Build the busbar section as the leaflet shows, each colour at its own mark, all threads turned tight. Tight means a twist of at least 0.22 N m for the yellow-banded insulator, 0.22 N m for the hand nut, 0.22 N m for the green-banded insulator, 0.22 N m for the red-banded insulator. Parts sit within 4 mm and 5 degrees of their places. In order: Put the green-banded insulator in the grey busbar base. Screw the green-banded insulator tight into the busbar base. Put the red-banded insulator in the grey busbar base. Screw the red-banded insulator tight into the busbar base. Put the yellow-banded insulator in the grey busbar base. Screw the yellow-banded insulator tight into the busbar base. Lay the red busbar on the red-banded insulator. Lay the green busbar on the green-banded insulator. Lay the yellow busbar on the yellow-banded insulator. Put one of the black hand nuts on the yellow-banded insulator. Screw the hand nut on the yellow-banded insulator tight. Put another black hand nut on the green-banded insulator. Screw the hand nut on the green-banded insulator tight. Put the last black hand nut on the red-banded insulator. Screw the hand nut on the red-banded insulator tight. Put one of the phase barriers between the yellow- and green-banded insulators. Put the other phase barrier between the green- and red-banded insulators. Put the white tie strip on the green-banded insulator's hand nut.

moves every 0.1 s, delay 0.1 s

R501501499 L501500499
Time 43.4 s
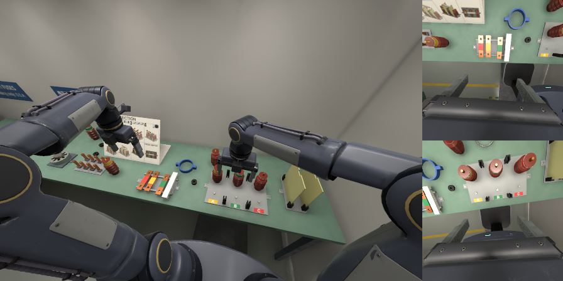C543 R526621328500600500597500475110e570540268 L420606345500600500597500475110e433539269

B500501500
B500504500
B501509500
B501514500
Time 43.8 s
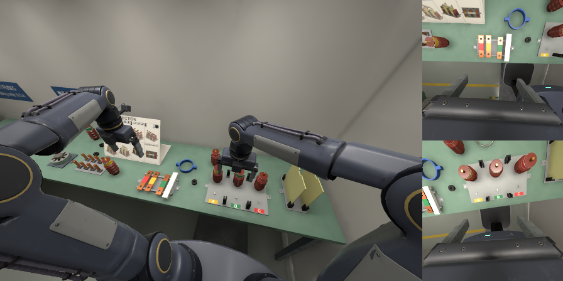C543 R526621328500600500597500475110e570540268 L419606346500600500597500475110e433539269

B501518501
B501522501
L500501498 B502527501
B502531501
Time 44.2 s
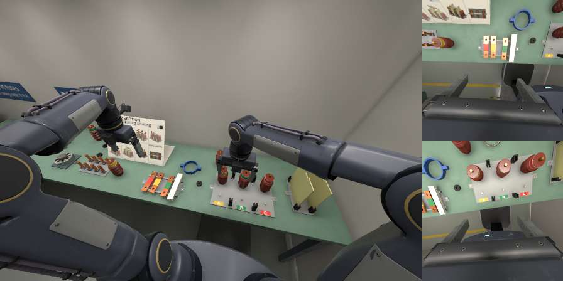C543 R526621328500600500597500475110e571540267 L419606346500600500597500475110e434539269

L499501499 B502534501
B503538501
R500500498 B503542501
B503546501
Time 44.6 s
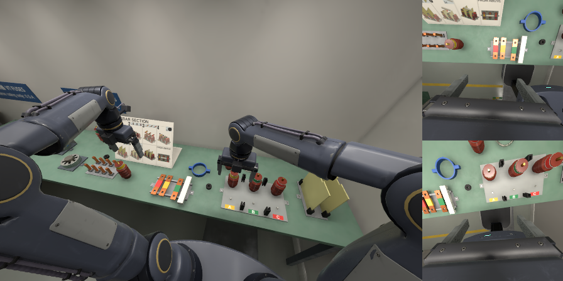C543 R526621329500600500597500475110e572540267 L419606346500600500597500475110e435539268

B503550502
B503553502
B504555501
B504559501
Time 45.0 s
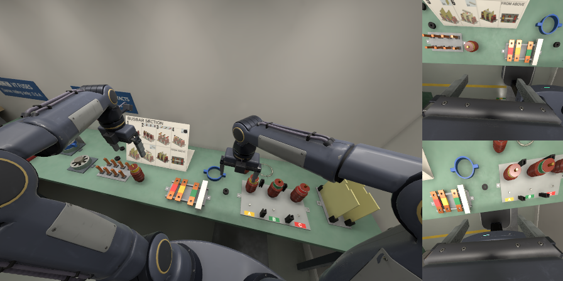C543 R530620327500600500597499475110e580539263 L424606344500600500597500475110e441538265

B504561502
B504564502
B504567502
B504570502
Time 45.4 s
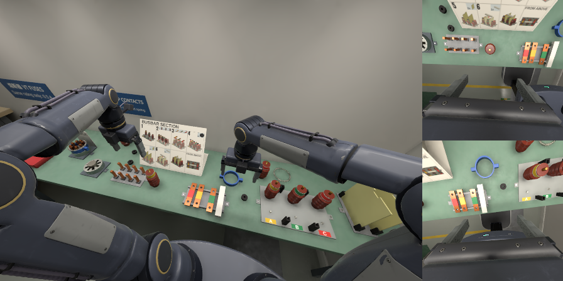C543 R531620327500600500597500475110e581539263 L424606344500600500597500475110e441538265

B504570502
B505572502
B505575502
B505575502
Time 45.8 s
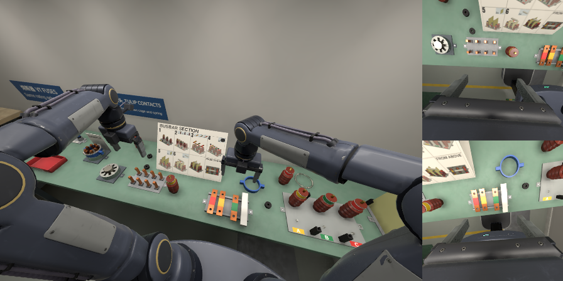C543 R531620327500600500597500475110e581539263 L424605344500600500597500475110e442538265

B505574503
B505576502
B505576502
B505577502
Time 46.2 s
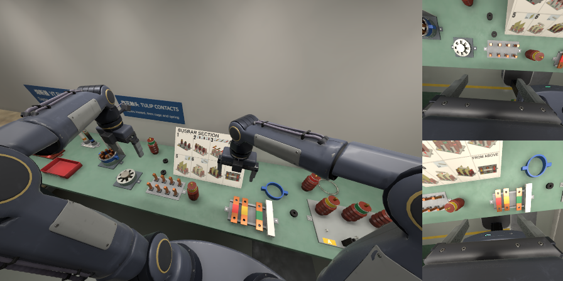C543 R526620328500600500597500475110e574539266 L419606345500600499597500475110e437538267

B505576503
B504576502
B504575502
B505574502
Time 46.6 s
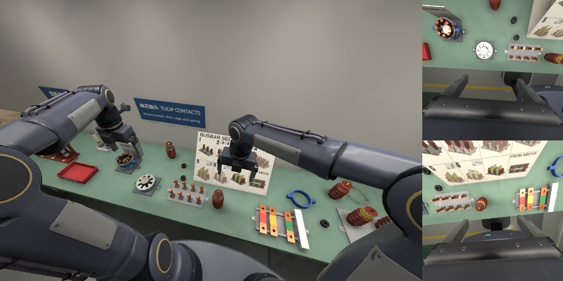C543 R526620328500600500597500475110e574539266 L419606345500600500597500475110e437538267

B505571503
B505571502
B504570502
B504568502
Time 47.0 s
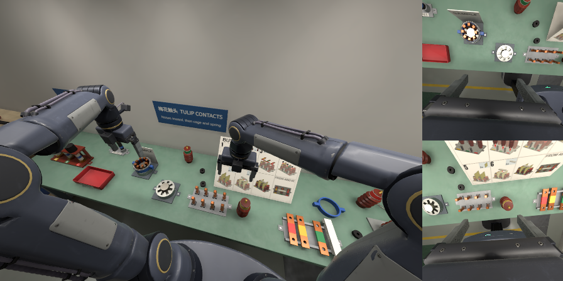C543 R526620328500600500597500475110e574539266 L420606345500600500597500475110e437538268

B504564502
B504561502
B504558502
B504558501
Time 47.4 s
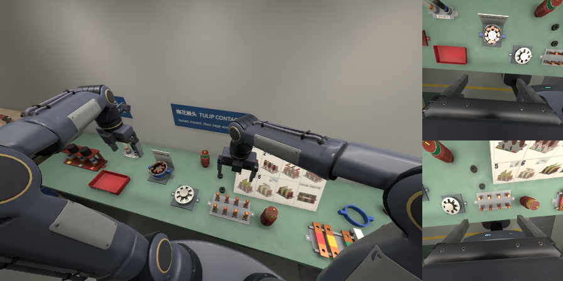C543 R526620328500600500597500475110e574539266 L420606345500600500597500475110e436538268

B504554501
B503549502
B503545502
B503542501
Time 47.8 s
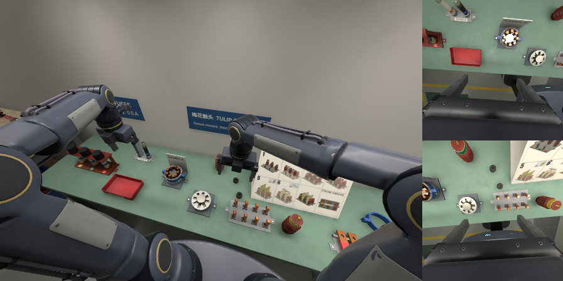C543 R526620328500600500597500475110e573539266 L420606345500600500597500475110e436538268

B502539501
B502536501
B502532501
B502527501
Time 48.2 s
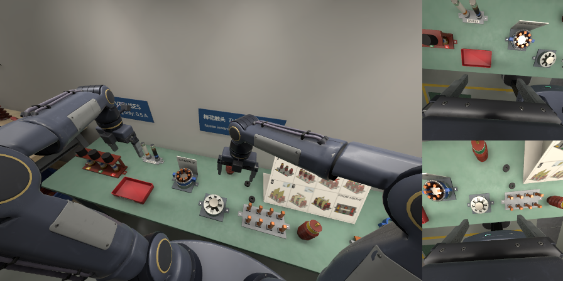C543 R526620328500600500597500475110e572539267 L420606345500600500597500475110e435538268

B501522500
B501518500
B501514500
B501509501
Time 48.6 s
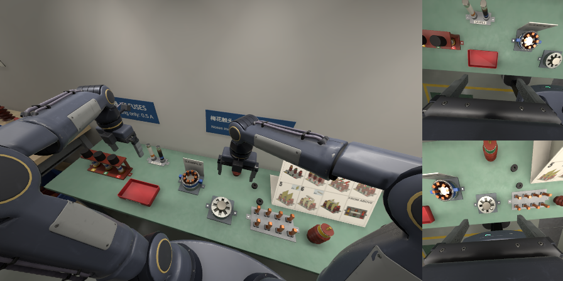C543 R526620328500600500597500475110e571539267 L420606345500600500597500475110e434538268

B501505500
hold
hold
hold
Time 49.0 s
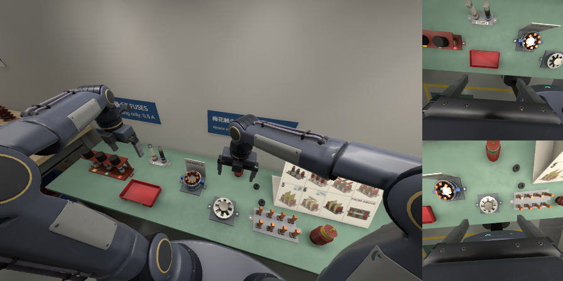C543 R526620328500600500597500475110e570539267 L420606345500600500597500475110e433538269

hold
R500499500500500500460
R502497503500499500460
R504497509500497500460
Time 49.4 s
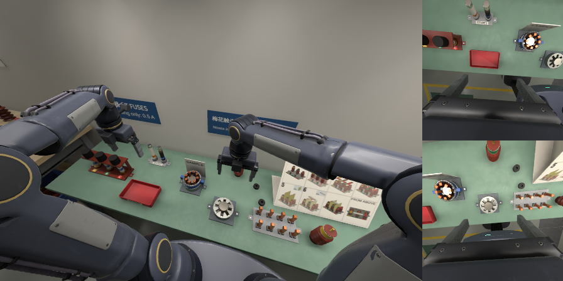C543 R526620329500600500597500475110e570539268 L420606345500600500597500475110e433538269

R508504521500495500500
R511514532500493500500
R513522541501492500468
R514526546501492500500
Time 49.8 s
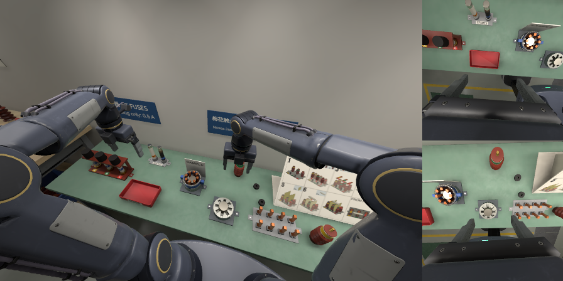C543 R529623340500600499599500483075e569542274 L420606346500600500597500475110e433538269

R515527547501492500500
R515527547501492500500
R515527547501491501500
R515526546500491500500
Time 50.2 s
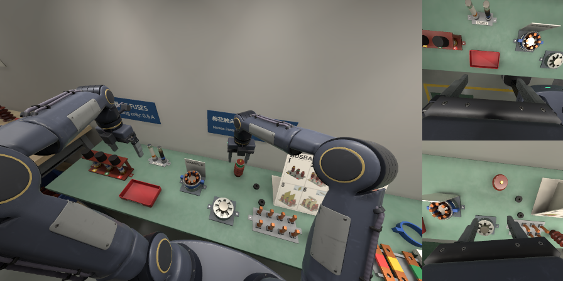C543 R535635360500600500600500495064e567552290 L420606345500600500597500475110e433538268

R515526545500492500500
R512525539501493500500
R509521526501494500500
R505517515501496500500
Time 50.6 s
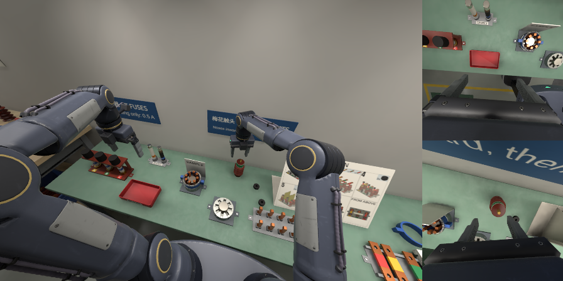C543 R540646378500600499600500507064e565567305 L419606345500600500597500475110e433538268

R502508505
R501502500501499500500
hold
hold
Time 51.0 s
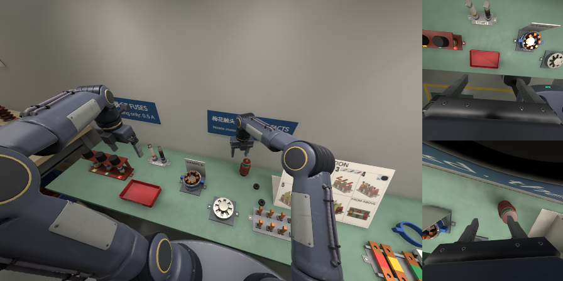C543 R541650381500600500599500510064e565572308 L419606345500600500597500475110e433538268

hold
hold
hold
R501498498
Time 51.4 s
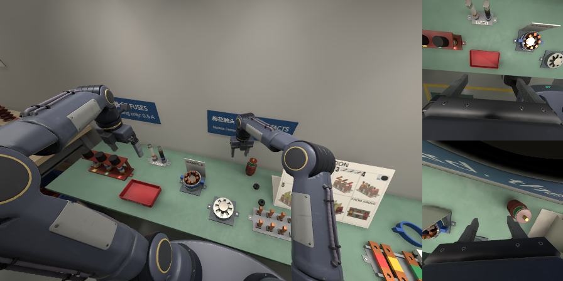C543 R541650381500600500599500510064e565571308 L419606345500600500597500475110e433538268

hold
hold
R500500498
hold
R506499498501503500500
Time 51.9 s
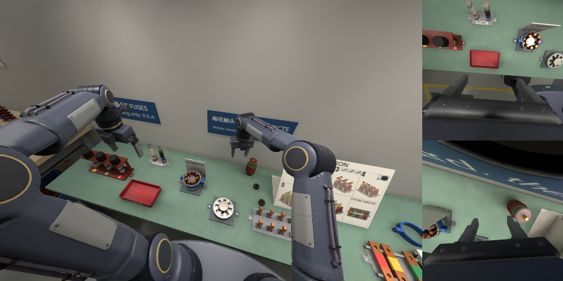C543 R541650381500600500599500510064e565571308 L419606345500600500597500475110e433538268

R516499498503507500500
R530499498505513500500
R544499496505520500500
R546499496505521500500
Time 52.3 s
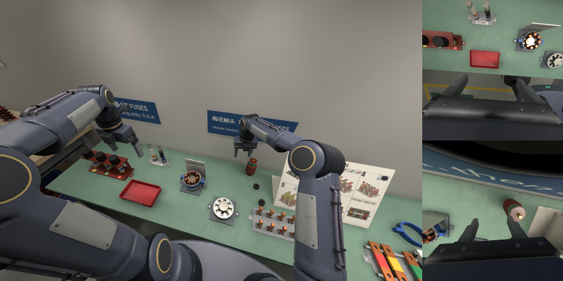C543 R548650380500600504600500500064e569568306 L420606345500600500597500475110e433538268

R537499497505517500500
R522499498503510499500
R509499498
hold
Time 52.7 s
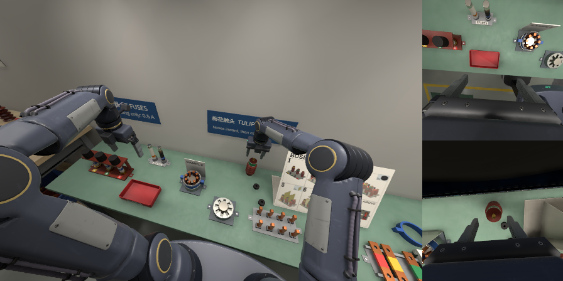C543 R563650380502600510597500475064e575564301 L419606345500600500597500475110e433538268

R500499499501500500500
hold
hold
R500508500
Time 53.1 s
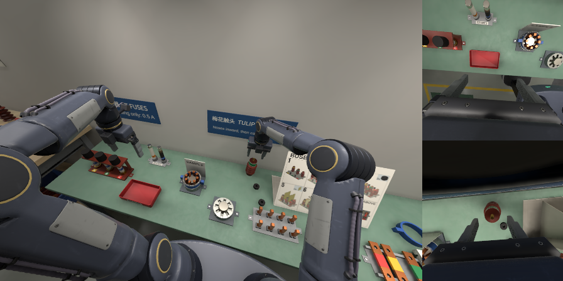C543 R563650379503599510597500474064e575564301 L419606345500600500597500475110e433538268

R500517501
R500526501
R500531500
R501528499
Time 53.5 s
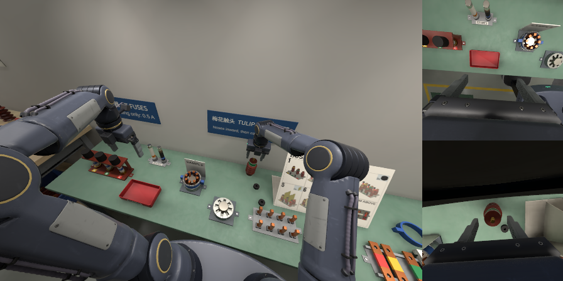C543 R563656380503599510597500475064e575566303 L419606345500600500597500475110e433538268

R501519498
R501509499
hold
hold
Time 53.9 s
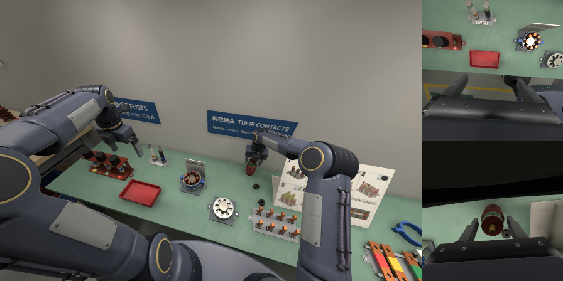C543 R563665380503599510597500474064e574570306 L419606345500600500597500475110e433538268

R500499499500500500468
hold
hold
hold
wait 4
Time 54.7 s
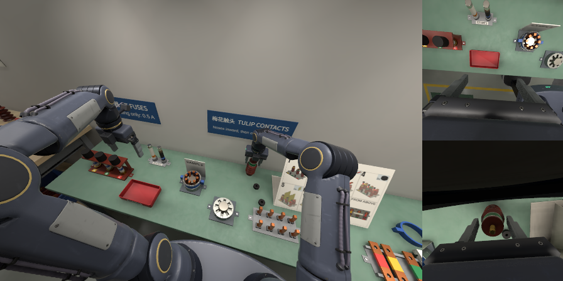C543 R563665380503599510597500474055e574570306 L419606345500600500597500475110e433538268

hold
hold
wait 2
R500489499500498500500
R500476499500496500500
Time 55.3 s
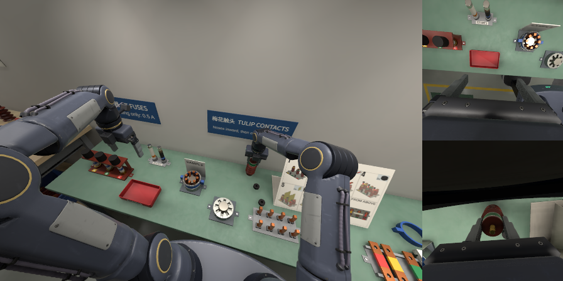C543 R563665380503599510597500475043e574570306 L419606345500600500597500475110e433538268

R500457499500490500500
R501445496500484500500
R504439490501480500500e514480479
R508439483501477500500e517478474
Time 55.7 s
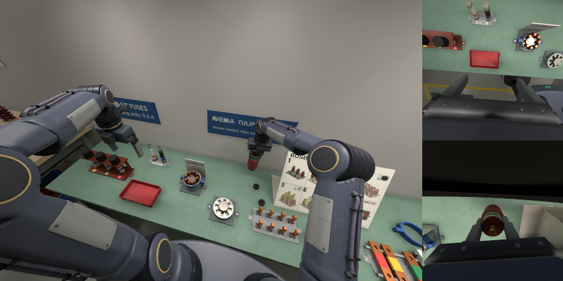C543 R563647379501599510600500492043e576565301 L419606345500600500597500475110e433538268

R514446472500476500500
R519453463500476501500
R523464454500477500500
R526472448500477500500
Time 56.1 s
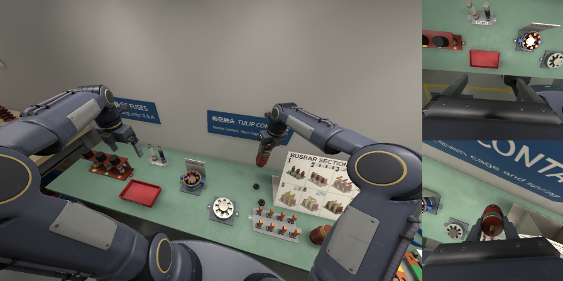C543 R569625367497599510596500527043e584554287 L419606345500600500597500475110e433538268

R526478445499479500500
R527481443499480500500
R527482443500480500500
R527482444500480500500
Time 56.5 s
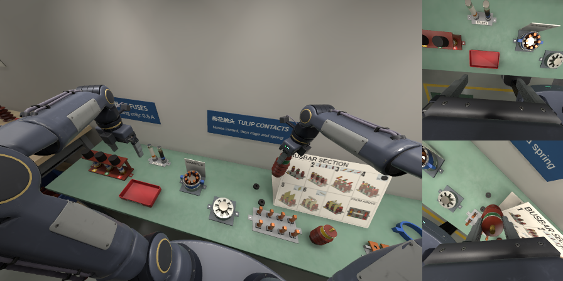C543 R581617344494599509583500556043e591545265 L419605345500600500597500475110e433538269

R528482444500480500500
R527483444499479500500
R527487444499478500500
R527494444500477500500
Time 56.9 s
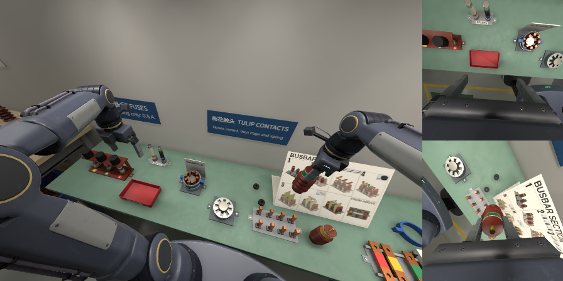C543 R592610321492599506562500579043e591540242 L419605345500600500597500475110e433538269

R523508453500476500500
R518521463500477500500
R510526478499482500500
R504522491500488500500
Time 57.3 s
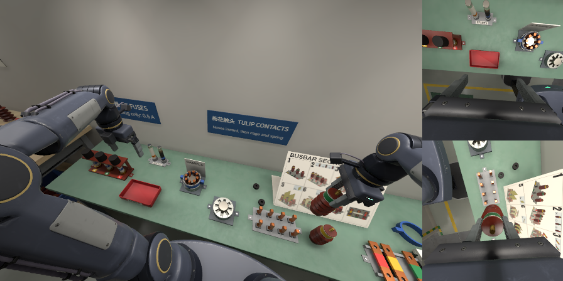C543 R601615303490599504532500595043e585538229 L419605346500600500597500475110e433538269

R501512497500494500500
hold
hold
hold
hold
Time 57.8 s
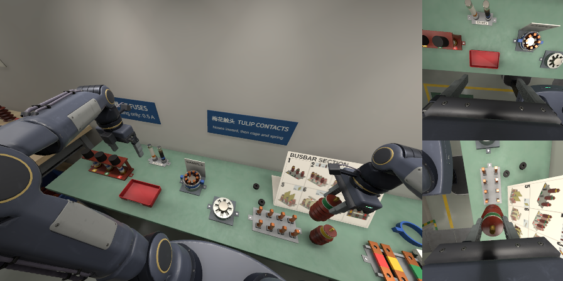C543 R602620302490599502525500597043e585538229 L419605346500600500597500475110e433538269

hold
R499499499
R499499500
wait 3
B500498500
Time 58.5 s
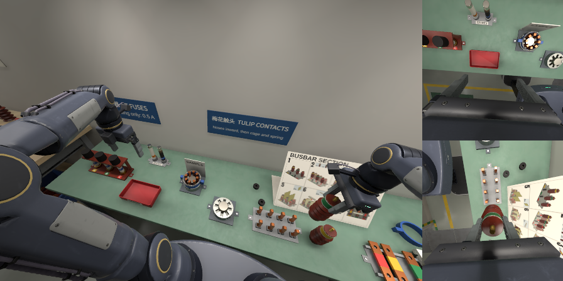C543 R602620302490599502525500597043e585538230 L419605346500600500597500475110e433538269

B500493500
B500486500
B500479500
B500471500
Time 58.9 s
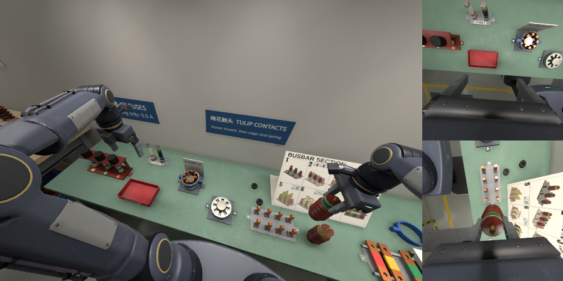C543 R602620302490599502525500597043e585538230 L420606346500600500597500475110e432538269

B500465500
B500458500
B500452499
B500446499
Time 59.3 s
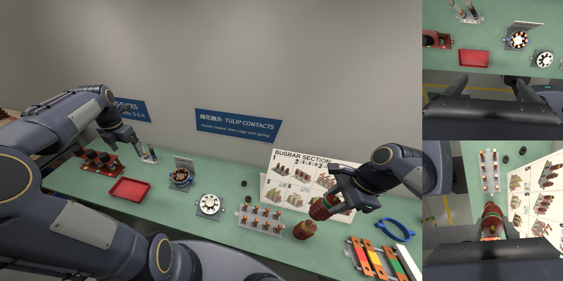C543 R602620302490599502525500597043e583538230 L420606345500600500597500475110e431538269

B500442500
B500438500
B500435500
B499431499
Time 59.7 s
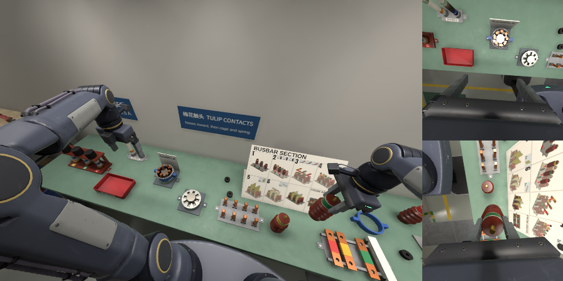C543 R602620302490599502525500597043e582538230 L420606346500600500597500475110e430538270

B499430499
R500498498 B500428500
B500427500
B500428500
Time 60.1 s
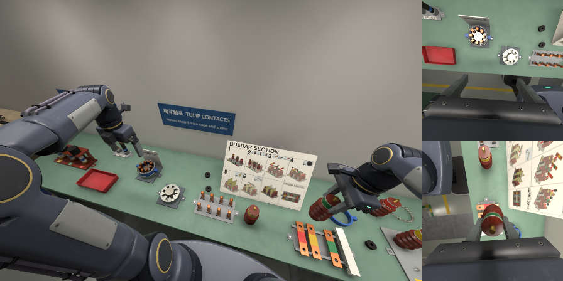C543 R602620302490599502525500597043e581538230 L420606346500600500597500475110e429538270

B500430499
B500431500
B500432500
B500435500
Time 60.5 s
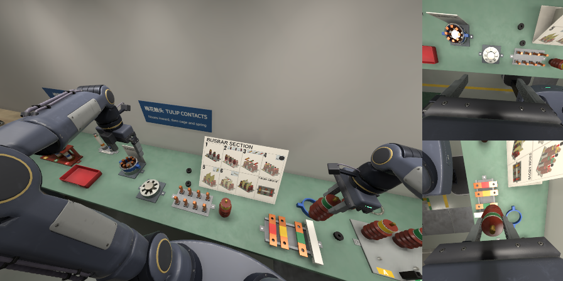C543 R602620302490599502525500597043e582538230 L420606346500600500597500475110e429538270

B499441499
B499445499
B500450500
B501456500
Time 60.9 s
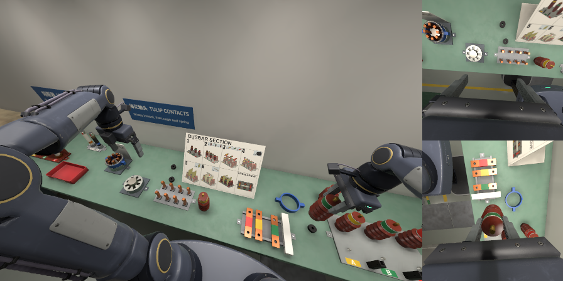C543 R602620302489599503525500597043e582538230 L419605346500600500597500475110e430538270

B500460500
B500468500
B500476500
B500483500
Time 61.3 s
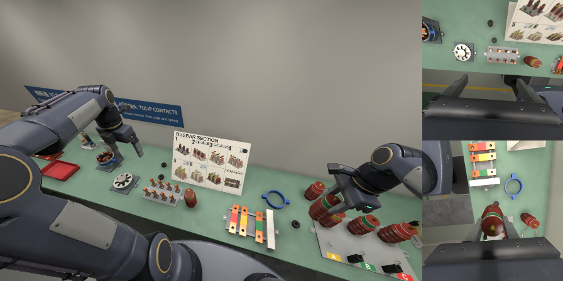C543 R601620302489599503525500597043e583538230 L419605346500600500597500475110e431538270

B500490500
hold
hold
hold
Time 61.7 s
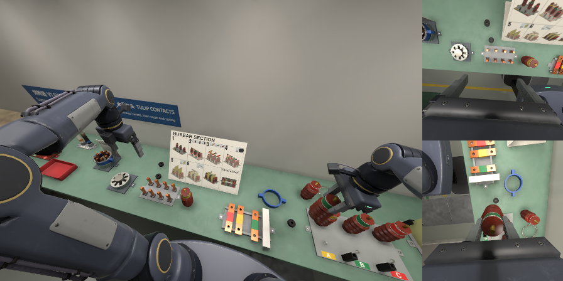C543 R602620302490599502525500597043e585538230 L419605346500600500597500475110e432538269

hold
hold
R506496496500502500500
R514496493500503500500
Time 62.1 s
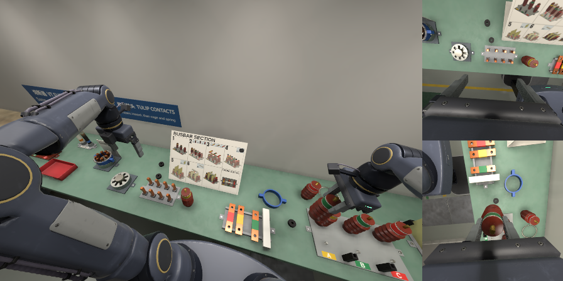C543 R602620302490599502525500597043e585538229 L419605346500600500597500475110e433538269

R528505488500505500500
R540516483500507500500
R549523480500508500500
R553526478500508500500
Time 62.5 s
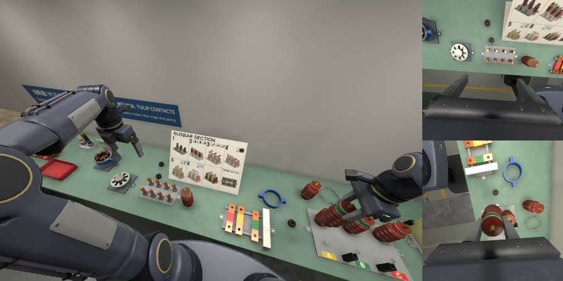C543 R615624297489599503533500594043e586538230 L419605346500600500597500475110e433538269

R554527477500508499500
R554527477500508499500
R554527478500508499500
R553527479500508500500
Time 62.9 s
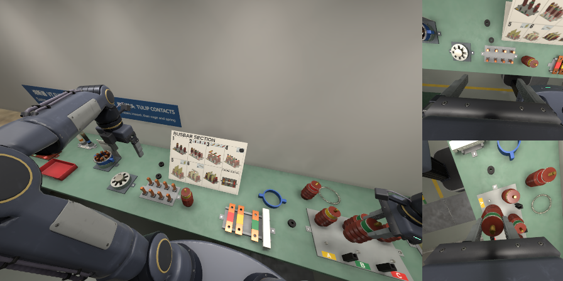C543 R639637288490599505544500590043e592540237 L419605346500600500597500475110e433538269

R546531481500508500500
R535534485500508499500
R520532491500506499500
R506524497
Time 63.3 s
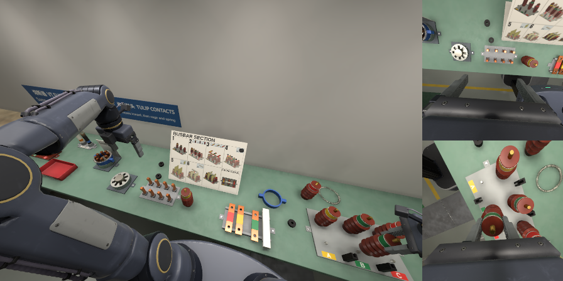C543 R656651281491599506554500584043e604547246 L419605346500600500597500475110e432538269

R500512499
hold
R498498500
hold
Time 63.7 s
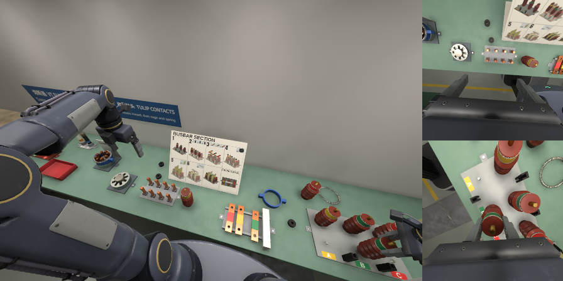C543 R657656281491599506555500583043e608550248 L419605345500600500597500475110e433538269

hold
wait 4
R498498500
R498500500
R498502500
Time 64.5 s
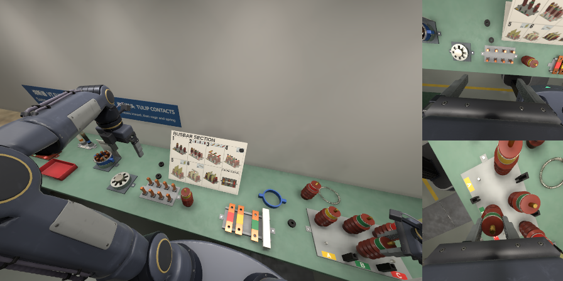C543 R657657281491599506555500583043e608550248 L419605346500600500597500475110e433538269

R498504500
R499504499
R500504499
R500503499
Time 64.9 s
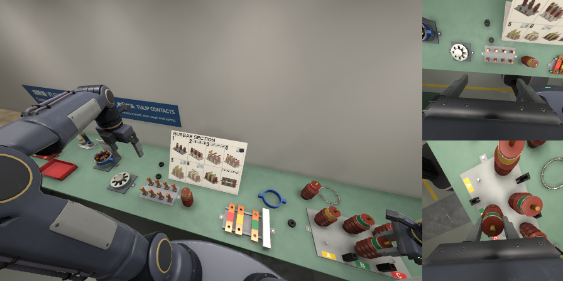C543 R656659281491599506555500583043e608551248 L419605346500600500597500475110e433538269

R499502499
R499502499
R499502499
R499502500
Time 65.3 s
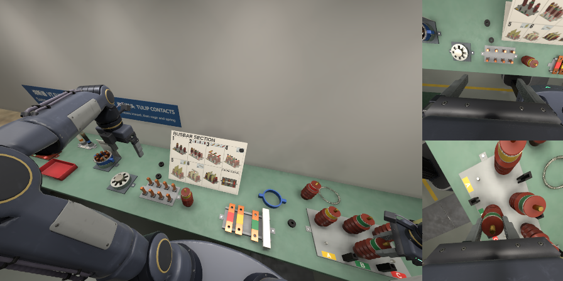C543 R656661281491599506555500583043e609552249 L419605346500600500597500475110e433538269

R499502500
hold
hold
R499500499500501500510
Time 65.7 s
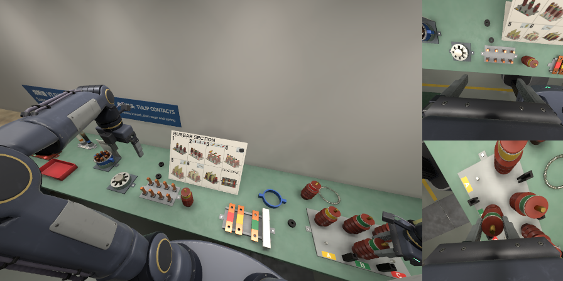C543 R656662281491599506555500583043e610552249 L419605346500600500597500475110e433538269

hold
R499500499500500500500
hold
hold
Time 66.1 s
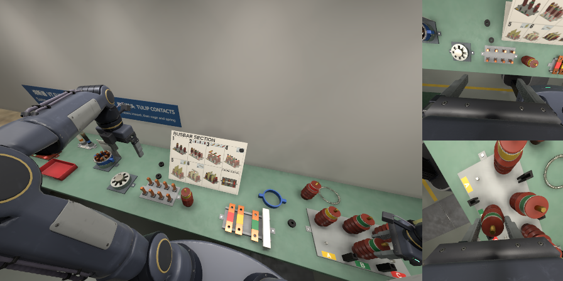C543 R656662281491599506556500583053e610552249 L419605346500600500597500475110e433538269

R500499499499500498500
R500499499498500497500
R500499499498500496500
R500499499498500496479
R500499498497500496500
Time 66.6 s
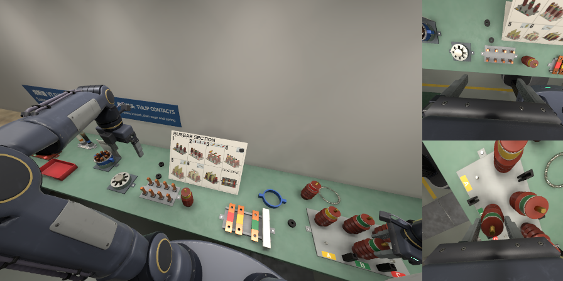C543 R657662281495600504556500583053e609552250 L419605346500600500597500475110e433538269

R501499498497500496500
hold
hold
hold
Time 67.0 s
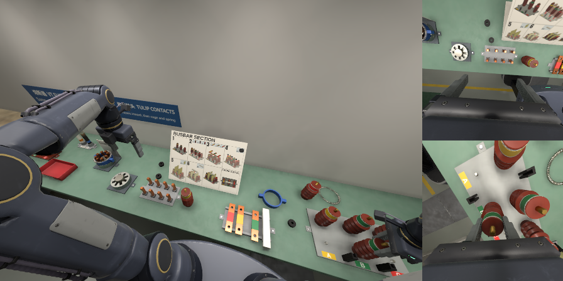C543 R657662281499600500555500583043e608551251 L419605346500600500597500475110e433538269

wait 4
R500500499
hold
hold
R500500499500525500500
R500500499500550500500
R500500499500561500500
R500500499500561500500
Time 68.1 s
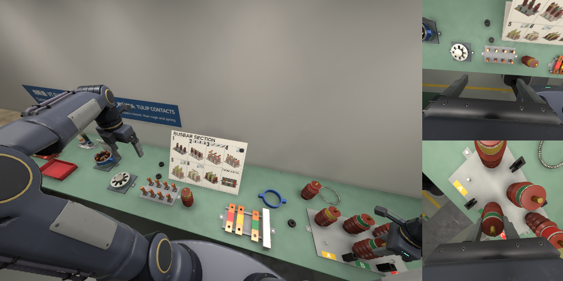C543 R657662281500600500581500559043e607551252 L419605346500600500597500475110e433538269

R500500499500561500500
R500500499500561500500
R500500499500561500500
R500500499500560500500
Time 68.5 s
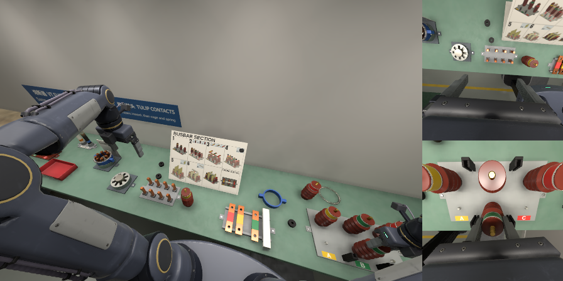C543 R657662281500600500596500472043e605550257 L419605346500600500597500475110e433538269

R500500499500560500500
R500500499500560500500
R500500499500561500500
R500500499500561500500
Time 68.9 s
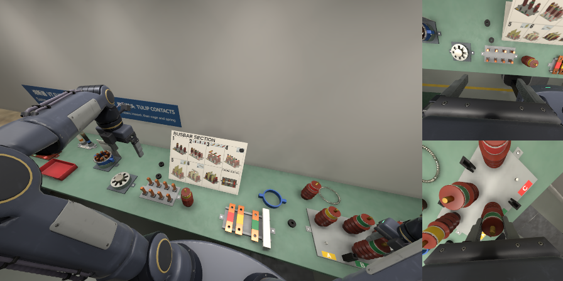C543 R657662281500600500539500408043e603550262 L419605346500600500597500475110e433538269

R500500499500560500500
R500500499500560500500e493505521
R500500499500561500500
R500500499500561500500
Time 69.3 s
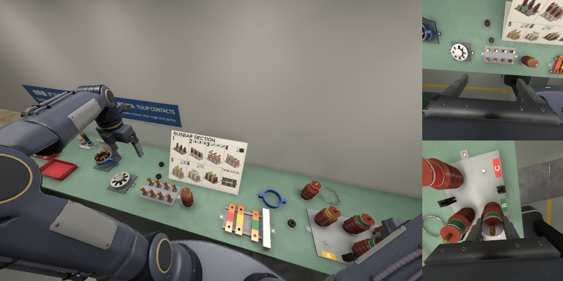C543 R657662281500600500452500412043e600551269 L419605346500600500597500475110e433538269

R500500499500561500500
R500500499500560500500
R500500499500561500500
R500500499500559500500
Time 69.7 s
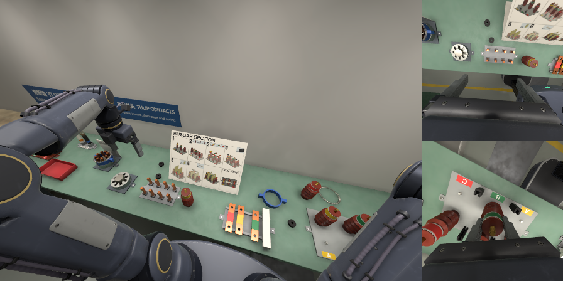C543 R657662281500600500401500483043e597554278 L419605345500600500597500475110e433538269

R500500499500547500500
R500500499500535500510e495510516
R500500499500518500500
R500500499500506500500
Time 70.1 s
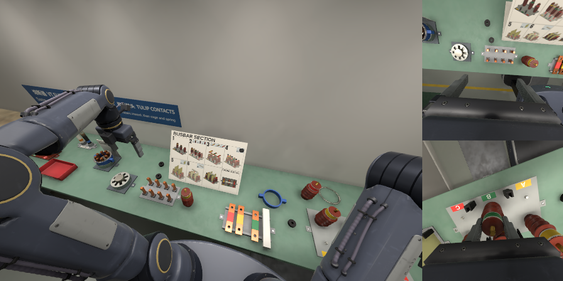C543 R657662281500600500414500551043e594558286 L419605345500600500597500475110e433538269

hold
R499500499500495500500
R499499499500474500500
R500499499500452500500
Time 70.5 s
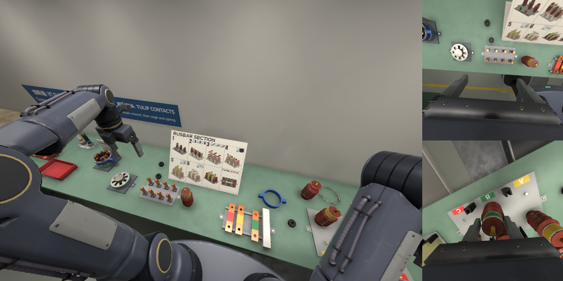C543 R657663281500600500416500554053e593559287 L419605345500600500597500475110e433538269

R500499498500442500500
R500500499500439500500
R499500499500440500500
R500499500500439500500
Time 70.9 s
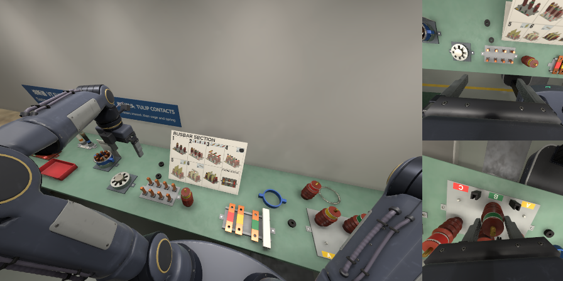C543 R657663281500600500402500479053e597554278 L419605345500600500597500475110e433538269

R500499499500438500500
R500499499500439500500
R499499499500440500500
R499499499500440500500
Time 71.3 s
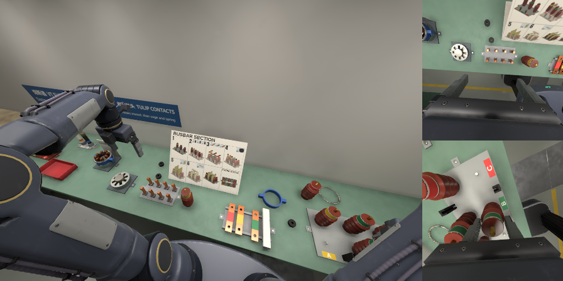C543 R657663281500600500456500410053e600551269 L419605345500600500597500475110e433538269

R500499499500439500500
R500499500500440500500
R499500500500440500500
R499500499500440500500
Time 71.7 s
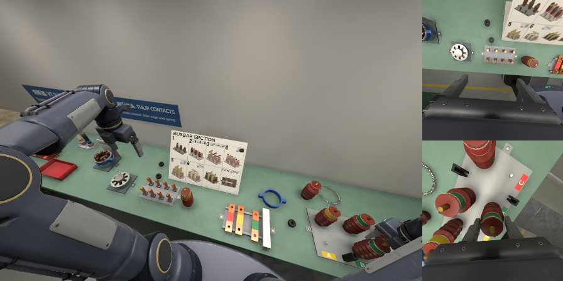C543 R657662281500600500544500410053e603550261 L419605346500600500597500475110e433538269

R499499499500439500500e505500491
R500499499500440500500
R500499499500439500500
R500499499500439500500
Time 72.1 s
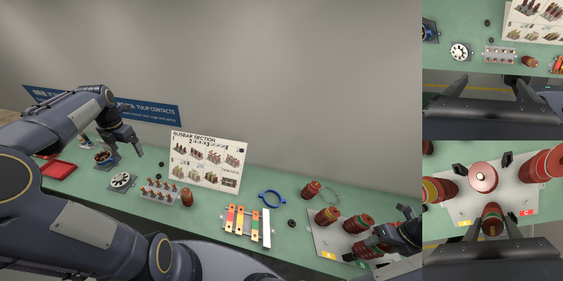C543 R657663281500600500597500477053e605550256 L419605346500600500597500475110e433538269

R499499499500441500500
R499500499500442500500
R499500499500453500500
R500499499500465500479
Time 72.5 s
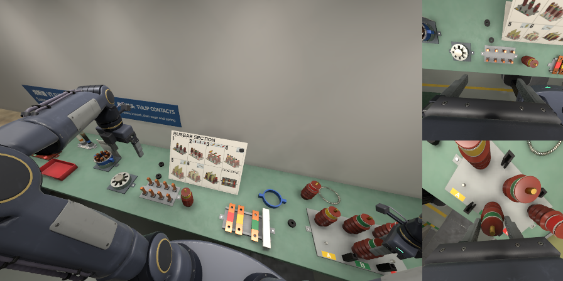C543 R657663281500600500580500561053e608551252 L419605346500600500597500475110e433538269

R500499499500482500500
R499499499500494500500
hold
hold
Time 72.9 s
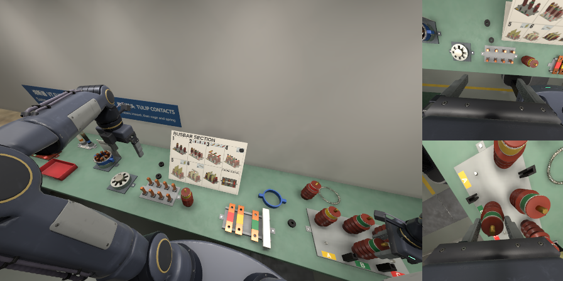C543 R657663281500600500556500583053e608551250 L419605346500600500597500475110e433538269

hold
hold
hold
R500500499500525500500
R500500499500550500500
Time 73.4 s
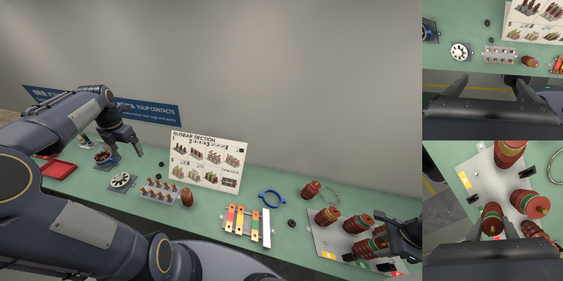C543 R657663281500600500556501583043e608551250 L419605346500600500597500475110e433538269

R500500499500559500500
R500500499500560499500
R500500499500561499500
R500500499500560500500
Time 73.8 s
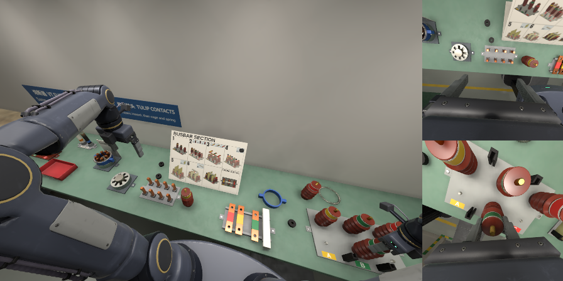C543 R657663281500600500598500517043e607551254 L419605346500600500597500475110e433538269

R500500499500561500500
R500500499500560500500
R500500499500561500500e493500517
R500500499500561500500
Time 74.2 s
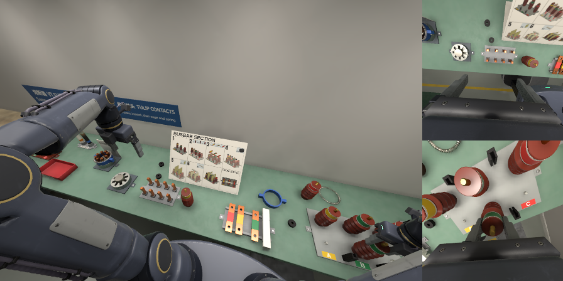C543 R657663281500600500575500434043e605550258 L419605346500600500597500475110e433538269

R500500499500561500500
R500500499500561500500
R500500499500560500500
R500500499500561500500
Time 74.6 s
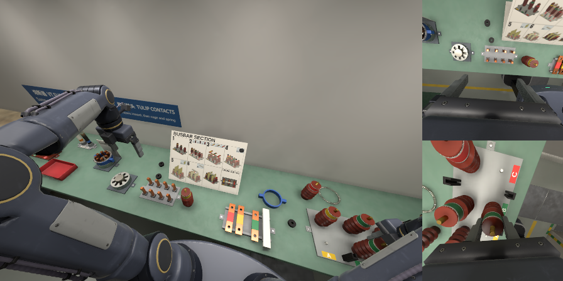C543 R657663281500600500495500400043e602551266 L419606346500600500597500475110e433538269

R500500499500561500500
R500500499500560500500
R500500499500560500500
R500500499500559500500
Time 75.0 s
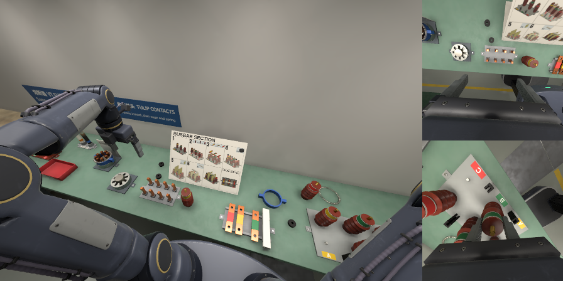C543 R657663281500600500418500443043e598553274 L419606345500600500597500475110e433538269

R500500499500561500500
R500500499500558501500e492513526
R500500499500548501500
R500500499500534500510
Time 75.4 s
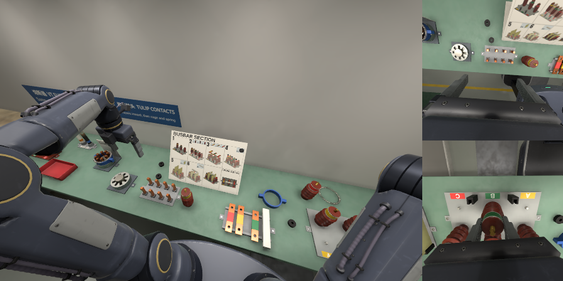C543 R657663281500600500404500527043e595557283 L419606345500600500597500475110e433538269

R500500499500517500500
R500500499500506501500
hold
R499500499500496500500
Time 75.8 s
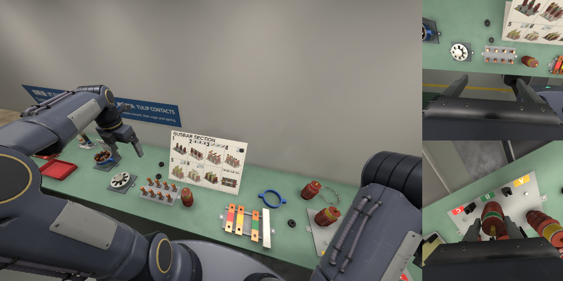C543 R657663281500600500417500556053e594559287 L419606345500600500597500475110e433538269

R499499499500475500500
R499499499500452500500
R500499498500441500500
R500500499500440500500
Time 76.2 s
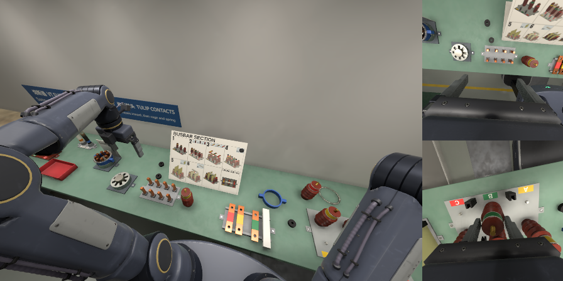C543 R657663281500600500403500523053e595557283 L419606345500600500597500475110e433538269

R500499499500439500500
R500499499500439500500
R499499499500439500500
R499499499501440500500
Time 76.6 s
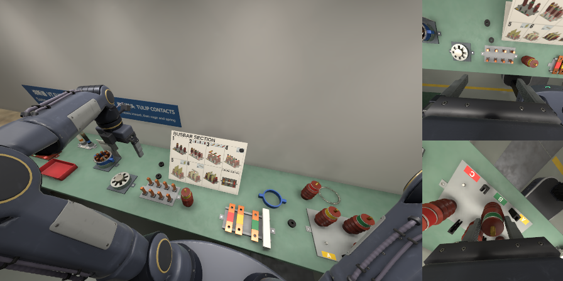C543 R657663281500600499422500438053e599553273 L419606345500600500597500475110e433538269

R499499499501440500500
R500500499500440500500
R500500500500439500500
R500499500500440500500
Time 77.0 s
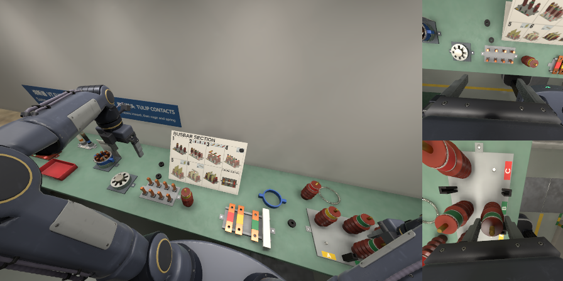C543 R657663281500600500500500400053e602551265 L419605346500600500597500475110e433538269

R500499499500439500500
R499499499500439500500
R499499499500439500500
R499499499500440500500
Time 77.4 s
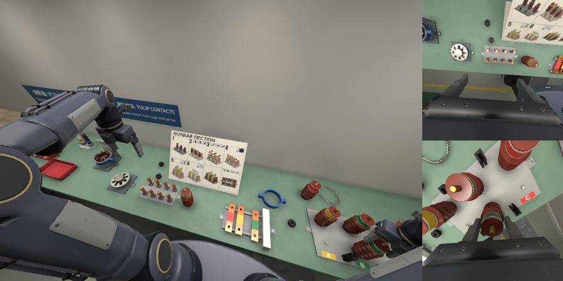C543 R657663281500600500578500437053e605550258 L419605346500600500597500475110e433538269

R500500499500439500500
R500499499500440500500
R499499499500440500500
R499499499500441500500
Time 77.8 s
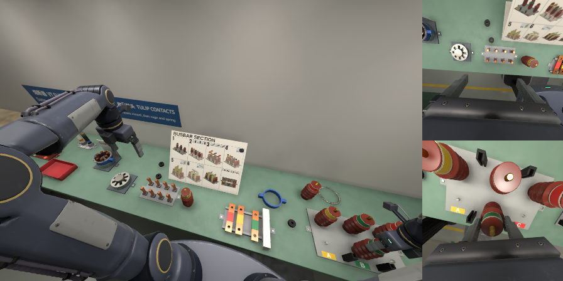C543 R657663281500600500598500522053e607551253 L419606346500600500597500475110e433538269

R499500499500453500500
R500500499501466500479
R500499499501482500500
R500499499500494500500
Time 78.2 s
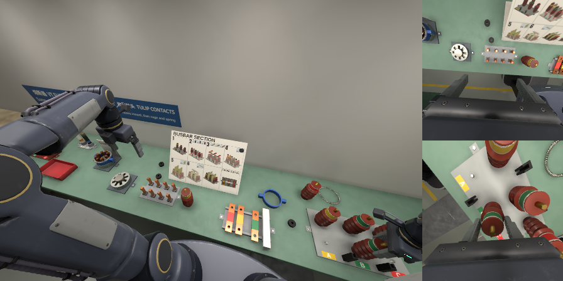C543 R657663281500600500560500580053e609551250 L419606346500600500597500475110e433538269

hold
hold
hold
hold
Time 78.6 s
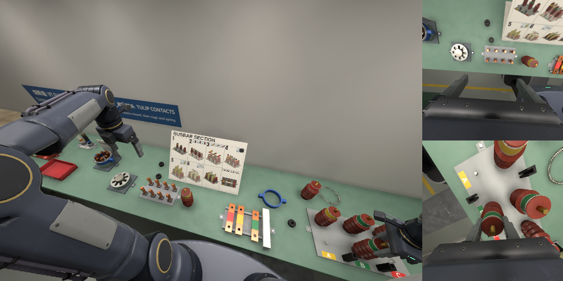C543 R657663281500600500556500583043e609551249 L419606346500600500597500475110e433538269

hold
R499499499500525500500e496499507
R499499499500550500500
R499500500500559500500
R499500500500561500500
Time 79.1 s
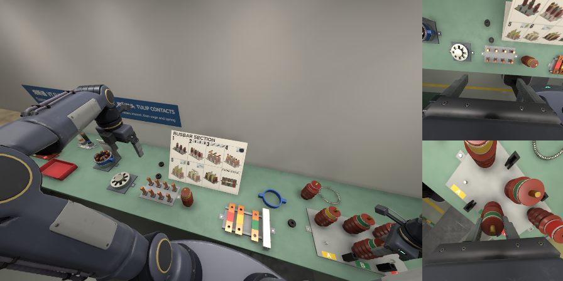C543 R657663281500600500587500550043e608551252 L419605346500600500597500475110e433538269

R500500500500561500500
R500500500500560500500
R500500500500561500500
R500500500500561500500
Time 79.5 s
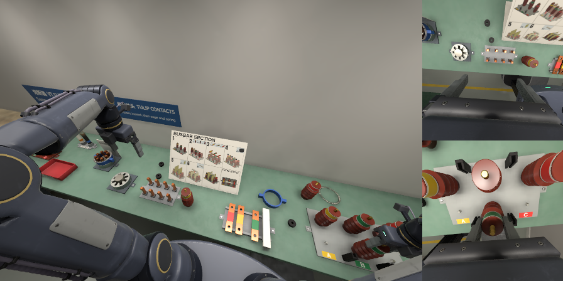C543 R657663281500600500592500462043e606550256 L419605346500600500597500475110e433538269

R500500500500560500500
R501500499500561500500
R501500499500561500500e493502519
R501500499500560500500
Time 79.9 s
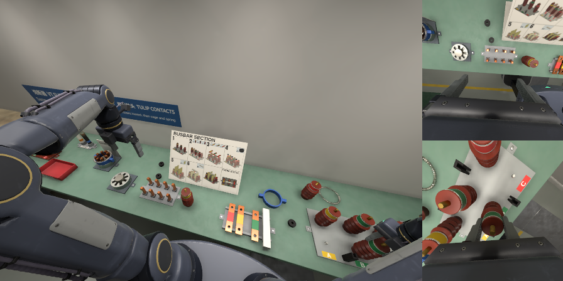C543 R657663281500600500529500404043e604550261 L419605346500600500597500475110e433538269

R501500499500561500500
R501500499500560500500
R501500499500562500500
R501500498500560500500
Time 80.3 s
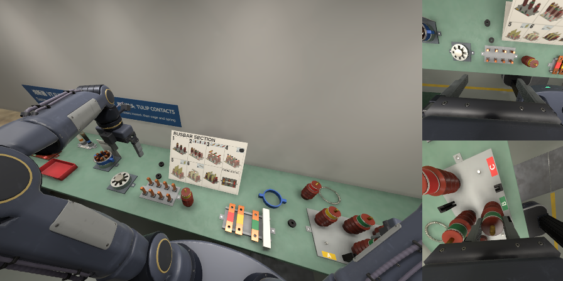C543 R657663281500600500442500418043e600551269 L419605346500600500597500475110e433538269

R501500498500561500500
R500500498500561500500
R500500498500561500500
R500500498500558500500
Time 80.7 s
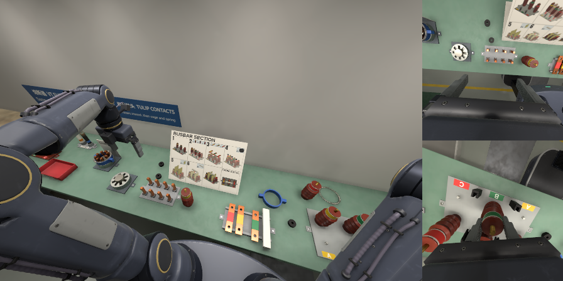C543 R657663281500600500400500493043e597554278 L419605345500600500597500475110e433538269

R500500498500549500500
R500500498500535500510
R499499498500518501500
hold
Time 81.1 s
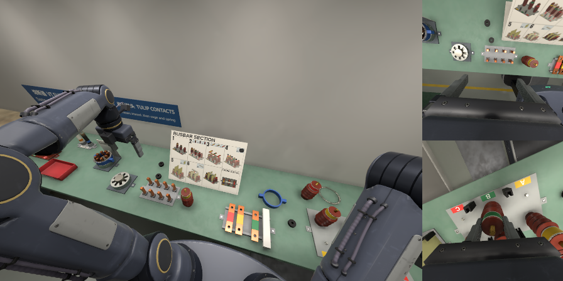C543 R657663281500600500416500554043e594558285 L419605345500600500597500475110e433538269

R500500498500501500500
R500500499500496500500
R499500499500475500500e502497495
R500499499500452500500
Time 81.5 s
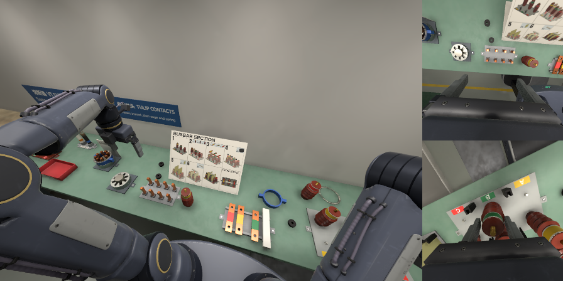C543 R657663281500600500414500550053e594558286 L419605345500600500597500475110e433538269

R499500499500441500500
R500499500500440500500
R500499499500439500500
R500499499500439500500
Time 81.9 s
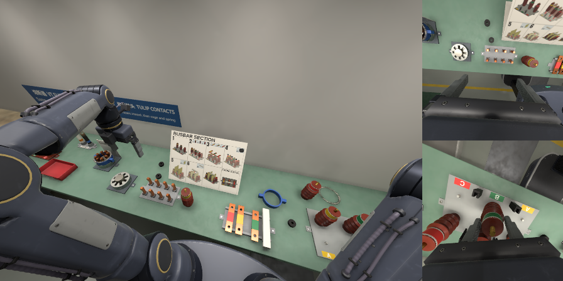C543 R657663281500600500405500468053e597554278 L419605345500600500597500475110e433538269

R499499499500439500500
R499499500500441500500
R500499499500439500500
R500500499500439500500
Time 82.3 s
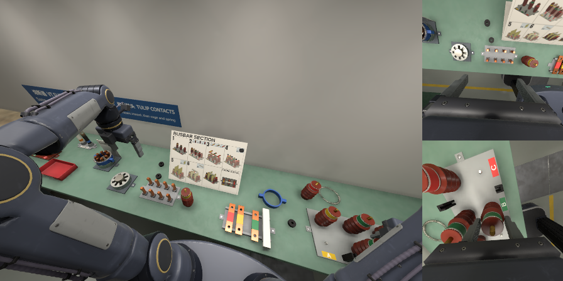C543 R657663281500600500466500406053e600552269 L419605345500600500597500475110e433538269

R500500499500439500500
R499499499500439500500
R499499499500440500500
R500499499500439501500
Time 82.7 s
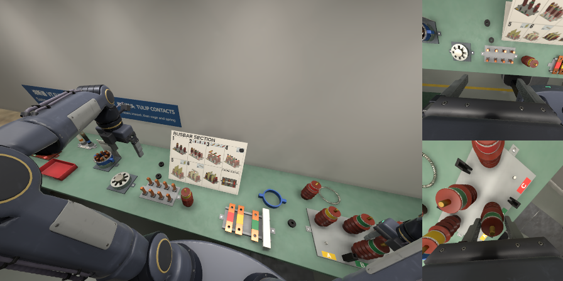C543 R657663281501600500552500415053e603550261 L419605346500600500597500475110e433538269

R500499500500438501500
R500499500500439500500
R499500499500440500500
R499500499500440500500
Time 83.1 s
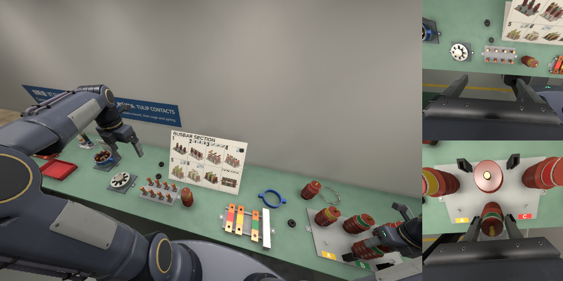C543 R657663281500600500599500489053e606551256 L419605346500600500597500475110e433538269

R499499499501440500500
R499499499501442500500
R500499498500452500500
R500499499500466500479
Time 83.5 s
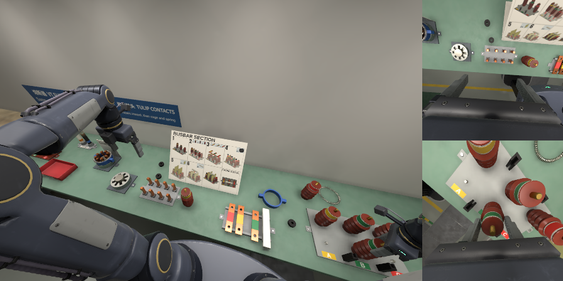C543 R657663281500600500573500568053e608551251 L419605346500600500597500475110e433538269

R499499500500482500500
R499500499
hold
hold
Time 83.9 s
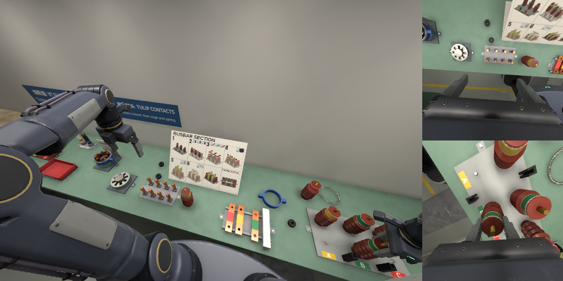C543 R657663281500600500556500583044e609551249 L419605346500600500597500475110e433538269

hold
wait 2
R500500499500525500500
R500500499500550500500
R500500499500560500500e494498513
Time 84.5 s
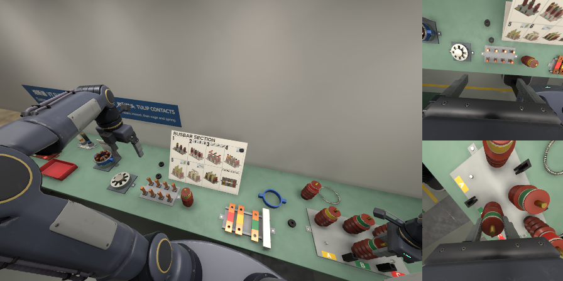C543 R657663281500600500574500567043e609551250 L419605346500600500597500475110e433538269

R500500499500561500500
R500500499500560500500
R500500499500561500500
R500500499500561500500
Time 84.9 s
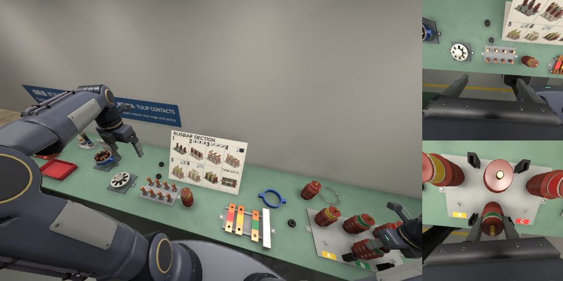C543 R657663281500600500599500484043e607551255 L419605346500600500597500475110e433538269

R500500499500560500500
R500500499500560500500
R500500499500560500500
R500500499500561500500
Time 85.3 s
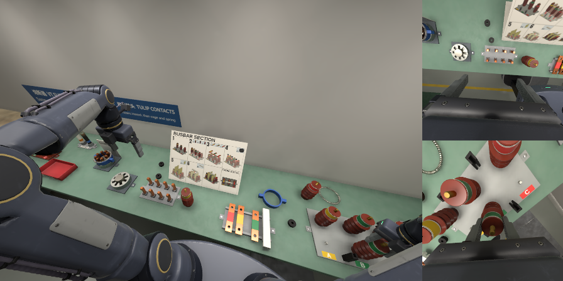C543 R657663281500600500550500413043e604550260 L419605346500600500597500475110e433538269

R500500499500562500500
R500500499500561500500e492503521
R500500499500560500500
R500500499500561500500
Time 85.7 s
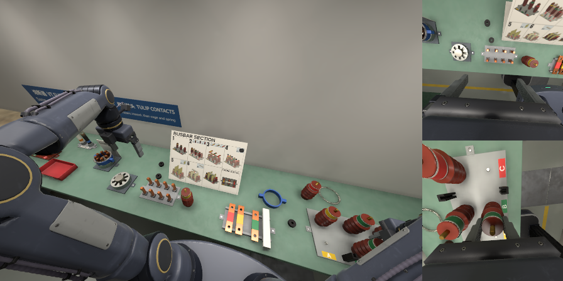C543 R657663281500600500462500407043e601551267 L419605346500600500597500475110e433538269

R500500499500560500500
R500500498500561500500
R500500498500560500500
R500500498500560500500
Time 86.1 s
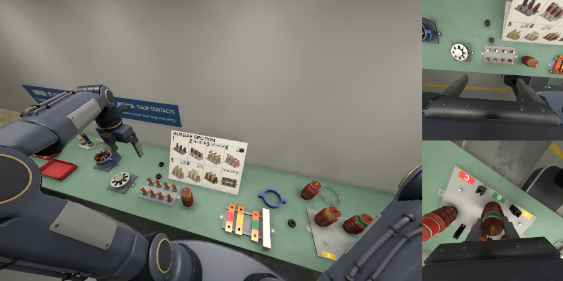C543 R657663281500600500404500472043e598553276 L419605345500600500597500475110e433538269

R500500498500559500500
R500500499500549501500
R500500499500538501500
R500500499500526501500
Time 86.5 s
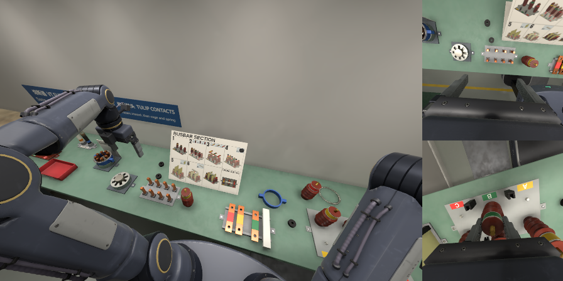C543 R657663281500600500412500547043e595557284 L419605345500600500597500475110e433538269

R500500499500518501500
R500500499500510500500
R499500498500506500500
hold
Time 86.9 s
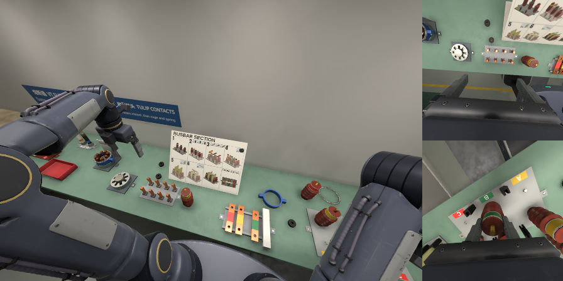C543 R657663281500600500423500563044e594559287 L419605345500600500597500475110e433538269

hold
R499500498500503500514
hold
hold
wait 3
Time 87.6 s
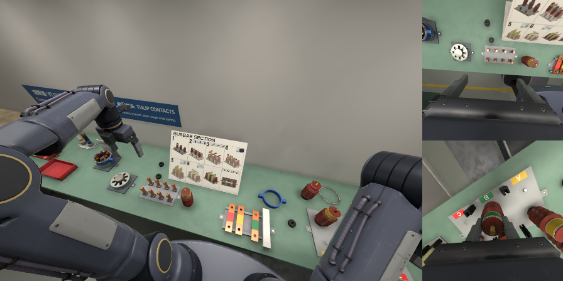C543 R657663281500600500423500564044e594559287 L419605345500600500597500475110e433538269

hold
R500499500
R500494500
R500485499
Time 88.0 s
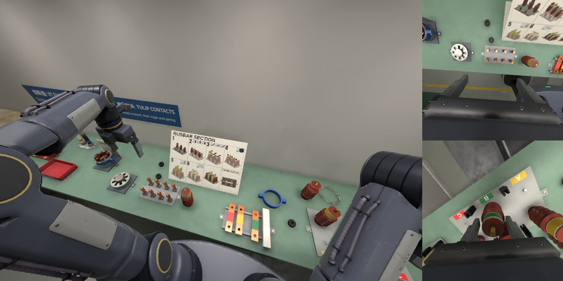C543 R657663281500600500424500566058e594559288 L419605345500600500597500475110e433538269

R500476499
R499469500
R499469500500494500500e488489493
R499475501500483500500
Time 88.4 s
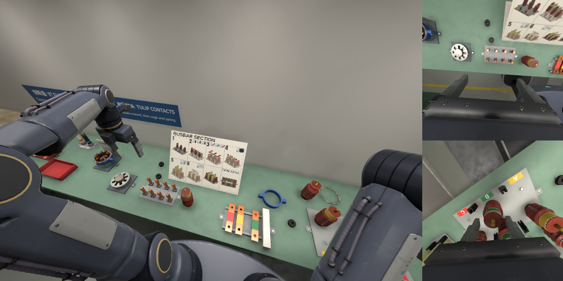C543 R657654281500600500424500566058e590555285 L419605345500600500597500475110e433538269

R497481506500470500506
R494484514500458500500
R491488523500451500500
R488495531500448500500
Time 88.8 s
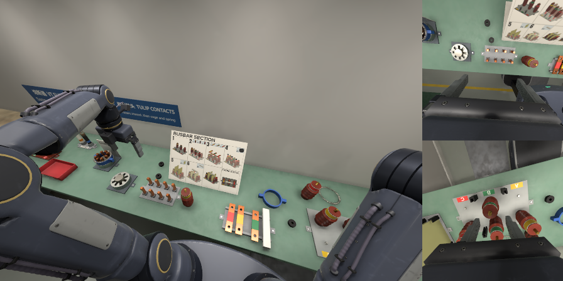C543 R656645284500600500405500530058e587550279 L419605345500600500597500475110e433538269

R486500535500448500500
R485501537500447500500
R485501536500449500500
R485501537500448500500
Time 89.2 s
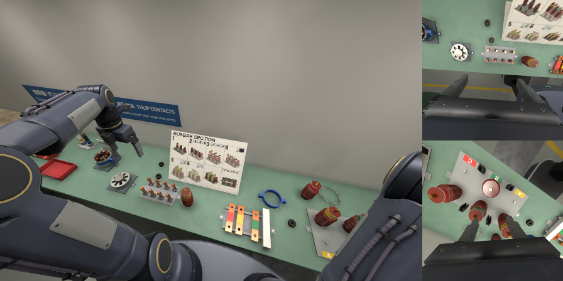C543 R650644298500600500411500454064e586547276 L419605346500600500597500475110e433538269

R486501537500448500500
R485502537500448501500
R485502536500449501500
R485501537501448500500
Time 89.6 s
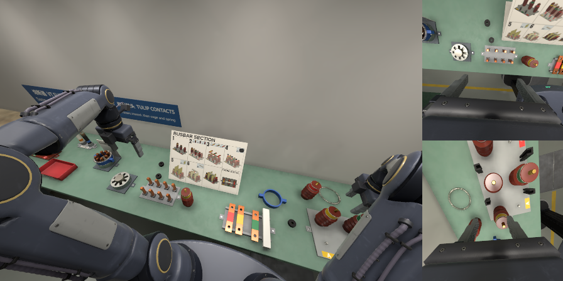C543 R644645315500600499469499405064e587548277 L419605345500600500597500475110e433538269

R485501537501447500500
R486502536500449500500e503509514
R487503534500450500500e503511515
R487504532500451500500
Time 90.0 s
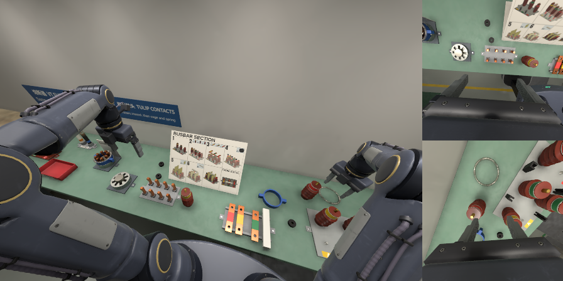C543 R637646331500600500545500411064e589552281 L419605345500600500597500475110e433538269

R490506525501457500500
R494507514501469500500
R497506505500483500500
R499503501500493500500
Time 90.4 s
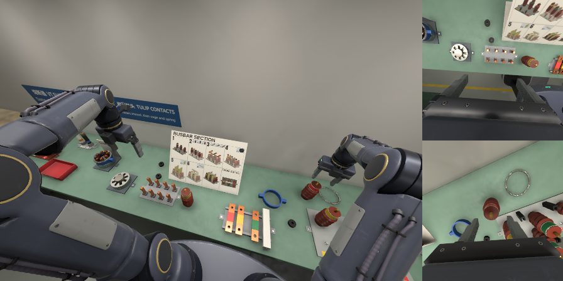C543 R633649342500600500588500452064e591556285 L419605345500600500597500475110e433538268

hold
hold
hold
R500507499
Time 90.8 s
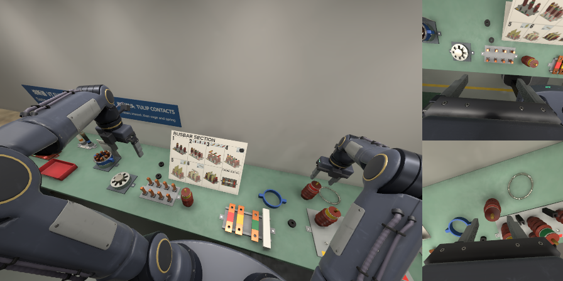C543 R633650342500600500591500458064e592556285 L419605345500600500597500475110e433538269

R500517499
R499526499
R499530499
R500527498
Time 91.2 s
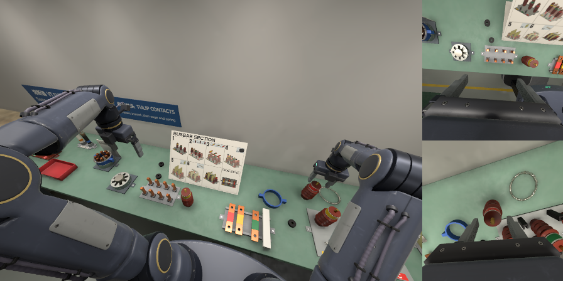C543 R633658342500600500591500458064e592558287 L419605345500600500597500475110e433538269

R500518498
R500508499
hold
hold
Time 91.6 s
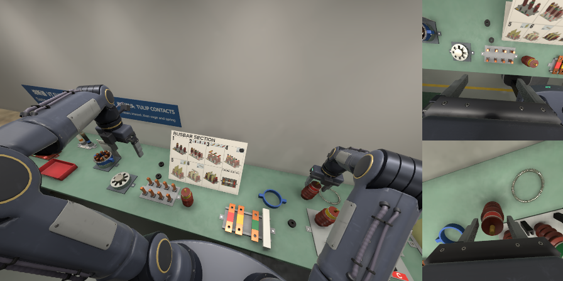C543 R633665342500600500591500458064e594562290 L419605345500600500597500475110e433538268

R500499499500500500468
hold
hold
hold
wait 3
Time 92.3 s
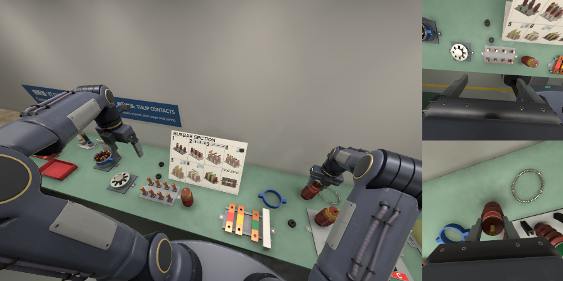C543 R633665342500600500591500458044e594562290 L419605345500600500597500475110e433538268

hold
R500490499500496500500
R500479499500489500500
R500464500501475500500
R499452499501460500500
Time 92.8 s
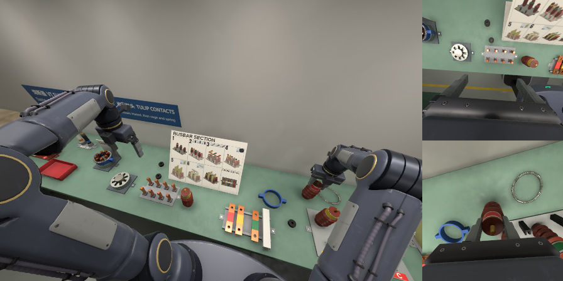C543 R633661342500600500594500465044e594560288 L419605345500600500597500475110e433538268

R502445497500452500500
R505443493500448500500
R511445485500450500500
R518448475501455500500
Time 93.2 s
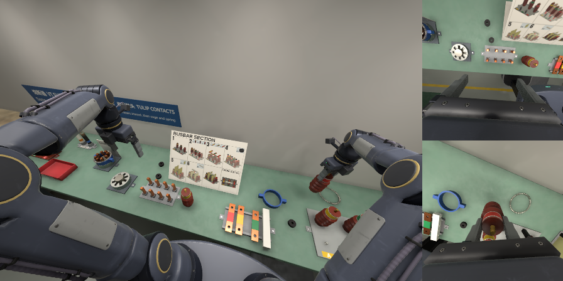C543 R634640341500600500595500530044e595554278 L419605345500600500597500475110e433538268

R526460464501466500500
R532472456500478500500
R535484453500489500500
R538490451
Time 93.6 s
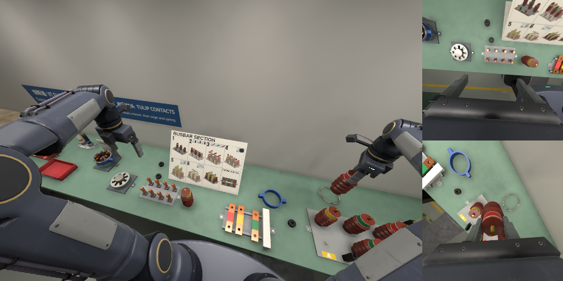C543 R644623327500600500568500573044e598549265 L419605345500600500597500475110e433538269

R538493450
R538493450
R536493451
R537494449
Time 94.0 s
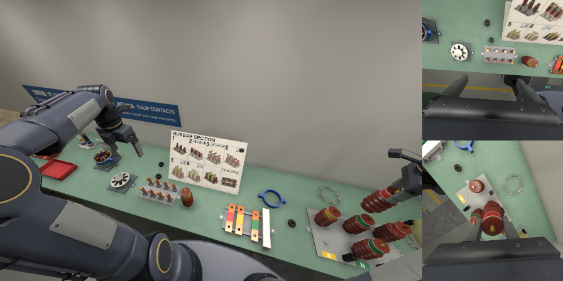C543 R661620307499600501566500575044e602548257 L419605345500600500597500475110e433538269

R537496449
R537503450
R532517457
R528531461
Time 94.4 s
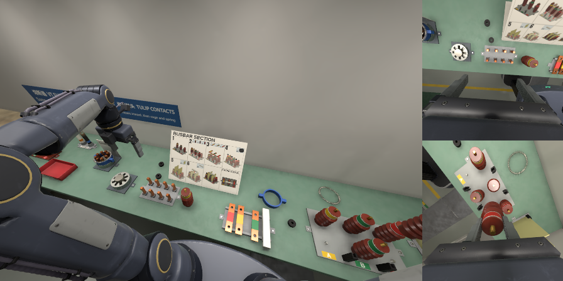C543 R677620286499600501566500575044e607550253 L419605345500600500597500475110e433538269

R519545473e517515504
R511554484e516515507
R504555494
R500554497
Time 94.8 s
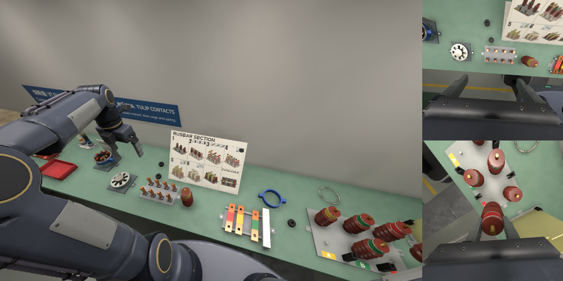C543 R686638274500600500566500575044e614557253 L419605346500600500597500475110e432538269

R498540500
R498527500
R498511500
hold
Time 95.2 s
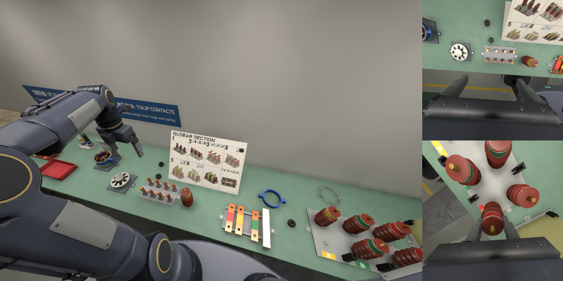C543 R686657273500600500566500575044e619562256 L419605345500600500597500475110e432538269

hold
R499498500
hold
R498500500
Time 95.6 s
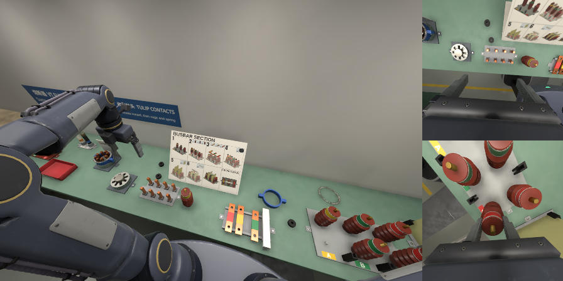C543 R686658273500600500566500575044e619563256 L419605345500600500597500475110e432538269

R498501501
R498501501
R499500500
R499500499
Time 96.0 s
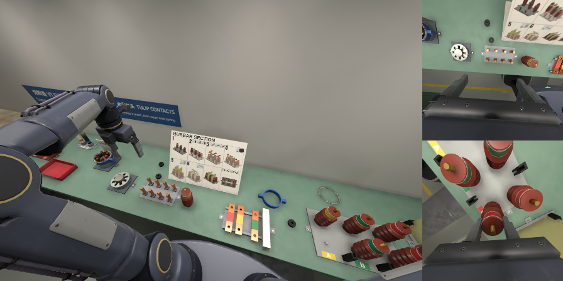C543 R686660274500600500566500575044e620563256 L419605345500600500597500475110e432538269

R499501499
R499502499
R499502499
R499502499
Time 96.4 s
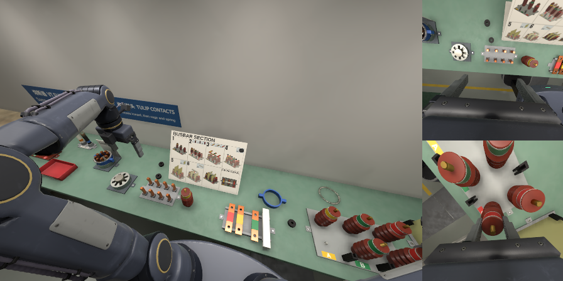C543 R686661274500600500566500575044e620564256 L419605345500600500597500475110e432538269

R499502499
hold
hold
hold
R500499499500524500500
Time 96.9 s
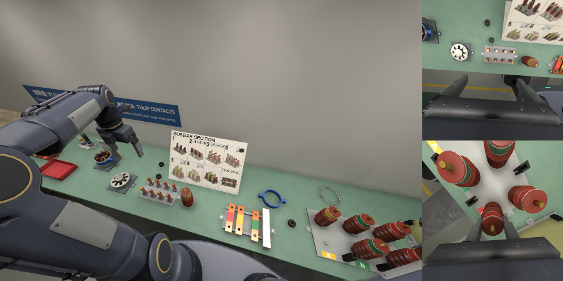C543 R686662274499600500566500575044e621564256 L419606346500600500597500475110e433538269

R500500499500549500500
R500500499499560500500
R500500499499561500500
R500500499499561500500e496503517
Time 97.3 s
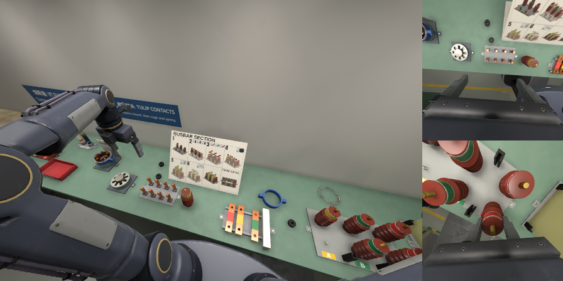C543 R686662274500600500596500528044e620564259 L419606346500600500597500475110e433538269

R500500499500562500500
R499500499500563500500
R499500499500562500500
R499500499500561500500
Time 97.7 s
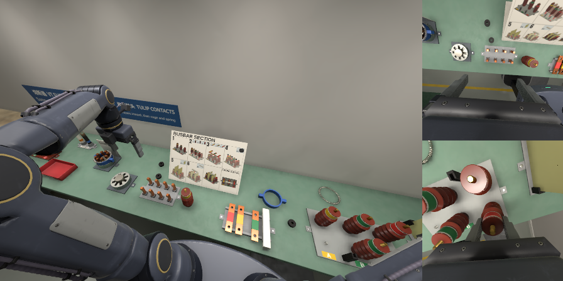C543 R686662274500600500582500442044e618565265 L419605346500600500597500475110e433538269

R499500499500561501500e497507518
R499500499500560501500
R499500499500560501500
R499500499500561500500
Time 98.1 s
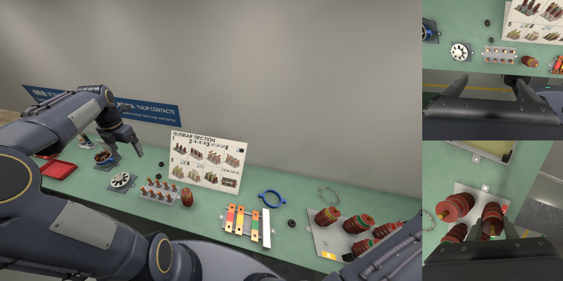C543 R686662274500600500506500400044e616567272 L419606345500600500597500475110e433538269

R499500499500560500500
R499500499500561500500
R499500499500561500500e498511516
R499500499501561500500
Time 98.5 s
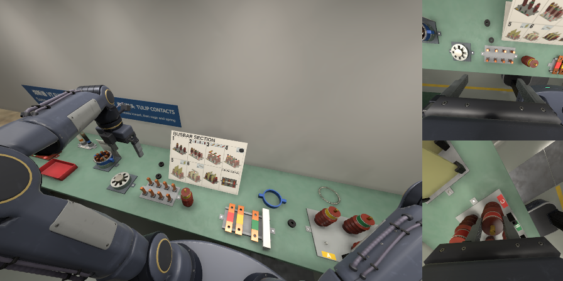C543 R686662274500600500425500433044e615570278 L419606345500600500597500475110e433538269

R499500499500559500500
R499500500500561500500
R499500500500560500500e498513515
R499500500500548500500
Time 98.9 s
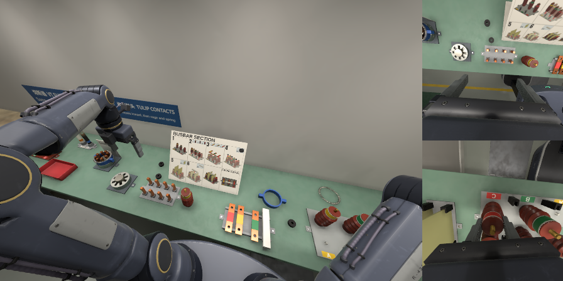C543 R686662274500600500402500517044e614574284 L419605345500600500597500475110e433538269

R499501500500534500510
R499501500500518500500
hold
hold
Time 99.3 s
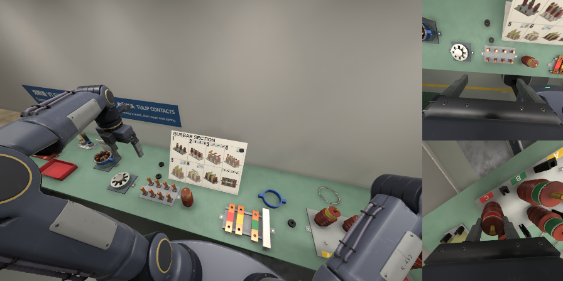C543 R686662274500600500424500565044e614578287 L419606345500600500597500475110e433538269

hold
hold
R500499498500496500500
R500499498500475500500
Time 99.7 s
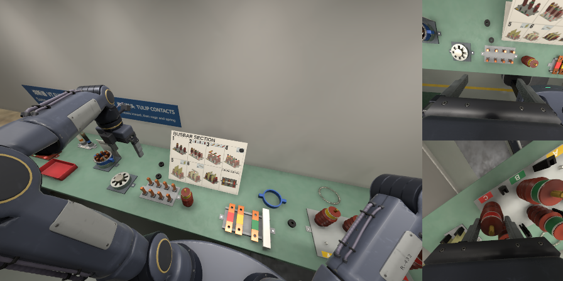C543 R686663274500600500424500565054e614578287 L419606345500600500597500475110e433538269

R499499498500453500500
R499498499501442500500e501490489
R500499499501439500500
R500499499500438500500
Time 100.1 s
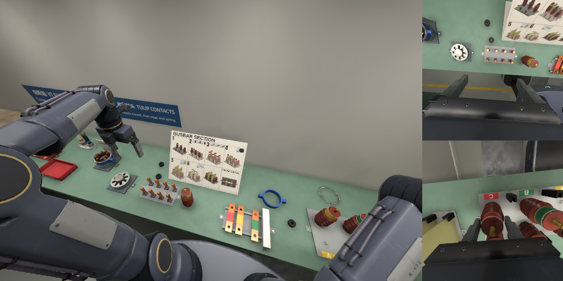C543 R686663274500600500401500515054e614575284 L419605345500600500597500475110e433538269

R499499499500439499500
R499499499500439500500
R499499500500440500500
R500499499500440500500e503494488
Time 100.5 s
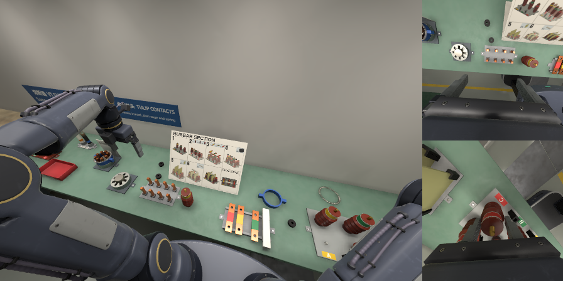C543 R686663274500600500428500430054e615570278 L419605345500600500597500475110e433538269

R499499499500439500500
R500499499500440500500
R499499500500439500500
R500499499500439500500
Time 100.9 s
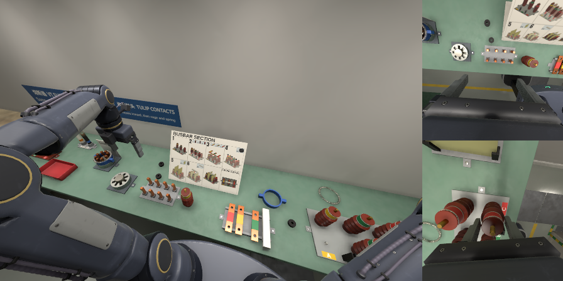C543 R686663274500600500509500400054e617567272 L419605345500600500597500475110e433538269

R499499499500439500500
R499499499500438500500e503497488
R499499499500439500500
R499499500500439500500
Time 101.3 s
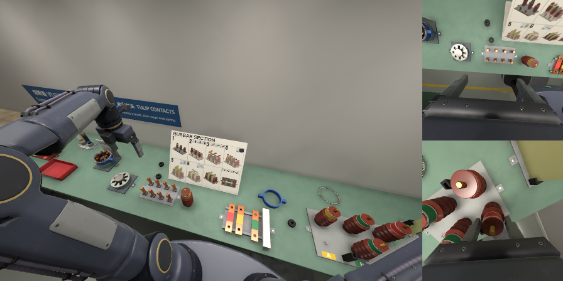C543 R686663274500600500584500445054e618565266 L419605346500600500597500475110e433538269

R500499499500440500500
R499499499500440500500
R500499499500442500500
R499499500500452500500
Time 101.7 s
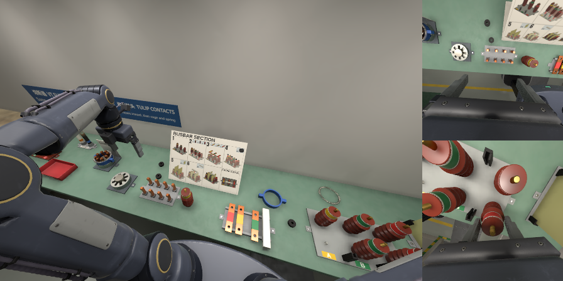C543 R686663274500600500595500532054e620564260 L419605346500600500597500475110e433538269

R499499500500465500478
R499499499500482500500
hold
hold
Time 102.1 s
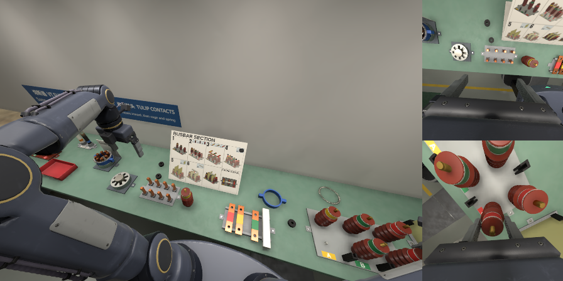C543 R686662274500600499566501575046e621564256 L419605346500600500597500475110e433538269

R500499499501500500500
hold
hold
R500499499500525499500
R500500499500550499500e496500514
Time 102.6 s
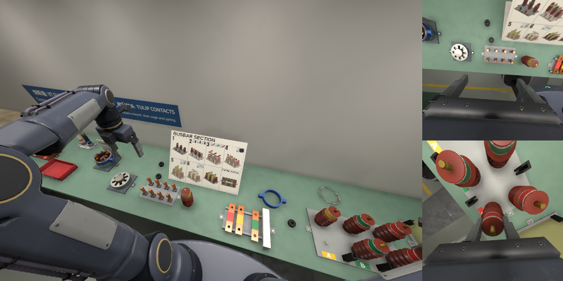C543 R686662274499600500568501573044e621564256 L419605346500600500597500475110e433538269

R500500499500560500500
R500500499500560500500
R499500499500561500500
R499500499500560500500
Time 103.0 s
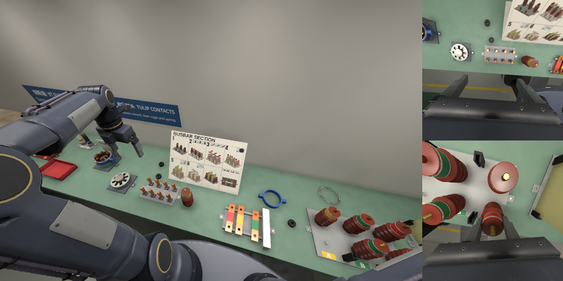C543 R686663274500600500600500494044e620565262 L419606346500600500597500475110e433538269

R499500499500560500500
R499500499500561500500
R499500499500561500500e496505518
R499500499500562500500
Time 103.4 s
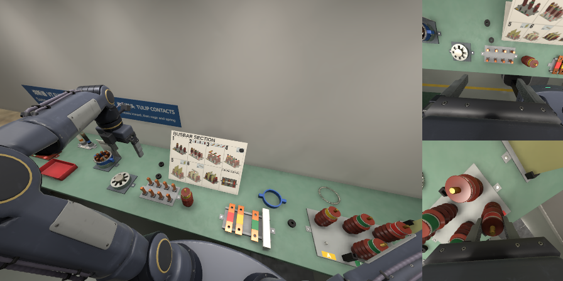C543 R686663274500600500558500418044e618566267 L419605345500600500597500475110e433538269

R499500499500561500500
R499500499500560500500
R499500499500560500500
R499500499500560500500
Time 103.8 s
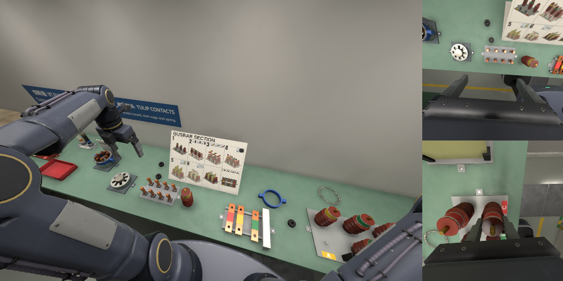C543 R686663274500600500472500404044e616568274 L419606345500600500597500475110e433538269

R499500499500561500500e497511517
R499500499500560500500
R499500500500561500500
R499500500500561500500
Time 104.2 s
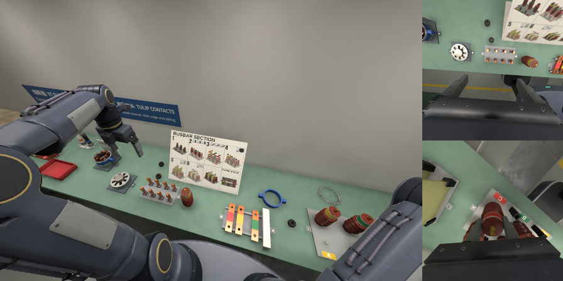C543 R686662273500600500407500462044e615571280 L419605345500600500597500475110e433538269

R499500500500561500500
R499500500500558500500e499512514
R499500500500549500500
R499500500500534500510
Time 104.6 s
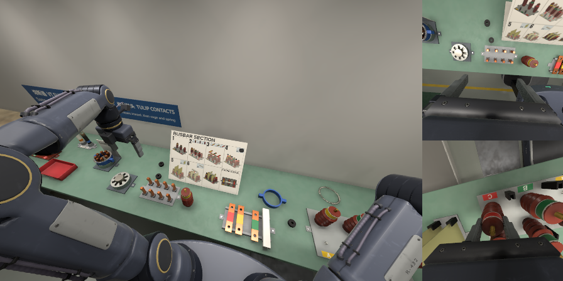C543 R686663274500600500412500547044e614576286 L419605345500600500597500475110e433538269

R499500499500518500500
hold
hold
R500499499
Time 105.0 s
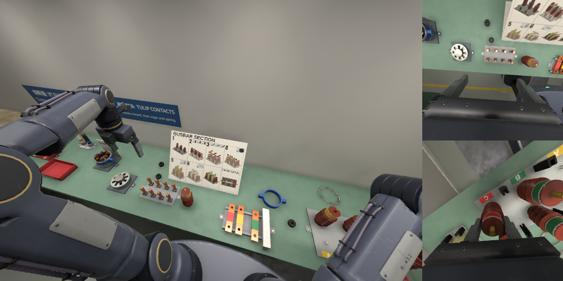C543 R686663274500600500425500566054e613578287 L419605345500600500597500475110e433538269

hold
R500499499500496500500
R499499499500475500500
R499499499500452500500e501492492
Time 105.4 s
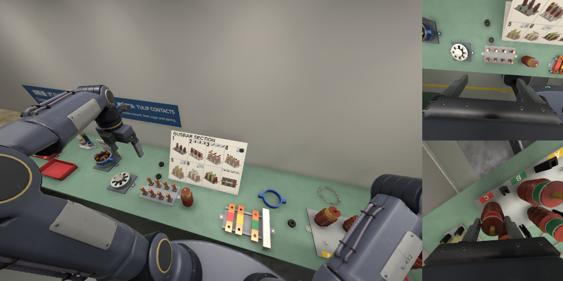C543 R686663274500600499420500560054e614578287 L419605345500600500597500475110e433538269

R499499499501442500500
R500499499501440500500
R500499499500439500500
R500499500500440500500e502493489
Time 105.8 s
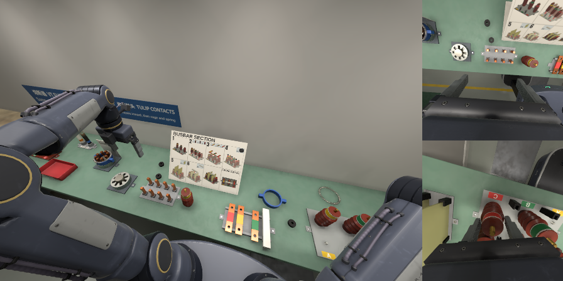C543 R686663274500600500402500480054e615573282 L419605345500600500597500475110e433538269

R499499500500438500500
R499499499500439500500
R499499498500439500500
R499499499500440500500
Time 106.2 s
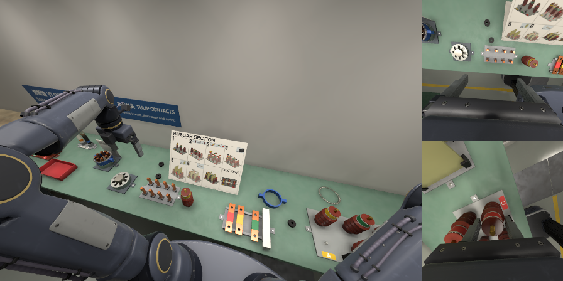C543 R686663274500600500455500411054e616570277 L419605345500600500597500475110e433538269

R500499499500440500500
R499499500500440500500
R499499500500440500500e503496489
R499499499500439500500
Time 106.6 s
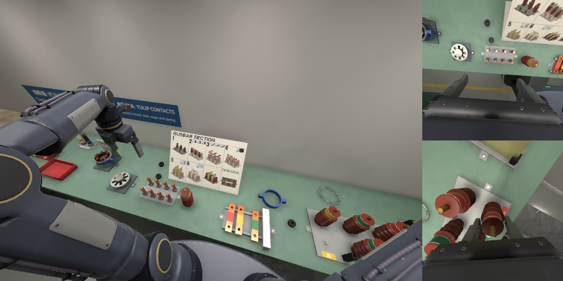C543 R686663274500600500541500409054e617567270 L419605345500600500597500475110e433538269

R500499499500439500500
R500499499500440500500
R499499499500440500500
R499499499500440500500
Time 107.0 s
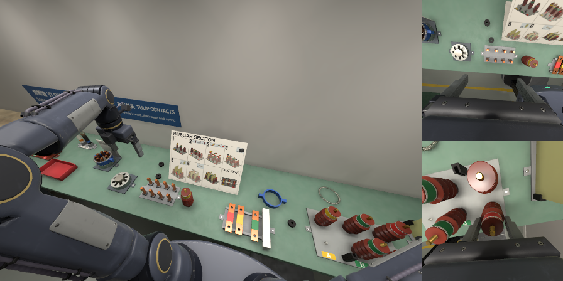C543 R686663274500600500597500477054e619565264 L419606345500600500597500475110e433538269

R499500499500440500500
R500499499501442500500e502500490
R499499500501453500500
R499499500500466500478
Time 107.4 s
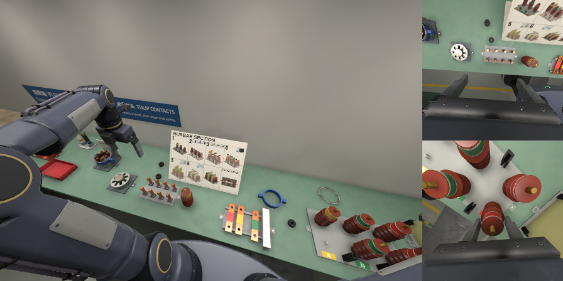C543 R686663274500600500581500559054e620564259 L419605346500600500597500475110e433538269

R499499499500482500500
hold
hold
hold
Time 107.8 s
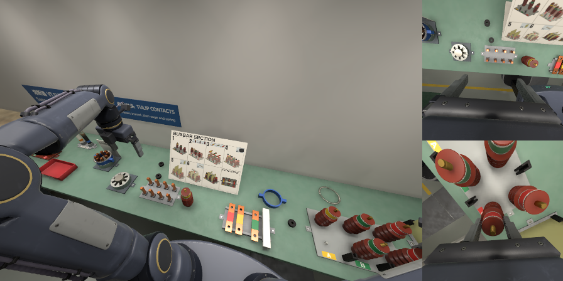C543 R686663274500600500565500576044e621564257 L419605346500600500597500475110e433538269

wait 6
R498499500
hold
hold
R498499500500525500500
R498499500500550500500
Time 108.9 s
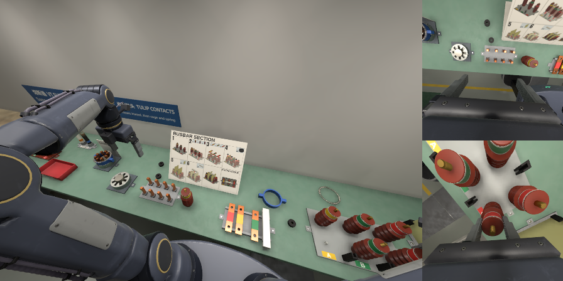C543 R686663274500600500569500573044e620564257 L419605346500600500597500475110e432538269

R498499500500559500500
R498499500500560500500
R498499500500561500500
R499499500500562500500
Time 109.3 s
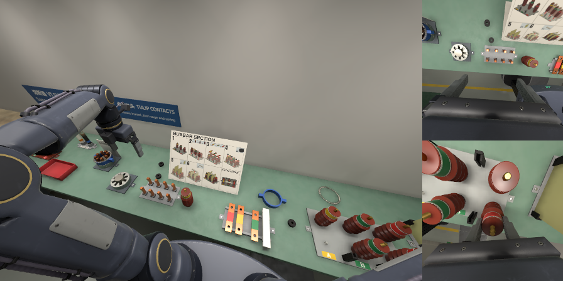C543 R686663274500600500600500495044e619564261 L419605346500600500597500475110e432538269

R499499500500562500500e496504518
R499499500500560500500
R499499500500561500500
R499499500500561500500
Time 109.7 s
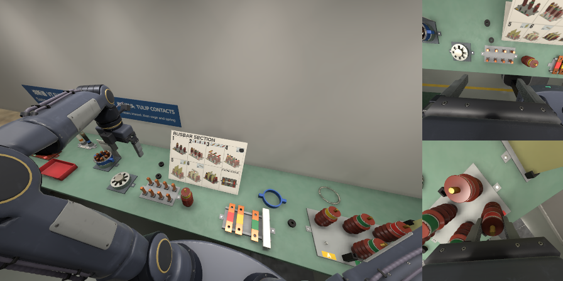C543 R686663274500600500558500418044e618566268 L419605346500600500597500475110e433538269

R499499500500561500500
R499499499500561500500
R499499499500561500500
R499499499500561500500e497509518
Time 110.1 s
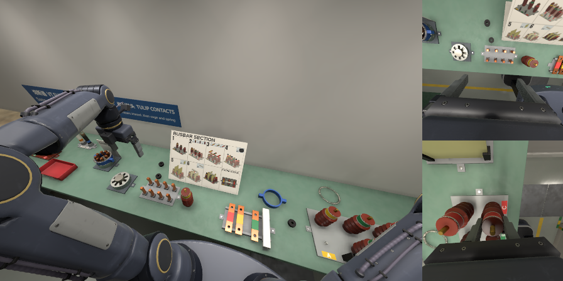C543 R686663274500600500472500404044e616568274 L419605345500600500597500475110e432538269

R499499499500560500500
R499499500500561500500
R498499499500560500500
R498500499500561500500
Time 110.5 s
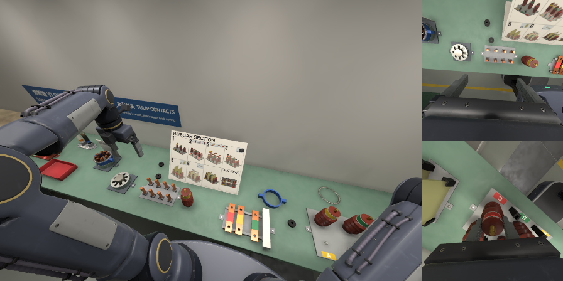C543 R686663274500600500407500462044e615572280 L419605345500600500597500475110e432538269

R498500499500561500500e497512515
R498499499500558500500
R498499499500549500500
R498499499500535500510
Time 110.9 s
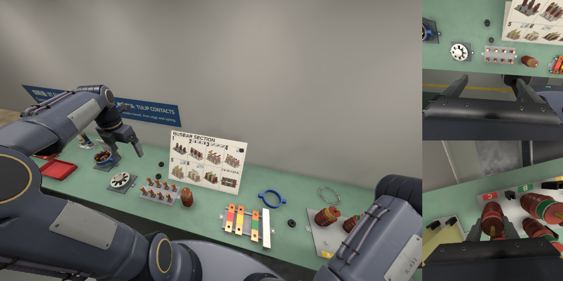C543 R686663274500600500411500546044e614576286 L419605345500600500597500475110e432538269

R498499499500519500500
hold
hold
hold
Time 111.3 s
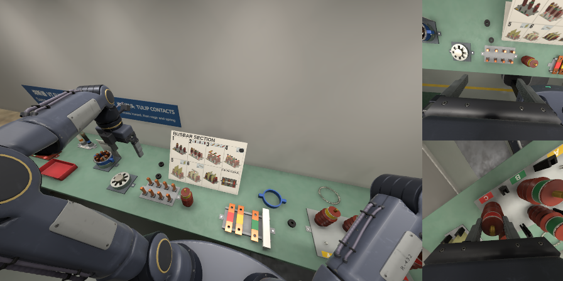C543 R686663274500600500425500566052e613578287 L419605345500600500597500475110e432538269

hold
R500500499500496500500
R500500499500475500500
R500499499500452500500e501493492
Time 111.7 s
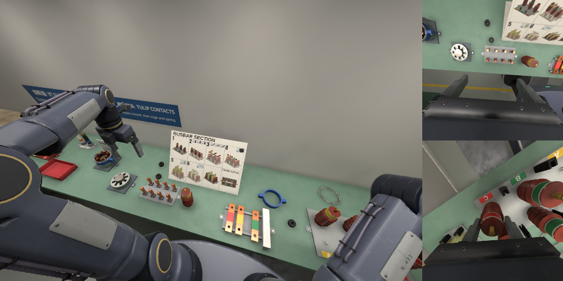C543 R686663274500600500416500554054e614577286 L419605345500600500597500475110e433538269

R499499499500442500500
R499499499500439500500
R499499499501439500500
R500499499501440500500e503492488
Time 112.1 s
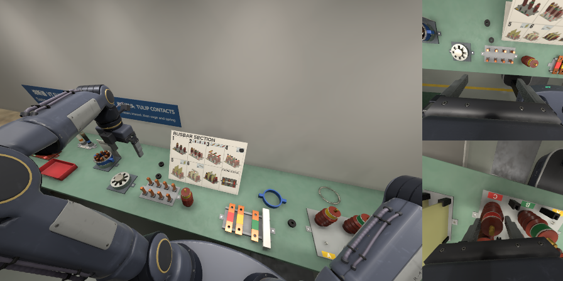C543 R686663274500600500402500479054e614573283 L419605345500600500597500475110e433538269

R500499499500440500500
R499499500500440500500
R499499499500440500500
R499499499500439500500
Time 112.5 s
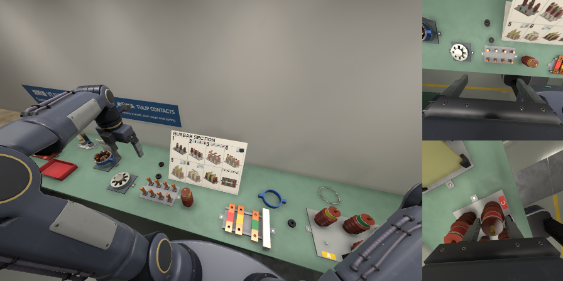C543 R686663274500600500455500411054e616570277 L419605345500600500597500475110e433538269

R500499499500440500500
R499499500500440500500
R499499499500439500500
R499499499500439500500e503496488
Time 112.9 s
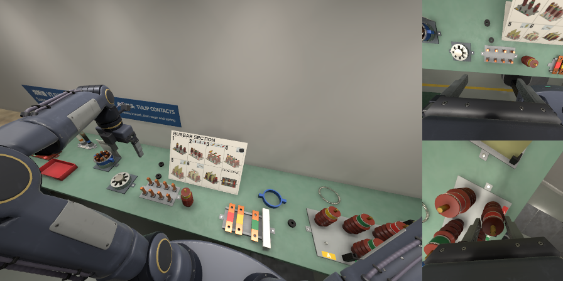C543 R686663274500600500542500409054e617567270 L419605345500600500597500475110e433538269

R500499499500440500500
R499499500500439500500
R499499499500440500500
R500499499501439500500
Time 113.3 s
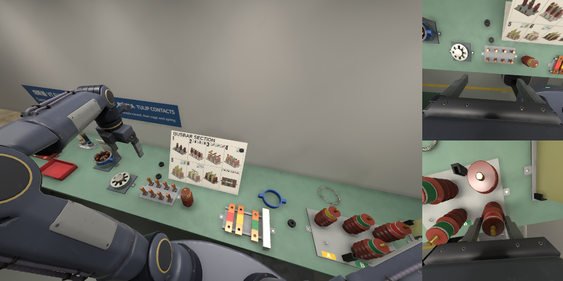C543 R686663274500600500597500476054e619565264 L419606345500600500597500475110e433538269

R500499499501440500500
R500499499500441500500e502499490
R499499499500451500500
R499499500500465500478
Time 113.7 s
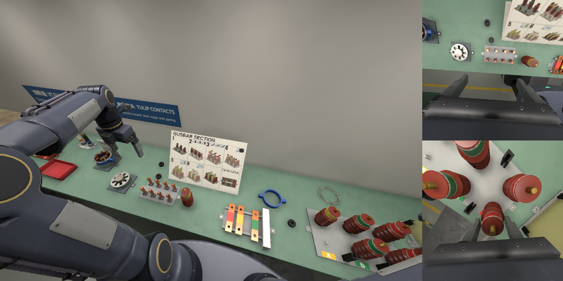C543 R686663274500600500581501559054e620565259 L419605346500600500597500475110e433538269

R499499499500482499500
hold
hold
hold
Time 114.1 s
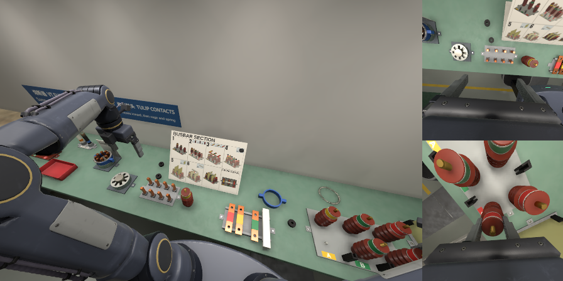C543 R686663274500600500565500576044e620564257 L419605346500600500597500475110e432538269

hold
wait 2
R499499499500525501500
R499499499500550501500
R499499499500561500500
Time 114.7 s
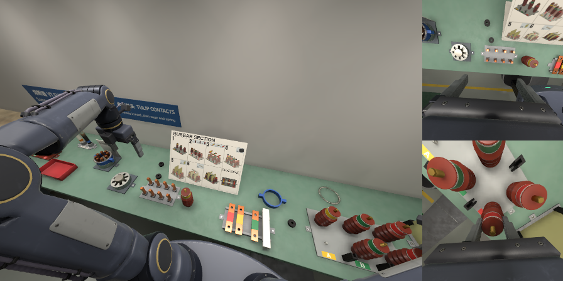C543 R686663274500600500582500557044e620564258 L419605345500600500597500475110e433538269

R498499499500560500500
R498499499501561500500e496503516
R498499499501560500500
R498499499500561500500
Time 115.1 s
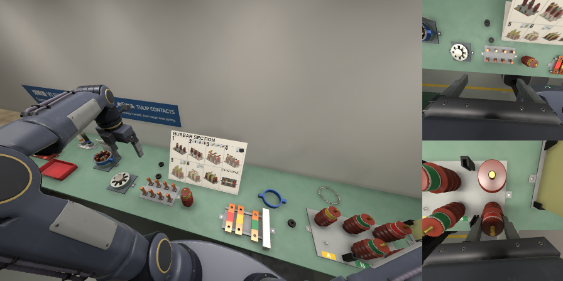C543 R686663274500600500596500472044e619565263 L419605345500600500597500475110e432538269

R498499499500561500500
R498499499500561500500
R498499499500561500500
R498499499500560500500
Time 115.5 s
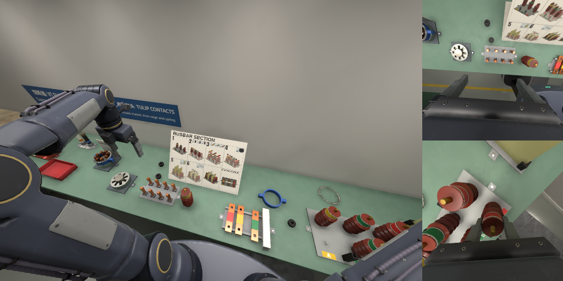C543 R686663274500600500538500408044e617566269 L419605345500600500597500475110e432538269

R498499499500561500500
R498499500500561500500e496508518
R498499500500560500500
R498499500500561500500
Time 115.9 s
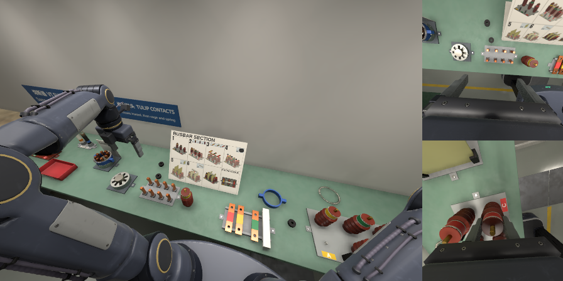C543 R686663274500600500451500413044e616569275 L419605345500600500597500475110e432538269

R498499500500561500500
R498499500500560500500
R498499500500561500500e497511516
R498499500500560500500
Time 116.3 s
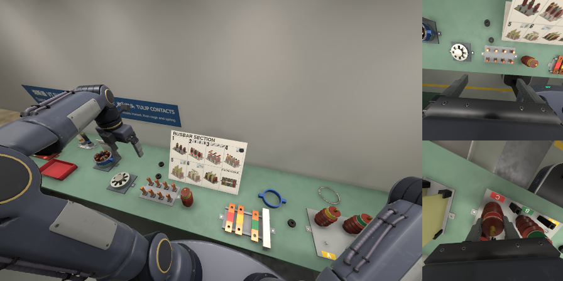C543 R686663274500600500401500484044e615573281 L419605345500600500597500475110e432538269

R498499500500558500500
R498499500500549500500
R499499500500537500500
R499499500500527500500
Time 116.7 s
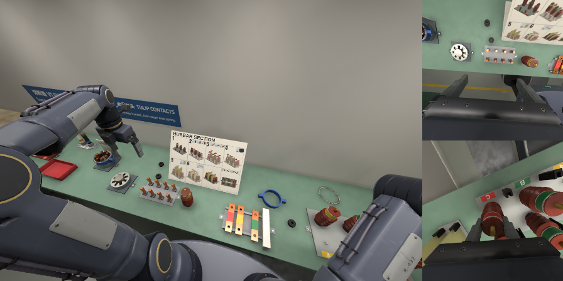C543 R686663274500600500418500557044e614577286 L419605345500600500597500475110e432538269

R499499500500519500500
R498499499500511500500e499505505
hold
hold
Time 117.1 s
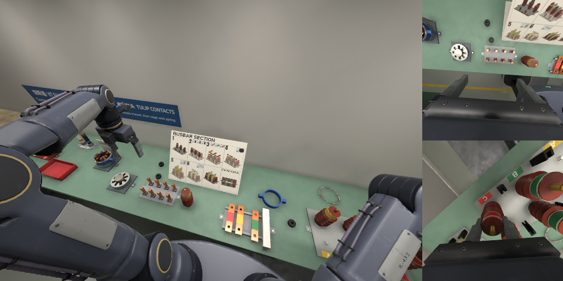C543 R686663274500600500432500573043e613578288 L419605345500600500597500475110e432538269

hold
R499499499500500500500
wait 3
R499499499500500500515 L494499501500505500500
R499497499 L487500504500512500500
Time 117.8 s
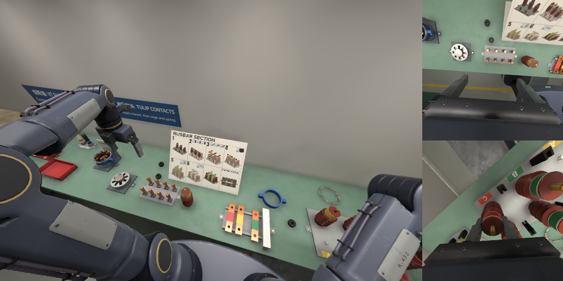C543 R686663274500600500432500573043e613579288 L419605345500600500597500474110e432538269

R498489499500501500500 L476509509500519500500
R498477499 L467519514500524500500
R497463500 L460528516500526500500
R494454501500497500506 L458532517500528500500
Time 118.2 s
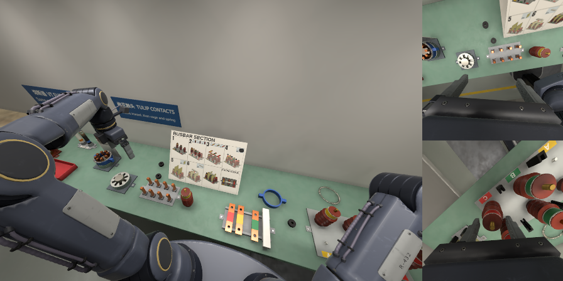C543 R686657274500600500433500574058e612577288 L408610350500600500585500447110e431539275

R481463504500489500500 L462534515501528500500
R466478508500479500500 L469535512501526500500
R452490513500470500500e458468503 L481529507501520500500
R443497515499464500500 L491521502500513501500
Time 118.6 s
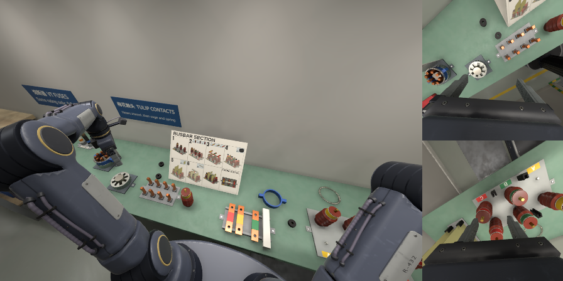C543 R675644276501600500418500557064e603565286 L394625356501600500558499419110e427544288

R439500516499461501500 L497511500500507501500
R437501516500460501500 L500503499
R438501516500461500500
R436501517500460500500
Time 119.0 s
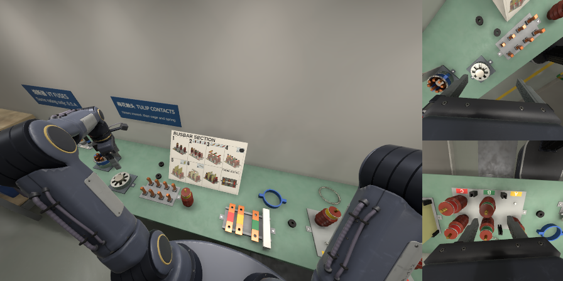C543 R649644283501600500400501503064e583550282 L393630357500600500550500414110e426545291

R437500517500460501500
R438500517499461501500
R438501518499461501500
R439501517500461501500
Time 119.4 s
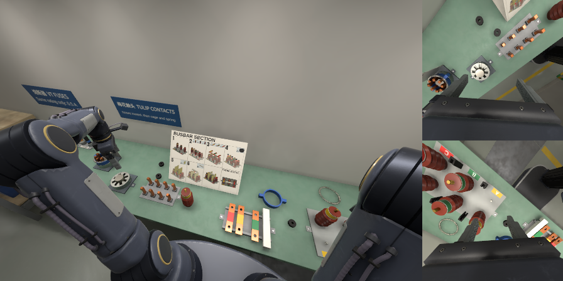C543 R622644291501600500416500447064e565539269 L393630357500600500550500414110e426545291

R438500517500461501500
R438500516500461500500
R439500517501461500500
R438501517500460501500
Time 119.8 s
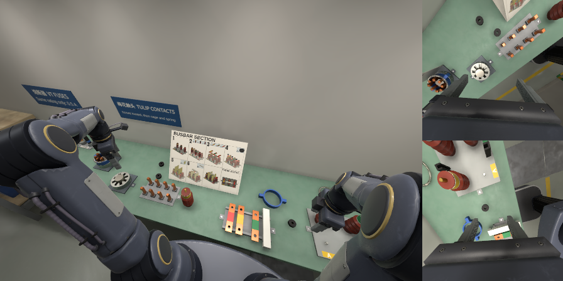C543 R596644298501600500460500408064e554536258 L393630357500600500550500414110e426545291

R438501517500461501500
R438500517500461501500
R438500517500461501500
R437500517500460501500
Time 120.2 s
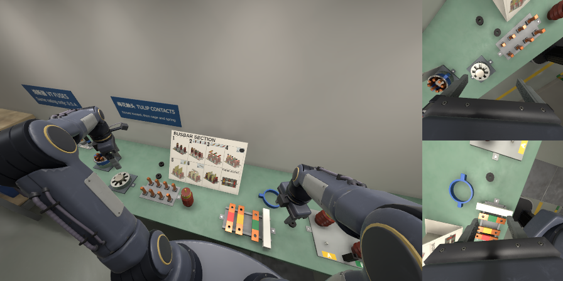C543 R569645306501600500518500402064e549535251 L393630357500600500550500414110e426545291

R439500517500461501500e486503506
R437500517500460501500e484504509
R438501517500462501500e484505512
R437501517500461502500e482507515
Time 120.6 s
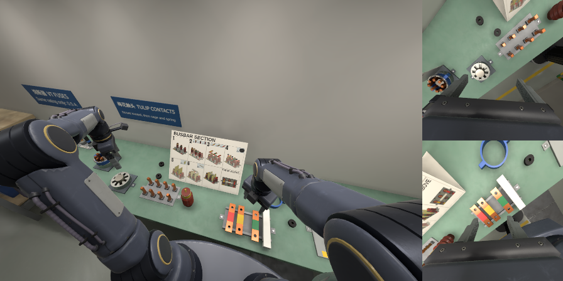C543 R542645313502600500570499428064e542536252 L393630357500600500550500414110e427545291

R438500517500460502500
R437500518500460501500
R437500518500460501500
R438501518500461501500
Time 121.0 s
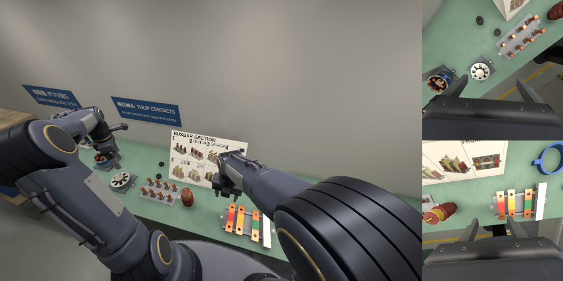C543 R515646320501600500598499479064e534539259 L393630357500600500550500414110e427545291

R439500517500461501500
R438500517500461501500e476519523
R440501517500462501500e475522523
R444502515500464501500e477524523
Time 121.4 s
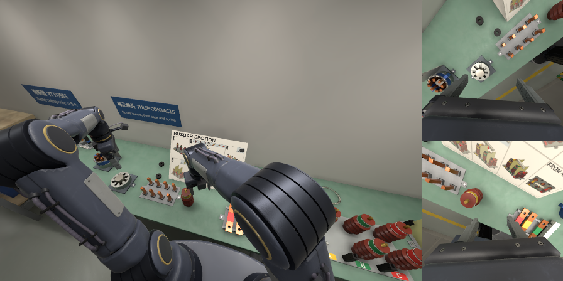C543 R488646327501600500593499537064e524547268 L393630357500600500550500414110e427545290

R460506511500470501500e483520519
R478509506501479501500
R490507503501488501500
hold
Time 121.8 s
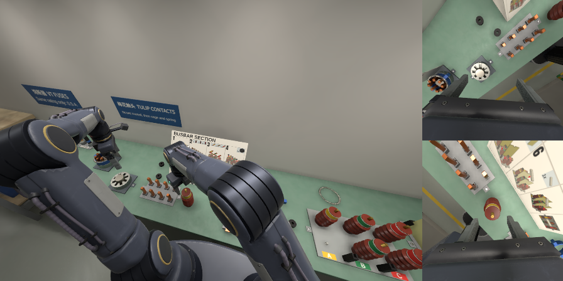C543 R473649331500600500571500570064e517555276 L393630357500600500550500414110e427545290

hold
hold
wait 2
L501498498
R502499498
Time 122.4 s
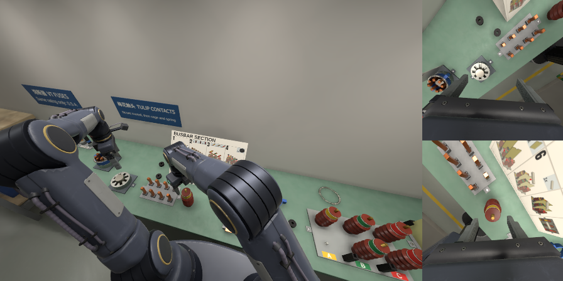C543 R473650332500600500570500571064e516555277 L393630357500600500550500414110e427545290

hold
R502499499
hold
R501500499
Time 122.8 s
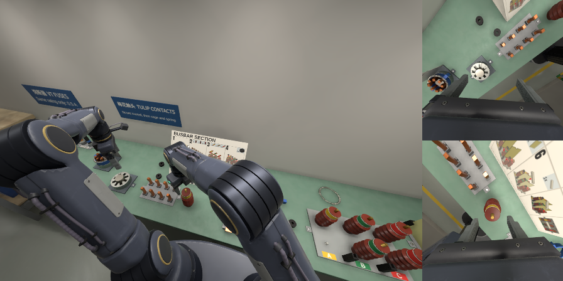C543 R473650332500600500570500571064e517555276 L393630356500600500550500414110e427545290

R501503499
R501511498
R501520498
R500529499
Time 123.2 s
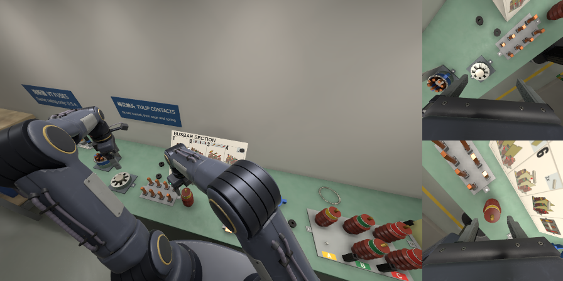C543 R473653332500600500570500571064e516556277 L393630356500600500550500414110e427545290

R501531499
R501524499
R501513499
R501505498
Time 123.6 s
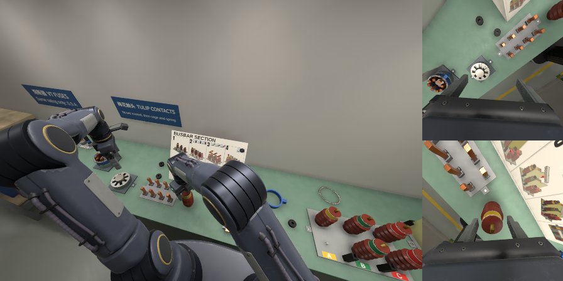C543 R474665332500600500570500571064e513561281 L393630356500600500550500414110e427545290

hold
hold
R500499499500500500468
hold
hold
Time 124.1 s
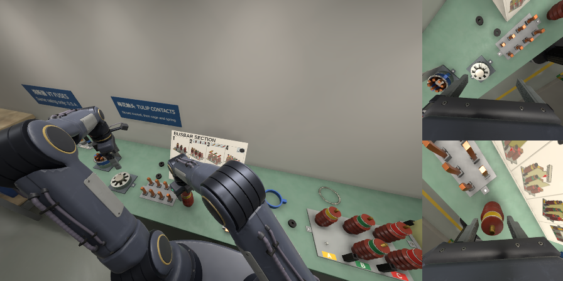C543 R473665332500600500570500571064e513561281 L393630356500600500550500414110e427545290

hold
hold
hold
hold
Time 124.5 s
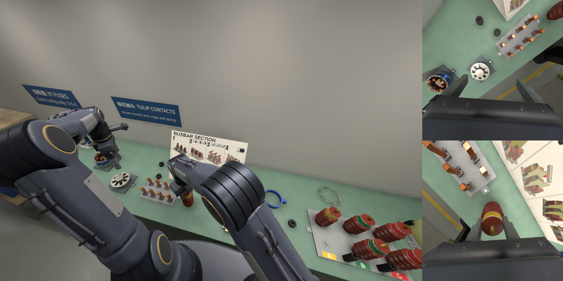C543 R473665332500600500570500571043e513561281 L393630356500600500550500414110e427545290

hold
R501493499500498500500
R501486499500493500500
R502477500500481501500
R504470499500467501500
R510464501500454500500
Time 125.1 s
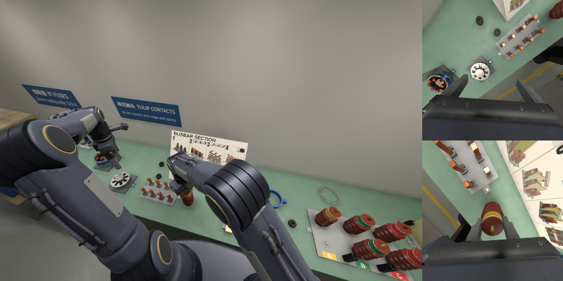C543 R474661332500600500560500580043e516559281 L393630356500600500550500414110e427545290

R519462503500450500500e530484502
R534464506500453500500
R549469507501460500500
R559480509500475500500
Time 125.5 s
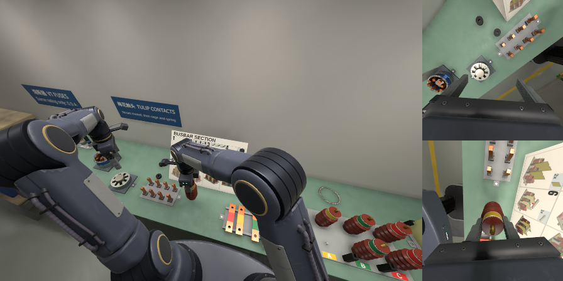C543 R482646333500600499496501600043e529552282 L393630356500600500550500414110e427545290

R563488510500489500500
R563494510500496500500
R563495510
R565496508
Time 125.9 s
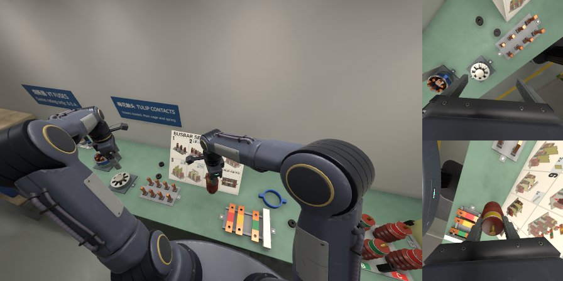C543 R508640338500600500472500596043e548546281 L393630356500600500550500414110e427545290

R566496506
R565496502e529496490
R565495498e527496487
R565495493
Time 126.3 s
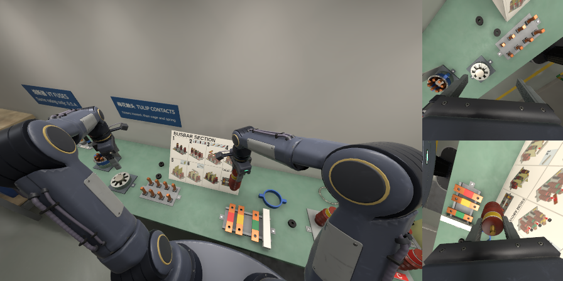C543 R535639341500600500472500596043e562543278 L393629356500600500550500414110e426545290

R564495488
R563496482
R562496477
R558495472
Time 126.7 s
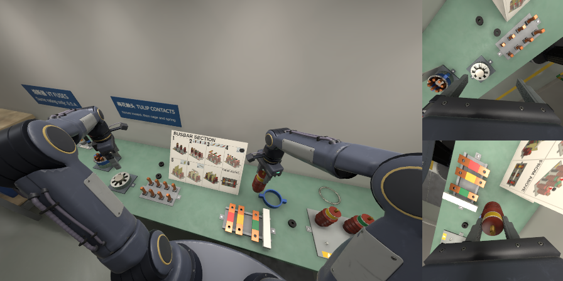C543 R563638337500600500472500596043e575541269 L393629356500600500550500414110e426545290

R557495468
R554495463
R552496459
R549496457
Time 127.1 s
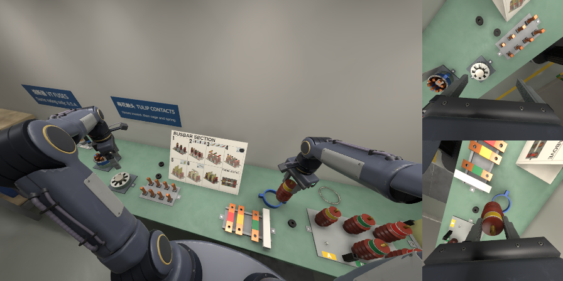C543 R587636324500600500472500596043e584539256 L393629356500600500550500414110e426545290

R548496457
R548497456
R548499455
R546508456
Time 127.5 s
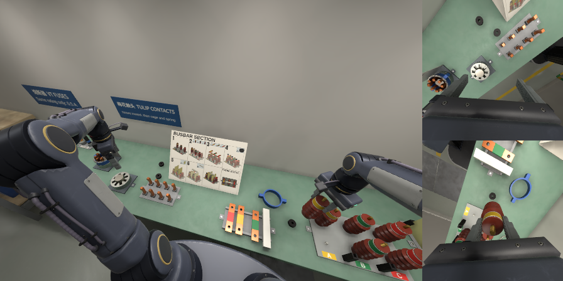C543 R608636306500600500472500596043e587538241 L393629356500600500550500414110e426545290

R543520460
R533535470
R522545480
R510540490
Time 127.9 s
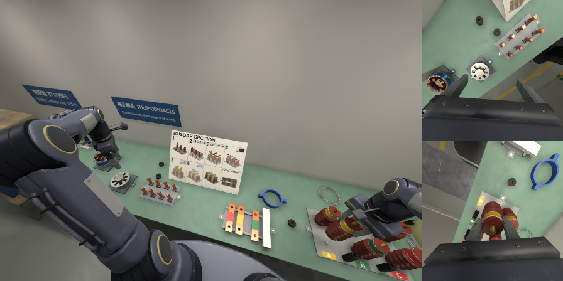C543 R626644291500600500472500596043e589539240 L393629357500600500550500414110e426545291

R502527496e508506523
R499513498
R499503500
hold
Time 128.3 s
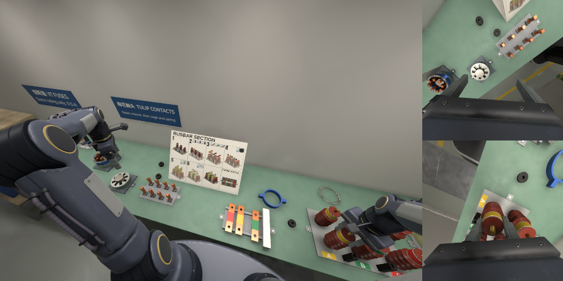C543 R628658288500600500472500596043e592541249 L393629357500600500550500414110e426545290

R500498500
hold
hold
R499498500
hold
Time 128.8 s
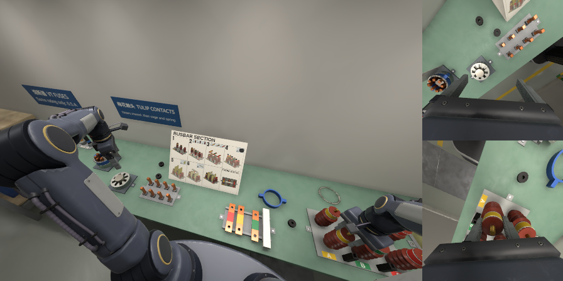C543 R629658288500600500472500596043e592541249 L393629357500600500550500414110e426545290

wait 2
R499499499
R498501500
R498502500
R499501499
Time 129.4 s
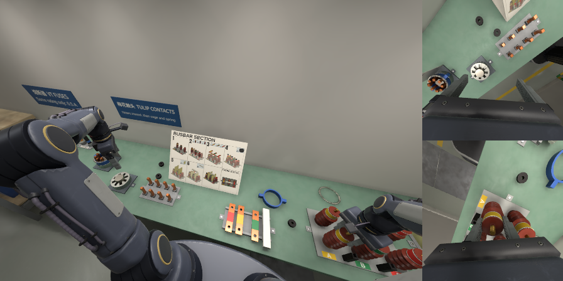C543 R628658288500600500472500596043e592541250 L393629357500600500550500414110e426545290

R500501499
R500502499
R500502499
R500502499
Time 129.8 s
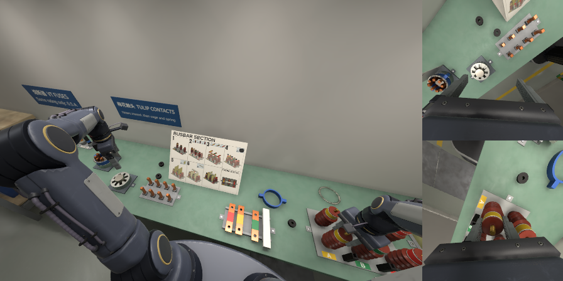C543 R628660288500600500472500596043e593542251 L393629357500600500550500414110e426545290

R500503499
R500503499
R499502499
R499499500
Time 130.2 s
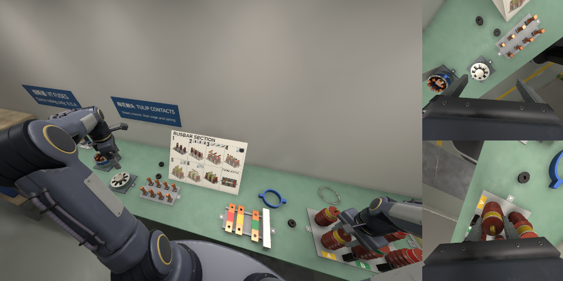C543 R628662288500600500472500596044e594542252 L393629357500600500550500414110e426545290

hold
hold
R499499500500525500500
R499499500500550500500
R499499500500560500500
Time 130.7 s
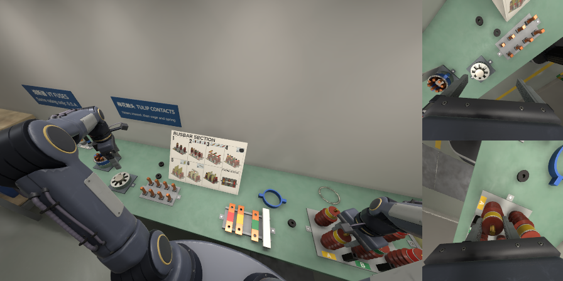C543 R628662288500600500486500599043e593542253 L393629357500600500550500414110e426545291

R499499500500561500500e492499513
R499499500500562500500
R499499500500561500500
R499499500500561500500e489501516
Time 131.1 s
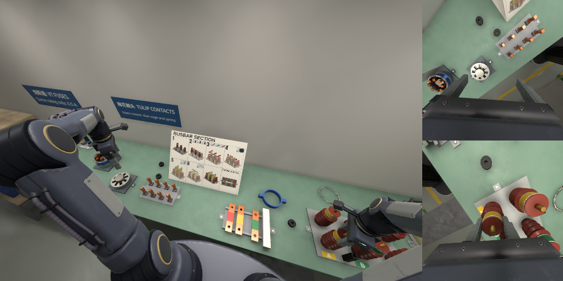C543 R628662288500600500568500573043e590542257 L393629357500600500550500414110e426545291

R499499500500561500500
R499499500500562500500
R499499500500560500500
R499499500500560500500e485504524
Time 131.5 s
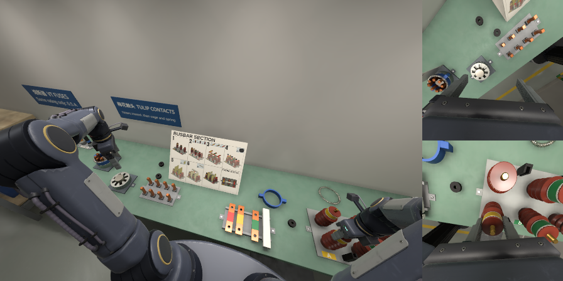C543 R628662288500600500600500492043e586542263 L393629357500600500550500414110e426545291

R499499500500561500500
R499500500500561500500
R499500500500561500500
R499500500500560500500
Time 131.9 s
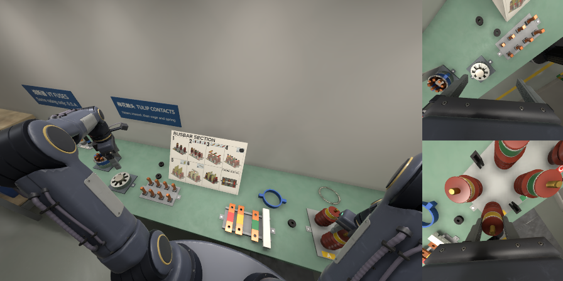C543 R628662288500600500555500417043e579544273 L393629357500600500550500414110e426545290

R499500500500561500500e481514532
R498500500500560500500
R498500500500562500500
R499500500500560500500
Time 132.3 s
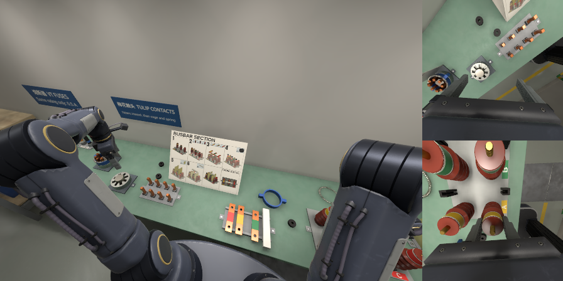C543 R628662288500600500470500405043e572549285 L393629357500600500550500414110e426545290

R499500500500558500500
R499499500500548500500e487520524
R499501500500534500510
R499501500500518500500
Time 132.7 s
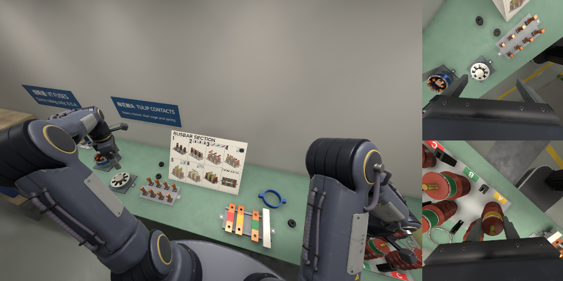C543 R628662288500600500410500457043e566556296 L393629357500600500550500414110e426545290

R499501500500507500500
hold
R499500499
hold
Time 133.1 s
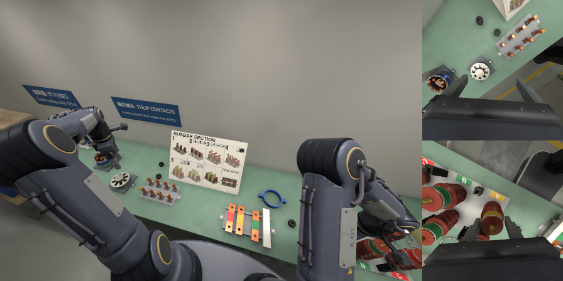C543 R628662288500600500404500473053e565558298 L393629356500600500550500414110e426545290

R500499498500496500500
R501500499500475500500
R501500499500452500500
R501500498500442500500
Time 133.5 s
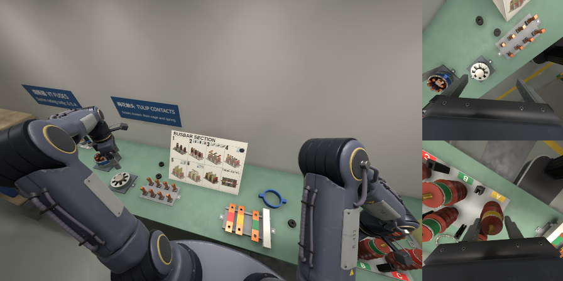C543 R628662288500600500409500458053e566557296 L393629356500600500550500414110e426545290

R500499498500439500500e515482474
R500499499500440500500
R500500500500440500500
R501500499500440500500
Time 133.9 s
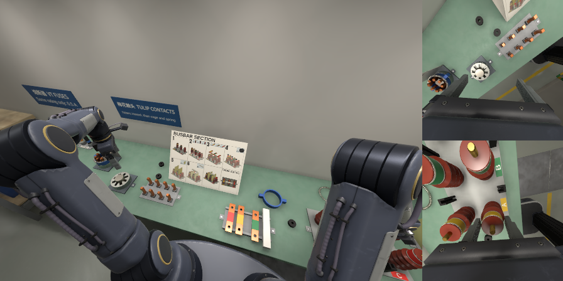C543 R628662288500600500475500403053e572548284 L393629356500600500550500414110e426545290

R501499499500439500500
R500499499500439500500e515493476
R500500499500439500500
R500500499500441500500
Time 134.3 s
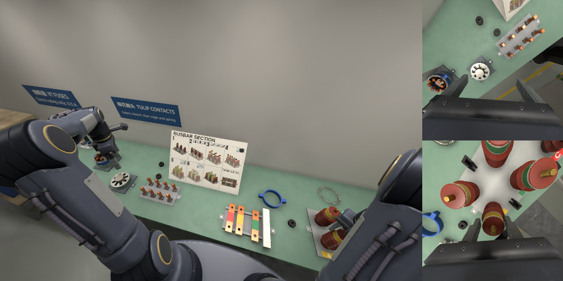C543 R628662288500600500560500420053e580544273 L393629357500600500550500414110e426545290

R500499499500441500500
R500499499500439500500
R500500499500440500500e511499485
R500500499500439500500
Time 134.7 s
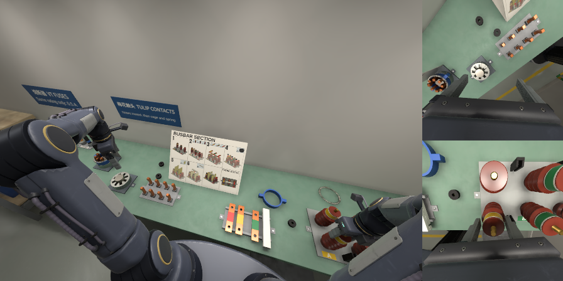C543 R628662288500600500600500496053e586542263 L393629357500600500550500414110e426545290

R500499499500440500500
R500499499500440500500
R500500499500439500500
R500500499500440500500
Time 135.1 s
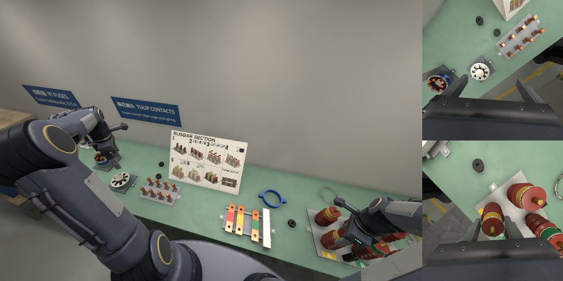C543 R628662288500600500564500577053e591542257 L393629357500600500550500414110e426545290

R500499499500443500500e505501493
R500499499501453500500
R500500499501466500479
R500500498500481500500
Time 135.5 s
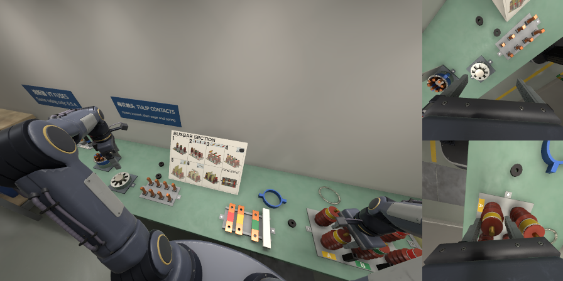C543 R628662288500600500489500599053e594542253 L393629357500600500550500414110e426545290

hold
hold
hold
hold
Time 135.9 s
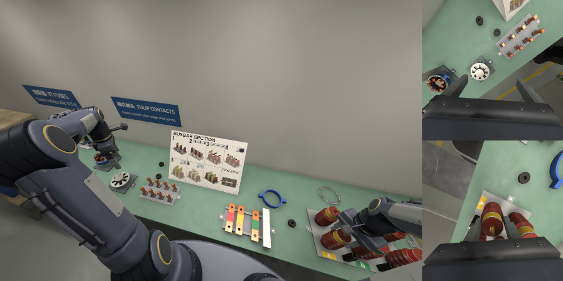C543 R628662288500600499472501596043e594543252 L393629357500600500550500414110e426545290

hold
hold
R500500500501525500500
R500500500501550500500
R500500500500560500500
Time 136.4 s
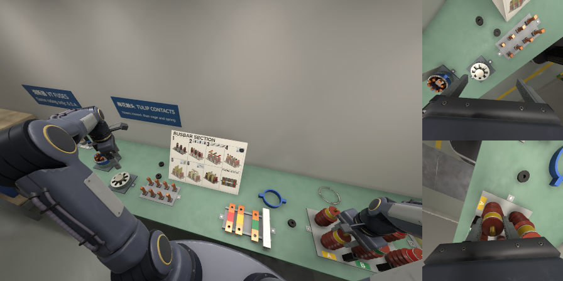C543 R628662288500600500486500599043e594543253 L393629357500600500550500414110e426545291

R500500500500560500500e491499512
R500500500500560500500
R500500500500561500500
R500500500500561500500e490499515
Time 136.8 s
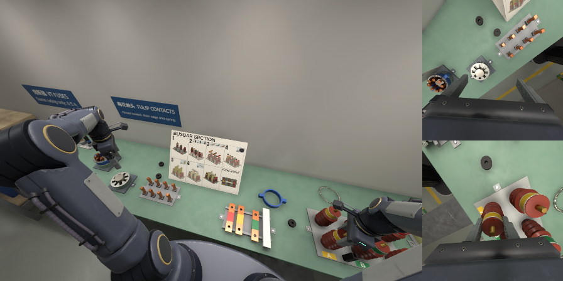C543 R628662288500600500568501573043e591542257 L393629357500600500550500414110e426545290

R499500499500560500500
R499500499500561500500
R499500499500560500500e486501521
R499500499500561500500
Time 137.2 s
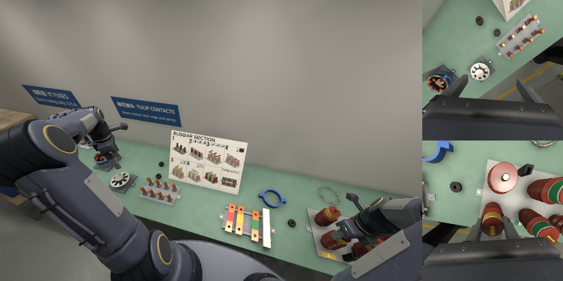C543 R628662288500600500600500493043e586542263 L393629357500600500550500414110e426545290

R499500499500560500500
R498500499500562500500
R498500499499561500500e481509529
R498500500499560500500
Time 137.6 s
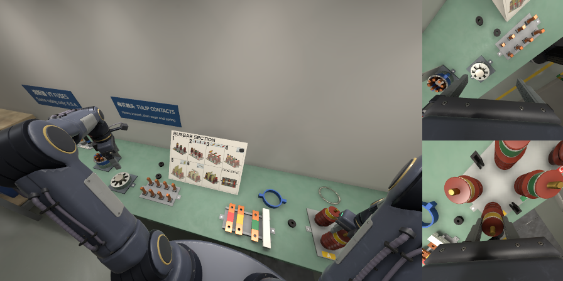C543 R628662288500600501556500417043e580544273 L393629357500600500550500414110e426545290

R498500500500560500500
R498500500500560500500e481515531
R498500500500561501500
R498500500500562501500
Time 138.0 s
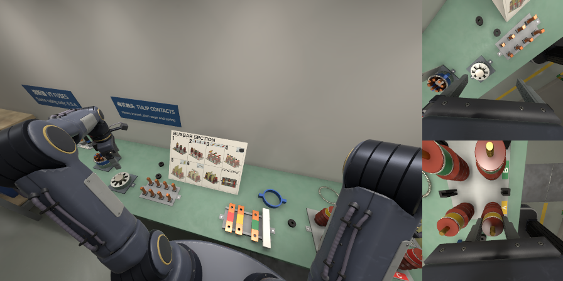C543 R628662288500600500471500404043e572549285 L393629357500600500550500414110e426545290

R498500500500558500500
R498500501500548500500e486519524
R498500501500533500510
R498500501500518500500
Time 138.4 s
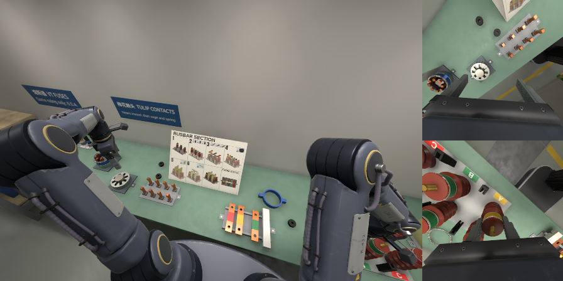C543 R628663288500600500410500457043e566556296 L393629357500600500550500414110e426545290

R499500501500506500500
hold
hold
hold
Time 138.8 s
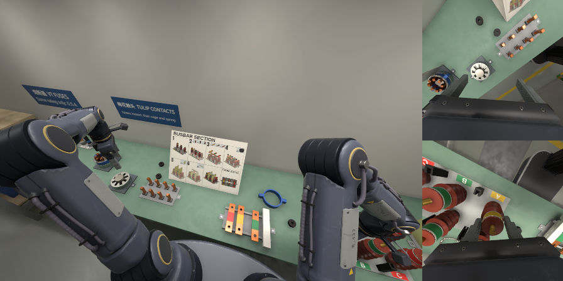C543 R628663288500600500404500472053e565558298 L393629357500600500550500414110e426545290

R500500498500496500500
R500500498500475501500
R500500498500453501500
R501499498500441500500e513481476
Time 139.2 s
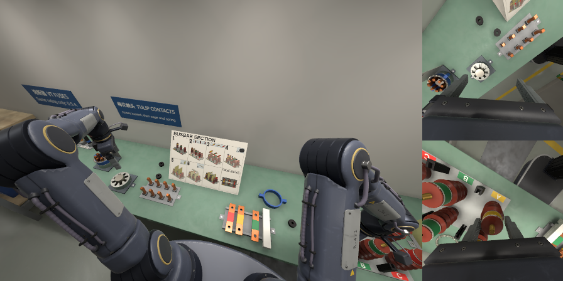C543 R628663288500600500409500458053e566557296 L393629356500600500550500414110e426545290

R500499499500439500500
R500500499500439500500
R501500499500439500500
R500499499500440500500
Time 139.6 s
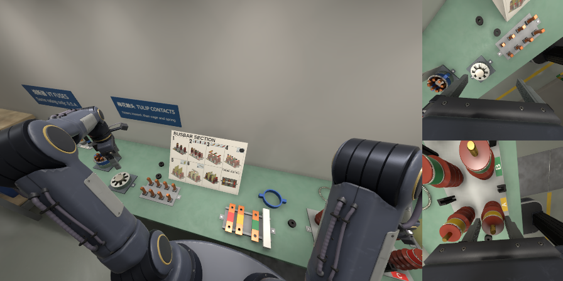C543 R628663288500600500475500403053e573549284 L393629356500600500550500414110e426545290

R500499499500440500500e515490475
R500500499500441500500
R500500499500440500500
R501499499500440500500
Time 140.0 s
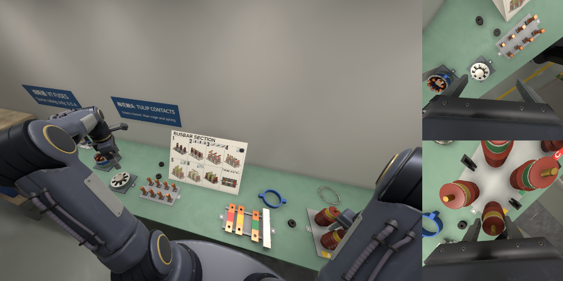C543 R628663288500600500560500420053e580544273 L393629357500600500550500414110e426545290

R500499499500439500500e514497480
R500500499500441500500
R500500499500439500500
R500499499500439500500
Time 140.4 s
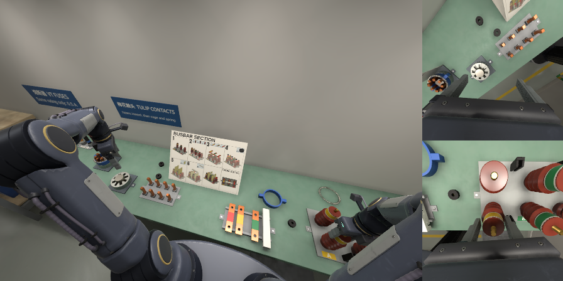C543 R628663288500600500600500496053e586542264 L393629357500600500550500414110e426545290

R500499499500439500500
R500500499500440500500e508501490
R500500499500439500500
R500500499500440500500
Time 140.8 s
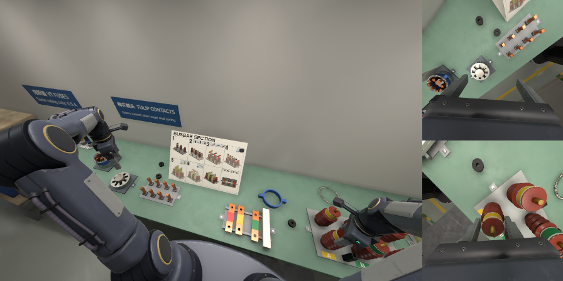C543 R628663288500600500564500576053e591542257 L393629357500600500550500414110e426545291

R500499499500441500500
R500499499500453500500
R500500499500466500479
R500500499500482500500
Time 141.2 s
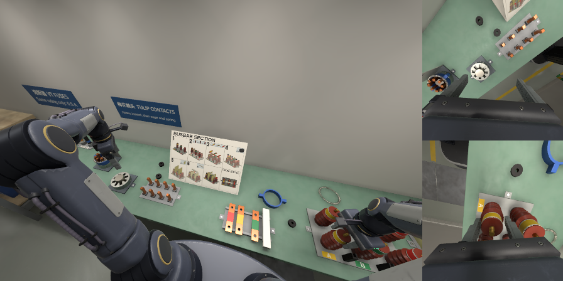C543 R628663288500600500488500599053e594543253 L393629357500600500550500414110e426545291

R500499499500494500500
R500499499
hold
hold
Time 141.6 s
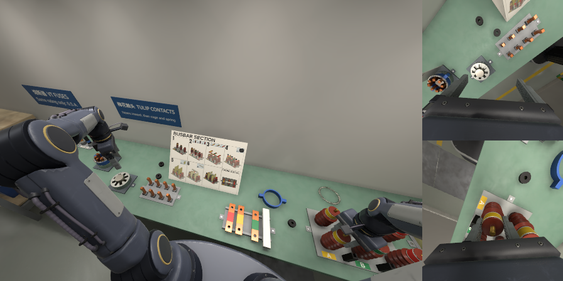C543 R628663288500600499472501596043e595543252 L393629357500600500550500414110e426545291

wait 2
R500500500501525500500
R500500500501550500500e493499509
R500500500501561500500
R500500500501561500500
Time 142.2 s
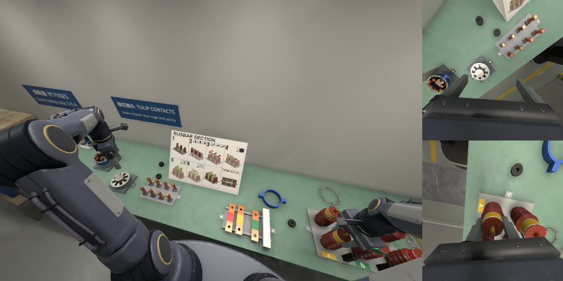C543 R628663288500600499508501600043e593543254 L393629357500600500550500414110e426545291

R500500500501562500500
R500500500501561500500
R499500500501560500500e489500515
R499500500500559500500
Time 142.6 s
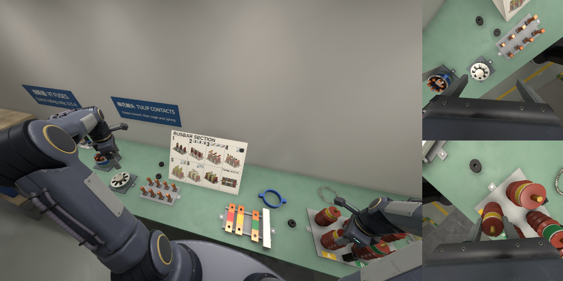C543 R628663288500600500583501555043e590542259 L393629357500600500550500414110e426545290

R499500500500560500500
R499500499500560500500
R499500499500561500500e485503523
R499500499500561500500
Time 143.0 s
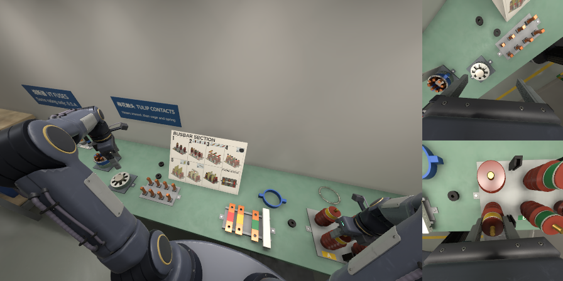C543 R628663288500600500596500471043e585542266 L393629357500600500550500414110e426545290

R499500499499561500500
R498500499499560500500
R498500500499561500500
R498500500499561500500e480513532
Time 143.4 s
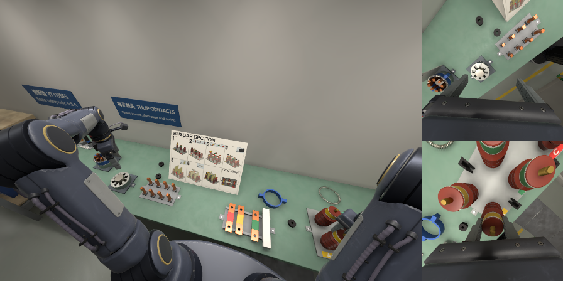C543 R628663288500600501537500407043e578545275 L393629357500600500550500414110e426545290

R498500500500560500500
R498500500500561500500
R498500500500560501500e482520531
R498500500500559501500
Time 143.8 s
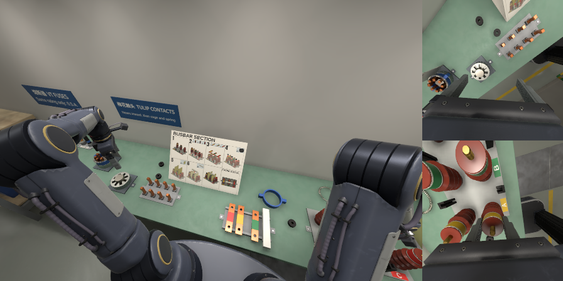C543 R628663288500600500450500414043e571550287 L393629357500600500550500414110e426545290

R498500501500548500500
R498500501500534500510
R499500501500518500500
hold
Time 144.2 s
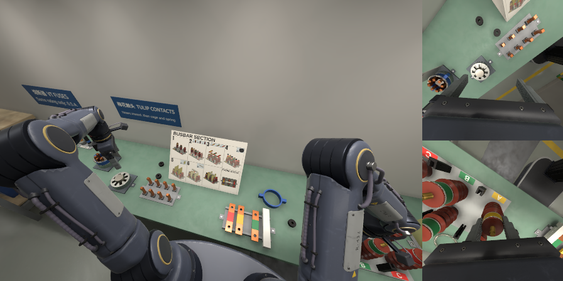C543 R628663288500600500406500467043e566557297 L393629357500600500550500414110e426545290

hold
R499500498500496500500
R499500498500475501500
R500500498500452501500e511485482
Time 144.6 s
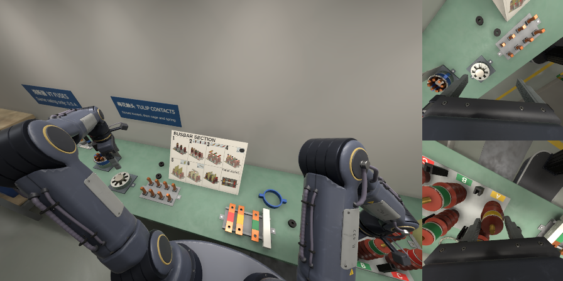C543 R628663288501600500404501471053e565558297 L393629356500600500550500414110e426545290

R501500498500442500500
R501500499500439499500
R500499499500439500500
R500499499500439500500
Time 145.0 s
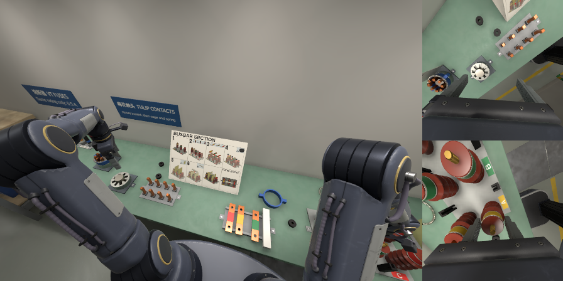C543 R628663288500600500453500412053e571550287 L393629356500600500550500414110e426545290

R501499499500440500500
R500500499500440500500e516491476
R500500499500439500500
R500500499500440500500
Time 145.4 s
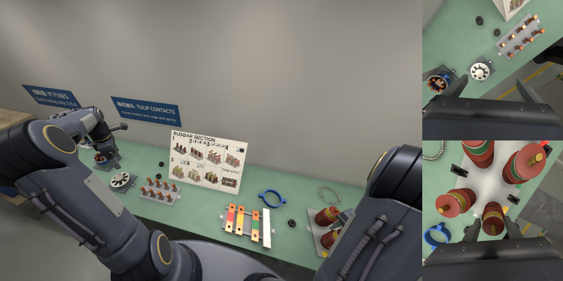C543 R628663288500600500540500409053e579545275 L393629357500600500550500414110e426545290

R501499499500440500500
R500499499500440500500e513497481
R500499499500440500500
R500500499500441500500
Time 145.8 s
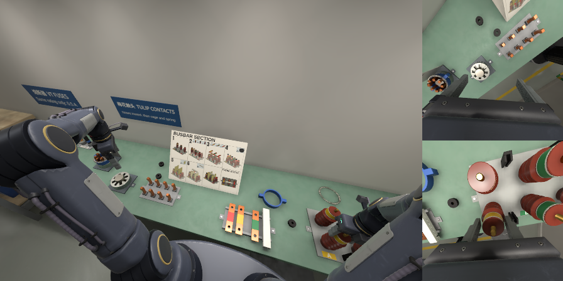C543 R628663288500600500597500475053e585542265 L393629357500600500550500414110e426545290

R500500499500440500500
R500500499500439500500
R500499499500439500500e508500489
R500499499500440500500
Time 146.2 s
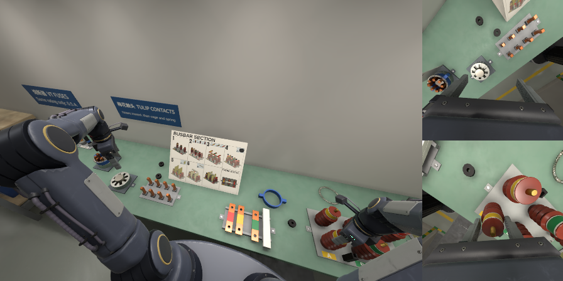C543 R628663288500600500580500560053e590542258 L393629357500600500550500414110e426545290

R500500499500441500500
R500500498500442500500
R500499499500453500500
R500499499500466500479
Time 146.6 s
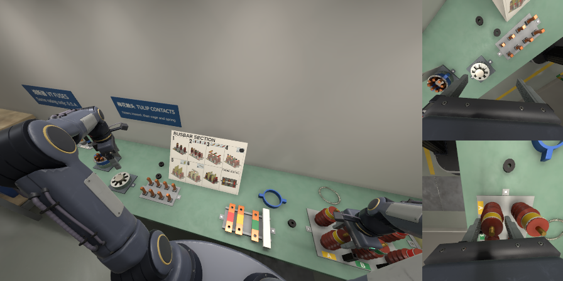C543 R628663288500600500504500600053e594543254 L393629357500600500550500414110e426545290

R500500499500481500500
hold
hold
hold
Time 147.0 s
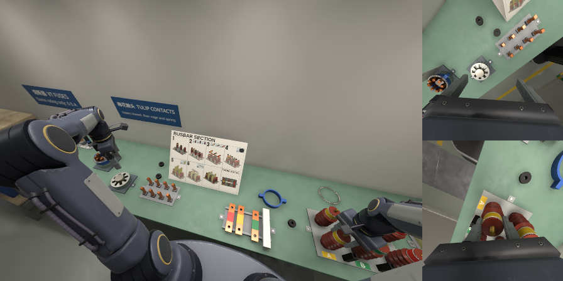C543 R628663288500600499472501596043e595543253 L393629357500600500550500414110e426545291

hold
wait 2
R500500500501525500500
R500500500501551500500e493499509
R500500500501560500500
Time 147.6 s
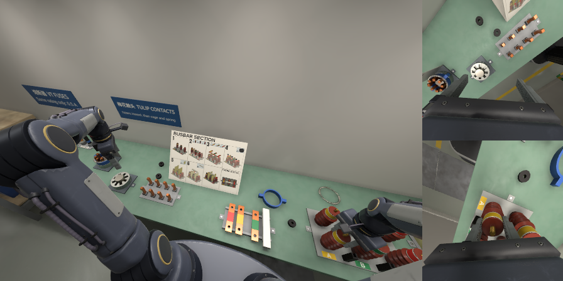C543 R628663288500600499485501599043e594543253 L393629357500600500550500414110e426545291

R500500500501561500500
R500500500501561500500
R500500500501561500500e490499514
R500500500501561499500
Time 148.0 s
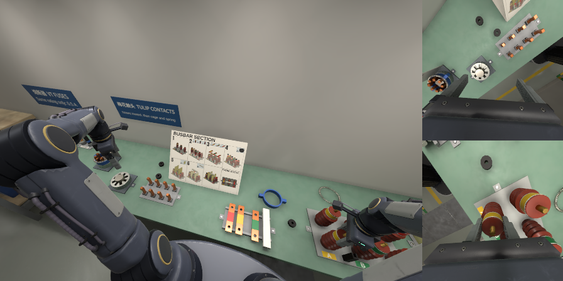C543 R628663288500600499568501573043e591542257 L393629357500600500550500414110e426545290

R499500500500561499500
R499500499500560499500
R499500499500560500500
R499500499500560500500e485503522
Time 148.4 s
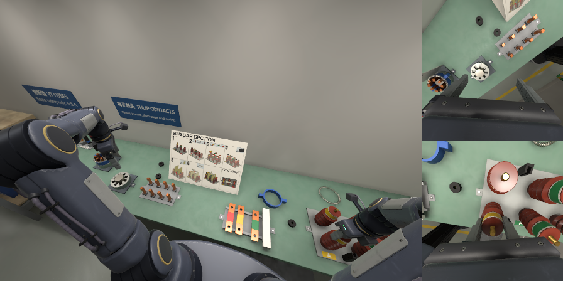C543 R628663288499600500600501492043e586542264 L393629357500600500550500414110e426545290

R499500499500560500500
R498500499500560500500
R498500499499561500500
R498500500499560500500
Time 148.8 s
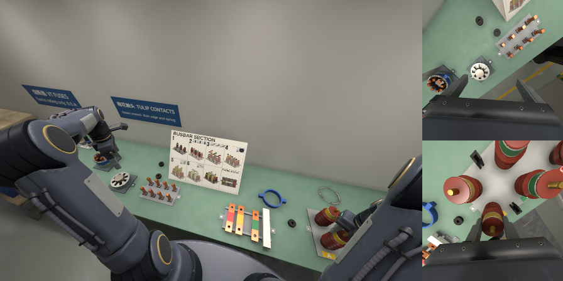C543 R628663288500600501556500417043e580544273 L393629357500600500550500414110e426545290

R498500500499561500500e481513532
R498500500500560500500
R498500500500561500500e481518532
R498500500500561501500
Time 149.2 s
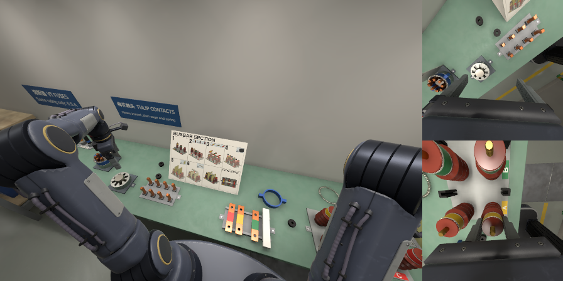C543 R628663288500600500470500404043e573549284 L393629357500600500550500414110e426545290

R498500500500559501500
R498500501500548500500
R498500501500537500500
R498500501500527500500e492513514
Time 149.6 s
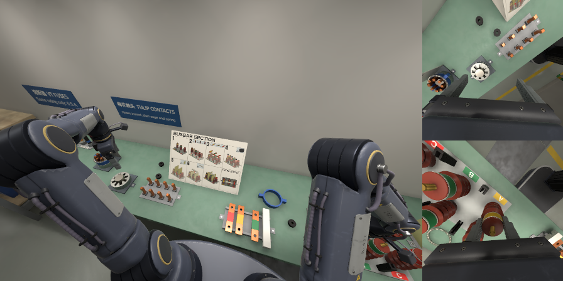C543 R628663288500600500410500457043e567556295 L393629357500600500550500414110e426545290

R499500501500519501500
R499500501501510500500
R499500500501505500500
hold
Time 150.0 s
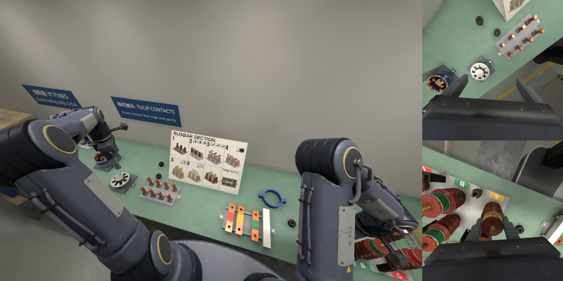C543 R628663288500600499402500481044e565560299 L393629357500600500550500414110e426545290

hold
R500500499500500500500
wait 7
R500500499500500500514
hold
hold
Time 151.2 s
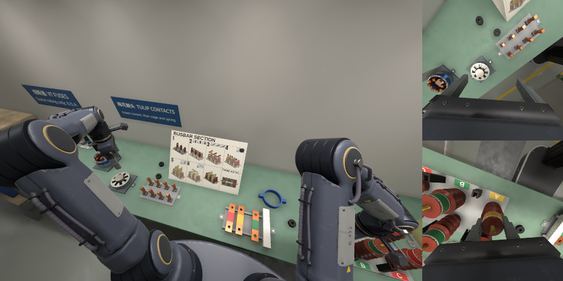C543 R628663288500600499402500482044e565560299 L393629357500600500550500414110e426545290

hold
R500497499
R500488499501502500500
R499477499501501500500
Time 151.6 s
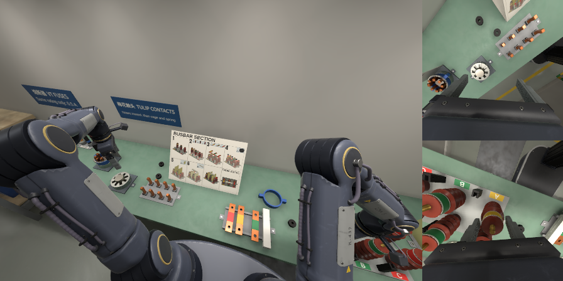C543 R628662288500600499402500482057e565559299 L393629356500600500550500414110e426545290

R498464499500495500500
R495458500500487500479
R485469503500477501500
R471485506500468501500e473485479
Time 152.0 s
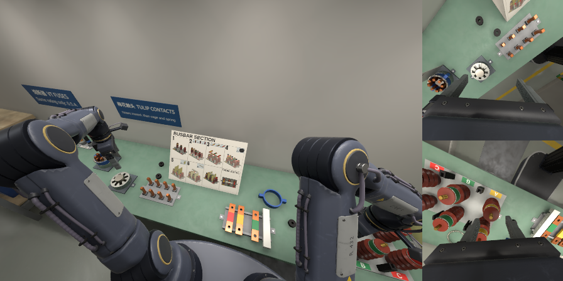C543 R626647289501600500404501471057e558553293 L393629356500600500550500414110e426545290

R456501510500462500500e466487478
R445511513500458500500
R441515514500457500500
R441515514500457500500
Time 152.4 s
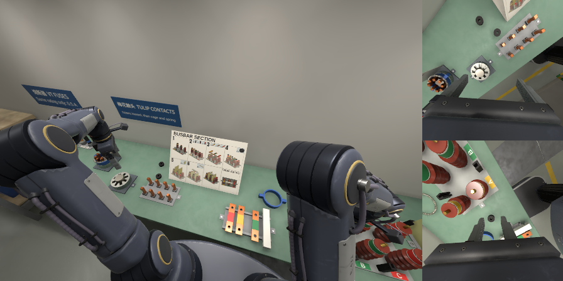C543 R607649293500600500436500423036e545547282 L393630356500600500550500414110e427545290

R439515514500456500500
R439515514500456501500
R440515514500456501500
R441515515500456501500
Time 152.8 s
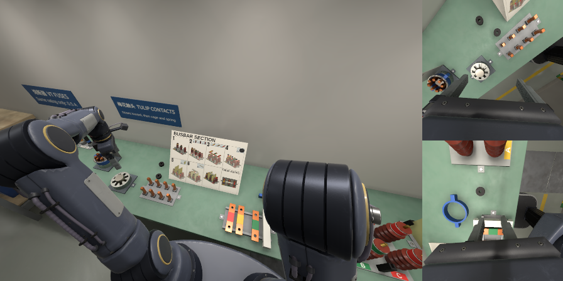C543 R580655300500600500496500400036e534543270 L393630357500600500550500414110e427545290

R439515515500456501500e487501488
R439515515500456501500e486503493
R440515515501456501500e487505497
R440515515501457501500e488506501
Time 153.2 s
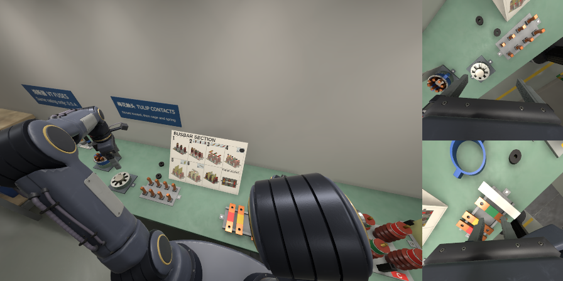C543 R554662306501600500559499419036e528543264 L393629357500600500550500414110e427545290

R443514514500459501500e488507506
R448514513500462501500e488509509
R463515510500473501500
R478515506500485501500 L501499498
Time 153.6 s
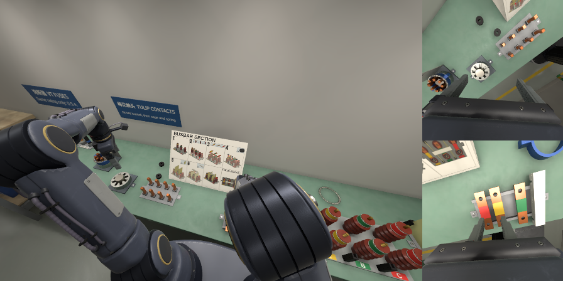C543 R531668312501600500594499465036e521547265 L393629357500600500550500414110e427545290

R491509503501494501500
hold
R501499499500500501500
hold
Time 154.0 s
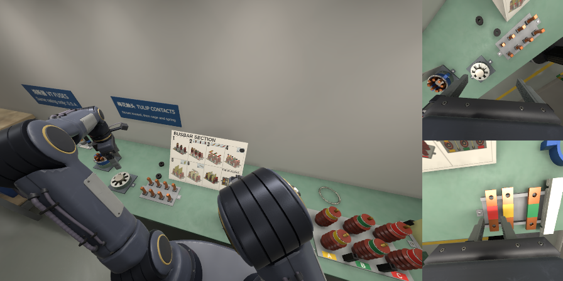C543 R527672313500600500597500474036e520549268 L393629356500600500550500414110e427545290

R501500499500500500500
R501501499
R501508499
R501516500
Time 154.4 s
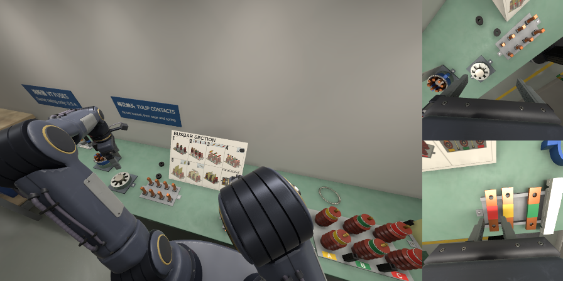C543 R527672313500600500597500474036e520549269 L393629356500600500550500414110e427545290

R501524499
R501527499
R501523499
R501516499
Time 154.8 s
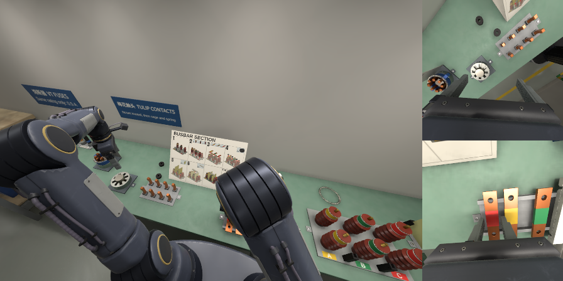C543 R527683313500600500597500474036e519554277 L393629356500600500550500414110e427545290

hold
R500502499
R500499499500500500482
hold
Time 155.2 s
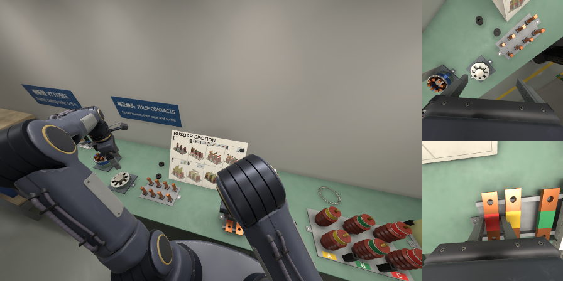C543 R527686313500600500597500474036e519556281 L393629356500600500550500414110e427545290

hold
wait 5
R501500499
hold
hold
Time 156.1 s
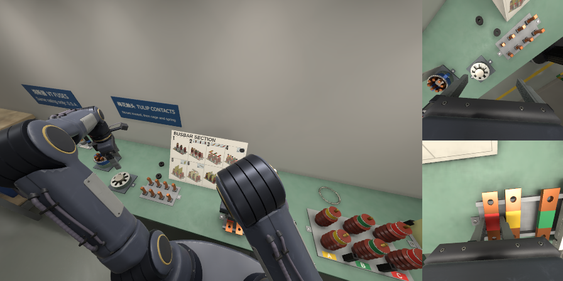C543 R527686313500600500597500474030e519556281 L393629356500600500550500414110e427545290

R501490499
R502478499
R503461498
R507447497e506474457
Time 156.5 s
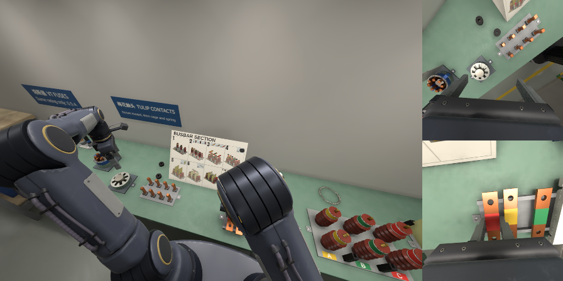C543 R528680313500600500597500474030e520554277 L393629356500600500550500414110e427545290

R518444495e514474457
R530449494e524476464
R544460492e532479474
R554471490e535483483
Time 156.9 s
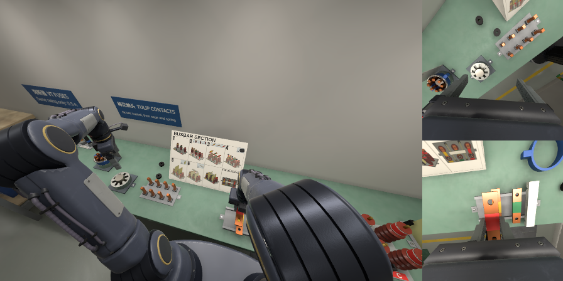C543 R537657311500600500597500474030e527543260 L393629356500600500550500414110e427545290

R560483488e536488491
R562490487e535491496
R562494487e534493499
R562494488e534495500
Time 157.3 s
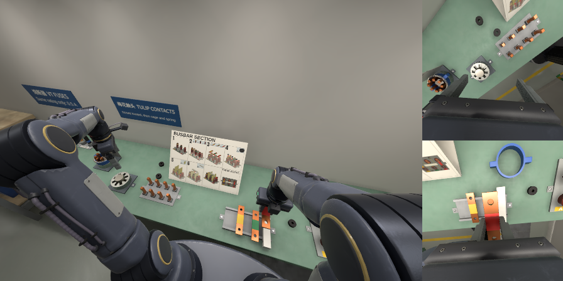C543 R562651307499600500597501474030e542536255 L393629356500600500550500414110e427545290

R563494488500499499500e533497500
R563494488e532499500
R563494488e531500501
R564494488e531502503
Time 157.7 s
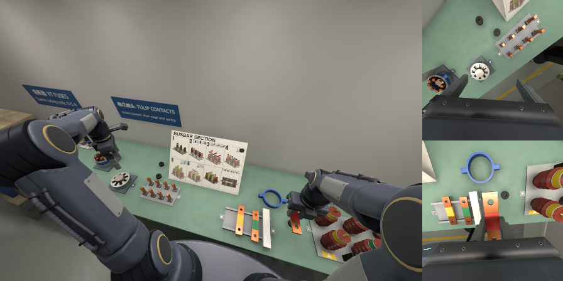C543 R588648302500600500597500475030e557535255 L393629356500600500550500414110e426545290

R564494488e529503505
R563494488e528505507
R563494488e526507511
R563494488e525509514
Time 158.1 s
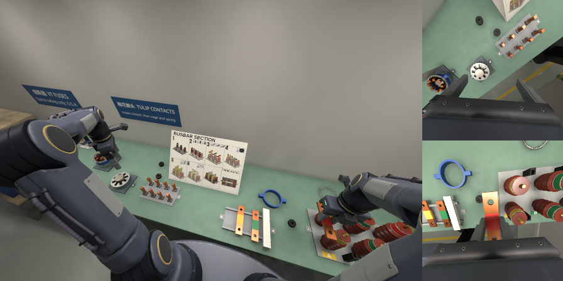C543 R614646298500600499597500475030e570536256 L393629356500600500550500414110e426545290

R562493488e526511517
R561493488e527512519
R562494488e529516521
R562494487e531519521
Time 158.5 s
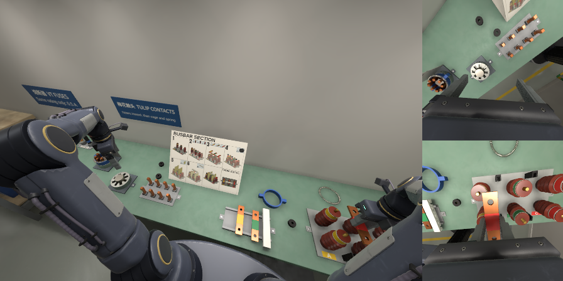C543 R641644293500600499597500475030e581541263 L393629356500600500550500414110e426545290

R561494487e533522518
R562494487e537526516
R561496488e539530514
R559498488e541533510
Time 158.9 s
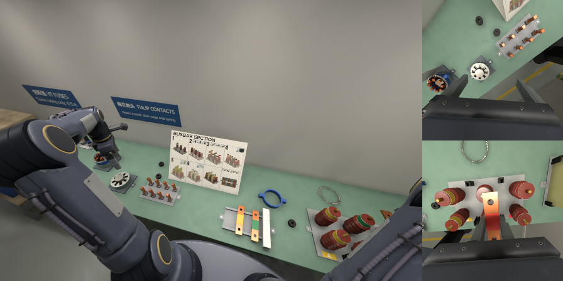C543 R668642288499600499597500475030e596550272 L393629356500600500550500414110e426545290

R553505489e539535506
R542512491501499499500e534533503
R525516494
R509516498
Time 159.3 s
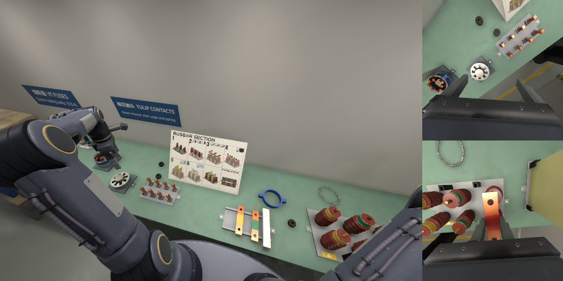C543 R688646284499600500597501476030e612565275 L393629356500600500550500414110e426545290

R500510500
hold
hold
hold
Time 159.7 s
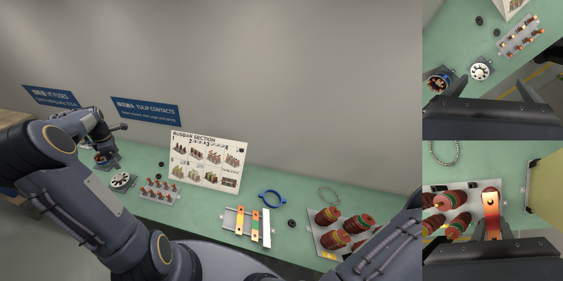C543 R689650284500600500597500476030e615568276 L393629356500600500550500414110e426545290

R500498499
hold
R499500499
R498501499500501500500
R498502499
R499503499
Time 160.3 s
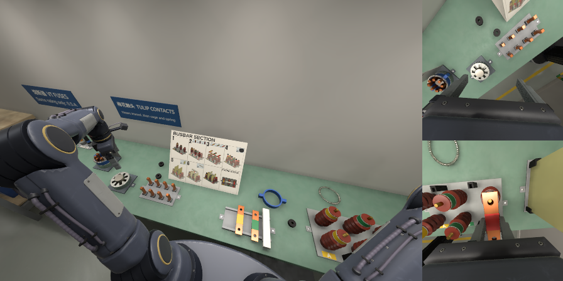C543 R689650284500600500597500475030e615568276 L393629356500600500550500414110e426545290

R499504499
R499504499
R499504499
R500504499
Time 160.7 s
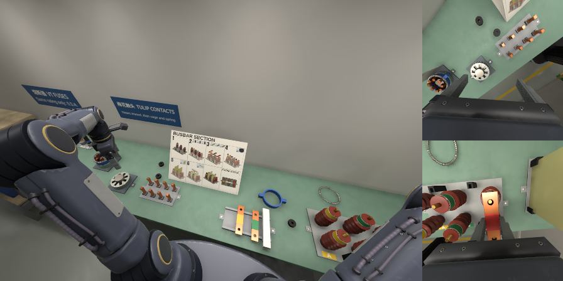C543 R689652284500600500597500475030e615569276 L393629356500600500550500414110e426545290

R500504499
R500503499
R499504499
R500504499
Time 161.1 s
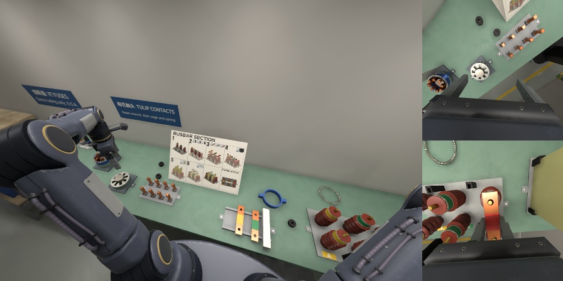C543 R689655284500600500597500475030e616569276 L393629356500600500550500414110e426545290

R500503499
hold
hold
R499500499500500500514
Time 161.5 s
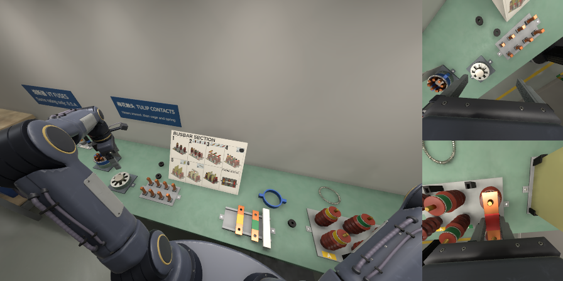C543 R689656284500600500597500475030e616570277 L393629356500600500550500414110e426545290

hold
hold
hold
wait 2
R500494500
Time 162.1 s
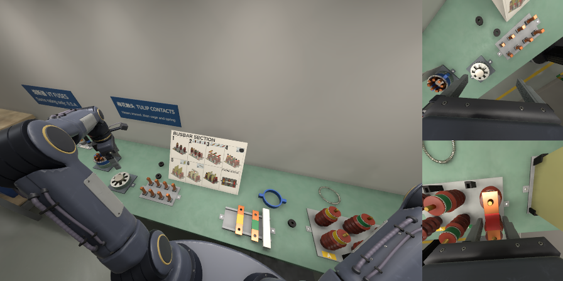C543 R689657284500600500597500475044e616570277 L393629356500600500550500414110e426545290

R500484500
R495475500
R486472501
R470477504500500500493
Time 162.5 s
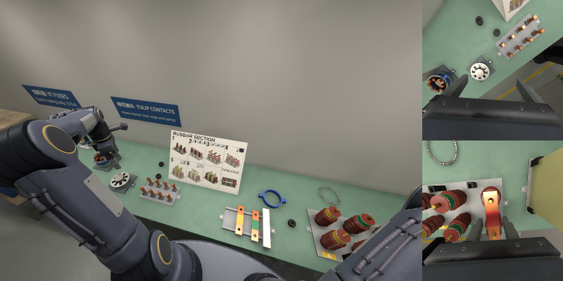C543 R688651284500600500597500475044e614567276 L393629356500600500550500414110e426545290

R452485507e462465498
R440493509e457464495
R436499509e457466489
R435502508e461470485
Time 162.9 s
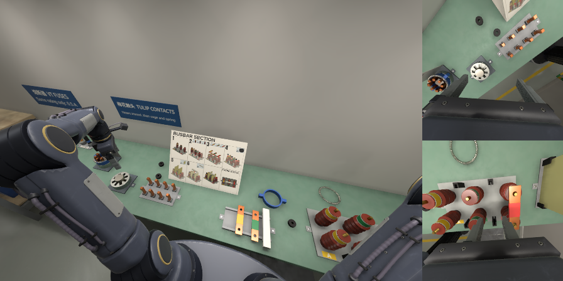C543 R670644287501600500597499475036e600553273 L393629356500600500550500414110e426545290

R436503508e464475482
R435503510e466478479
R434503510e468482478
R435503510e470485479
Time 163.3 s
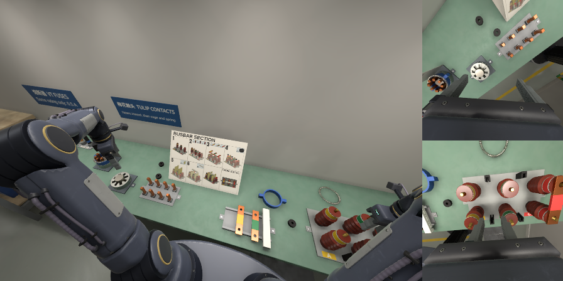C543 R643646291501600500597499475037e584542265 L393629356500600500550500414110e426545290

R437504509e473488481
R437503510e473491483
R435503510e472492486
R434503510e470494490
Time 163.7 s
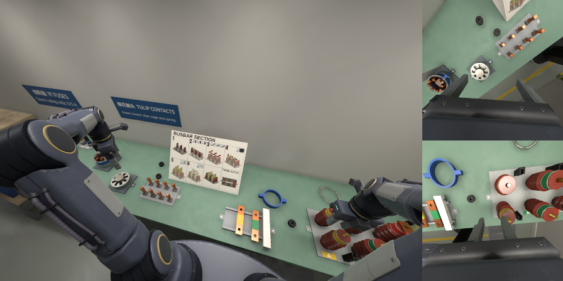C543 R615647295501600500597499475037e572536256 L393629356500600500550500414110e426545290

R435503509e468496493
R436503509e467498496
R437504510e467500498
R437509510e467502503
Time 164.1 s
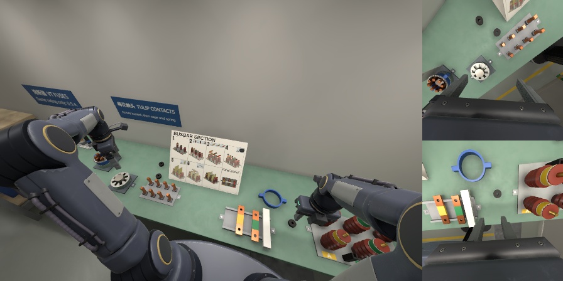C543 R587649299501600500597499475037e558534253 L393629356500600500550500414110e426545290

R438516509e467505511
R448528508e470509523
R460541506e477514538
R474544504e488516543
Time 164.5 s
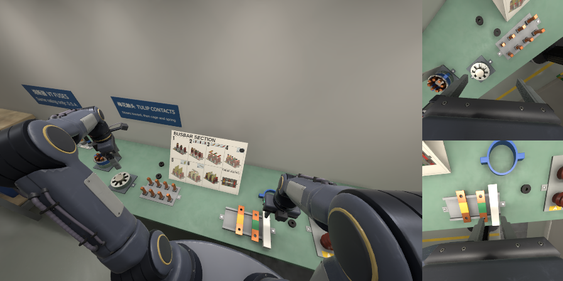C543 R562656303501600500597499475037e543537258 L393629357500600500550500414110e427545290

R489535502501501502500e499514536
R497522500e504509524
R500509499e504504511
Re503500503
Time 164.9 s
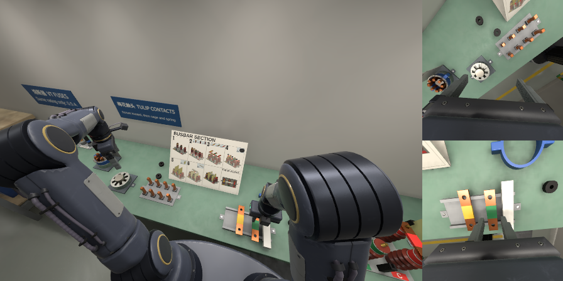C543 R555671304500600500597500474037e540543272 L393629356500600500550500414110e427545290

hold
hold
hold
hold
R500500500
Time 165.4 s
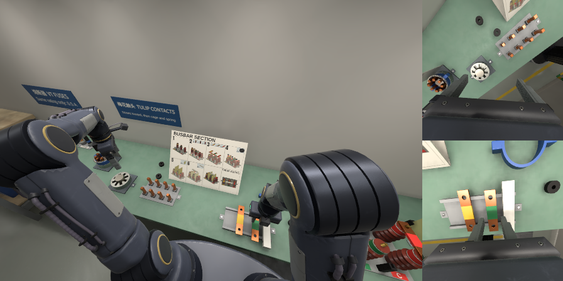C543 R555672304500600500597500474037e540543273 L393629356500600500550500414110e427545290

hold
hold
hold
R500507499500499500500
R500516499
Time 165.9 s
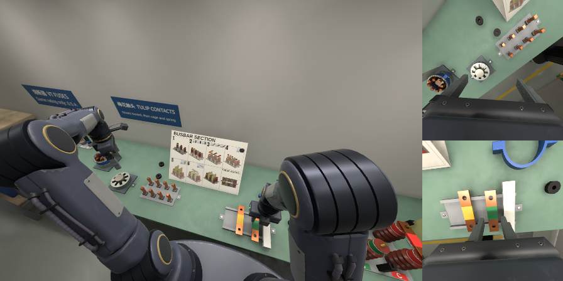C543 R555672305500600500597500474037e540543273 L393629356500600500550500414110e427545290

R500524499
R500528499
R501523499
R501516499
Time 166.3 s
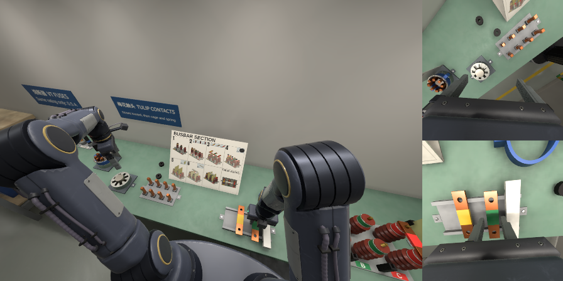C543 R555681305500600500597500475037e543548284 L393629356500600500550500414110e427545290

R500508498
hold
R501500499
R501500500500500500481
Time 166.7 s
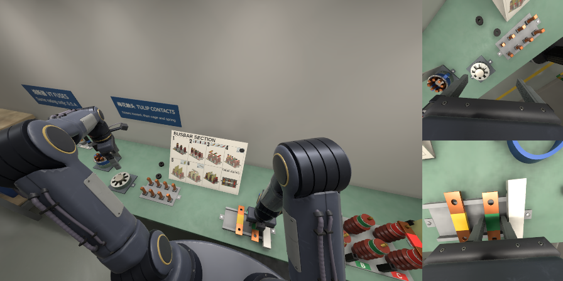C543 R555686304500600500597500475037e545551288 L393629356500600500550500414110e427545290

hold
hold
hold
hold
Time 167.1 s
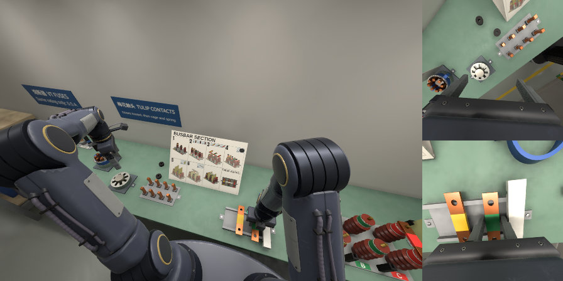C543 R555686305500600500597500475037e545551289 L393629356500600500550500414110e427545290

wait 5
R501499498
hold
hold
hold
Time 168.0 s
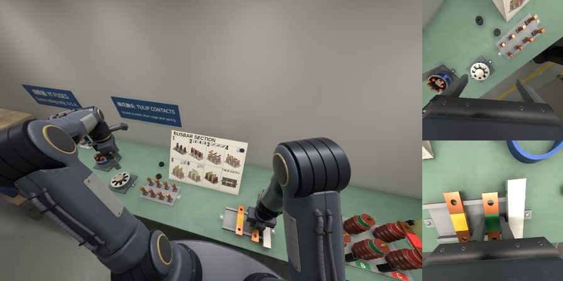C543 R555686304500600500597500475030e546551289 L393629356500600500550500414110e427545290

R500489498
R500478498
R502462499
R507450499
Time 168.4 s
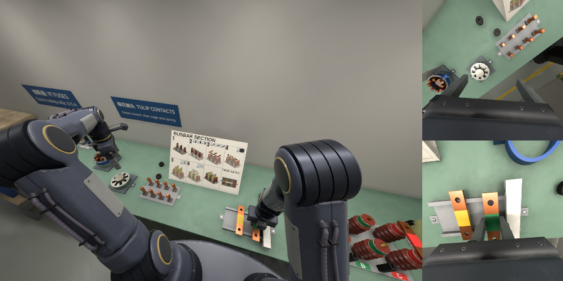C543 R555680304500600500597500475030e544548284 L393629356500600500550500414110e427545290

R516446497
R527448496
R540458494e518486464
R551469493e523491477
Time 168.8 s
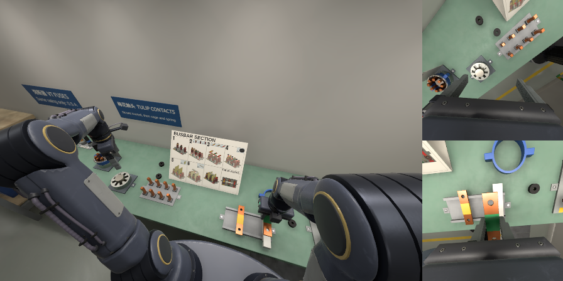C543 R563658303499600500597501475030e544538261 L393629356500600500550500414110e427545290

R558479493
R560487492
R563490491
R561491491
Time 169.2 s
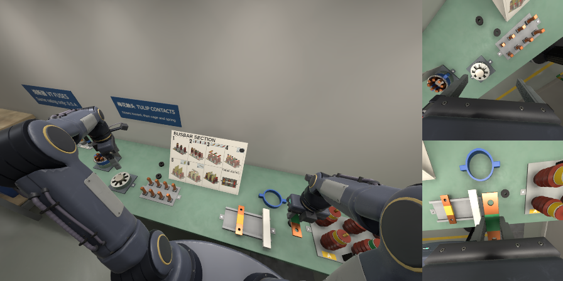C543 R587650301499600500597501475030e557535255 L393629356500600500550500414110e426545290

R562491491
R562491491e525505509
R562491491e523507512
R561491492e524508515
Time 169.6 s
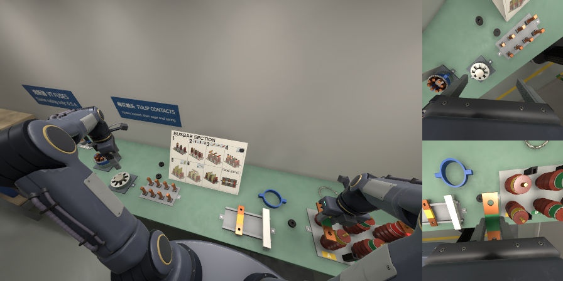C543 R613646297499600500597501475030e569536256 L393629356500600500550500414110e426545290

R561491492e525510517
R561492491e526512520
R561494491e528516522
R560496491e530519523
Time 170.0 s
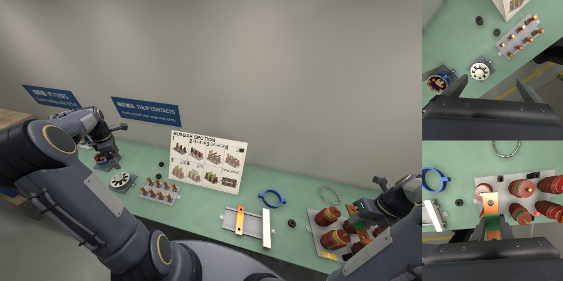C543 R639643294499600500597501475030e580540263 L393629356500600500550500414110e426545290

R551504492
R540511494
R523516496
R509517498
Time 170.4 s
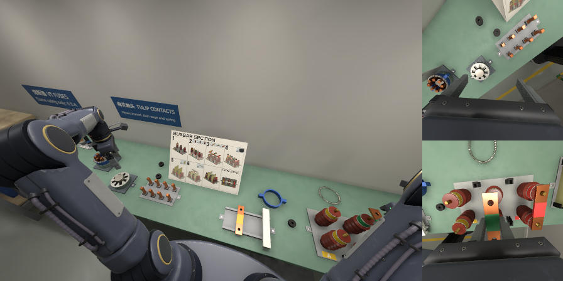C543 R659646292499600500597501475030e592549272 L393629356500600500550500414110e426545290

R501510499
hold
hold
hold
R499499499500499500500
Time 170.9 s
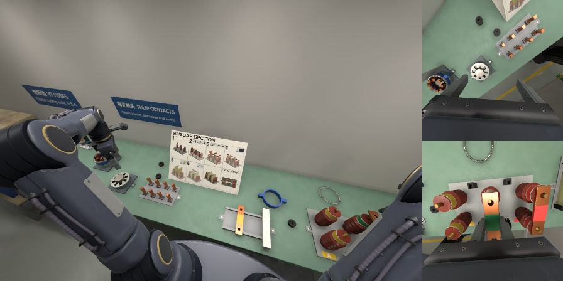C543 R660650292500600500597500475030e595551275 L393629356500600500550500414110e426545290

R499500499
R498501499
R498502500
R499501500
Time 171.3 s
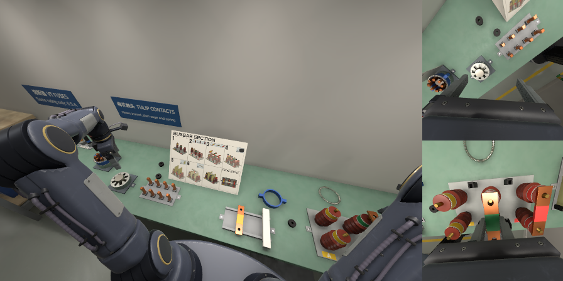C543 R660651292500600500597500476030e595551275 L393629356500600500550500414110e426545290

R500501499
R500502499
R500504499
R500504499
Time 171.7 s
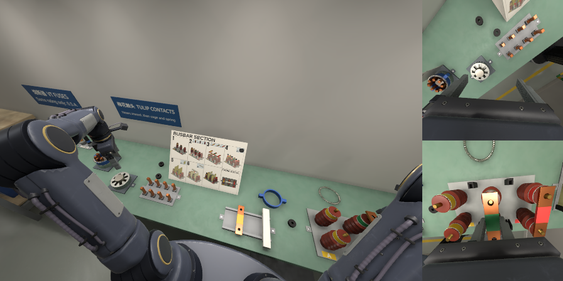C543 R660652292500600500597500476030e596552275 L393629356500600500550500414110e426545290

R500504499
R499504499
R499504499
R500504499
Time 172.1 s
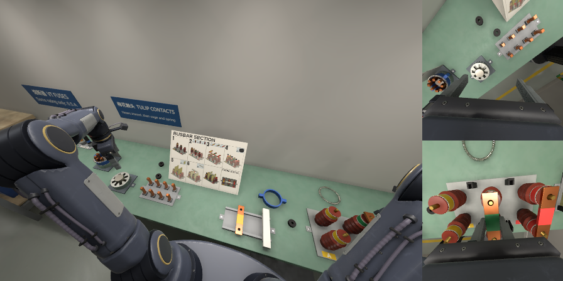C543 R660655292500600500597500476030e596553276 L393629356500600500550500414110e426545290

R500504499
R500503499
R500502499
hold
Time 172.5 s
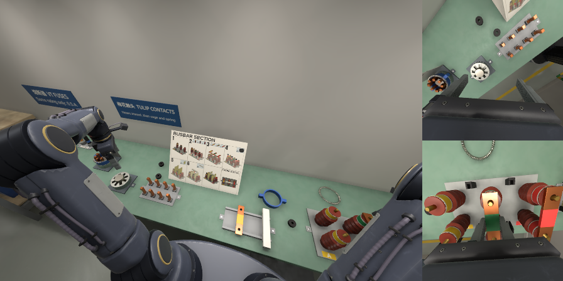C543 R660657292500600500597500476030e597553277 L393629356500600500550500414110e426545290

hold
R499501499500500500514
hold
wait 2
R500500499
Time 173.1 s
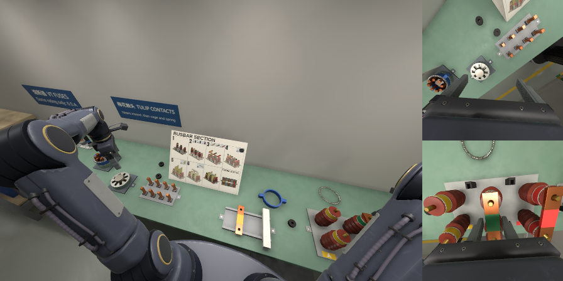C543 R660657292500600500597500476044e597554277 L393629356500600500550500414110e426545290

R500499499
R500494499
R500485499
R497474500
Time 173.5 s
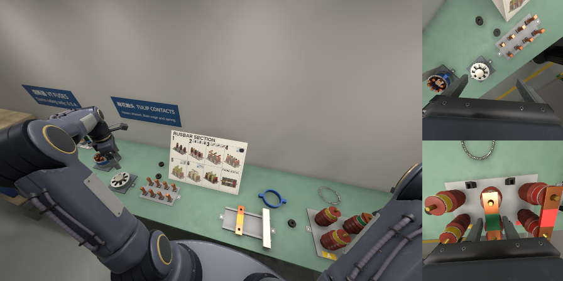C543 R660655292500600500597500476044e597553276 L393629356500600500550500414110e426545290

R493465500e484485489
R481466502501500500493e478481485
R465477505e472479481
R452492506
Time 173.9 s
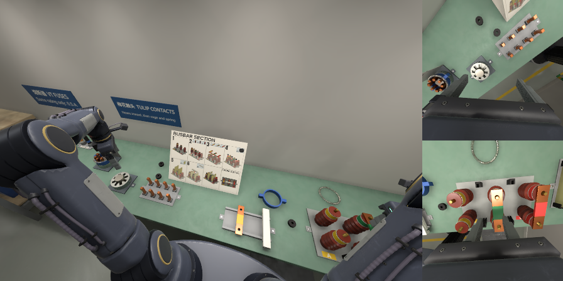C543 R654642293500600501597500476044e591547271 L393629356500600500550500414110e426545290

R446503508499500500500
R442508509
R440510509e474488485
R441510508e475491489
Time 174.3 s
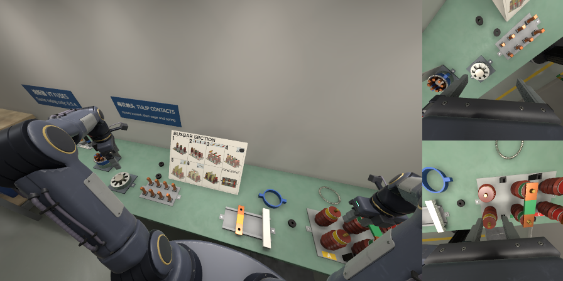C543 R631644296501600500597499476044e579539262 L393629356500600500550500414110e426545290

R441510508e475493491
R441509509e475494493
R441509509e474496496
R441510509e473497499
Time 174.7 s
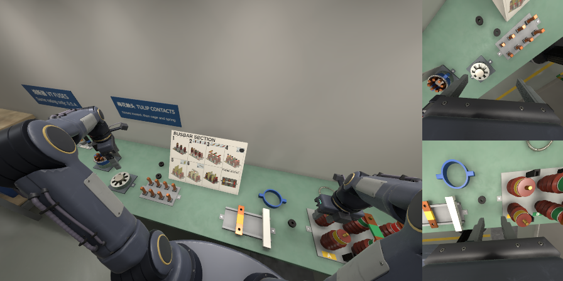C543 R605648300501600500597499476037e568536258 L393629356500600500550500414110e426545290

R442510508e472499502
R441510508e470500503
R443509509e470502504
R443509509e469503504
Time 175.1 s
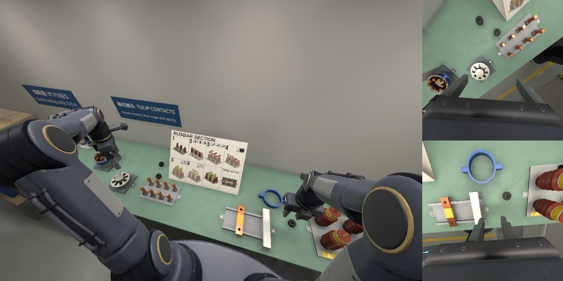C543 R580653304501600499597499476037e555536258 L393629356500600500550500414110e427545290

R441510509e467505504
R443510508e467507504
R443511508e466509505
R448518508e468512511
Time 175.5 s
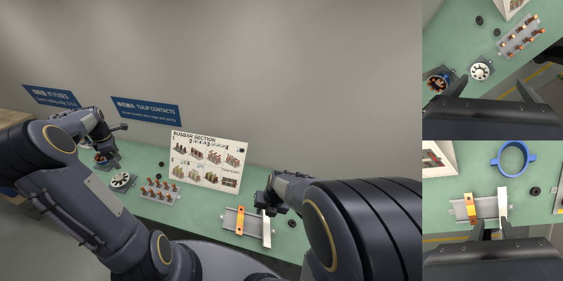C543 R555657308501600499597499476037e541538260 L393629356500600500550500414110e427545290

R457527507
R471531505
R486527502
R496518500
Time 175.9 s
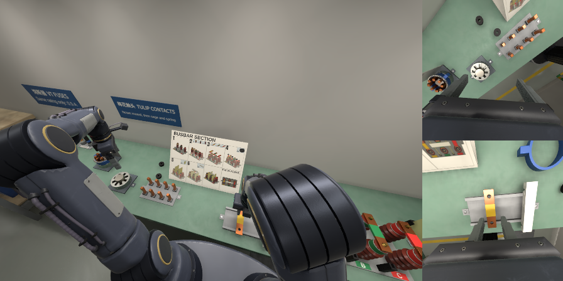C543 R539669310501600499597499476037e528544266 L393629356500600500550500414110e427545290

R500507500
hold
hold
hold
R501507500
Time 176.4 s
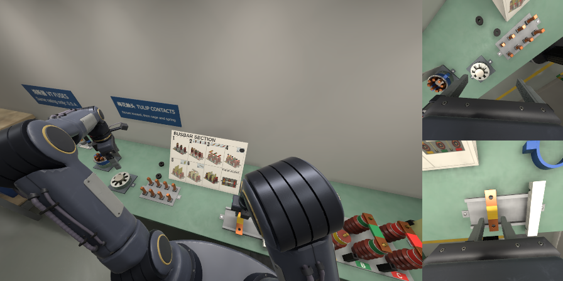C543 R538672310500600500597500476037e528546271 L393629356500600500550500414110e427545290

R500515500
R500523500
R500527499
R501524499
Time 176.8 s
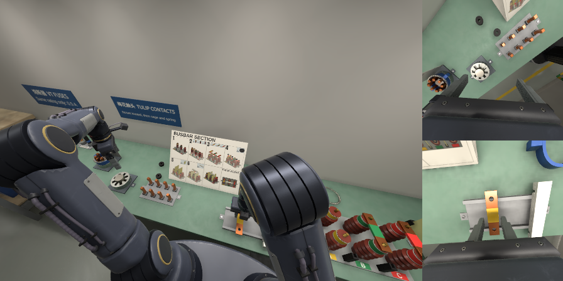C543 R538678311500600500597500476037e528549277 L393629356500600500550500414110e427545290

R501517499
R501508499
hold
hold
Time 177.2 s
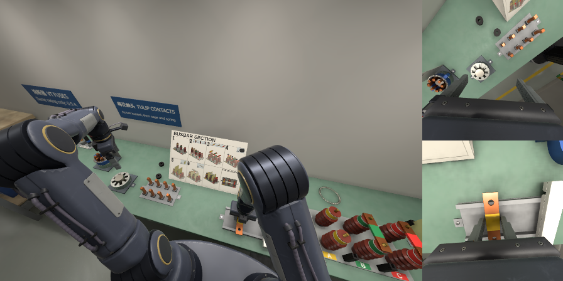C543 R538686311500600500597500476037e529554284 L393629356500600500550500414110e427545290

R501499499501500500481
hold
hold
hold
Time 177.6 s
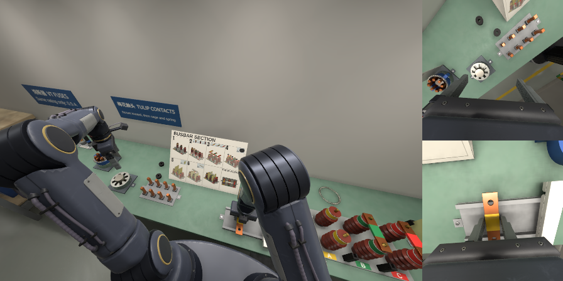C543 R538685311500600500597500476030e529553284 L393629356500600500550500414110e427545290

hold
hold
R500489499
R501476499
R508461498e499479465
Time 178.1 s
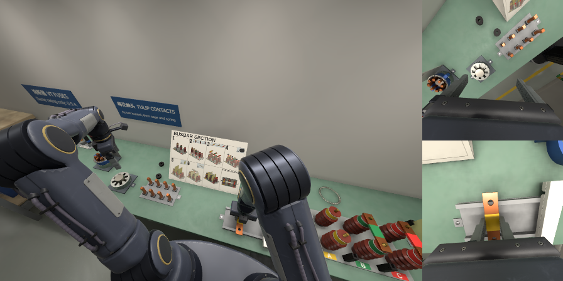C543 R538684310500600500597500476030e529553283 L393629356500600500550500414110e427545290

R519453496e507476461
R536457494e521478468
R551469492
R560478492
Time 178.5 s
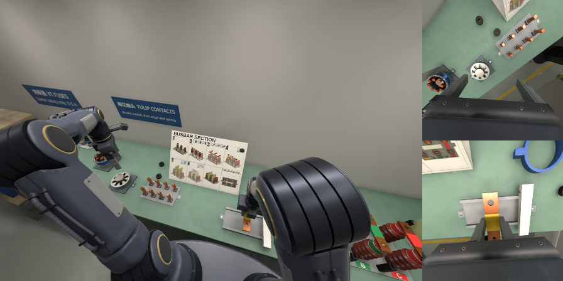C543 R546667310500600501597500476030e534543268 L393629356500600500550500414110e427545290

R563482491
R564484490
R565484490e534495495
R564484491e530497496
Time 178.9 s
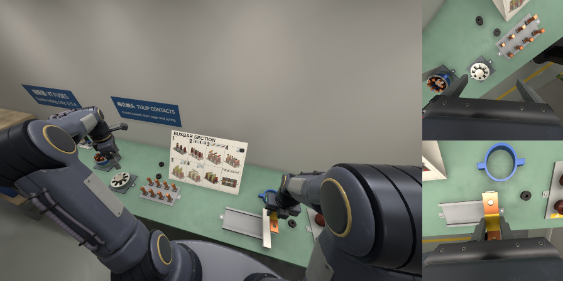C543 R572659306500600500597501476030e550538264 L393629356500600500550500414110e427545290

R565483491e531499496
R565484491e531501497
R565484491e529503499
R565484491
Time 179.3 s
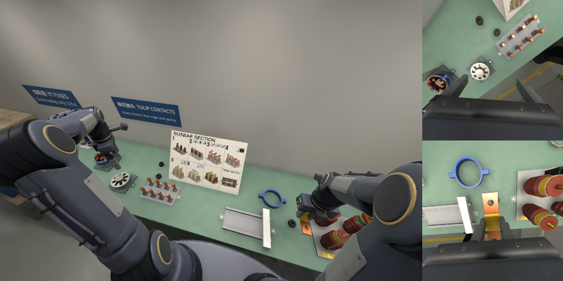C543 R599652303499600500597501476030e564537262 L393630356500600500550500414110e426545290

R561485491
R554489492
R543495494
R526504496
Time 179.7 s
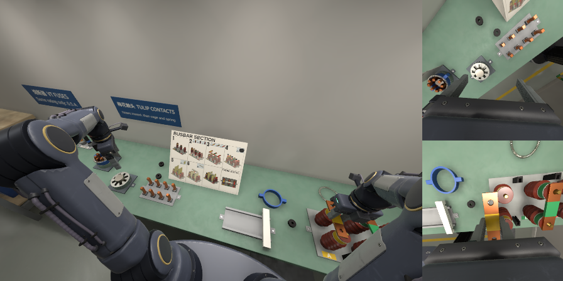C543 R624646300500600500597500476030e575539263 L393629356500600500550500414110e426545290

R510511498
R501508499
R500502499
hold
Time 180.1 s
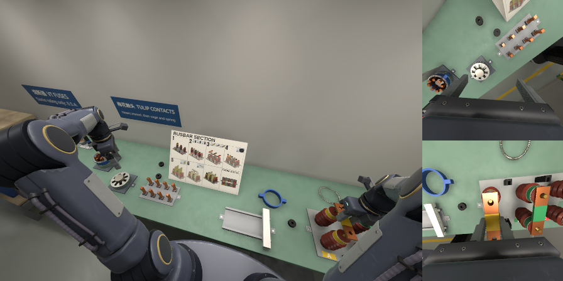C543 R631650299500600500597500476030e579541267 L393629356500600500550500414110e426545290

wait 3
R499500499
R499501499
R499503499
R500504499
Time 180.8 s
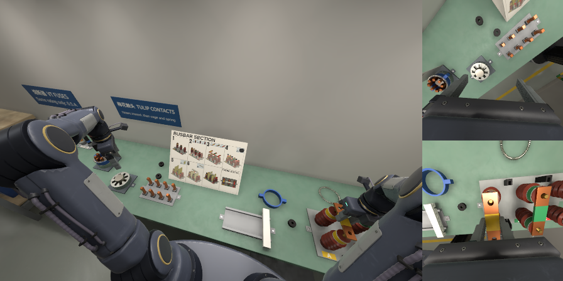C543 R631650299500600500597500476030e579541267 L393629356500600500550500414110e426545290

R500505499
R500505499
R500504499
R500504499
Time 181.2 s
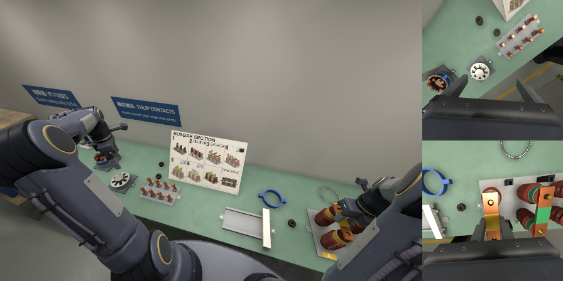C543 R631653299500600500597500476030e580542269 L393629356500600500550500414110e426545290

R500504499
R500504499
R500504499
R500504499
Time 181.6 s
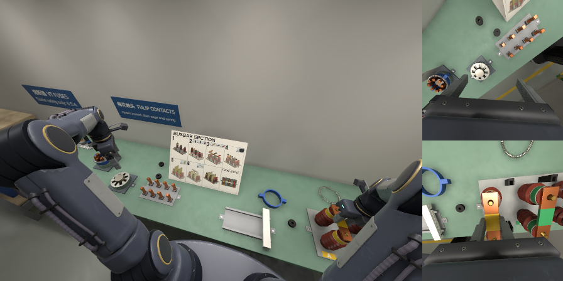C543 R631655299500600500597500476030e581543270 L393629356500600500550500414110e426545290

R500503499
hold
hold
R500499499
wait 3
R500500499500500500514 L504500504500493500500
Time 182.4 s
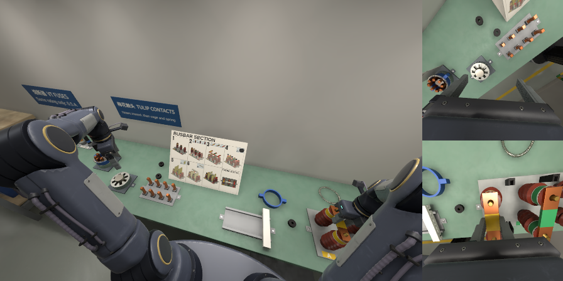C543 R631656299500600500597500476030e581543271 L393629356500600500550500414110e426545290

R500498499 L509502511500484500460
R500490499 L517511522500474500460
R501480498 L524522530500467500460
R506476492500495500500 L527529535501464500460
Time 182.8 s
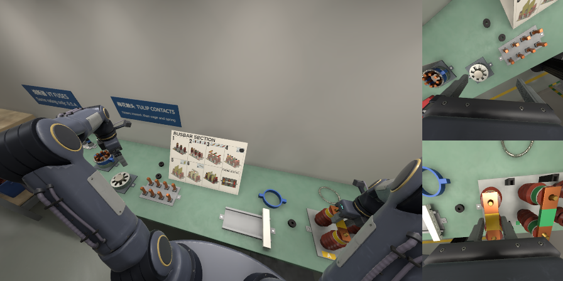C543 R631655299500600500597500476044e581543270 L397631362500600500568500427106e427547294

R513475484500490500500 L529532537501462500460
R525476471500485500500 L530534537500462500500
R535477460500481500500 L529535537500463500500
R541478454499479500500 L527538534501465500500
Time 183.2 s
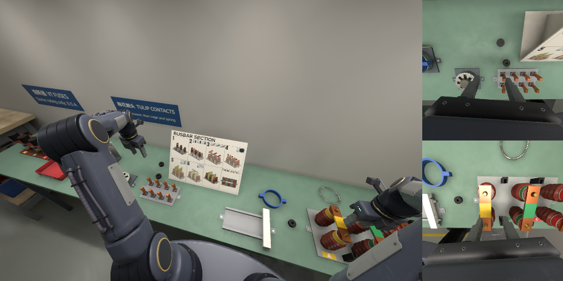C543 R637644293500600500599500489044e582540260 L408645378500600499596500473052e430554310

R541479454499479500500 L524541530501469500500
R540479454500479500500 L518545523501476500500
R540478454500479500500e513505497 L513546517501483500500
R538479455500480500500 L507537509501491500500
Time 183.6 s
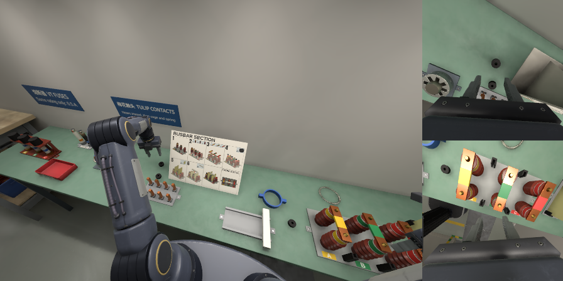C543 R654635273500600500598500520044e589540250 L418663391500600499598500518052e435566325

R535483460500481500500 L503525503500496500500
R525493471500484500500 L500511500
R516501481500488499500
R506503492500494499500
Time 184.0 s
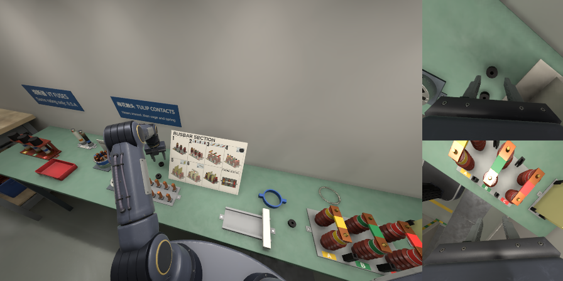C543 R669629257499600500589501546044e596543251 L420675394500600499596500527052e436573331

R501501497
hold
hold
hold
hold
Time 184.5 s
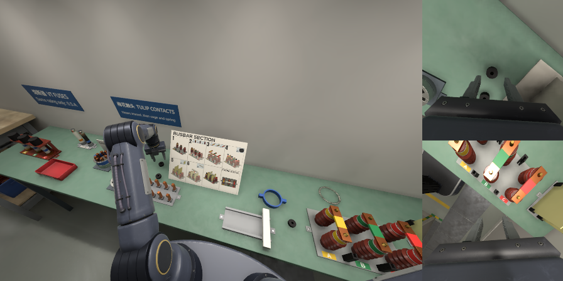C543 R670629255500600500586500551044e597544252 L420675394500600500596500527052e436573331

L499500499
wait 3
L499506499
L498514499
L499522499
L499525499
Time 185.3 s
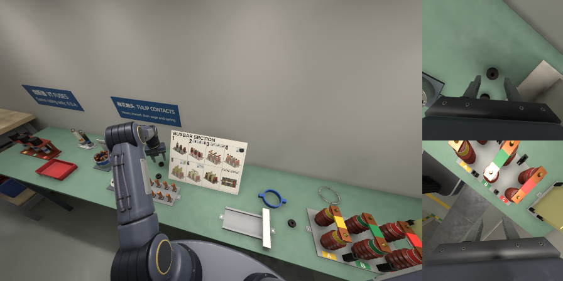C543 R670629255500600500586500550044e597544252 L420678394500600500596500527052e436574332

L500522499
R499499499 L500516499
L500508499
hold
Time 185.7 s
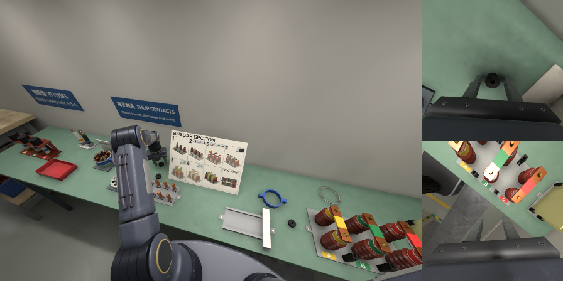C543 R670629255500600500586500551044e597544252 L420688394500600500596500527052e435580335

L499499499
L499499499501500500468
hold
hold
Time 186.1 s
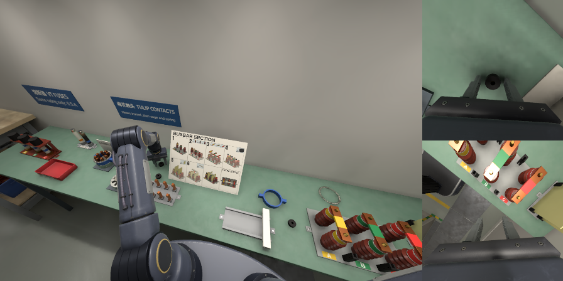C543 R670629255500600500586500550044e597544252 L420688394500600500596500527052e435580335

hold
hold
hold
hold
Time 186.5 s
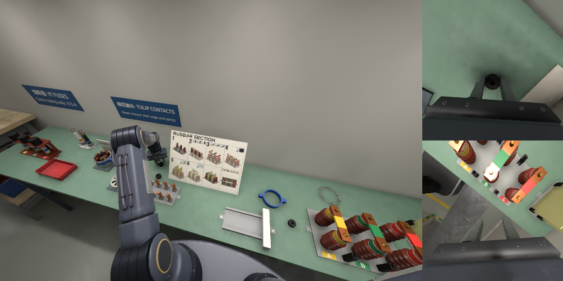C543 R670629255500600500586500550044e597544252 L420688394500600500596500527033e435580335

hold
L500489499500498500500
L500477499500495500500
L500460499500487500500
L500447499500479500500
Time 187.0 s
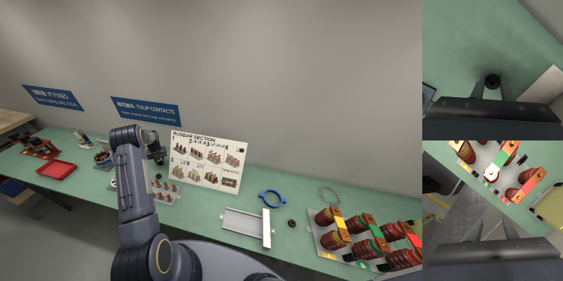C543 R670629255500600500586500551044e597544252 L420684394500600500595500530032e436577333

L500439500500474500500
L501438499499472500500
L504438496499472500500
L510441492500474500500
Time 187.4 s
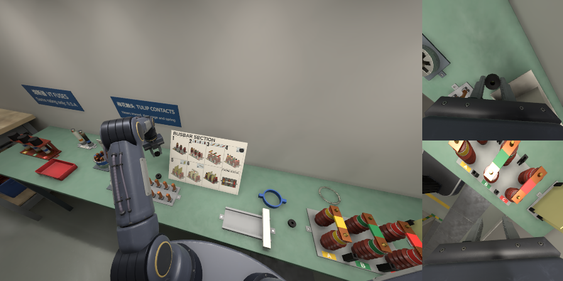C543 R670629255500600500586500550044e597544252 L420659394500600500579500562032e440565327

L522448485500476500500
L533459477500481500500
L544473470500487500500
L549487466500493500500
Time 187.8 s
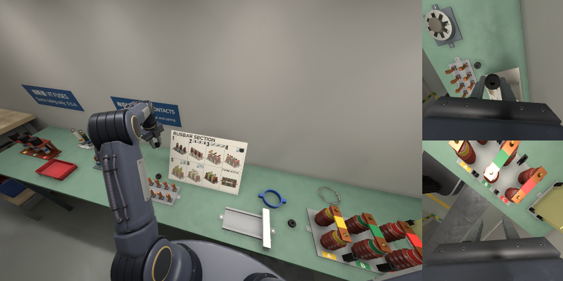C543 R670629255500600500586500550044e597544252 L429638388500600500553500585032e446553316

L551497465499497499500
L551501465
L552503465
L552503465500500500500
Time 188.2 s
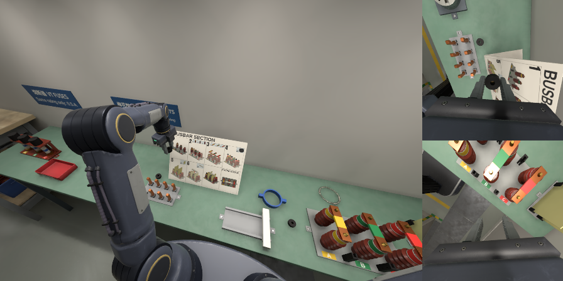C543 R670629256500600500586500550044e597544252 L451635374500600500547500588032e450543303

L552503464
L551503465
L552503465
L551503465
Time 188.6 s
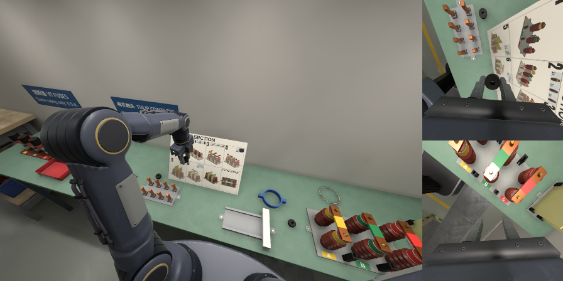C543 R670629256500600500586500550044e597544252 L474636359499600500547500588032e453539294

L551503465
L550502465
L552502465
L552503465
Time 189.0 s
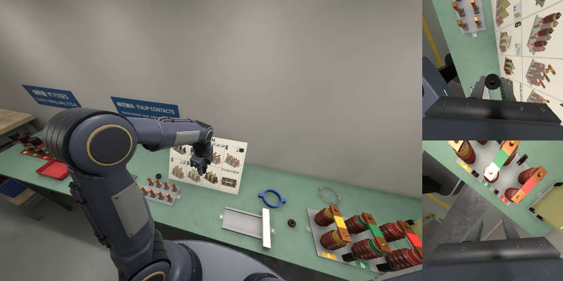C543 R670629256500600500586500550044e596544252 L496638345499600500547500588032e458537290

L550503466
L551503464
L549505466
L545506469
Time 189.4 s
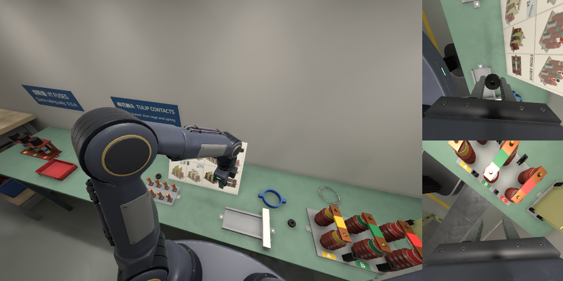C543 R670630256500600500586500550044e596544252 L519639330499600500547501588032e469537288

L534508477
L520508486
L508505493
hold
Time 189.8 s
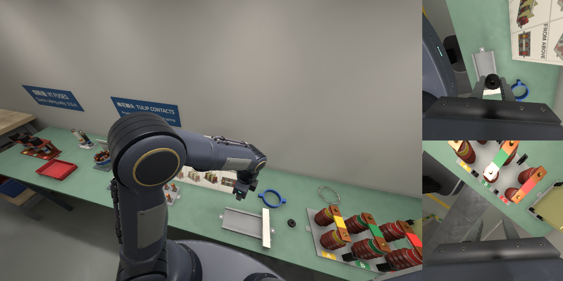C543 R670630256500600500586500551044e596544252 L534643320499600500547501588032e480539286

hold
hold
hold
hold
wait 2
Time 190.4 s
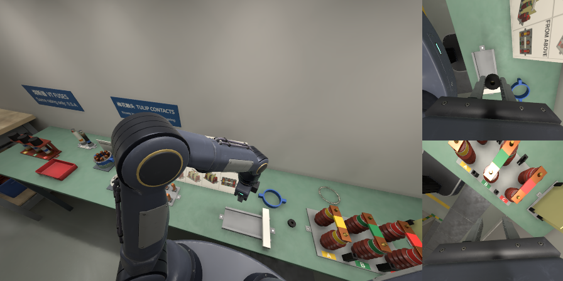C543 R670629256500600500586500550044e596544252 L534643320500600500547500588032e480539286

hold
B500496500
B500486500
B501472501
L502500499 B501458501
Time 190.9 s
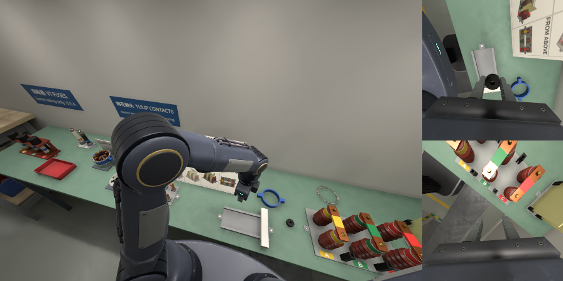C543 R671629256500600500586500550044e596544252 L535643319500600500547500588032e480539286

B501447501
B501441501
B501441501
B502442502
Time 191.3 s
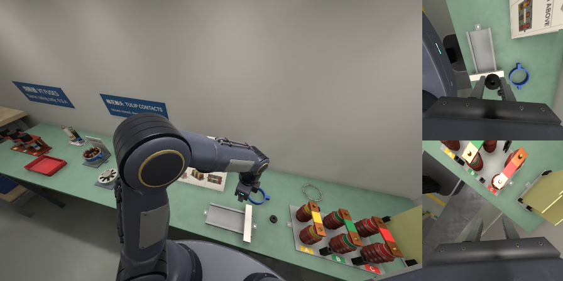C543 R673627255502600500586499551044e601545251 L538643319501600499547500588032e485539286

L513502495 B501450500
B501461500
B500478501
hold
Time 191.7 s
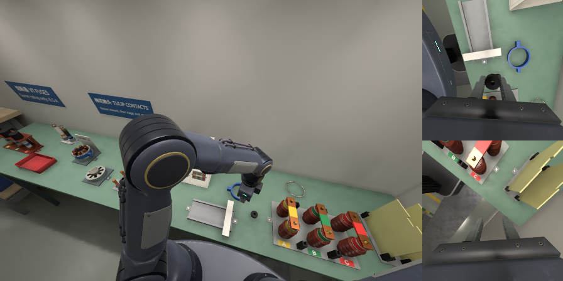C543 R673630255500600500586500550044e601546254 L538643319499600500547500588032e484540286

hold
hold
hold
hold
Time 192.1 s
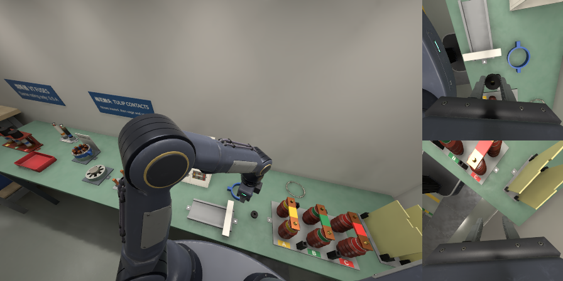C543 R674629255500600500586500550044e604546253 L539643319500600500547500588032e488540285

hold
hold
R502502498 L502500498
L508496496500498500500
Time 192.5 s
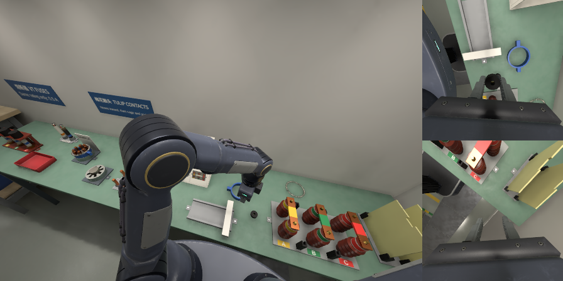C543 R674629255500600500586500551044e604546253 L539643318500600500547500588032e488540285

R503502499 L517492492500496500500
L532495485500494500500
L546500479500492500500
L554503475500492500500
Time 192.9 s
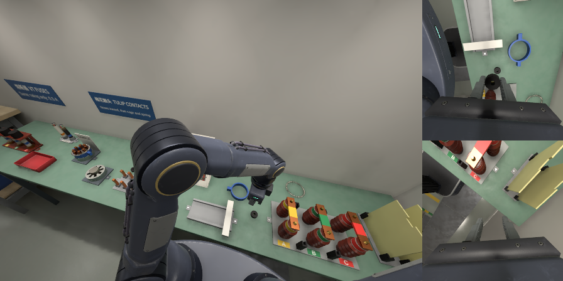C543 R674630254500600500586500551044e604546253 L549641314500600499541500591032e492541283

L558504473500491500500
L558504473500491500500
L557504474501491500500
L551507477501492499500
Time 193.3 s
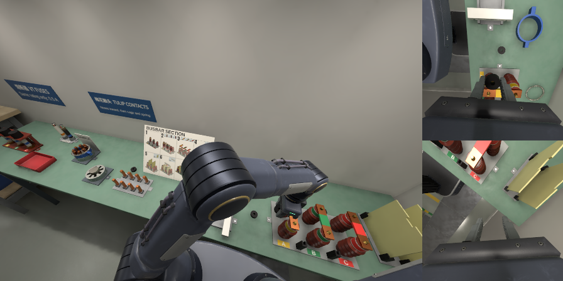C543 R674630254500600500586500550044e604546253 L573642303499600499528501596032e509548278

L542510481500493499500
L526514489500495499500
L511516495500497499500
L503511498
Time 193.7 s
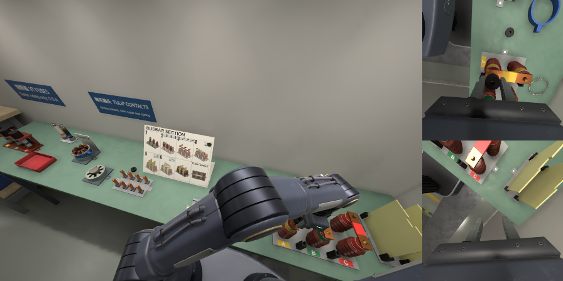C543 R674630255500600500586500551044e604546253 L587647297500600500519500598032e522557274

hold
hold
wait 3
L502501499
L504502499
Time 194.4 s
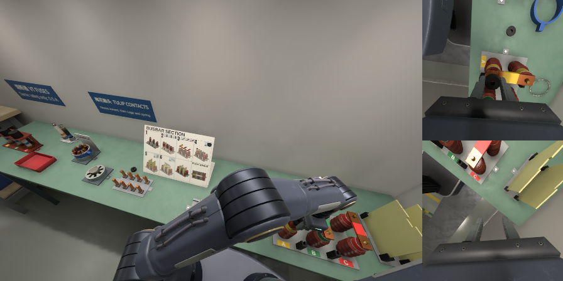C543 R674630255500600500586500551044e604546253 L587649297501600500519500598032e523558274

hold
hold
hold
L501501500
L501503500
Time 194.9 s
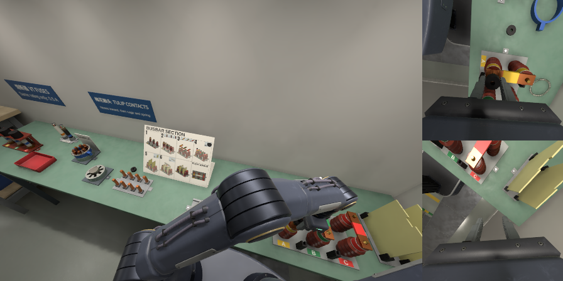C543 R674630255500600500586500551044e604546253 L588649297501600500519500598032e523558274

L501504501
L501503500500500501500
L501503499
L501504499
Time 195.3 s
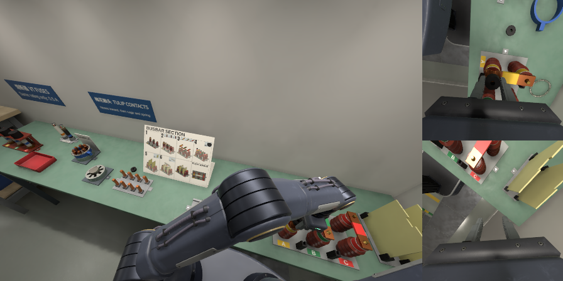C543 R674630255500600500586500551044e604546253 L588650297500600500519500598032e524559274

L501506499
L501507499
L502507499
hold
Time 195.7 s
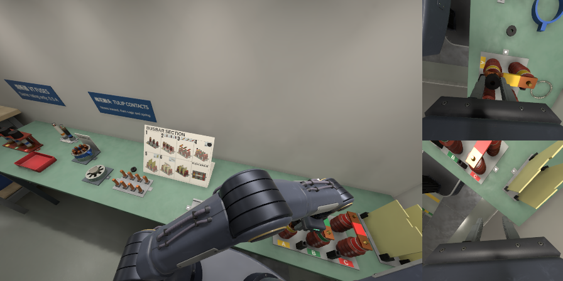C543 R674630255500600500586500551044e604546253 L587652297500600500519500598032e525559274

hold
L503502499500525500500
L502502499500550500500
L503502499500559500500
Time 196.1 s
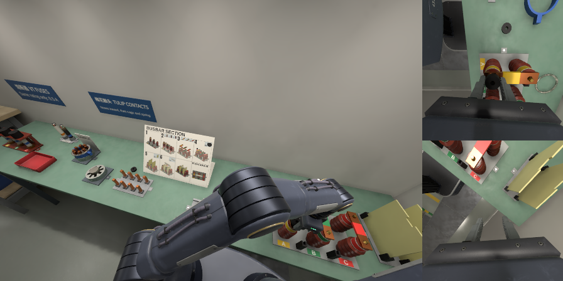C543 R674630255500600500586500551044e604546253 L587652297499600500542500591032e525560276

L503502499500561500500
L503502499500562500500
L503502499499562500500
L503502500499561500500e486498527
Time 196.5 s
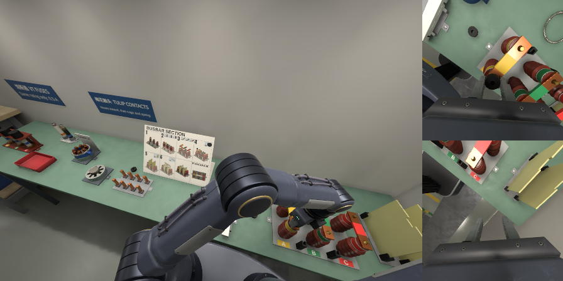C543 R674630255500600500586500551044e604546253 L587652297499600500597500525032e523560283

L503502500500562500500
L503502500500561500500
L503502500500561500500
L503502499500561500500
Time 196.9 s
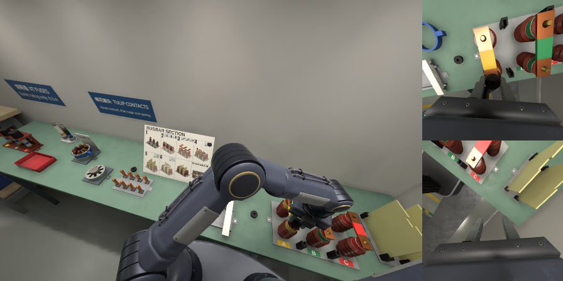C543 R674630255500600500586500551044e604546253 L587652297500600500579500439032e520561292

L504502499500561500500
L504502499500562500500
L504502499500561500500
L504502499500561500500
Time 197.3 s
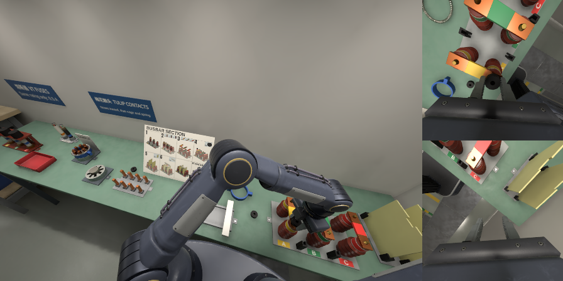C543 R674630255500600500586500551044e604546253 L587652297500600500502500400032e519564299

L504502499500562500500e488506523
L504502499500561500500
L504502499500562499500
L504502499500562499500
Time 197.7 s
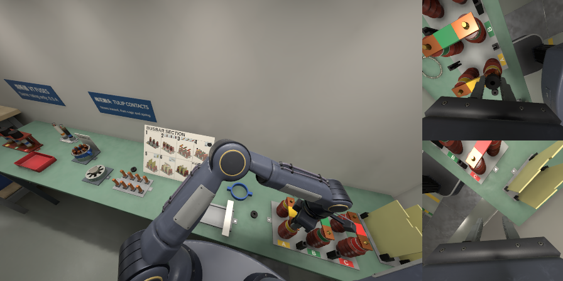C543 R674630254500600500586500551044e604546253 L587653297500600500423500436032e518569306

L503502499500559500500
L503502499499548500500
L503502499499535500510
L503502499500519500509
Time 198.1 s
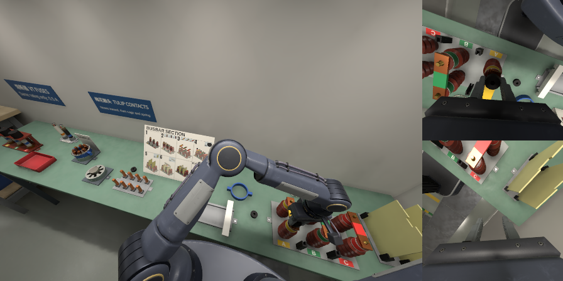C543 R674630254500600500586500551044e604546253 L587653297500600500400500507032e517573311

hold
hold
hold
hold
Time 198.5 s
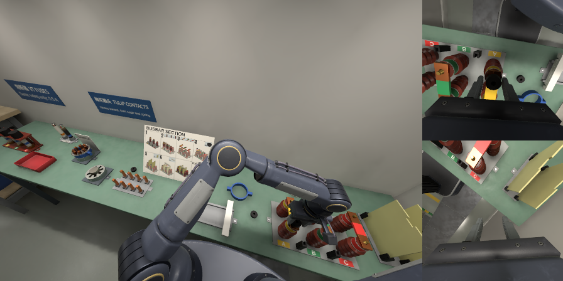C543 R674630254500600500586500551044e604546253 L588653297500600500402500518041e517574312

L501500499500496500500
L501501499500476500500
L502501499500453500500e491487498
L502500499500442500500
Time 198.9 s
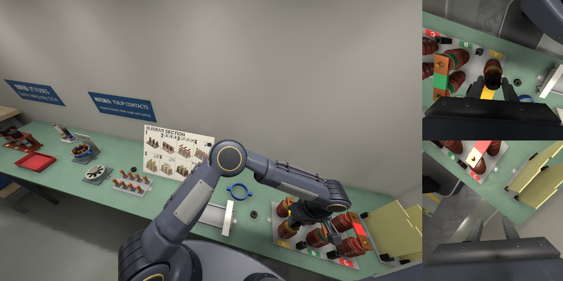C543 R674630254500600500586500551044e604546253 L587653297500600500400500494041e517573311

L502500499500440500500
L502501499500440500500
L501501499500439500500
L501501499500439500500
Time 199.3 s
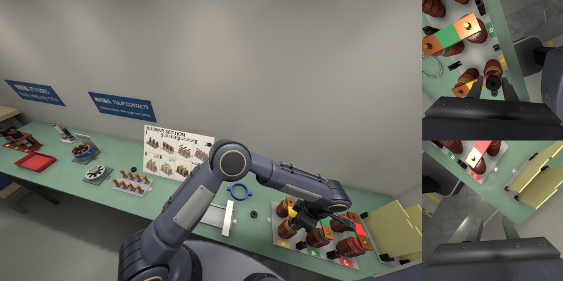C543 R674630254500600500586500551044e604546253 L588653297500600500441500419041e518569306

L501500499500438500500
L502500499500439500500e493486489
L502501499500440500500
L502501499500439500500
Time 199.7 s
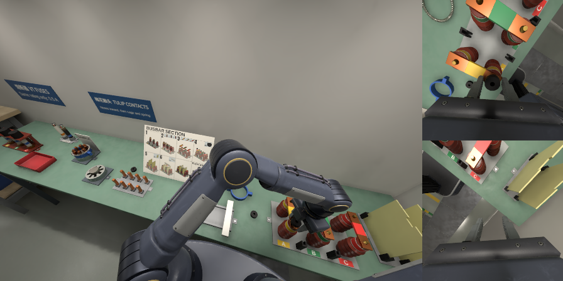C543 R674630254500600500586500551044e604546253 L588653297500600500527500404041e519565300

L501500499500439500500
L501501499500439501500
L502501499500439501500
L502501499500439500500
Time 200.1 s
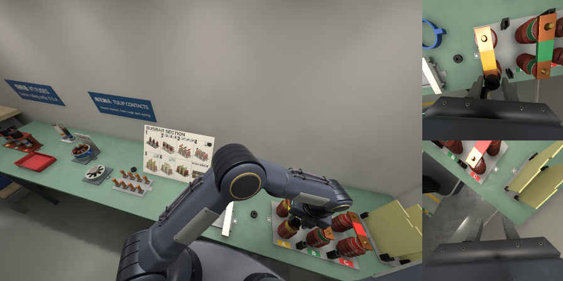C543 R674629254500600500586500551044e604546253 L588653297500600500592500462041e520562292

L501501499500439500500
L501501499500439500500
L502501499501441500500e496490486
L501501499501440500500
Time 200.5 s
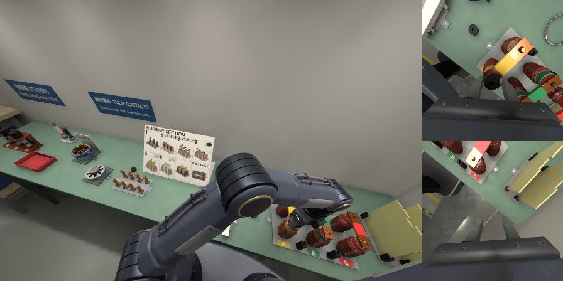C543 R674630255500600500586500551044e604546253 L588653297500600500587500549041e522560283

L501501499500441500500
L501501499500453500500
L502501499500467500479
L502501499500482500500
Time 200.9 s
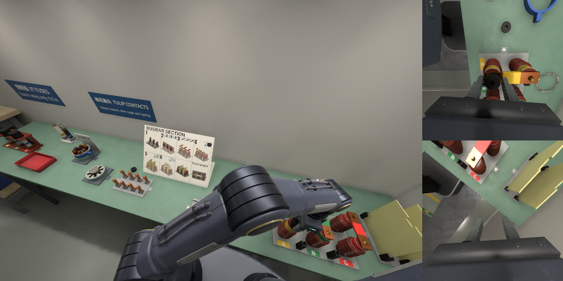C543 R674630255500600500586500551044e604546253 L587653297500600500529500596041e524560277

hold
hold
L501500499
hold
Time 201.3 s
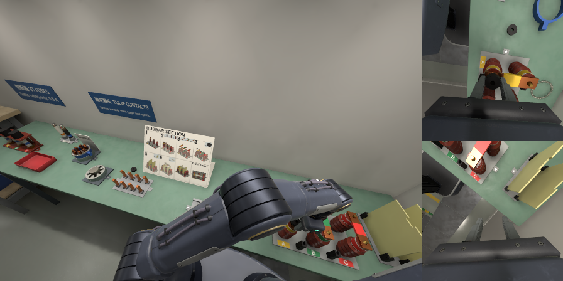C543 R674630255500600500586500551044e604546253 L588653297500600500518500598032e525560275

hold
hold
L501500499500525500500
L501500499500550500500
L501500500500559500500
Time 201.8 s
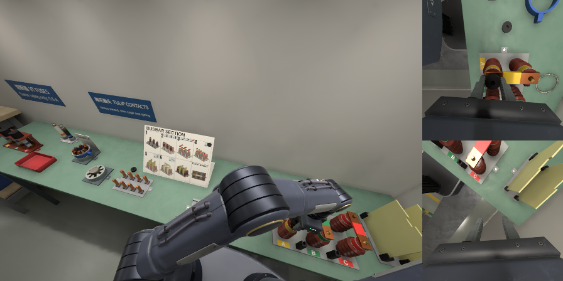C543 R674630255500600500586500551044e604546253 L587653297500600500542500591032e524560276

L501500500500560500500
L502500500500560500500
L502500501500561500500
L502500501500560500500
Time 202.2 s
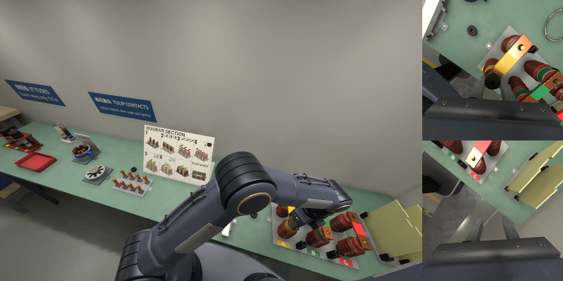C543 R674630255500600500586500551044e604546253 L587653297500600500597500524032e522560285

L503500501500560500500
L503500501500560500500
L504500501500561500500e487501524
L504500501500560499500e487502524
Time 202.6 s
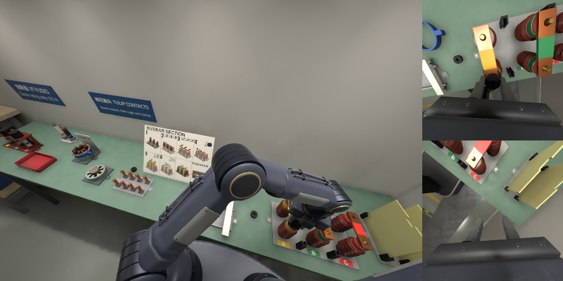C543 R674630255500600500586500551044e604546253 L587653297499600500579500438032e521562292

L504500500500559499500e487502522
L505500500500561499500
L505501500500560499500
L505501499500561499500
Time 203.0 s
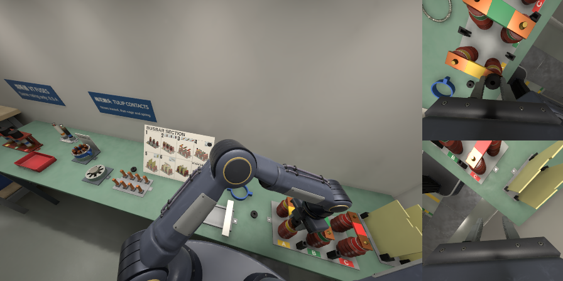C543 R674629255500600500586500551044e604546253 L587653297499600500502500400032e519565300

L505501499500561499500
L505501498500560499500
L505501498499561499500
L505501498499561500500
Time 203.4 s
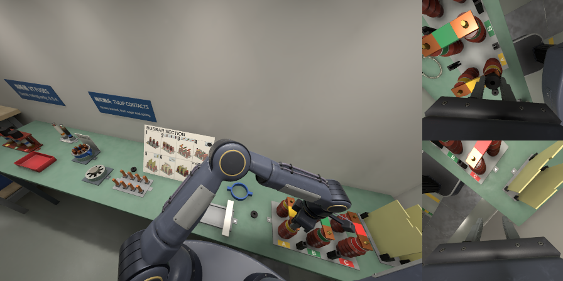C543 R674629254500600500586500551044e604546253 L587653298500600501423500436032e518569306

L504500497499559500500e489508520
L504500497499549500500
L504500497499534500510
L503500497499519500509
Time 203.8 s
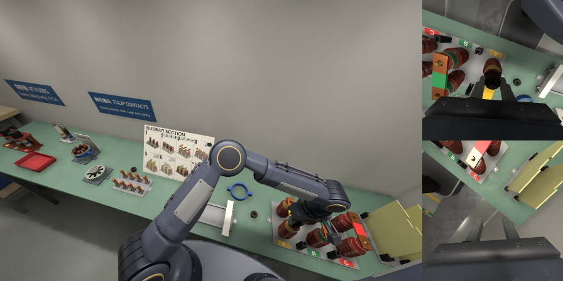C543 R674630254500600500586500551044e604546253 L587653298500600500400500508032e517574312

hold
hold
hold
hold
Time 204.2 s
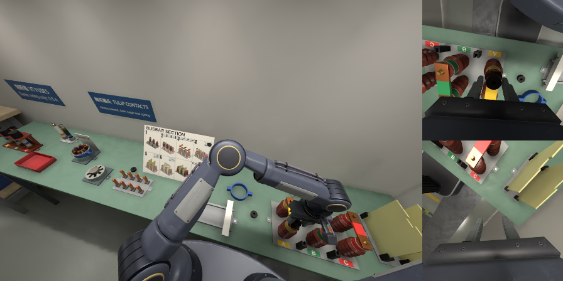C543 R674630254500600500586500551044e604546253 L588653297500600500402500519041e517575313

L501502499500496500500
L501502499500475500500
L502501499500452500500
L502500499500441500500
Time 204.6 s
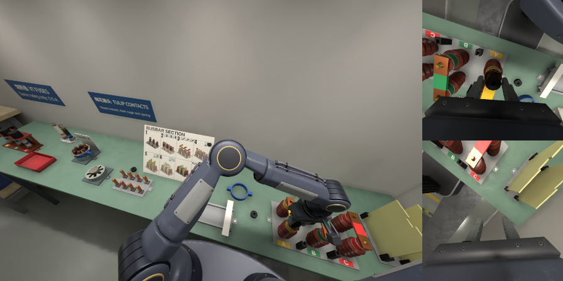C543 R674630254500600500586500551044e604546253 L587653297500600500400500494041e517574312

L502500499500440500500
L501501499500439500500e492484492
L501501499501439500500
L501501499500439500500
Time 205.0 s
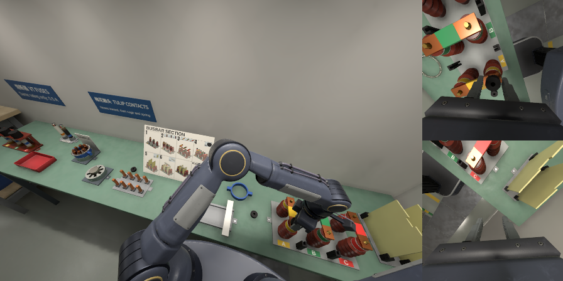C543 R674630254500600500586500551044e604546253 L588653297500600500443500418041e518569306

L502500499500440500500
L502500500500440500500
L502501499500440500500
L501501499500440500500
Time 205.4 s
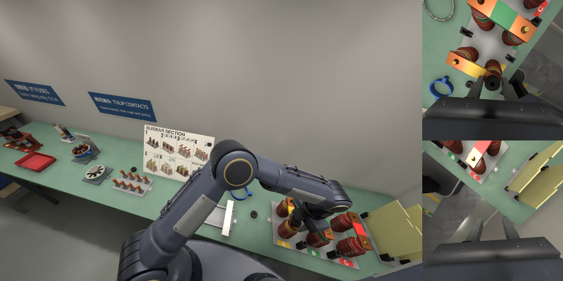C543 R674629254500600500586500551044e604546253 L588653297500600500528500404041e519565299

L501500499500440500500e494487489
L501500499500439500500
L502501499500439500500
L502501499500440500500
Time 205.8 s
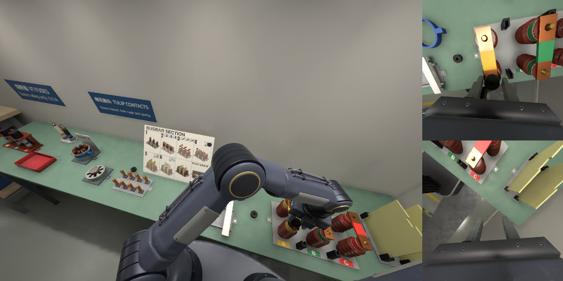C543 R674630254500600500586500551044e604546253 L587653297500600500593500462041e520562292

L501501499500439500500
L501501499500439500500
L501501499500439500500
L502501499500439500500
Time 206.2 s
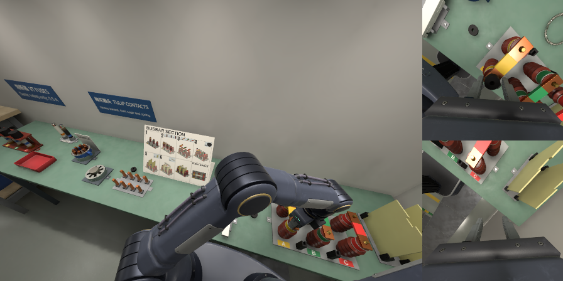C543 R674630255500600500586500551044e604546253 L587653297500600500587500548041e522560284

L502501499500441500500
L502501499500452500500
L501500499500466500479
L501500499500482500500
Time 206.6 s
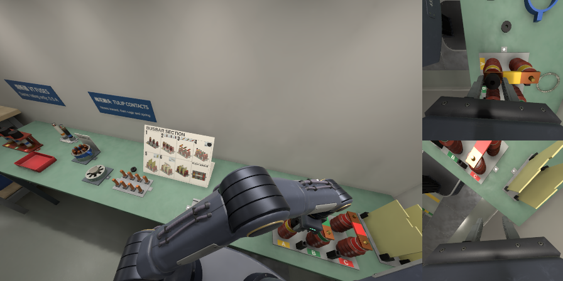C543 R674630255500600500586500551044e604546253 L588653297500600499528500596041e524560276

hold
hold
hold
hold
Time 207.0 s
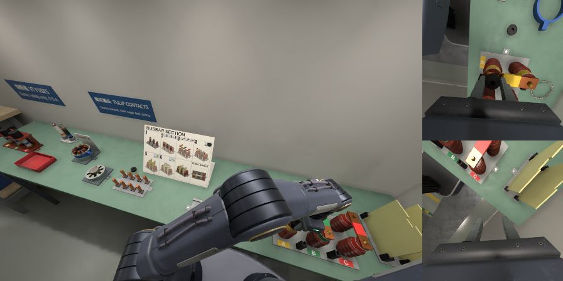C543 R674630255500600500586500551044e604546253 L588653297500600499518501598032e525560275

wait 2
L501501499501525501500
L501501499501550501500
L502501500500560500500e486493525
L502501500500561500500
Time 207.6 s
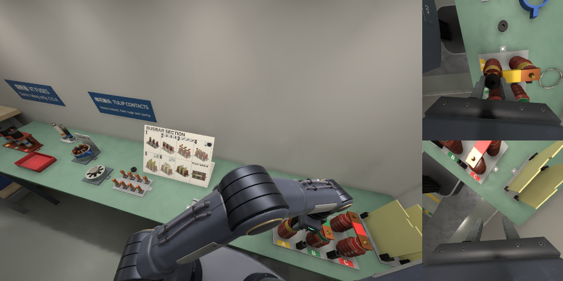C543 R674630255500600500586500551044e604546253 L587653297500600500552500586032e524560278

L502501500500561500500
L502501500500561500500
L503501500500560500500
L503501501500560500500
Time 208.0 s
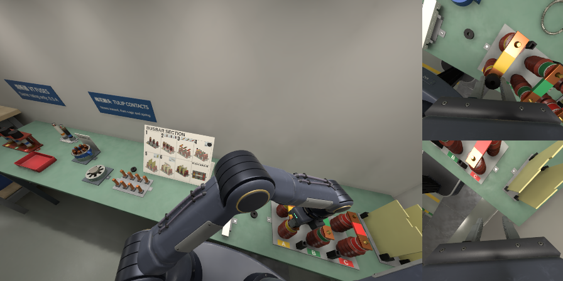C543 R674630255500600500586500551044e604546253 L587653297500600500599500513032e522560287

L503501501500561500500
L504501501500561500500
L504501500500562500500
L504501500500560500500e488503524
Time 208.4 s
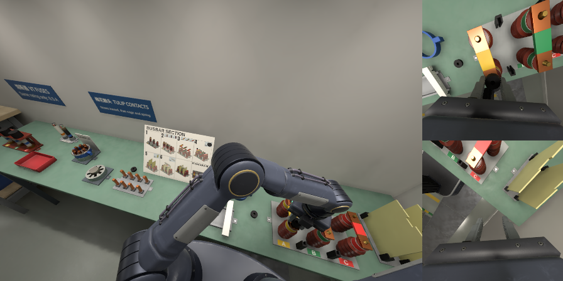C543 R674630255500600500586500551044e604546253 L587653297500600500572500430032e520562294

L504501500500560500500
L505501500500560499500
L505501499500560499500
L505501499500561499500
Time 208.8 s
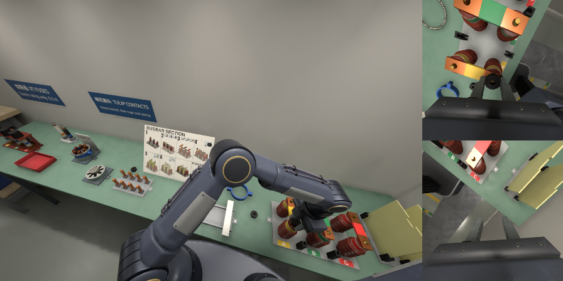C543 R674630255500600500586500551044e604546253 L587653297499600500490500400032e519566302

L505501499499561499500
L505501498499560500500
L504501498500560500500
L504501498499559499500e489508520
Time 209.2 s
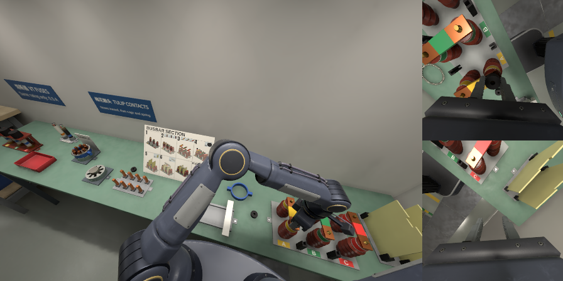C543 R674630254500600500586500551044e604546253 L587653298499600500416500445032e518571308

L504501498499548499500e489507518
L503501498500534499510e490502513
L503501498500519500509
hold
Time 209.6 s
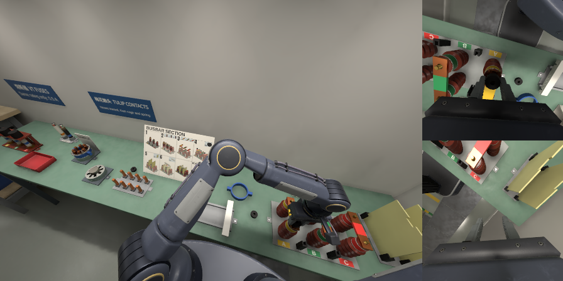C543 R674629254500600500586500551044e604546253 L587653298500600500401500513032e517575313

hold
hold
L501501498500500500500
L501501498500496500500
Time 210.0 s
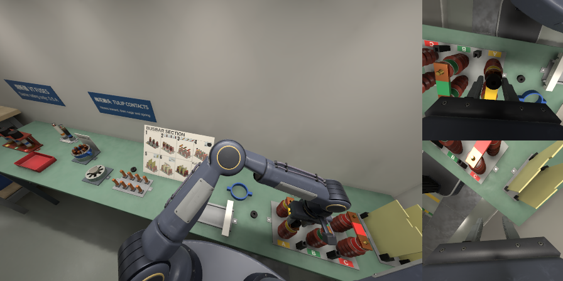C543 R674630254500600500586500551044e604546253 L588653297500600500402500519041e517575313

L502501499500475500500
L502501499500452500500
L502501499500442500500
L501501499500440500500
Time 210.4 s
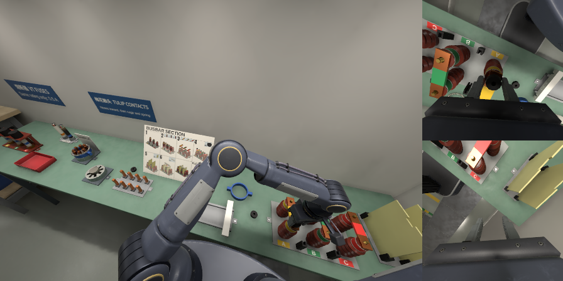C543 R674630254500600500586500551044e604546253 L588654297500600500402500483041e518573311

L501501499500439500500
L501500499500439500500e492484492
L502500500500439500500
L502501500500439500500
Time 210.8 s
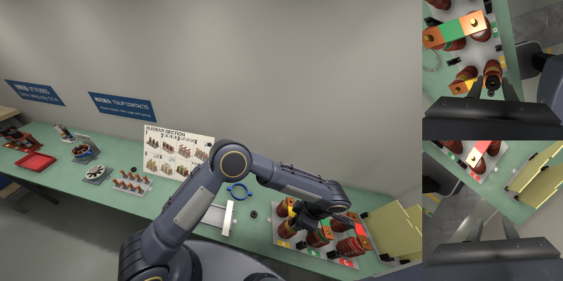C543 R674630254500600500586500551044e604546253 L588654297500600500451500413041e518568305

L502501499500439500500
L501501499500438500500
L501500499500439500500
L501500499500439500500
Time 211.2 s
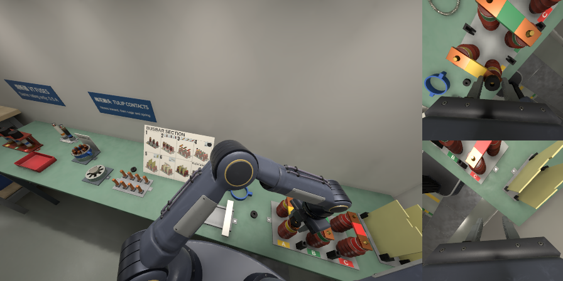C543 R674630254500600500586500551044e604546253 L588654297500600500538500407041e519564298

L502501499500440500500
L502501499500440500500
L501501499500439500500e495489487
L501501499500440500500
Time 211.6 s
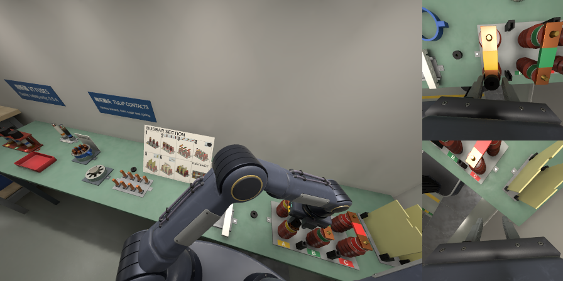C543 R674630254500600500586500551044e604546253 L588654297500600500596500473041e521561290

L501501499500441500500
L502500499500440500500
L502500499500438501500
L502501499500442501500
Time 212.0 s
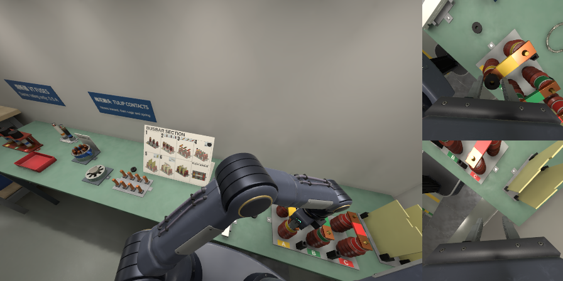C543 R674630255500600500586500551044e604546253 L588653297500600500581500558041e523560282

L501501499500452500500
L501501499501466500479
L501501499501482500500
L502501499500494500500
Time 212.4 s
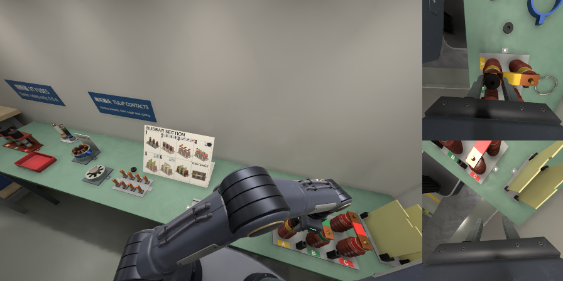C543 R674630255500600500586500551044e604546253 L587653297500600500524500597041e525560275

hold
hold
hold
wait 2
L502500499500525500500
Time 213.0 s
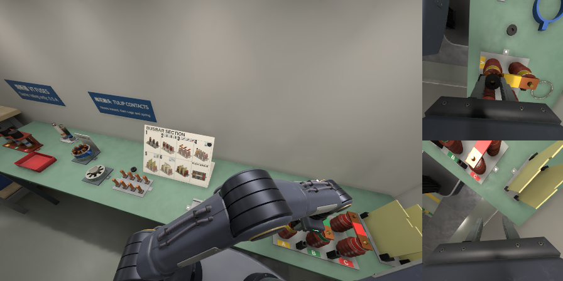C543 R674630255500600500586500551044e604546253 L588654297500600500519500598032e525560275

L501500499500550500500
L502501499500561500500
L502501500500560500500
L502500500500561500500e486495526
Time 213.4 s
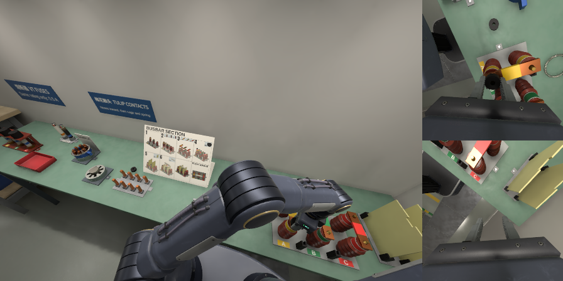C543 R674630255500600500586500551044e604546253 L587654297500600500569500572032e523560280

L502500500500561500500
L503500500500560500500
L503500501500560500500
L503500501500562500500
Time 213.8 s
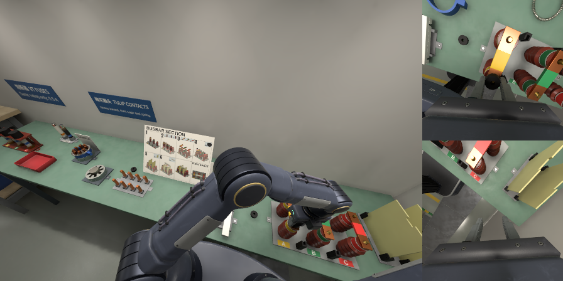C543 R674630255500600500586500551044e604546253 L587654297500600500600500491032e521561289

L504500500500561500500
L504500500500561500500
L504501500500560500500
L504501500500561500500
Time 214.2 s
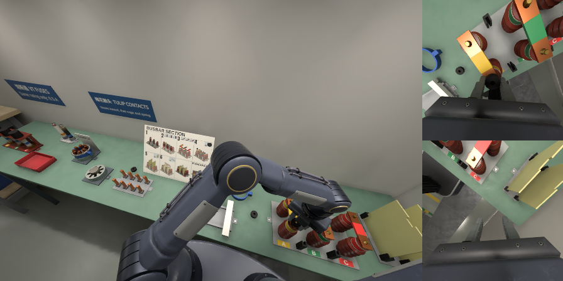C543 R674630255500600500586500551044e604546253 L587654297500600500554500416032e520564297

L505501500500560499500e488504523
L505501499500561499500e488505523
L505501499500560499500e488505520
L505501499500561499500e488505519
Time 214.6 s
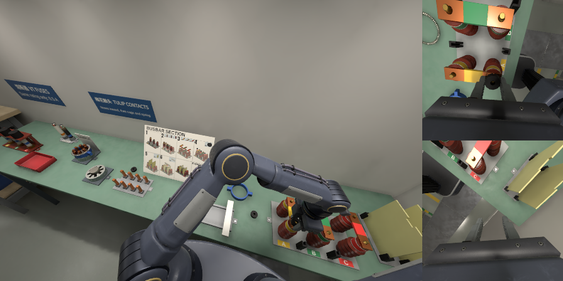C543 R674630255500600500586500551044e604547253 L587654297499600500458500409032e518569306

L505501498500561499500e489506519
L504501498499561499500
L504501498499560500500
L504501497500560500500
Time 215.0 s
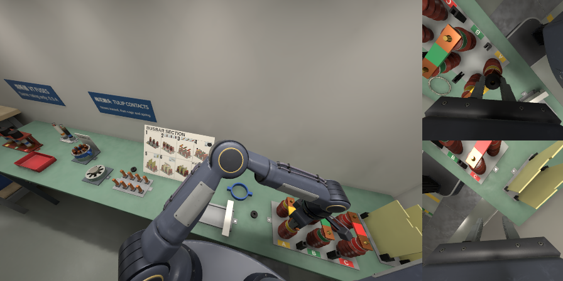C543 R674630254500600500586500551044e604546253 L587654298500600500406500465032e518572310

L503501497500555500500
L503500497499540500500
L503500498499524500500
L503500499500510500500
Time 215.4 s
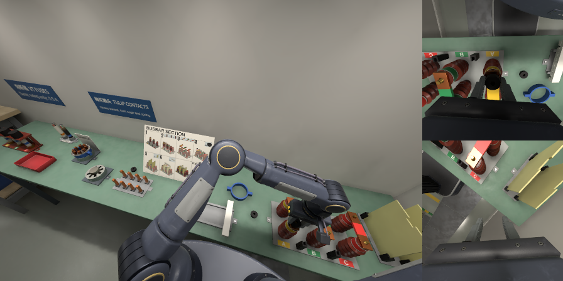C543 R674630254500600500586500551044e604546253 L587654297500600500408500540031e517576314

hold
hold
L503500499500504499500
L503500499500507499500
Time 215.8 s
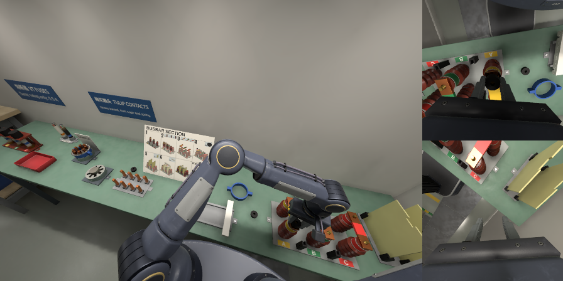C543 R674630254500600500586500551044e604546253 L587654297500600500412500547030e517577314

L503500499500508500500
L503500499500508500500
L503500499500508499500
L503500499500508499500
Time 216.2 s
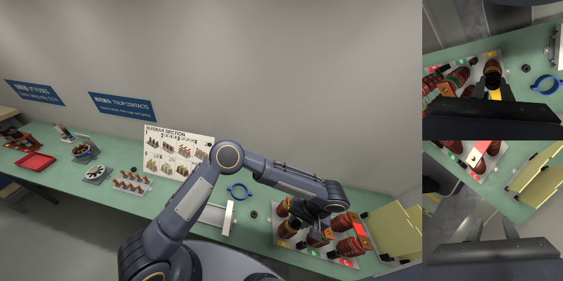C543 R674630254500600500586500551044e604546253 L587654297500600500417500556030e517577315

L503500499500506500500
hold
hold
L501501499500500500500
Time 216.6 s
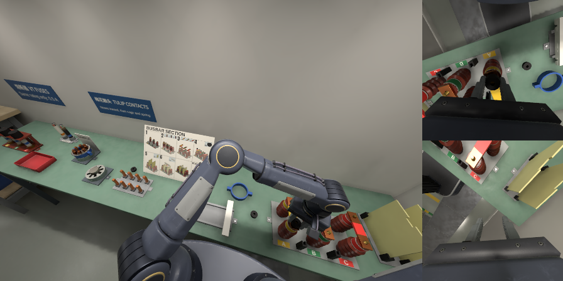C543 R674630254500600500586500551044e604546253 L587654297500600499420500561030e517578315

hold
hold
hold
L502501499500500500516
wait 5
L501500499
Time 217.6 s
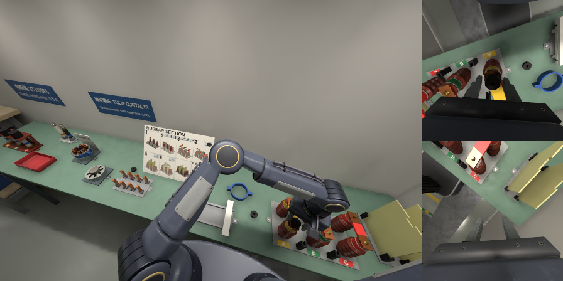C543 R674630254500600500586500551044e604546253 L587654297500600499420500561046e517578315

L502492499500501500500
L502482499500501500505
L494476502501494500500
L483476507501485500500
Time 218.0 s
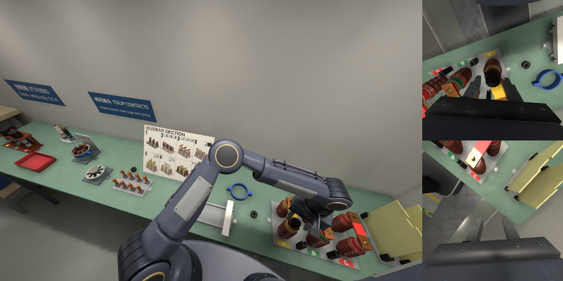C543 R674630254500600500586500551044e604546253 L587649297500600499421500561051e515574314

L466484514500478500500
L452495520500475500500
L444503523500475500500
L443506523500476500500
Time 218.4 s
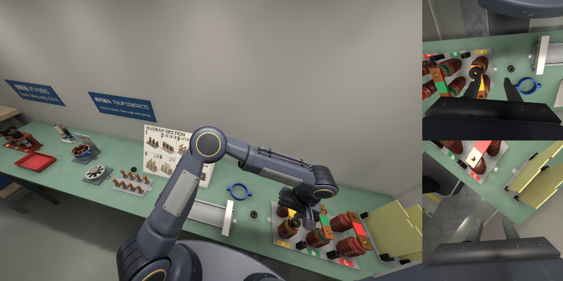C543 R674630254500600500586500551044e604546253 L573643303500600500407500536051e502566318

L442508524500475501500e435480508
L443507523499476501500
L444507523499476501500
L444507523500476501500
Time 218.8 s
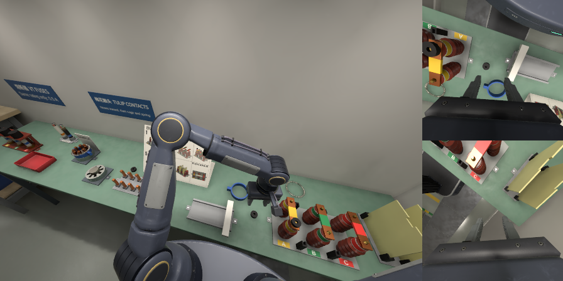C543 R674630254500600500586500551044e604546253 L548646314501600500400501500051e479558320

L443507523500476501500
L443507524500476500500
L442507524500476500500
L443507523500476501500
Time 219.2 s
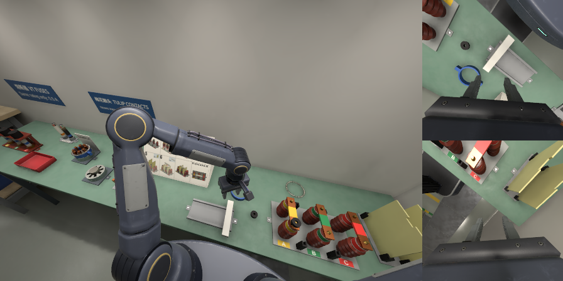C543 R674630254500600500586500551044e604546253 L523649324501600500407501464051e458552315

L443507524500476501500
L444507524500476501500
L442507524501476501500
L443507523501476501500
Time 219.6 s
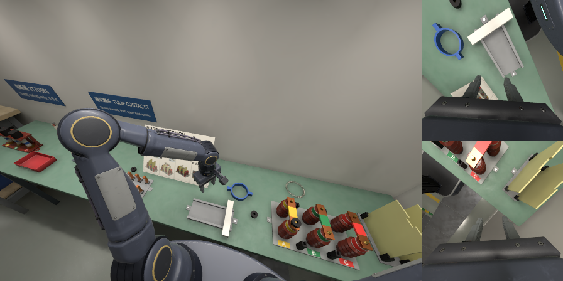C543 R674630254500600500586500551044e605547253 L497651335501600499426500433051e443548305

L444507523500476500500
L442507524500476500500
L442507524500476501500
L443507524500476501500
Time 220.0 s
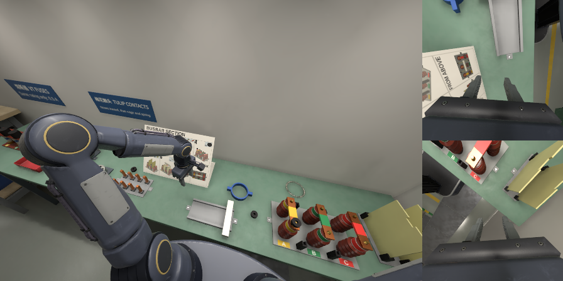C543 R674630254500600500586500551044e605547253 L472654345501600500455500411051e435547297

L443507524501476501500
L443507523501476501500
L443507523500476500500e482514509
L441507524500475500500e480517512
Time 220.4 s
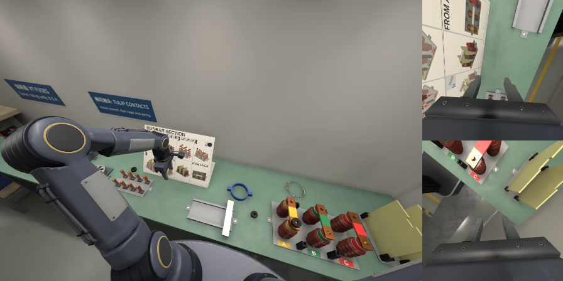C543 R674630254500600500586500551044e605547253 L447657355500600500489500401051e431549296

L443507523500476501500
L443507524500476501500
L444507524501476501500
L442507524501476501500
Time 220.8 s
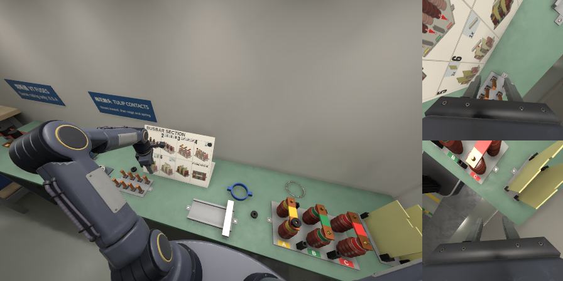C543 R675630254500600500586500551044e605547253 L421660366501600499526499403051e425555301

L441507523500475500500
L444509523500475500500
L449517521501474501500
L458527517501474501500
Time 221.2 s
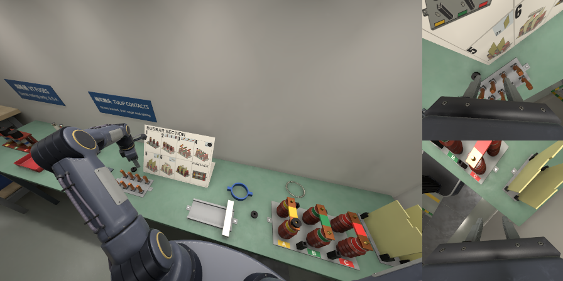C543 R675630254500600500586500551044e605547253 L396663376501600499559499419051e419566309

L475530510500479501500
L490527504500485501500
L499517500501492501500
hold
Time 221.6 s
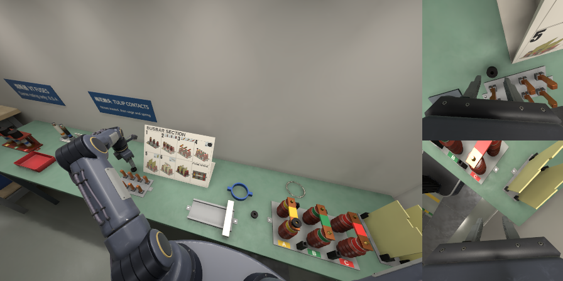C543 R675630254500600500586500551044e605547253 L383675381500600499581500441051e415578317

hold
hold
L502507498
L501514498
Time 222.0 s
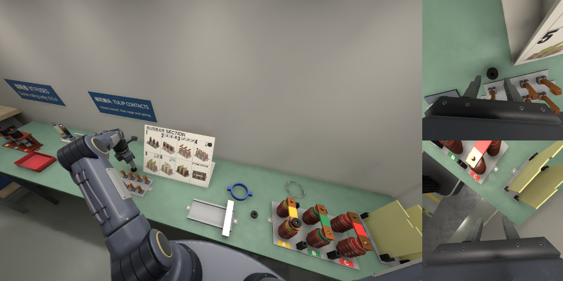C543 R675630254500600500586500551044e605547253 L383676381500600500582500443051e415579317

L501521498
L501524499
L502522498
L501515498
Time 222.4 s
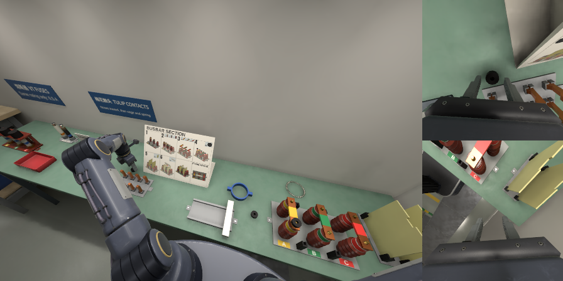C543 R675630254500600500586500551044e605547253 L383684381500600500582500443051e414583319

L501508498
hold
hold
L502499498500500500469
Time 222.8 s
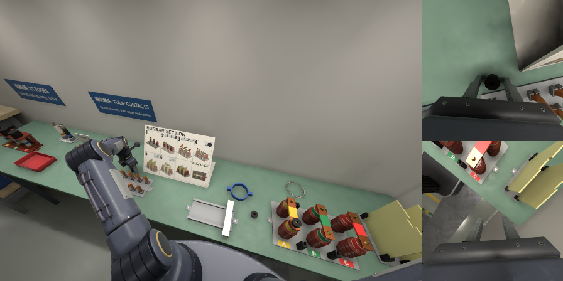C543 R675630254500600500586500551044e605547253 L383689381500600500582500443051e413586320

hold
hold
L501500499
hold
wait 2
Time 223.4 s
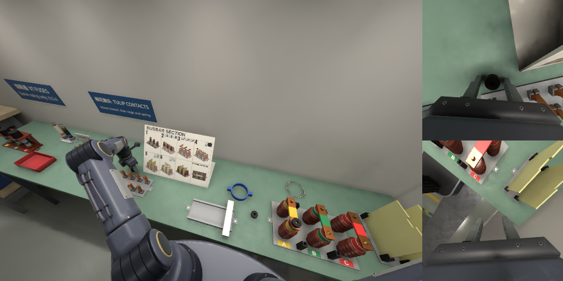C543 R675630254500600500586500551044e605547253 L383689381500600500582500443044e413586320

hold
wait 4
L501499497
hold
hold
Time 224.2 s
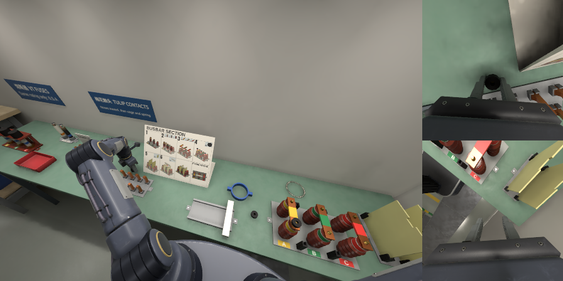C543 R675630254500600500586500551044e605547253 L383689381500600500582500443033e413586320

hold
R498496498500508500500 L502490499500497500500
R490491498500517500500 L503478498500492500500
R478493497500525500500 L507467497500481500500
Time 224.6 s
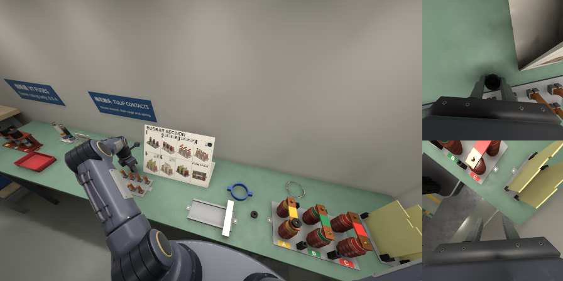C543 R674629254500600500589500546044e604546252 L383687381500600500583500445033e413585320

R467498496500530500500 L512461495500472500500
R460503497500532501500 L520462493500472500500
R459505497501532502500e472495410 L530471490500480500500
R460504497501532501500 L537478489500486500500
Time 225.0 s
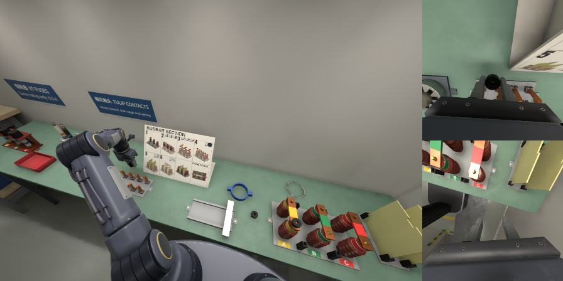C543 R659626253501600500600499507044e593539237 L387672380500600500597500476033e419573316

R455500497500536500500 L547482487500490500500
R447500497500541500500 L555485484500492500500
R445501496500543501500 L559488483499495500500e513482490
R446503496500543501500 L560488483499495500500
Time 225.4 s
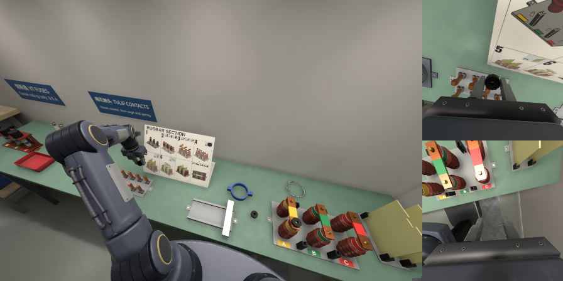C543 R639627252501600501589499455044e584542207 L406664375500600501600501493033e428560311

R458507496500537501500 L561488482500495500500
R475511497500527501500 L561488482500495499500
R489510499500515502500 L562488483500495499500
R497505499500506502500 L561488483499495500500
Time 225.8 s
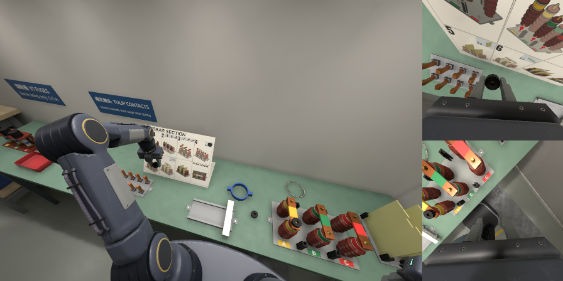C543 R621629251502600500555499416044e573544198 L432659368500600501600500500033e436551305

R501502499 L560488483499495500500
L560488482500495500500
L561488482500495500500
L561488482500495499500
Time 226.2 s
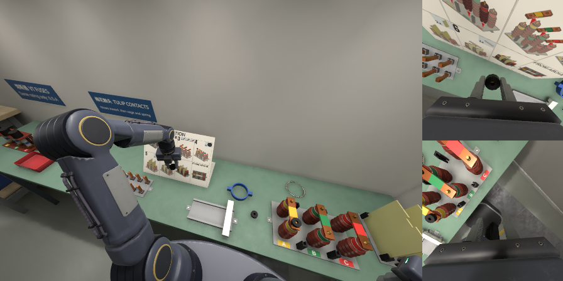C543 R619630251501600500550499414044e572543198 L457653361499600500600501507033e443546301

L560489483500495499500
L560489483500495500500
L560488482499495500500
L561488482500495499500
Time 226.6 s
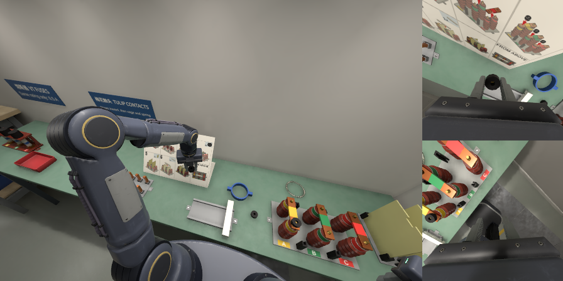C543 R619630251500600500550500414044e572543198 L483648354499600501599501515033e451544300

L561488483500495499500
L560488483500495500500
L560488483500495500500e520502506
L559489483500496500500
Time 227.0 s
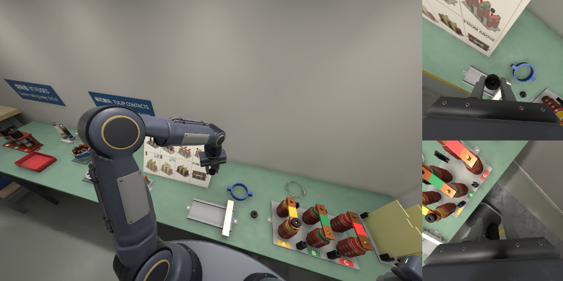C543 R619630251500600500551500414044e572543198 L509642347500600500598500522033e462543302

L560490483500496499500
L557491483500495499500
L545496487500496500500
L530503491500497500500
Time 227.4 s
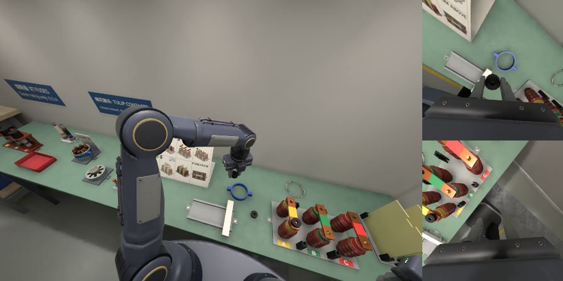C543 R619630251500600500551500414044e572543198 L533638341500600500596500529033e476546305

L515505496
L506503498
hold
hold
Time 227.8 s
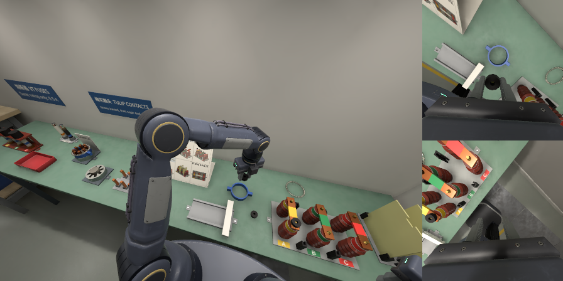C543 R619630251500600500551500414044e572543198 L541639338500600500595500531033e482547305

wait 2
R503503499
R504504499 L500501500
hold
L501501500
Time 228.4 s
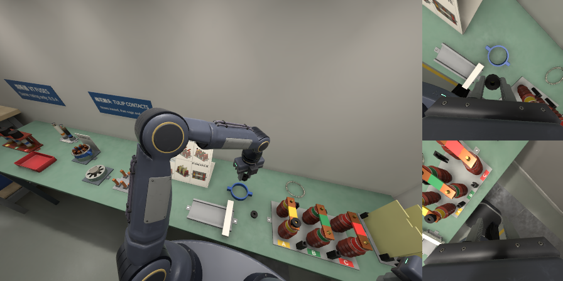C543 R620631251500600500551500414044e572543199 L541639339500600500595500531033e482547306

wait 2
B500499500
B499492500
B496479500
B494465501
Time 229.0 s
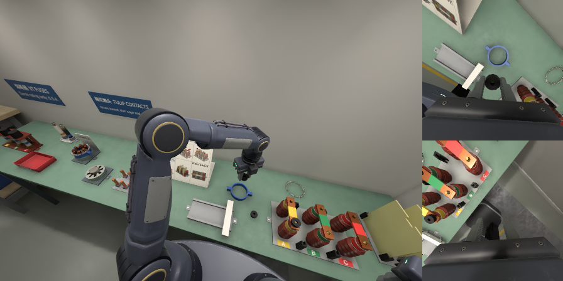C543 R620630251501600500551499414044e573543199 L542639339500600500595500531033e483547305

B492454501
B490446501
B489440501
B489439501
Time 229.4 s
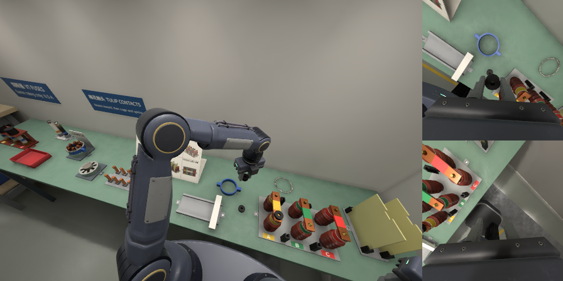C543 R620631250500600500550500414044e573543199 L542639338500600500595500531033e483547305

B490440501
B491447501
B493455501
B494467501
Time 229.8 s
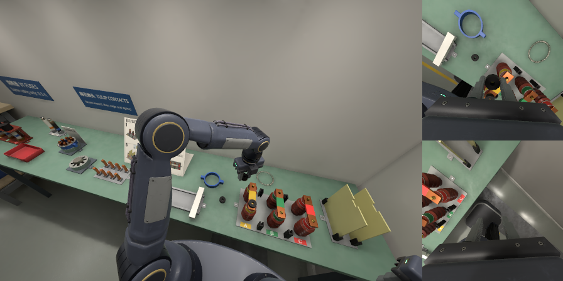C543 R619631251500600500551500414044e572543199 L541639339500600500595500531033e481547306

B496477500
hold
hold
hold
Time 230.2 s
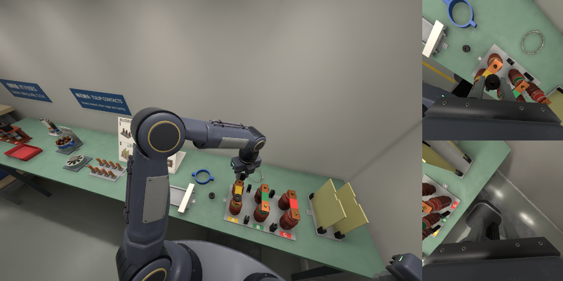C542 R615632253500600500551500414044e565545200 L536639340499600500595500531033e474548308

hold
hold
hold
hold
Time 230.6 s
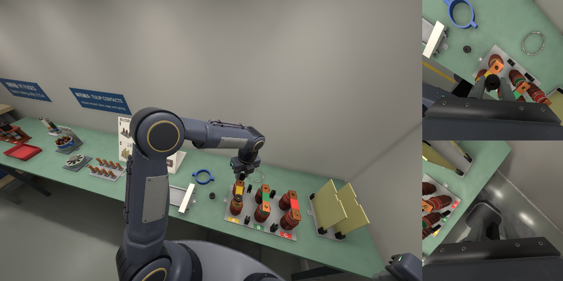C543 R615631252500600500551500414044e566545199 L537639340500600500595500531033e475548308

L504498497500496500500
L510495490500490500500
L521499479500479500500
L531507468500469500500
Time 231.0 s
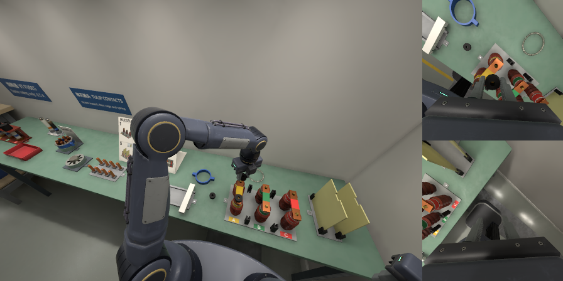C543 R615631252500600500551500414044e566545199 L539638338500600500593500538033e476547306

L537512462500464500500
L539513460500462499500
L535515463500463499500
L528517471500467500500
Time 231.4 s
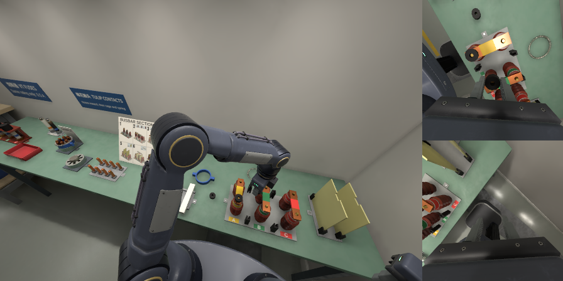C543 R615631252500600500551500414044e566545199 L554642323500600500563500578033e490547299

L516518484500478500500
L506517495500489499500
L500511500499496499500
L499506501
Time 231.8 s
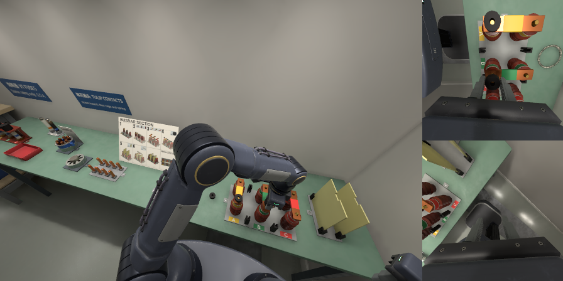C543 R615631252500600500551500414044e566545200 L562648315500600501533500594033e499550294

hold
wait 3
L499501502
L499501503
hold
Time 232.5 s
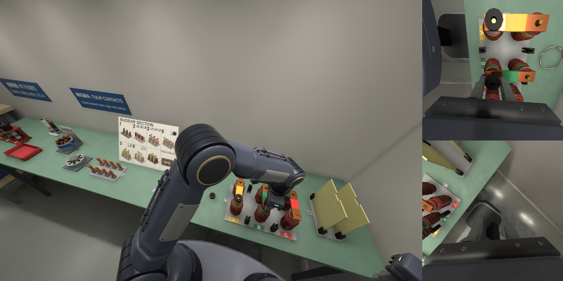C543 R615631252500600500551500414044e566545200 L562650314500600500533500595033e500550294

hold
hold
L499503501
L499505501
L499505501
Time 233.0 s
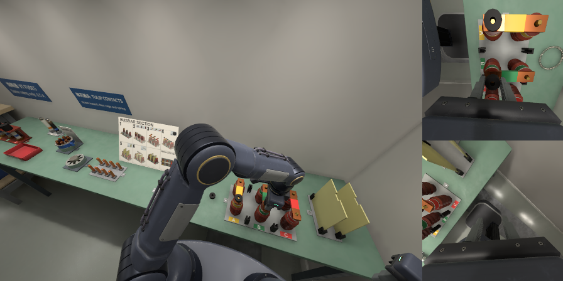C543 R615631252500600500551500414044e566545200 L562650315500600500533500595033e500550294

L500505501
L500506501
L500506502
L499506502
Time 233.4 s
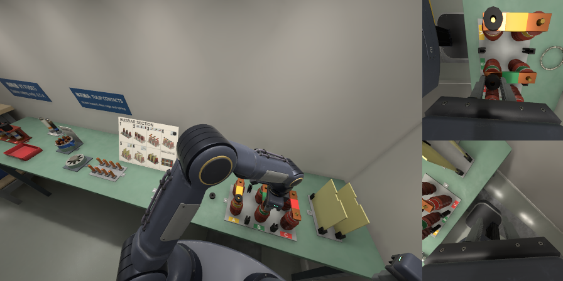C543 R615631252500600500551500414044e566545200 L562652315500600500533500595033e500551295

L499505502
L499505502
hold
hold
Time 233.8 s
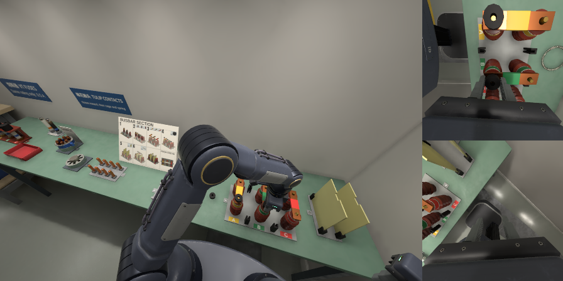C543 R615631253500600500551500414044e566545200 L562653315500600500533500595033e501551295

L499503503501525500500
L499503503501550500500
L499503503500559500500e490505522
L500503503500561500500
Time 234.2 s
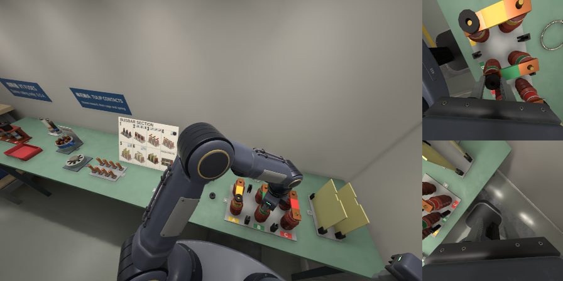C543 R615632253500600500551500414044e566545200 L562653315500600500572500570033e500552298

L500503503500561500500
L500503503500561500500
L500503502500562500500
L500503502500562500500e491510520
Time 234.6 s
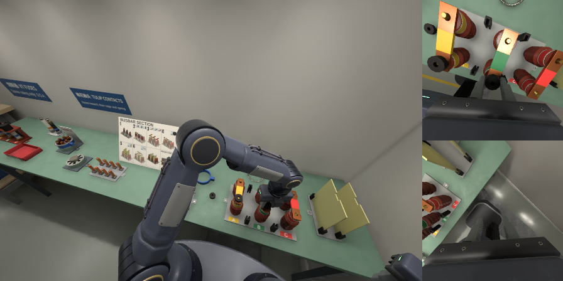C543 R615632253500600500551500414044e566545200 L562653315500600500599500489033e496555307

L500503502500562500500
L500503502500561500500
L500503502500561500500
L499503502500561500500
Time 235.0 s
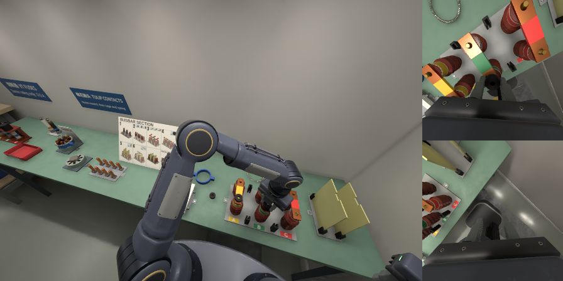C543 R615631253500600500551500414044e566545200 L562653315500600500552500415033e493559315

L499503502500561500500
L499503502500561500500e494514519
L499503502500561500500
L499503502500561500500
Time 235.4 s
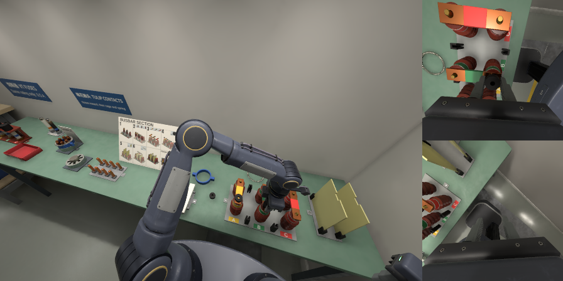C543 R615632253500600500551500414044e566545200 L562653314500600500466500406033e491564322

L499503502500561500500
L499503502500561500500
L499503502500560500500e496517514
L499503502500560500500
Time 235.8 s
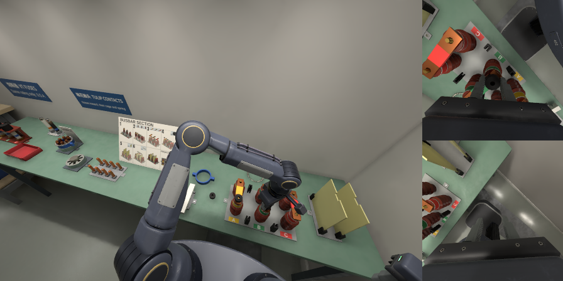C543 R615632252500600500551500414044e566545200 L562653314500600500405500467033e489570327

L499503502500549500500
L499503502500535500510
L499503502500520500508
hold
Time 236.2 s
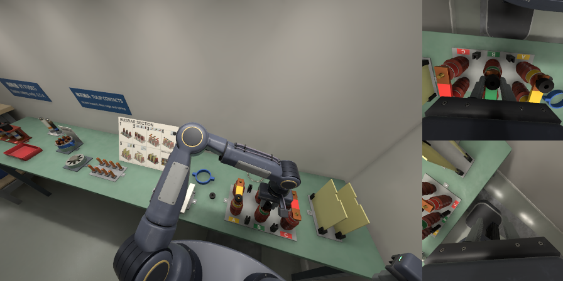C543 R615631252500600500551500414044e566545200 L562653314500600500404500529033e488575332

hold
L499502502500496500500
L500501502500475500500
L500501501500453500500e502489492
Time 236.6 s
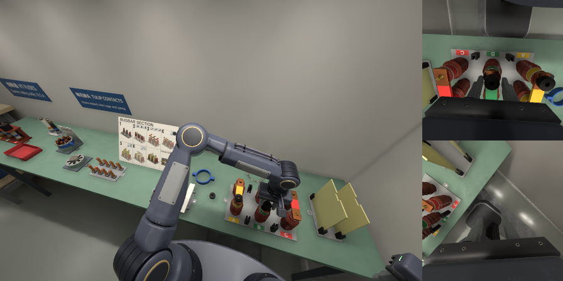C543 R615631252500600500551500414044e566545199 L562654315500600500403500526041e488576332

L500501501500442500500
L500501502500439500500
L500501502500438500500
L499501501500440500500
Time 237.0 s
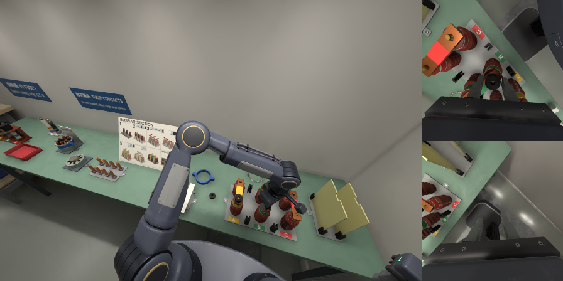C543 R615631252500600500551500414044e566545199 L562654315500600500417500444041e489570328

L499501501500440500500e502486487
L500501501500440500500
L500501501500440500500
L500501501500439500500
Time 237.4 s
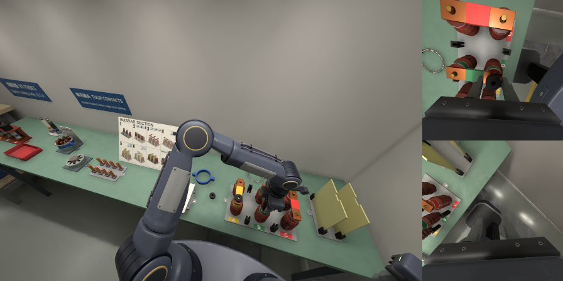C543 R615632252500600500551500414044e566545199 L562654315500600500491500400041e491564322

L499501501500438500500
L499501501500439499500e503488484
L499502501500440499500
L499501501500440500500
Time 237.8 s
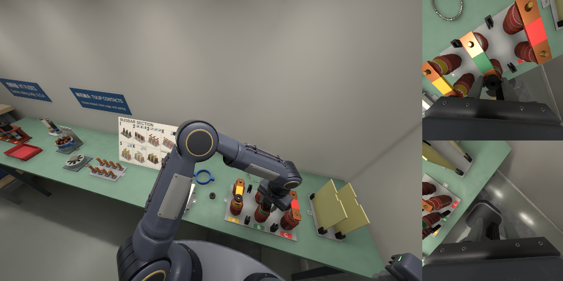C543 R615632252500600500551500414044e566545200 L562654315500600500573500432041e493559314

L500501501500440500500
L500501501500440500500
L499501501500439500500
L499501501500440499500e505493483
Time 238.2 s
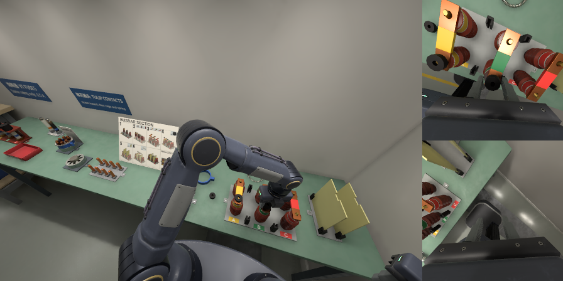C543 R615631252500600500551500414044e566545200 L562654315500600500599500514041e497555306

L499502501500440499500
L499502501500441500500
L500501501500453500500
L500501501500467500479
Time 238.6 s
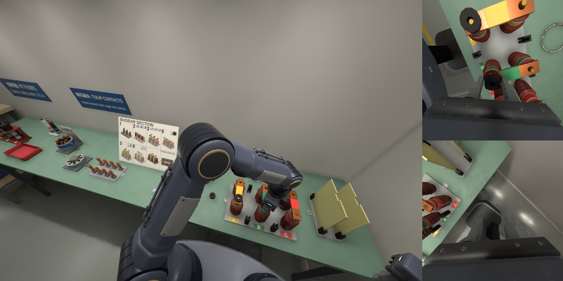C543 R615631252500600500551500414044e566545200 L562654315500600500553500585041e500552298

L499501502500482500500
hold
hold
L500502502
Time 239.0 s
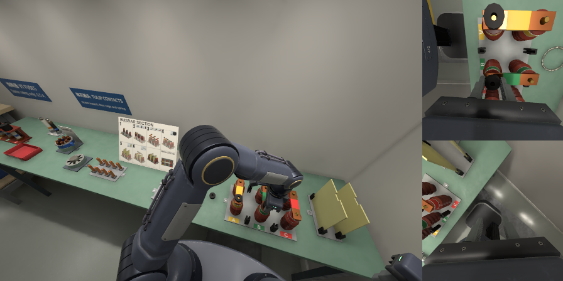C543 R615631252500600500551500414044e566545200 L562654315500600500532500595033e501551295

hold
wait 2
L500502502500525500500
L500502502500550500500
L500502502500560500500e489505522
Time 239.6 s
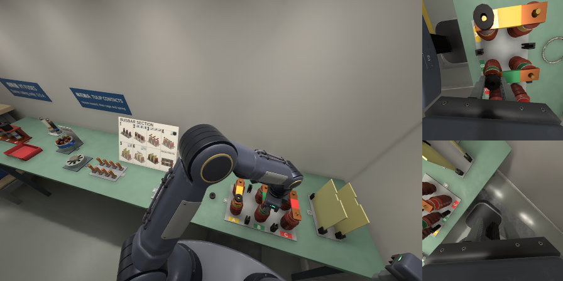C543 R615631253500600500551500414044e566545200 L562654315500600500553500585033e501552296

L500502502500563500500
L500502502499563500500
L499502502500562500500
L499502502500561500500
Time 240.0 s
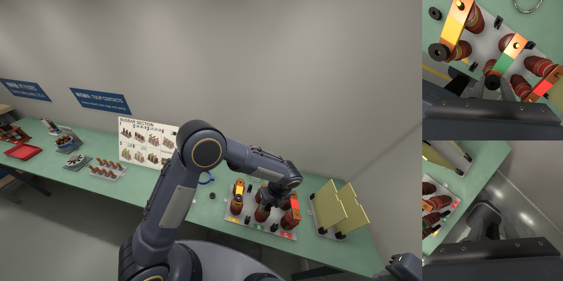C543 R615631252500600500551500414044e566545200 L562654315500600500600500499033e496555307

L499502502500560500500
L499502502500561500500
L499502502500561501500e493511520
L499502502500561501500
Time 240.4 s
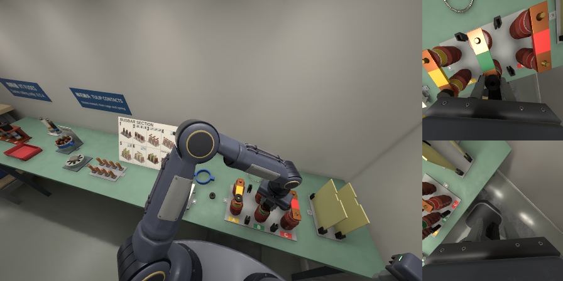C543 R615631252500600500551500414044e566545200 L562654315500600500570500429033e494558313

L499502502500561500500
L499502502500561500500
L498502502500560501500
L498502502500561500500e494515516
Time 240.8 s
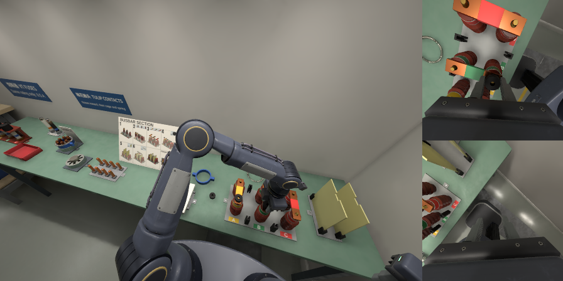C543 R615632252500600500551500414044e566545200 L562654315500600500487500401033e491563320

L498502503500560500500
L499502503501561500500
L499502503501561500500
L499502503500559500500e497515513
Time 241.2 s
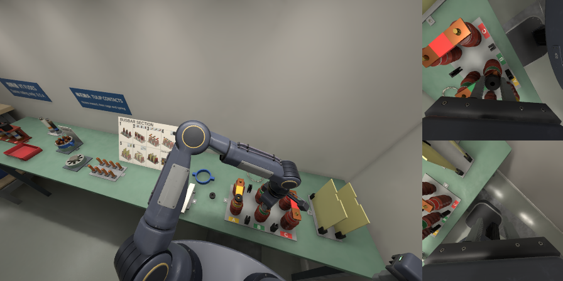C543 R615631252500600500551500414044e566545200 L562654314500600500415500448033e490569327

L499502503500559500500
L499502503501548500500
L499502503501535500510
L499502503500519500508
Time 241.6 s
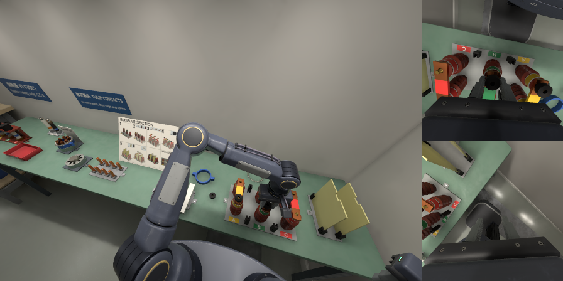C543 R615631253500600500551500414044e566545200 L562654314500600500402500522033e489575331

hold
hold
hold
hold
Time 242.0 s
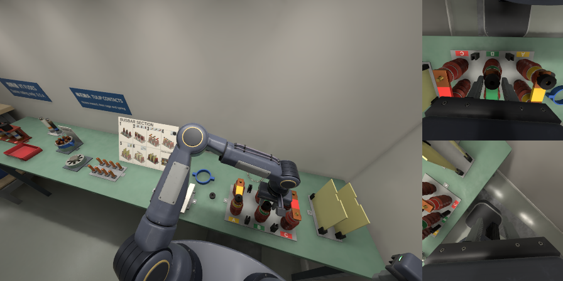C543 R615631252500600500551500414044e566545199 L562654315500600500405500532041e488576332

L500501501500496500500
L500501501500475500500e500494497
L500501501500452500500
L499501500500442500500
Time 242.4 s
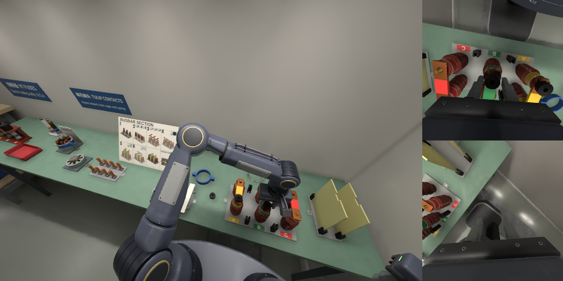C543 R615632252500600500551500414044e566545199 L562654315500600500400500507041e489576332

L499501501500441500500e501484487
L499501501500439500500
L500501501500439500500
L500501501500440500500e503486486
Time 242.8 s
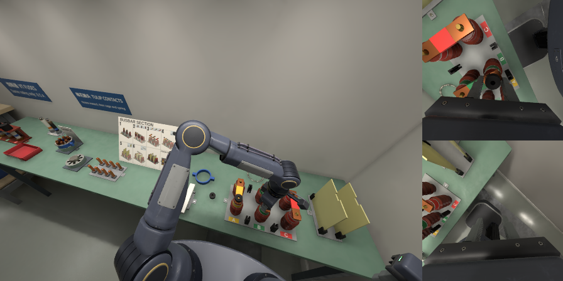C543 R615631252500600500551500414044e566545199 L562654315500600500432500427041e490569326

L500501501500440500500
L500501501500440500500
L499501501500440500500
L499502501500440500500e503487485
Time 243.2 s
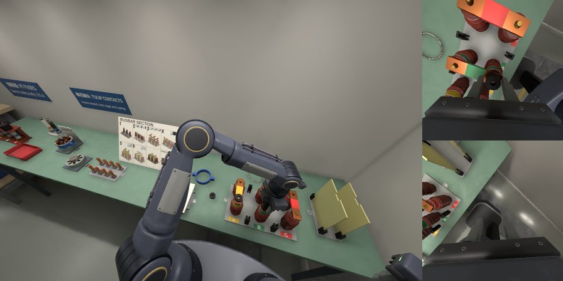C543 R615631252500600500551500414044e566545199 L562654315500600500514500401041e492563320

L500501501500439500500
L499501501500440500500
L499501501500439499500
L499501501500439500500
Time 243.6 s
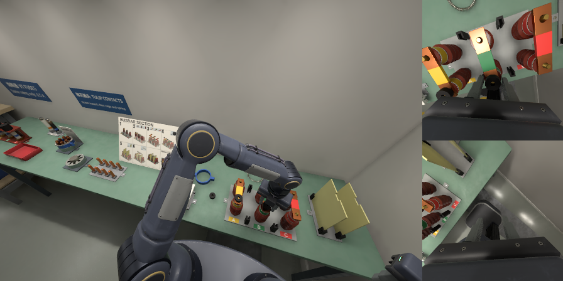C543 R615631252500600500551500414044e566545200 L562654315500600500586500449041e494558313

L500502501500439500500e506491483
L500501501500439500500
L499501502500439500500
L500501501500439500500
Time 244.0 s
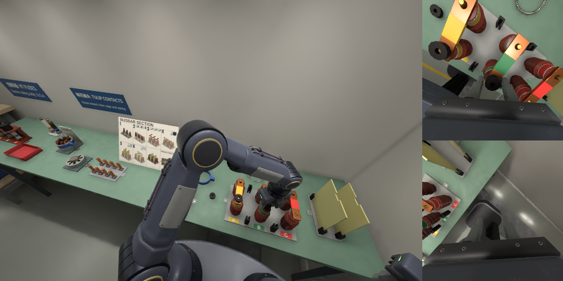C543 R615632252500600500551500414044e566545200 L562654315500600500593500536041e497554305

L500501501500442499500
L499501501500452499500
L499502501500466500479
L499502501500482500500
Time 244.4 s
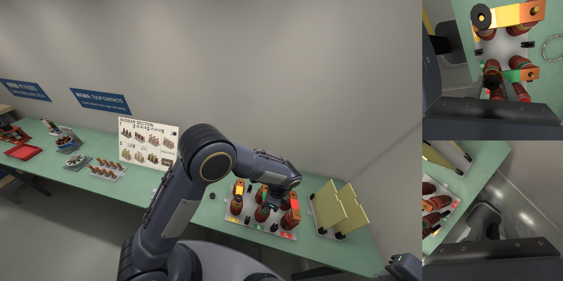C543 R615632252500600500551500414044e566545200 L562654315500600500542500591041e501552297

hold
hold
L500501502
L500501502500500500500
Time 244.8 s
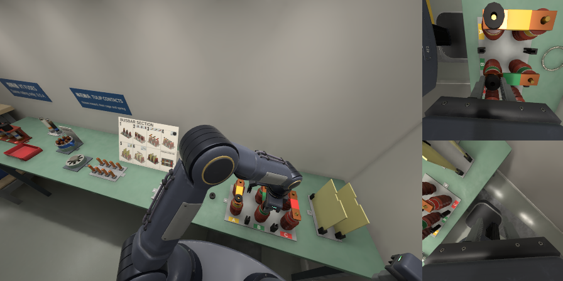C543 R615632252500600500551500414044e566545200 L562654315500600500532500595033e501551295

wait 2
L500501502500525500500e494502511
L500501502500550500500
L500501502500560500500
L500501502500561500500
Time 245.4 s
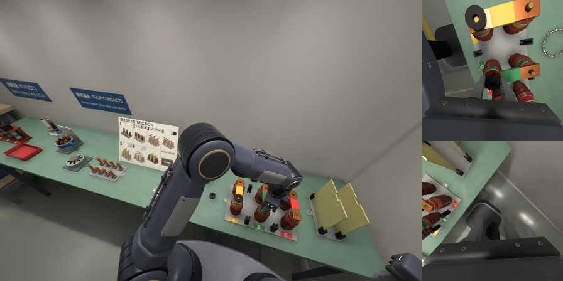C543 R615632252500600500551500414044e566545200 L562654315500600500563500578033e500552299

L500501502500561500500
L499501502500561500500
L499501502500562500500e491509521
L499501502500560500500
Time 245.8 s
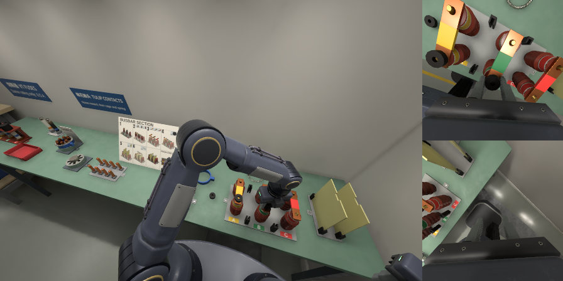C543 R615631252500600500551500414044e566545200 L562654315500600500600500499033e496555307

L499501502500561500500
L499501502500561500500
L499501502500561500500
L499501502500561500500e493512518
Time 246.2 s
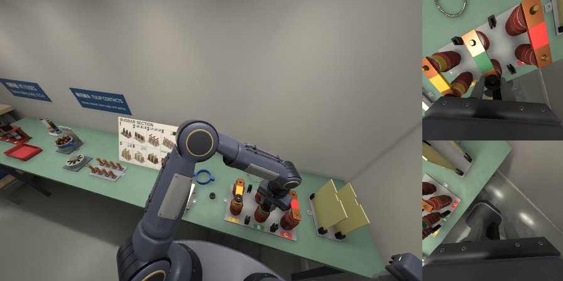C543 R615631252500600500551500414044e566545200 L562654315500600500562500421033e493559315

L499501502500560500500
L499501502500560500500
L499501502500561500500
L499501503500560500500e495514515
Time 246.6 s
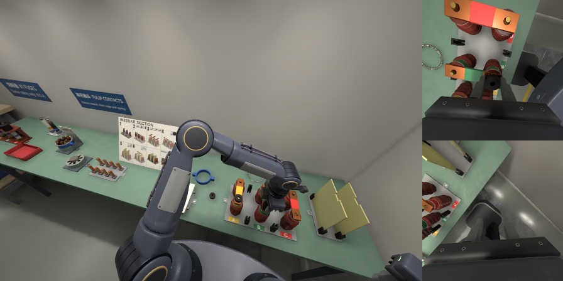C543 R615632252500600500551500414044e566545200 L562654314500600500476500403033e491565323

L499501503500561500500
L499501503500560500500
L499501503500560500500e496515512
L499501503500558500500
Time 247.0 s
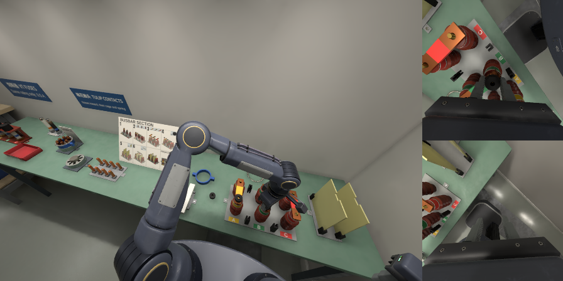C543 R615632252500600500551500414044e566545200 L562655314500600499409500459033e490572329

L499501503500548500500
L499501503500534500510
L499501503500518500508
hold
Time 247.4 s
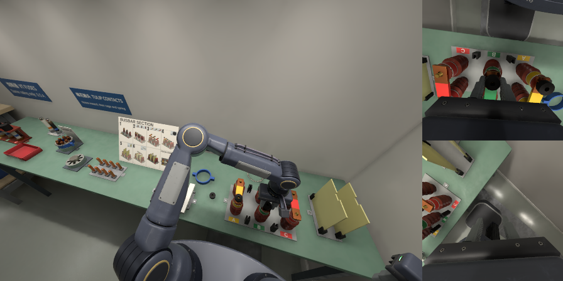C543 R615631253500600500551500414044e566545200 L562654314500600499404500527033e489576332

hold
hold
L499502501500500500500
L499502500500496500500
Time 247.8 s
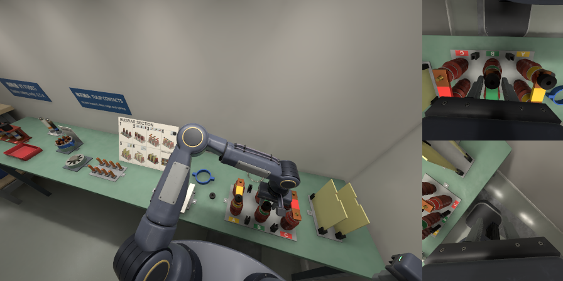C543 R615631252500600500551500414044e566545199 L562654315500600500405500532041e488577332

L500502500500475500500e500494496
L500501501500453500500
L500501501500442500500
L499501501500439500500e502484488
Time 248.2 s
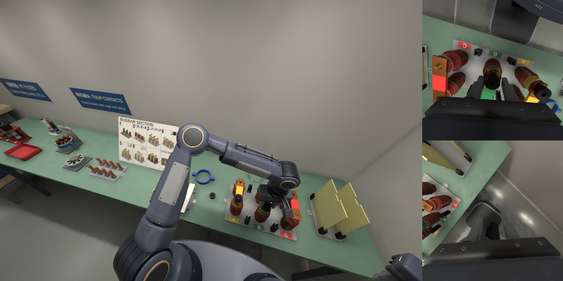C543 R615631252500600500551500414044e566545199 L562654315500600500400500498041e489574331

L499501501500439500500
L500501501500439500500
L500501501500439500500
L499501501500439500500e502486486
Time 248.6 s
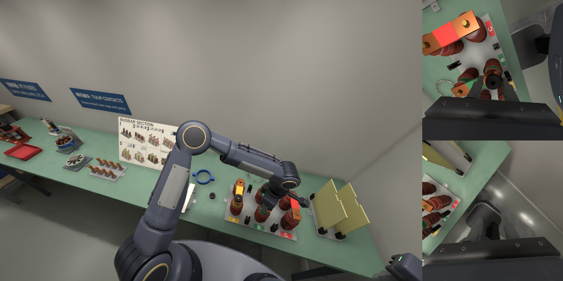C543 R615631252500600500551500414044e566545199 L562654315500600500440500420041e490568325

L499501501500439500500
L500501501500440500500
L500501501500440500500
L499501501500440500500
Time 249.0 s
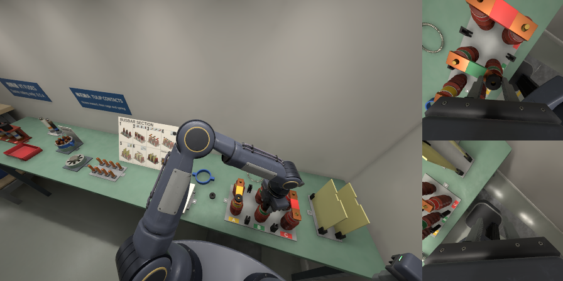C543 R615631252500600500551500414044e566545199 L562654315500600500526500403041e492562319

L499501501500440500500e504488484
L500501501500439499500
L499502502500440500500
L499502501500439500500
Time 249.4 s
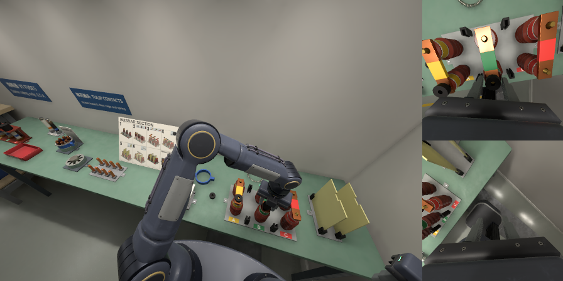C543 R615632252500600500551500414044e566545200 L562654315500600500591500459041e495557311

L500501501500440500500
L500501501500440500500e505492482
L499501501500440500500
L499501501500441500500
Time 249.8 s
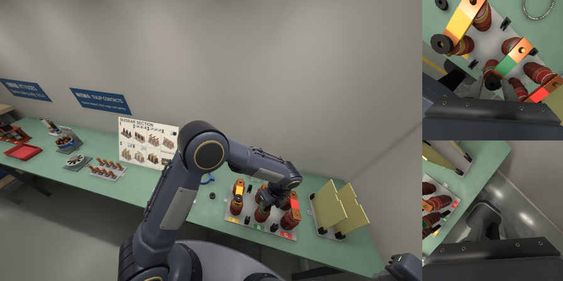C543 R615632252500600500551500414044e566545200 L562655315500600500589500546041e498554303

L500501501500452500500
L500501501500466500479
L499502501500483500500
L499501501500494500500
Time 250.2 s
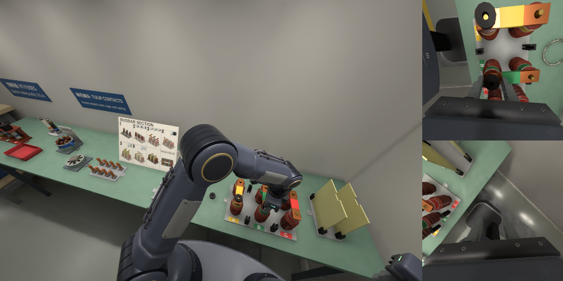C543 R615632252500600500551500414044e566545200 L562654315500600500537500593041e501552296

hold
hold
hold
L499502502500526500500
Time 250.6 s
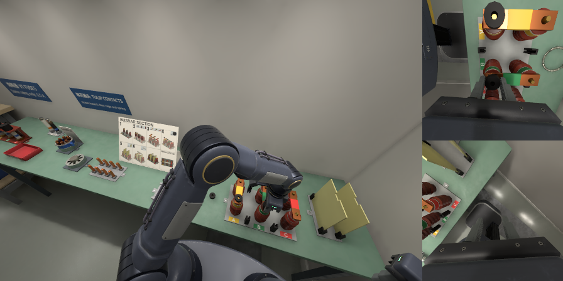C543 R615632253500600500551500414044e566545200 L562654315500600500532501595033e502552296

L499502502500551500500e490503519
L499502502500560500500
L499502502500561500500
L499502502500560500500
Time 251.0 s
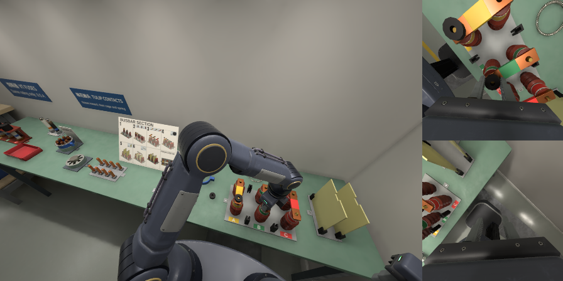C543 R615632253500600500551500414044e566545200 L562655315499600500586500552033e499553302

L499502502500560500500
L499502502500561500500e490509521
L499502502499561500500
L499502502499561500500
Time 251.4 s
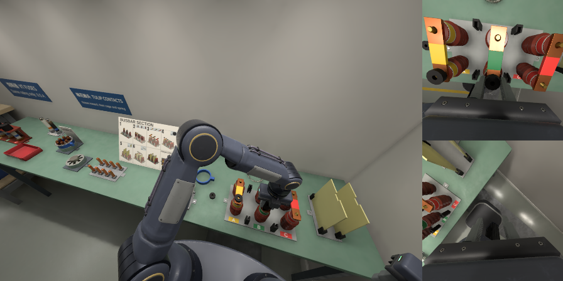C543 R615632252500600500551500414044e566545200 L562654315500600501594500466033e495556310

L499502502500561500500
L499502502500560500500
L499502502500561500500
L499502502500560500500e493513517
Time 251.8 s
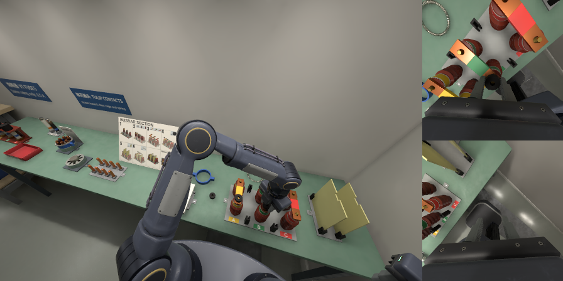C543 R615632252500600500551500414044e566545200 L562655315500600500531500405033e493561317

L499502502500560500500
L499502502500560500500
L499502502500560500500
L499502502500560500500e496515515
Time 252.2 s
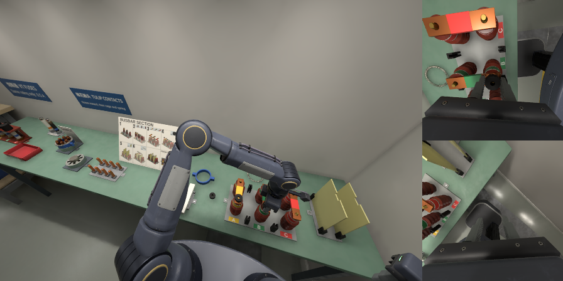C543 R615631252500600500551500414044e566545200 L562654315501600500436500423033e490568326

L499502502500560501500
L499502502500560501500
L499502502500560500500
L499502503500560500500e497516511
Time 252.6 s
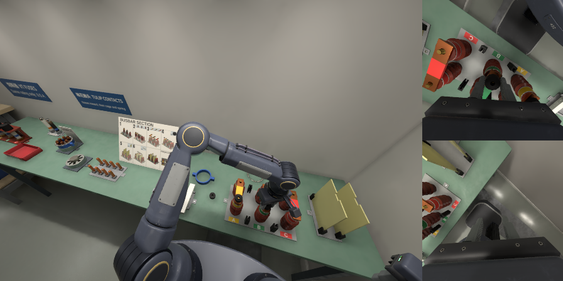C543 R615632252500600500551500414044e566545200 L562655314500600500400500491033e489573330

L499502503500555501500
L499502503500541500500
L499502502500523500500
L499502501500510500500
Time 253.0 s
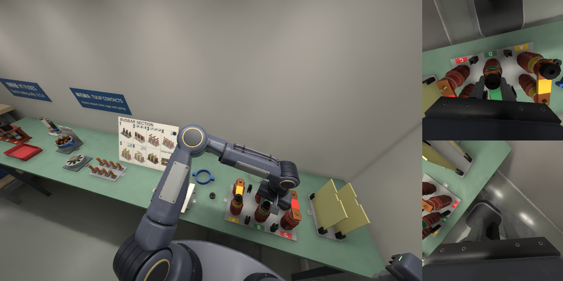C543 R615631252500600500551500414044e566545199 L562654315500600500417501555033e488579334

hold
hold
L498502501500507501500
L498502501500514501500
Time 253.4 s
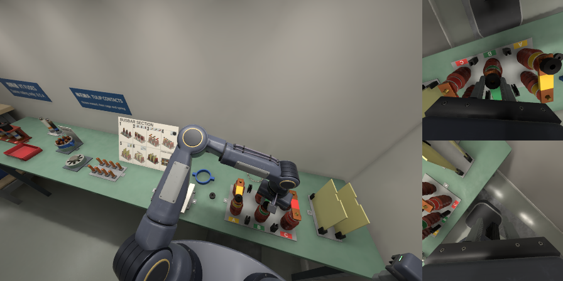C543 R615631252500600500551500414044e566545199 L562654315501600500420501560032e488579334

L498502500500517500500
L497502501500517500500e499505503
L498502501500516501500
L498502501500515501500
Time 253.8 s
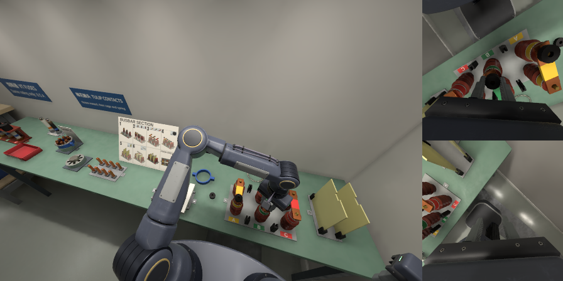C543 R615631252500600500551500414044e566545199 L562654315501600500437500577031e488581335

L498502501500511501500
hold
hold
L499501501500500500500
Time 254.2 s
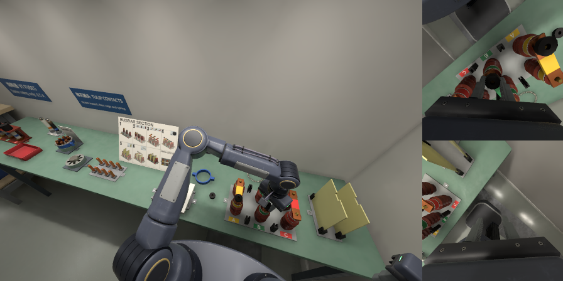C543 R615631252500600500551500414044e566545199 L562654315500600500445500583030e488582336

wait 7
L499501501500500500516
hold
hold
hold
hold
hold
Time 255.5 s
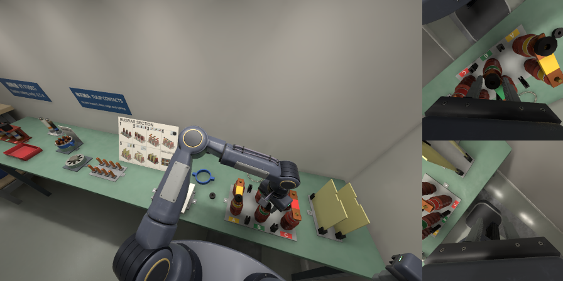C543 R615631252500600500551500414044e566545199 L562654315500600500445500583047e488582335

hold
R495499504500498500500 L500496501500501500500
R490496509500495500508 L499487501
R479497519500491500500 L493482503500493500500
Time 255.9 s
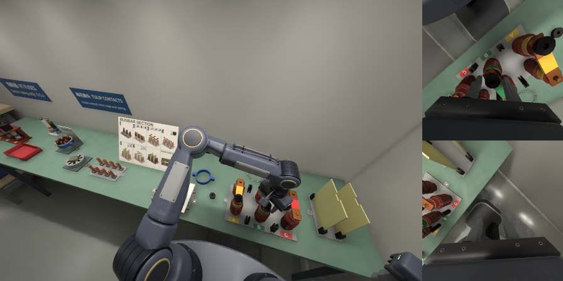C543 R614631253500600500552500415044e566545199 L562653315500600500446500584046e488582335

R466501529500487500500 L485483506500480500500
R457505536500485500500 L470486513500466500500
R454507539500485500500 L454490518499456500500e452476498
R452508540500484500500 L444493521499450500500e443475494
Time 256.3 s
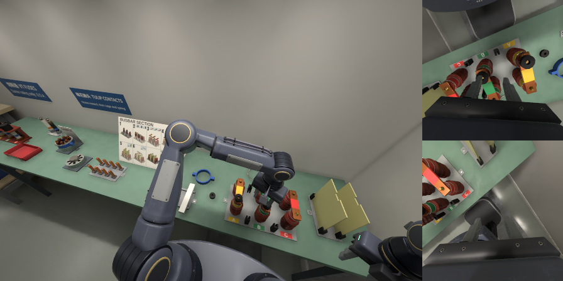C543 R600631265500600500568500426052e569546198 L553645318500600500420500559046e480574334

R450509541500484501500 L440494523500447500500e440472486
R452509540500484501500 L441494523500447500500
R453509540500484500500 L441494522499447500500
R453509540501485501500 L442494522499448501500
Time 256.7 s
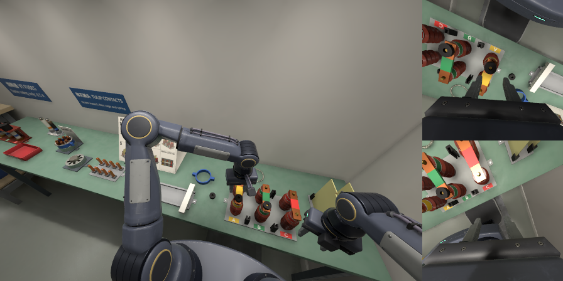C543 R579634281501600499583499444052e579542210 L528642327501600500401501486046e456563328

R451510541501484501500 L441494523499447501500
R452509541501484501500 L443494522500448500500
R452509541500484501500 L442493522500448500500
R452509542500484501500 L440493523500447501500
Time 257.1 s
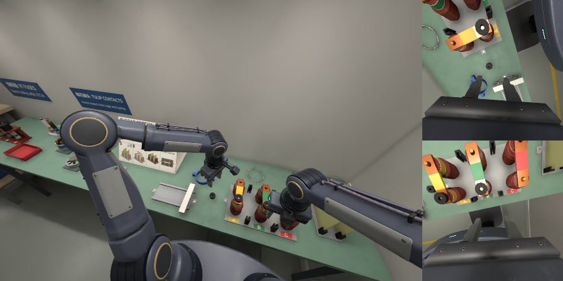C543 R559637298500600500594500465052e586539234 L503639336501600500440501420046e437553312

R452510541501484500500 L441494523499447501500
R452510541501484500500 L442494522500447500500
R452509541501484501500 L441494522500448500500
R453509541500484501500 L443494522500449501500
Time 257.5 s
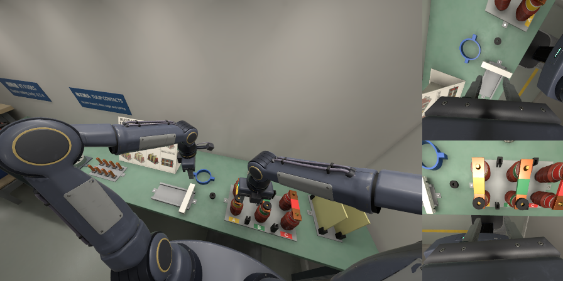C543 R538641314501600500599499488052e583542262 L478635345501600501515500401046e430546294

R453510541500484500500 L442493523499448501500
R454515540501485500500 L441493523500447501500
R455521538501485501500 L441494522500447500500
R462531534501487501500 L443494521500448500500e493503500
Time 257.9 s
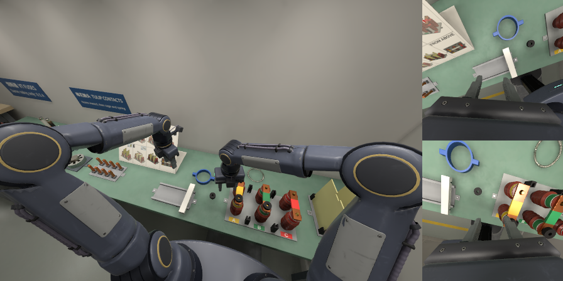C543 R518646331500600500599500511052e572549285 L452632354500600500581500441046e429544286

R469542529501489500500 L443494522500448501500
R478551521500492500500 L443495522500448501500
R488555512500496501500 L447496520500451500500
R496548506501498501500 L459500515500459500500
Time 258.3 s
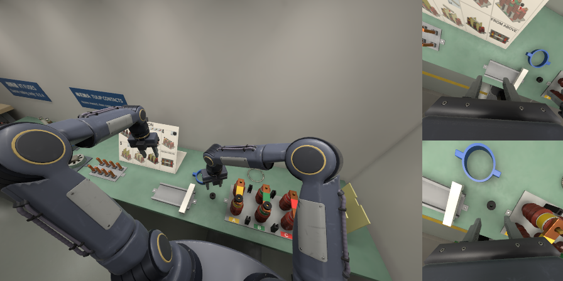C543 R506664341500600499597500526052e560562301 L428629362500600500599500514046e426546288

R500536503 L476506509500470501500
R501520501 L490507504500483501500
R502508500 L498504502
hold
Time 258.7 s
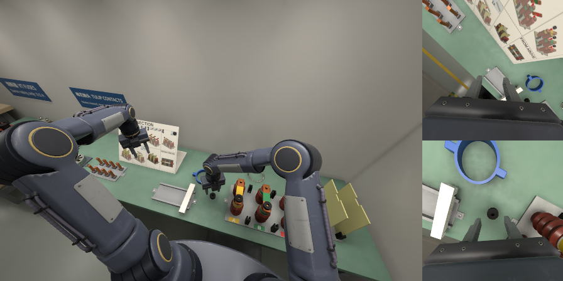C543 R505676341500600500596500527052e555569307 L418631366500600500586500550046e424548292

L502501500500500500500
hold
L501501500
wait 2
R500501501 L502501499
R499501502
R500501501
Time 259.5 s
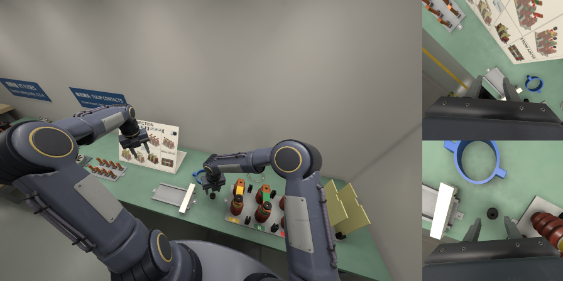C543 R505676342500600500596500526052e555570307 L418631366500600500586500550046e424548292

hold
R501501500
R501503500
R501509499
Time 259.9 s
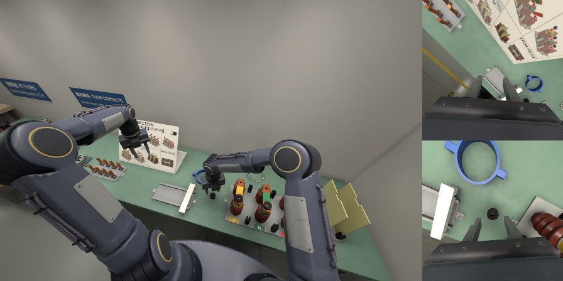C543 R505676342500600500596500527052e555570307 L418631366500600500586500550046e425548292

R502516498
R502523499
R501527500
R501523500
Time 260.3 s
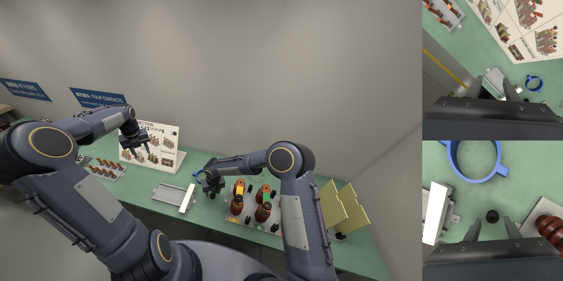C543 R505684341500600500596500527052e554572309 L418631366500600500586500550046e425548292

R501517499e499509505
R501509500
hold
hold
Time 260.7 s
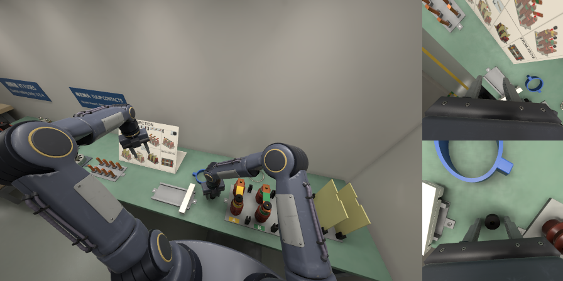C543 R505689341500600500596500527052e553577312 L418631366500600500586500550046e425548292

R501501500500500500469
hold
hold
hold
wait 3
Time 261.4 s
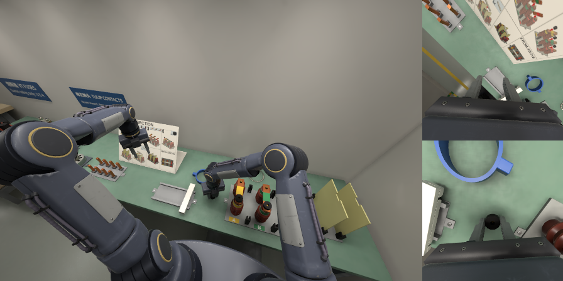C543 R505689341500600500596500527032e552577312 L418631366500600500586500550046e425548292

hold
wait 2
R501490501
R501477501
R500460500
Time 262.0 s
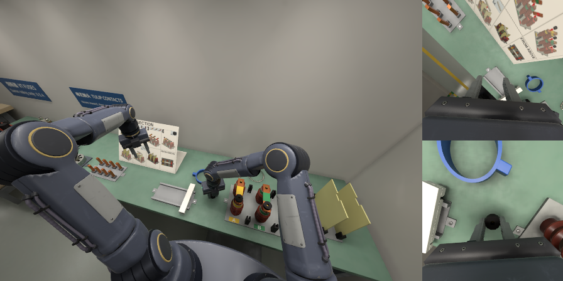C543 R505686341500600500596500526031e553576311 L418631366500600500586500550046e425548292

R501448499
R507441497500496500500
R514441494499491500500
R527446490499483500500
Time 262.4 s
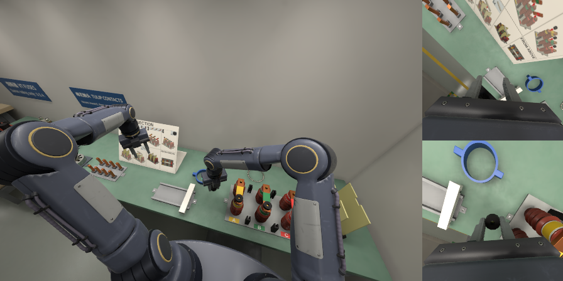C543 R507663340499600501595500530031e559564303 L418631366500600500586500550046e425548292

R539457485500476499500e543478470
R551470480500469499500e549482467
R558482477499464500500
R559491476499463500500
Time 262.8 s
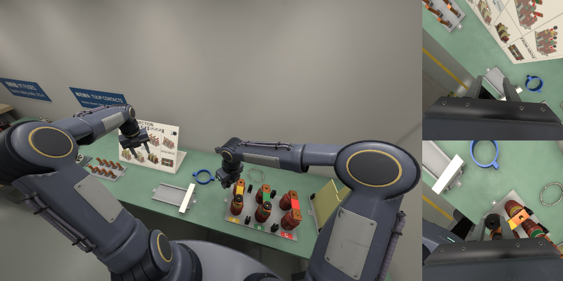C543 R524646333500600501577500564031e576554290 L418631366500600500586500550046e424548292

R561495476500461500500
R560497477500461499500
R562497476499461499500
R560496476499462500500
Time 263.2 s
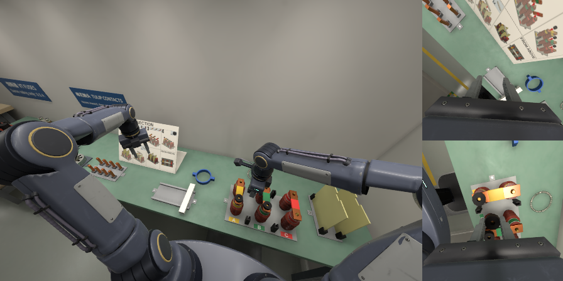C543 R550643323500600501529500596031e594550273 L418631366500600500586500550046e424548292

R560496476500462500500
R558498477500461499500
R557501477500460499500
R552507480500460500500
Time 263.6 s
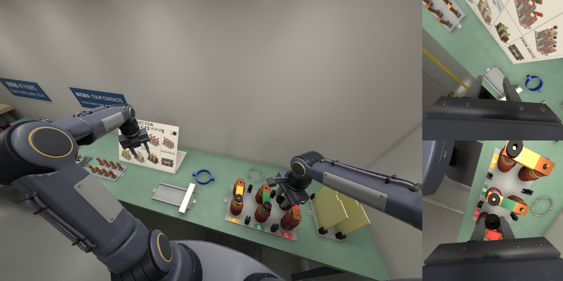C543 R575641313500600500474500596031e600546251 L418630366500600500586500550046e424548292

R546513482499461500500
R530519489499471499500
R513522496500483499500
R503516500
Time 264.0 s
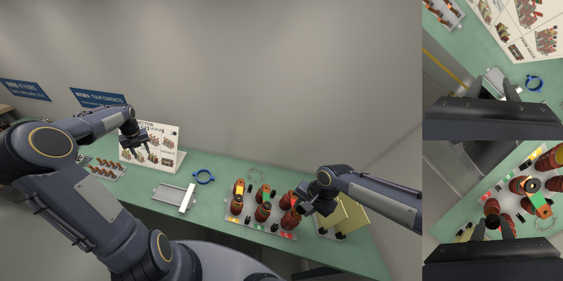C543 R591647307500600500432500574031e600545243 L418630366500600500586500550046e424548292

R500506501500498500500
L500501501
hold
hold
hold
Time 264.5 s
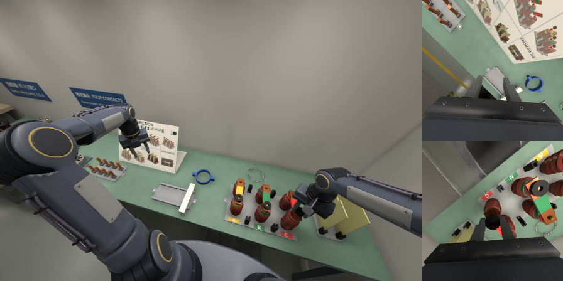C543 R592649307500600500430500571031e602546244 L418630366500600500586500550046e424548292

R500503501
R500504502
R500506501
R500506501
R500507501
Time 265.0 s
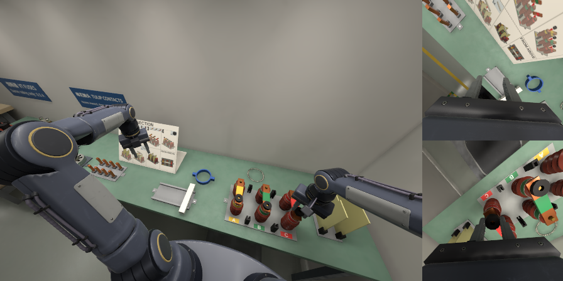C543 R592650307500600500430500571031e602547245 L418630366500600500586500550046e424548292

R500507501
R500506501
R500506501
R500505501
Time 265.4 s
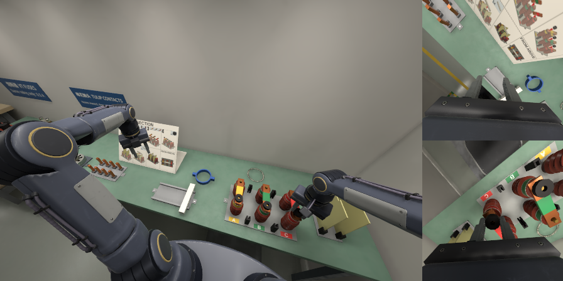C543 R591653307500600500430500571031e603548246 L418630366500600500586500550046e424548292

R500501501
hold
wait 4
R500501501500504500500
R500502501500525500500
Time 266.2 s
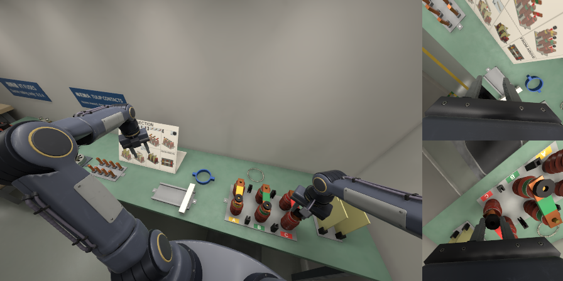C543 R592653307500600500430500572031e603548246 L418630366500600500586500550046e424548292

R500502501501548500500
R500502501501558500500
R500502501500561500500
R500502501500561500500
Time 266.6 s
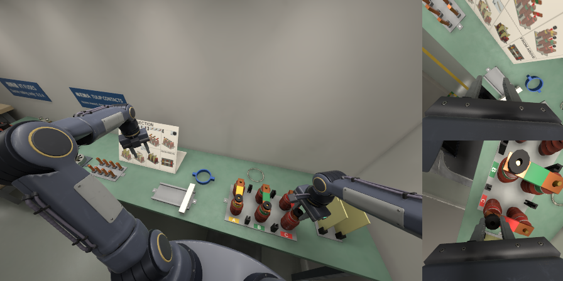C543 R592653307500600500491500600031e601547247 L418630366500600500586500550046e424548292

R500502501501560500500
R500502501501561500500
R500502502500560500500
R500502502500561500500
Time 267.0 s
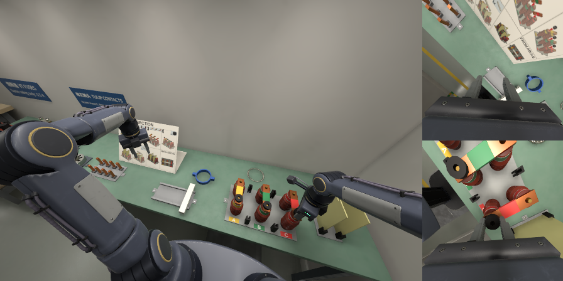C543 R592653306500600500572500569031e599545247 L418630366500600500586500550046e424548292

R500502502500562500500
R500502502500562500500
R500502502501561500500
R500502502501561500500
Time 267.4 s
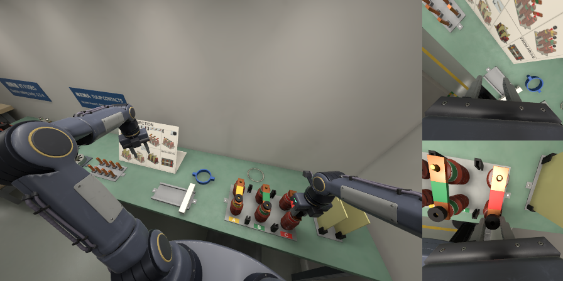C543 R591653306500600500599500486031e596544248 L418630366500600500586500550046e424548292

R500502502500560500500e498499499
R500502502500561500500
R500502502500561500500
R500502502500562500500
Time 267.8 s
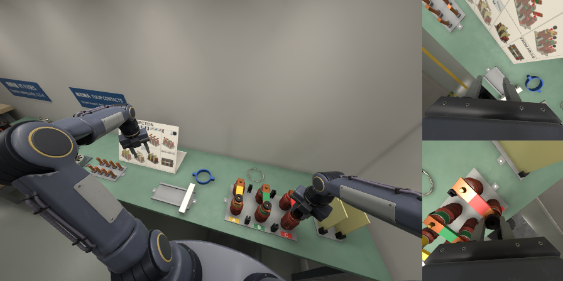C543 R591653306500600500552500414031e595543249 L418630366500600500586500550046e424548292

R500502502500562500500
R500502502500561500500
R500502502500558500500
R500502502500549500500
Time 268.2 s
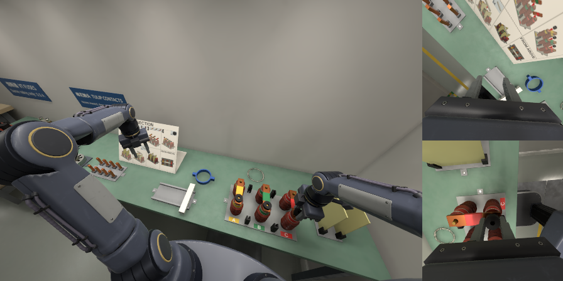C543 R591653307500600500465500406031e593543250 L418630366500600500586500550046e424548292

R500502502500535500510
R500502502500519500500
hold
hold
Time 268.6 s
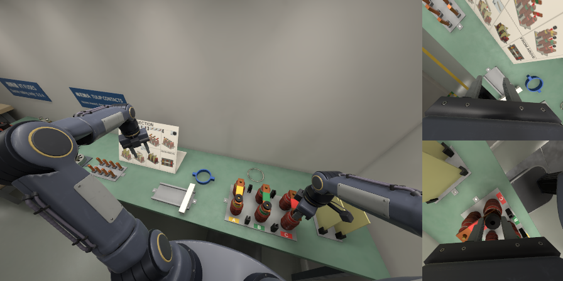C543 R591653307500600500429500430041e592542250 L418630366500600500586500550046e424548292

R501501500500496500500
R501501500500475500500
R501501500500452500500
R500502500500442500500
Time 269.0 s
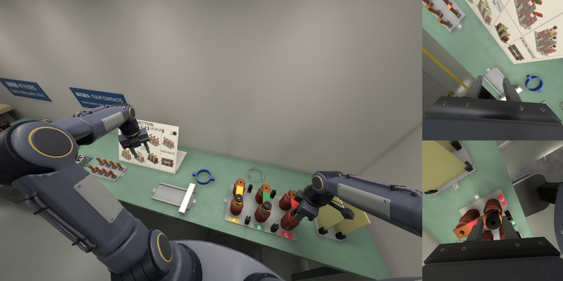C543 R591653307500600500448500415041e592542250 L418630366500600500586500550046e424548292

R500502500500439500500
R501501501500440500500
R501501501500440500500e506502496
R500502501500439500500
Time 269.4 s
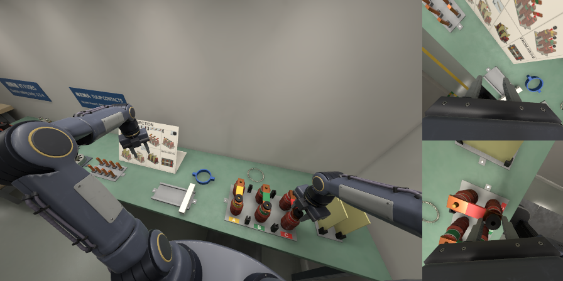C543 R591653307500600500533500406041e594543249 L418630366500600500586500550046e424548292

R500502500499439500500
R500501500499438500500
R501501501500439500500
R501502501500440500500
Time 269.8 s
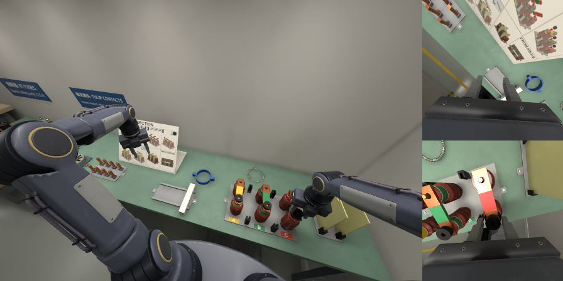C543 R591653307500600500595500467041e596544249 L418631366500600500586500550046e424548292

R500502501500438500500
R500501501500439500500
R500501501500439500500
R500502501500439500500
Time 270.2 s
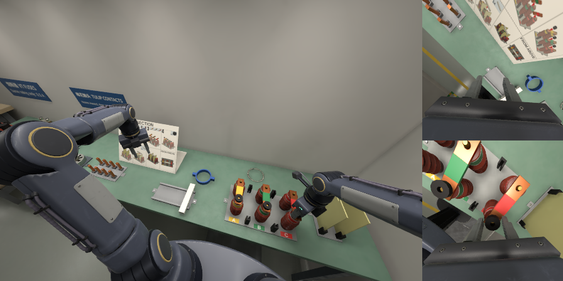C543 R591653307500600500584500554041e598545248 L418630366500600500586500550046e424548292

R501502500500439500500e506503495
R501501500500439500500
R500501500500440500500
R500502501500440500500
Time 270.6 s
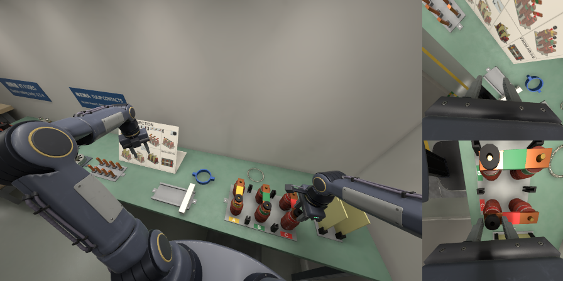C543 R591653307500600500509500600041e601546247 L418630366500600500586500550046e424548292

R500502501500442500500
R500502501500452500500
R501501501500466500479
R501501501500482500500
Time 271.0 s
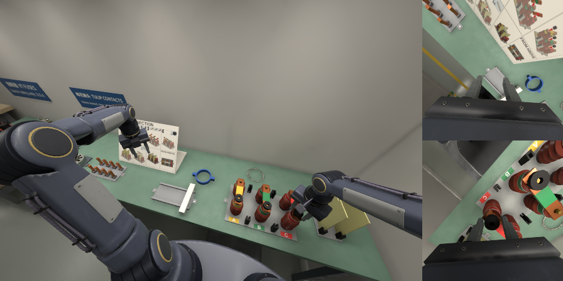C543 R591653307500600500437500578041e603547247 L418630366500600500586500550046e424548292

hold
hold
R499502501
hold
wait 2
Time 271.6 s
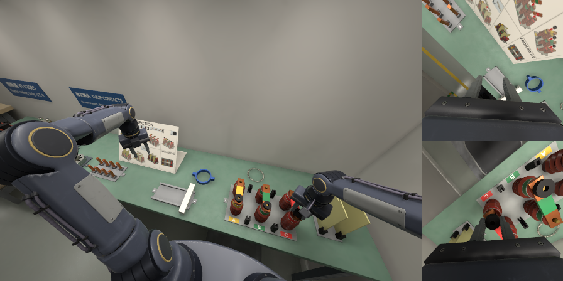C543 R591653307500600500430500571031e603548247 L418630366500600500586500550046e424548292

R499502501500525500500
R499502501500550500500
R499502501500559500500
R499502501500561500500
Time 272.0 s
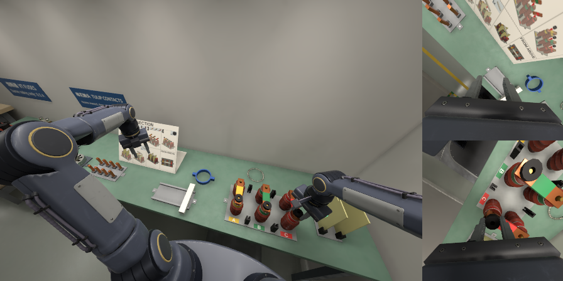C543 R592653307500600500469500595031e602547247 L418630366500600500586500550046e424548292

R499502501500562500500e496497499
R499502502500562500500
R499502502500561500500
R499502502501561500500
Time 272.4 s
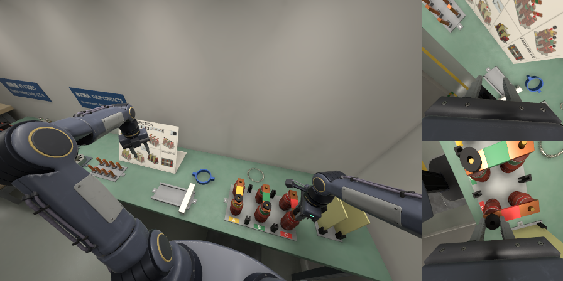C543 R592653306500600499564500577031e599545248 L418630366500600500586500550046e424548292

R499502502501561500500
R499502502501563500500
R500502502500562500500
R500502503500562500500
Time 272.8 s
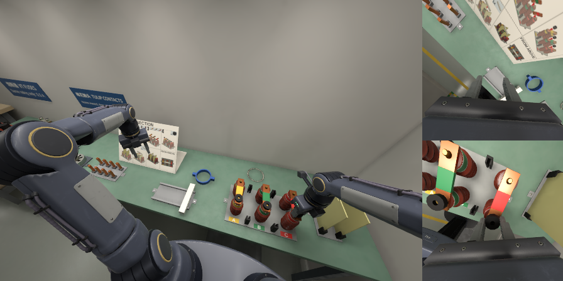C543 R591653306500600500600500509031e597544248 L418630366500600500586500550046e424548292

R500502503500562500500
R500502503500561500500
R500502502500561500500
R501502502500561500500
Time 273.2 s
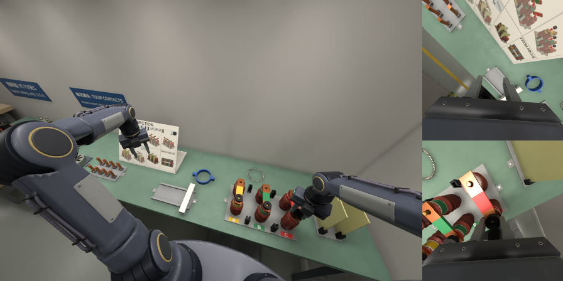C543 R591653307500600500569500427031e595544249 L418630366500600500586500550046e424548293

R501502502500561500500
R501502502500561499500
R501502502500562499500e498499499
R501502502500559500500
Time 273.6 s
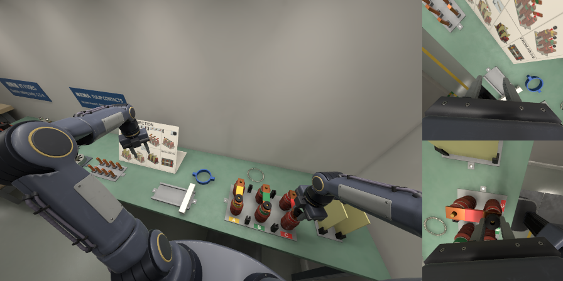C543 R591653307500600500486500401031e593543250 L418630366500600500586500550046e424548292

R501502501500548500500
R501502501500535500510
R501502501500518500500
R501502501500507500500
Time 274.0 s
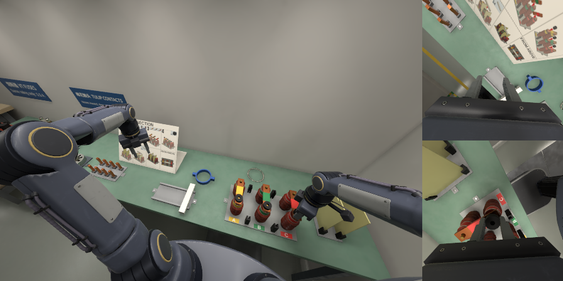C543 R591653307500600500430500428032e593542250 L418630366500600500586500550046e424548292

hold
R500501501500496500500
R500501501500474500500
R500502500500452500500
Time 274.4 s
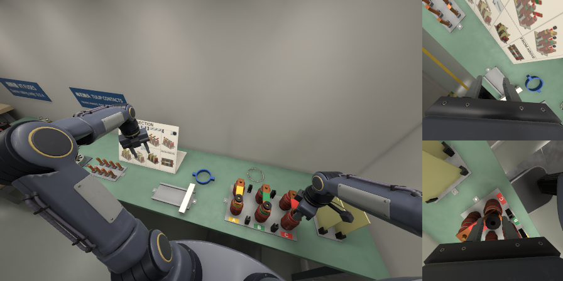C543 R591653307500600500433500426041e592542250 L418630366500600500586500550046e424548292

R500502500500441500500
R500501501500439500500
R501501501500440500500
R501502501500439500500
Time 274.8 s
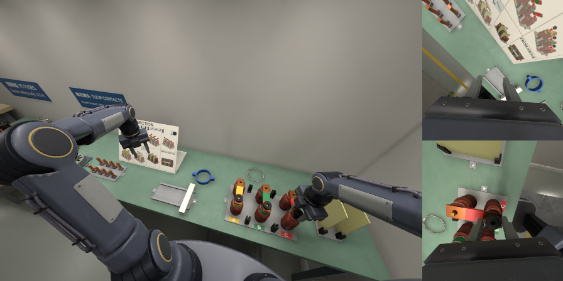C543 R591653307500600500512500401041e594543249 L418630366500600500586500550046e424548292

R500502500500439500500
R500502500500439500500
R500501501500439500500
R500501501499439500500
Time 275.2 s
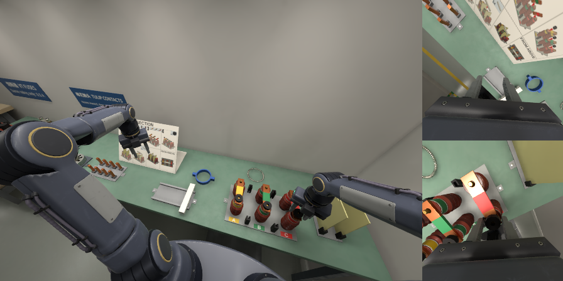C543 R591653307500600501585500448041e595543249 L418630366500600500586500550046e424548292

R501502501500440499500e506503496
R501502501500440500500
R501501500500440500500
R500501501500439500500
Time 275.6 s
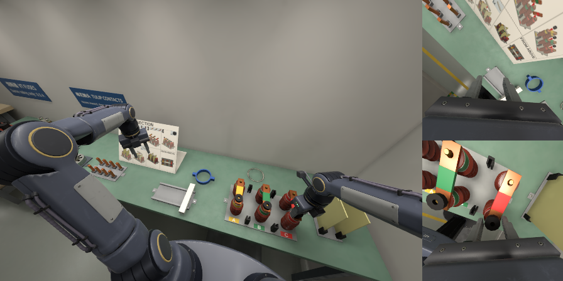C543 R591653307500600500594500534041e598545248 L418630366500600500586500550046e424548292

R500502501500440500500
R500502501500440500500
R500501500500439500500
R500501500500439500500
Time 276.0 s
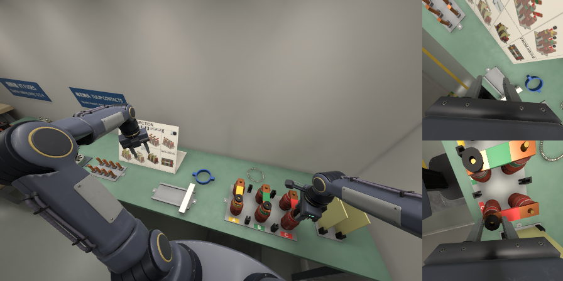C543 R591653307500600500531500595041e600546248 L418630366500600500586500550046e424548292

R500502501500440500500
R501502501500442500500e507504497
R501501501500453500500
R501501501500465500479
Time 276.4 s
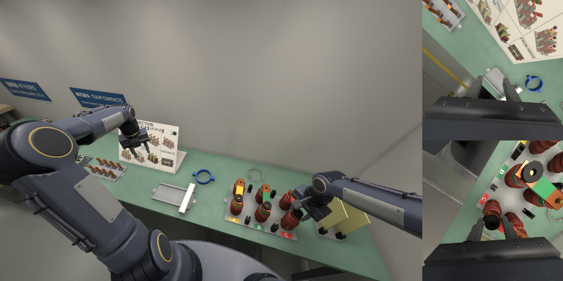C543 R591653307499600500449500586041e602547247 L418630366500600500586500550046e424548292

R500502501500481500500
hold
hold
hold
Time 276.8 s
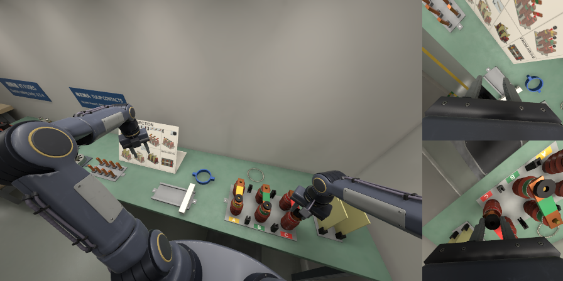C543 R591653307500600500430500571032e604548247 L418630366500600500586500550046e424548292

hold
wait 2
R500501501500525500500
R500501501500550500500
R499501501500560500500
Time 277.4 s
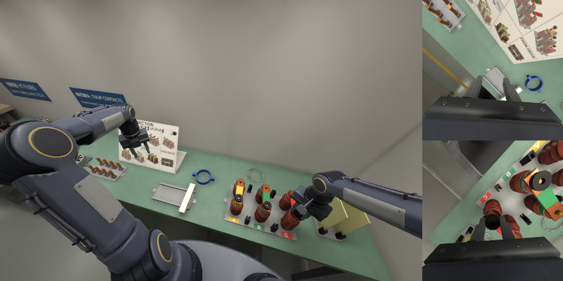C543 R591653307500600500449500586031e603548247 L418630366500600500586500550046e424548292

R499501501500560500500
R499501502500561500500
R499501502500562500500
R499501502500561500500
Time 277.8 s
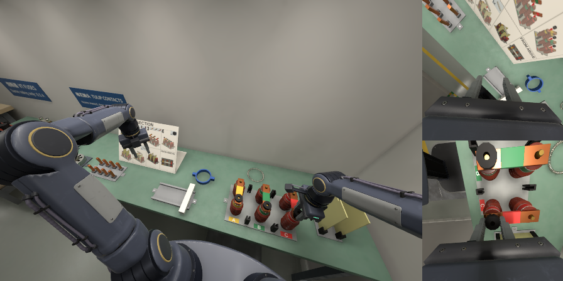C543 R591653307500600500535500594031e600546248 L418630366500600500586500550046e424548292

R499501502500561500500
R500501502500561500500
R500501502500560500500e497498499
R500501502500560500500
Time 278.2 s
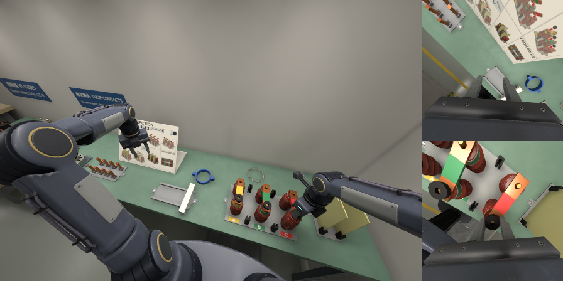C543 R591654306500600500595500531031e598545248 L418630366500600500586500550046e424548292

R500501502500561500500
R500501502500561500500
R500501502500560500500
R500501502500561500500
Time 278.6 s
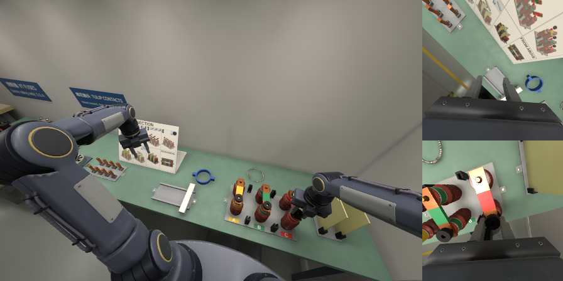C543 R591654306500600500583500444031e596544249 L418630366500600500586500550046e424548292

R500501502500560500500
R501501502500560500500
R501501502500561500500
R501501502500561500500
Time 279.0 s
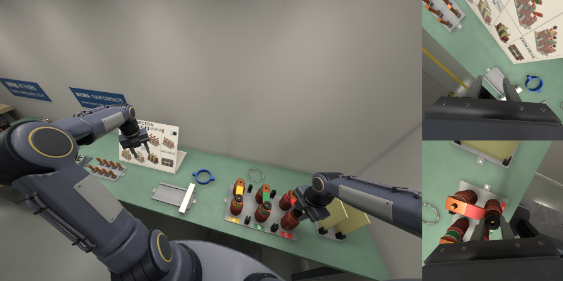C543 R591654307500600500508500400031e594543250 L418630366500600500586500550046e424548292

R501501502500558500500
R501501501500549500500
R501501501500534500510
R500501501500519500500
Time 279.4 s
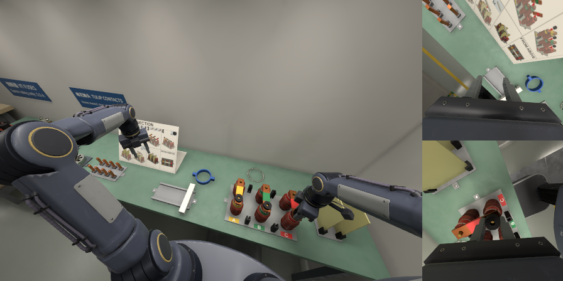C543 R591654307500600500436500423031e592542250 L418630366500600500586500550046e424548292

hold
hold
hold
hold
R501502501499496500500
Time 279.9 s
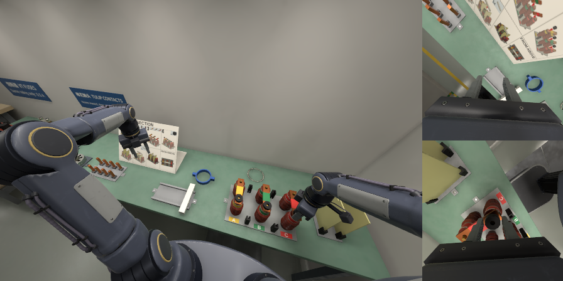C543 R591654307500600500429500430041e592542250 L418630366500600500586500550046e424548292

R501502501499475500500
R501502501500452500500
R500501500500441500500e506502494
R500501500500439500500
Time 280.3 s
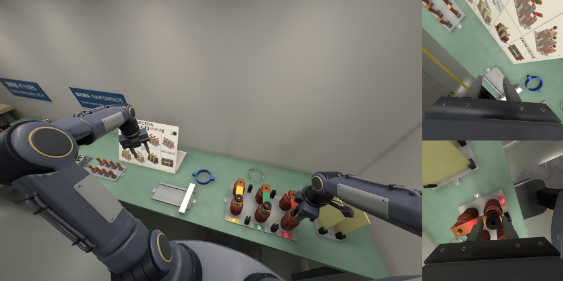C543 R591654307500600500457500410041e592542250 L418630366500600500586500550046e424548292

R501502500500440500500
R500502501500438500500
R500501501500440500500
R500501501500439500500
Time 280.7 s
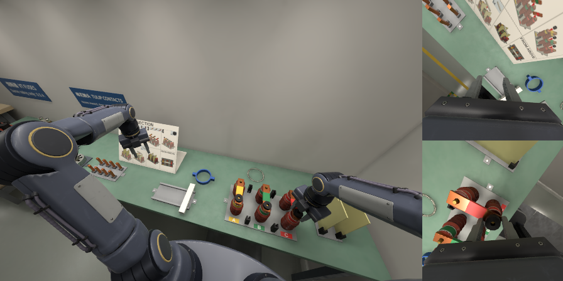C543 R591654307500600500544500410041e595543249 L418630366500600500586500550046e424548292

R501501501500439500500
R500502501499439500500
R500502501499439500500
R500502500500440500500
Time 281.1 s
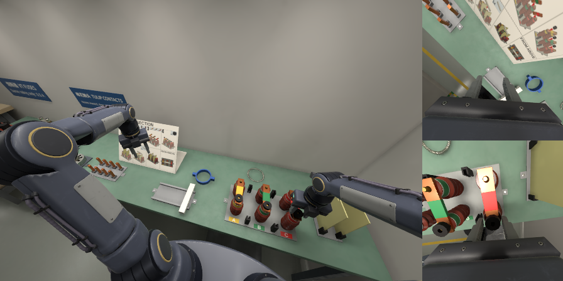C543 R591654307500600500598500479041e596544249 L418630366500600500586500550046e424548292

R501501500500439500500e506502494
R501501501500439500500
R501502501500440500500
R500502501500438500500
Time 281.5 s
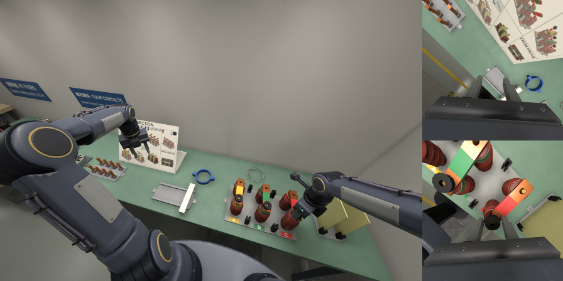C543 R591654307500600500578500563041e599545248 L418630366500600500586500550046e424548292

R500501500500439500500
R500501501500440500500
R500502501500439500500
R500502501500441500500
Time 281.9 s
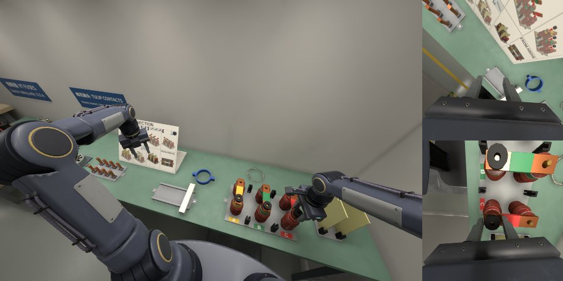C543 R591654307500600500499500600041e601547247 L418630366500600500586500550046e424548292

R500501501500453500500
R501501500500466500479
R501502501500481500500
hold
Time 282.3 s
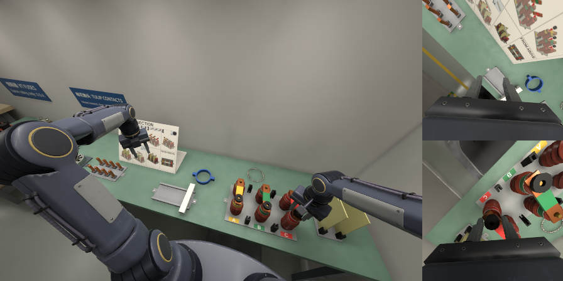C543 R591654307500600500434500575041e603548247 L418630366500600500586500550046e424548292

R500501501
hold
hold
R499501501500525500500e498499498
R499501501500550500500
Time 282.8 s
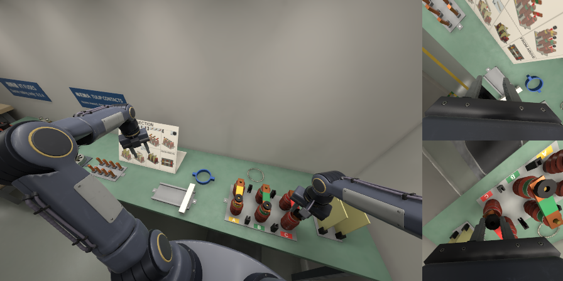C543 R591654307500600500430500571031e603548247 L418630366500600500586500550046e424548292

R499501501500561500500
R499501501500561500500
R499501501501561500500
R499501502501562500500
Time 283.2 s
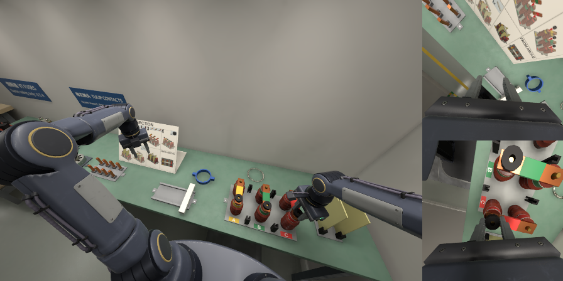C543 R591654306500600500502500600031e601547247 L418630366500600500586500550046e424548292

R499501502500561500500
R500501502500561500500
R500501502500562500500
R500501502501562500500
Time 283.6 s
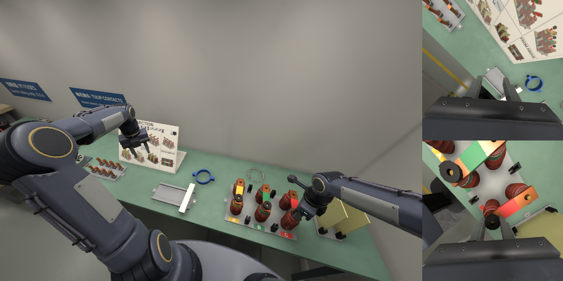C543 R591654306500600500579500561031e598545248 L418630366500600500586500550046e424548292

R500501502501561500500
R500501502500561500500
R500501502500563500500
R500501502500562500500
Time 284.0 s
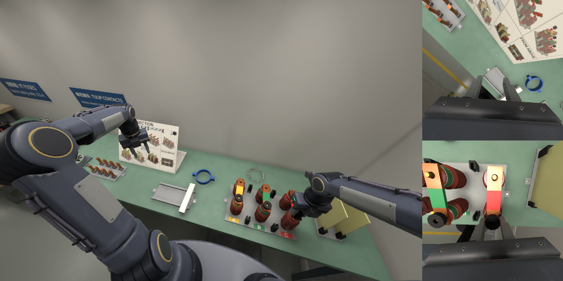C543 R591654306500600500597500476031e596544249 L418630366500600500586500550046e424548292

R500501502500561500500
R500501502500561500500e498498499
R501501502500561500500
R501501502500560500500
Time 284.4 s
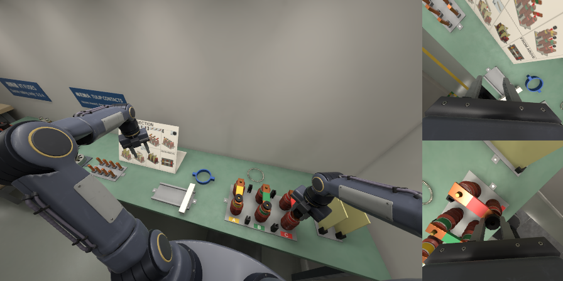C543 R591654306500600500540500408031e595543250 L418630366500600500586500550046e424548292

R501501502500562500500
R501501502500560500500
R501501501500560500500
R500501501500555500500
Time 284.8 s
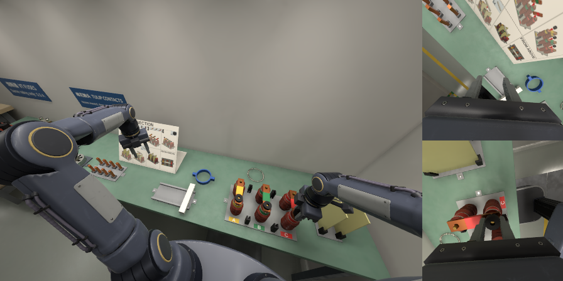C543 R591654307500600500453500411031e593543250 L418630366500600500586500550046e424548292

R500501501500540500500
R500501501500523500500
R500501501500511500500
hold
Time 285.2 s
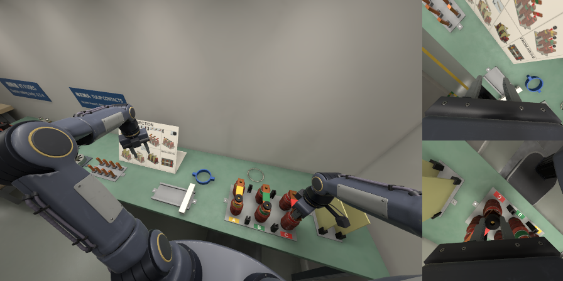C543 R591654307500600500413500451032e591542251 L418630366500600500586500550046e424548292

hold
R501501501500502500515
hold
hold
hold
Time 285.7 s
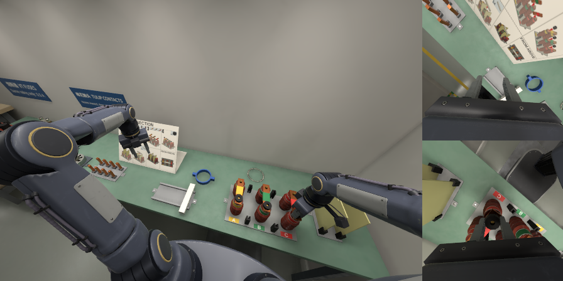C543 R591654307500600500411500454033e591542251 L418630366500600500586500550046e424548292

hold
R500502500
R500500500
R500493500
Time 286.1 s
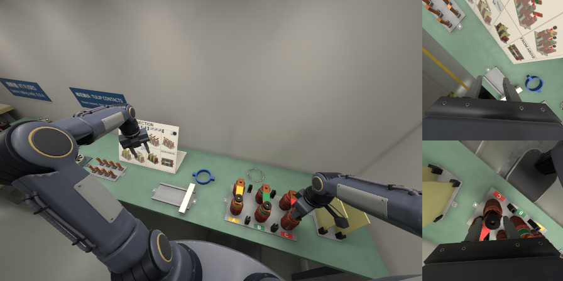C543 R591654307500600500411500455047e591542251 L418630366500600500586500550046e424548292

R500486501500499500500
R502485501500493500500
R505487502500484500477
R514488505499471500500
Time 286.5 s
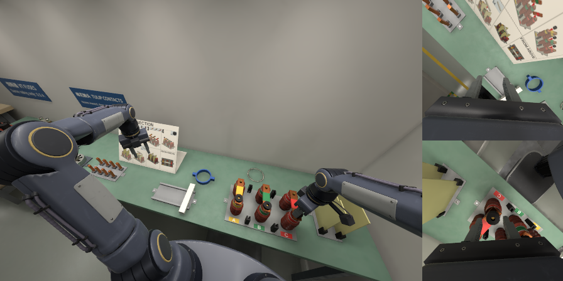C543 R592648307500600500414500449047e590541247 L418630366500600500586500550046e424548292

R523488507499459500500
R529489508500452500500
R533490509500449500500
R535491510500449500500
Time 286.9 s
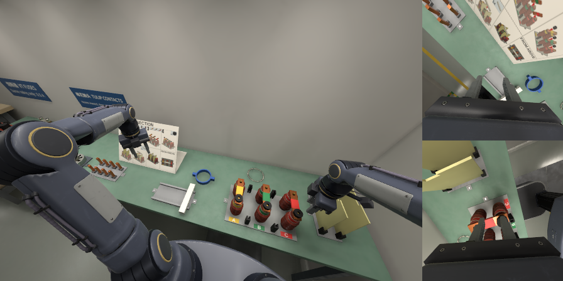C543 R602642310500600500458500409027e591541246 L418630366500600500586500550046e424548292

R535491511500448500500
R534491511500449500500
R534491510500448499500e512507505
R534491510500449499500
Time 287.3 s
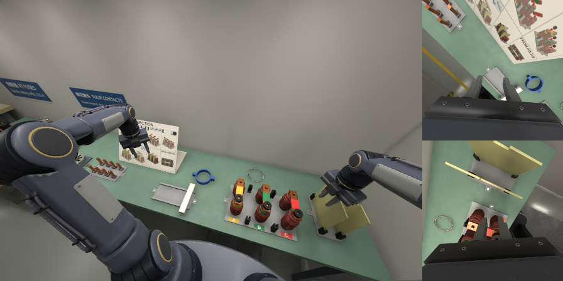C543 R617638314499600500533500406024e595543248 L418630366500600500586500550046e424548292

R534491509500450500500
R533492510500451500500
R528495509500457499500
R520501506500469499500
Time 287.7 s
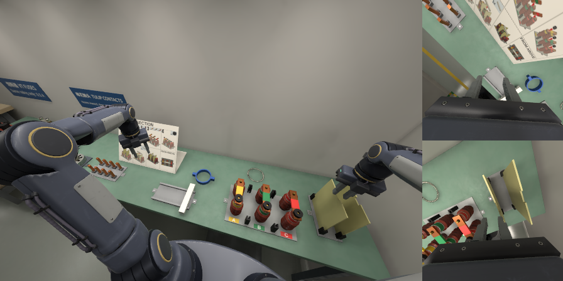C543 R631634318500600500587500451024e600547251 L418630366500600500586500550046e424548292

R512506504500481500500
R506506502500491500500
hold
hold
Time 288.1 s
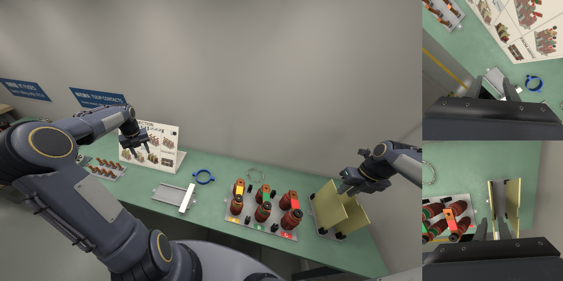C543 R635635319500600500597500474024e604549254 L418630366500600500586500550046e424548292

hold
R500502501
hold
R499502501
R499502501
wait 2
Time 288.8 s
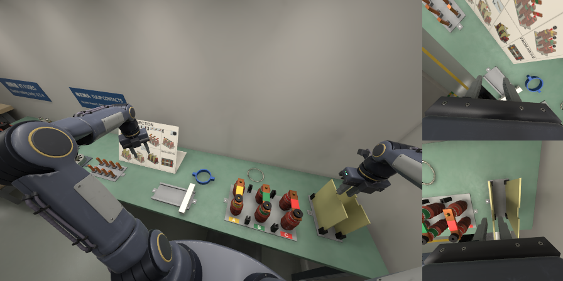C543 R635635319500600500596500474024e604549254 L418630366500600500586500550046e424548292

R500511501500499500500
R500521501
R500532500
R500536501
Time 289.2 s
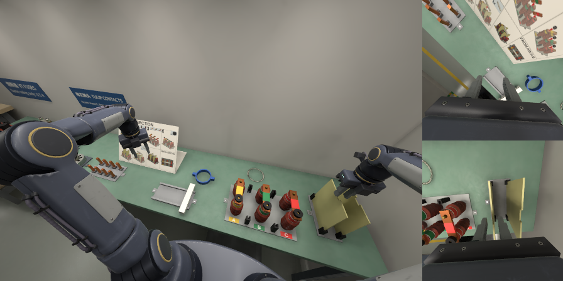C543 R635641319500600500597500475024e605550255 L418630366500600500586500550046e424548292

R500531501
R500522501
R500512500
hold
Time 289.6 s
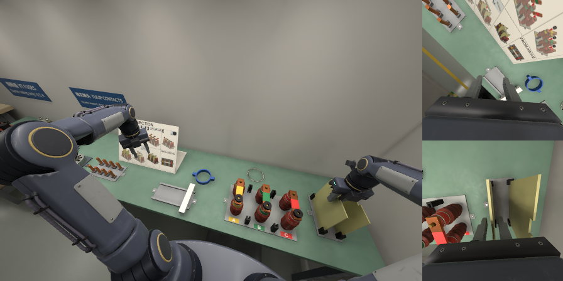C543 R635652319500600500597500475024e608553259 L418630366500600500586500550046e424548292

hold
R500501501500500500476
hold
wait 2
R501501500
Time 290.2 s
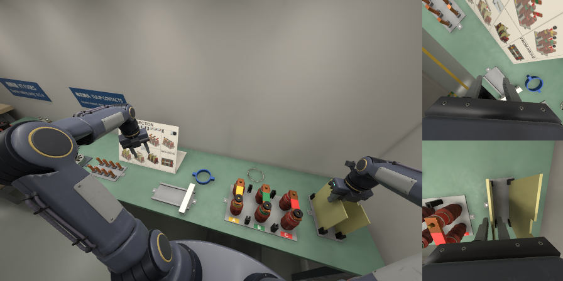C543 R635652319500600500597500474011e608554259 L418630366500600500586500550046e424548292

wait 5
R500500500
hold
hold
hold
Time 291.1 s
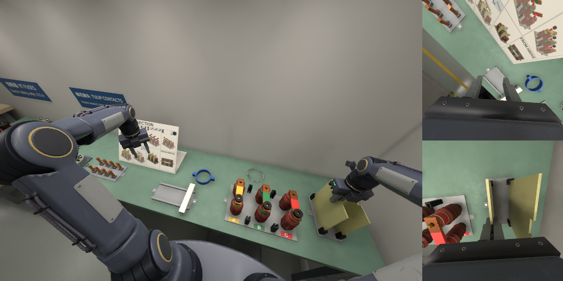C543 R635652319500600500597500474004e608553259 L418630366500600500586500550046e424548292

R500491501
R500478501
R499462501
R497449501
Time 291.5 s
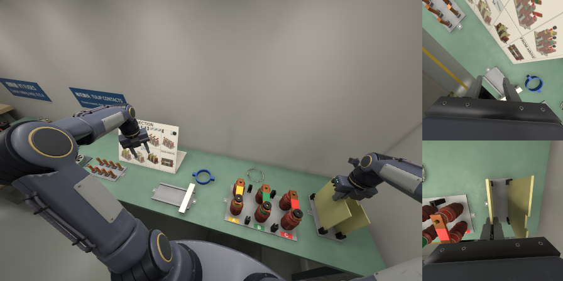C543 R635646319500600500597500474004e607552257 L418630366500600500586500550046e424548292

R491443502
R482445502
R469450505
R458457506
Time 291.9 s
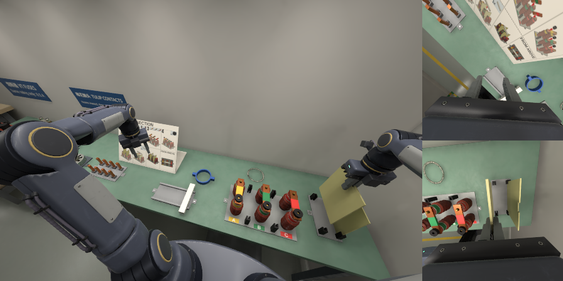C543 R629622320500600500597500474004e600547251 L418630366500600500586500550046e424548292

R449470507
R444480508
R440485509
R441488508
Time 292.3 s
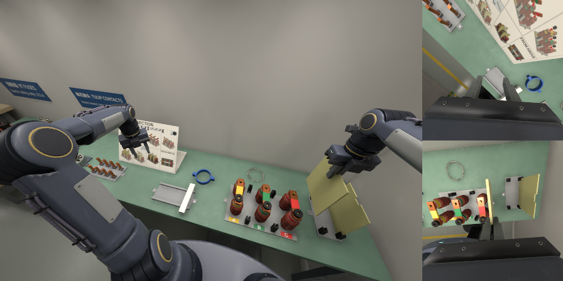C543 R607609323500600500597500474004e594542247 L418630366500600500586500550046e424548292

R439489508
R440489508
R441490508
R439493509e498502518
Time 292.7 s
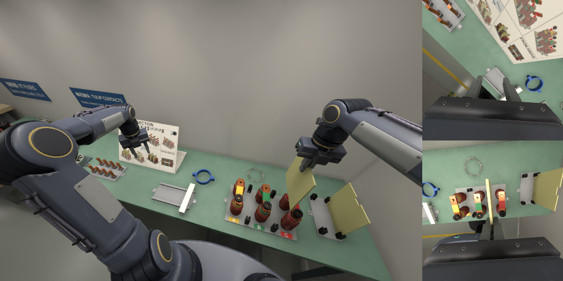C543 R581604325500600500597500474004e591541248 L418630366500600500586500550046e424548292

R441503508
R446515508
R458533506
R472548504
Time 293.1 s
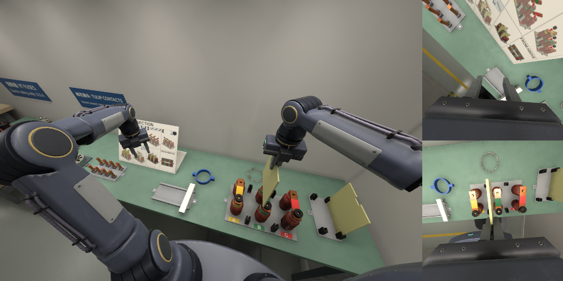C543 R557607328500600500597500475004e589542256 L418630366500600500586500550046e424548292

R486556503
R496555502
R501545500
R502530500
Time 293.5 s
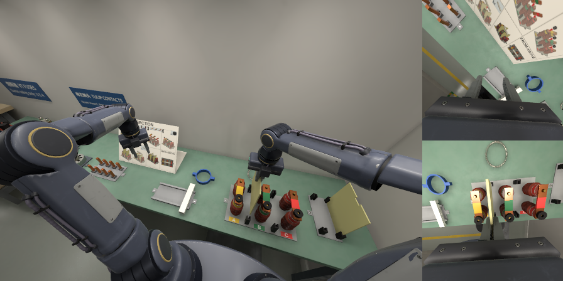C543 R551630329500600500597500474004e588544265 L418630366500600500586500550046e424548292

R501514500
R501504501
hold
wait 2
R500500498502500499500
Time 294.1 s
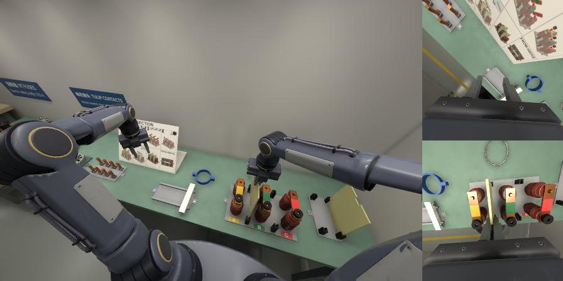C543 R551635329500600500597500474004e589546268 L418630366500600500586500550046e424548292

R500500496504500499500
R500500496504500499500
R500502498503500499500
R500505500
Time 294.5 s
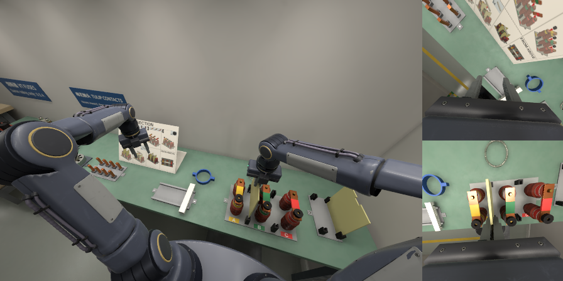C543 R551635328501600505597500474004e588544265 L418630366500600500586500550046e424548292

R501506500
R501505499
R500504497
R500504498499500500500
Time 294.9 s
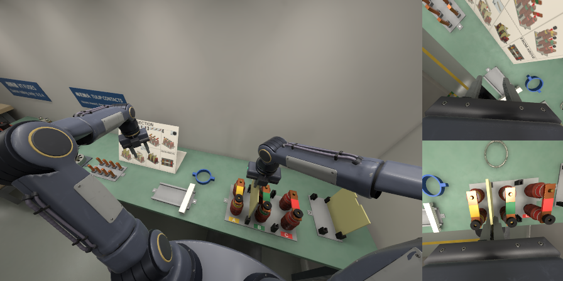C543 R551636327502600506597500474004e588544265 L418630366500600500586500550046e424548292

R501504502498500500500
R501505504497500501500
R502505504497500501500
R501505503
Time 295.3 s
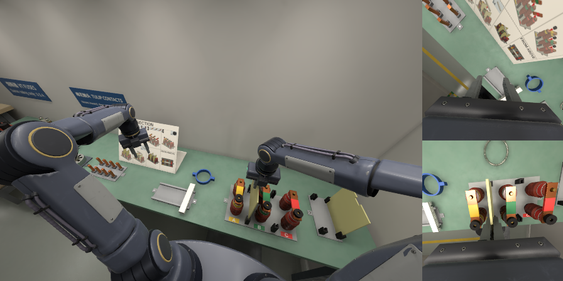C543 R551638327501600503597500474004e588545267 L418630366500600500586500550046e424548292

R501505503498500500500
R501505504498500500500
R502504503
hold
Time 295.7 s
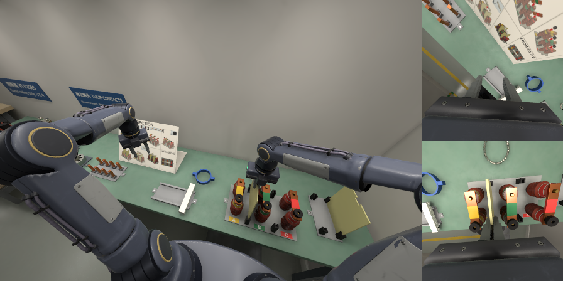C543 R551640329500600500597500474004e588546270 L418630366500600500586500550046e424548292

hold
hold
R500509501
R500518501
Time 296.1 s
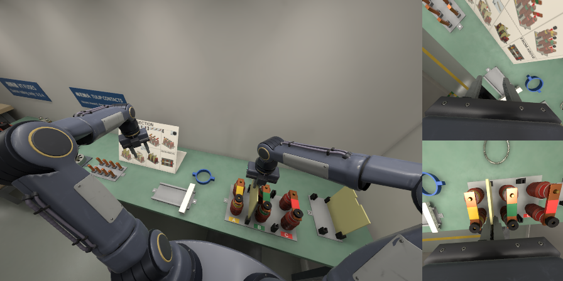C543 R551640329500600500597500474004e589547271 L418630366500600500586500550046e424548292

R501523501
R501523500e504507511
R501519500e504506509
R501513500e501503506
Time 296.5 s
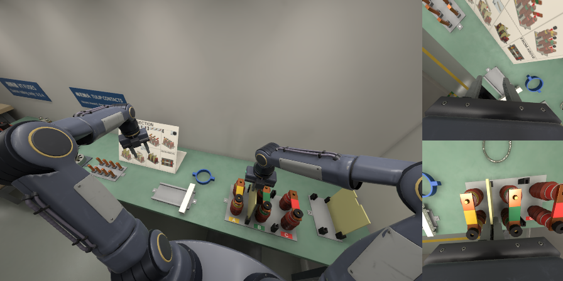C543 R551649329500600500597500475004e589549275 L418630366500600500586500550046e424548292

R501506500e499501502
Re499500500
hold
hold
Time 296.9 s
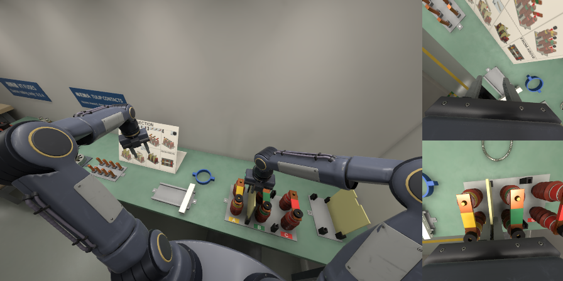C543 R551652329500600501597500474004e589550277 L418630366500600500586500550046e424548292

hold
R501501500
R501502500
hold
hold
R501501501500500500500
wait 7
R501501500500500500514
hold
hold
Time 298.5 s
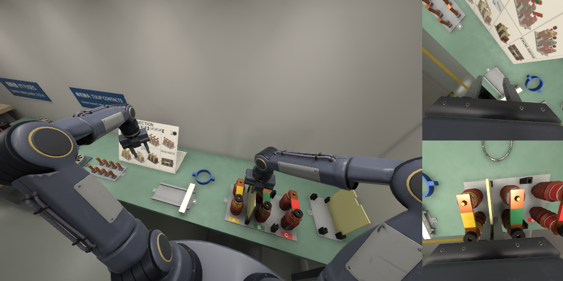C543 R551652329500600501597500474004e590550277 L418630366500600500586500550046e424548292

hold
R500502501
hold
R500500500
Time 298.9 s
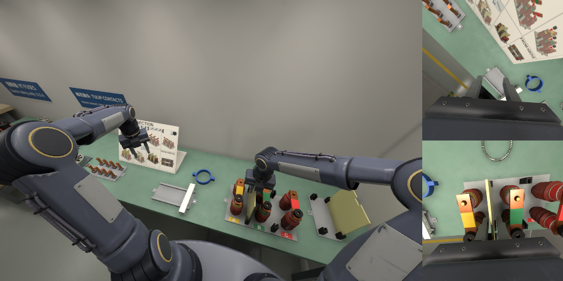C543 R551652329500600501597500474018e590550277 L418630366500600500586500550046e424548292

R501491500499500500500
R501480500
R502467500
R505459500500500500506
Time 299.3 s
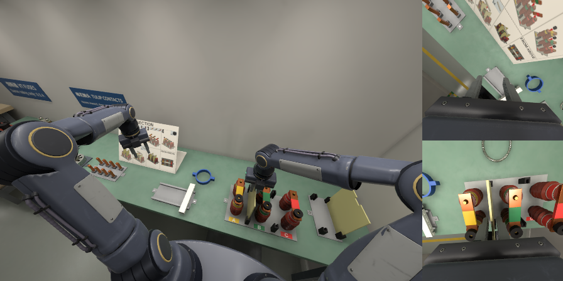C543 R551647329500600500597500475018e590549274 L418630366500600500586500550046e424548292

R516465498
R530479496
R545491494
R556498492
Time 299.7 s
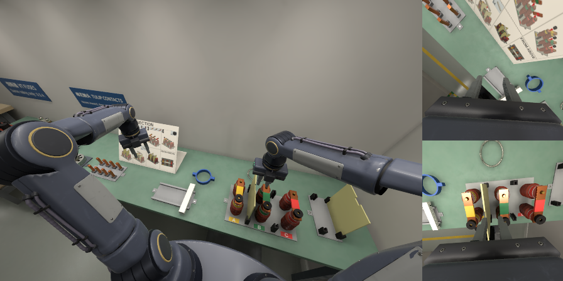C543 R558633328500600500597500475024e591545264 L418630366500600500586500550046e424548292

R560502491
R562502492
R561502492
R562502491
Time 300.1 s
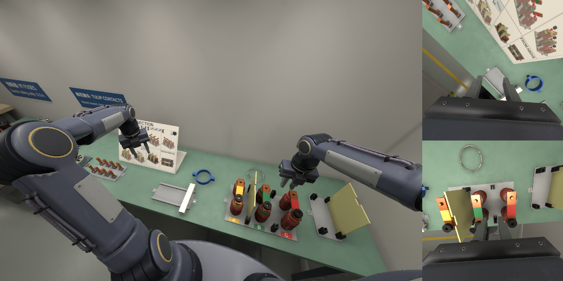C543 R582632324500600500597500475024e594544254 L418630366500600500586500550046e424548292

R561501492
R562501492
R562501491
R561502491
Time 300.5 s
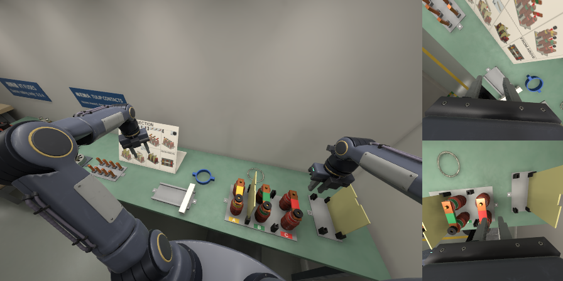C543 R609632321500600500597500474024e597545250 L418630366500600500586500550046e424548292

R560502492e515509502
R560502492
R558502492
R552503493
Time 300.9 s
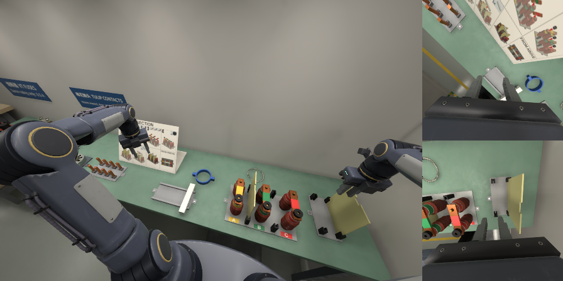C543 R635632317500600500597500474024e603548251 L418630366500600500586500550046e424548292

R537508495
R522511498
R509508500
hold
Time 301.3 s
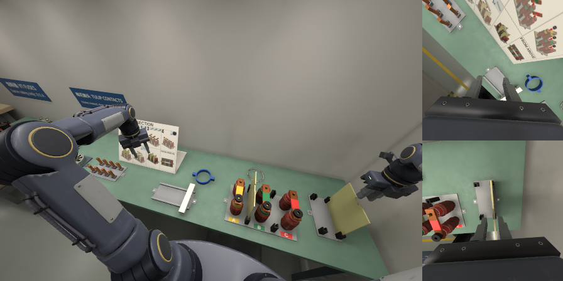C543 R652634315500600500597500475024e609553254 L418630366500600500586500550046e424548292

hold
hold
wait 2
R498501501
hold
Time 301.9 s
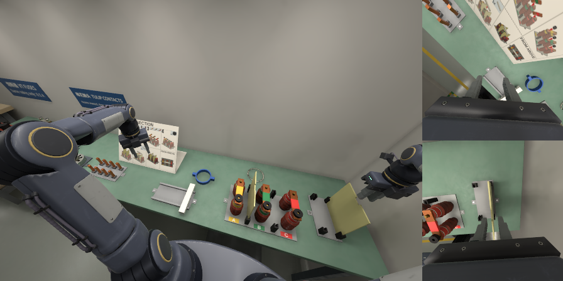C543 R652635315500600500597500474024e609553254 L418630366500600500586500550046e424548292

hold
hold
R500511502
R500521502
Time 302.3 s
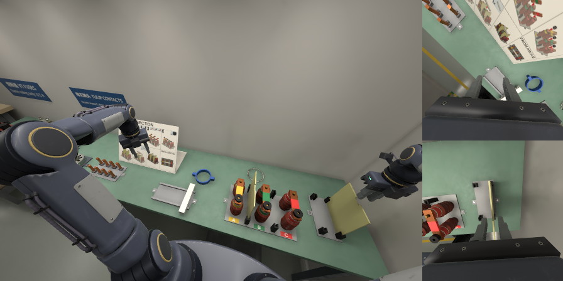C543 R652635315500600500597500475024e609553254 L418630366500600500586500550046e424548292

R500532501
R500537501
R500533500
R500523500
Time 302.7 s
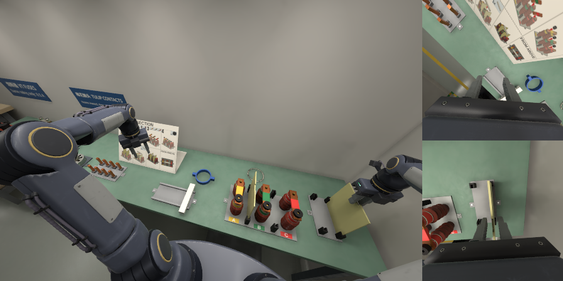C543 R652648315500600500597500475024e612556257 L418630366500600500586500550046e424548292

R500512500
hold
R500501501
R500500501500500500476
hold
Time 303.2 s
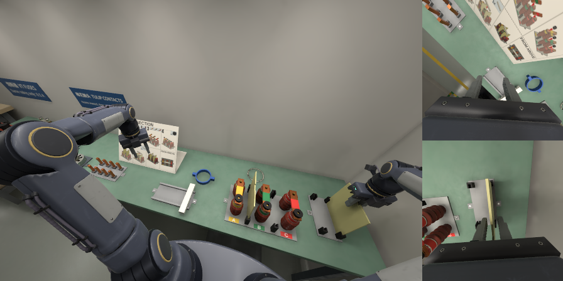C543 R652652315500600500597500474024e614558258 L418630366500600500586500550046e424548292

R500501501
hold
hold
hold
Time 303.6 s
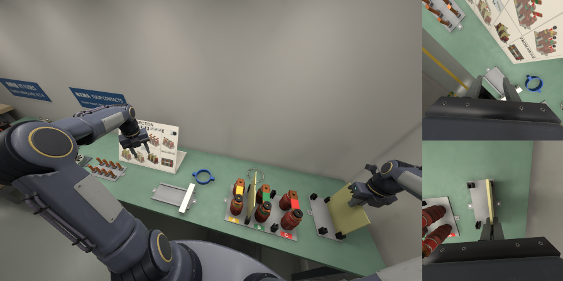C543 R652652315500600500597500474004e614558258 L418630366500600500586500550046e424548292

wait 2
R500492501
R500481501
R499465501
R495454501
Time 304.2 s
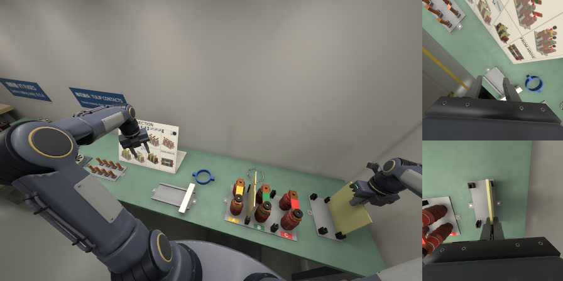C543 R652648315500600500597500474004e612557257 L418630366500600500586500550046e424548292

R482451502
R468455504
R456462504
R450468505
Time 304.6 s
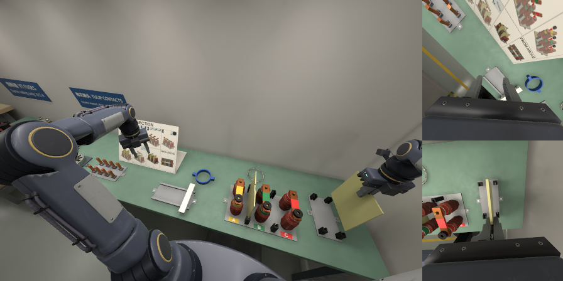C543 R644629316500600500597500474004e605550252 L418630366500600500586500550046e424548292

R446473506
R444476506
R444477506
R444476506
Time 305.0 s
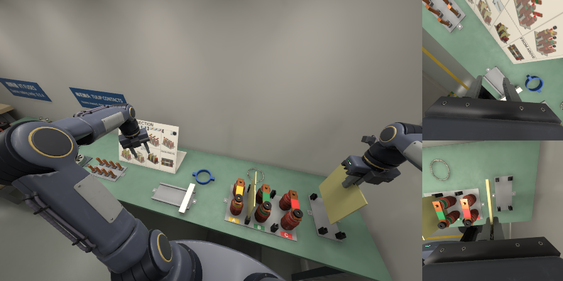C543 R622616318500600500597500474004e596544246 L418630366500600500586500550046e424548292

R445478507
R444481507
R447493506
R451507505
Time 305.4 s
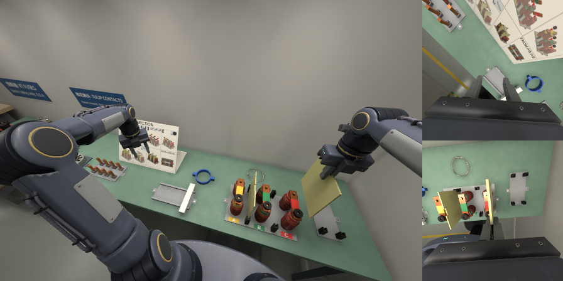C543 R598606320501600500597499474004e591541243 L418630366500600500586500550046e424548292

R463527505
R475543504e506504512
R487552502
R496553501
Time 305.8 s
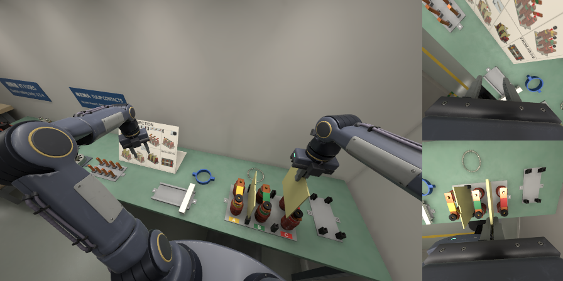C543 R581616321500600500597500474004e592542246 L418630366500600500586500550046e424548292

R500542500
R501528500
R501514500
hold
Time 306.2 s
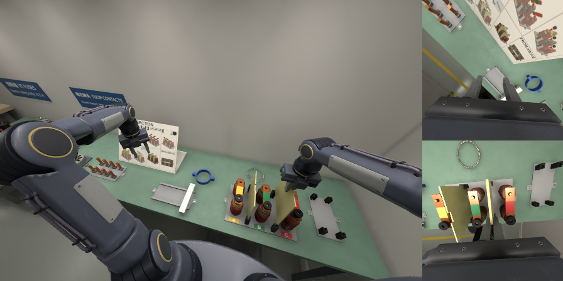C543 R580634321500600500597500474004e594544252 L418630366500600500586500550046e424548292

hold
hold
hold
R501501501
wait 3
R500500499501500500500
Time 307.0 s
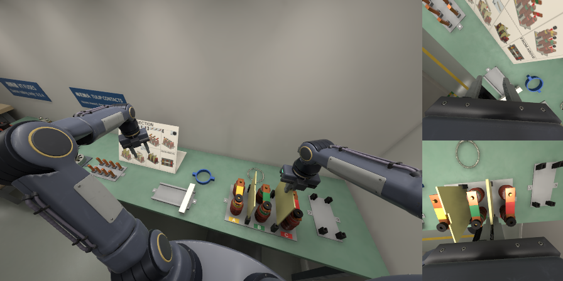C543 R580635321500600500597500474004e595544252 L418630366500600500586500550046e424548292

R500500498503500499500
R499500497505500499500
R499501497504500499500
R499504498
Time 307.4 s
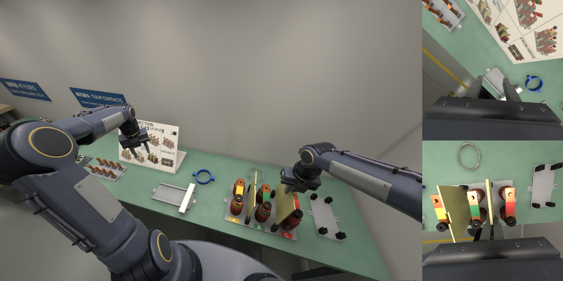C543 R580635320501600505597500474004e594543249 L418630366500600500586500550046e424548292

R500506500
R500506501
R500504499
R500504498
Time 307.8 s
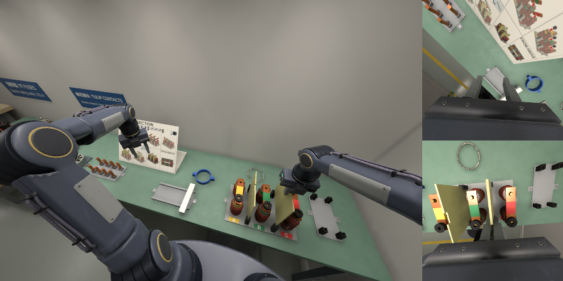C543 R579637320501600506597500474004e594543249 L418630366500600500586500550046e424548292

R501504500499500500500
R501505503498500501500
R501505504497500501500
R501505504
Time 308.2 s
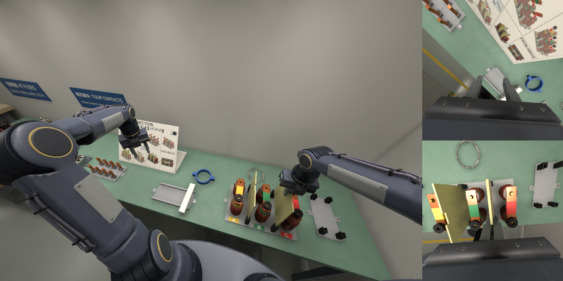C543 R580638320501600504597500474004e594543250 L418630366500600500586500550046e424548292

R501505503498500500500
R501505504498500500500
R501504504498500500500
R501503502
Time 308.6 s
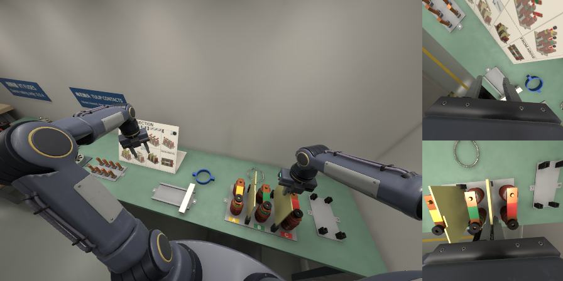C543 R580640321500600500597500474004e595544254 L418630366500600500586500550046e424548292

hold
hold
hold
R501508501
R501517501
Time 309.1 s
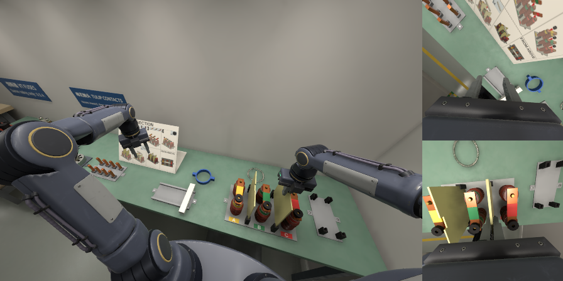C543 R580640321500600500597500474004e596545255 L418630366500600500586500550046e424548292

R501523501
R501524500
R500519500
R500513500
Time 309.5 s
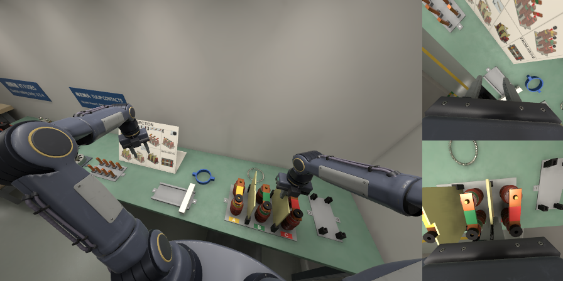C543 R580649321500600500597500474004e597547259 L418630366500600500586500550046e424548292

hold
R501502500
hold
hold
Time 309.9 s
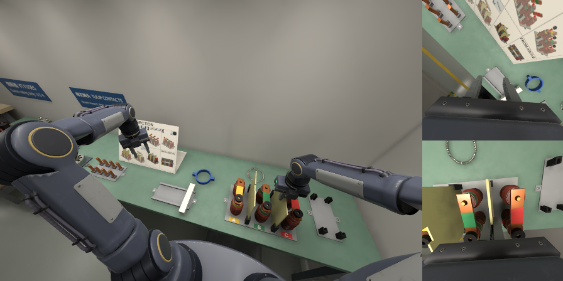C543 R580652321500600500597500474004e598547261 L418630366500600500586500550046e424548292

R500502501499500500514 L505499498500503500495
R500501501 L510499495500507500500
R501493500 L521507490500511500500
R501482500500500500500 L530518485500514500500
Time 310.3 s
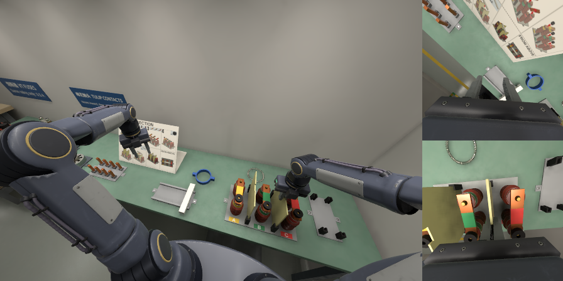C543 R580652321500600500597500474004e598548261 L420630365500600500589500546046e425547291

R500471501 L538526480500516500500
R502467499500498500500 L542531477500517500500
R512473493500493500500 L544532476500517500500
R524482486500488500500 L544531476500518500500
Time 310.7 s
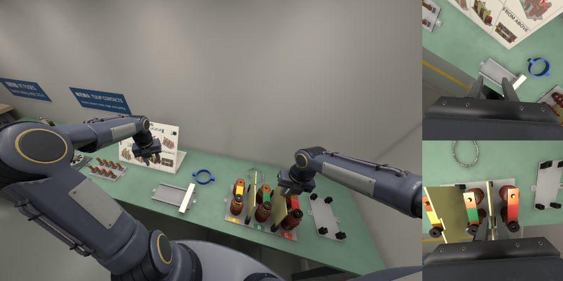C543 R580640321500600500597500476018e595545255 L435639357500600500597500525041e427545288

R538488478499483500500 L544532476500518500500
R548491471499481500500 L543532477500518500500
R552493469500480500500 L543531478499517500500
R553493468500479500500 L543532478499517499500
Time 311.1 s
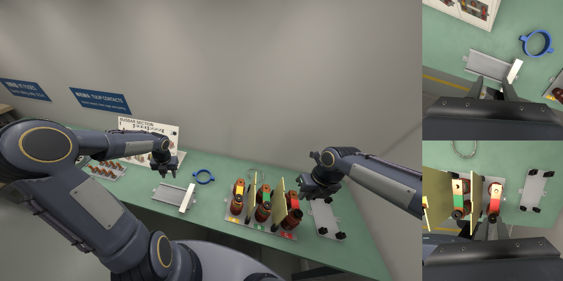C543 R595634312500600500600500498018e593542242 L454652346500600501600500499041e428546292

R552493468500479500500 L538535480500515499500
R552493468499479499500 L530536484500513500500e506514531
R551493470499479499500 L518531490500508500500e505513527
R545495473500481500500 L508523497
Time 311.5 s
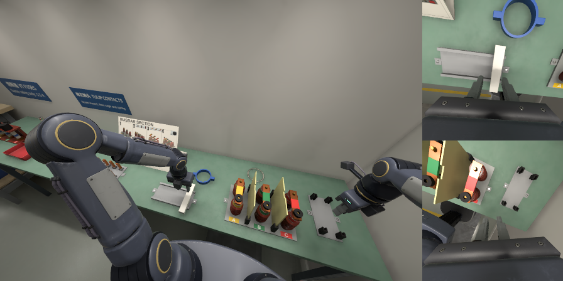C543 R618630298500600500596500528018e588540234 L470667338500600500597500476041e431551305

R532502480500485500500 L502513500
R519508489499489499500
R509507496499494499500
hold
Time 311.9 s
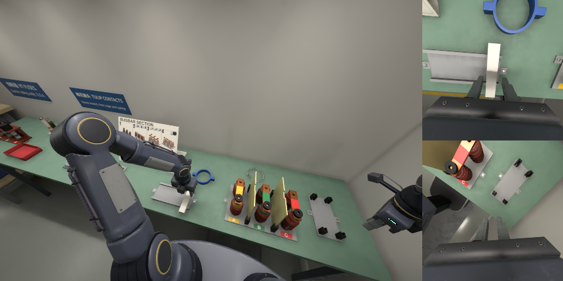C543 R632630289500600500587500549018e588540234 L472673337500600500596500474041e432554310

hold
L500502501
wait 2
R499502502 L499502501
L499502502
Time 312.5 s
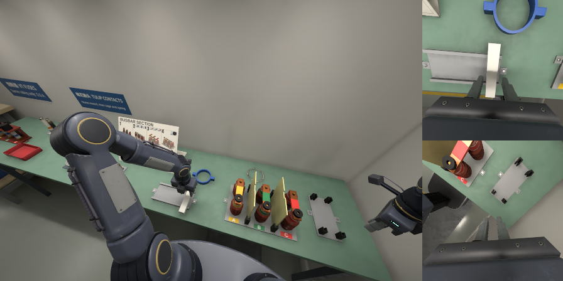C543 R633630289500600500586500550018e589540234 L472673337500600500597500474041e432554310

hold
L500502501
hold
hold
L500508500
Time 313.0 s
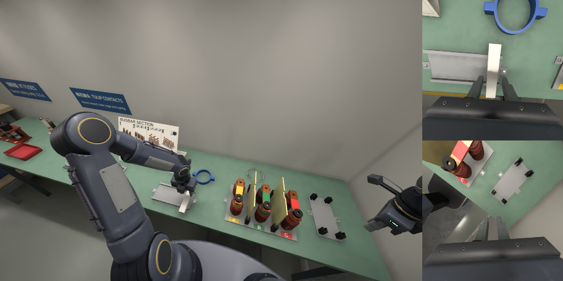C543 R633631289500600500586500550018e589540234 L471673337500600500597500474041e432554310

L500516500
L500524500
L500527500
L500523500
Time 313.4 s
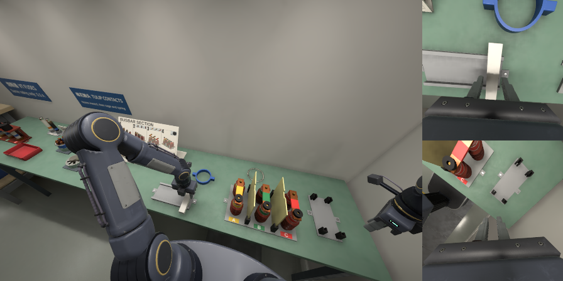C543 R633631289500600500586500550018e589540234 L471680337500600500597500474041e433557315

L500517501
L500509501
hold
hold
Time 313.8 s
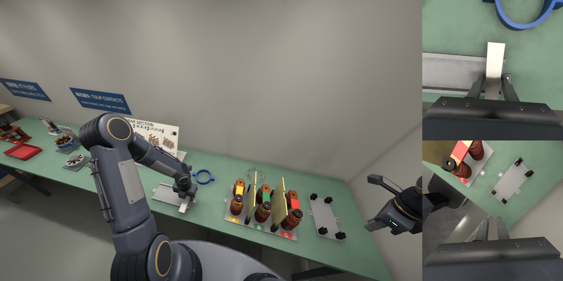C543 R633631289500600500586500550018e589540234 L471686337500600500597500474041e436561320

L500502500500500500476
hold
hold
hold
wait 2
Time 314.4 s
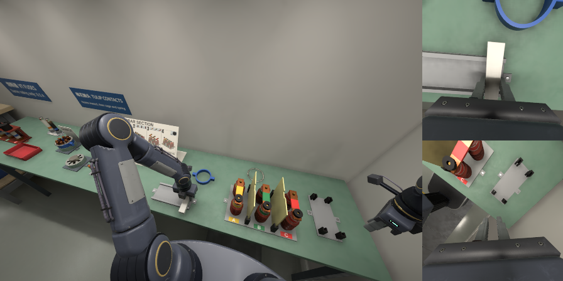C543 R633631289500600500586500550018e589540234 L471686337500600500597500474029e436561321

hold
hold
L500491501500503500500
L501478501500509500500
L502460501500524500500
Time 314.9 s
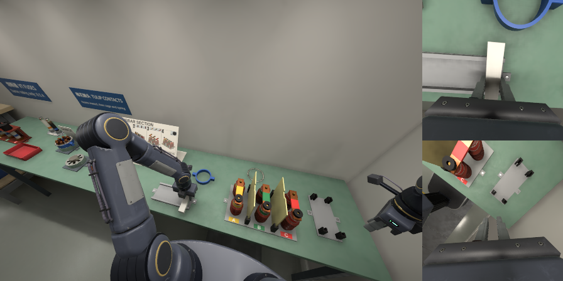C543 R633631289500600500586500550018e589540234 L471683337500600500596500471029e435560319

L506448500499538500500
L516442498499544500500
L527445497500542500500e496484469
L539454496500536500500
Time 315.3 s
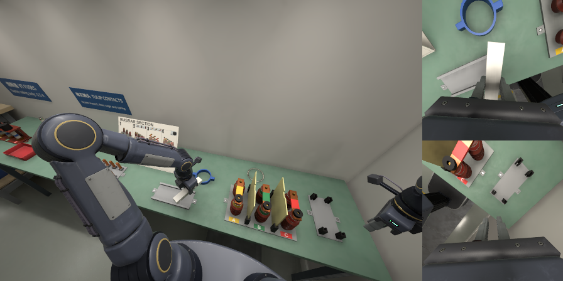C543 R633631289500600500586500550018e589540234 L476660336500600500567500426029e430551304

L549462495499530500500
L556472494499522500500
L560479493500517500500
L563482492500514500500
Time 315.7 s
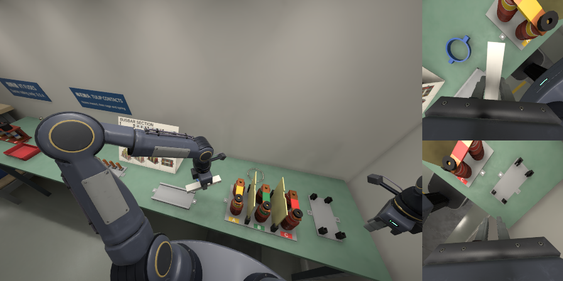C543 R633631289500600500586500550018e589540234 L497645334500600500532500405029e434549304

L563483493500513499500
L561483493500513499500e538512526
L562482493500513499500
L561483493500513500500
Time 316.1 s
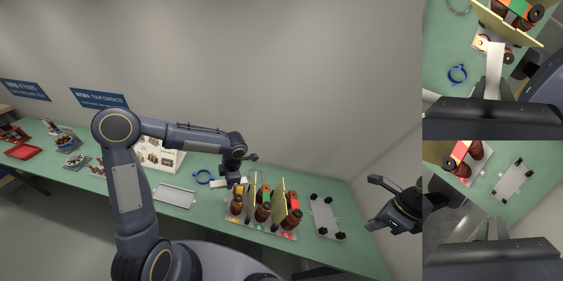C543 R633631289500600500586500550018e589540234 L524637330500600500513500401029e449553317

L563483493500514500500
L561487493500514499500
L560492493500514499500
L551505494500514499500e547519505
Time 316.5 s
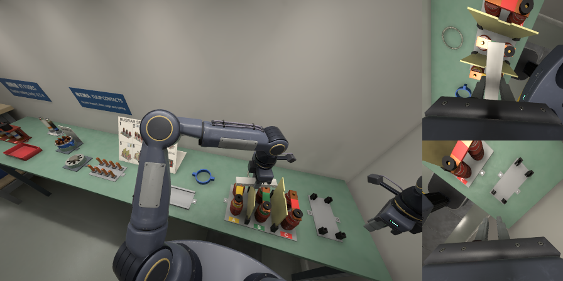C543 R633630289500600500586500550018e588540234 L551630327500600499492499400029e471559323

L540517496500514499500e538520506
L521523499500510499500e521515505
L507524500501505499500e508510505
L499516501501502500500e501505503
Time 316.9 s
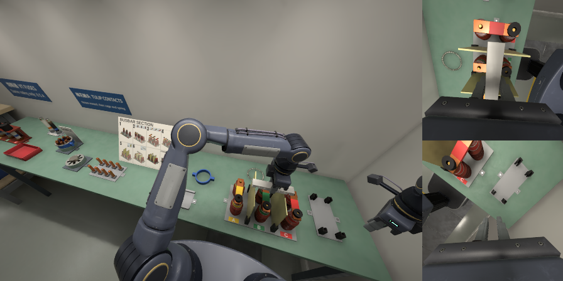C543 R633631289500600500586500550018e588540234 L565636325500600500475500403029e488567325

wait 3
L499501501
hold
L498501501
hold
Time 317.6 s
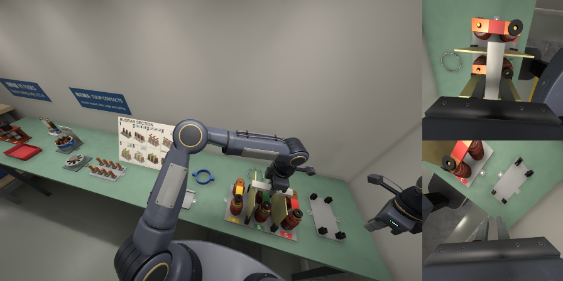C543 R633631289500600500586500550018e588540234 L565639325500600500474500403029e488568326

hold
hold
L499502501502500499500
L499504503506501498500
L500505503510501497500
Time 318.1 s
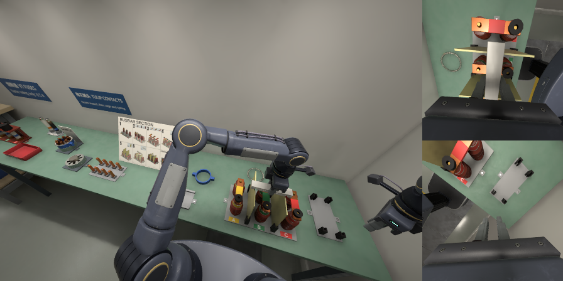C543 R633631289500600500586500550018e588540234 L565639325500600501474501403029e488568326

L500505503510500497500
L500505502509500497500
L499506502
L499506501
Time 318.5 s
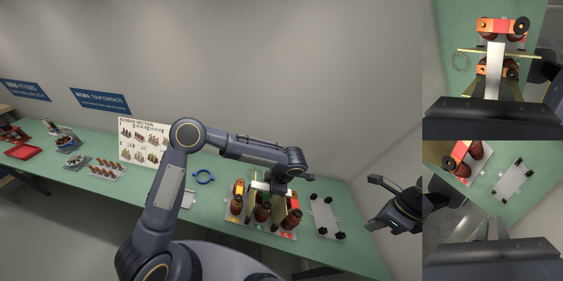C543 R633631289500600500586500550018e588540234 L565641326504599515474516405029e487565323

L499506500
L499504498
L498502497497500501500
L498502498490500503500
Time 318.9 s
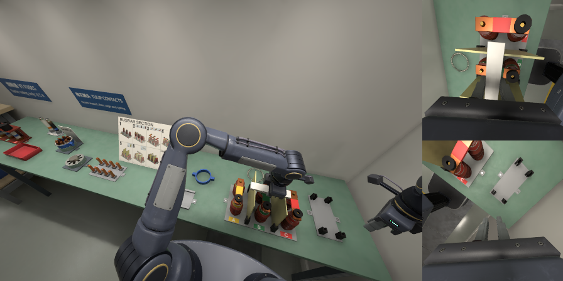C543 R633631289500600500586500550018e588540234 L565643326504599516474517405029e487565323

L499504500487500503500
L500506501489500502500
L500506501494500502500
L499506501
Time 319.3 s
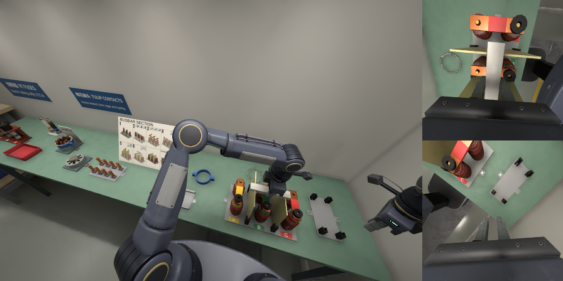C543 R633631289500600500586500550018e588540234 L565644325501600502474502404029e488569327

L499505501
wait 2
L499503501500500500514
hold
L499503501
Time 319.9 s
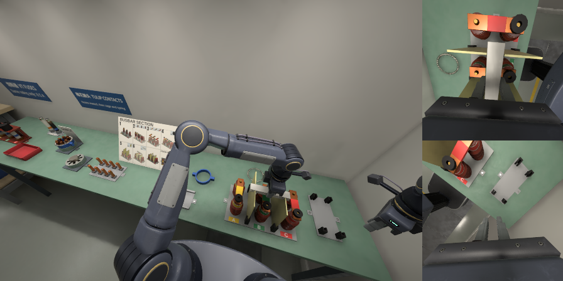C543 R633631289500600500586500550018e588540234 L565645325500600500474500404029e489570328

hold
hold
L499501501
L499499501
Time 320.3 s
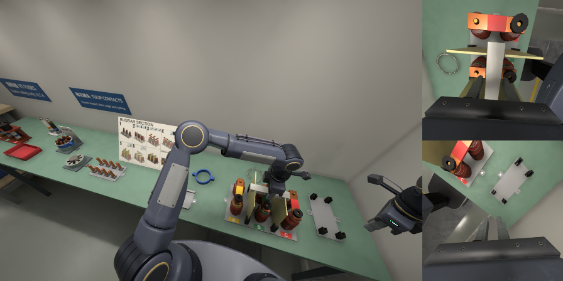C543 R633631289500600500586500550018e588540234 L565646325500600500474500404043e489570328

L499491501
L498483500500499500536
L492477499500493500500
L484475497500487500500
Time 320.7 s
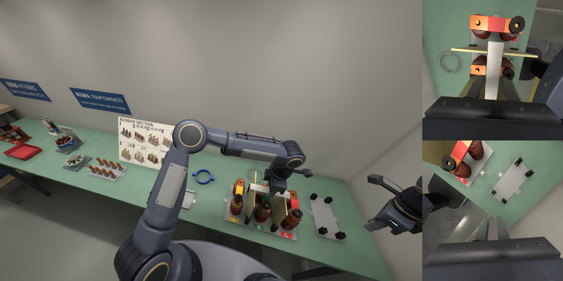C543 R633631289500600500586500550018e588540234 L564641325500600500475500403043e488569327

L468474493500479500500
L454474489500474500500e455470486
L447475487500472500500
L447476487499472500500
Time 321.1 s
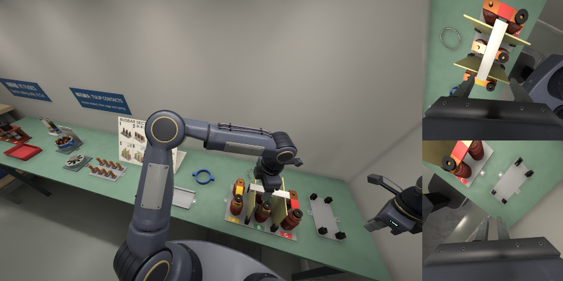C543 R633631289500600500586500550018e589540234 L549629321500600501507501400079e475558322

L448477487499472500500
L454481489499475501500
L467491492499482501500
L480502496500490500500
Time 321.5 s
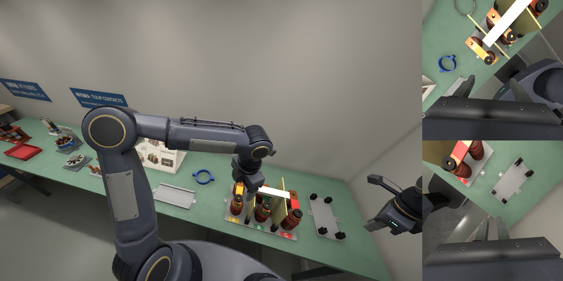C543 R633631289500600500586500550018e589540234 L529620316500600500544500410079e455547309

L491505500500496500500
hold
hold
hold
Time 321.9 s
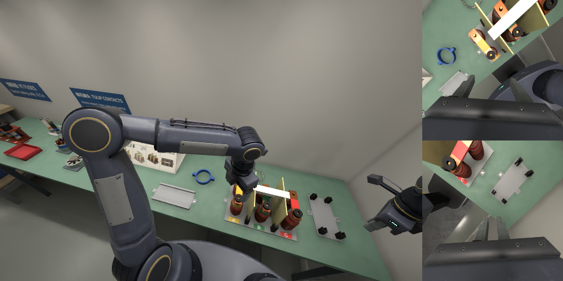C543 R633631289500600500586500550018e589540234 L526621315500600500550500413079e450545305

hold
hold
L500501501
hold
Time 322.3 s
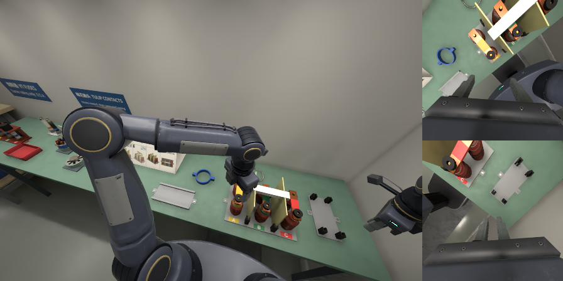C543 R633631289500600500586500550018e589540234 L526621315500600500549500413079e450545305

hold
hold
hold
hold
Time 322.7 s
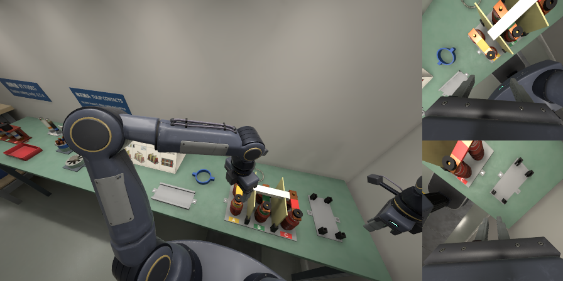C543 R633631289500600500586500550018e589540234 L526621315500600500549500413079e450545305

done
